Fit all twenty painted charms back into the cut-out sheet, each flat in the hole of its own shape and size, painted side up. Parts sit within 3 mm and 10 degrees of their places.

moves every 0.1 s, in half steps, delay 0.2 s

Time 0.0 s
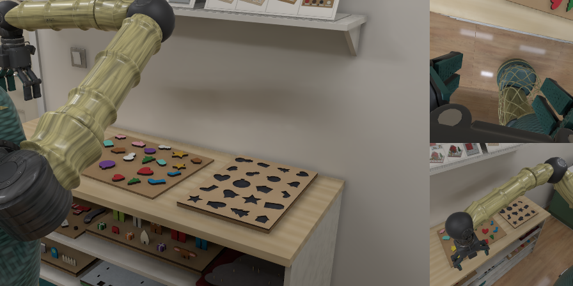C521 R355598596500600500582500443112e463533541

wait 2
R501502502502500499500
R503502503504500499500
R504504507506500500500e502486491
R506506509510502499500e501478487
R507506512512502499500e502474483
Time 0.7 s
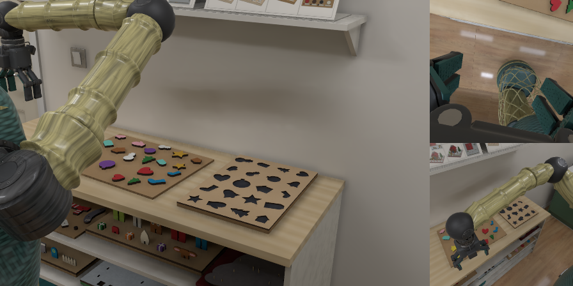C521 R356598597500600501582501443112e463533541

R510508516515502500500e503472481
R513508519518500499500e504468476
R518508520520500499500e505462472
R520506520523500500500e504458468
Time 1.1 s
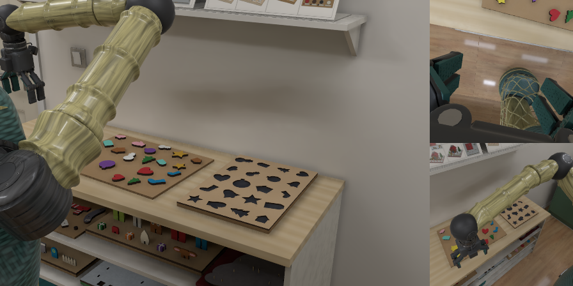C521 R357600599500600510581506442112e463528538

R522504521523498500500e505454464
R527502522525496500500e504452460
R528500521527494501500e502448454
R530498519527494501500e501446450
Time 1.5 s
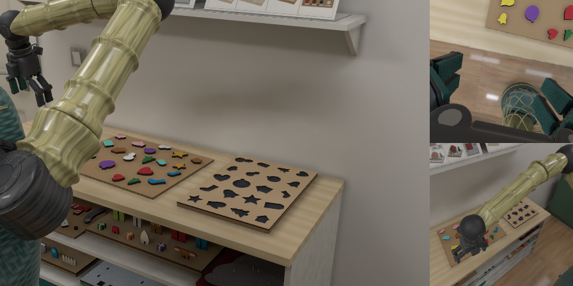C521 R362602605500596528582516445112e464519531

R533494516527492501500e500444446
R537492513525490502500e499442442
R537492509525488502500e496442439
R538488504525484502500e495444435
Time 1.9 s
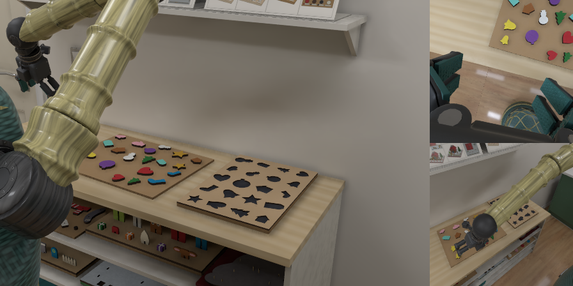C521 R369601609498589546585526454112e464508521

R539488500525482502500e492444432
R540488495523480502500e488446431
R538494494521476501500e481450437
R536502496518472497500e475458447
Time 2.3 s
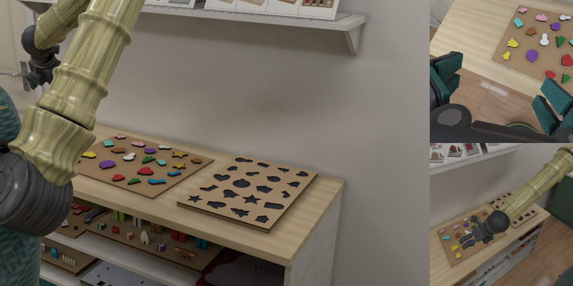C521 R377599610490579561589535470112e463496507

R532512498515470496500e471466460
R529524499509470495500e469476477
R526534497504470493500e466482490
R528540495499472490500e463488500
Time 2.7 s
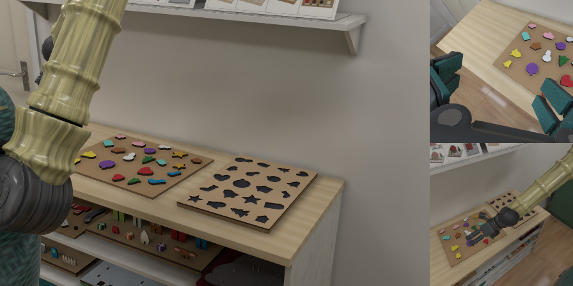C521 R385601609477571567593536494112e458487496

R528544490495472489500e461490502
R533546483493474488500e460490505
R541550475488474485500e460492505
R548550469483476484500e460492505
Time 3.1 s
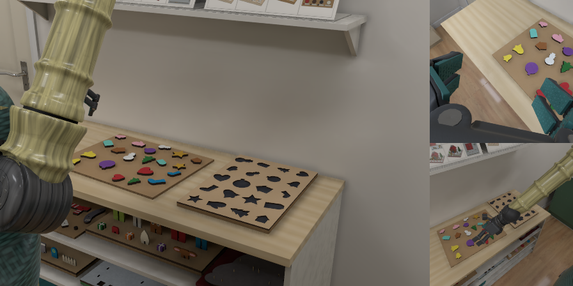C521 R390608608469573561594530512112e452484495

R554552463481478482500
R558548460479480483500e460492505
R563542456478482481500e462494504
R566538453478484479500e462494504
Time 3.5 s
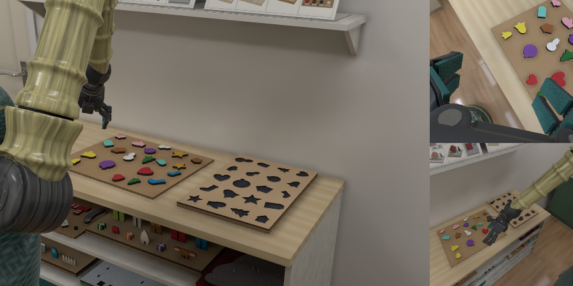C521 R402621600468583545594521528112e445483496

R570534452476486480500e462496504
R571528454476488480500e464496505
R569524455478490479500e466496505
R567518457478494479500e468498504
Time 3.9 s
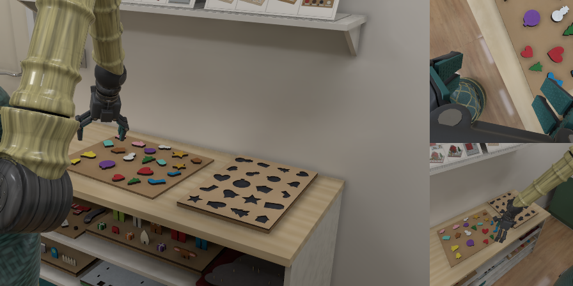C521 R416629590476593527592513536112e440482497

R564514460480494480500e470498504
R557508464483496482500e472498503
R549504468483496484500e476498504
R545502474486498485500e480500503
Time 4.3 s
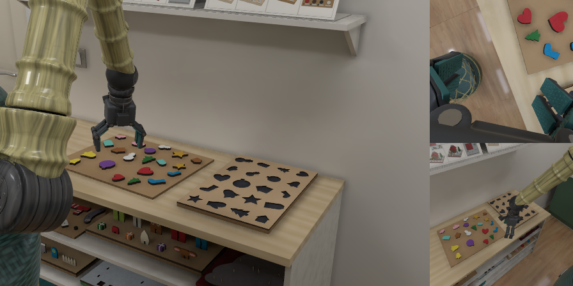C521 R431632580488599512592506540112e435482497

R536500480489498489500e482500503
R529500484491498490500e485500504
R518500489494500493500
R509500494497500497500
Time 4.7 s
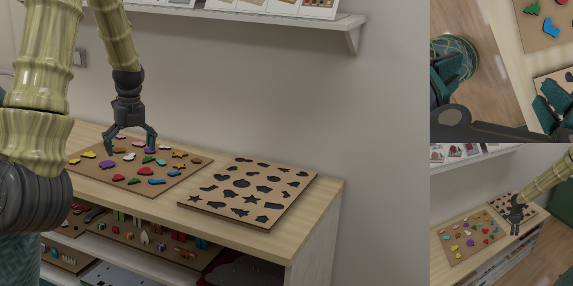C521 R440633575497600503591502541112e432481498

R503500497
hold
hold
hold
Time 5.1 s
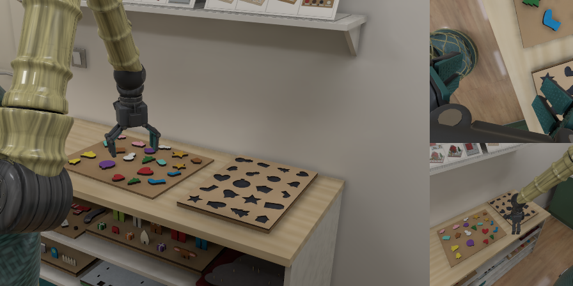C521 R442633573500600500591500541112e431481498

B503500504
B512500516
B523501533
R500504508 B534502549
B542502559
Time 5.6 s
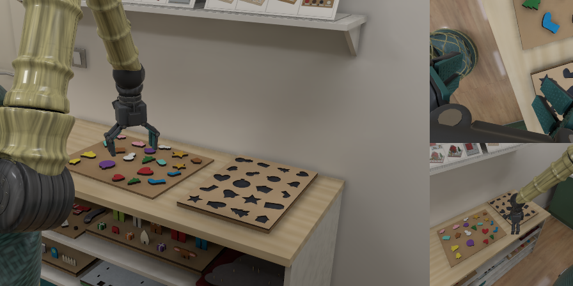C521 R442632574500600501591500542112e431481501

B546503563
R498498501 B547503565
B544502560
R498500501 B537502550
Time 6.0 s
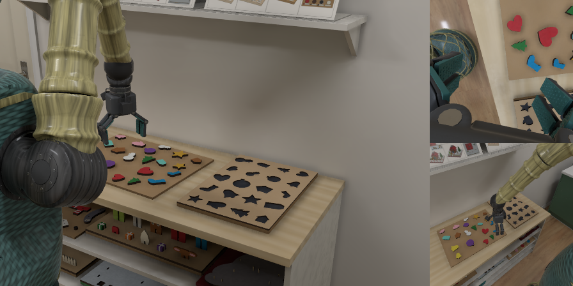C521 R428633603500600500582500557112e430481526

B526501537
R500498494 B514500518
hold
R504496493
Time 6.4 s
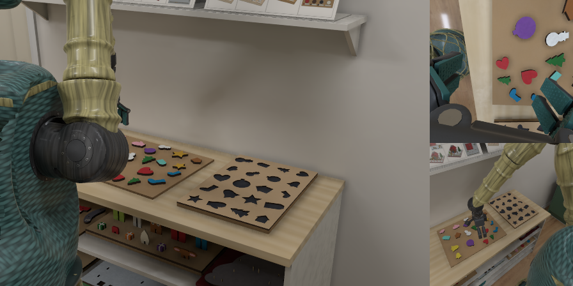C521 R413633623500600500573500568112e426481549

hold
hold
hold
hold
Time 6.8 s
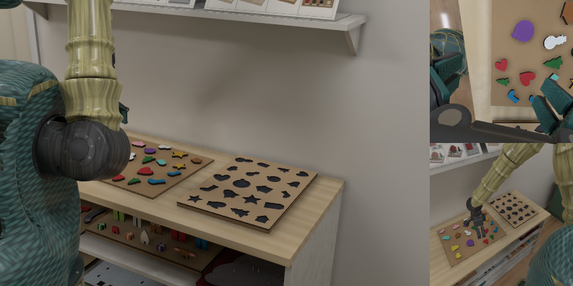C521 R412633625500600500572500570112e426481550

hold
R500506500
R500518500e500518500
R500532500e499534498
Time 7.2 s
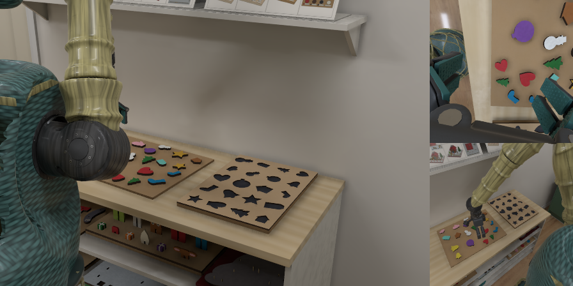C521 R412633625500600500572500570112e426481550

R500544500e500544500
R500552500e500546508
R500550500e500544506
R500542500e500542500
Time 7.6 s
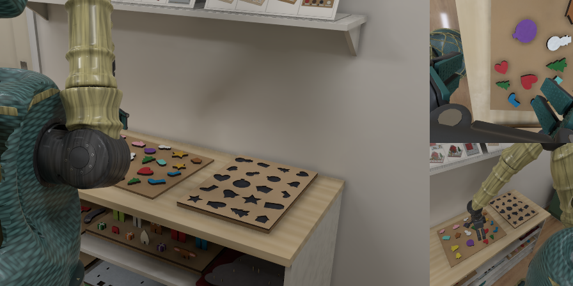C521 R412639625500600500572500570112e426487551

R500538500e499542498
R499540498e499542498
R498540501e499542498
R498542501e500542500
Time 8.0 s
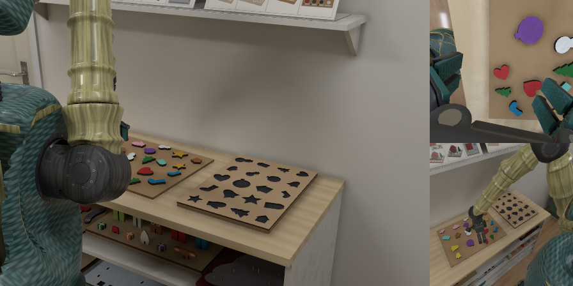C521 R412649625500600500572500570112e426497551

R500540500e499540498
R500530500e502536491
R500514500e502522491
hold
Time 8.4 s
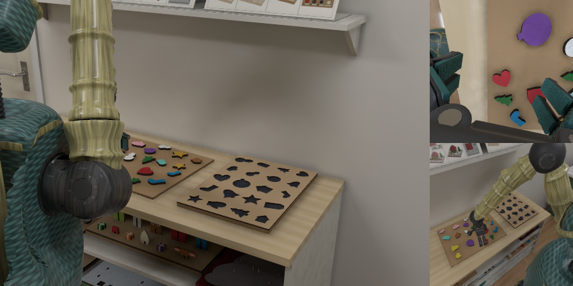C521 R412658625500600500572500570112e426506551

hold
hold
hold
R498504507500502500460
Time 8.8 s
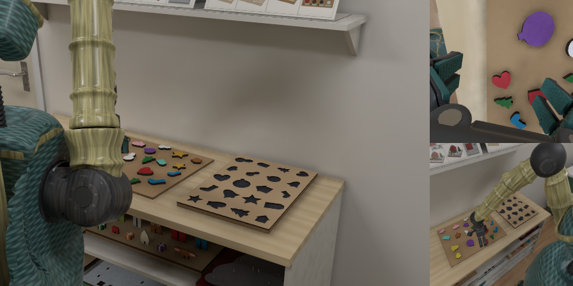C521 R412660625500600500572500570112e426509550

R494506516500508500460
R488512539500516500460e487520530
R483520559500524500468e494530547
R478524572498530501500e495540559
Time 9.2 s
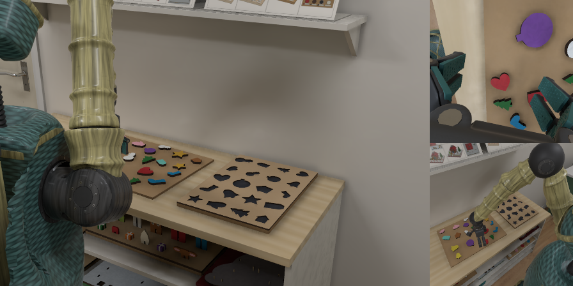C521 R411660626500600500573500569107e425510552

R477524575498530501500e500542560
R480520565500524500500e496536549
R486514547502516499500
R491508527
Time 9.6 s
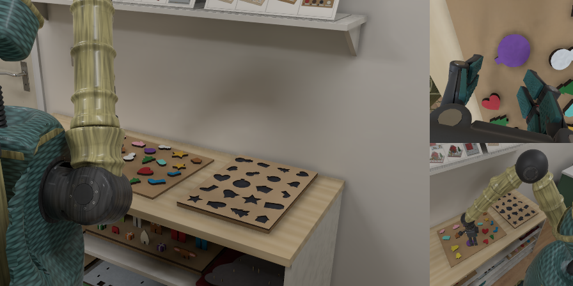C521 R407665641500600499586501552066e424517563

R495504514e511508511
R499502504e517502508
R501500502501500502500e509500502
Re502500499
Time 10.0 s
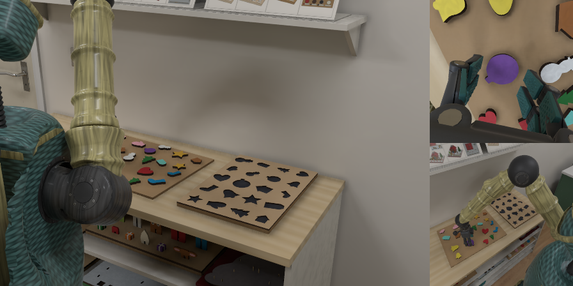C521 R405667648500600499589500545066e424521568

hold
R500502500
R500514500
R500526500
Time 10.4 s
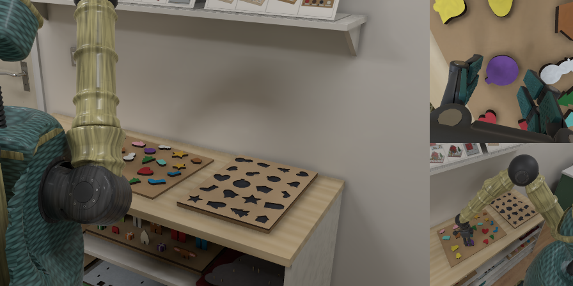C521 R404667648499600499589501545066e425522569

R500530500
R500526500
R500518500
R500510500500502500486
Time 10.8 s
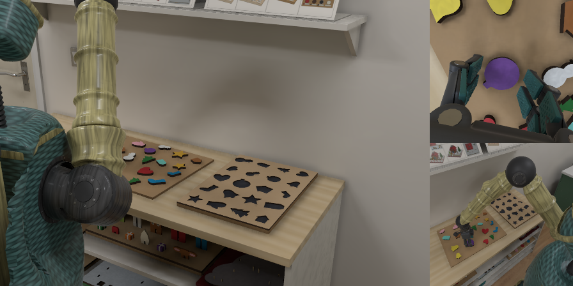C521 R405672649499600499589501545066e424524571

hold
hold
hold
R498496499
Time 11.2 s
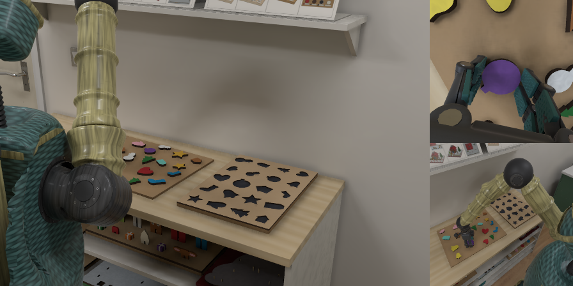C521 R405675649499600499589501545057e424525573

R498484499
R500468500
R508458498500506500500
R517458493500514500500
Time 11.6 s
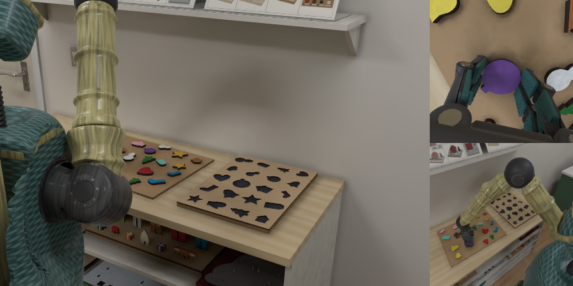C521 R404672648499600499589501545056e424524572

R538466488500530500500
R559476482498548501500
R579488477498560501500
R592496473498566501500
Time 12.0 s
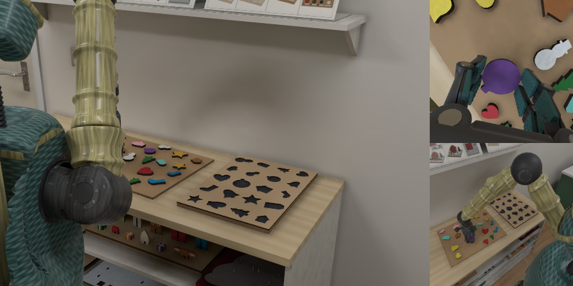C521 R410664647499600500596501529056e425519566

R598500472500568500500
R599500469500570500500
R599500469499570498500
R599500469498568499500
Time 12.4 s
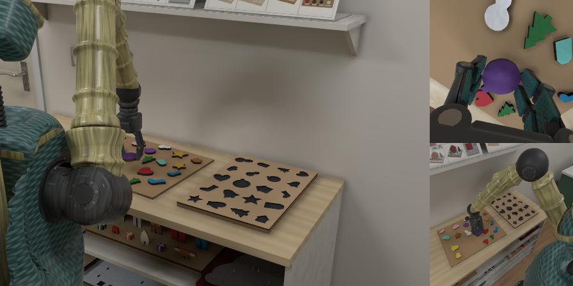C521 R430664641498600500598502480056e427516562

R600500471498568499500
R600500471499568498500
R599500469499568498500
R597500470498568501500
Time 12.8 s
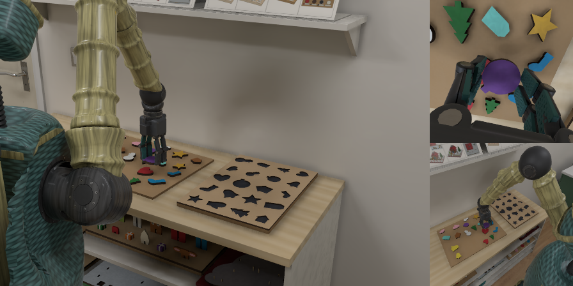C521 R452664635498600500575501434056e428515560

R600500471498568501500
R600502471499568498500
R597500470499570498500e497514521
R597498470498570499500e500518525
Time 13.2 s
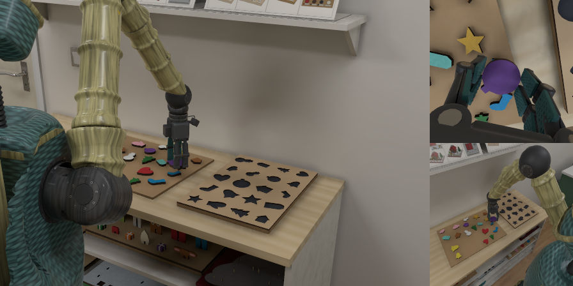C521 R473664628497600500533501406056e432515561

R600500471498568499500
R600502471499568498500
R598500472499568498500
R594500471498568499500
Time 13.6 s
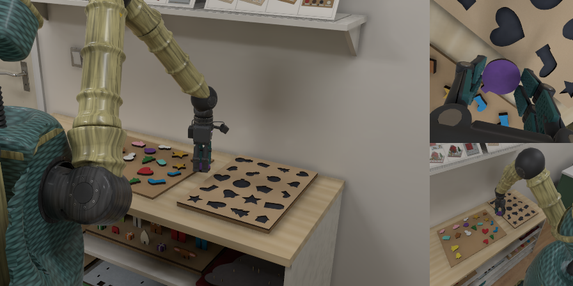C521 R492664623498600500488500401056e434518565

R586504473498568499500
R579510477498568499500
R565514480499562496500
R552516484499554496500
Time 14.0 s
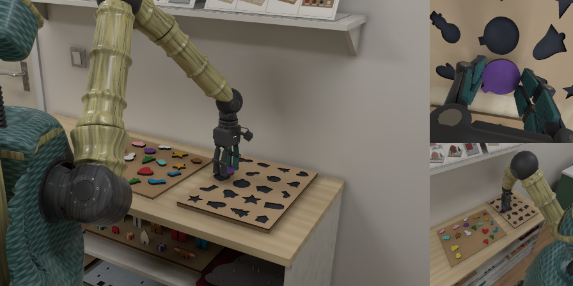C521 R514664616498600500435499424056e439523571

R536518488499540498500
R525518493500524500500
R514514496500512500500
R505510497
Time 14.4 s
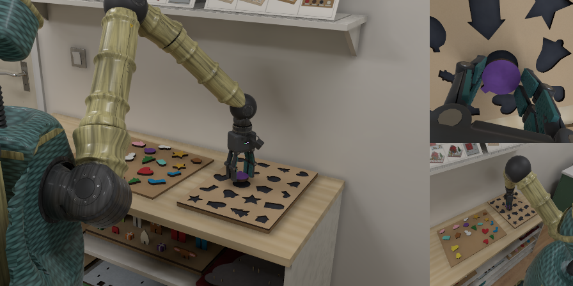C521 R525668613499600500413499451056e442530579

R499506498499500498500
hold
hold
hold
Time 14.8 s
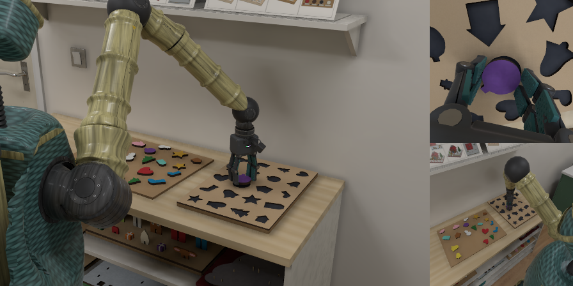C521 R526670613499600499411499454056e443531580

hold
hold
R498498501
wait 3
R499500498500502500500
R497502495
R497506495
R499508498
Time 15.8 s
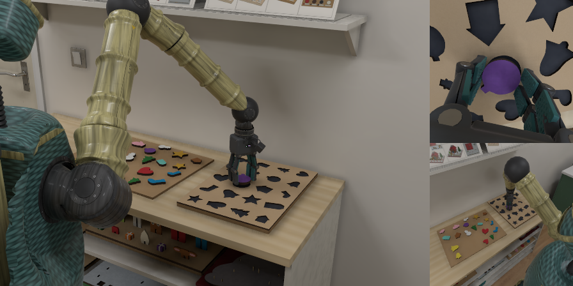C521 R526670613500600499411499455056e443531580

R500510500
R500508500
R498506501
hold
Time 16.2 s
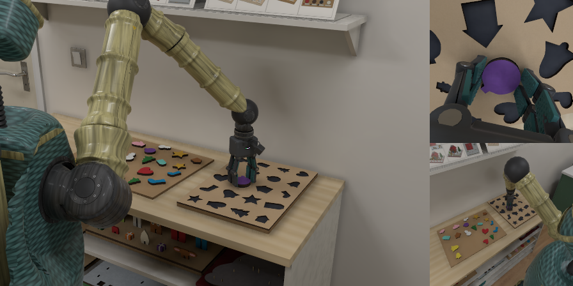C521 R525671612500600499411499455056e444532581

R500502500
hold
hold
hold
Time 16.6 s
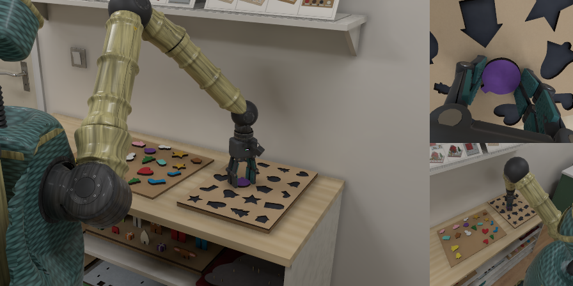C521 R525673612500600499411499455056e444532581

hold
R500500500500500500510
R500500500500500500506
hold
hold
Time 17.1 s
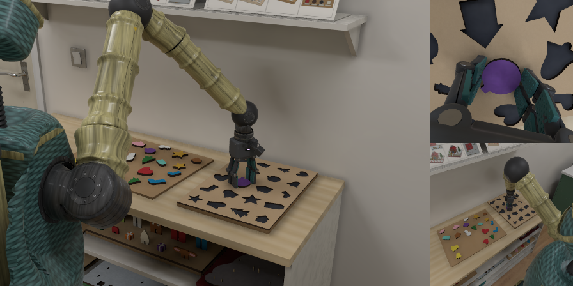C521 R525673612500600499411499455060e444532581

R498498501
R498486501
R498470501e480492495
R493462504500496500500
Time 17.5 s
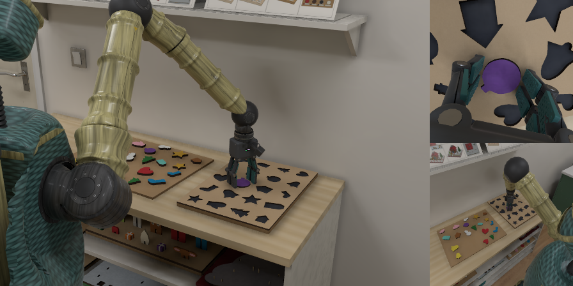C521 R525673612500600499411499455063e444532581

R482462511500490500500
R466470521500480500500
R450478530500472500497e475478478
R438488539500468500500e485476473
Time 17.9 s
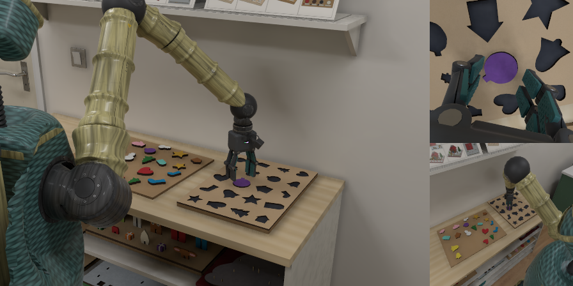C521 R524666613500600500412500452063e439530579

R431494545500466500500e498474469
R430498548500464500500e494480477
R430498548500464500496e486488487
R428500546501464502500e498486484
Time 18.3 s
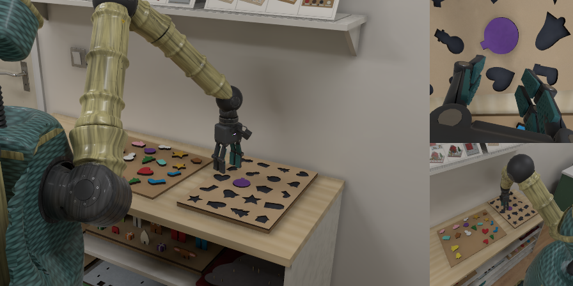C521 R511663621500600499426500433060e436525574

R428498546501464502500e504486484
R430498548501464502500e494492491
R428498548501464502500e485500498
R428504546500466500500e491500498
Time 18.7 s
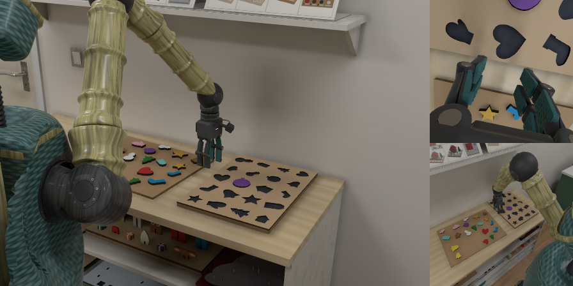C521 R498663630500600499443499418056e434522570

R431506545500466500500e514496496
R441512541501468502500
R447516535501472502500
R458518528502480501500
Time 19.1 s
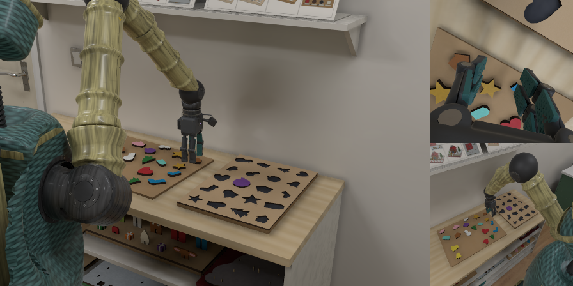C521 R483663640501600499467499406056e432522570

R470516518502486501500
R486514508
R495510503
R497504503
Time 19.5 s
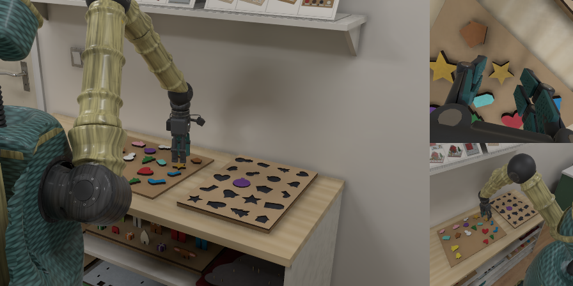C521 R472667647500600499485499401056e432524572

R498500501500500500500
hold
hold
R500512500
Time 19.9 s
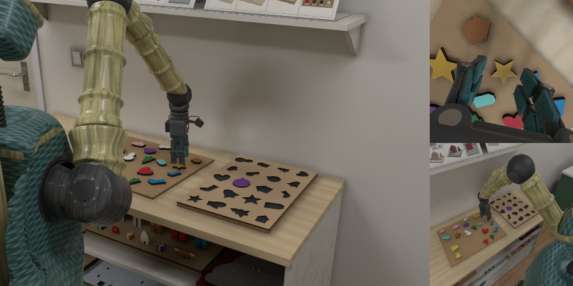C521 R471668648499600500487500401056e432525573

R499522498
R501524498499500498500
R502520499
R500514500
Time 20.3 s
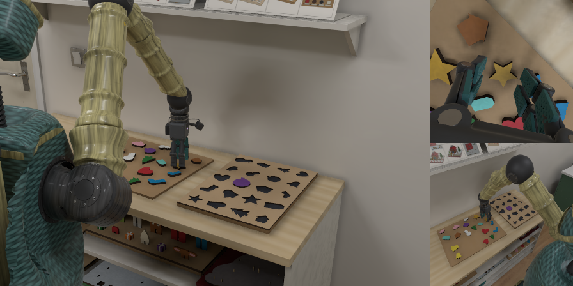C521 R471671648499600499487499401056e433526574

R498508501
hold
hold
R499500498500500500474
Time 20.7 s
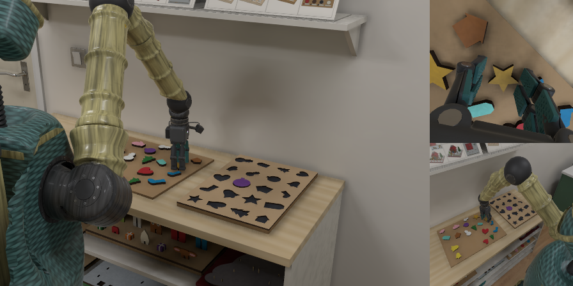C521 R471674648500600499487499401056e433527576

hold
R500500500
hold
hold
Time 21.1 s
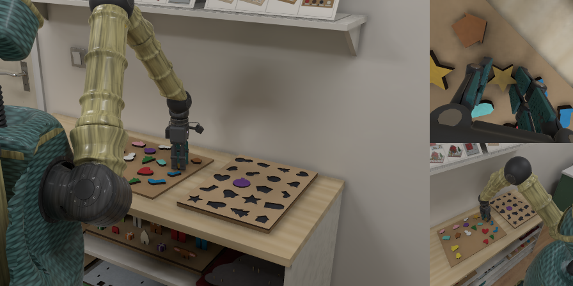C521 R471674648500600499487499401034e433527576

hold
R500490500
R500476500
R501462496
R501456487500498500500
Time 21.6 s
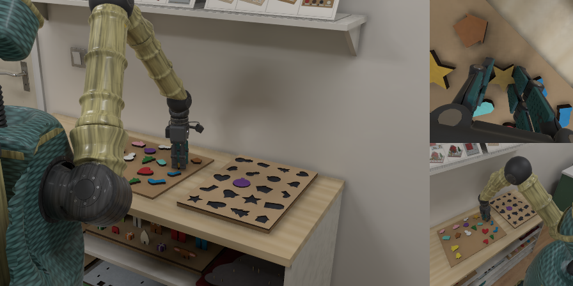C521 R471673648500600499487499401034e433527576

R507460471500496500500
R513472447500494500500
R521482422500492500500
R526490404498490501500
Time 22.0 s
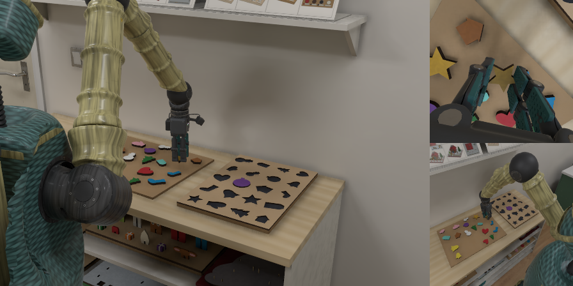C521 R472665643500600500489500401034e432522570

R527496393498488501500
R527500391498488501500
R527502391498488501500
R527500391498490501500
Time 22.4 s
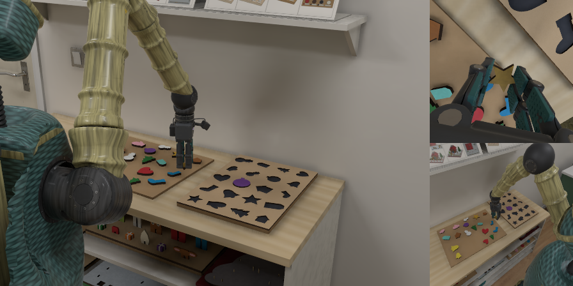C521 R478663623500600500497500400034e437513558

R526502398498490501500
R523506407499490498500
R520512420499490498500
R515514434498490499500
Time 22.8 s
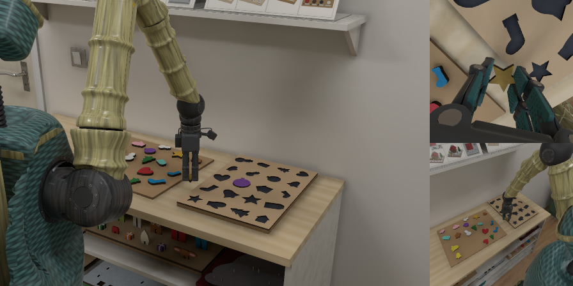C521 R483663600499600500505500400034e446506546

R513518449498492501500
R509520464498494501500
R507516480
R501512489
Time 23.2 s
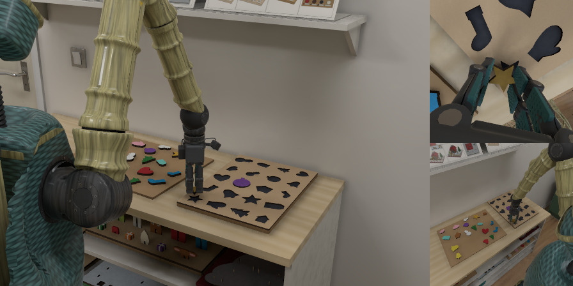C521 R487667587499600500511500401034e452504539

R499506496
hold
hold
R498508501
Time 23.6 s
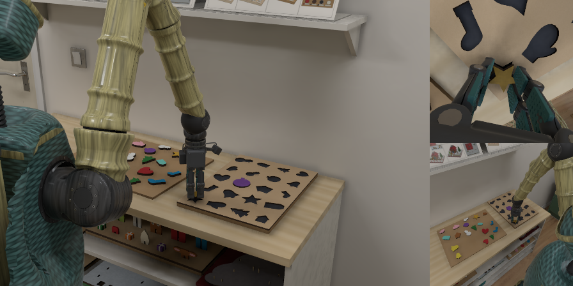C521 R487669585500600499512499401034e455505540

R496514501
R498514501
R500510500
R499506498502500501500
R498504501
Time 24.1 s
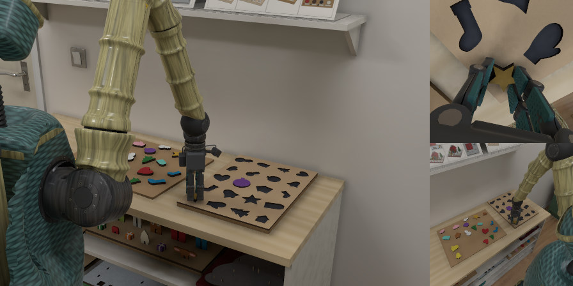C521 R487671585500600499512499401034e456506542

R500502500
hold
hold
R500502500
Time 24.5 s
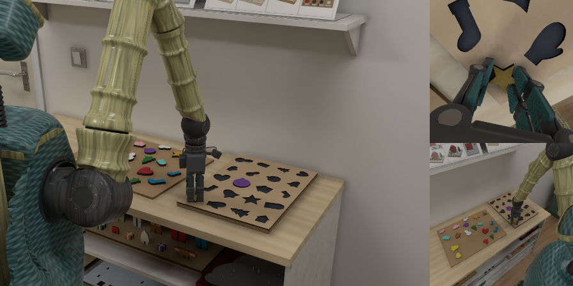C521 R487672585499600500512500401034e457506542

R500502500500500500514
hold
hold
hold
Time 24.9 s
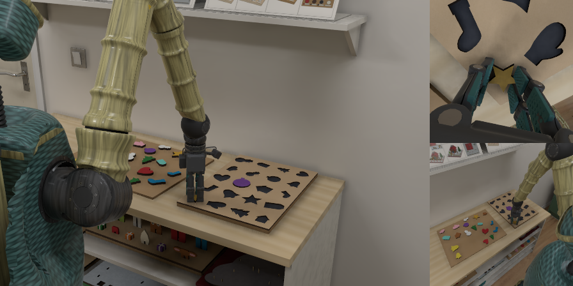C521 R487672585499600500512500401035e457506542

R498498501
R498486501
R498472501
R491464506500502500500
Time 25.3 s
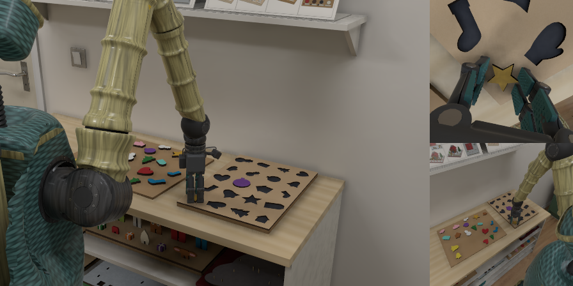C521 R487672585499600500512500401048e457506542

R481464515
R465470532500504500500
R448478547500506500500e448498506
R433488559500508500500e442506522
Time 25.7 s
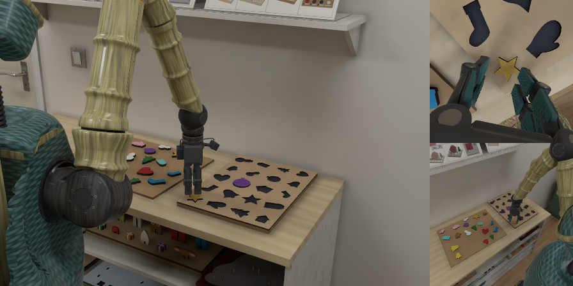C521 R485666586499600500511500401048e452503538

R427494567500508500500e440510531
R424502566500508500500e441514536
R426506565500508500494e445518535
R433512559501508502500e454520535
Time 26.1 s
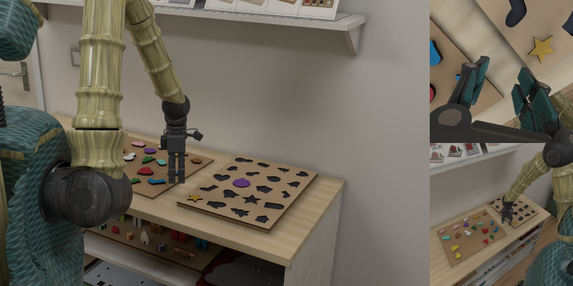C521 R472663598500600500506500400048e438504542

R444516552501506502500e461522533
R457518541502504501500e477518529
R470516527502504499500e487514522
R483512515e496508516
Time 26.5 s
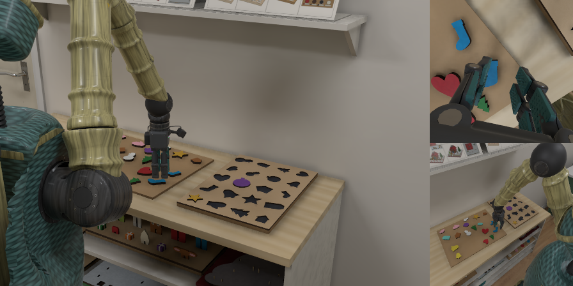C521 R457666612500600499500499400042e426509550

R491510506501500502500e503506510
R497504503e505502503
Re502500501
hold
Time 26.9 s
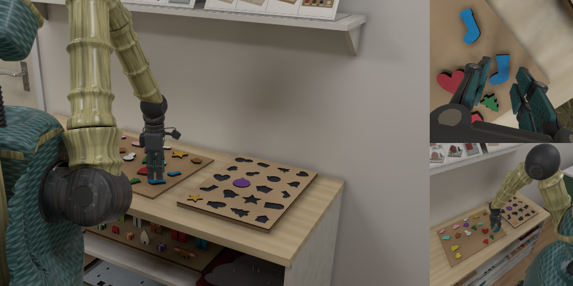C521 R453668615500600499499499400042e424511553

hold
R500512500
R501524498
R499526498
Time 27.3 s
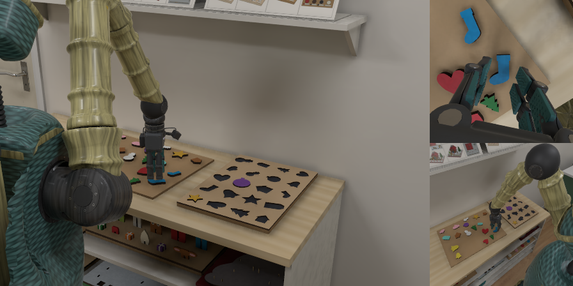C521 R453668615500600500499500400042e424511554

R500522500
R500514500
R500508500
hold
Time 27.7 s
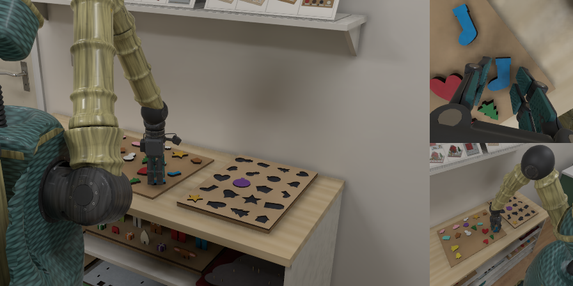C521 R453673615500600500499500400042e426513557

hold
R500500500499500498487
hold
hold
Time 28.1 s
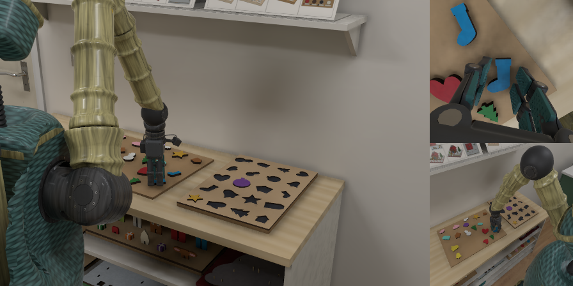C521 R453674615500600500499500400042e427513558

hold
R499496498
R498482499
R500468500
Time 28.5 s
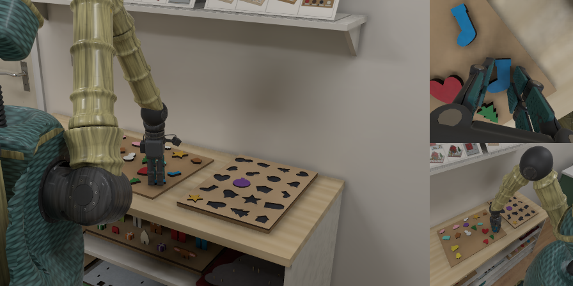C521 R454674615500600499499499400032e426514558

R506458498500498500500
R515458496500494500500
R536466488500488500500
R557476483500484500500
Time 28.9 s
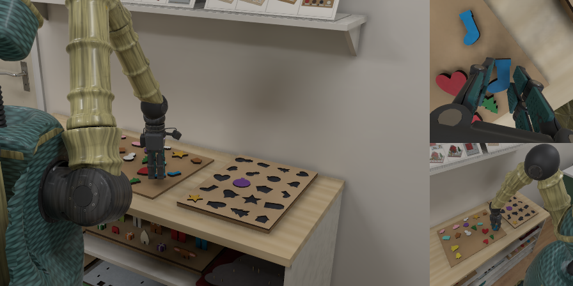C521 R454667615500600500500500400032e424511554

R577488477500480500500
R591496476500476500500
R595500475500474500500
R594500473499474498500
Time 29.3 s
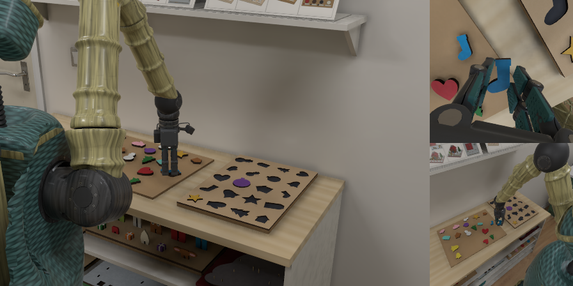C521 R468663611500600500513500401032e433507548

R586504475499474498500
R575508478499476498500
R564514483499478498500e562508494
R552518486499480498500e555510496
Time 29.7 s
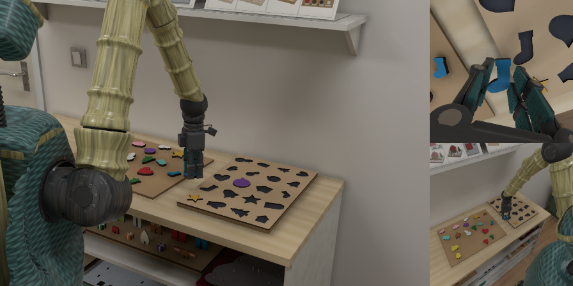C521 R487663605499600500532500405032e452507545

R537518490499484498500e540512502
R523516494499490498500
R512514497
R506510498
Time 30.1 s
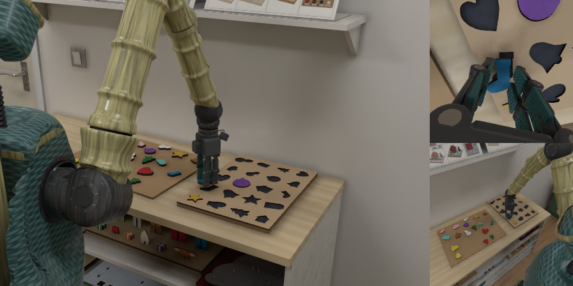C521 R497667602500600500545500410032e465509544

hold
R500500500
hold
hold
R498506501
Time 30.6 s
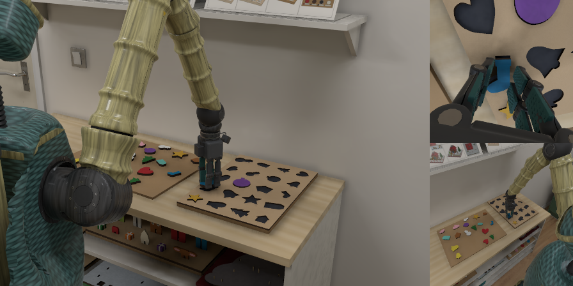C521 R498669602500600500545500411032e467510545

R498512501
R500514500
R500512500
R500508500
R498506501
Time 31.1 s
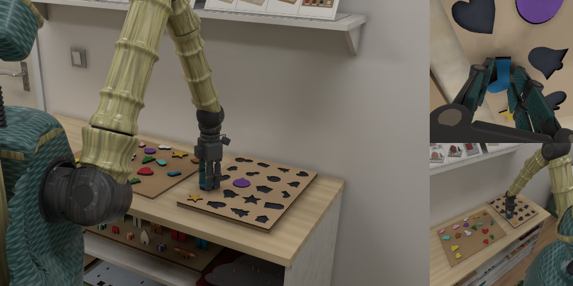C521 R498671602500600500545500411032e467511547

hold
hold
hold
R500500500
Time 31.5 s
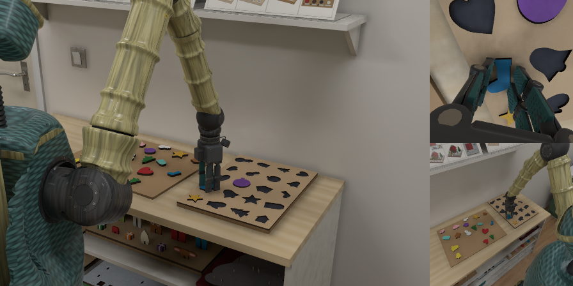C521 R498672602500600500545500411032e468512548

R500502500500500500510
R500502500500500500506
hold
hold
R500498500
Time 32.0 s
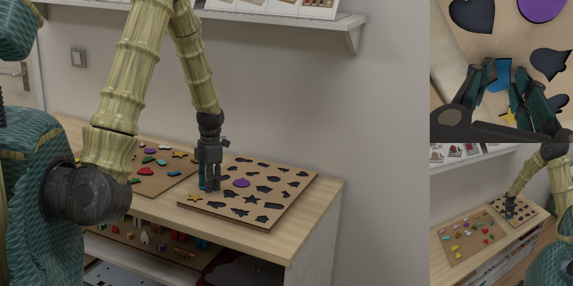C521 R498672602500600500545500411039e468512548

R500486500
R498472501
R491464506
R483464515500502500500
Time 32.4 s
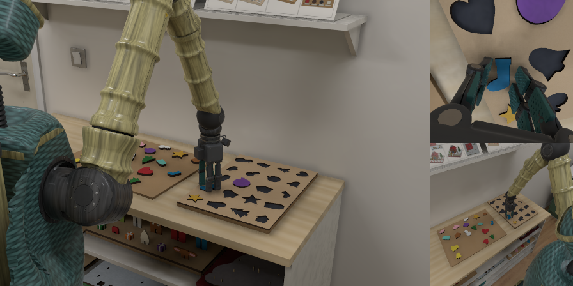C521 R498671602500600500545500411039e468511547

R467470530500506500500
R452478544500508500500
R438488556500508500500
R432496564500508500500
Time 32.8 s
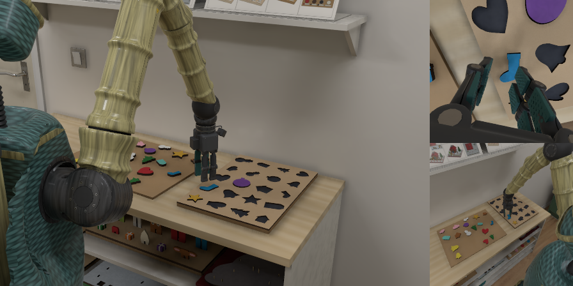C521 R495664606500600500544500410039e462508544

R432502564500510500500
R434506563501510502495
R438510556501508502500
R446514547501506502500
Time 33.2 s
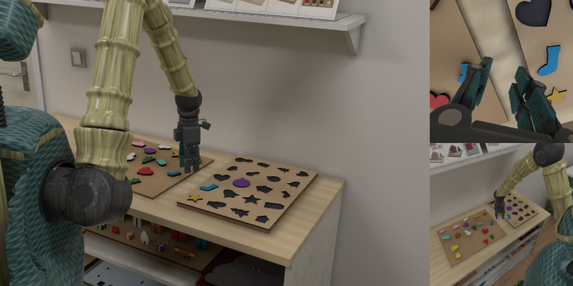C521 R479663620501600499536499407039e449510552

R460516538502506499500
R472516526
R483514515
R494508508501500502500
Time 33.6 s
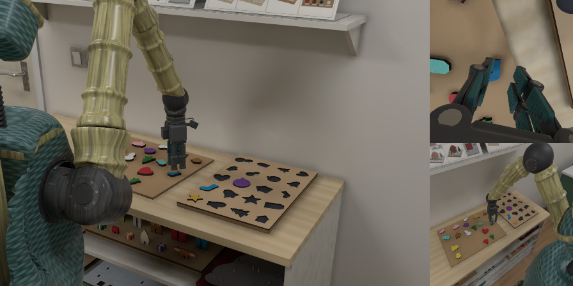C521 R469666630501600499532499405034e441514559

R499504502
hold
hold
hold
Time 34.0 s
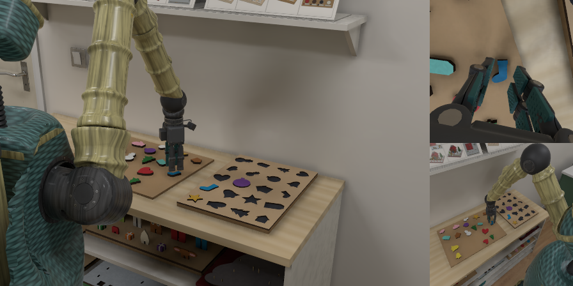C521 R468668631500600499532499405034e440516562

R499512498
R499524498
R498526501
R498520501
R500514500
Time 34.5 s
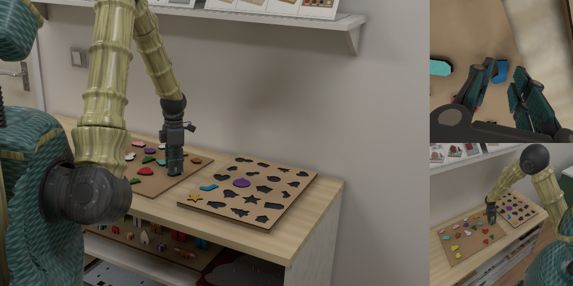C521 R467670631500600500532500405034e441517563

R500510500
hold
hold
R499498498502500499487
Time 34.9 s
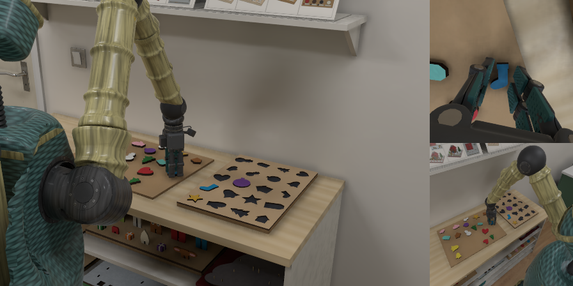C521 R467674631500600500532500405034e442519566

hold
R500500500500500500500
hold
R498498501
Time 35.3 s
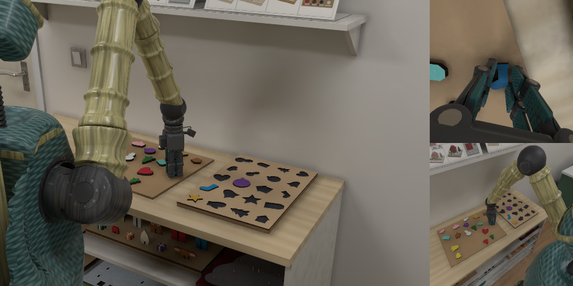C521 R467674631500600500532500405024e442518565

R498482501
R500466500
R507456496500496500500
R516456491500492500500
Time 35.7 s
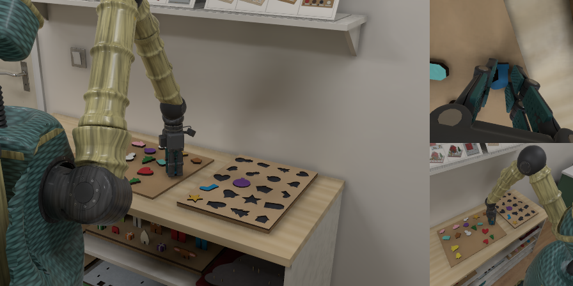C521 R467674631500600500532500405024e441518565

R539466483500484500500
R562476475500474500500
R584488467498468501500e588488466
R597496461498464501500
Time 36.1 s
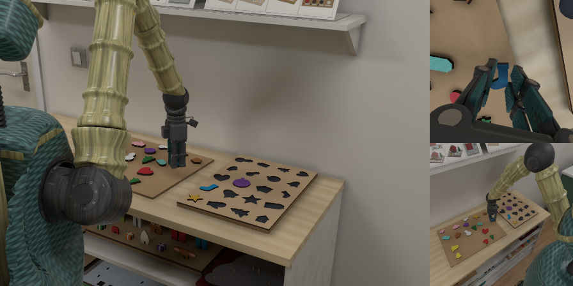C521 R471664629500600500538500408024e444513558

R603500458499462498500
R603500458499462498500
R603500458499464498500
R605502457499464498500
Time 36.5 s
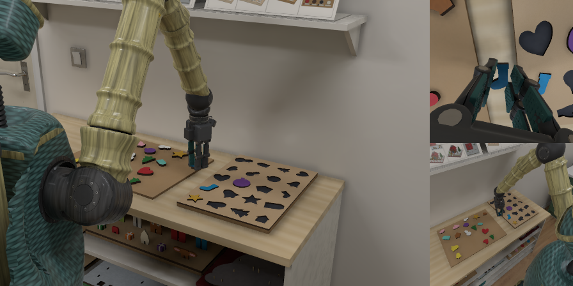C521 R488663623499600500558500418024e464512550

R605502457499462498500
R603500458499462498500
R603500458499462498500
R603500460499462498500
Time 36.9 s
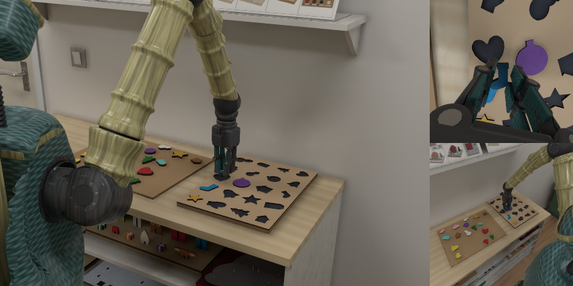C521 R514663613499600500580501440024e484513540

R603500460499464498500
R599500461499464498500e578528442
R592502463499462498500
R580508466499462498500
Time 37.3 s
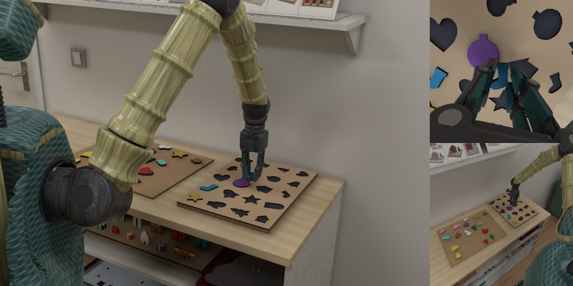C521 R536663604499600500594501465024e502518528

R567514474499466498500
R553516480499470498500
R538516486499478498500
R526516489499486498500
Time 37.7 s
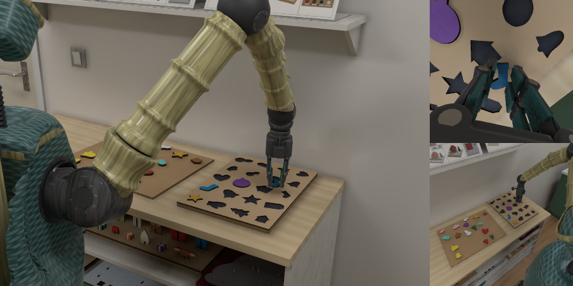C521 R554665597499600500600501492024e517525517

R513514494
R504510499500498500500
R500504500
hold
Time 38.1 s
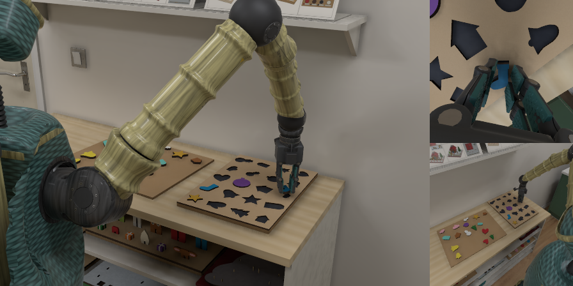C521 R560668594500600500600500503024e522529515

hold
hold
R499504498
R499508496501498502500
R499510498
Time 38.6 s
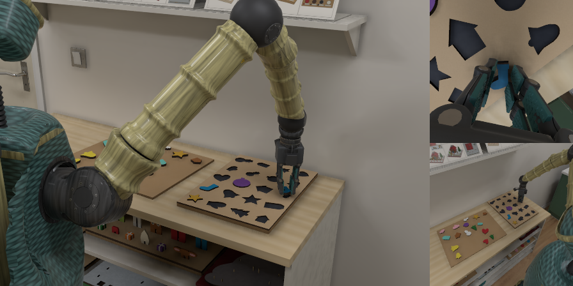C521 R560669594500600500600500504024e523529515

R500510500
R498506501
R498502501
hold
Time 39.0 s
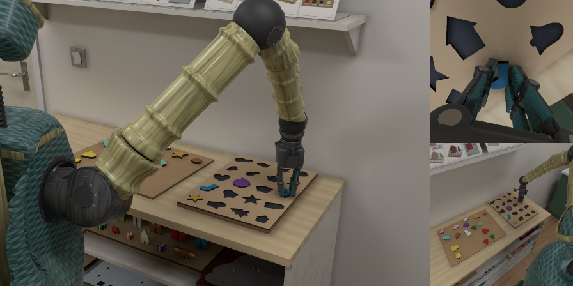C521 R561671594499600500600501504024e524530515

hold
R498500501
R498502501500500500510
R498500499500500500506
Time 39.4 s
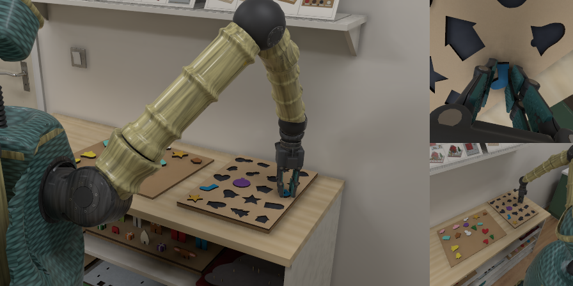C521 R561672594499600500600501505024e524531515

hold
R500500500
R500498500
R500486500
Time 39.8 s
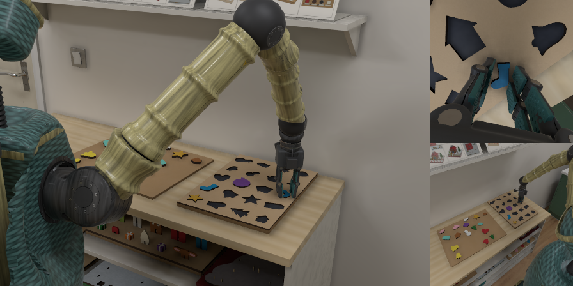C521 R560672594499600500600501504031e524531515

R496474501
R486466504e488486487
R475466509499496498505e485482490
R453472517500494500500
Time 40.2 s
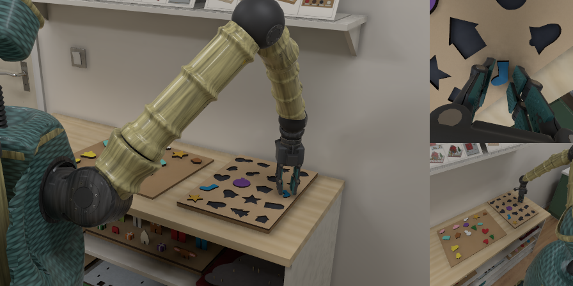C521 R560669594499600500600501504031e523529514

R432478524500492500515
R413488530500490500500
R404494534500490500510
R400498535500490500500
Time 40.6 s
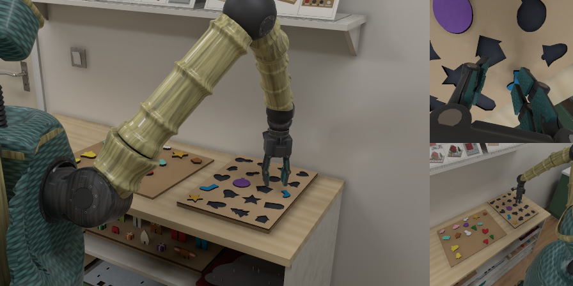C521 R549663598500600500600500509046e519525514

R398498536500490500505
R398498536501488502500e465486532
R399498533501488502500e468490529
R401498533501490502500e463490533
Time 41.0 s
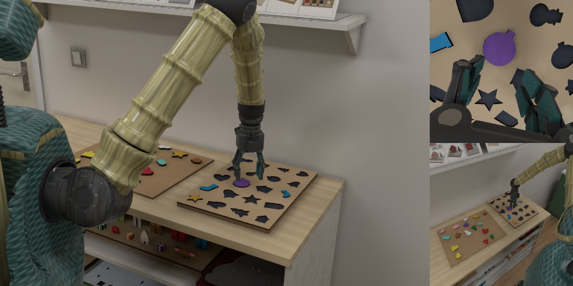C521 R527663605500600500599500517061e509520522

R400498535501490502500e460488538
R398498536501490502500e458490538
R400498535500490500500e458492538
R402500535500490500500e456494539
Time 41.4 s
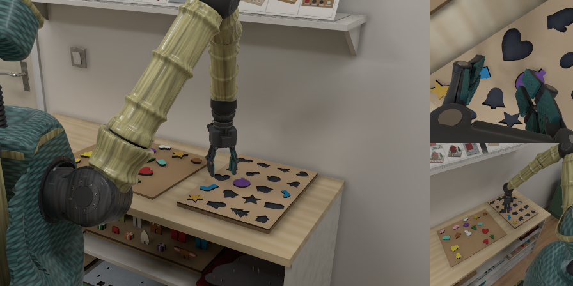C521 R509663612500600500597500524061e500517530

R400498535501490502500
R400498535501488502500
R400498535501488502500
R400500535501490502500
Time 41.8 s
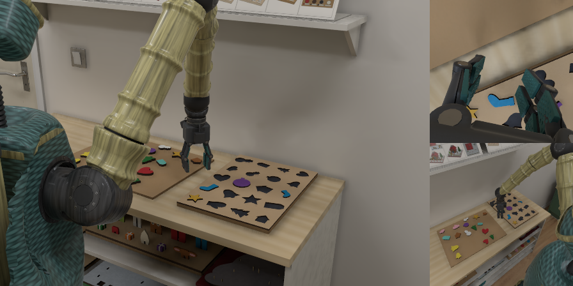C521 R487663619500600499595500531061e489515539

R400500535502490501500
R400502535502490501500
R403504532501490502500
R415510531501490502500
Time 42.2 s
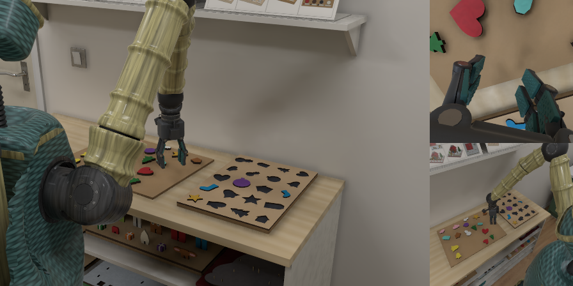C521 R465663626500600499592500539061e477515548

R426516526501490502500
R443520519
R460518515500496500500
R477512508
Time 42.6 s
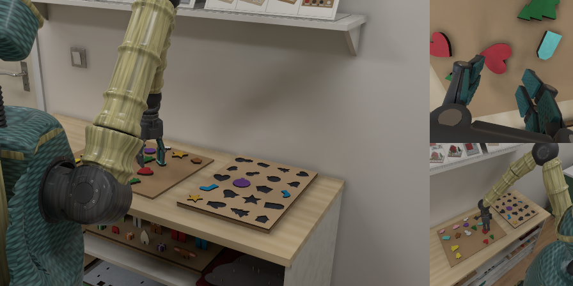C521 R447665633500600499589500546061e467516556

R490508503
R498504501
hold
hold
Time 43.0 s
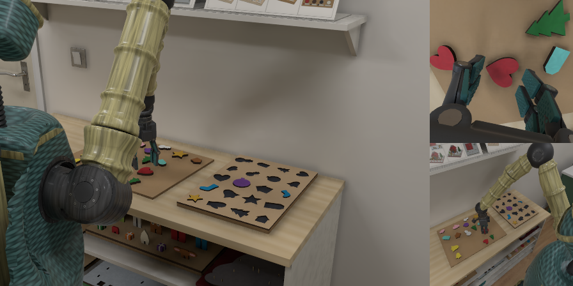C521 R441668635500600499588500547061e463518561

hold
R500510500
R500522500
R500526500
R500520500
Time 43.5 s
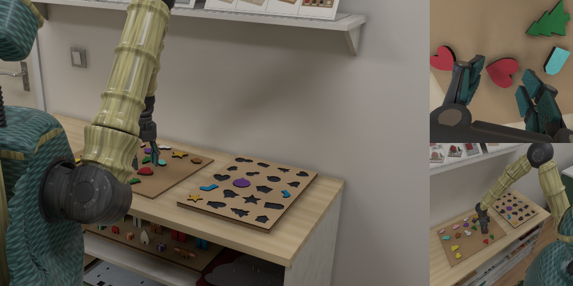C521 R441669635500600499588500547061e463519561

R500514500
R500508500
hold
hold
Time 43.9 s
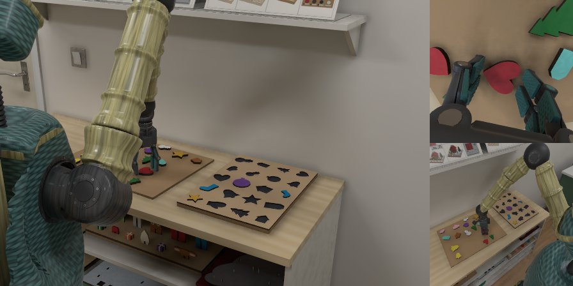C521 R441674635500600499588501547061e462521564

R498500501501500502484
R498500501
R500500500500500500500
hold
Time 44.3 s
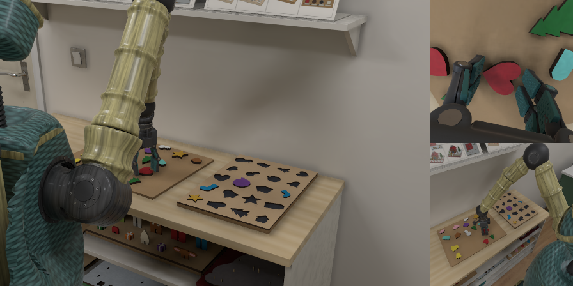C521 R441674635499600499588501547057e463521565

R500496500
R500482500
R502466499e513486478
R505458497500496500500e521484470
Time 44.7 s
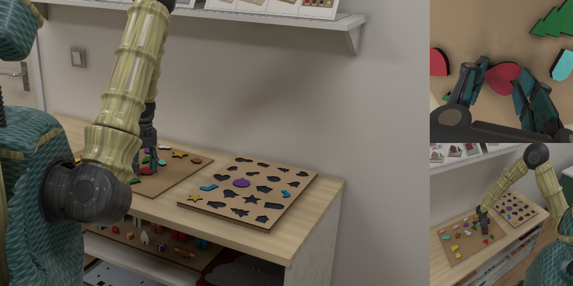C521 R441674635499600499588501547049e463521564

R515458496500492500500
R538466494500486500500
R560474490500476500500
R579488485500470500500
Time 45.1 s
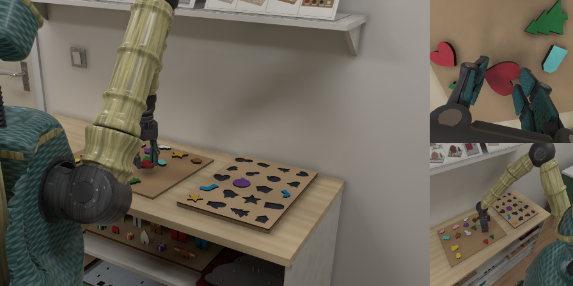C521 R442667634499600500587501549049e467518558

R593496483500468500500
R597500482499466498500
R599500482499466498500
R599500482499466498500
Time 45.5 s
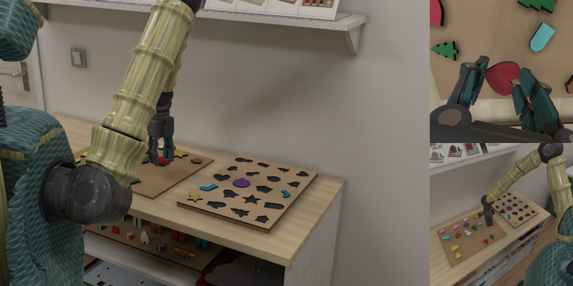C521 R456663632499600500577501564049e483519551

R601500483499466498500e589528455
R599502484499464498500
R595502483500464500500
R587504483500466500500
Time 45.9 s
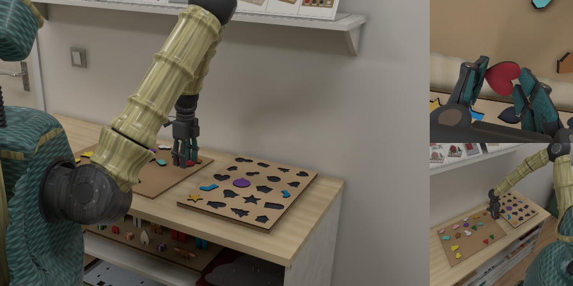C521 R477663628499600500558501582049e502524542

R577506486499468498500
R563514489499470498500
R551518490499472498500
R538520494501480498500
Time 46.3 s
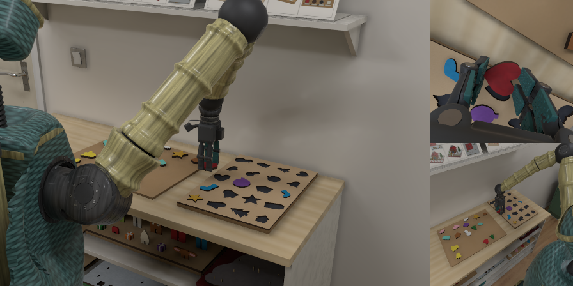C521 R499664625499600499532501595049e518531532

R524518496502488499500
R512512497500494500500
R504508499
R500504500
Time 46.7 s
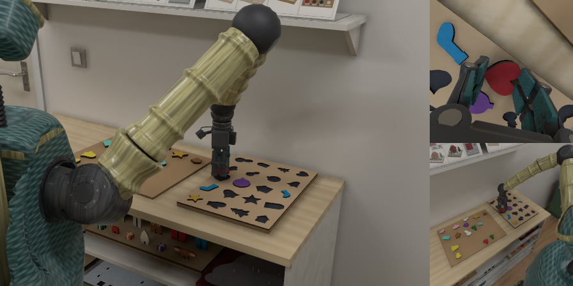C521 R508668623499600500517500599049e525536529

hold
hold
R498506501
R498512501
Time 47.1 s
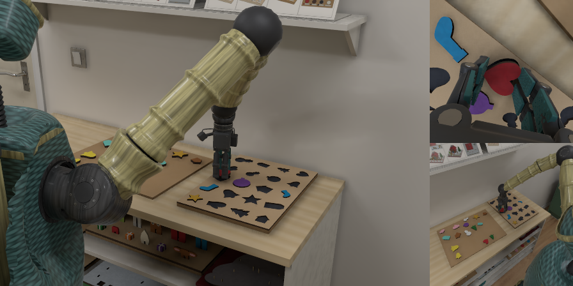C521 R509669623499600499516501599049e525537530

R498514501
R498512499e507510504
R499508498500498500500e507508502
R500504500e502504501
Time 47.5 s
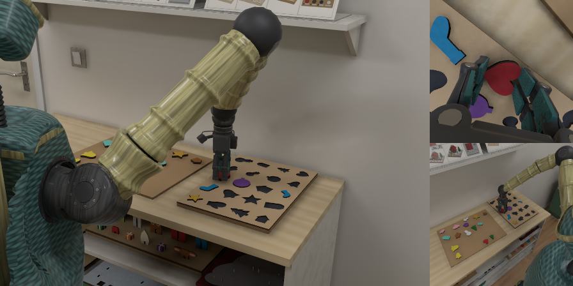C521 R509671623499600499516501599049e525538531

R498502501500500500500
R498500501
hold
hold
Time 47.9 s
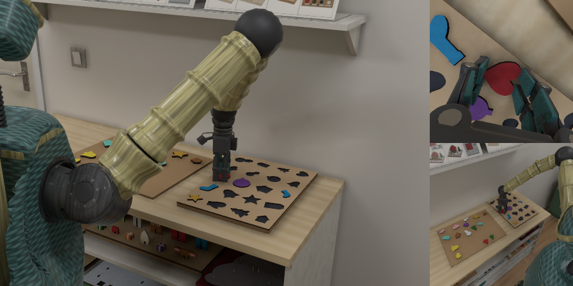C521 R509672623499600500515501599049e526539531

hold
R500502500500500500510
R500502500500500500507
R498500501
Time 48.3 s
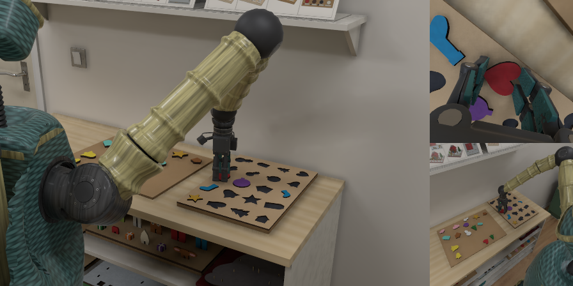C521 R509672623499600499515501599050e526539531

hold
R498498501
R500486500
R498472501
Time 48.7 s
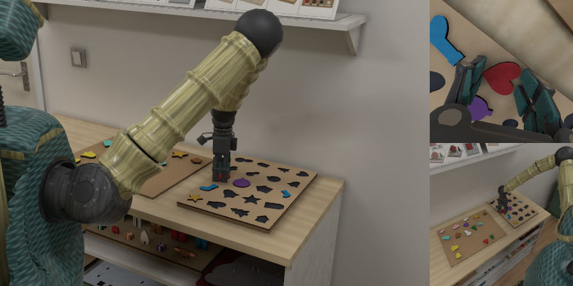C521 R508673623499600500515501599056e526539531

R488462503500496500500
R478462510500490500500
R458470520498480501500
R439480529500472500495
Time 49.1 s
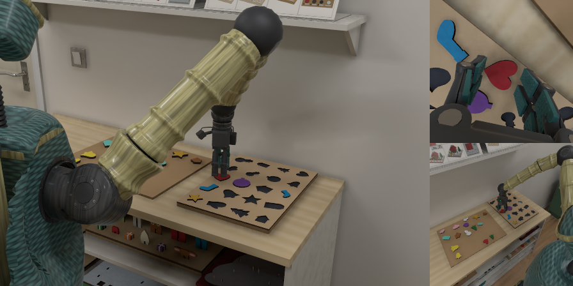C521 R507667624499600500513500599056e525537529

R424490535500468500500e482502540
R415496537500466500500e478506549
R411498540500464500500e473506555
R410500543500464500496e471508555
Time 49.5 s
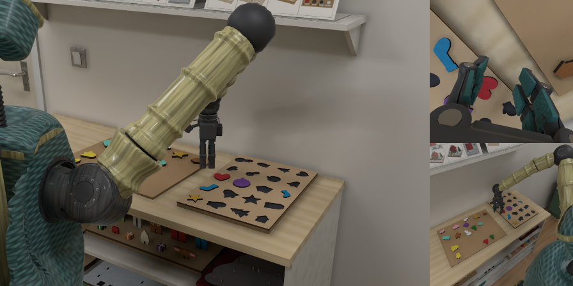C521 R494663630499600499492501600051e522536534

R410498543501464502500
R411498540501466502500
R411498540502466501500
R411500540502464501500
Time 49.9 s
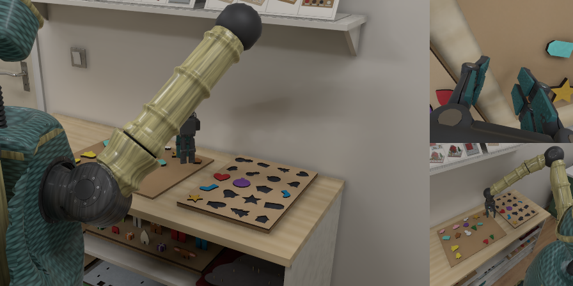C521 R477663638500600498469501595047e515537546

R411500540501464502500
R412500542501466502500
R412498542502466499500e463518555
R411498540502464499500
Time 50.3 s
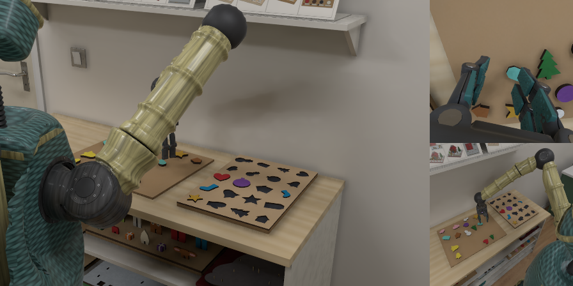C521 R455663647500600498442501582047e507539558

R413502540501464502500
R415508539501466502500
R422514535502470501500
R434516530502472501500
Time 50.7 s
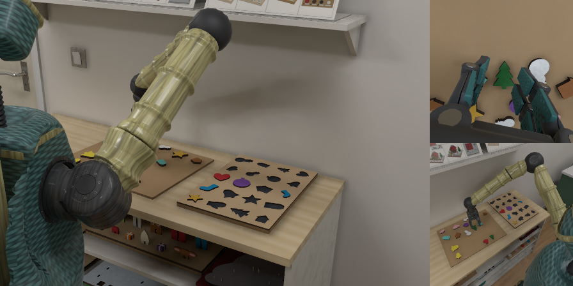C521 R439663655500600499425501566047e498543571

R450516522501480502500
R465518516500488500500
R480514510502494499500
R491510505
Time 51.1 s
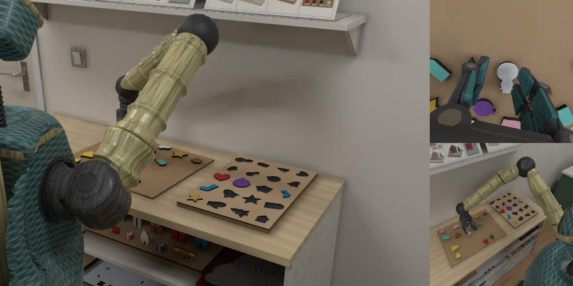C521 R424666662500600499413500549047e490548580

hold
hold
R500500500
hold
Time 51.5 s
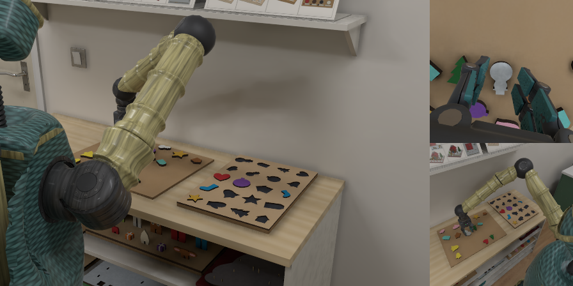C521 R422668663500600500412500548047e487549582

hold
R500510500
R499520498500498500500
R498524499
R498520501e503514510
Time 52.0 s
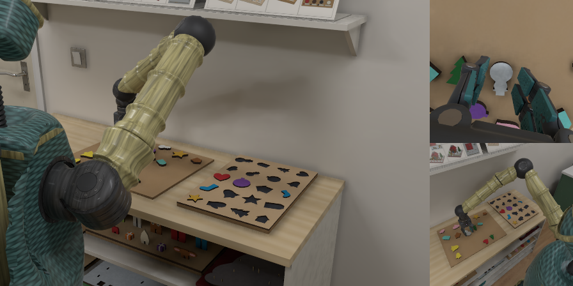C521 R422670663500600500412500548047e487550583

R500512500
R500508500
hold
hold
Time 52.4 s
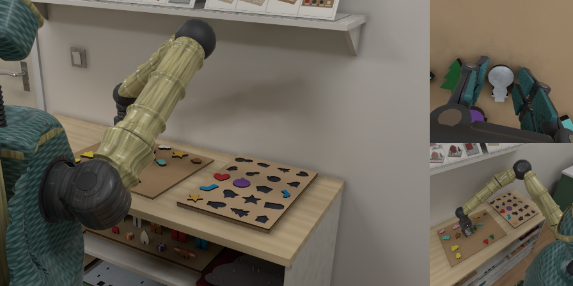C521 R422673663500600500412500547047e488552584

R500500500500500500486
hold
hold
hold
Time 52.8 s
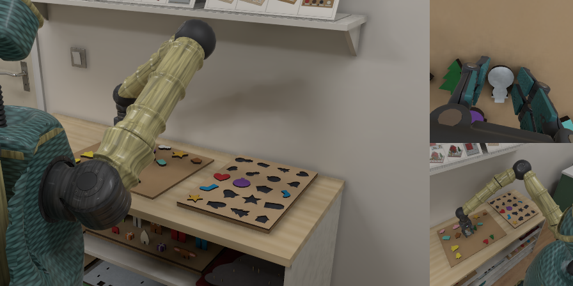C521 R422674663500600500412500547046e488552585

R500496500
R500482500
R500466500
R506456498500504500500
R516454498498508501500
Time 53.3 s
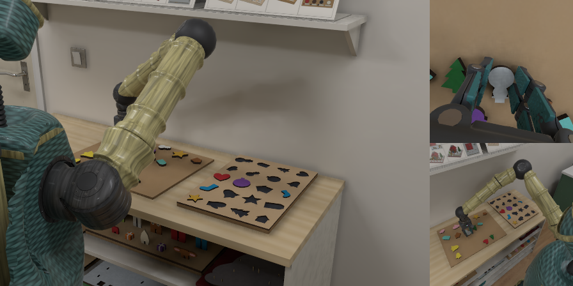C521 R422672663500600500412500547037e488552584

R535462499498518501500
R556474500500526500500
R574486499499532498500
R586496498499536498500e537494469
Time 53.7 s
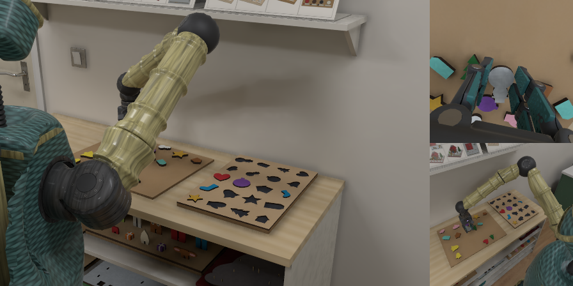C521 R426664663500600499415500553037e490547579

R593500500500538500500
R595500499500538500500
R593498498499538498500
R593500498499536498500
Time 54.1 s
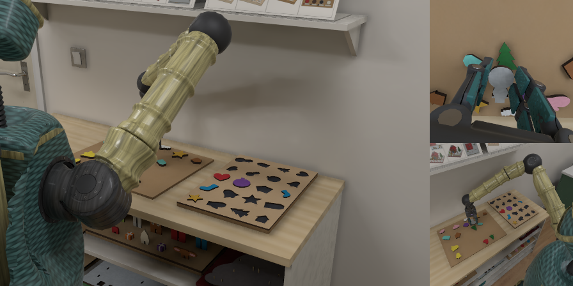C521 R446662663499600499434500575037e498546573

R593500500499536498500
R595500497499538498500e532502473
R595500497499538498500e533504475
R593500498500538500500
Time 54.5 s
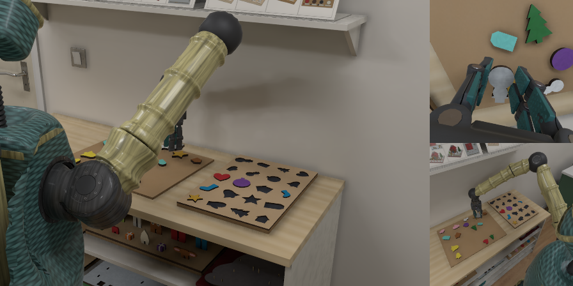C521 R466662663500600499458501591037e505545566

R593500500500538500500
R593500498499536498500
R593498498499536498500
R593500498499538498500
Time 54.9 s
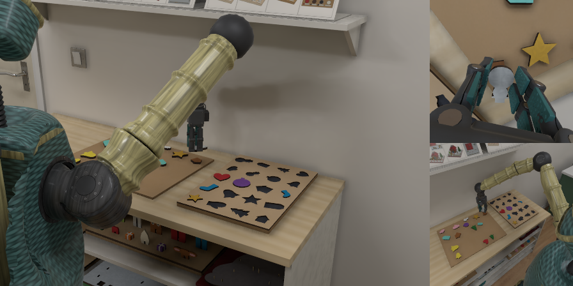C521 R487662662499600499485501599037e512546561

R593500500501538498500
R591500498501536498500e523510486
R582502497500536500500
R574508497500538500500
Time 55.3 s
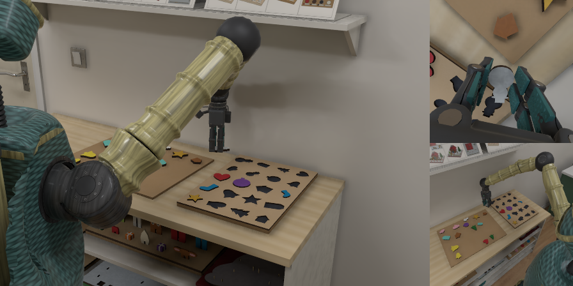C521 R504662662499600499510501600037e516546557

R560514500499534498500
R548516500499530498500
R533518499499522498500
R523516500502514499500
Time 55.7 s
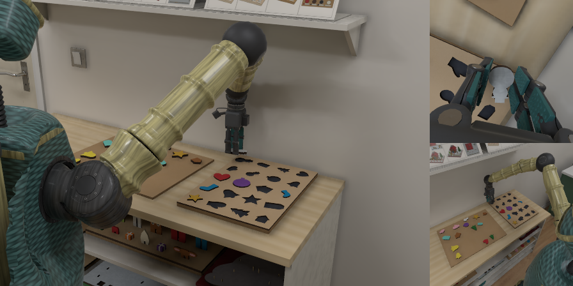C521 R521664662499600499536501593037e519549556

R512514499
R506510498
R500504500499500498500
hold
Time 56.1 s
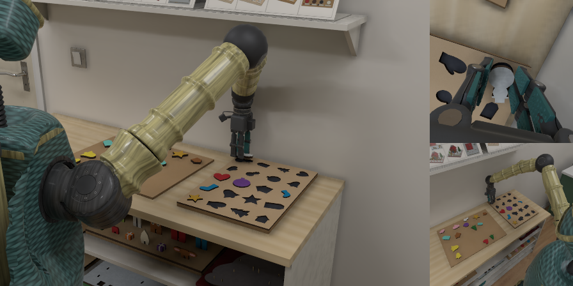C521 R526668662499600500546501589037e520551557

hold
hold
R500506500
R500514500
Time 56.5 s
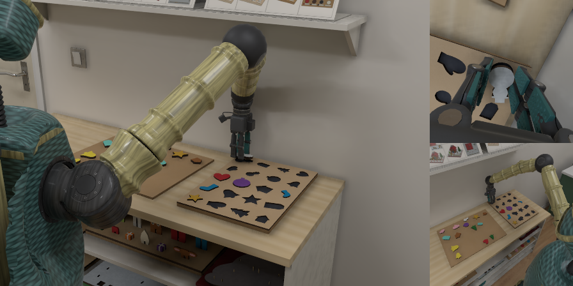C521 R526668662500600499547500589037e520551557

R500514500
R498510501
R498508501
R498506501
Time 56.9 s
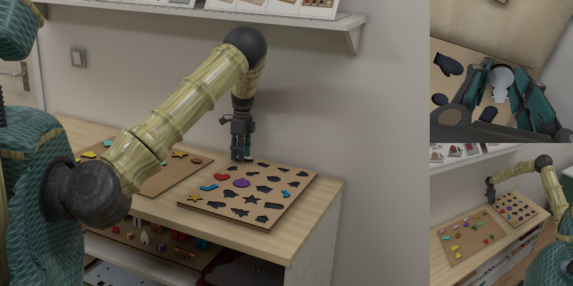C521 R527671662500600499546501589037e520552558

hold
hold
hold
hold
R499500498500500500510
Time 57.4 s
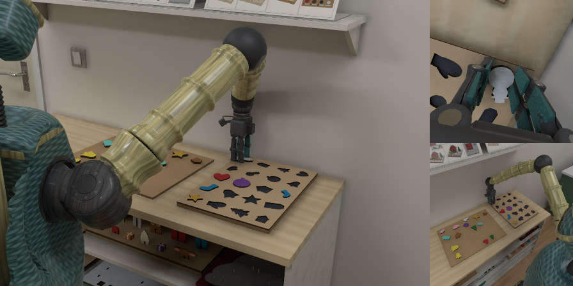C521 R526672662500600499546500589037e520553559

R499500498500500500506
hold
hold
R498498501
R498486501
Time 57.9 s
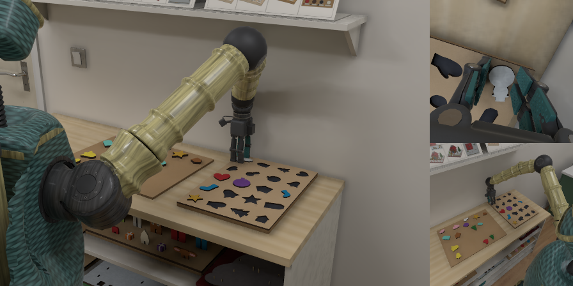C521 R527672662500600499546500589043e520553559

R496472501
R488464503500502500500
R476464504500504500500
R453472510500508500500
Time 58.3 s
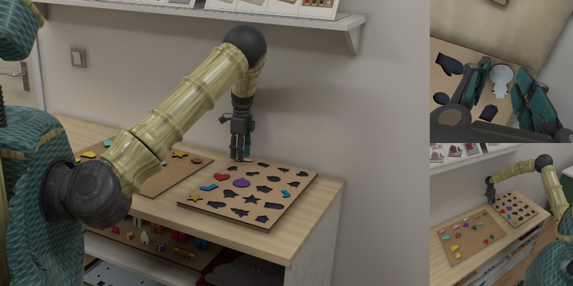C521 R526669662500600500547500588043e520551558

R432480516500510500504e467480515
R413486521500512500500e457480524
R404492521500514500500e448480530
R399498523500514500500e443480534
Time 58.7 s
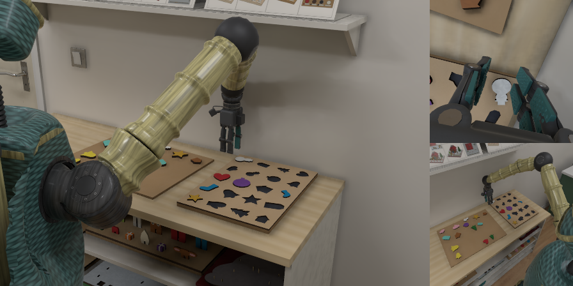C521 R515663665500600500552500585047e515547559

R399498523500514500505e443484536
R399498523500514500500
R400500523500514500500
R400500523501514502500
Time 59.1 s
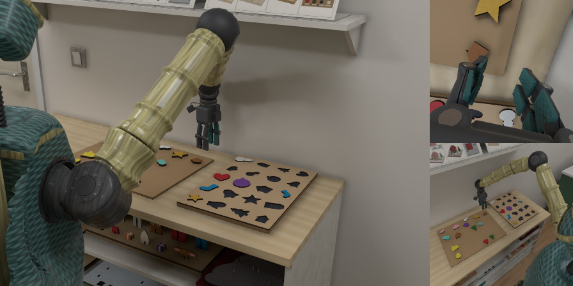C521 R496663669500600500560500580053e503543566

R400498523501514502500
R400498523501514502500
R400498523500514500500
R401502524500514500500
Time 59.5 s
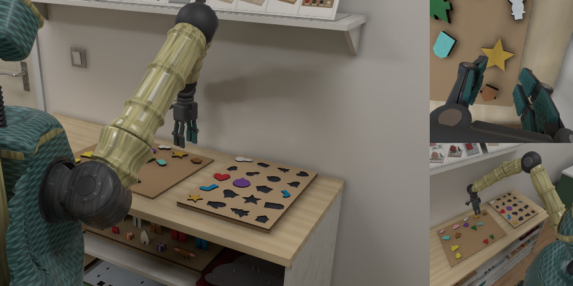C521 R472663674500600500569500572052e489540573

R405506523500512500500e442504530
R414510519501512502500
R426514516501512502500
R443516513501508502500
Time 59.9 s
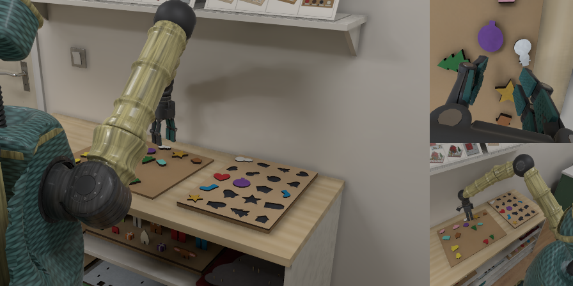C521 R451664679500600499576500565052e474539580

R459516511500504500500
R479514506
R490508501
R496504499
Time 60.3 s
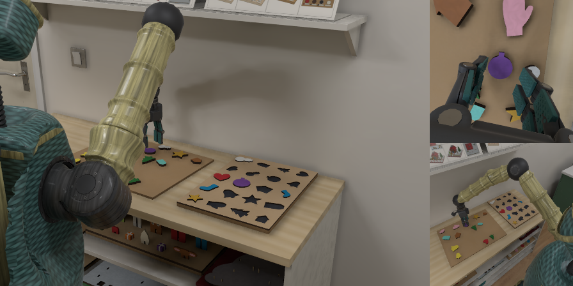C521 R441667681500600499579501561052e466541585

hold
R500500500
hold
hold
hold
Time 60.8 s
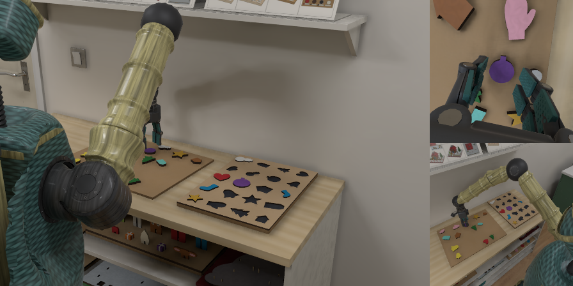C521 R439668682500600499579501561052e465542586

R500512500
R500522500
R500526500
R500522500
R500514500
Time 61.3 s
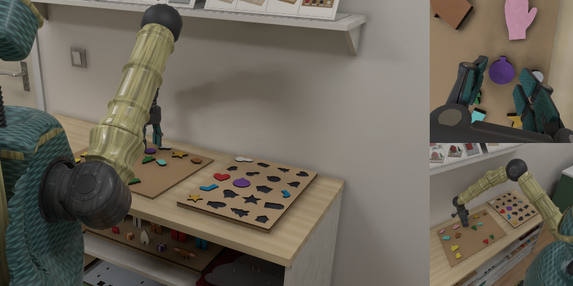C521 R440670682500600499579501561052e465543587

R500508500
hold
hold
R499500498501500502486
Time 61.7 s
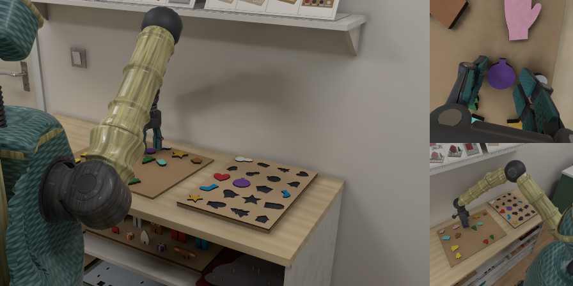C521 R440674682500600499579501561052e464545588

hold
R500500500
hold
R498496501
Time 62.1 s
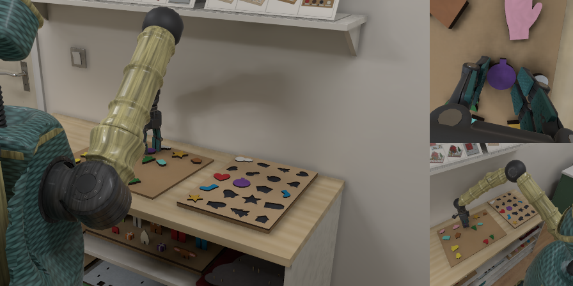C521 R440674682499600499579501561043e465545588

R500482500
R501464498
R505454497
R514454492
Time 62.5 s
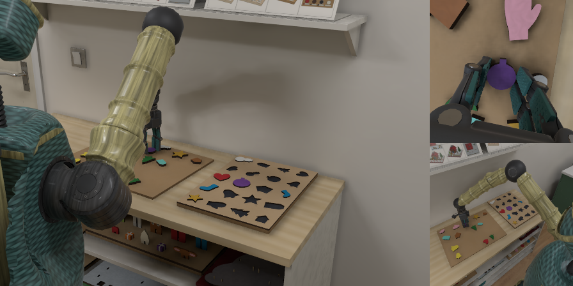C521 R440673682499600499579501561042e465544587

R534466481
R556474470
R575486461
R587494454
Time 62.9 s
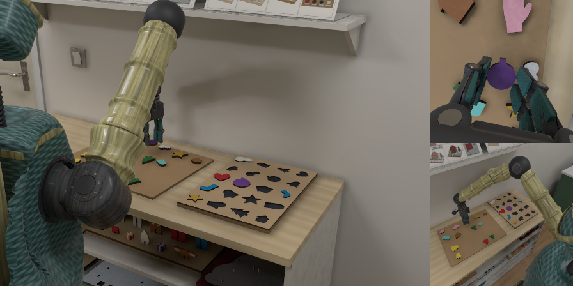C521 R443664680499600500579501561042e468539582

R592500450499500498500e563486456
R594500450
R594500450
R592500450
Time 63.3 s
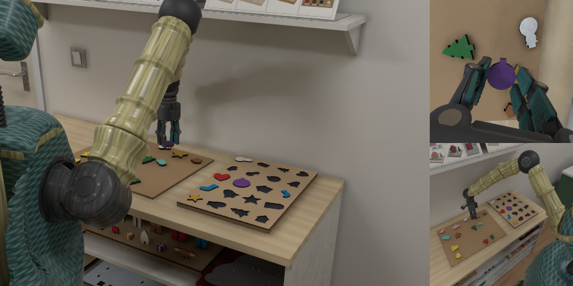C521 R461662670499600500579501561042e480535573

R593500452
R592500450498498501500
R592500450
R594500450
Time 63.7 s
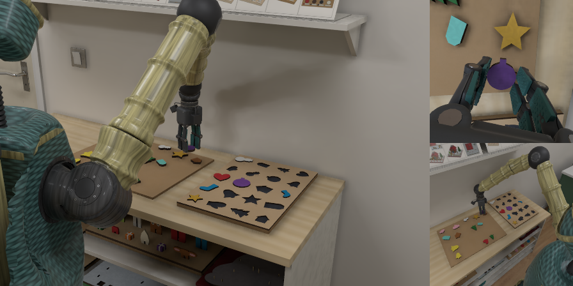C521 R481662660499600500579501561042e492533563

R592500450499500498500
R592500450e553504449
R592500450499498498500e554506448
R592500450e551508449
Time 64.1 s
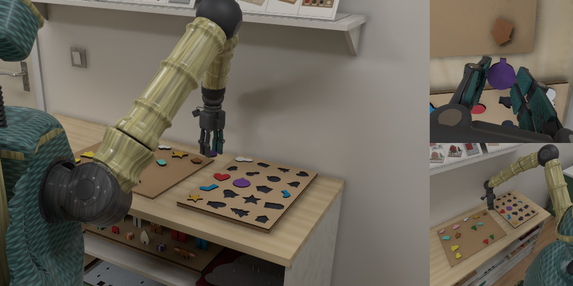C521 R502662649499600500579501562042e504533553

R593500452e547508450
R590500451e545512451
R591498453
R588500451
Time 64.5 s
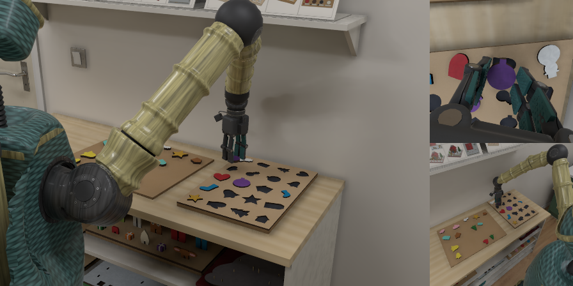C521 R522663639499600500578501563042e516535541

R581504455
R573508462
R560512469499498498500
R547518475
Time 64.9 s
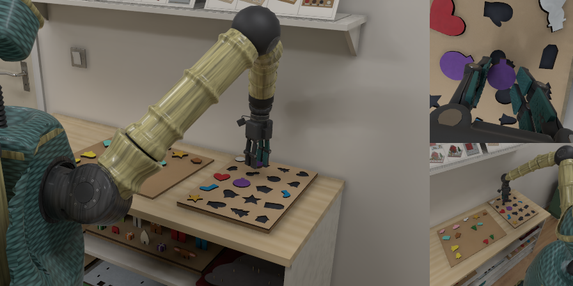C521 R539663630499600500578501563042e525537530

R534518481e520516489
R522518488e517514493
R512514493
R505510497
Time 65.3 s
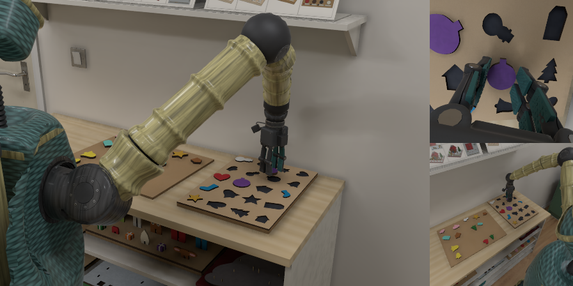C521 R552666623499600500577501563042e530541526

hold
hold
hold
R498506501
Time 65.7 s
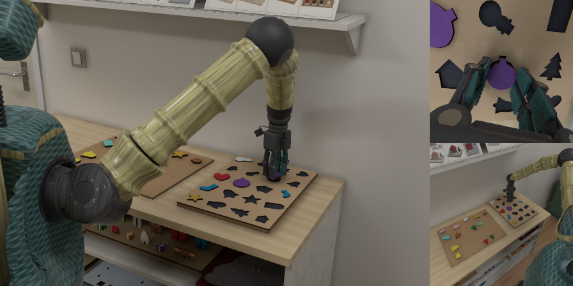C521 R554669622500600500577500563042e532542526

R499512498
R499512498
R500510500
R498506501
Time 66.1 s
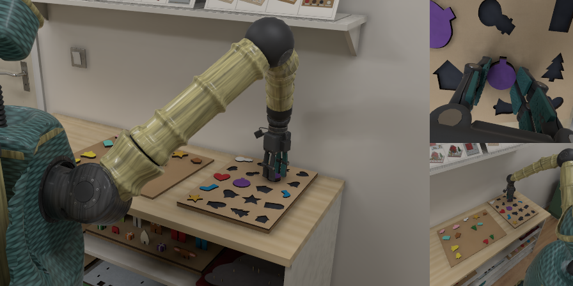C521 R554670622500600500577501563042e532543526

R498504501
hold
hold
hold
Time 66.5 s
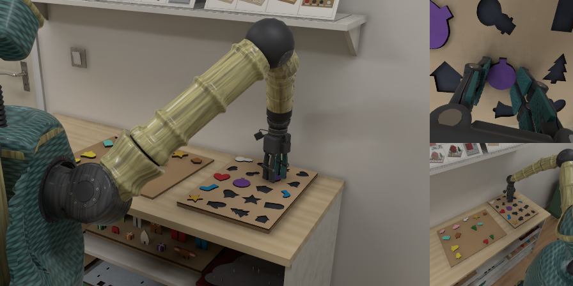C521 R554672622500600500577500563042e532543527

R498500501
R498502501498500501510
R498502501498500501506
R500500500500500500500
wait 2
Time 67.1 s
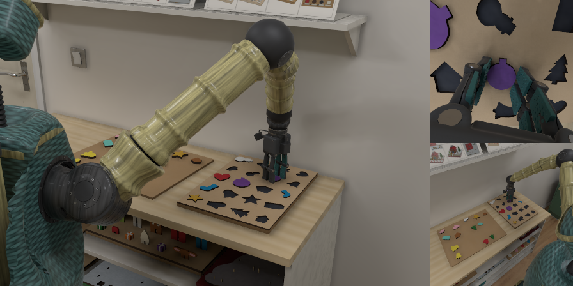C521 R554672622499600499577501563042e532544528

hold
R498496501
R498486501
R496474501
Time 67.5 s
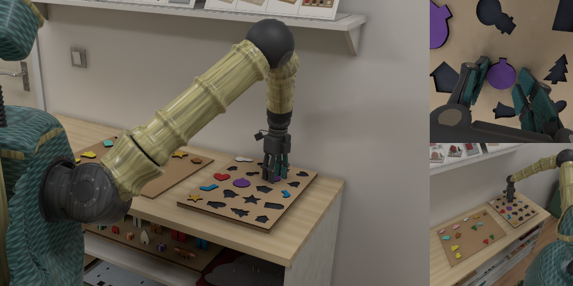C521 R554672622499600499577501563049e532544527

R489464505
R478464512500500500504
R459470525
R439480537500502500511
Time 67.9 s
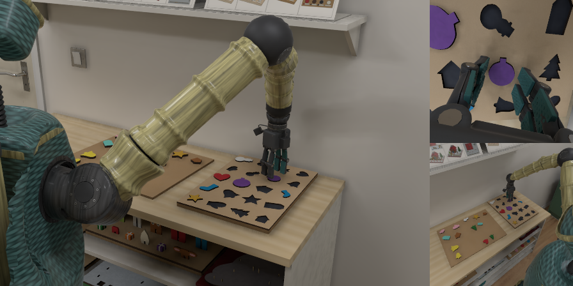C521 R553667623499600499577501563049e531542526

R424488547e467486540
R416494551500502500507
R413496554
R413498554500502500503
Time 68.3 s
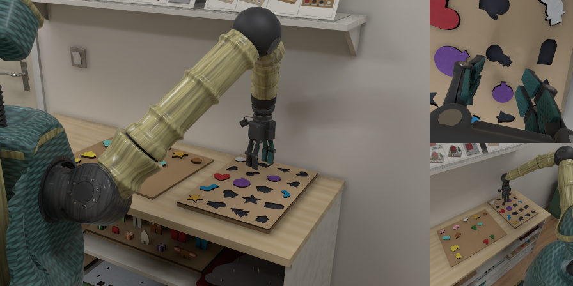C521 R539663631500600499578501563063e525538532

R413498552
R413498554
R413500554e462500550
R413498554501502502500
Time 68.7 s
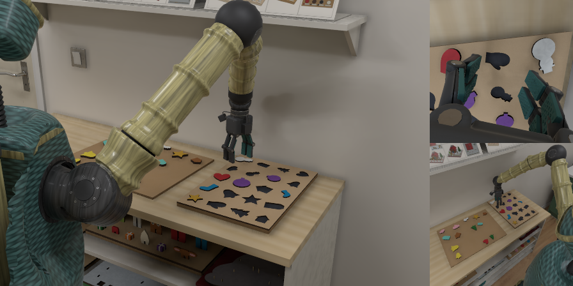C521 R521663643500600499579501562071e515535544

R413498552
R413498554
R413498554502502499500
R413500554
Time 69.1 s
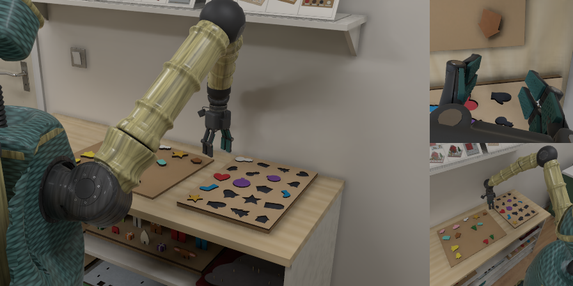C521 R502663654499600499579501561071e505535555

R415502552
R416506551
R428512546500502500500
R436516540e467520540
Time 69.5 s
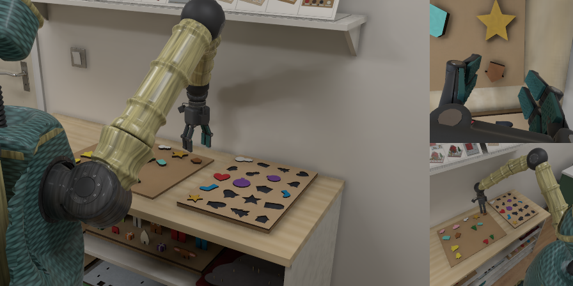C521 R484663666500600499580501560071e493536566

R452518529e479518528
R466518519502500501500
R480514511
R491510506
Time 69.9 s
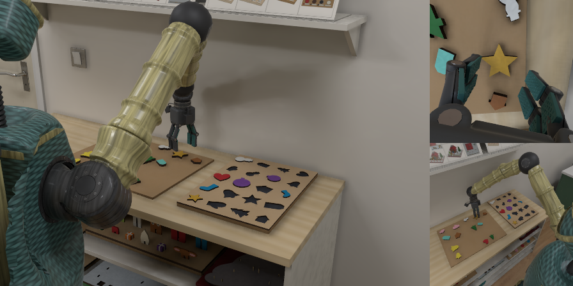C521 R471667673500600499581501559071e485540575

hold
hold
R498498499
hold
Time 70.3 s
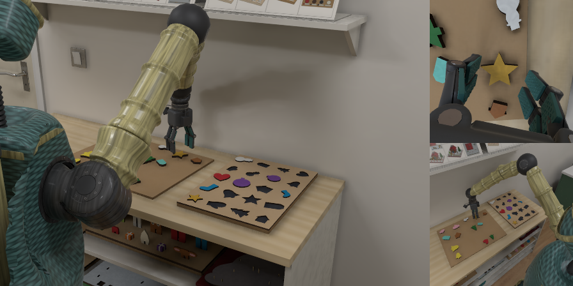C521 R470669675499600500581501559071e483541578

hold
hold
R500510500
R498520501
R498524501
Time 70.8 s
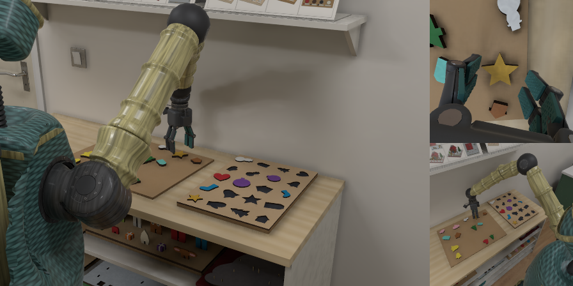C521 R469669675499600500580501559071e483541577

R500520500
R499512498
R499506498
hold
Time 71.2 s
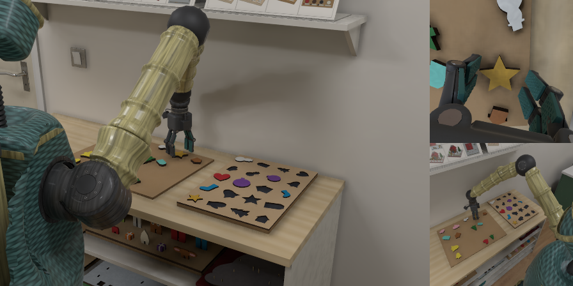C521 R469673675499600500580501559071e483543579

hold
R498500501500500500474
hold
hold
hold
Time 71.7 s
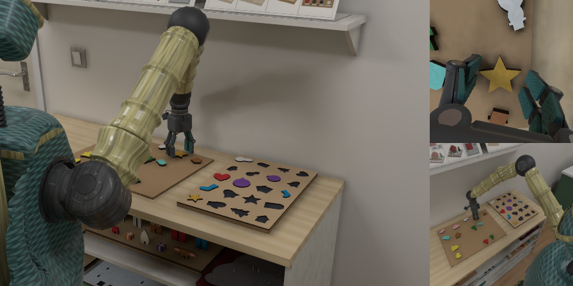C521 R469674675499600500580501559071e483543580

hold
hold
hold
hold
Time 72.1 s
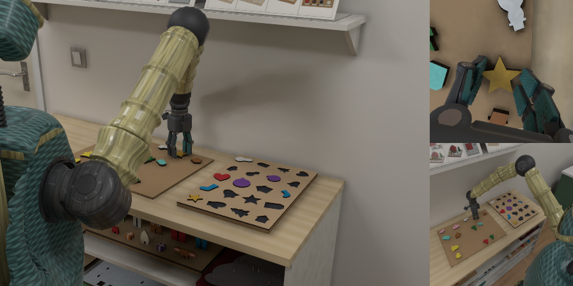C521 R469674675499600500580501559049e483543580

R500490500
R500474500
R501460496
R506454490
R516458475
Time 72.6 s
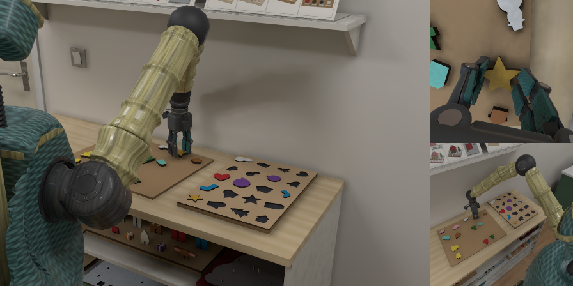C521 R469672675499600500581501559048e483542579

R530470457498498501500
R545480436498496501500
R555490421500496500500
R560498414500496500500
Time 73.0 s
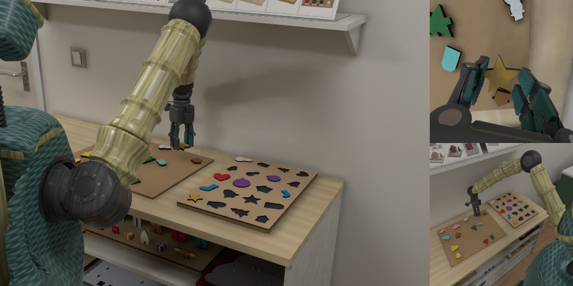C521 R472664671500600500580500559048e486536572

R561500409498496501500
R561500411498496501500e550480431
R561500411498496499500e549482427
R563500409498496499500e544484426
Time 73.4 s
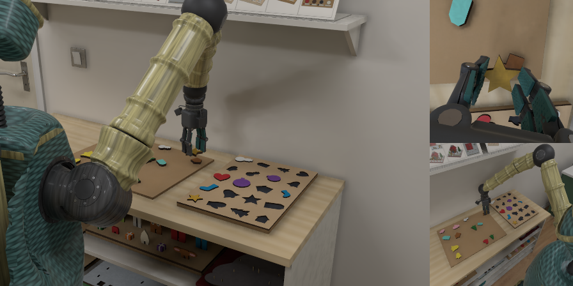C521 R485662652499600500578501562048e495530557

R563500409498496499500
R561500411500496500500
R561500411500496500500
R563500411498496499500
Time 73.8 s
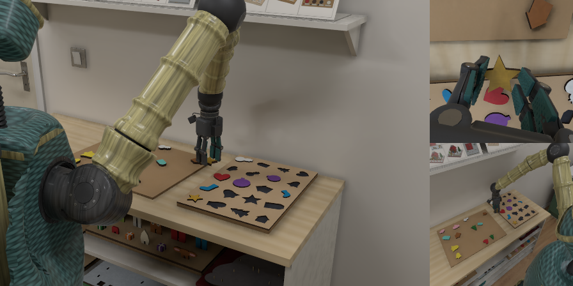C521 R499663632499600500576501565048e506526541

R563500411498496499500
R561500411498496499500
R561500411498496499500e535500416
R558502416498496499500
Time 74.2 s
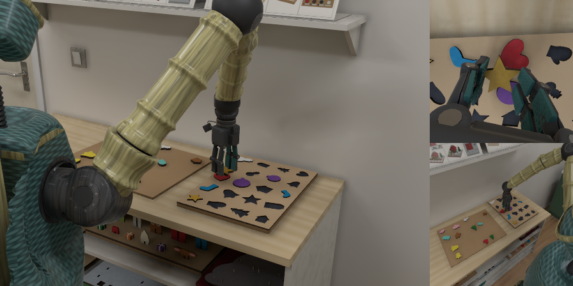C521 R512663613499600500574501567048e514524523

R552506424498496501500
R544510434498496499500
R537514446499496498500
R529516461
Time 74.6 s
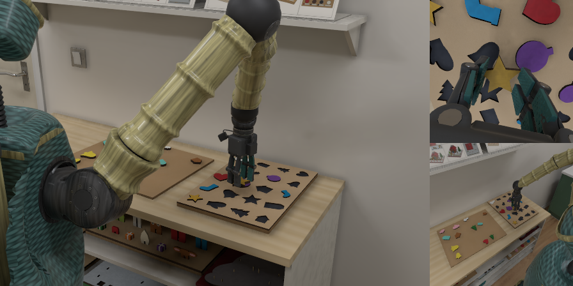C521 R525663595499600500572501569048e521525506

R519518472
R512516484498498499500
R506512492
R501506498
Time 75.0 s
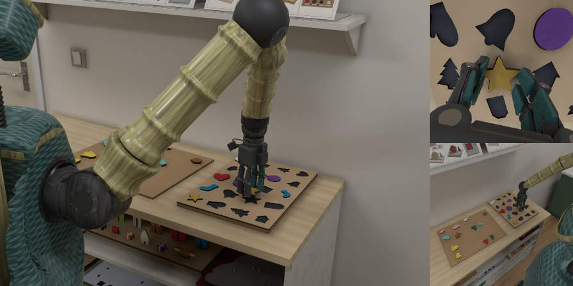C521 R531667586499600500571501571048e524527499

hold
hold
hold
R500504500502500499500
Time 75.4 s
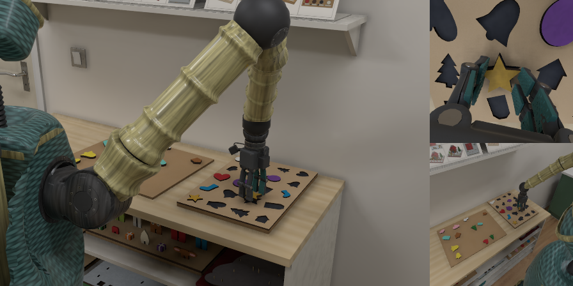C521 R532669585499600499570501571048e524527499

R500510500
R500512500
R500510500
R500508500
hold
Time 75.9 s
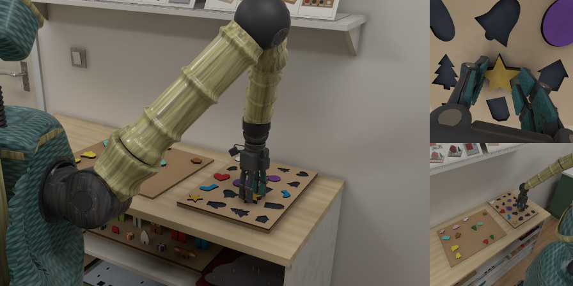C521 R532670585500600500570500571048e525527500

R498502501
hold
hold
hold
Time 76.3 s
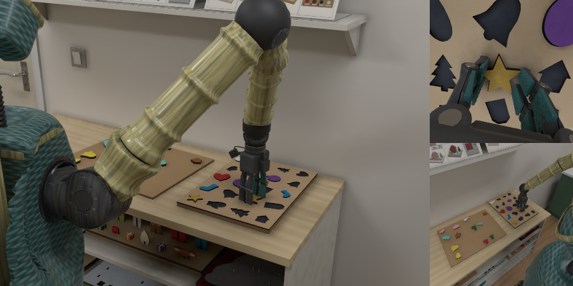C521 R532672585500600500570500571048e525528501

R499500498
R500502500500500500514
hold
hold
hold
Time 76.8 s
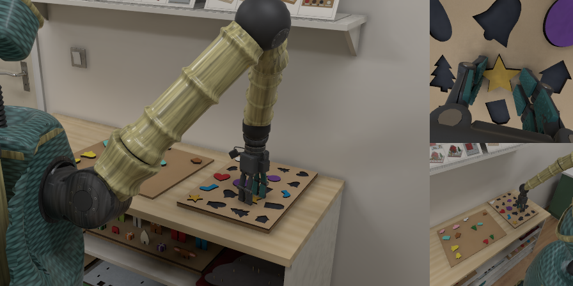C521 R532672585500600500570500571061e525528501

R498496499
R498486499e504502482
R498474501e500498477
R492466508501496502500e495494483
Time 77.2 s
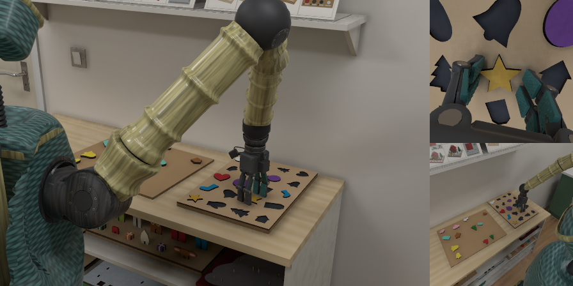C521 R532672585500600500570500571063e525528501

R480464518500490500500e494492491
R461472533500480500500e494496510
R445480548500472500494e496500530
R432488562500466500500
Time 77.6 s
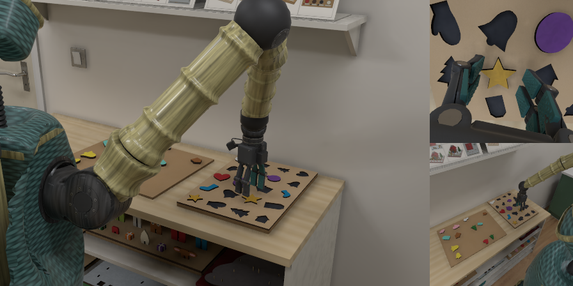C521 R529665587499600500566500575063e524527498

R425494570500464500500
R422498571500464500500
R420500571500464500493
R418500572501464502500e491514569
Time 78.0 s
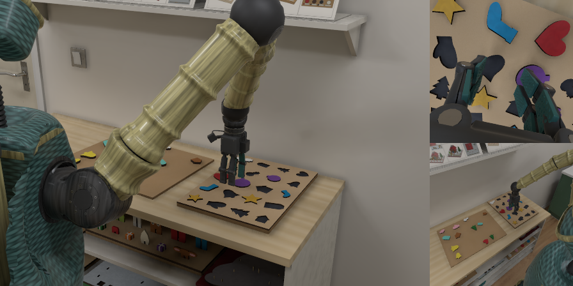C521 R515663601500600499546501589057e523527507

R418500574502464501500e493518568
R422500573502464501500
R420498571501464502500
R420498573501464502500
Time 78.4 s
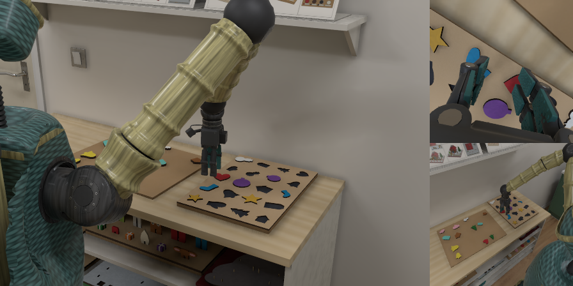C521 R498663616500600499520501598050e520529523

R420500573502464501500
R420500571502464501500
R420500571502464499500
R420502571502464499500e474526571
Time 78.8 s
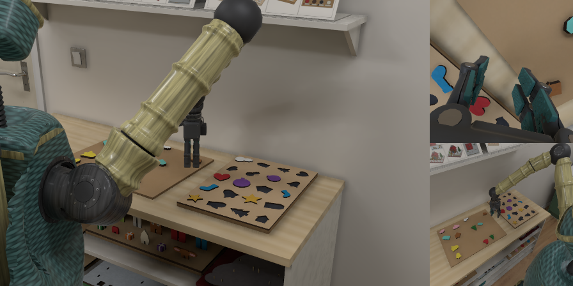C521 R481663631500600499493501600050e514532539

R424506570501464502500e477532568
R434512561501468502500e476530564
R442516553502472501500
R455516541502478501500
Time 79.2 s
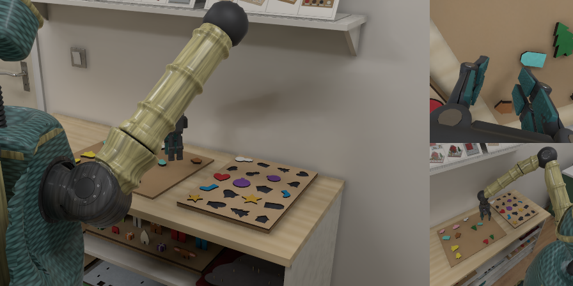C521 R464664646500600499467501594050e507537555

R468516529500486500500
R483512515
R491508506
R497504503502500501500
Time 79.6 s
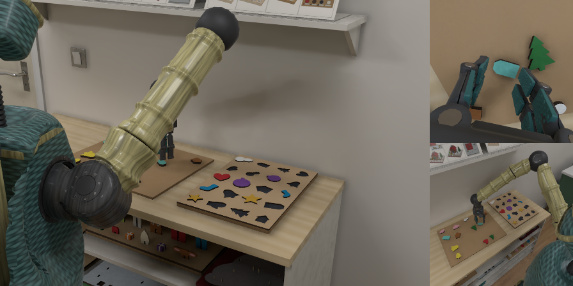C521 R456667654500600499455501589050e502542566

hold
R500500500
hold
R499500498
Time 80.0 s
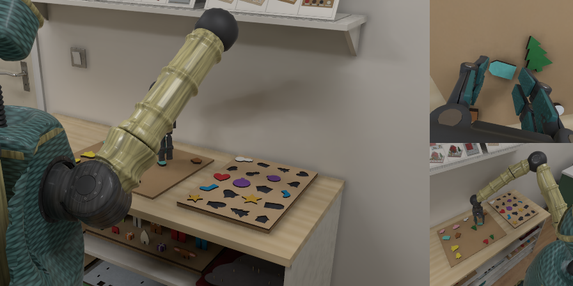C521 R455668655499600499454500589050e502543567

R500510500
R500522500
R500526500
R500522500
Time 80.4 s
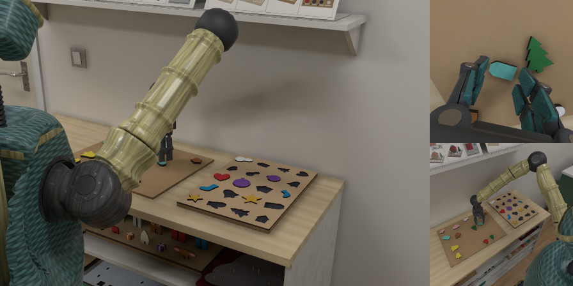C521 R455669655499600499454500589050e502543567

R500512500
R500506500500500500490
R498504501
hold
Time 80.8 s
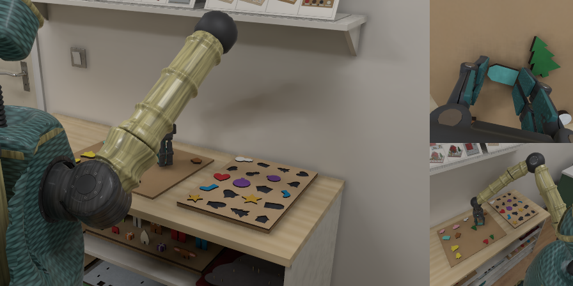C521 R455673655499600499454500589050e501545569

hold
R500498500
R500484500
R500466500
R506456498500506500500
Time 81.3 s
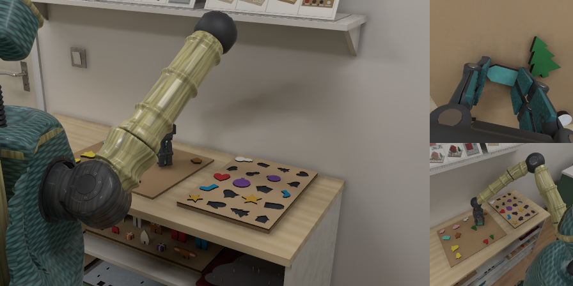C521 R455674655499600499454500589044e501545569

R514456498500516500500
R533466499500534500500
R553474498499550498500e505482474
R573486495498562501500e509486473
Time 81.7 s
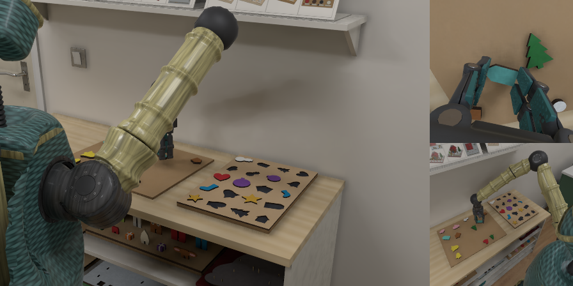C521 R456667655499600500457500590044e502541565

R585496494498568501500e506484476
R590500495500570500500e505486480
R590498497499572498500e502486483
R590500495499572498500
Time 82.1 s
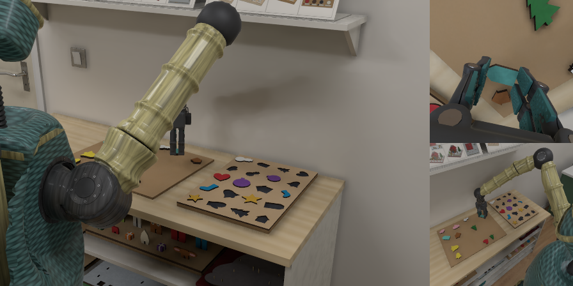C521 R468662654499600499495501600044e503537559

R590500495499570498500
R590498497499570498500
R592500496499572498500
R592500496499572498500
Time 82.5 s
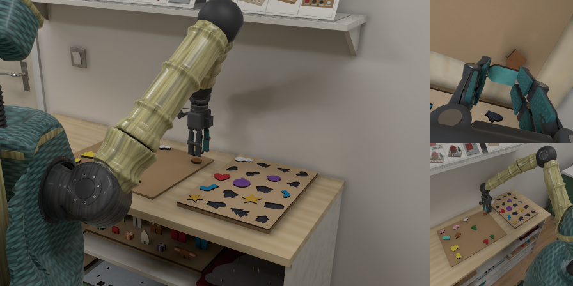C521 R490663653499600499553501585044e504535556

R590500495499570498500
R590500495499570498500e502502501
R590500495499572498500e503506503
R590500497500572500500e498506509
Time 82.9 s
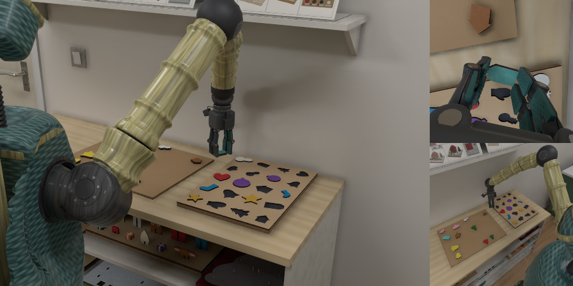C521 R510663652499600499589501546044e503534555

R586500496500572500500e493506514
R578502496499570498500e492508517
R569506496499570496500
R559512497499564498500
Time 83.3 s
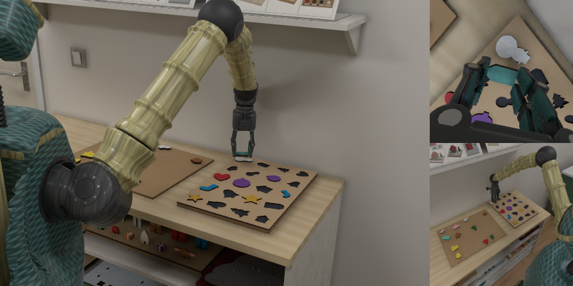C521 R530663651498600499600502493044e504535557

R549516497501556498500
R534520497499542498500
R523516500499526498500
R510514499500512500500
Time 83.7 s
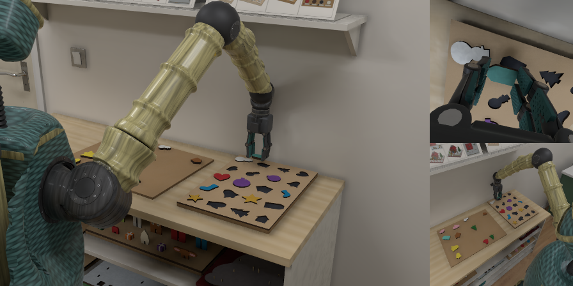C521 R542665651499600499588500452044e502538561

R504510499502504499500
hold
hold
hold
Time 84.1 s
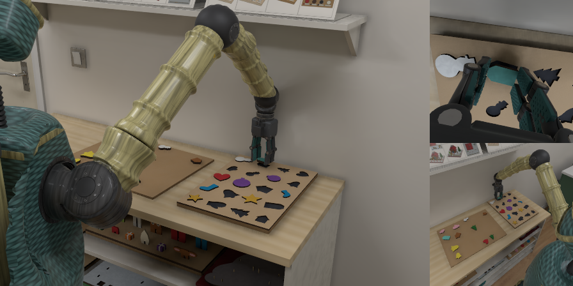C521 R546669651500600500578500437044e502540564

R500506500500502500500
R500512500
R500514500500502500500
R500512500
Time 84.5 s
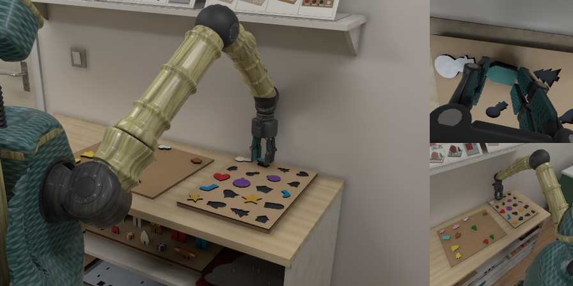C521 R546669651500600500578500437044e502540564

R500508500
R498504501
R498502501
hold
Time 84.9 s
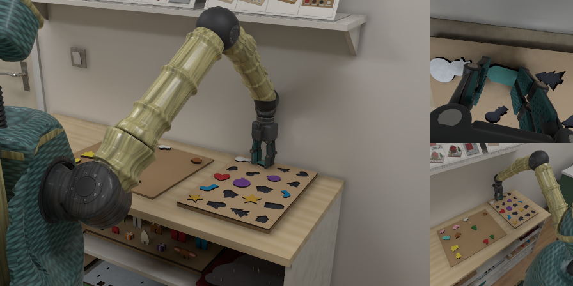C521 R547672651500600500577500436044e503542565

hold
R500500500
R500502500500500500510
R499502498500500500506
hold
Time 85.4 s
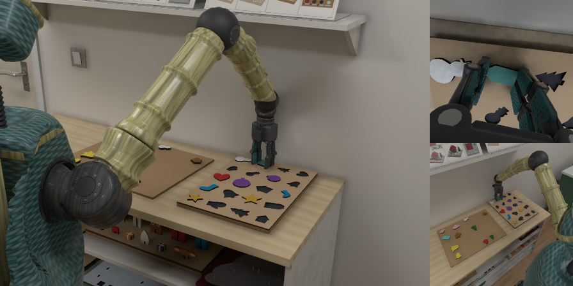C521 R547672651500600500577500436044e503542565

R498498501
R498496501
R498484501
R498472501
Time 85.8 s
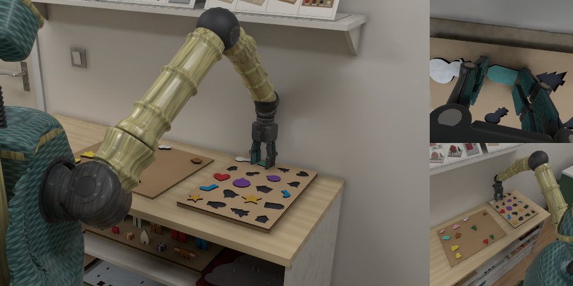C521 R547673651500600500577500436050e503542565

R488464503500494500500
R475462509500486500500
R453470519499476498500
R431478529499468498500
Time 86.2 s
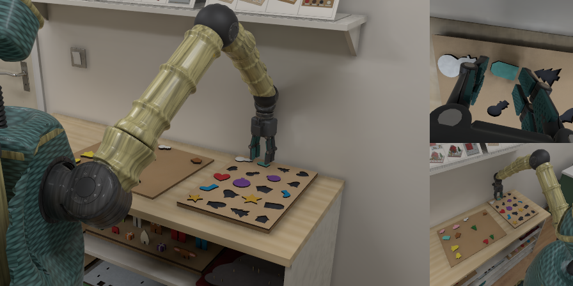C521 R545667651500600500579500439050e502540564

R412488536500462500500
R403494540500458500500
R401498541500456500500e479498516
R399498541500456500500
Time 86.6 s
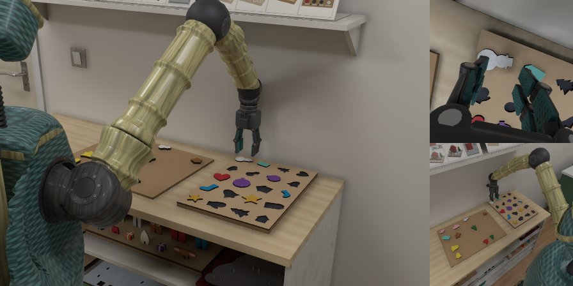C521 R530663657500600500592500460050e496536564

R399498540501458502500
R399498540501458502500
R399498541500458500500
R402500543500458500500
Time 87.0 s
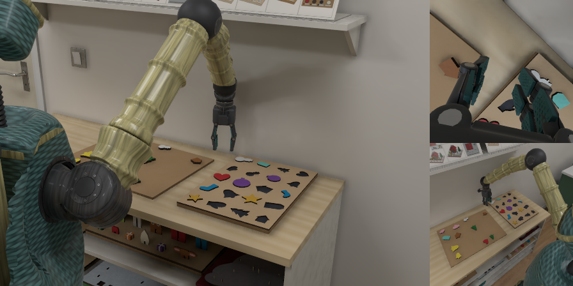C521 R511663665500600500599500488050e491536568

R401500541500458500500
R401500539501458502500
R399498540501456502500
R399498541500456500500
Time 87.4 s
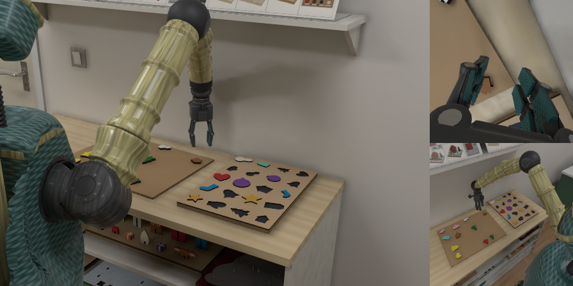C521 R487663675501600500597499523050e484537574

R399498541500458500500e473522532
R399500540501458502500
R403500540501458502500
R401500541500458500500
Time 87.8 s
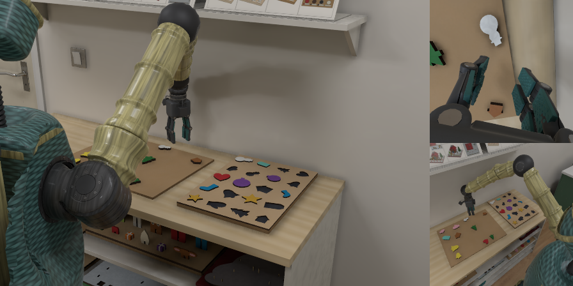C521 R465662684500600500585500553050e477541581

R399504540500458500500
R403506539501458502500
R416512535501462502500
R427516530501466502500
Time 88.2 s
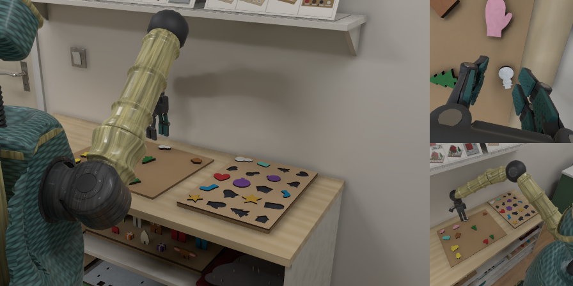C521 R446663691500600499567500574050e469547588

R444518521502474499500
R461518517502484499500
R478512510
R489508505501498502500
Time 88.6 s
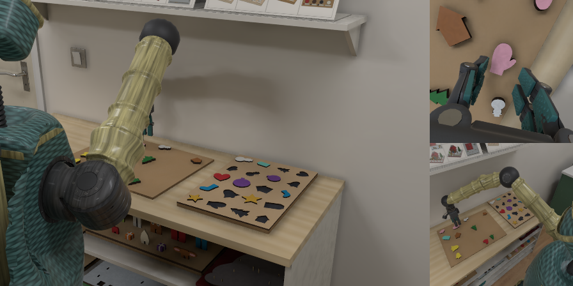C521 R430667698500600499545501589050e462554595

hold
R499502498
hold
hold
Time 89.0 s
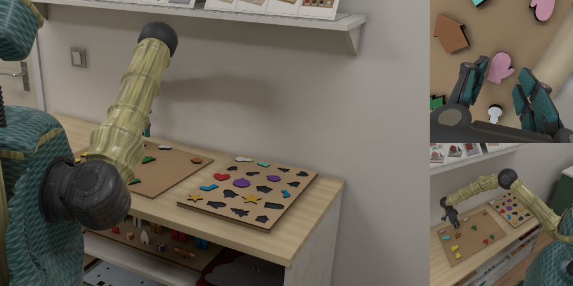C521 R427668699499600499543501590050e460556597

R500512500
R500524500
R499528498
R500520500
R500512500
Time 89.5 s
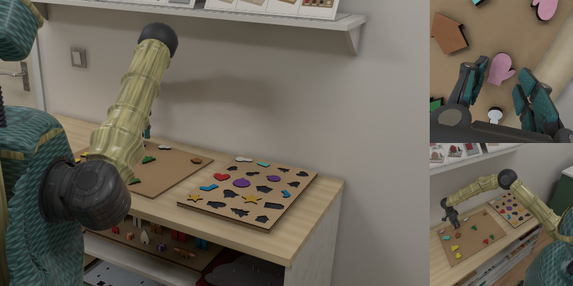C521 R427670699499600500543501590050e460557597

R500508500500500500488
hold
hold
hold
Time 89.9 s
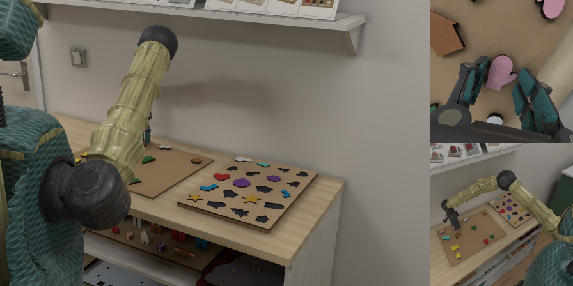C521 R427674699499600499543501590048e460558598

R500498500
R500482500
R499464498
R504454493500506500500
R508454483500512500500e511470478
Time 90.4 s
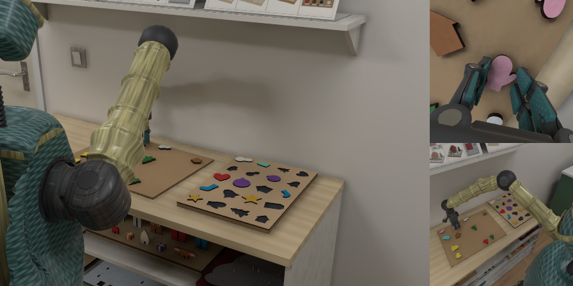C521 R427673699499600499543501590042e460558598

R522464465498526501500
R533474444498540501500
R544484424500550500500
R551492412500556500500
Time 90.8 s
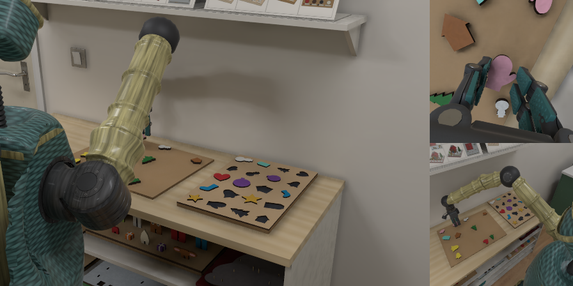C521 R430664695499600499552501585042e462551593

R556498406498558501500
R558500406496558501500
R556500406498558501500
R556500406498558499500
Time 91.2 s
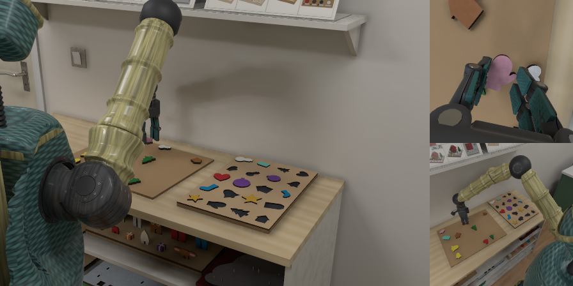C521 R440662677499600500582501558042e465536581

R556498406498558499500
R556498406498558501500
R556500406498558501500
R556500406498556499500
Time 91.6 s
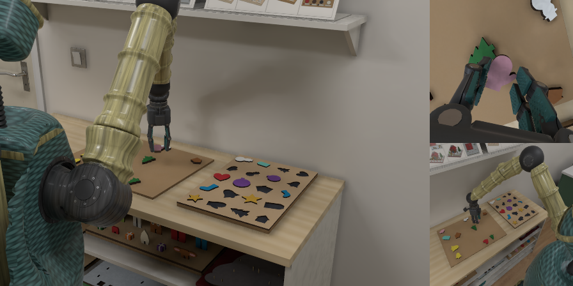C521 R451663660499600500597501523042e464524568

R556500406498556499500
R556500406498558499500
R558500406498558501500
R556500406498558501500
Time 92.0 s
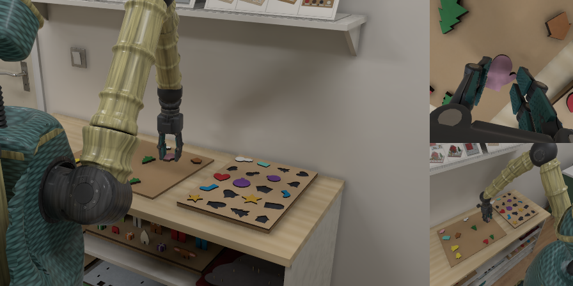C521 R465663637499600500597501475042e462515556

R556500406498558499500
R556500406498556499500
R556500406498556499500
R556500406498558499500
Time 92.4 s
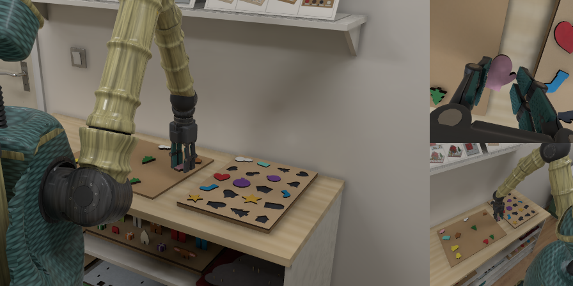C521 R477663617498600500577501436042e460509546

R556500408498558499500
R555500411498558499500
R551504418499556498500e496490478
R545508428499556498500e497494488
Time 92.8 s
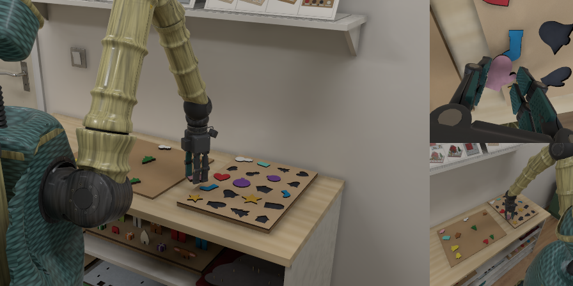C521 R488663599499600500548501412042e458505538

R535512439498552499500e495500503
R528516451498546499500
R522520465498534499500
R515520477498520499500
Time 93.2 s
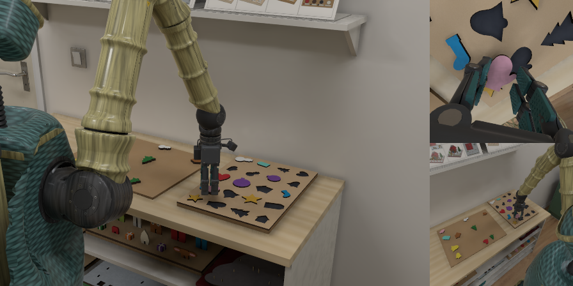C521 R499664580499600500503500400042e458503534

R509514487499510498500
R503508495
R499504498
hold
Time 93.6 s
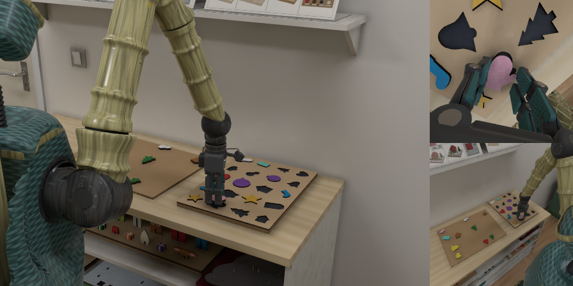C521 R503668575500600499485499401042e460504537

hold
hold
R500506500
R500512500501500502500
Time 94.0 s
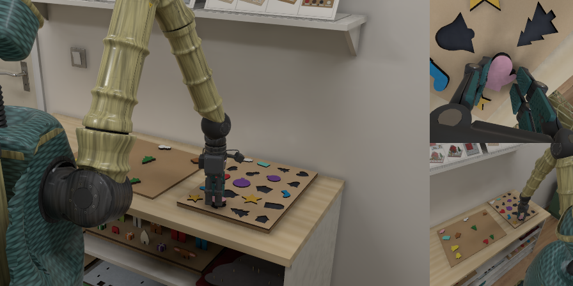C521 R503669575500600500484500401042e460505537

R500514500
R500512500
R498508501
R498504501
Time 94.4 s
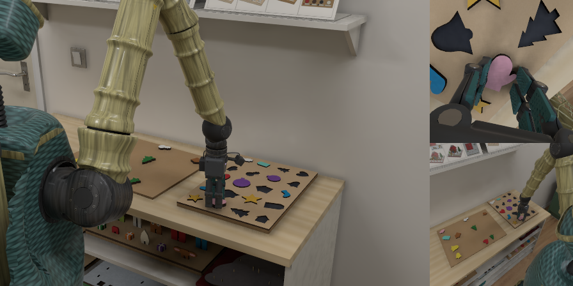C521 R503671575499600500484500401042e463506538

R500502500
hold
hold
hold
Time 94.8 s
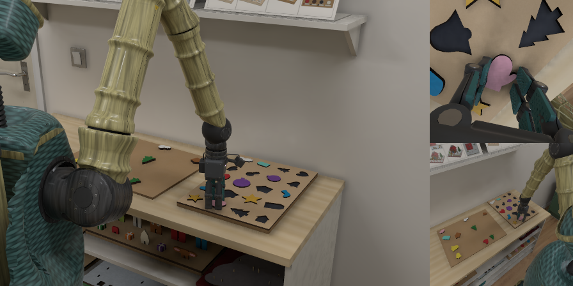C521 R503672575499600500484500401042e464506539

R498500501
R500502500500500500510
R500502500500500500506
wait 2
R498498501
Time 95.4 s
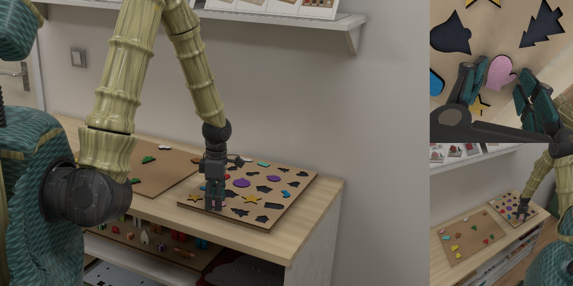C521 R503673575499600500484500401052e464506540

R498486501
R498472501500498500500
R489464505500492500500
R476464513500484500500
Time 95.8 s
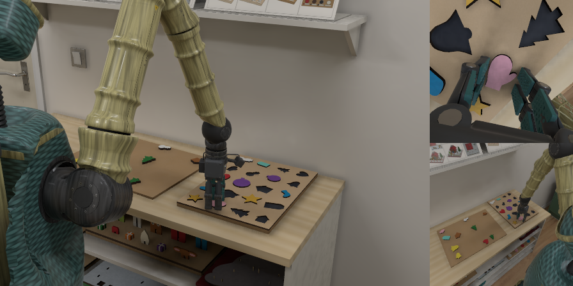C521 R503672575499600500485500401048e463506539

R455470526500472500500
R435478536500458500500
R419488546500450500500
R408494552500448500500
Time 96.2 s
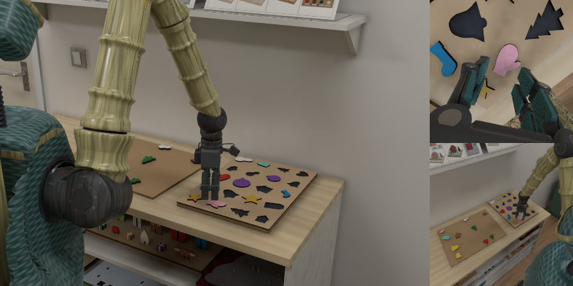C521 R498664578500600500497500400048e456502534

R405498554500448500500
R405500554501446502500
R403500555501446502500
R404500553501446502500
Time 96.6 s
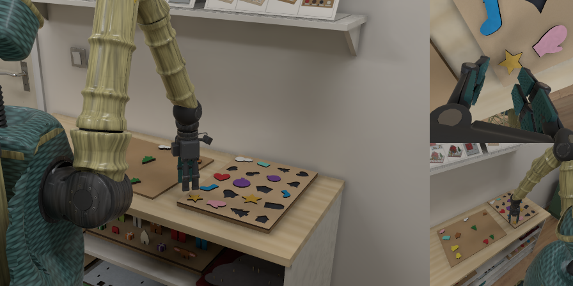C521 R479663588501600499534499406048e447502535

R404500553501446502500
R403498555501446502500
R403500555501446502500e499510521
R403500555501446504500e502512524
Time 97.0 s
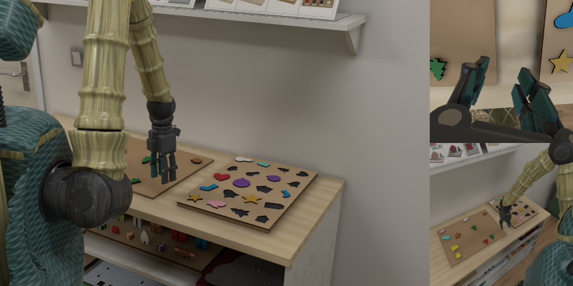C521 R461663598501600499564499423048e442503538

R407504554501446504500e500514531
R409506553501448502500e495516536
R415512548501450502500
R428516540502456501500
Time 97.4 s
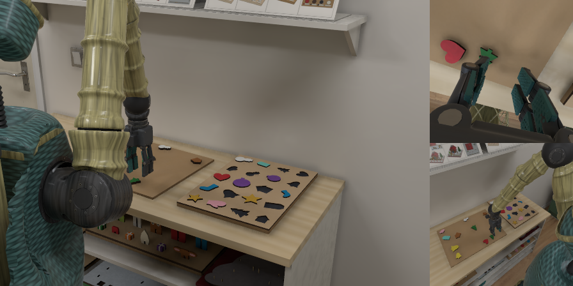C521 R441663609500600499589499455048e439505544

R448518530502468501500
R463518522501480502500
R476514513
R489510507501498502500
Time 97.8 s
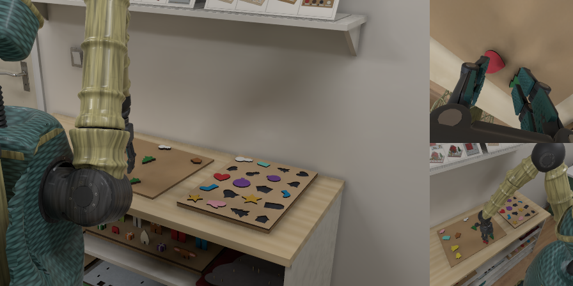C521 R424665619501600499599499488048e437509552

hold
hold
hold
R500512500
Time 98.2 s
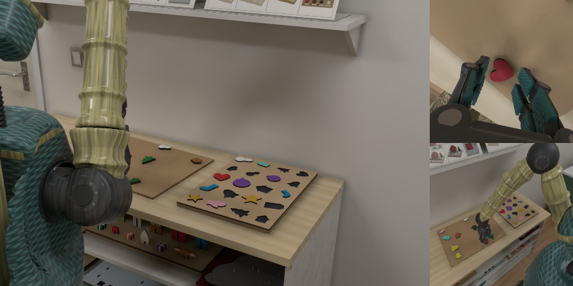C521 R420668621500600499600500494048e436511555

R499522498
R500526500
R500522500
R500514500
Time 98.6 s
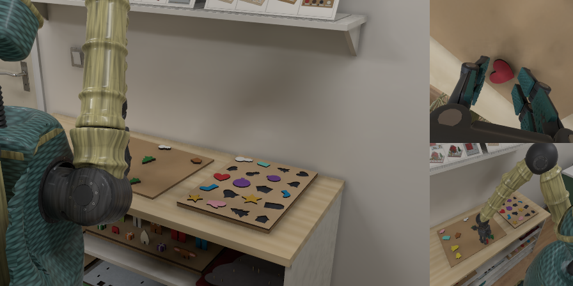C521 R420671621499600499600501494048e436512557

R500508500
R500504500
hold
R500500500500500500484
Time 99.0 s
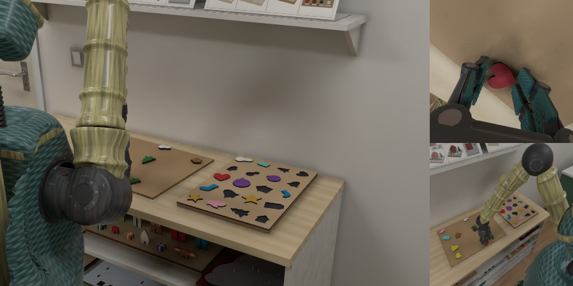C521 R420674621499600499600501494048e436514559

R500500500
hold
hold
R499498498
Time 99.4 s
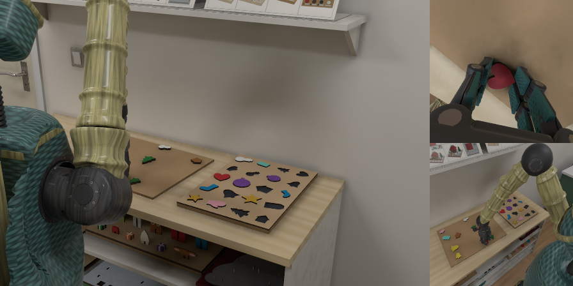C521 R420674621499600499600501494036e436514560

R499482498
R500464500
R508454500
R519454501500502500500
R542462503500506500500
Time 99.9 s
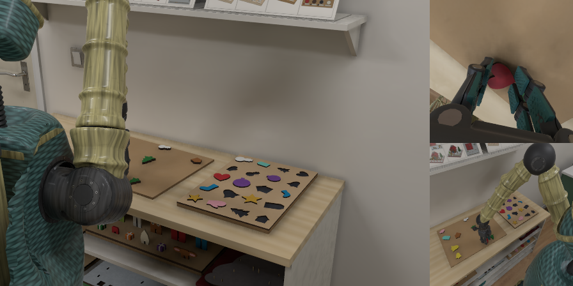C521 R420672621499600499600501494036e436512557

R566472505500508500500
R588486505500510500500
R605498507500510500500
R612502507499512498500
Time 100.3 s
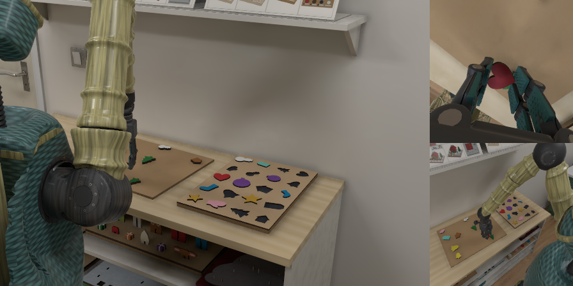C521 R429662622499600500599501490036e442509550

R612500507499512498500
R612498507499512498500
R612500507499512498500
R612502507501512498500
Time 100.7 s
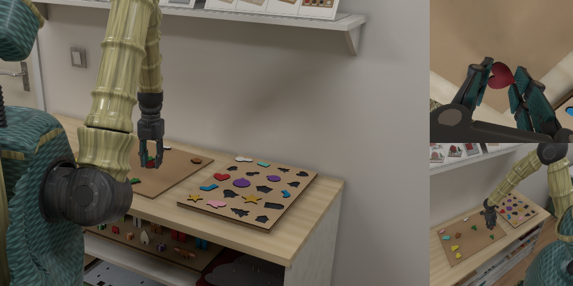C521 R452662623499600500598501482036e456509549

R612500509501512498500
R612500507499512498500e561516496
R612500507499512498500
R612500509499512498500
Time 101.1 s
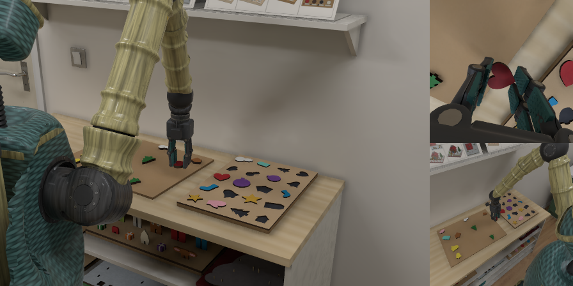C521 R476662625499600500596501473036e469512548

R612500507499512498500
R612500507501512498500
R612500507501512498500
R612500507499512498500
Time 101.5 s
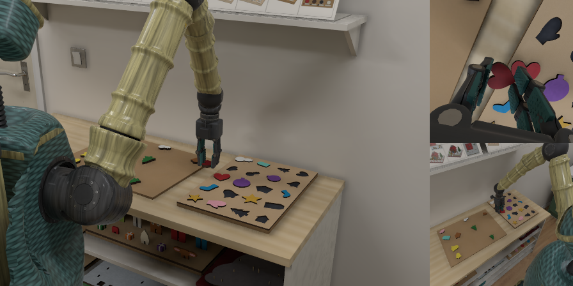C521 R500662627499600499594501465036e482516547

R610500510499510498500
R610500510502510499500
R612500507502512499500
R611500505499512498500
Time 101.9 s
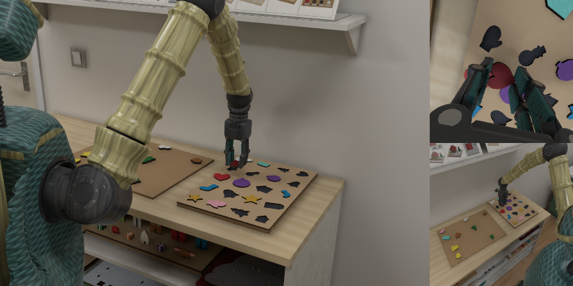C521 R524662629499600499590501457036e493522547

R612500507499512498500e551538503
R608500508499512498500e552540503
R607500506501512498500
R599504507501512498500
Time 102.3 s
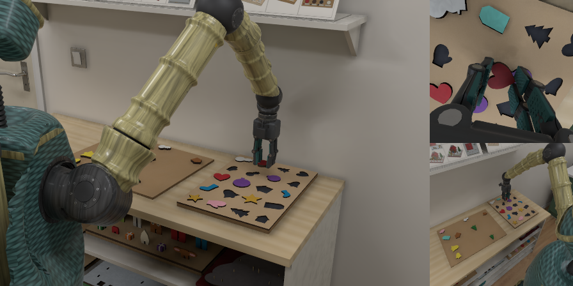C521 R548662630499600500586501449036e505529547

R586508506499512498500
R570512506499510498500
R557516505502510499500
R540518504
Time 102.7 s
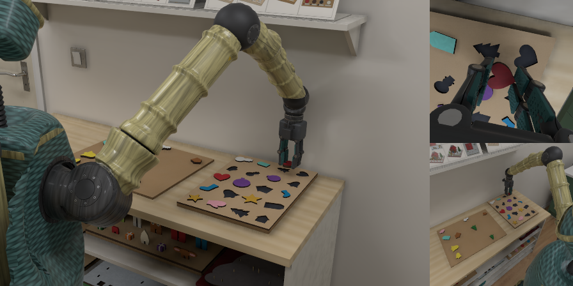C521 R568663632499600500582501442036e515538549

R527516501501504498500
R513512501499502498500
R504506501
R500504500
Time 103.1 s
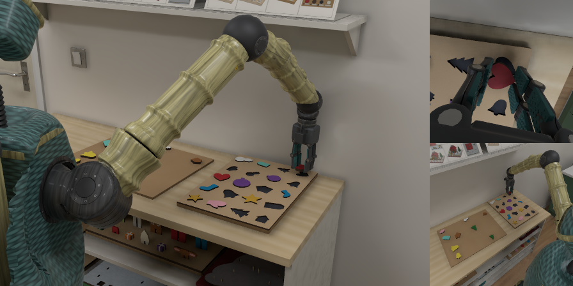C521 R580667633499600500578501438036e519545551

hold
hold
hold
hold
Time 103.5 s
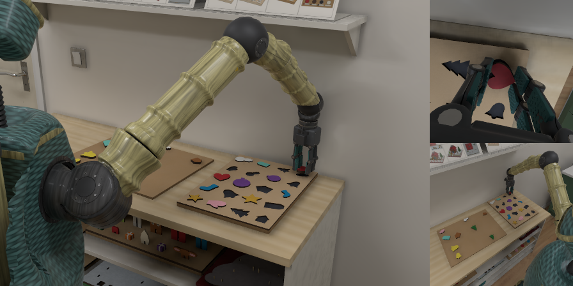C521 R581669633500600500578500437036e520546552

hold
R498506501500502500500
R498512501
R498514501
R500510500
R500506500
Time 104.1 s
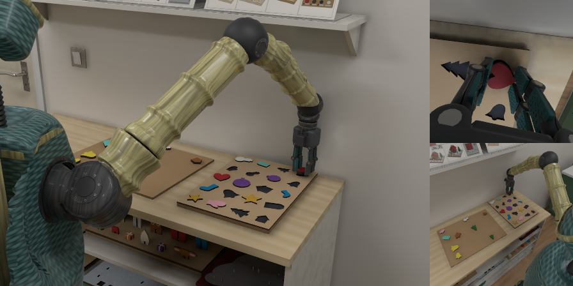C521 R581670633499600500577500437036e520546552

R498504501
hold
hold
hold
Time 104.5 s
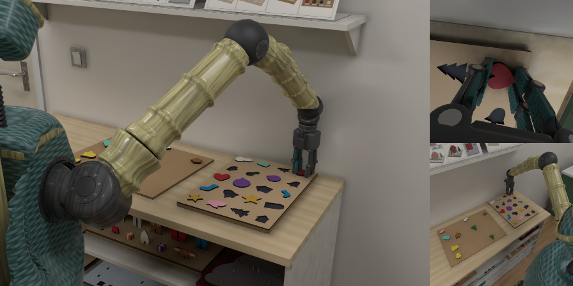C521 R581672633499600500577500437036e520547553

hold
R498500499500500500510
R499500498500500500508
R500498500
hold
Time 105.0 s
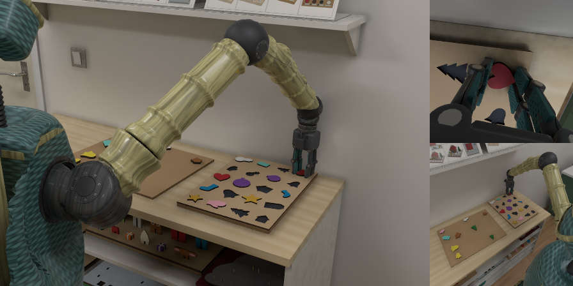C521 R581672633499600500577500437036e520547553

R498496501
R498486501
R496472499499502498500
R486464504499508498500
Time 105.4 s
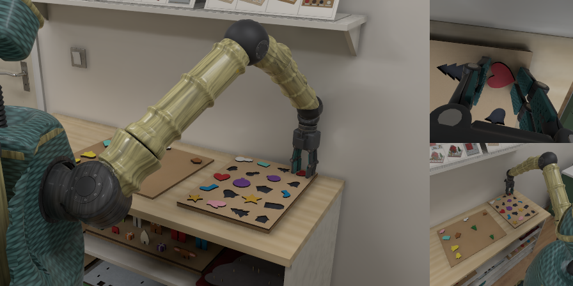C521 R581672633499600500577500437044e521547553

R473464507500518500500
R450472513500532500500
R427480520500546500500
R406486527500554500500
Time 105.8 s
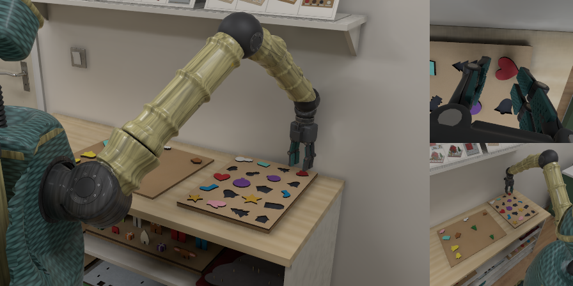C521 R577665634500600500571500429044e517543553

R394492530500556500500
R390496531500558500500
R392498529499558502496
R392498529499558502500e407482539
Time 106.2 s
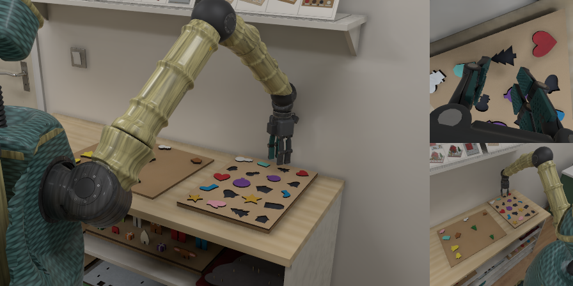C521 R559663639500600500543500410044e500535560

R392500531500558500500e405484538
R390498531500558500500e398488538
R390498531501558502500e394492537
R392498531501558502500e393498535
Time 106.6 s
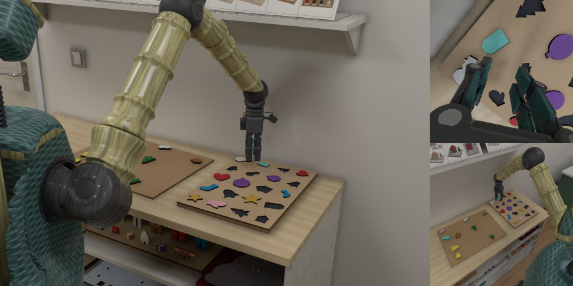C521 R534663646501600499494500400040e479531570

R394498530500558500500e392502531
R394502530500558500500e392506529
R396504530501556502500e395512526
R405510525501552502500e407516523
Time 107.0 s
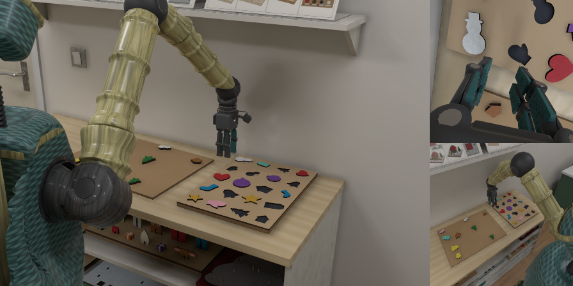C521 R510663652501600499453500412040e455530577

R421516521500546500500e433514514
R441516518500534500500e472504505
R457516511501522502500e499498498
R477512506e514496496
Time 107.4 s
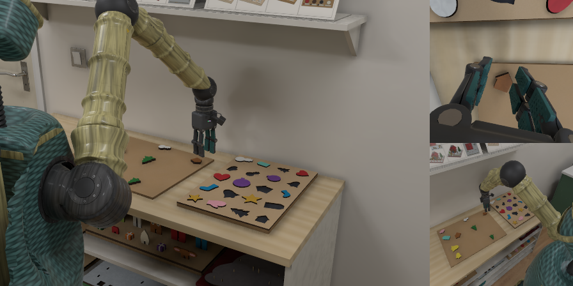C521 R493665657501600499426500433040e435533582

R488508503e515496496
R496502501500500500500e512496497
hold
hold
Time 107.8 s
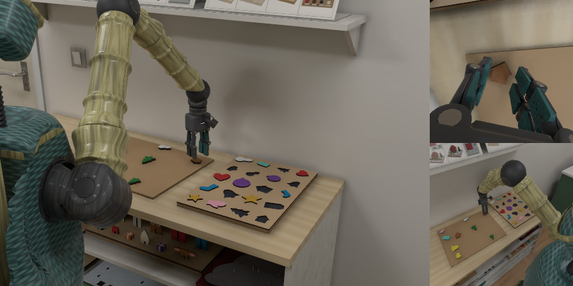C521 R487668659500600499420500440040e436533582

R500500500
R500502500
R500512500
R500522500
R500526500
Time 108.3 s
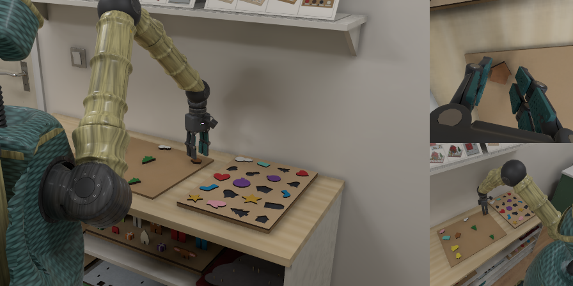C521 R487668659500600499420500441040e437533582

R500522500
R500514500
R500508500502500499485
hold
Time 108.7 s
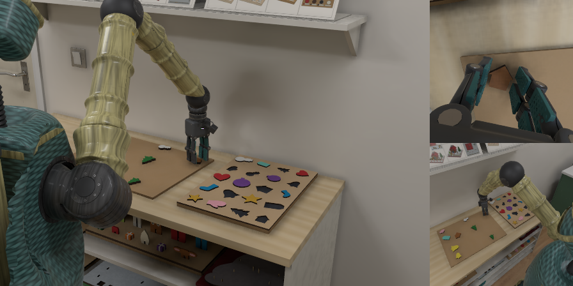C521 R487673659500600499420500440040e438535584

hold
hold
R499498498
R499482498
R499464498
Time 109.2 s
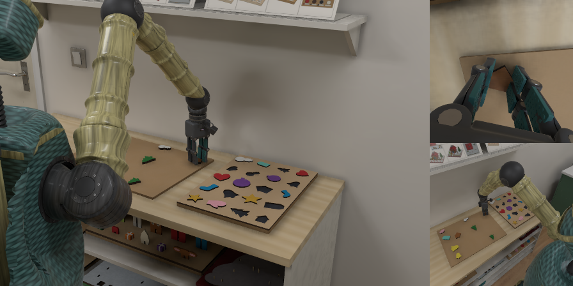C521 R487674659500600500420500440030e438535584

R502454493500496500500
R506454484498490501500
R518464466498478501500
R527474445500466500500
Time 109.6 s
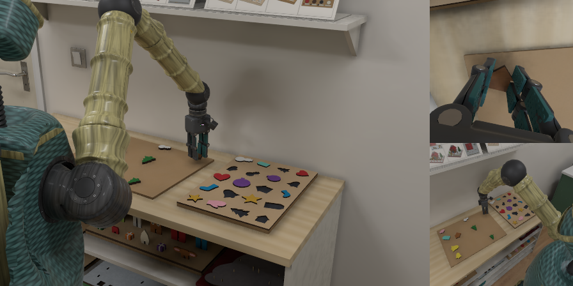C521 R487668658500600500420500440030e437532581

R536486426500458500500
R543494414500454500500
R546498409498454501500
R545500407498452501500
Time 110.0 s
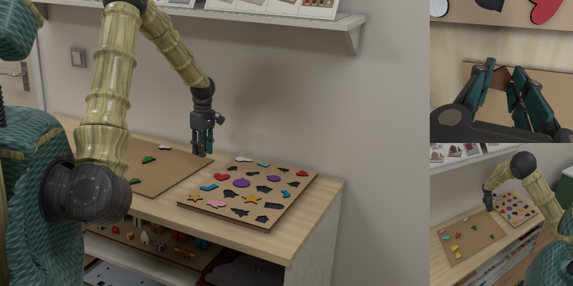C521 R493662647500600500436500423030e444524572

R545500407498452499500
R545500407499452498500e571470431
R545500407499452498500e573474426
R545500407498452501500
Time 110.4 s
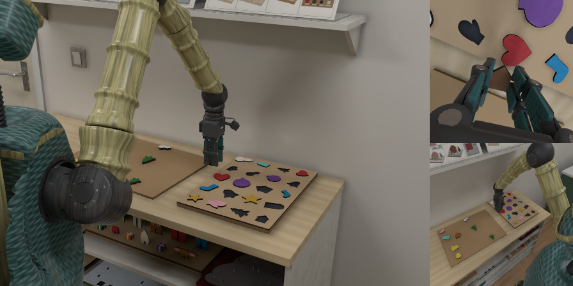C521 R501662630500600500463500407030e459516558

R545500407498454501500
R545500407498454499500
R545500407498452499500
R545500407498452499500
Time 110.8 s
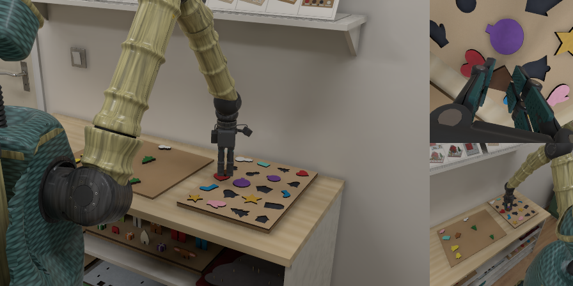C521 R512662608499600500503500400030e475511542

R547500407498452499500
R547500407500452500500
R546498409500452500500e557502402
R544500410498454499500e549506406
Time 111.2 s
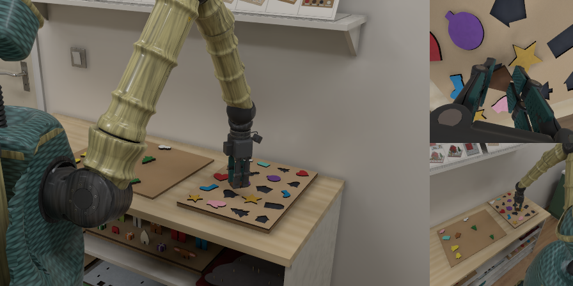C521 R522662588500600500538500407030e488508524

R540504417498454499500e543508414
R536508426498454499500e524504442
R531512440498456499500e503498479
R524514452498462499500e496498499
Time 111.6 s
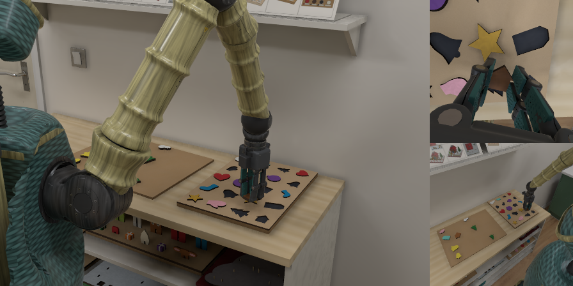C521 R532663569499600501568501427030e500510502

R518516466499472498500e501500502
R512516476499482498500
R508514485e504504507
R503510495e498500515
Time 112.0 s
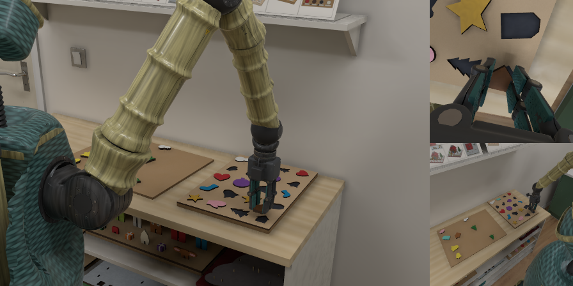C521 R537666558499600500586501449030e501510498

R499504498e495500514
Re497498505
hold
hold
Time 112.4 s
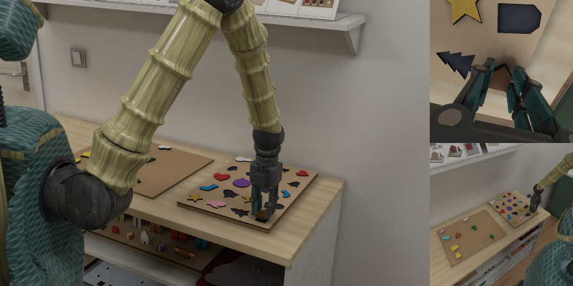C521 R538668556500600500587500451030e502510500

R500506500
R498512501500502500500
R500514500
R500510500500502500500
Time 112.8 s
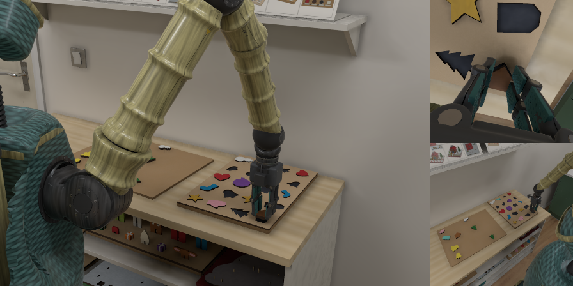C521 R538669556500600500587500451030e502511501

R498508499
hold
R498504501
hold
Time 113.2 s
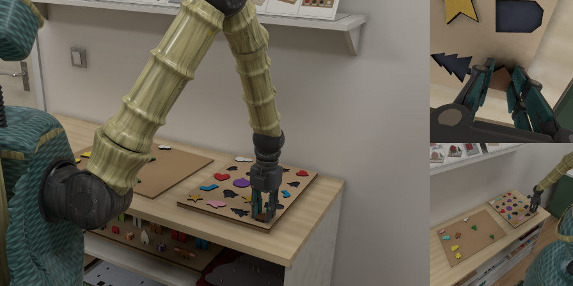C521 R538671556500600500587500450030e503512503

hold
R500498500
hold
hold
R500500500500500500510
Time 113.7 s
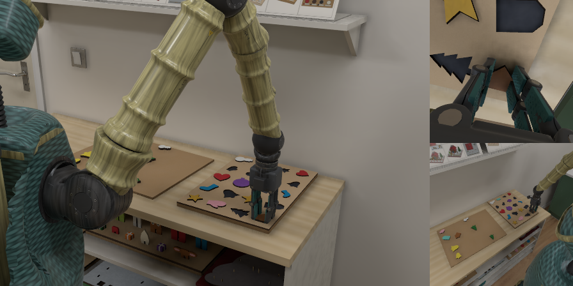C521 R538672556500600500587500450030e503512503

R498500501500500500506
hold
hold
R500498500
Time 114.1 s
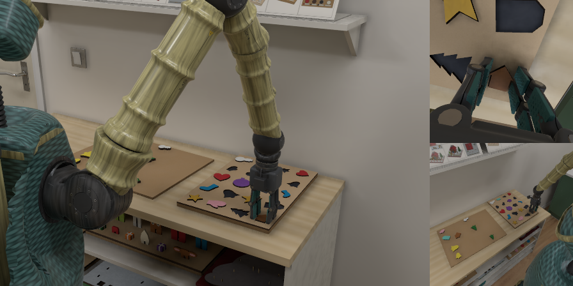C521 R538672556500600500587500450036e503512503

R500486500
R498474501
R489466505500496500500
R476466513500492500503e472482489
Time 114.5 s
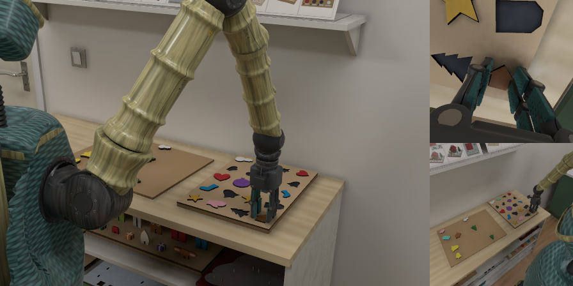C521 R538670556500600500587500450036e503511503

R455472525500486500500e466482503
R433480537500478500509e465484516
R417488547500474500500
R408496552500474500508
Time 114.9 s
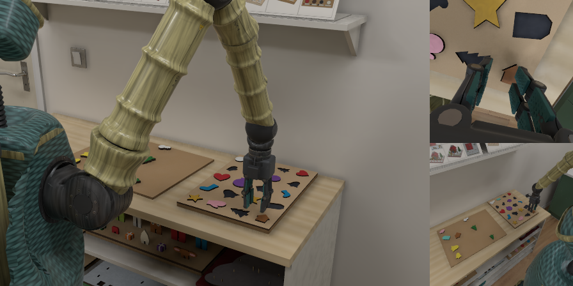C521 R531664560500600500590500457042e497508501

R404500553501472502500
R405498554501472502503
R405498554501472502500
R405498554501474502500
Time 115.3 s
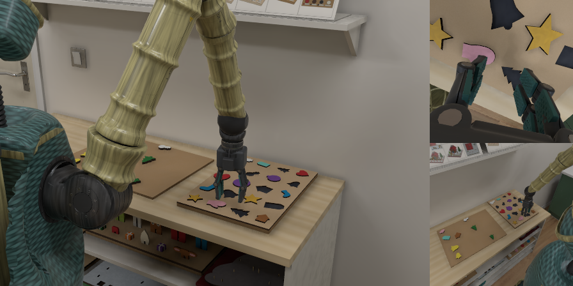C521 R512663571500600499597500477058e489505508

R403500555501474502500
R404500553502472501500
R405498554502472501500e482504534
R405498554501472502500e485506535
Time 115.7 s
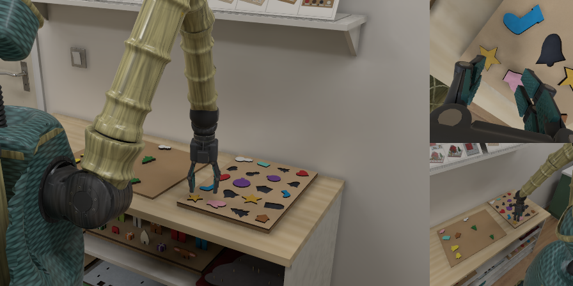C521 R492663582500600499600499496058e481504517

R403500555501474504500e480506541
R403500555501474504500e476506542
R403498555501472502500e476508544
R405498554502472501500
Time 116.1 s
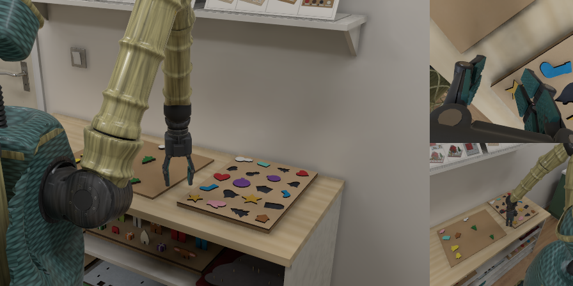C521 R471663593500600499599500516059e474504526

R407502554502472501500
R409506553501474502500
R416512549501476504500
R428516542501478504500
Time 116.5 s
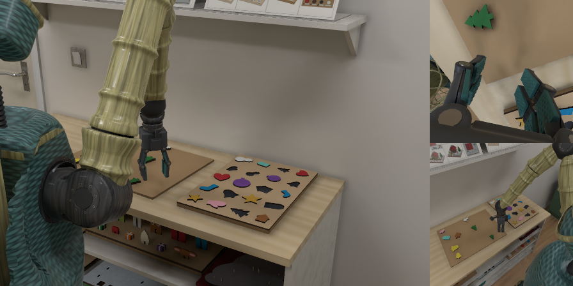C521 R451663605501600499593500537059e467506537

R448518530501484502500
R463516522502490501500
R477512514502494501500
R489508507
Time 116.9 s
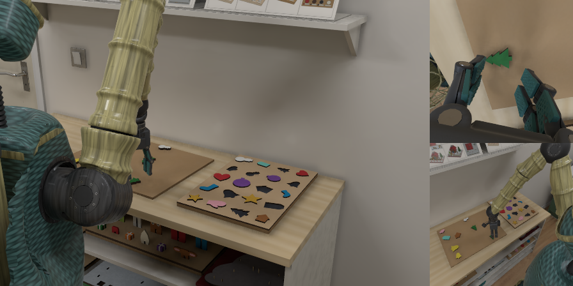C521 R437667612500600499587501549059e461510547

hold
R500502500
hold
hold
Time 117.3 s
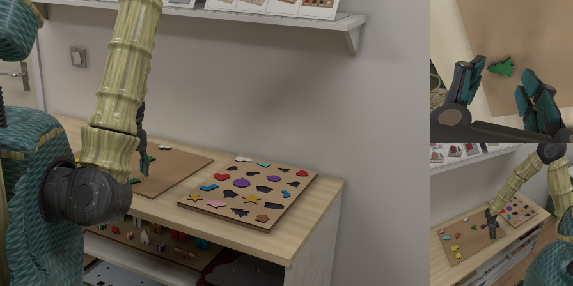C521 R435668614499600500586501551059e459511550

R500510500
R498522501
R498524501
R500520500
R499514498
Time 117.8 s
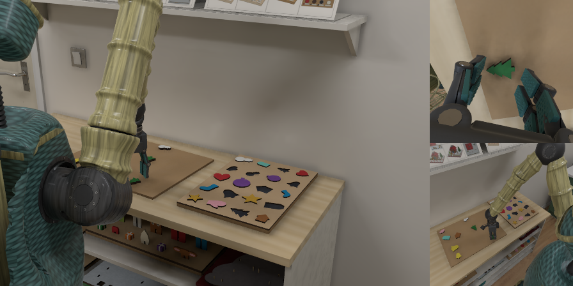C521 R435671614499600500586501551058e459512552

R499508498
hold
R500500500
R500500500500500500477
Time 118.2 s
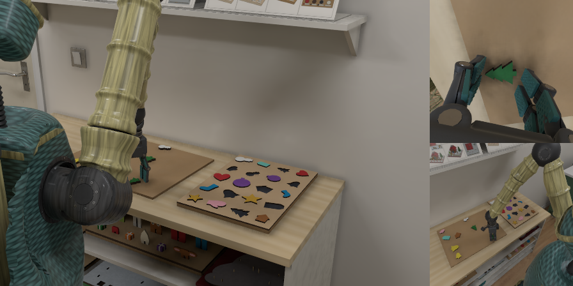C521 R435674613499600500586501551059e458513555

hold
hold
hold
R500496500
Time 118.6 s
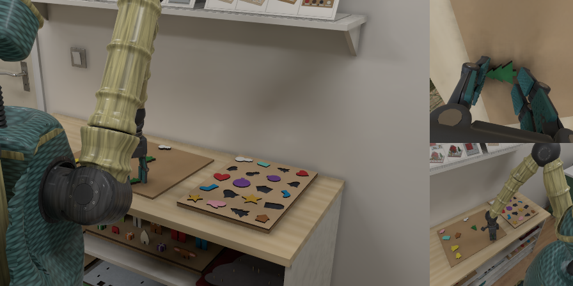C521 R435674614499600500586501551039e458513555

R500482500
R500466500
R506456500500504500500
R517456502498508501500
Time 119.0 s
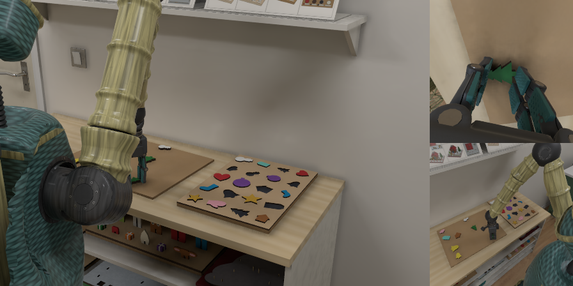C521 R435673614499600500586501551039e458513554

R539464508498516501500
R562476514500524500500
R583488517500530500500
R598496519499532498500
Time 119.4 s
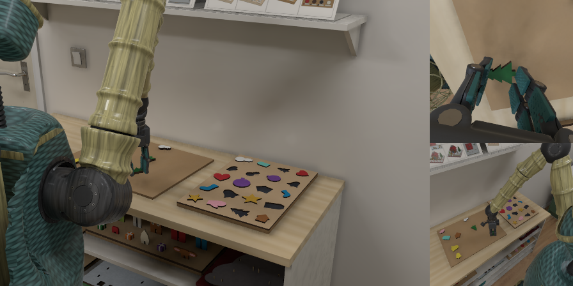C521 R439664614499600499589501545039e462509546

R605500522499534498500
R605500522499534498500e537512500
R605500522499534498500
R605500522499534498500
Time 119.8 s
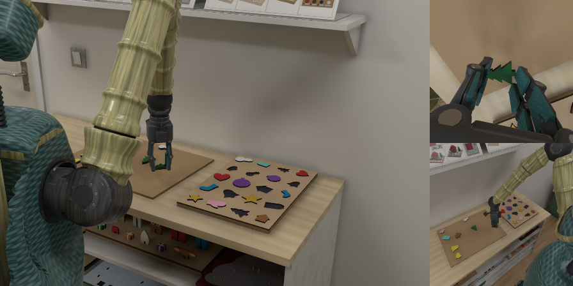C521 R459662619499600499597502523039e470510544

R605500522499534498500
R603500522501534498500
R605500522501534498500
R605500522499534498500
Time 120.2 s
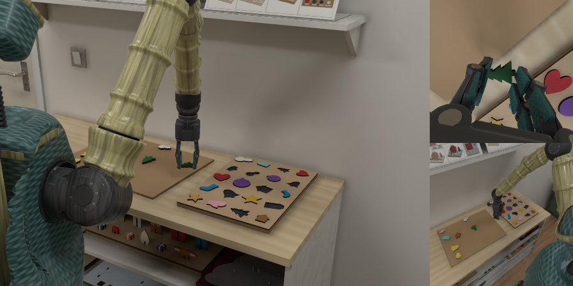C521 R482662623498600499600502498039e479514545

R603500522499534498500
R603502522501534498500
R605500522501534498500
R605500522499534498500e536528517
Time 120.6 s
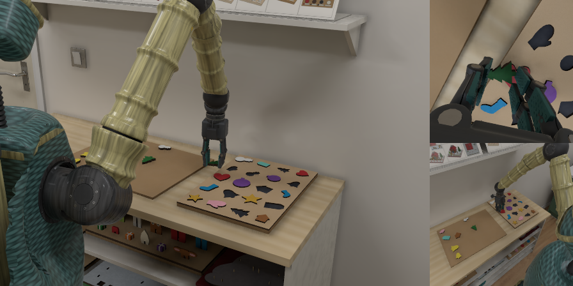C521 R502662627499600499597501475039e486518547

R605500522499534498500
R603500522499534498500
R603500520501534498500
R598500519501534498500
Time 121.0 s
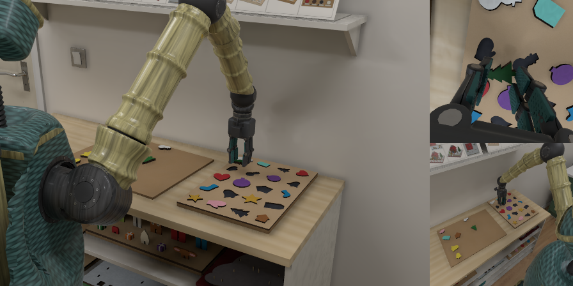C521 R527663633499600499586500449039e494524551

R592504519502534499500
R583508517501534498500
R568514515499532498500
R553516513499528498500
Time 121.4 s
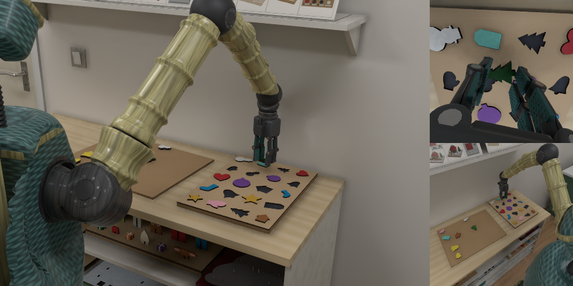C521 R546663637499600500572500431039e500532555

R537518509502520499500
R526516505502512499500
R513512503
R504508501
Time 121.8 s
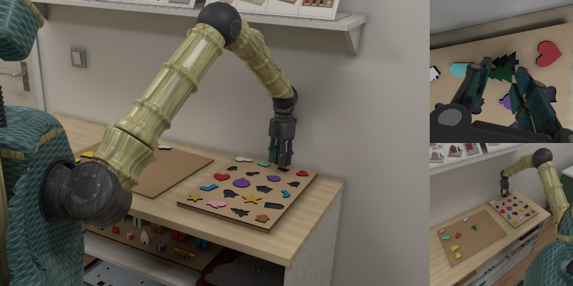C521 R560666640499600499555500417039e504539561

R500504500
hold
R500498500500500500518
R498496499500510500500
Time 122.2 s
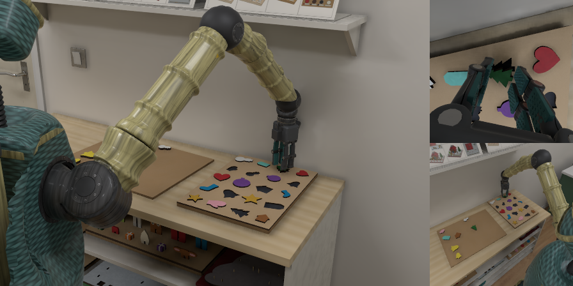C521 R563669640499600500552500415036e505541562

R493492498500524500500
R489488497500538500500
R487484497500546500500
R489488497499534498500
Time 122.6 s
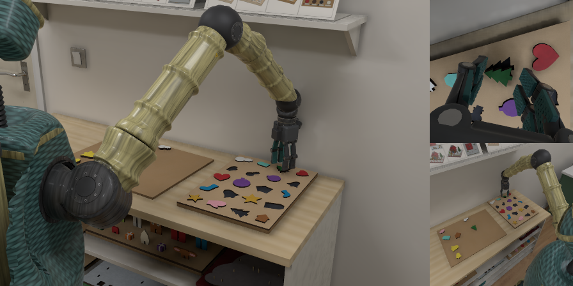C521 R563668640499600500548500412053e504540562

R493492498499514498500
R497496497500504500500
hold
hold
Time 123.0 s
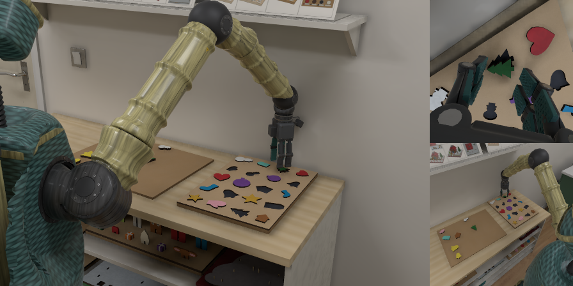C521 R561666640500600500523500403053e498538565

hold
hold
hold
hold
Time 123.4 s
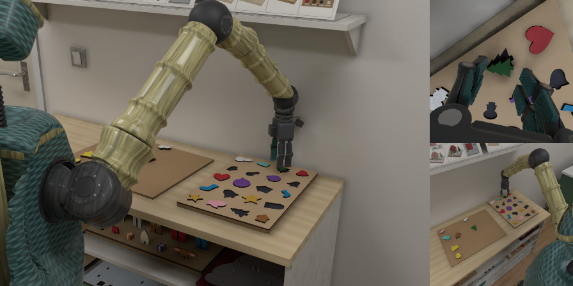C521 R561666639500600500522500403054e498537565

hold
R498510501
R498522501
R498526501
R500520500
R499512498
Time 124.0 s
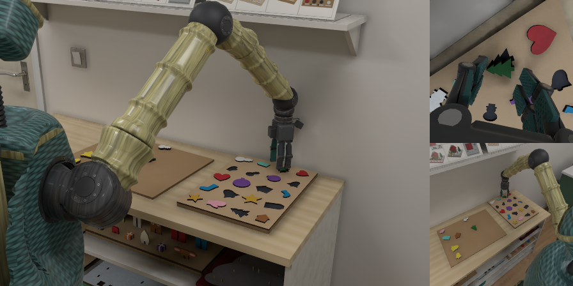C521 R561668639500600500522500403053e498539565

R498506499500500500482
hold
R500500500
R500500500
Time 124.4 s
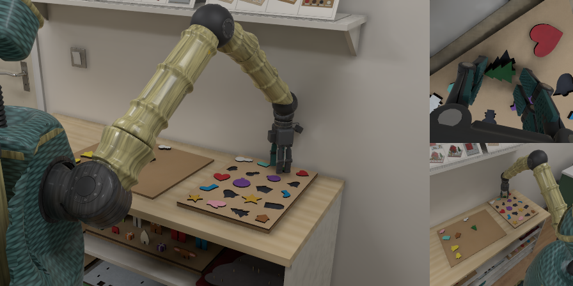C521 R561671639500600500522500403053e499540566

R500496500
R498474501
R500452500500498500500
R502446499500484500500
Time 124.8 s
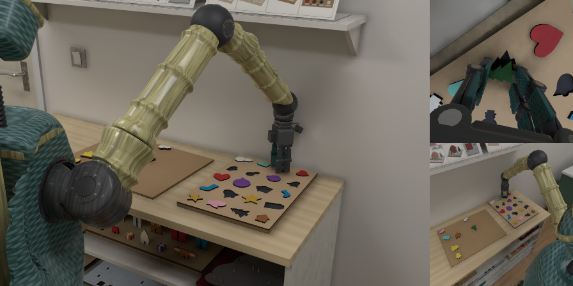C521 R561671639500600500522500403039e499540567

R504460501500470500500
R509492504500460500500
R512518505500460500500
R507528504500472500500
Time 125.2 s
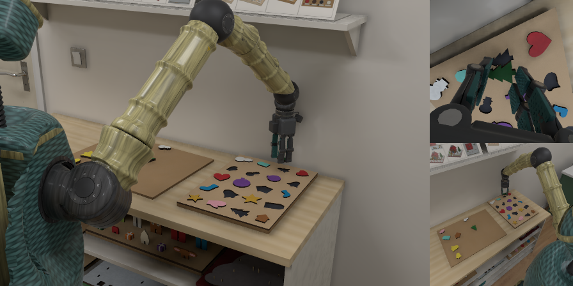C521 R561662639500600500534500406039e499536562

R502526501
R498514501
hold
hold
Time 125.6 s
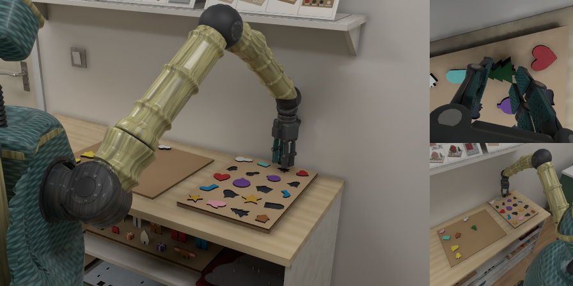C521 R563667640499600500552500415039e504539561

R498508499501506498500
R498516501503510497500
R498516501503508497500
R498512501
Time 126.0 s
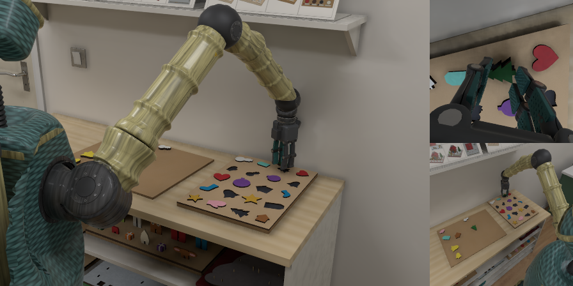C521 R563669640501600501549500413039e504540562

R498510501
R500508500
R500506500
hold
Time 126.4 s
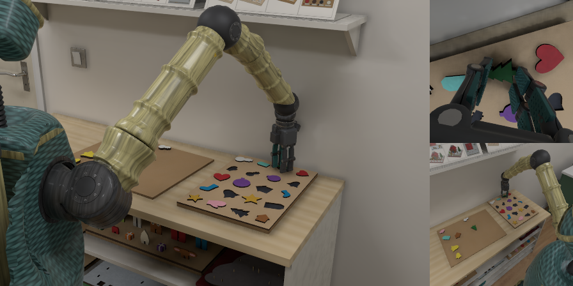C521 R563672640502600502547501412039e503541563

hold
hold
R498500501
R500502500500500500514
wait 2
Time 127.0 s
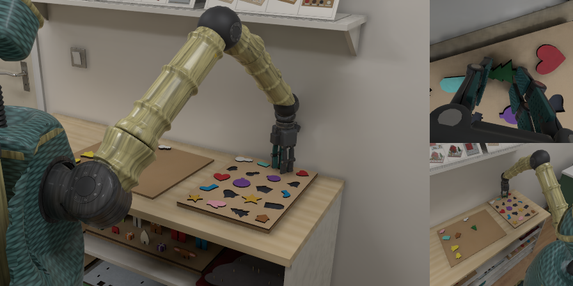C521 R563672640502600502547501412039e504541564

hold
R498496499
R498484499
R496468501
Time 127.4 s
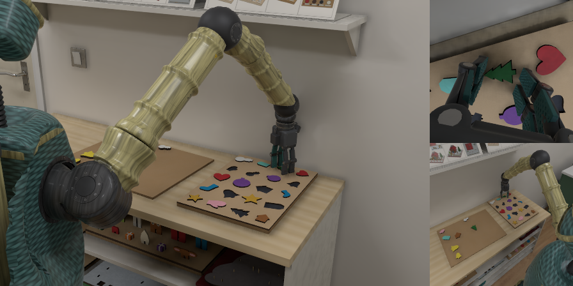C521 R563673640501600502547501412053e504541564

R489460505500504500500
R476460511500506500500
R456468520500510500500
R435476530500514500492
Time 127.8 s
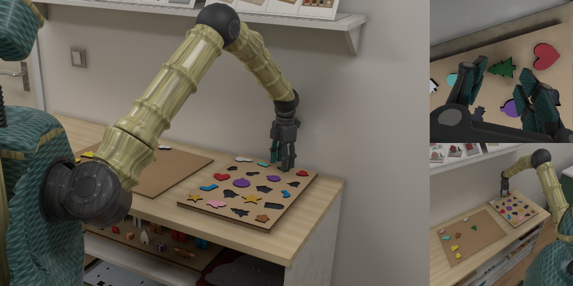C521 R562667641501600502546501411053e502538562

R417486537498518501500
R408494541498518501500
R404500544501518502500
R404500544501518502493e439494529
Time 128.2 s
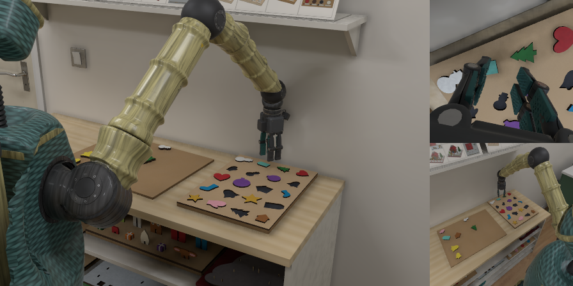C521 R550662646502600502537501407045e491534566

R406498544501518502500
R404498544501518502500
R404498542500518500500
R406498542500518500500
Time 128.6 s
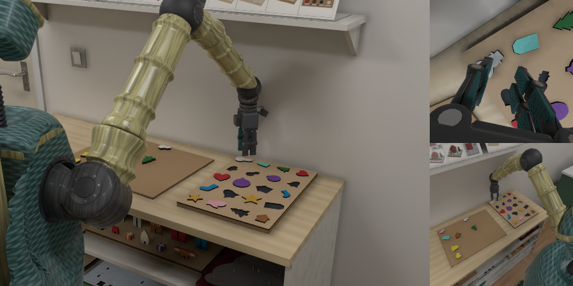C521 R532662655501600501526501403038e477533573

R406500544501518502500
R404500544499518502500
R404500544499518502500
R404498544501518502500
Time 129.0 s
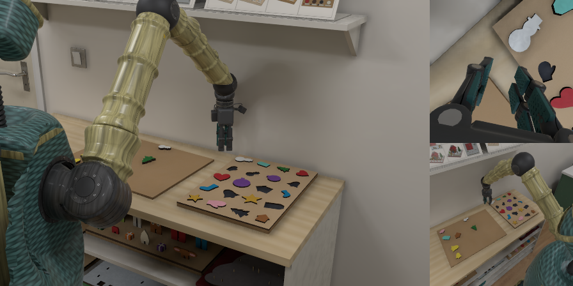C521 R511662664501600501512501401038e461533579

R406498542500518500500
R406500542500518500500
R404500544501518502500
R406500544501518502500e458514513
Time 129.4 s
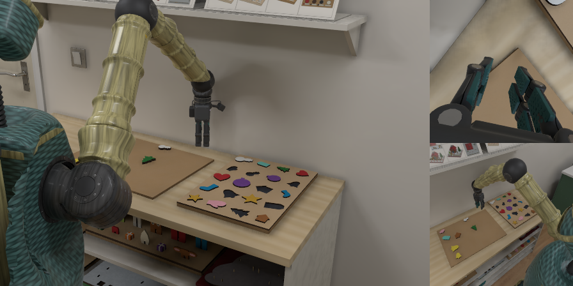C521 R489662674501600500497500400038e445536584

R408504541501518502500e476514511
R411508540501518502500e489514511
R419512536500518500500e489516513
R430516533500514500500e495518514
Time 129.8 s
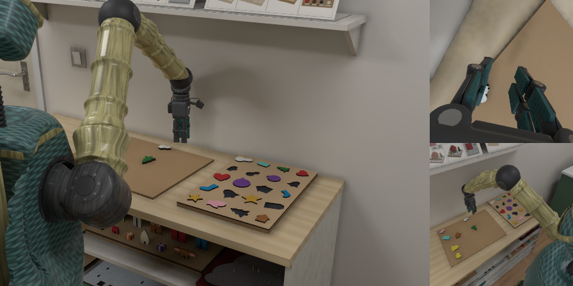C521 R468662683500600500483500401038e435539588

R447518525501510502500e499518513
R463518516501508502500e505514511
R480514510e512508507
R491508505e518504504
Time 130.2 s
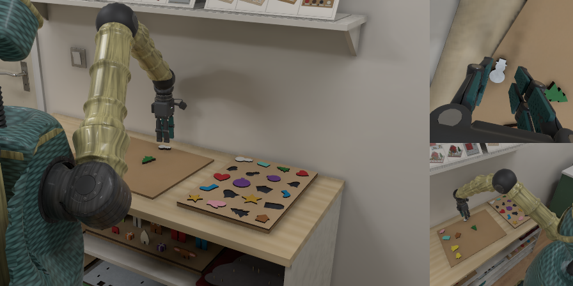C521 R453666690500600499473499404038e433543591

R496504501
hold
hold
hold
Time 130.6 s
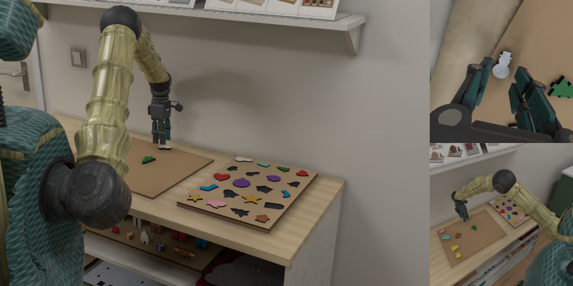C521 R450668692500600499471499404038e435545592

R502512499
R502524499
R500528500
R501522502
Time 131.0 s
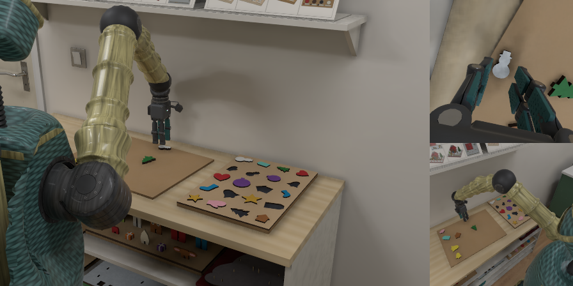C521 R450669692500600500471500404038e435545592

R500514500
R500508500
hold
hold
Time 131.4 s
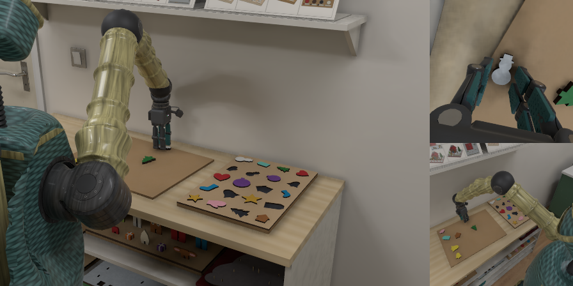C521 R450674692500600499471499404038e436548594

R500500500500500500486
hold
hold
hold
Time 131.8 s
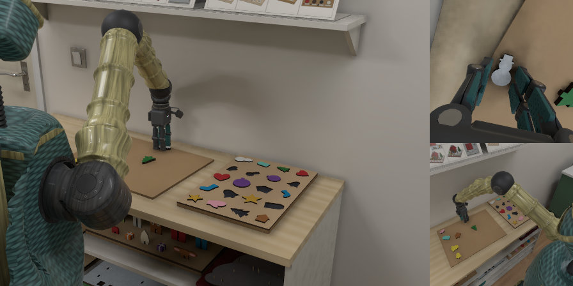C521 R450674692500600499471499404036e436548594

R499496498
R499482498500500500496
R499466498
R505456497500498500500
R512456491500496500500
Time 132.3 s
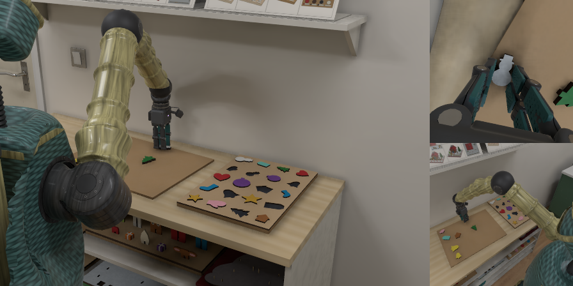C521 R450673692500600499471499404027e436547594

R531466477500492500500
R550476464500488500500
R568486451500486500500
R576494442500484500500
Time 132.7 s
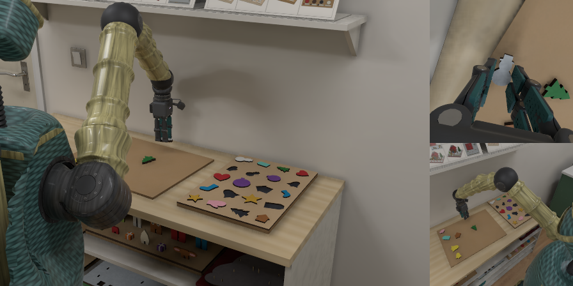C521 R454665689500600500474500403027e437541589

R581500439498482501500e567470465
R583500438498482501500e569472465
R585500438500482500500e565474464
R583500438499482498500e562476463
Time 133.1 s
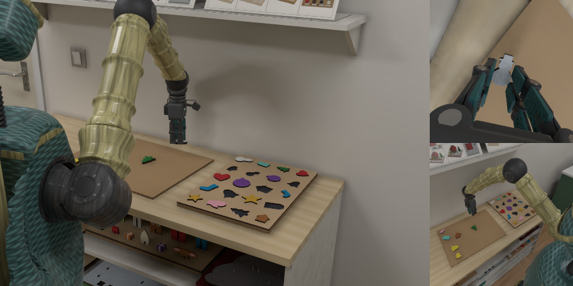C521 R467663679500600500484500401027e449534582

R581498439499484498500
R581500441499484498500
R583500438498482501500
R583500438498482501500
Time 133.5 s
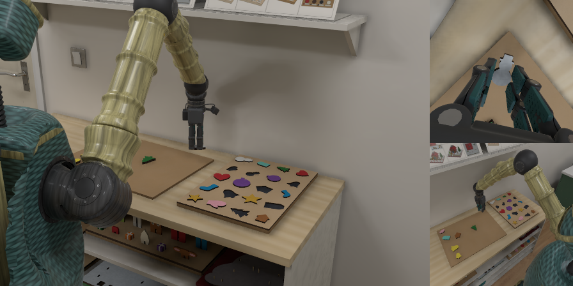C521 R487663665500600500499500400027e463529574

R583500438500484500500
R583498438499484498500
R579498439499482498500e564494452
R578500442499482498500
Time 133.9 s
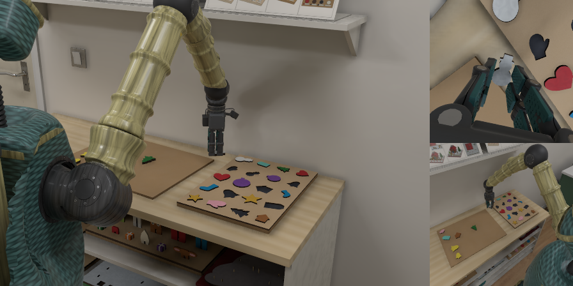C521 R503663653499600500511500401027e477526565

R573504447498482501500
R564508452498484501500
R554512461499484498500
R543516468499486498500
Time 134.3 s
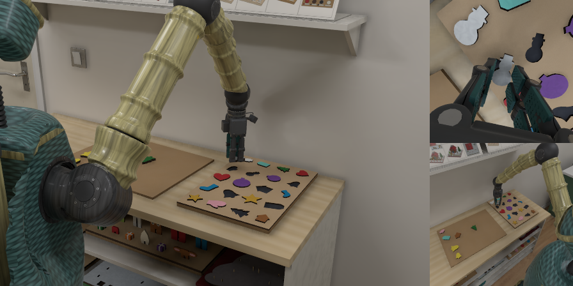C521 R520663641500600500524501403027e491525555

R531518477500490500500
R521518484500494500500
R510514491
R503508497
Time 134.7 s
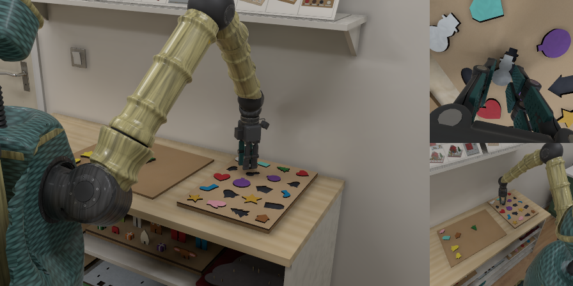C521 R532667632499600500535500406027e499527550

hold
R500500500
hold
hold
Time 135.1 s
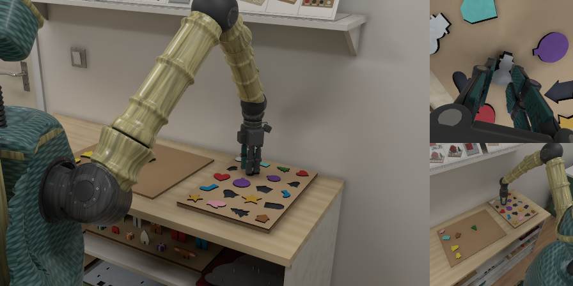C521 R534669631500600500536500407027e500528550

R498506501
R498512501
R500514500
R500512500
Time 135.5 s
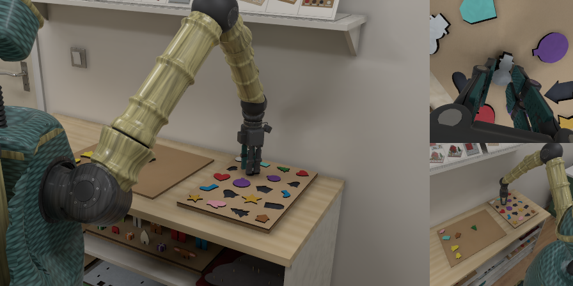C521 R534669631500600500536500407027e501528550

R500508500
R498504501
hold
hold
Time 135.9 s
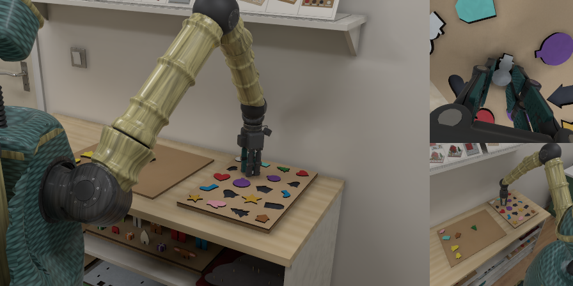C521 R534672631500600500536500407027e501530552

hold
R499500498
R499500498500500500510
R500500500500500500506
hold
R498500501
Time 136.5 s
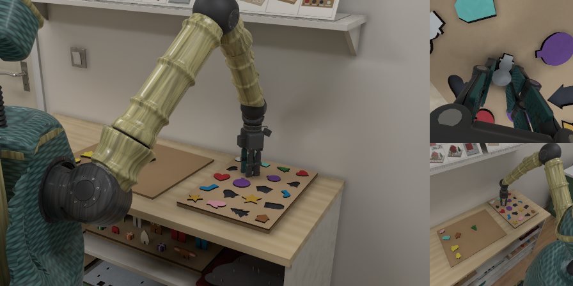C521 R534672631500600500536500407028e501530552

R498498501
R498486501e504494491
R496470501500498500500e500488484
R488460503500496500500e491482484
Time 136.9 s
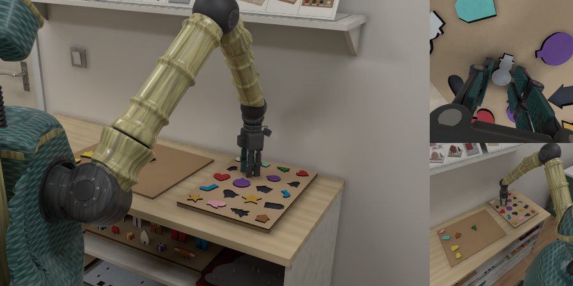C521 R534672631500600500536500407033e501530552

R475460509500490500505e484482488
R451468519500482500500e478484496
R427478530500474500511e474488505
R408488537500470500500e469492517
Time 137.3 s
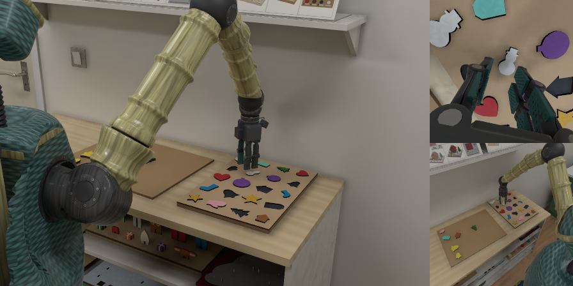C521 R530664633499600500541500409039e500526549

R399494541500468500509e467496523
R395498543500468500500e466500528
R395500543500468500505e468502529
R394500543500466500500
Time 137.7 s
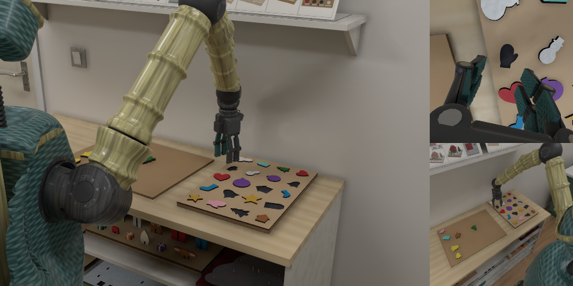C521 R510662641500600500560500420057e493524552

R395498543501466502500
R395498543501468502500
R395500543501468502500
R394500545501468502500
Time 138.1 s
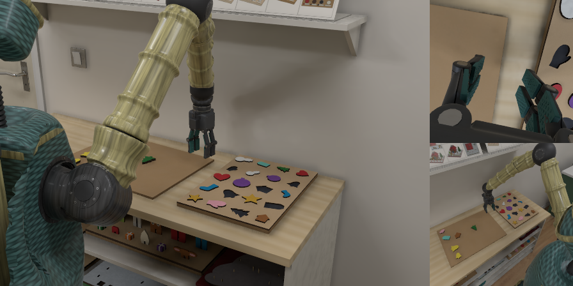C521 R488662650500600500578500438062e485525558

R394500545500468500500e470514535
R395500543500466500500e470516535
R397500542501466502500
R395498543501468502500
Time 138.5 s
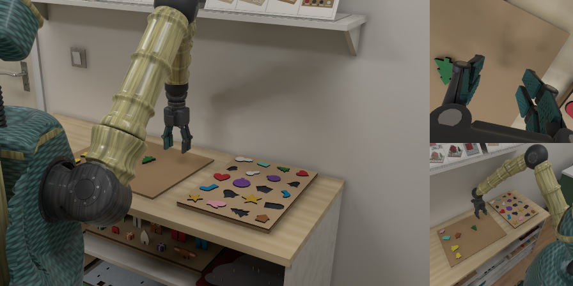C521 R468662658500600499590500455062e476527566

R395500543501468502500
R395500543501468502500
R395500543502468501500e462526537
R397502542502468499500e463528539
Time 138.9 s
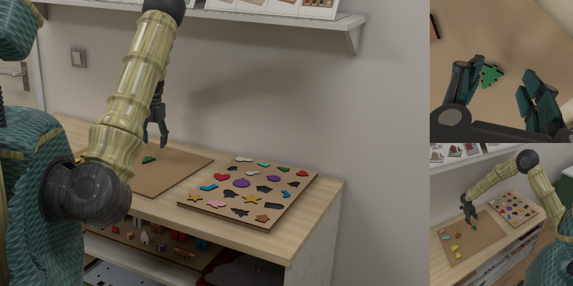C521 R443662668500600499598500482062e467531574

R401508539500468500500e461532541
R410516536501470502500
R423522531502474501500
R440520524502480501500
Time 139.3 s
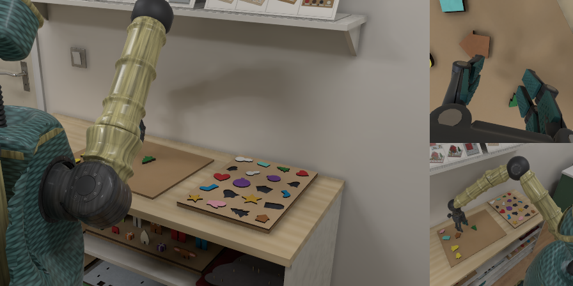C521 R424663676500600499600500503062e458537583

R459518517501488502500
R475516509
R491512505
R496504501502500499500
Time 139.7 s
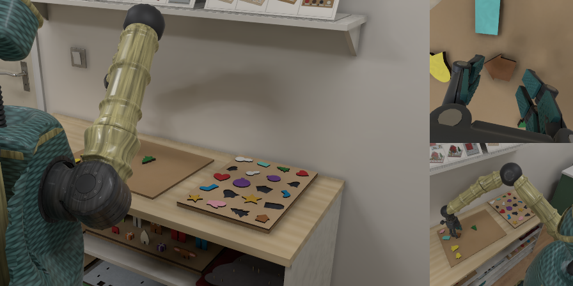C521 R410668681499600499598501519062e452543590

hold
hold
hold
hold
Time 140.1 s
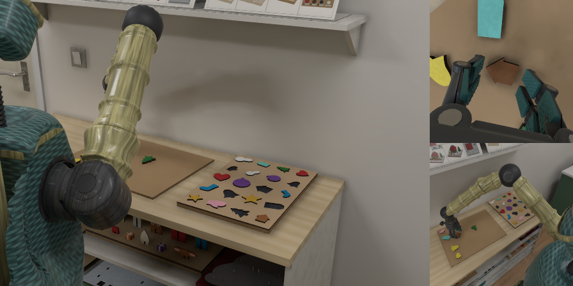C521 R409669682499600500598501519062e451544591

R502510499
R502522499
R502526499
R500520500
R500514500
R500508500
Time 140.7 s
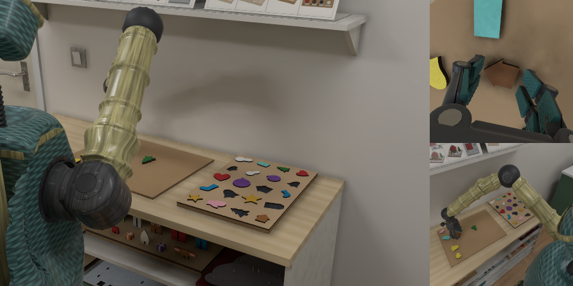C521 R409672682499600500598501519062e451546592

hold
hold
R499500498500498500483
hold
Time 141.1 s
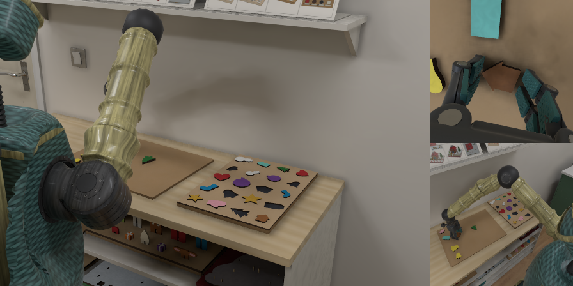C521 R409675682499600500598501519062e450547593

R500500500500500500500
hold
hold
R498498501500500500496
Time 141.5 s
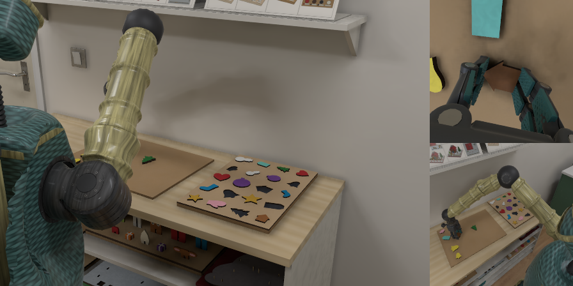C521 R409675682499600500598501519049e451547593

R498490501
R500474500
R503460497
R509456494500502500500
R524460483500506500500e522474475
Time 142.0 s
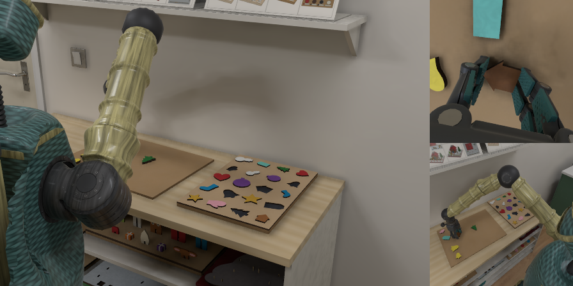C521 R409672682499600500598501519049e450546592

R545468474500510500500e535470470
R566480462498514501500
R582490451498516501500
R589498445498516501500
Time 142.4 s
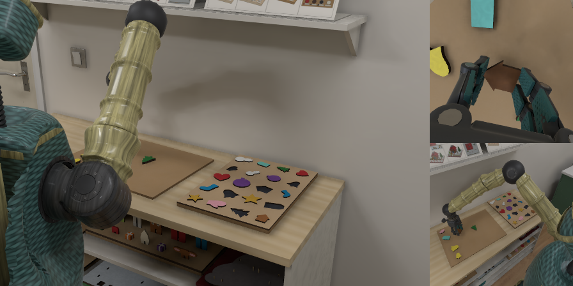C521 R414664679500600500599500515049e455540586

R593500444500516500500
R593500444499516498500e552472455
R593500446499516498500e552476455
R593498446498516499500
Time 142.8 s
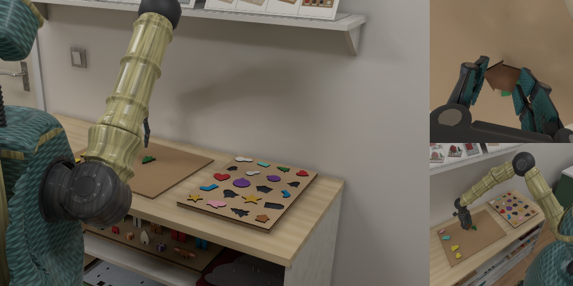C521 R433663668499600500600501503049e465532577

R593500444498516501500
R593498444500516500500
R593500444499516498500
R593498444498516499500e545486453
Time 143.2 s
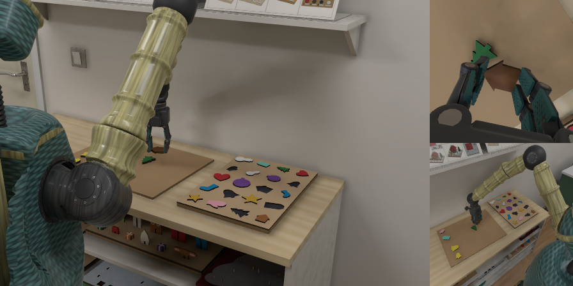C521 R453663656499600500600501491049e477527567

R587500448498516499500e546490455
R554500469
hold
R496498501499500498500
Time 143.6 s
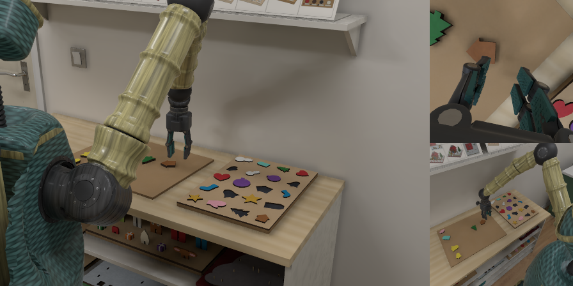C521 R471663645499600500598501481045e487524556

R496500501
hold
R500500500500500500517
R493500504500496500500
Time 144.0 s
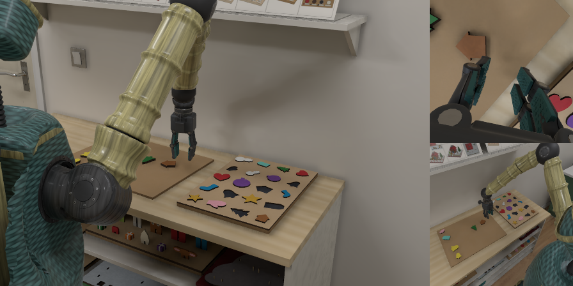C521 R475663643499600500598500478045e488523555

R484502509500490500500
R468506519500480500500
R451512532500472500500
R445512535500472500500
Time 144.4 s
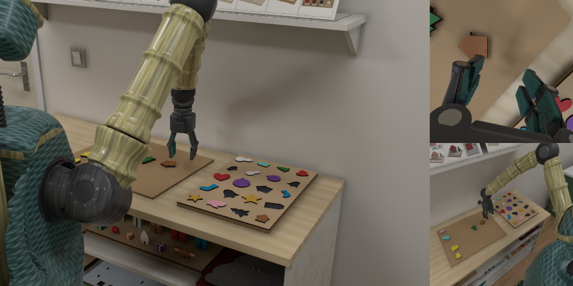C521 R474663644499600500598501481062e487524556

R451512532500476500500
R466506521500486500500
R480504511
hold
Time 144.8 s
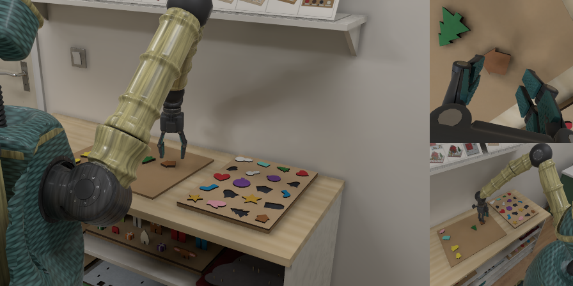C521 R463666650500600499600500501062e484528563

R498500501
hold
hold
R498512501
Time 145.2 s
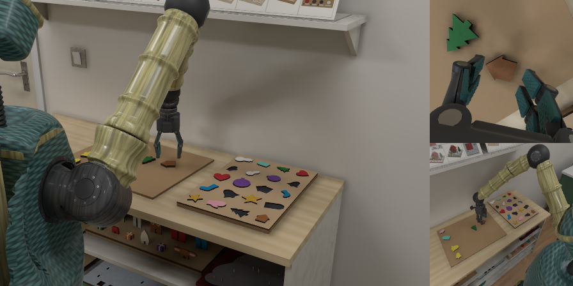C521 R461666652500600499600501503062e483528565

R498524501502498499500
R498528501
R498524501e504512514
R498520501e505512511
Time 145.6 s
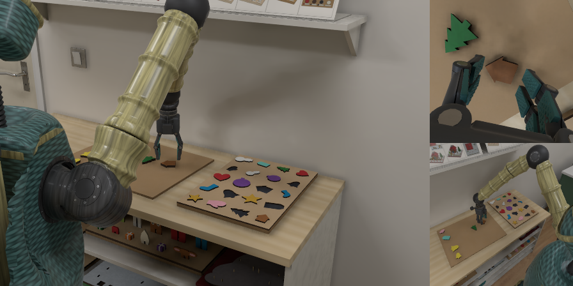C521 R461669652500600500600501503062e483529566

R500516500
R500512500
R500506500
hold
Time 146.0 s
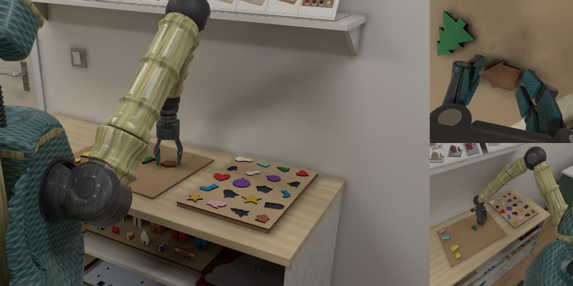C521 R460673652500600500600500504062e483532568

hold
R500500500500500500483
hold
hold
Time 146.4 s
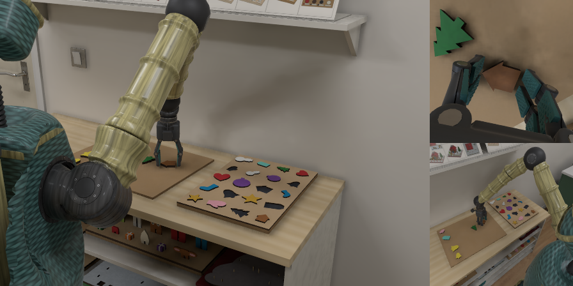C521 R461674652500600500600500504062e483532569

hold
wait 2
R498490501
R498472499
R503456497500502500500
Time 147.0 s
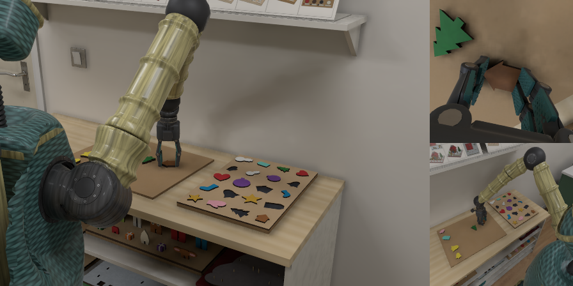C521 R461674652500600500600500504049e483532569

R509450494500504500500
R523456486500506500500
R544466472498512501500
R564478460498516501500
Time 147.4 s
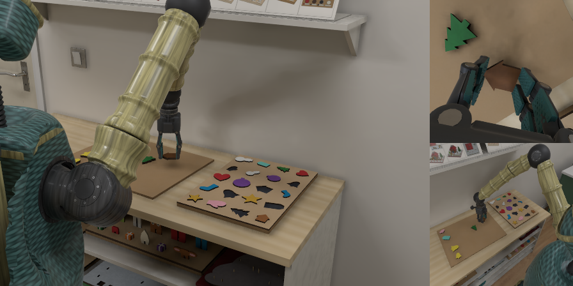C521 R462665651499600500600500502049e484528564

R580490452500520500500e540486450
R589498447500520500500e544490449
R593500446500520500500e540490448
R591500445498520499500e537490451
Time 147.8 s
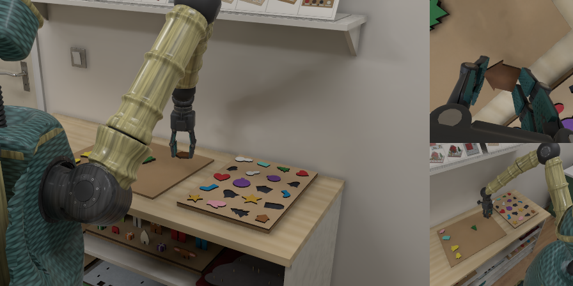C521 R477661642499600500599501489049e490524554

R591498445499522498500e534492449
R593500444499522498500e532494450
R593500444499520498500e532496450
R591500445498520499500
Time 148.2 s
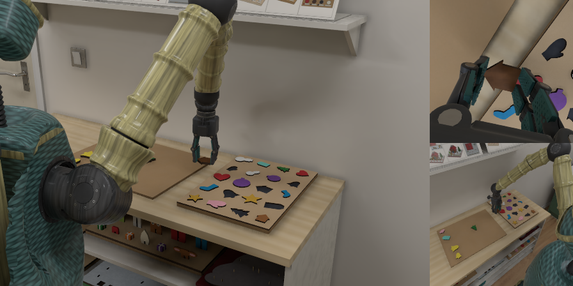C521 R497661631499600501596501474049e499522543

R591500445498520499500
R591498445499520498500
R589498447499520498500e529502453
R584502449499522498500
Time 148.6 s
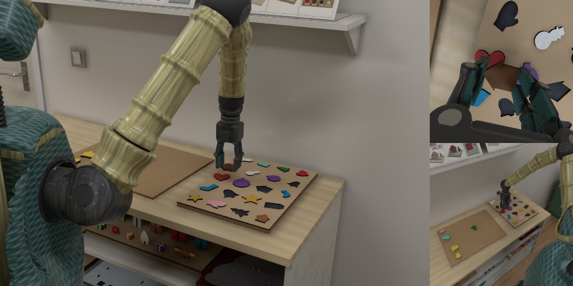C521 R514662620499600500592501461049e507522532

R576506453499522498500
R566510462499520498500
R556512469498518501500
R543516474498514501500
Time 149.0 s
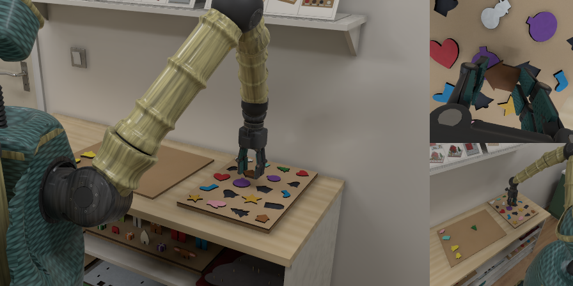C521 R534662608499600501584501445049e512523522

R528520482499510498500
R516516490
R505510497
R501506498
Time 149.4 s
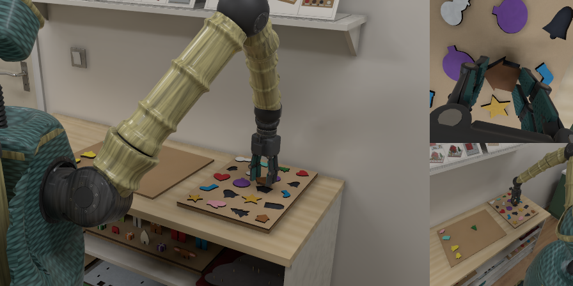C521 R543666603499600500578500438049e515525521

hold
hold
hold
hold
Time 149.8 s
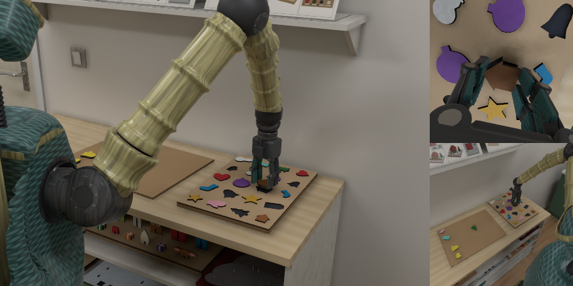C521 R543667603500600500578500438049e516525521

hold
R498506501500504500500e506504500
R496514501500506500500e506506507
R496516501
R498512501
R498510501
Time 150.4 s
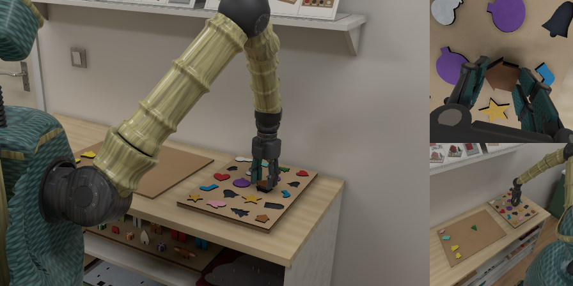C521 R543669603500600500577500436049e516526522

R500508500
R500506500
hold
hold
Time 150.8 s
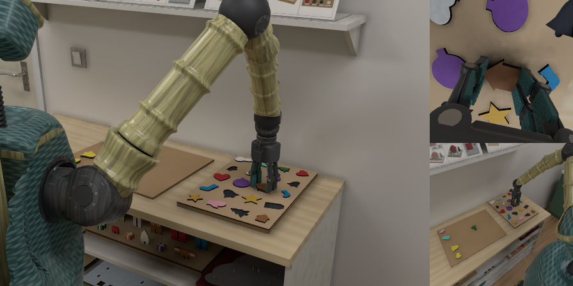C521 R543672603500600500577500436049e517527524

R498500501
hold
hold
hold
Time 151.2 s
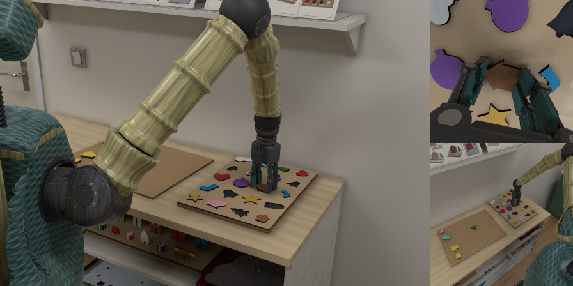C521 R543672603500600500577500436049e517527524

R500500500502500499510
R500500500502500499508
R499500498500500500500
hold
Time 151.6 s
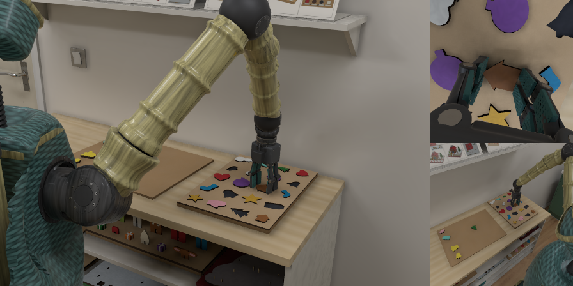C521 R543672603500600501577500436059e517527524

R498496501
R498484501
R496470501
R489462505500498500500
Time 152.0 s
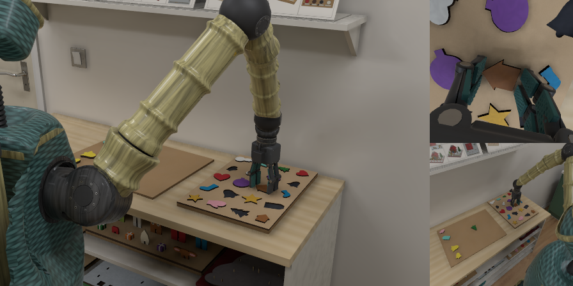C521 R543672603500600500577500436057e517527524

R476462513500496500500
R455470526500492500500
R436478538500488500500
R419488546500486500500e471490532
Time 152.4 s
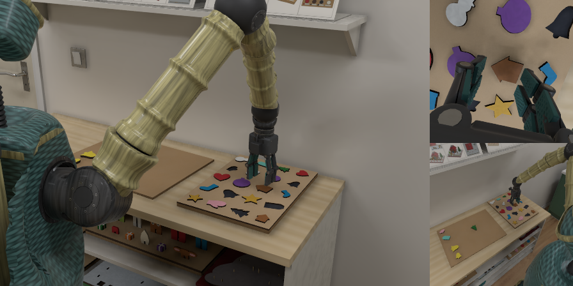C521 R540664605500600501578500437057e514524521

R410494551500486500500e471494539
R406498552500486500500e469496546
R404500553500484500500
R405498554501484502500
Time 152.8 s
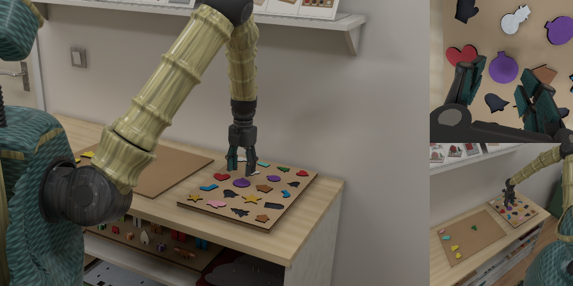C521 R522662615500600500584500446057e507521528

R407500554501484502500
R407500554501486502500
R406500552501486502500e465504547
R406498552500484500500e466506544
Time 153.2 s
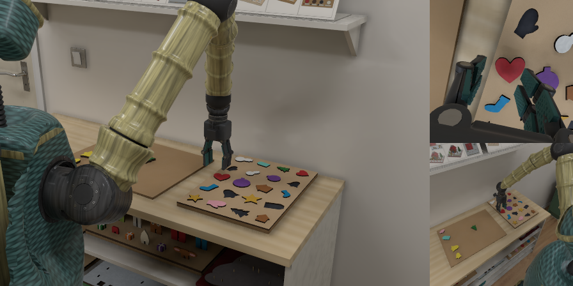C521 R502662626500600500590500456057e499520539

R407498554500484500500
R407498554501486502500
R407500554501486502500
R406500552502484501500
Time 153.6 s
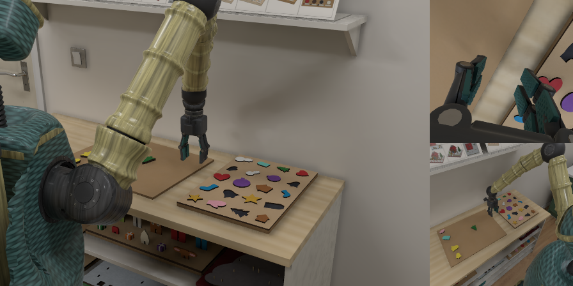C521 R482662638500600499594499466057e490521550

R406500552502484501500e462514543
R408502552501486502500e462518545
R413506552501486502500e461520548
R419514546500486500500e463522547
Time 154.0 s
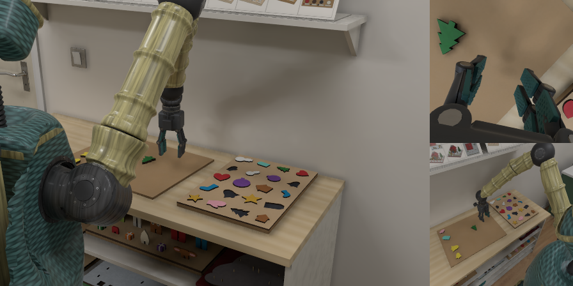C521 R464662647500600500597500476057e480523560

R430518540500488500500
R448518529502492501500
R464518520502494501500
R480514511
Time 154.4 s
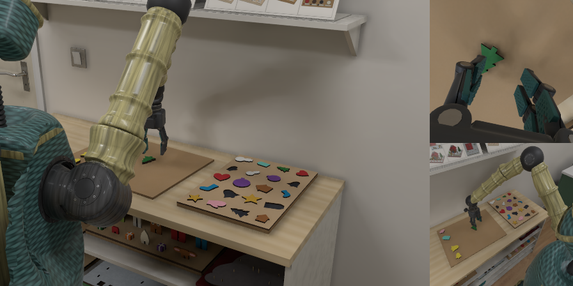C521 R445665658500600499599500486057e471528570

R491510505
R496506501
hold
hold
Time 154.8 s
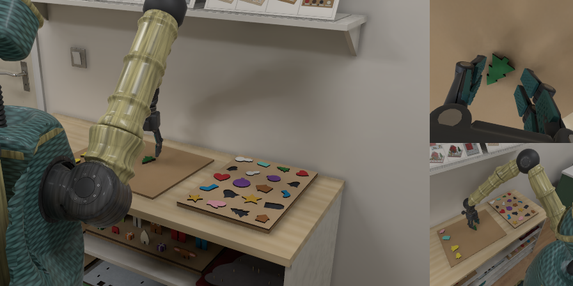C521 R441668660500600500599500488057e468530574

hold
R500510500
R500522500
R500526500
R501520502
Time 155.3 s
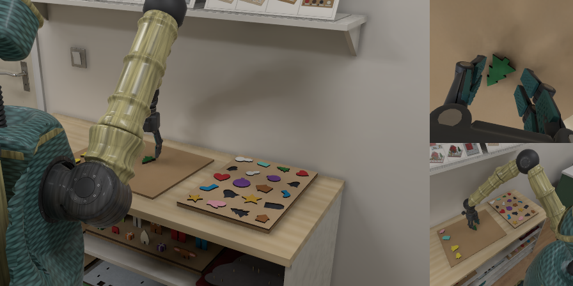C521 R441670660500600500599500488057e468531574

R500512500
R499508498
hold
hold
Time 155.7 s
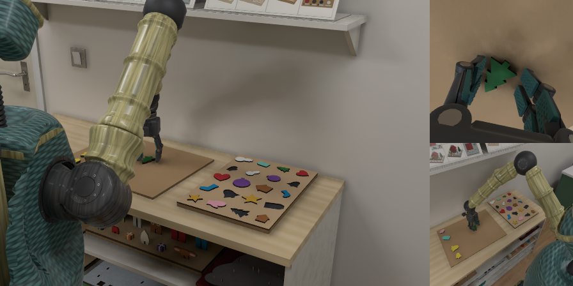C521 R442674661499600500599501488057e468533577

R498500501500500500484
hold
hold
hold
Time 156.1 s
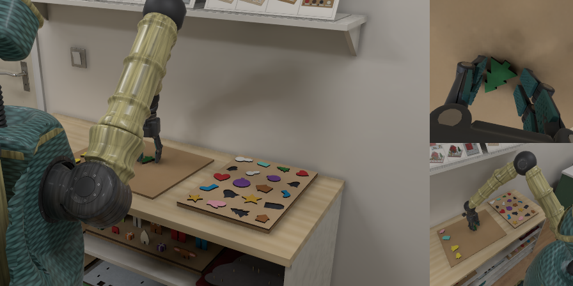C521 R441674661499600500599501488047e467533577

R500496500
R500482500
R500466500
R502456493500504500500
R509456487498508501500
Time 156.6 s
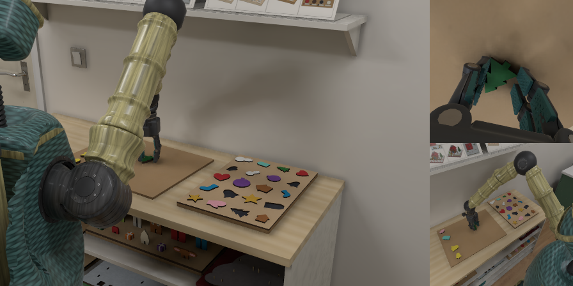C521 R441673661499600500599501488045e467532576

R523464471498516501500
R536474457500526500500e511468458
R547484442500532500500
R556494431498536501500
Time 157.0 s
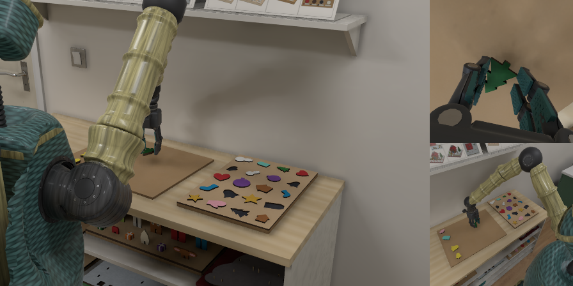C521 R444664658499600500598501482045e468527570

R559500426498536501500
R559500426499536498500
R559498426499536498500
R559498426498538499500
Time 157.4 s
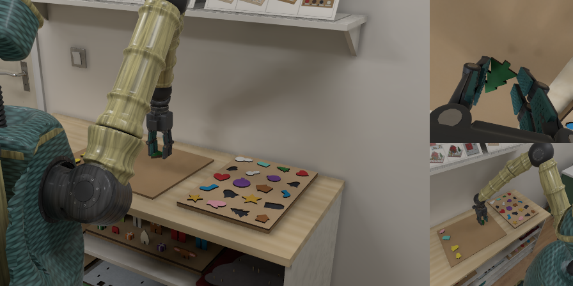C521 R454662646499600500592501460045e471520559

R561500426498538501500e510476454
R561500426498536501500e512478453
R559500426499536498500e507478455
R559500426499536498500e503480456
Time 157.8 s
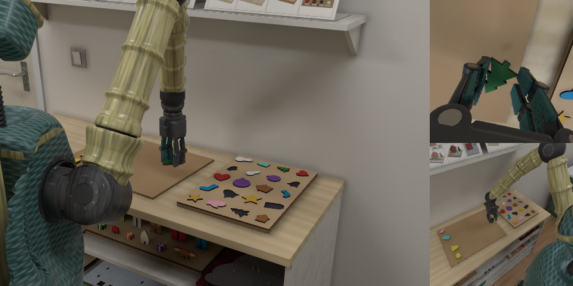C521 R468662628499600500575501434045e472513549

R559500426498536499500
R561500426498536501500
R559498428500538500500
R559498426499538498500
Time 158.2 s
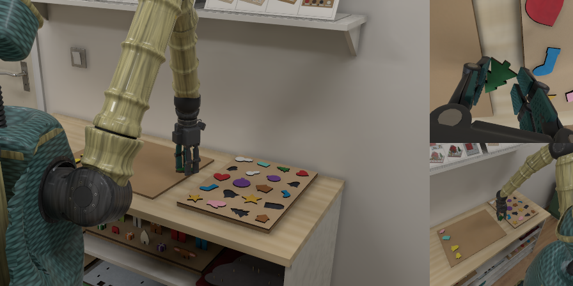C521 R481663612499600500555500416045e474509539

R559498426498536499500
R559500426498536499500
R561502426498536499500e506490467
R559500426498536499500e507490465
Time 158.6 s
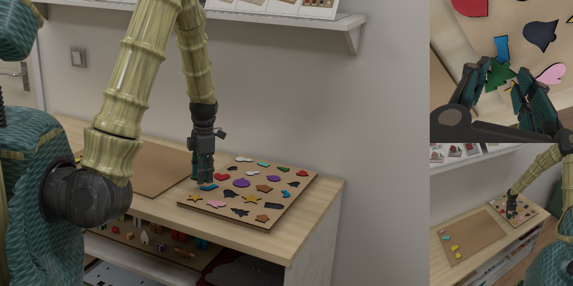C521 R494662596499600500529501404045e475506530

R559498428499536498500
R558500431499536498500
R553504436498536499500
R547508442498536499500
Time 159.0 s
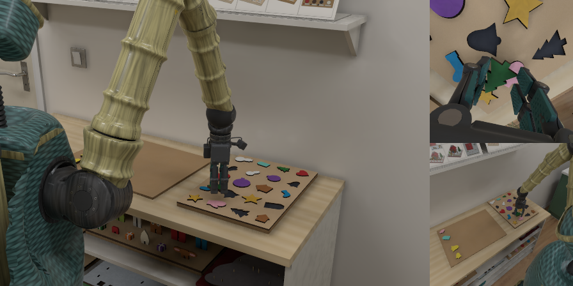C521 R506662582499600500506500400045e478504521

R539512452498534499500
R531514461499530498500
R524518473499522498500
R514518482499514498500
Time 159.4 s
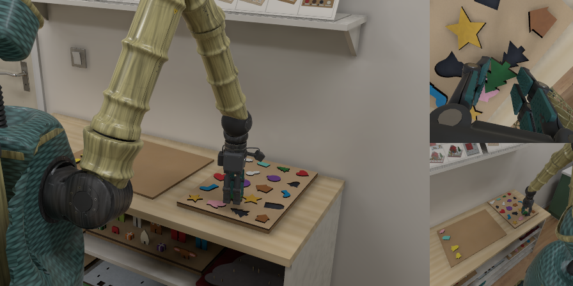C521 R517664569499600500479500402045e479503518

R508514490
R503510495
hold
hold
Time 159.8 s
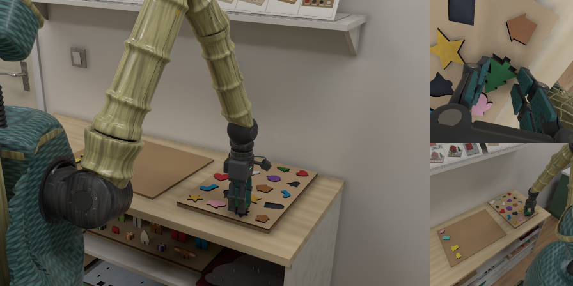C521 R521668563500600500465500406045e481505520

hold
R499506502
R499514502
R501516502
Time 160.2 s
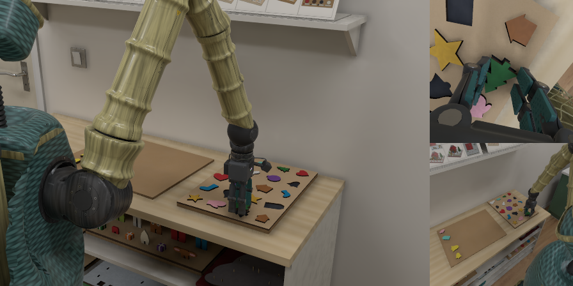C521 R521668563500600500465500406045e481505521

R500512500
R498508499
R498504499
hold
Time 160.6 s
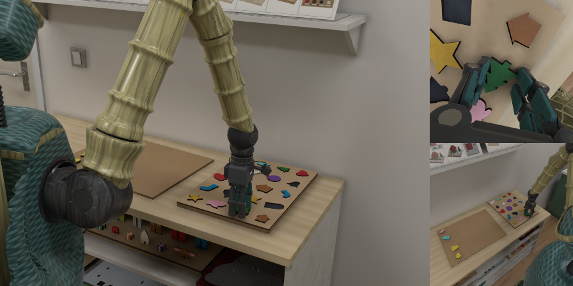C521 R521671563500600500465500406045e483506523

R500504500
hold
hold
hold
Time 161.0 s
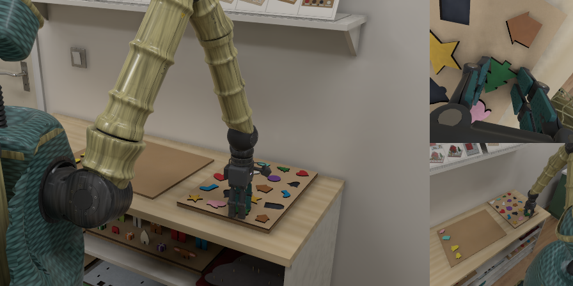C521 R521672563500600500465500406045e484507524

hold
hold
R498500501500502500510
R498500501500502500508
hold
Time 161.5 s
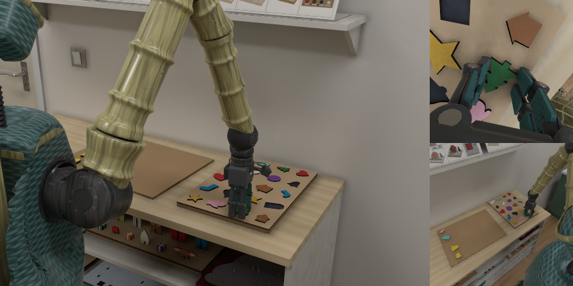C521 R521672563500600500465500406045e484507524

R500500500
R500498500
R500486500
R496470501500498500500
R489462507500492500500e479482468
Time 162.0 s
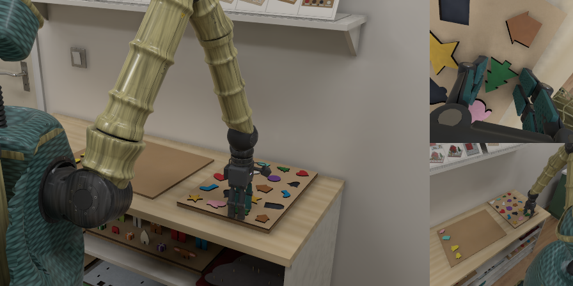C521 R521672563500600500464500407053e484507524

R479462514500484500500
R461470531500468500500
R442478547500456500504
R426488557500450500500
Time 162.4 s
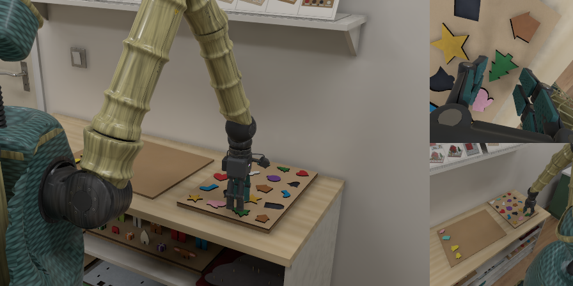C521 R520666564500600500468500405053e479504518

R420494563500446500500
R416500566500444500500
R415500568501444502504e500504523
R415500568501446502500e504508524
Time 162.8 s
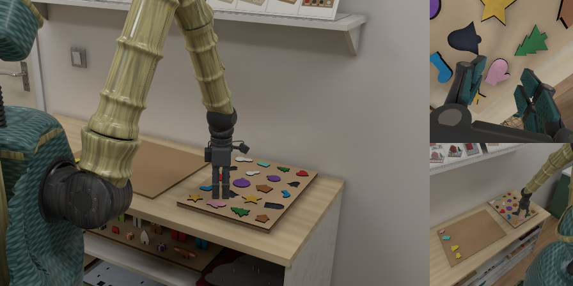C521 R505662576501600500505500400057e474502520

R414500566501446502500e503510526
R414500566501444502500e501510529
R414500566501444502500e504512532
R415500568501444502500e506514538
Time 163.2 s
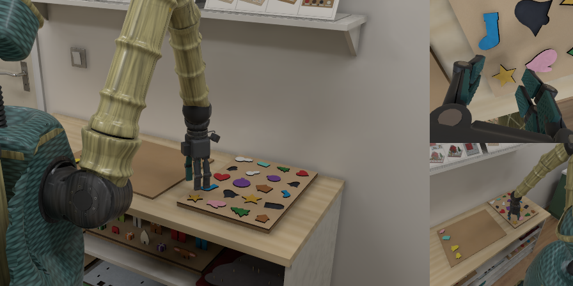C521 R487662590501600499545499411061e472503526

R414500566501444502500e506516540
R415500568502446501500
R414500566502446501500
R414500566501444502500
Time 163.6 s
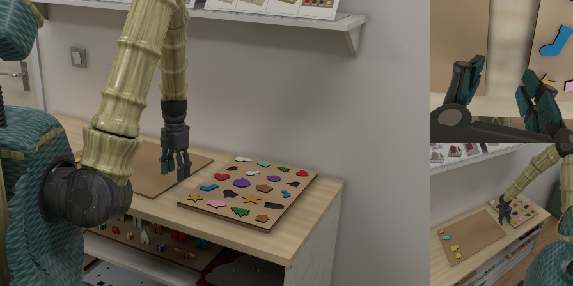C521 R471662603501600499574499433061e471506535

R417502568501444502500
R417502568501444502500e512532553
R414500566501446502500
R414500566501446502500
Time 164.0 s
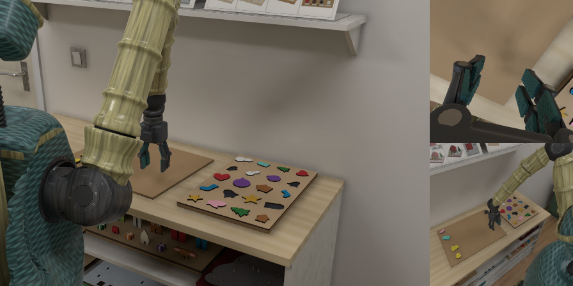C521 R450662619501600500596499473061e470511546

R414500566501444502500
R416500566501444502500
R417500568501446502500
R416502566501446502500e496546563
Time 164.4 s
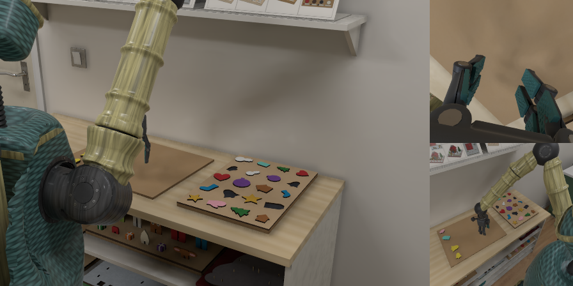C521 R434662631501600499600499509061e469518558

R414502566501444502500e494550564
R416500566502444501500e487550561
R416500566502446501500
R416504566501446502500
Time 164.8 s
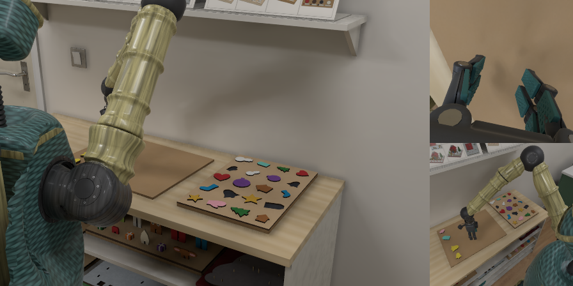C521 R414662647500600499585501553061e467528571

R420510563501446502500
R428516557501450502500
R439520550502456501500
R454522537502468499500e479546539
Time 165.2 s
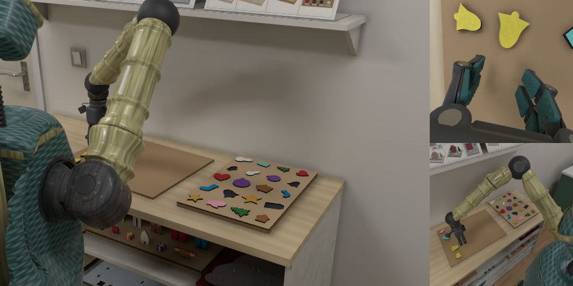C521 R396663661500600499557501582061e462539585

R467520525502480499500
R483516513
R491510506
R497504503501500502500
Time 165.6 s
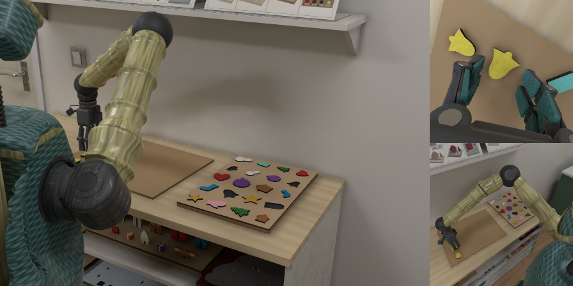C521 R386667670500600499534501594061e457549593

hold
hold
hold
R499510498
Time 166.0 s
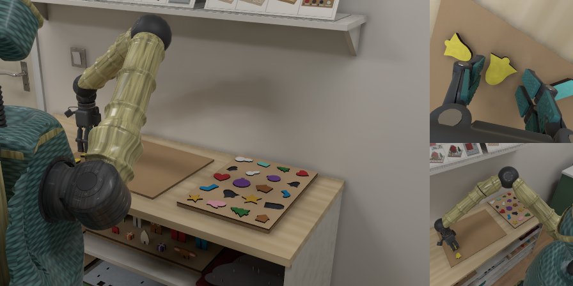C521 R384669671499600499533501594061e456551594

R500522500
R500526500
R500520500
R500512500
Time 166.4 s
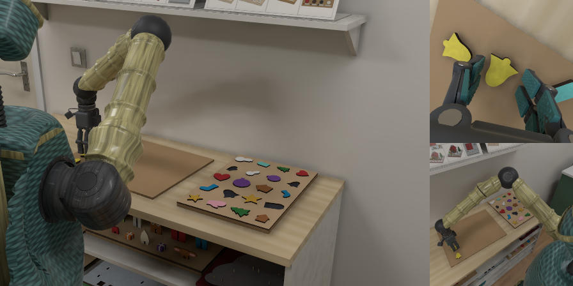C521 R384671670499600499533501594061e456552595

R500506500502500499486
R500504500
hold
hold
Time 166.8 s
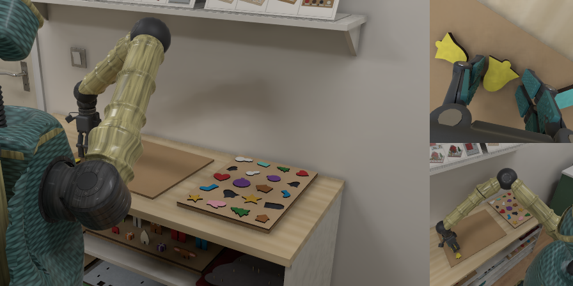C521 R384674670499600499533501594058e455553596

R500498500
R500484500
R501466498
R507456494500506500500
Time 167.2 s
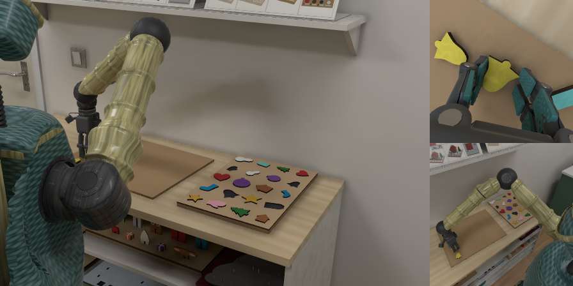C521 R384674670499600500533501594051e455553596

R514458490498514501500
R532466481498532501500e519466470
R554474469500548500500e525454460
R573484456500560500500e526446452
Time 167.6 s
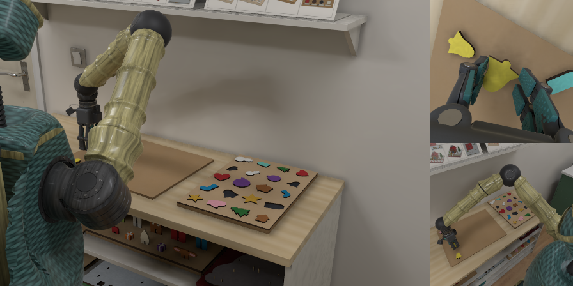C521 R387665669499600500541501591051e456548592

R584492449498568501500e525444446
R587500446498570501500e522446444
R589500445498570501500e518448443
R591498445498568499500e514450444
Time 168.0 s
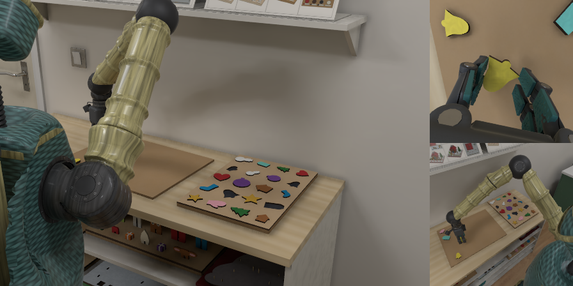C521 R403663659499600500577501563051e462537582

R589498445498568499500e508452444
R589498445498570501500e504454445
R589500445498570501500e502458446
R589500445499570498500e501462448
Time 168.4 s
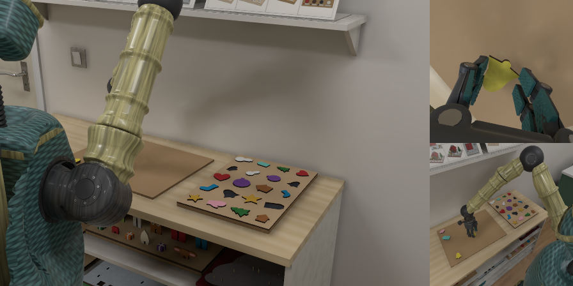C521 R420663649498600500597501523051e465526570

R589500445499568498500e497466451
R589498447498568499500
R589498447498570501500
R589500445498570499500
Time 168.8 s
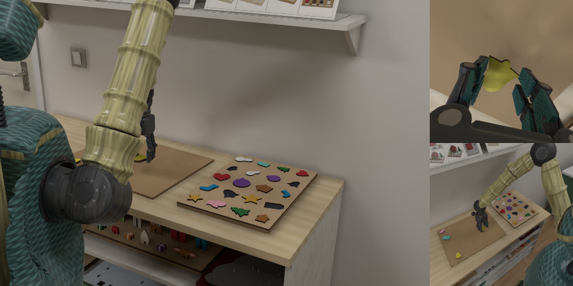C521 R441663636498600501594502465051e466517558

R591500445498568499500
R591498445499568498500
R589498447499570498500e496482468
R589500445498570499500e497486474
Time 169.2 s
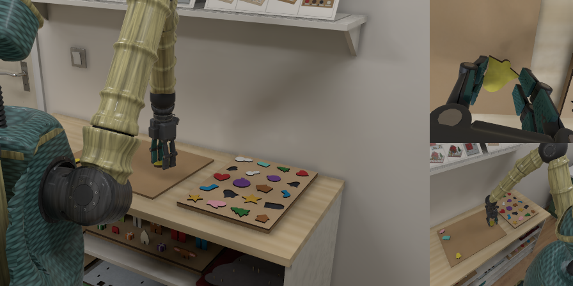C521 R461663624499600501563501423051e465512549

R589500447498568501500
R589500445498568499500
R589500445499570498500
R587500448499570498500
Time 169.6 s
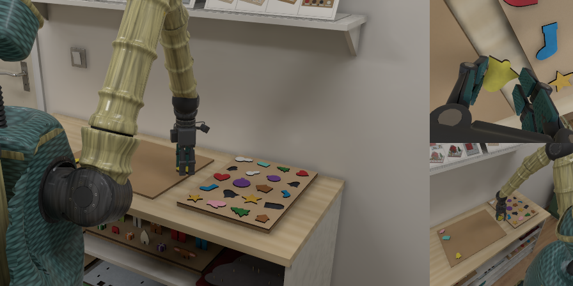C521 R480663613499600501516501401051e466508543

R585500448498568499500
R580504452498568499500e499500504
R572508458498568499500
R559512466499564498500
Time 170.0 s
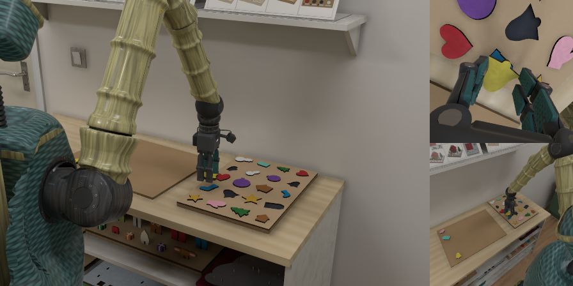C521 R499663601499600500465500406051e465507540

R547516473499556498500
R532518479499540498500
R521518486498524499500
R512516493498512501500
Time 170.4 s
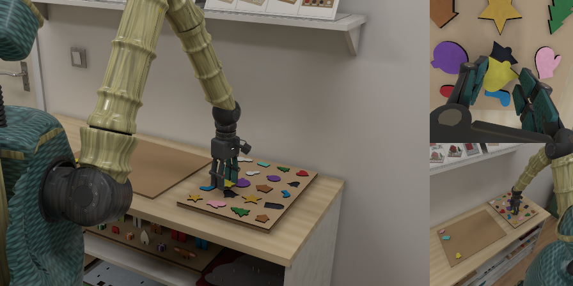C521 R511666594500600500427500431051e466508543

R506510498500504500500
hold
hold
hold
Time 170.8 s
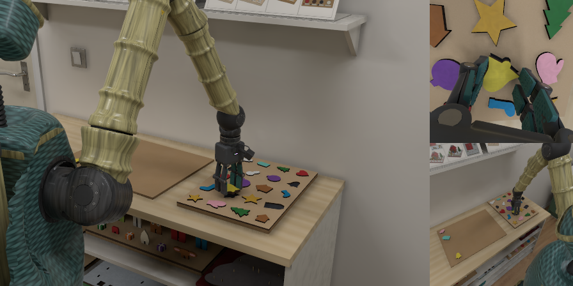C521 R514669593500600499422499437051e467510546

hold
R499508498
R498514499
R498514501
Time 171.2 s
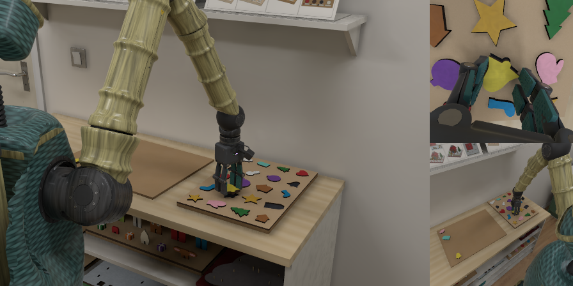C521 R514669593500600500422500437051e467510546

R498512501
R500508500
R500506500
hold
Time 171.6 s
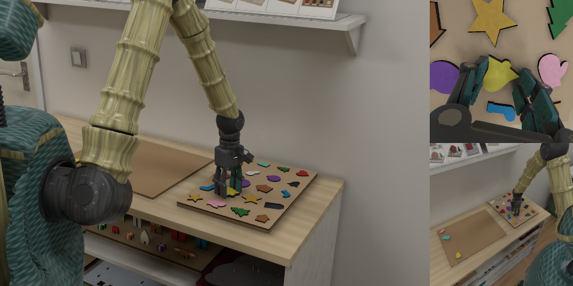C521 R513672593500600499422500437051e468512548

hold
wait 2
R500500500498500501510
R500502500498500501506
hold
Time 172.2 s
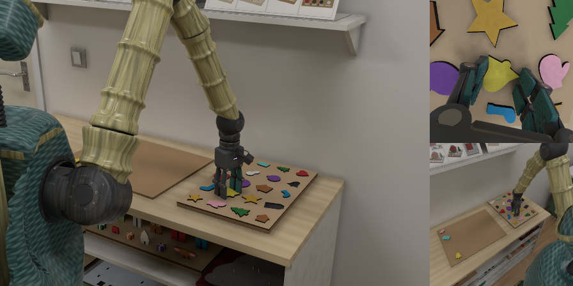C521 R513672593500600500422500437051e469512549

hold
R498496501
R498484501
R496470501
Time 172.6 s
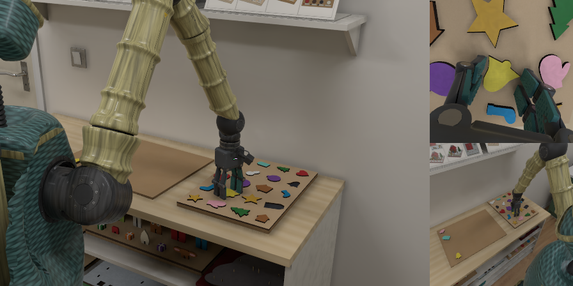C521 R514673593500600499422499437057e469512549

R488460503500496500500
R477460508500492500500
R454468521500484500500e466482480
R432478531500478500496e461486488
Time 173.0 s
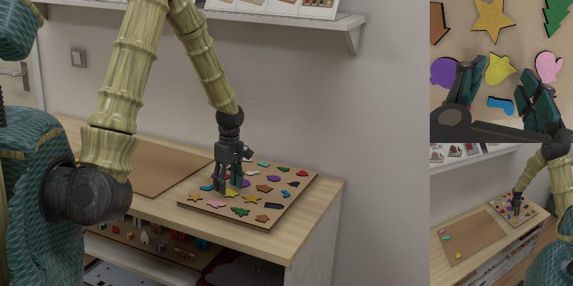C521 R513667593500600499423499436057e465510546

R415488537500474500500e458490497
R405494540500472500500
R402500543500470500500
R402500543501470502495
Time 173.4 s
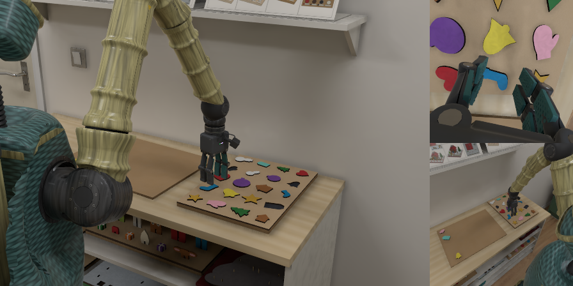C521 R499662599500600499433500425053e456507544

R400500543501472502500
R400500543501472502500e465502509
R400500543501472502500e469504508
R402500543501472502500e470504510
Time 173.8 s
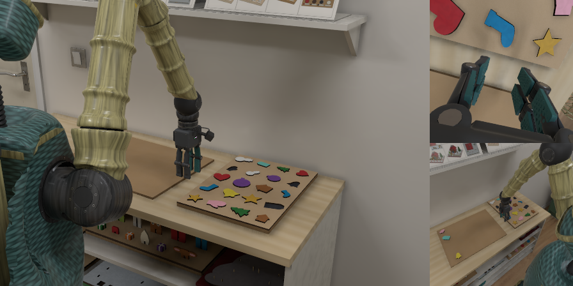C521 R478662608501600499451500413048e445506546

R402500543501470502500
R400500543501470502500
R400500543501472502500
R402500543501472502500
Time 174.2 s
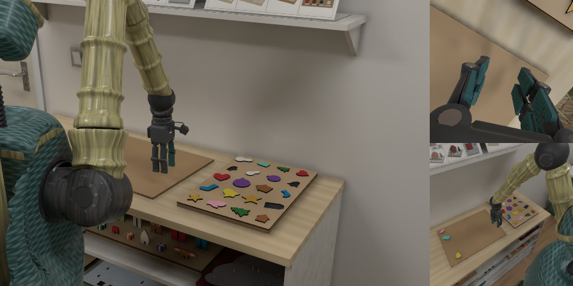C521 R457662617501600499471499404048e436507549

R402500543501470502500
R400500545501470502500
R400500545501472502500e476514519
R402500543501472504500e496514522
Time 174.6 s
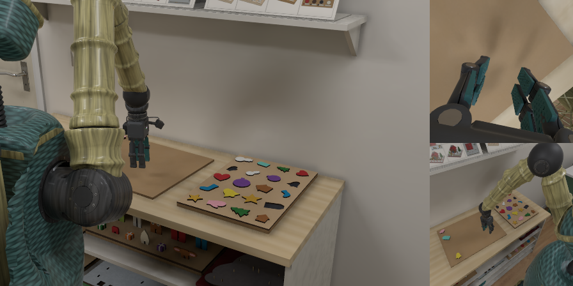C521 R436662626501600499492499400048e427510552

R402500543501472504500e505516526
R402500543501472502500e511518532
R400500543501470502500e509522535
R402500545502470501500e497524536
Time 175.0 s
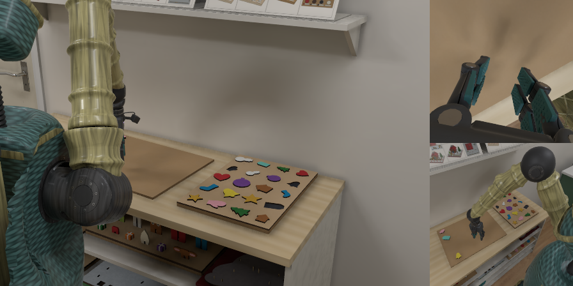C521 R415662635500600499514499401048e423513557

R404504542501472502500e503530541
R405506540501472502500e502534545
R417514537501474502500e509538547
R428518532502478501500e506536546
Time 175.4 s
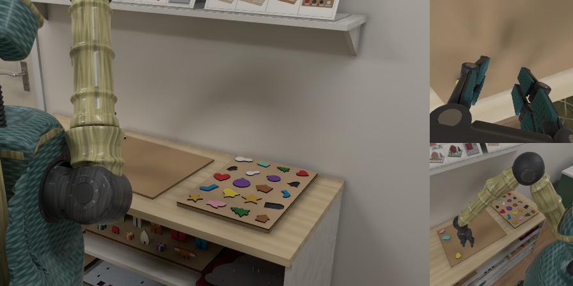C521 R396662643500600499532499405048e423519565

R447520525501484502500e499532535
R461518517501490502500e501526529
R478514510e512520522
R491510505502498501500e514512515
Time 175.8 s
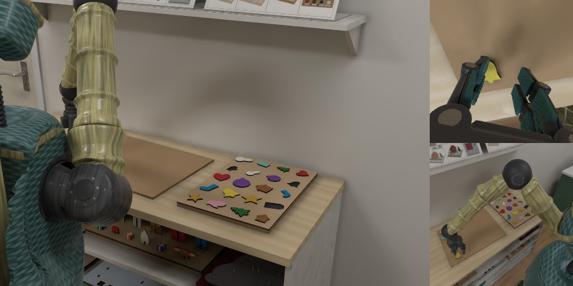C521 R379665651500600499549499413048e422527575

R498506501e510506508
R500500500500500500500
hold
R500500500
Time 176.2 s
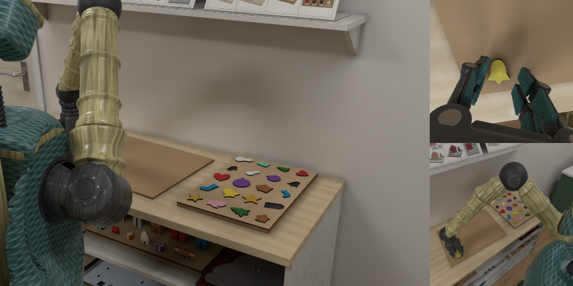C521 R375668653499600500552500414048e424530578

hold
hold
R500512500
R500522500
R500526500
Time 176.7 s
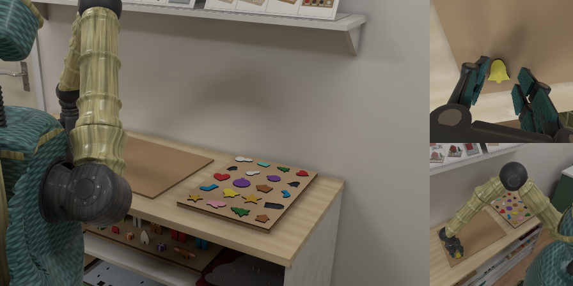C521 R375668653500600499552500414048e425530578

R500520500
R499514498
R499508498
R500504500
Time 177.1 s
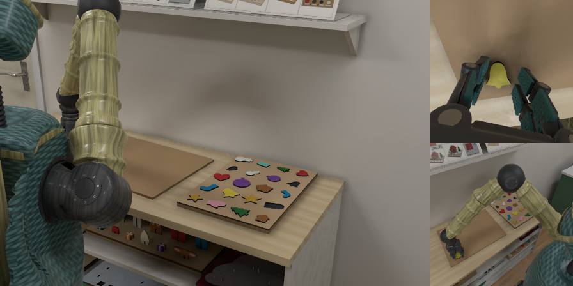C521 R375673653499600499552500414048e423532580

hold
R500500500500500500487
hold
hold
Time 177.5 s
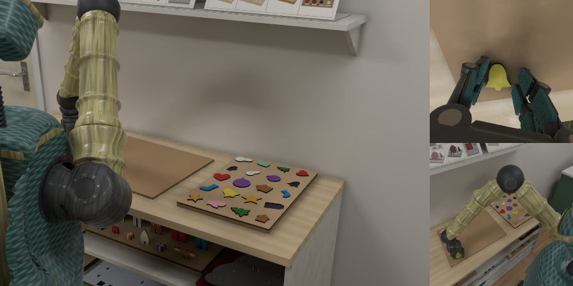C521 R375674653500600499552500414048e423533581

hold
R500496500
R500482500
R500466500
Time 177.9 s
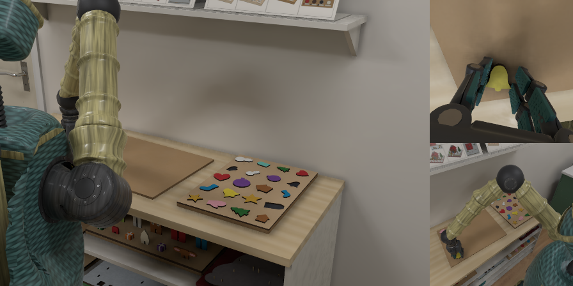C521 R375674653500600499552500414039e423533581

R507456496
R517456495e525476479
R539464492e540476479
R563476487e548476479
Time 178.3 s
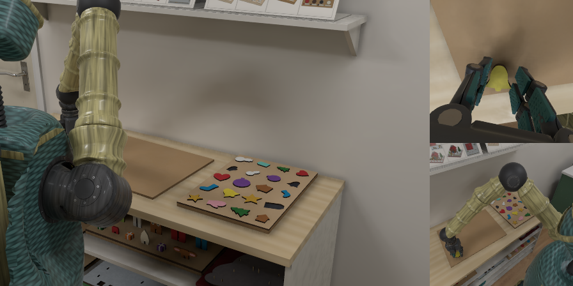C521 R375668652500600500552500414040e424529578

R586488481e558478478
R598494480e565480479
R604498478500502500500e567482478
R606500478e566484476
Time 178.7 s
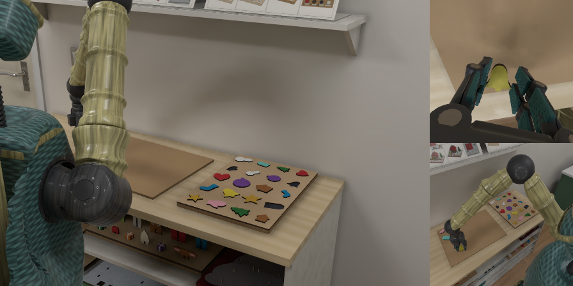C521 R385663651499600500552500414040e434524573

R605500476e566488476
R604500478e566490474
R604500478499502498500e563490473
R604500478e563492473
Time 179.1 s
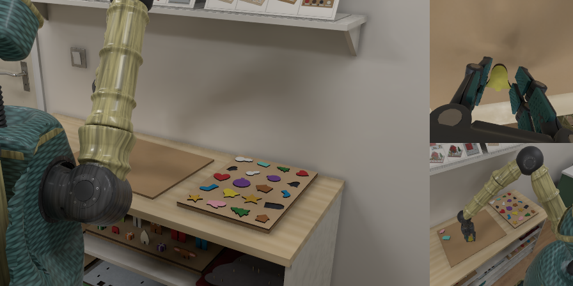C521 R408663646499600500551500414040e450521568

R605500476e565494470
R606500478e565496470
R606500478499502498500e564498468
R604498478e563498466
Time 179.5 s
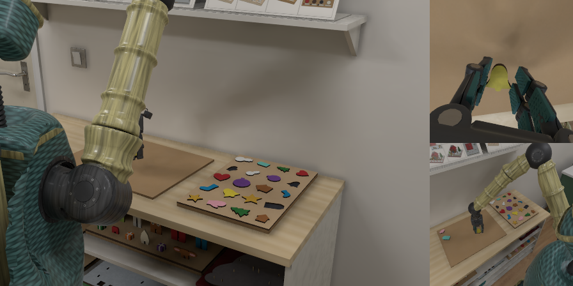C521 R433663641499600500550500414040e464519561

R603498476e561500465
R604500478e561502465
R604500478499502498500e561506465
R604500478
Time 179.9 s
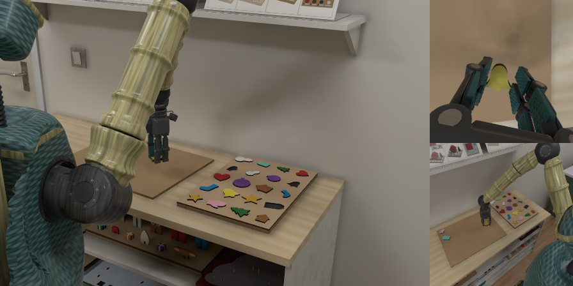C521 R456662636499600500550500413040e479519554

R604500478
R604498478e558510462
R604498478499502498500e559514459
R606500478
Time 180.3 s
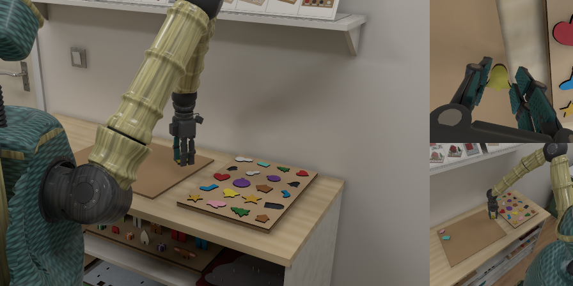C521 R476663632499600500549500413040e493521546

R606500478
R604498478
R604500478499502498500e552520461
R604500478e554522461
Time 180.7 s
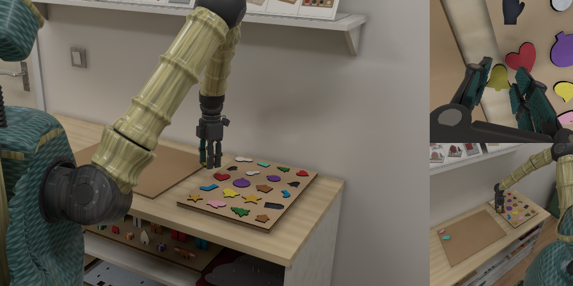C521 R499663627499600500548500412040e505524537

R604500478
R604500478
R604500478499502498500e545526465
R604498478
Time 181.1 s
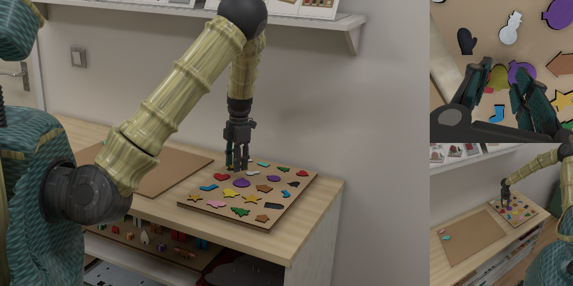C521 R524663622499600500548500412040e517529529

R604500478
R598500480e538528471
R590502482499502498500
R582506482
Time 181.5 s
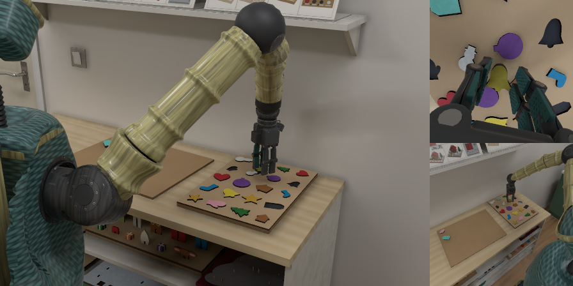C521 R544663618499600500547500412040e526535521

R567512486
R553516490e525526491
R537518492e521522494
R525518493e512516499
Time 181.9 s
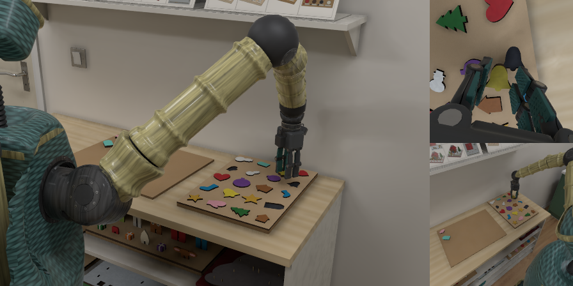C521 R563664614499600500546500411040e533541518

R514512496e506508500
R504508499e502506501
Re501500502
hold
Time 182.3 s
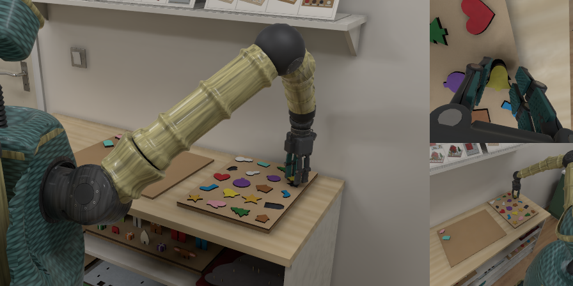C521 R571668612500600500546500411040e537545517

hold
hold
R499502502501488502500
R500506506501478504500
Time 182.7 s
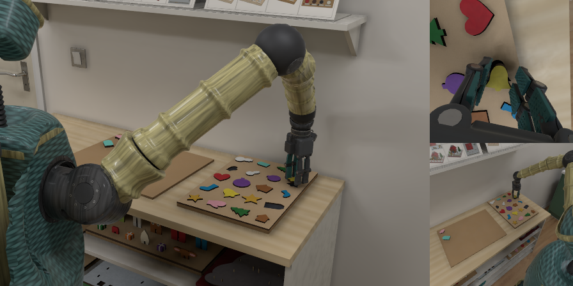C521 R571669612500600500546500411040e537545517

R501510504501484504500
R501510502
R498508501
R498506501
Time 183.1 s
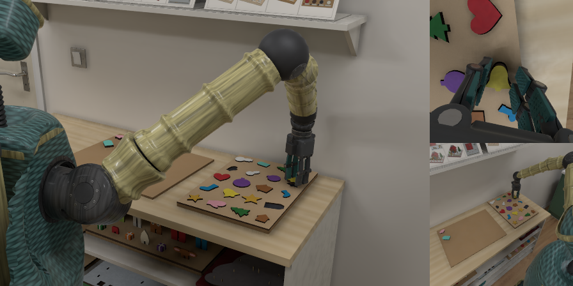C521 R571670613498600500555501416040e539548517

R498504501
R498504501
hold
hold
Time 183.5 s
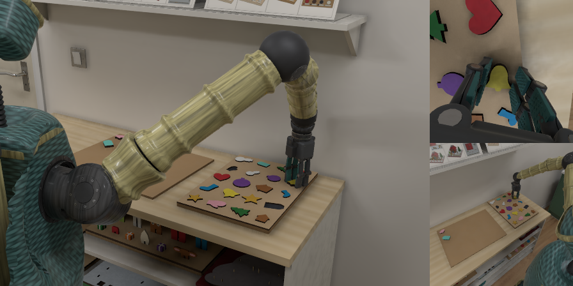C521 R571672613498600500555501416040e540549517

hold
hold
R500500500498500501510
R500500500498500501505
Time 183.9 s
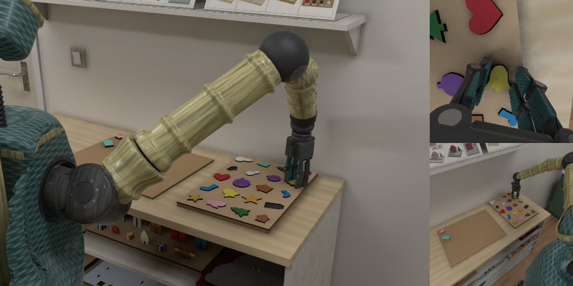C521 R571672613498600500555501416040e539549518

hold
hold
R498496499
R498484501
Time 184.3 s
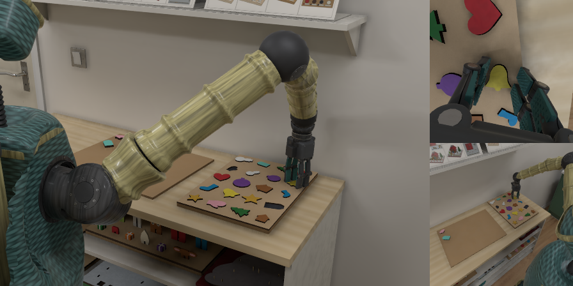C521 R572672613498600499555501416045e539549518

R496470501
R489462505
R476462513500502500500e487482497
R455470526500506500500e479480514
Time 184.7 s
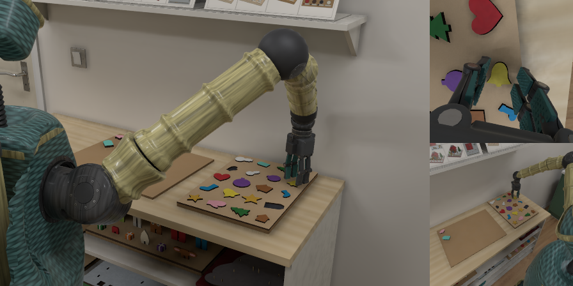C521 R571668613498600499555501416045e539547517

R436478540500510500500e469474531
R420486550500512500500e462474545
R411494555500512500500e459476555
R407498556500510500500e457478557
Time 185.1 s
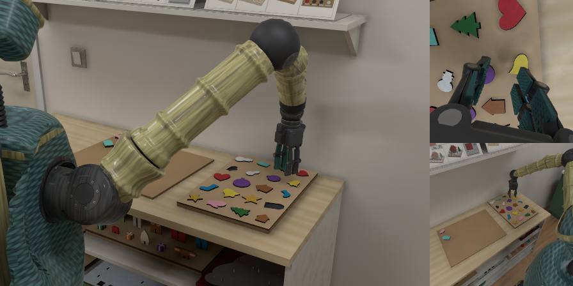C521 R561663620498600500550501414045e534543520

R408498558500510500496e455480558
R408498558500512500500e453484558
R410498557500512500500e451484557
R407498556502512499500e451486557
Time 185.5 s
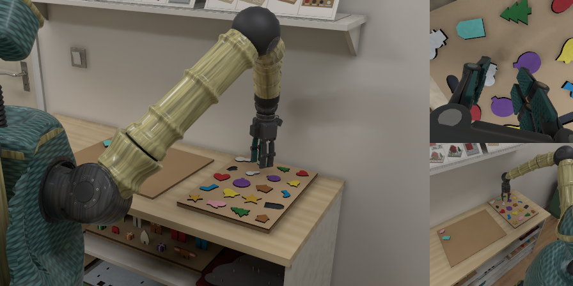C521 R541662632498600499543500410041e524537532

R407498556502512499500
R407498556501510502500
R408498558501510502500
R410498557500512500500e446496554
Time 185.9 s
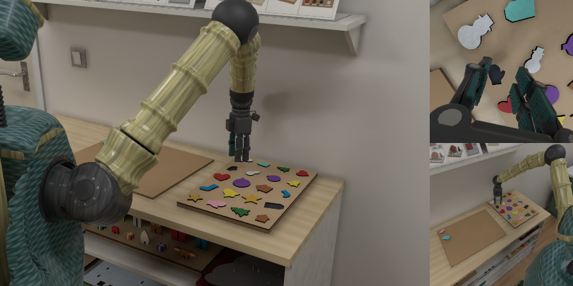C521 R521662644499600499535500406041e513534545

R409498555500512500500
R409498555502510499500
R408500558502510501500
R408500558501512502500e441508551
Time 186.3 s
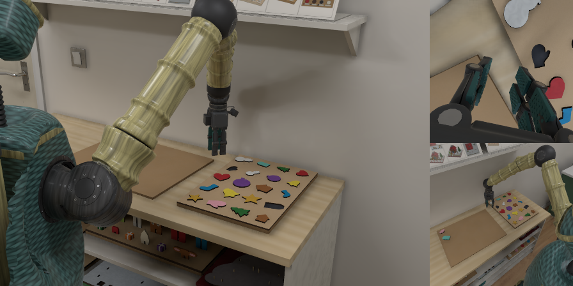C521 R502662656499600499527499404041e500533558

R407498556500512500500e441510549
R409500555500512500500e438510548
R407498556502512499500e438512546
R410498557502510499500e438514546
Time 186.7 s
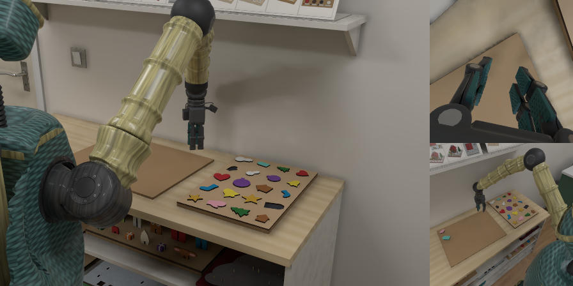C521 R482662668499600499519499402041e486534569

R410500557500510500500
R409500555500512500500
R407500556502512501500
R407498556502510501500e440526539
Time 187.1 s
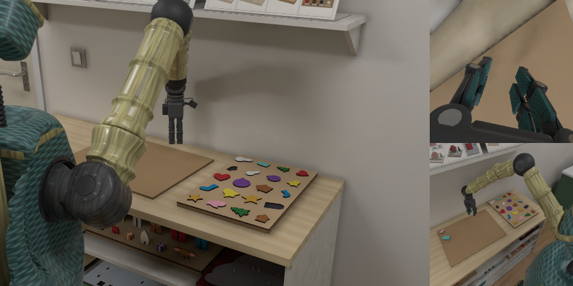C521 R462662680499600499510499401041e472537579

R409498555500510500500e440530539
R410500557500512500500e436534538
R408500558502512499500e434536538
R407500556502510499500
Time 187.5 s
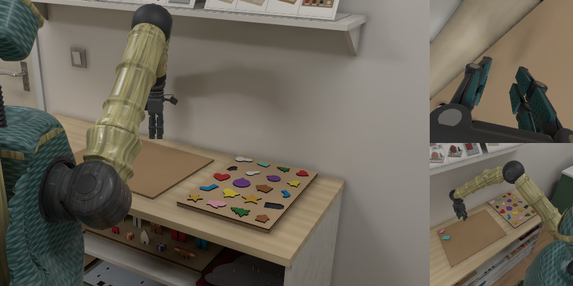C521 R443662693499600499502499400041e458543588

R409500555502510499500
R411504555500512500500
R413508554500512500500
R422514548502510501500
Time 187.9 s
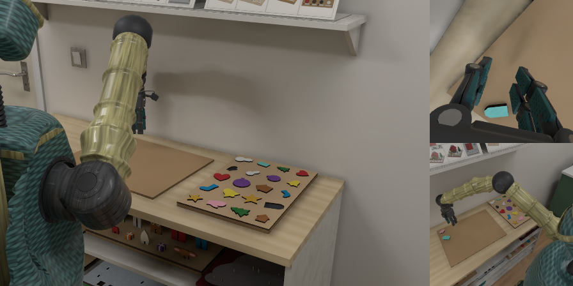C521 R425662703500600499494499400041e443551596

R432518541502508501500
R450520530502506499500e471546522
R464520522502504499500
R483514513
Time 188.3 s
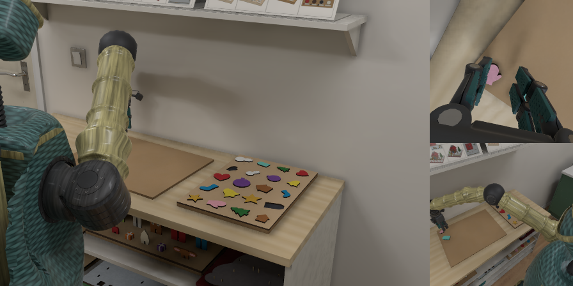C521 R407665714500600499486499401041e430564603

R491510506
hold
hold
hold
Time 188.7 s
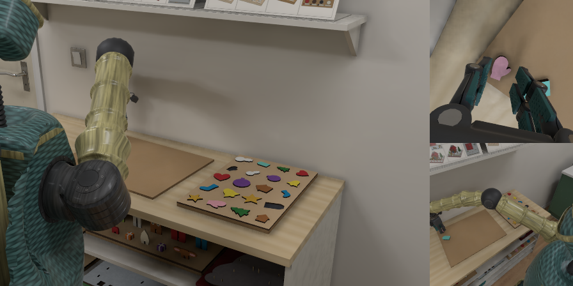C521 R403668717500600500485500401041e427570606

hold
R500510500
R500522500
R500528500
R500522500e512514507
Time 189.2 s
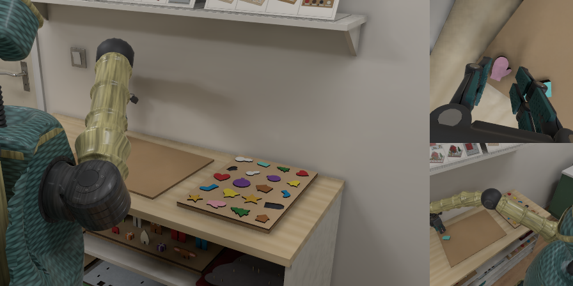C521 R403670717500600500485500401041e427570606

R500514500e519512507
R502506499e516506504
R500502500e507504504
hold
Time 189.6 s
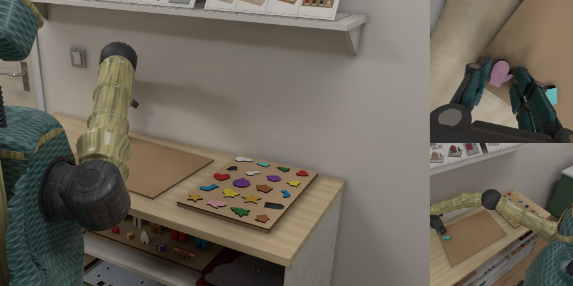C521 R403674717500600500485500401041e429573608

hold
R500500500500500500487
hold
hold
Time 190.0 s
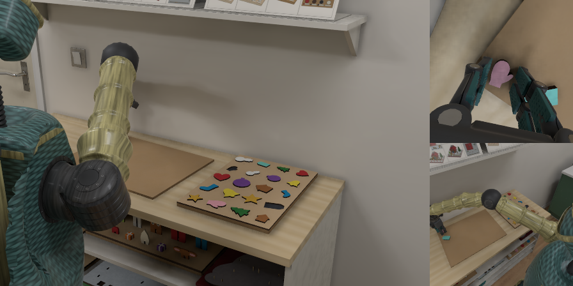C521 R403674717500600500485500401041e430573608

hold
R500498500
R499482498
R499466498
R507456494500498500500
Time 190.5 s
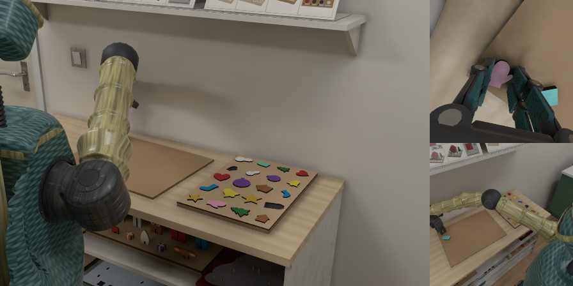C521 R403674717500600500485500401032e430573608

R516456490500496500500
R535462476500490500500
R556472462498484501500
R575484449498480501500e566442468
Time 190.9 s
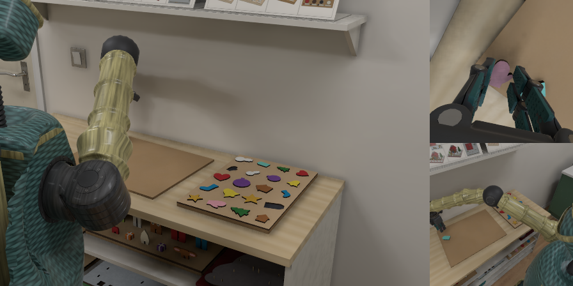C521 R406665716500600500487500401032e431568605

R588494441498478501500e578442465
R595500437500478500500e578444460
R595500437500478500500e578452460
R593500438498476499500e578460458
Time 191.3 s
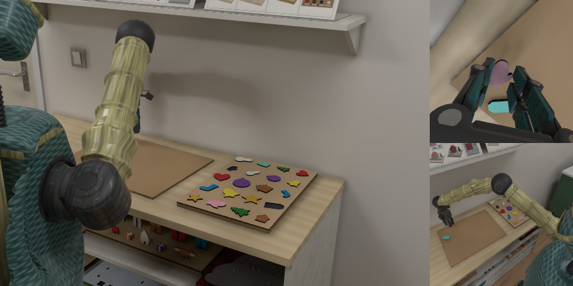C521 R422663704500600500502500400032e444555599

R595498437498476499500
R595500437498478501500
R594498435500478500500
R594500435499476498500e578474452
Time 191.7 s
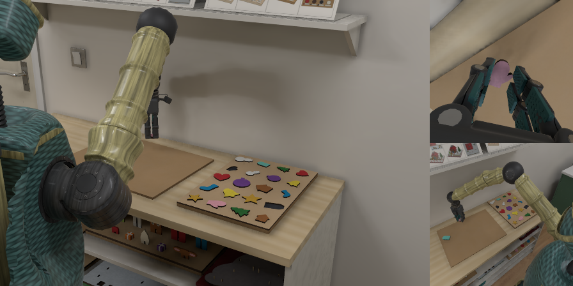C521 R440663693500600500518500402032e461545590

R595500437498476499500e582482451
R595500437498478501500e580484450
R593500438498478501500e577486446
R593498438499478498500e576490444
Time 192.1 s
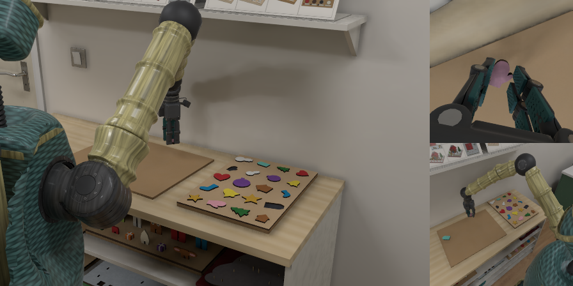C521 R463663677500600500537500407032e478539579

R594500435499478498500
R594500435498476501500
R593498438498476501500
R591500438499478498500e570502438
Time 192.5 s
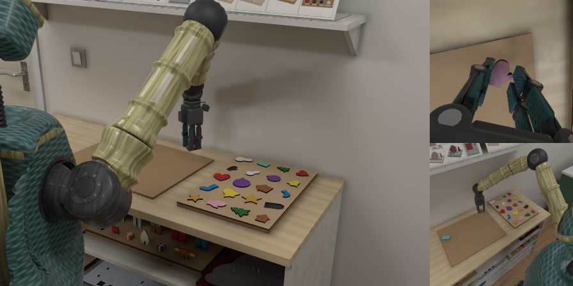C521 R481663665500600501550501413032e495537566

R589500439499478498500
R584504444499478498500
R574506451498478501500
R561514459498478499500e549518458
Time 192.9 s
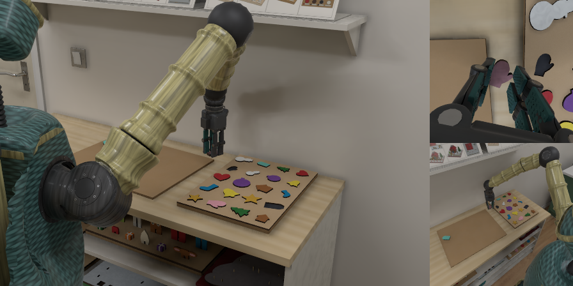C521 R504663651500600501566501425032e510537552

R549516466499480498500
R535518476499486498500
R523516486500492500500
R511514493
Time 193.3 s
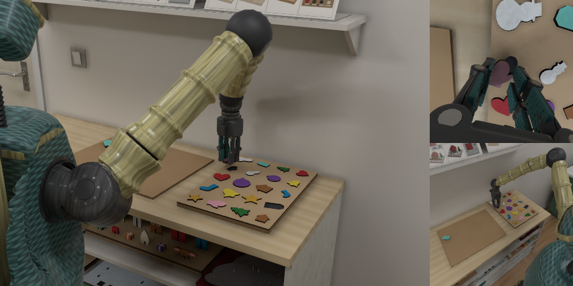C521 R516666642500600500576500436032e521540543

R505510497
R501504498
hold
hold
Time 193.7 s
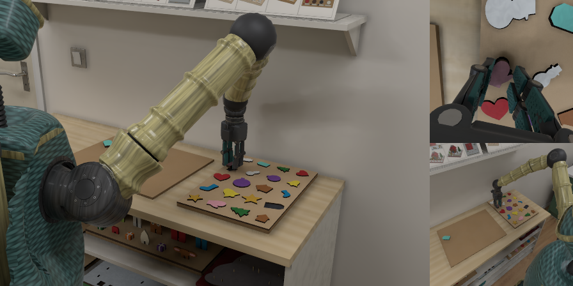C521 R519669641500600500578500437032e523542542

hold
R499506502
R499512502
R499512502
R500510500
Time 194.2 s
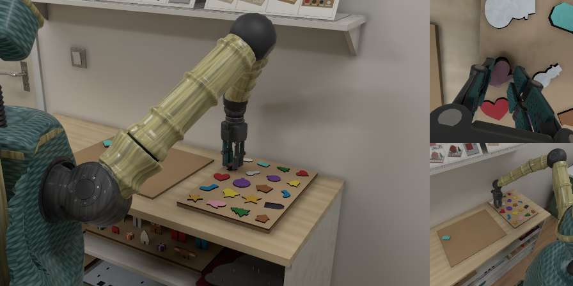C521 R519669641500600500578500437032e523542542

R500508500
hold
R498502501
hold
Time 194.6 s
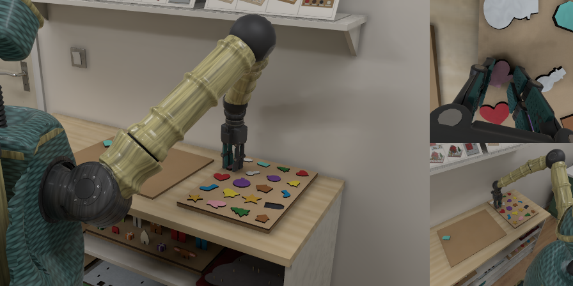C521 R519672641500600500578500437032e524543543

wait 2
R500500500
R500502500500500500510
R500500500500500500506
hold
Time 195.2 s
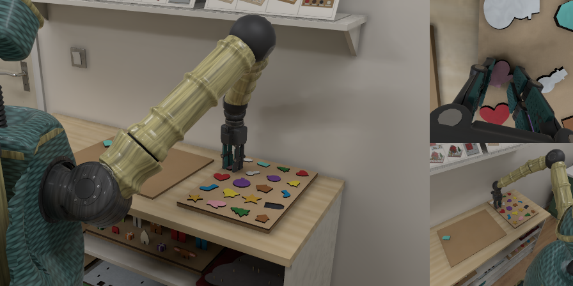C521 R519672641500600500578500437032e523543543

R498498499
R498498499
R498486501
R498470501e501492487
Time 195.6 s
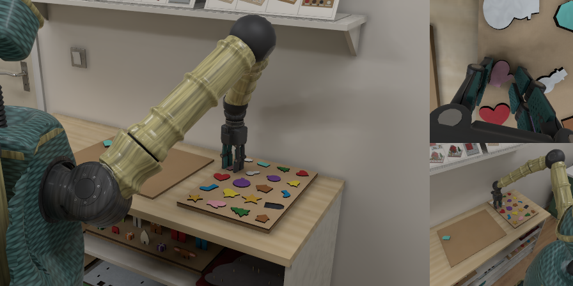C521 R519672641499600500578500437038e524544543

R489462505500498500500e497488488
R476462511500494500500e491486496
R454470521500486500500e482488511
R434478530500482500500e476492525
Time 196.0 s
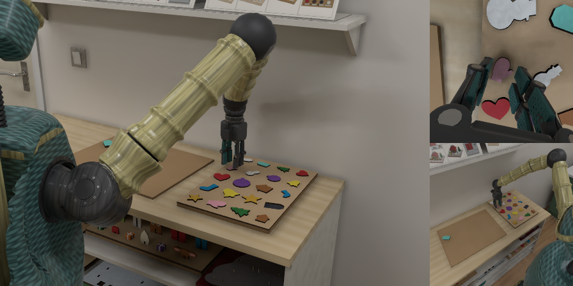C521 R518667641499600500578501438038e523542542

R417488539499478498500e467496540
R410494543500478500500e463500547
R404498544500478500500e462502552
R405500546500476500505e462504552
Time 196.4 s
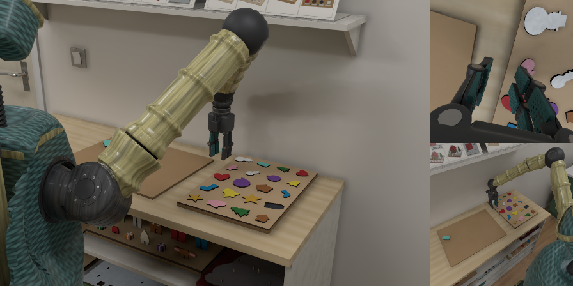C521 R508662646500600500584500446038e518540546

R405500546500476500500e460506552
R404500544501478502500e460508550
R404498544501478502500e457508549
R406500544501476502500e456512551
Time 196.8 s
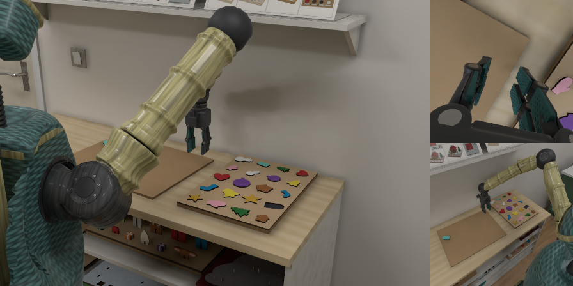C521 R485662657500600499593500464043e509541558

R405500546502476499500e456514551
R405500546502478499500
R404498544501478502500
R406500544501478502500
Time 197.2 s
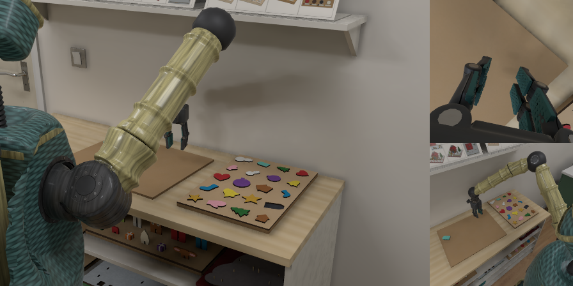C521 R464662667500600499598500480043e499543569

R406500544500476500500e451522548
R404500544502476499500e451526548
R405500546502476501500
R406500544501478502500
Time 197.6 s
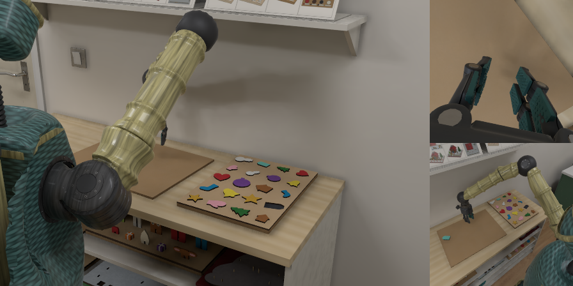C521 R444662676500600499600500497043e488546580

R406500544500478500500
R404500544502478499500e439532543
R406504544502476501500e443536542
R410508543501476502500e441540541
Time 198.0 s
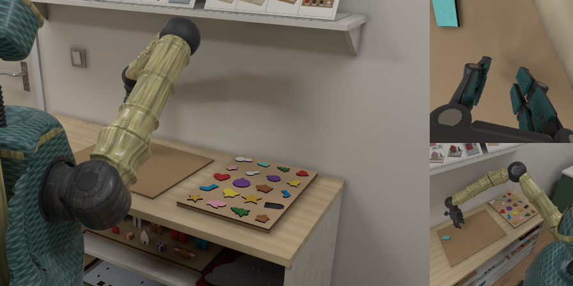C521 R424662686500600499599500514043e475552590

R419512538500480500500e442540538
R428518534502482499500e449538532
R447518527502486501500e461530525
R463518516502492501500e474524517
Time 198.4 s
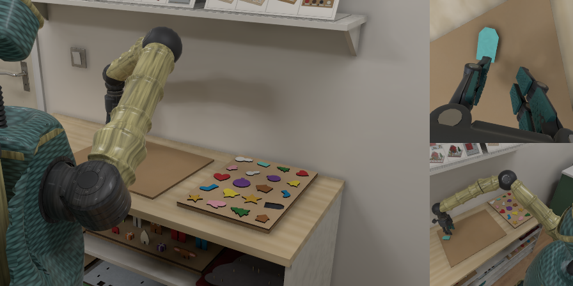C521 R404664695500600499595501531043e462561599

R482514509
R490510503500498500500
hold
R500502500
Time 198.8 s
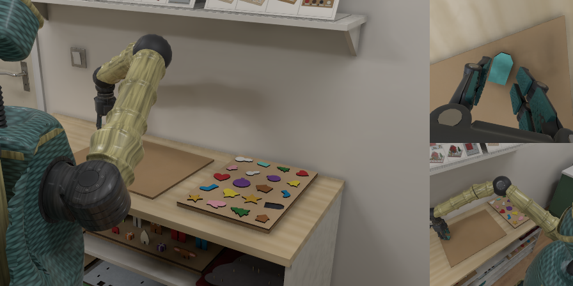C521 R396667699499600500593501537043e455566603

hold
R500500500
R500500500
R500510500
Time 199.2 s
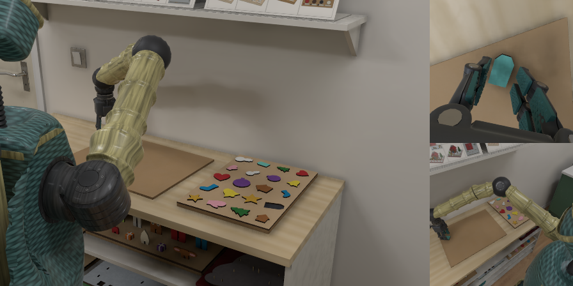C521 R395668699499600499593501538043e455567604

R500522500
R498526501
R498522501
R499514498
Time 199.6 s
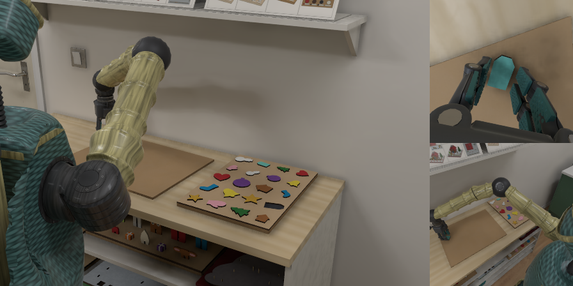C521 R395671699499600499593501538043e454568604

R499508498
hold
hold
R500500500500502500487
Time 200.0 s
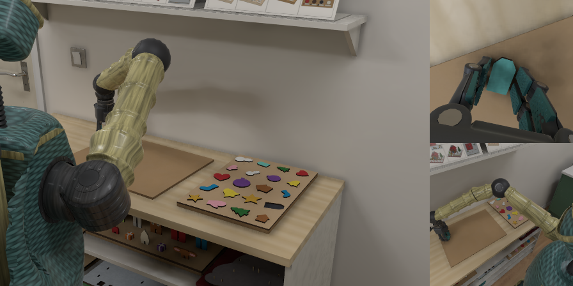C521 R395674699499600499593501538043e454569605

hold
hold
hold
R498496501
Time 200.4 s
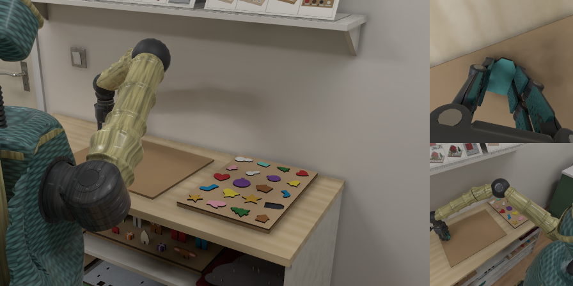C521 R395674699499600499593501537034e454569605

R498482501502500499496
R499466498
R506454492500502500500
R515454488498506501500e519474485
R534462474498516501500e535464476
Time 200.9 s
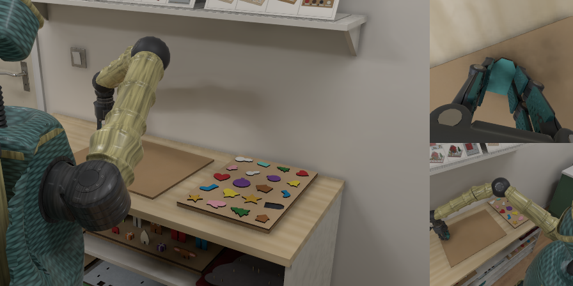C521 R395672699500600500593500537034e454567604

R553474459500524500500e545452465
R570484444500530500500e557446456
R579494433498532501500e561446450
R587500429498534501500e562446446
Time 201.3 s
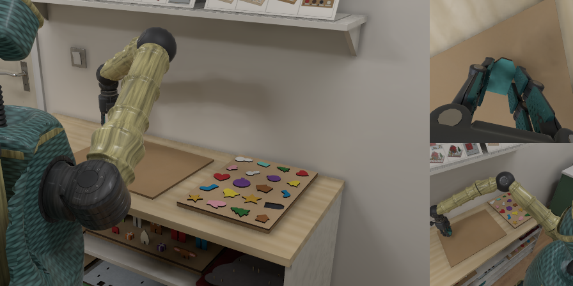C521 R402663694499600500596500527034e460559598

R589500429498534501500e560450445
R586498427498534501500e555452442
R586498427498534499500e552456440
R587500429498534499500e550460441
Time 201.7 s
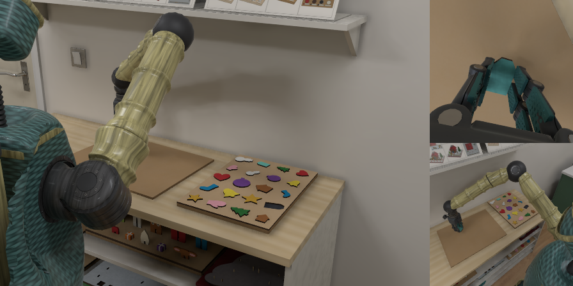C521 R420662679499600501600501502034e474547587

R589500431498536501500e546460440
R589500429498536501500e544462439
R587498429499534498500e541464437
R587498429499534498500
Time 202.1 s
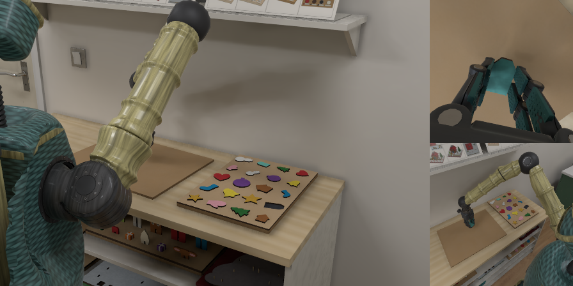C521 R439662664499600500597501476034e485538574

R587500429498534499500
R587500429498534501500e535474437
R587500429498534501500e536476434
R589498429498534499500e534476433
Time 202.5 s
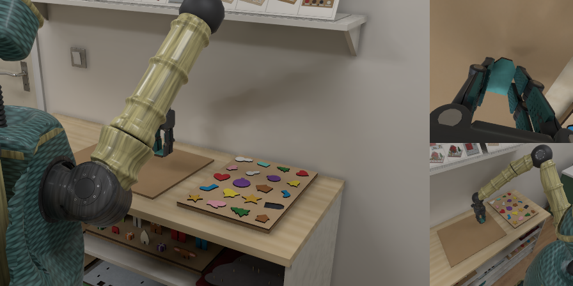C521 R458662649499600501588501452034e493530560

R587498429498534499500e528476435
R585498430499534498500e526478435
R587500429499534498500
R589500429498534499500
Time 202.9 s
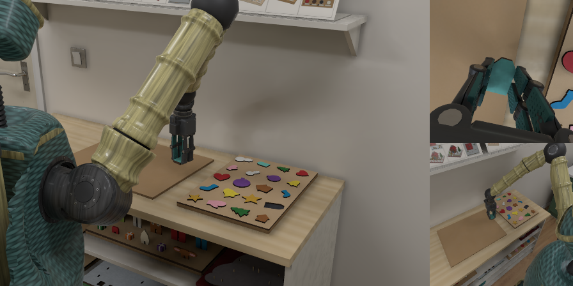C521 R477662633499600500573501432034e501525545

R587500429498534499500e520486437
R587498429498534499500e520488437
R587498429499534498500e518488437
R587498429499534498500
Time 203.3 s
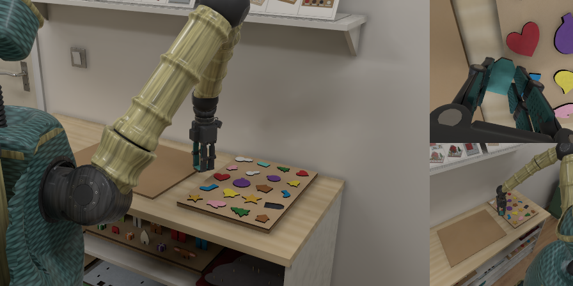C521 R495662618499600500553501415034e507522531

R587500429498534499500
R589500431498534499500e512494445
R589500431499534498500e512496445
R587498429499534498500e509494448
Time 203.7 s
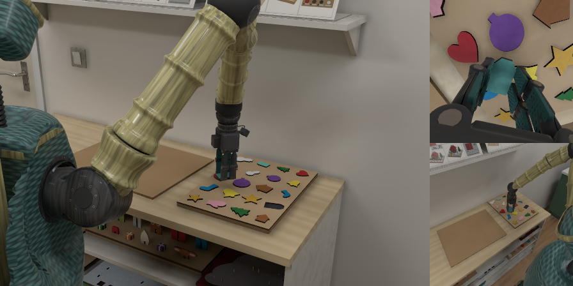C521 R512662605499600501533501406034e511520517

R583498432498534499500e505494455
R577502438498534499500e503498466
R570506444498532499500e502498475
R560510455499530498500e501498487
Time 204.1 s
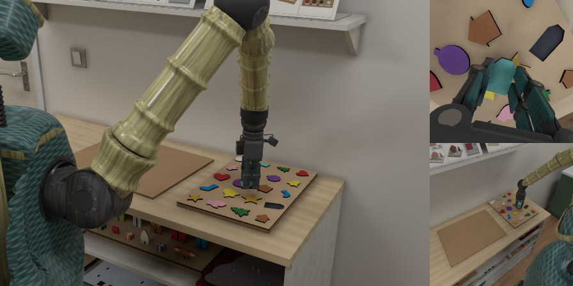C521 R532662588499600501505501400034e514519505

R548516464499528498500e502500499
R533518475498520499500e502502506
R520516482498512499500e502504508
R512512491499506498500e503504505
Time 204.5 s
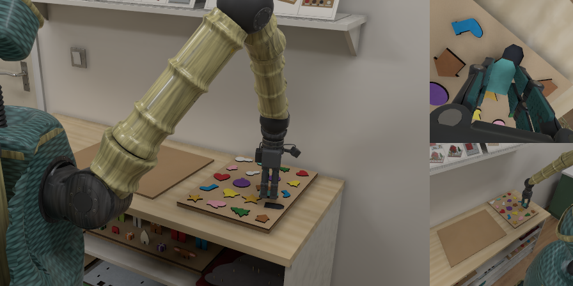C521 R546665577499600501482500402034e515520500

R505508497
hold
R500502500
hold
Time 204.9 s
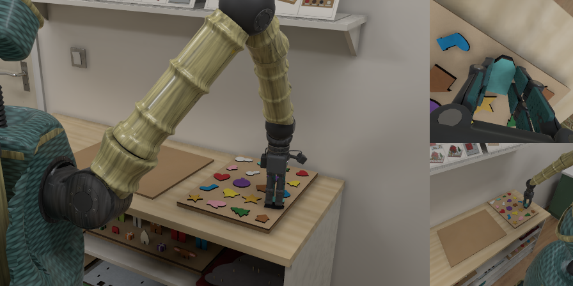C521 R549668575500600500476500403034e516521501

hold
R498506499
R498514499500502500500
R498514501
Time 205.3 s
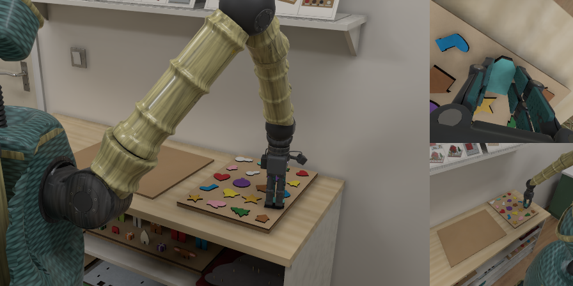C521 R549668575500600500476500403034e516521502

R498512501
R498508499
R499506498
R500502500
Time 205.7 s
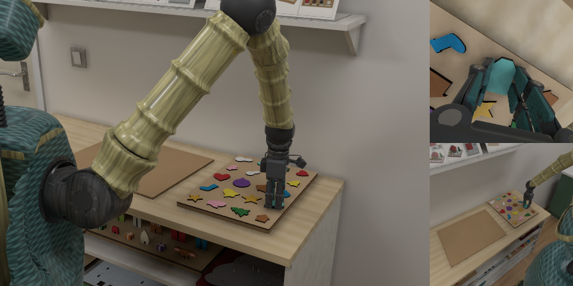C521 R549671575500600500475500403034e517522504

hold
hold
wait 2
R498500501500500500510
R498500501500500500506
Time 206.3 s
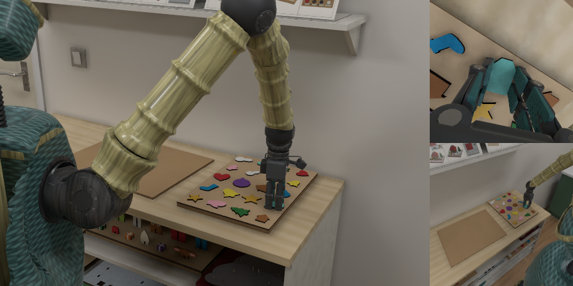C521 R549672575500600500475500403034e517522504

hold
hold
R500498500
R500490500
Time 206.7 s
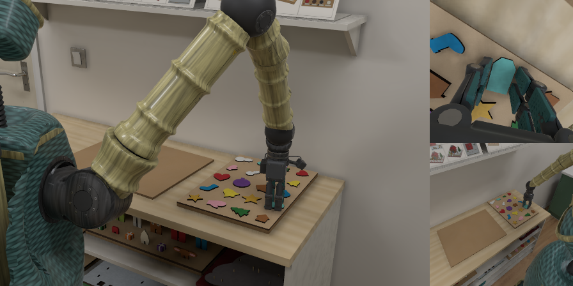C521 R549672575500600500475500403040e517522504

R495478497
R487460491
R477444483500500500525e458464468
R467436476e434452478
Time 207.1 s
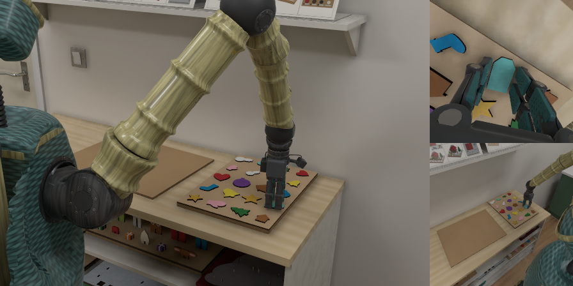C521 R549670575500600500475500403040e516521503

R461436471e405438503
R459436470500500500540e375432529
R459434472500500500540e357436547
R459432472498500501536e350446551
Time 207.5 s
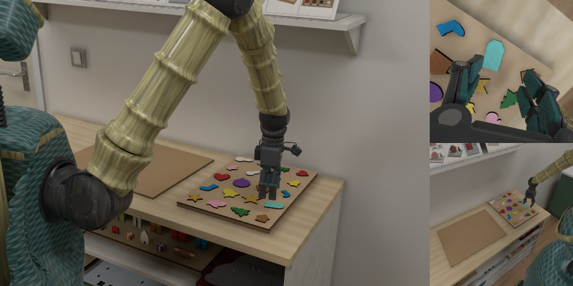C521 R543659570500600500475500403064e502511499

R467438476e367460546
R477444483e394474537
R489460490e431486522
R497478497e466494513
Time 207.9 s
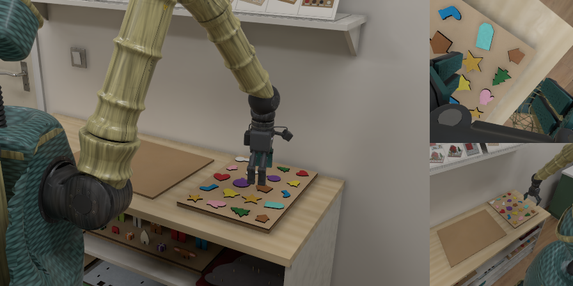C521 R534644564500600500475500403112e472499508

Re488498507
R500498500
hold
hold
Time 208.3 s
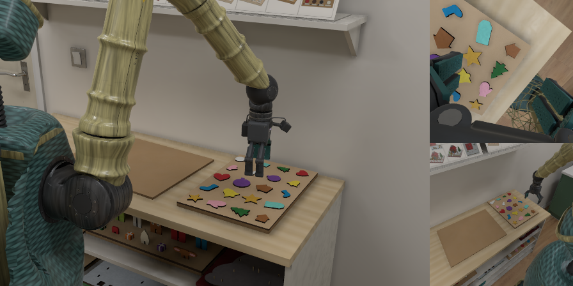C521 R533638562500600500475500403112e463497511

hold
hold
hold
hold
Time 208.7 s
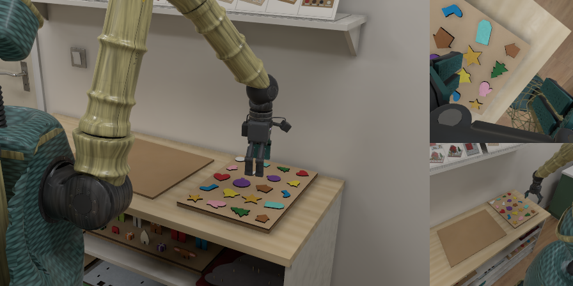C521 R533638562500600500475500403112e463497511

hold
hold
hold
hold
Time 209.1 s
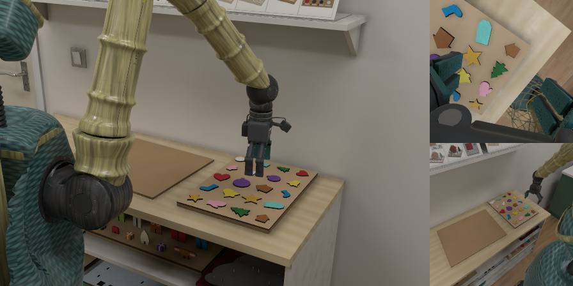C521 R533638562500600500475500403112e463497511

hold
hold
hold
hold
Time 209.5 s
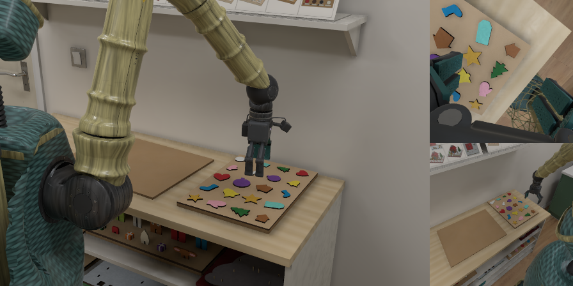C521 R533638562500600500475500403112e463497511

done
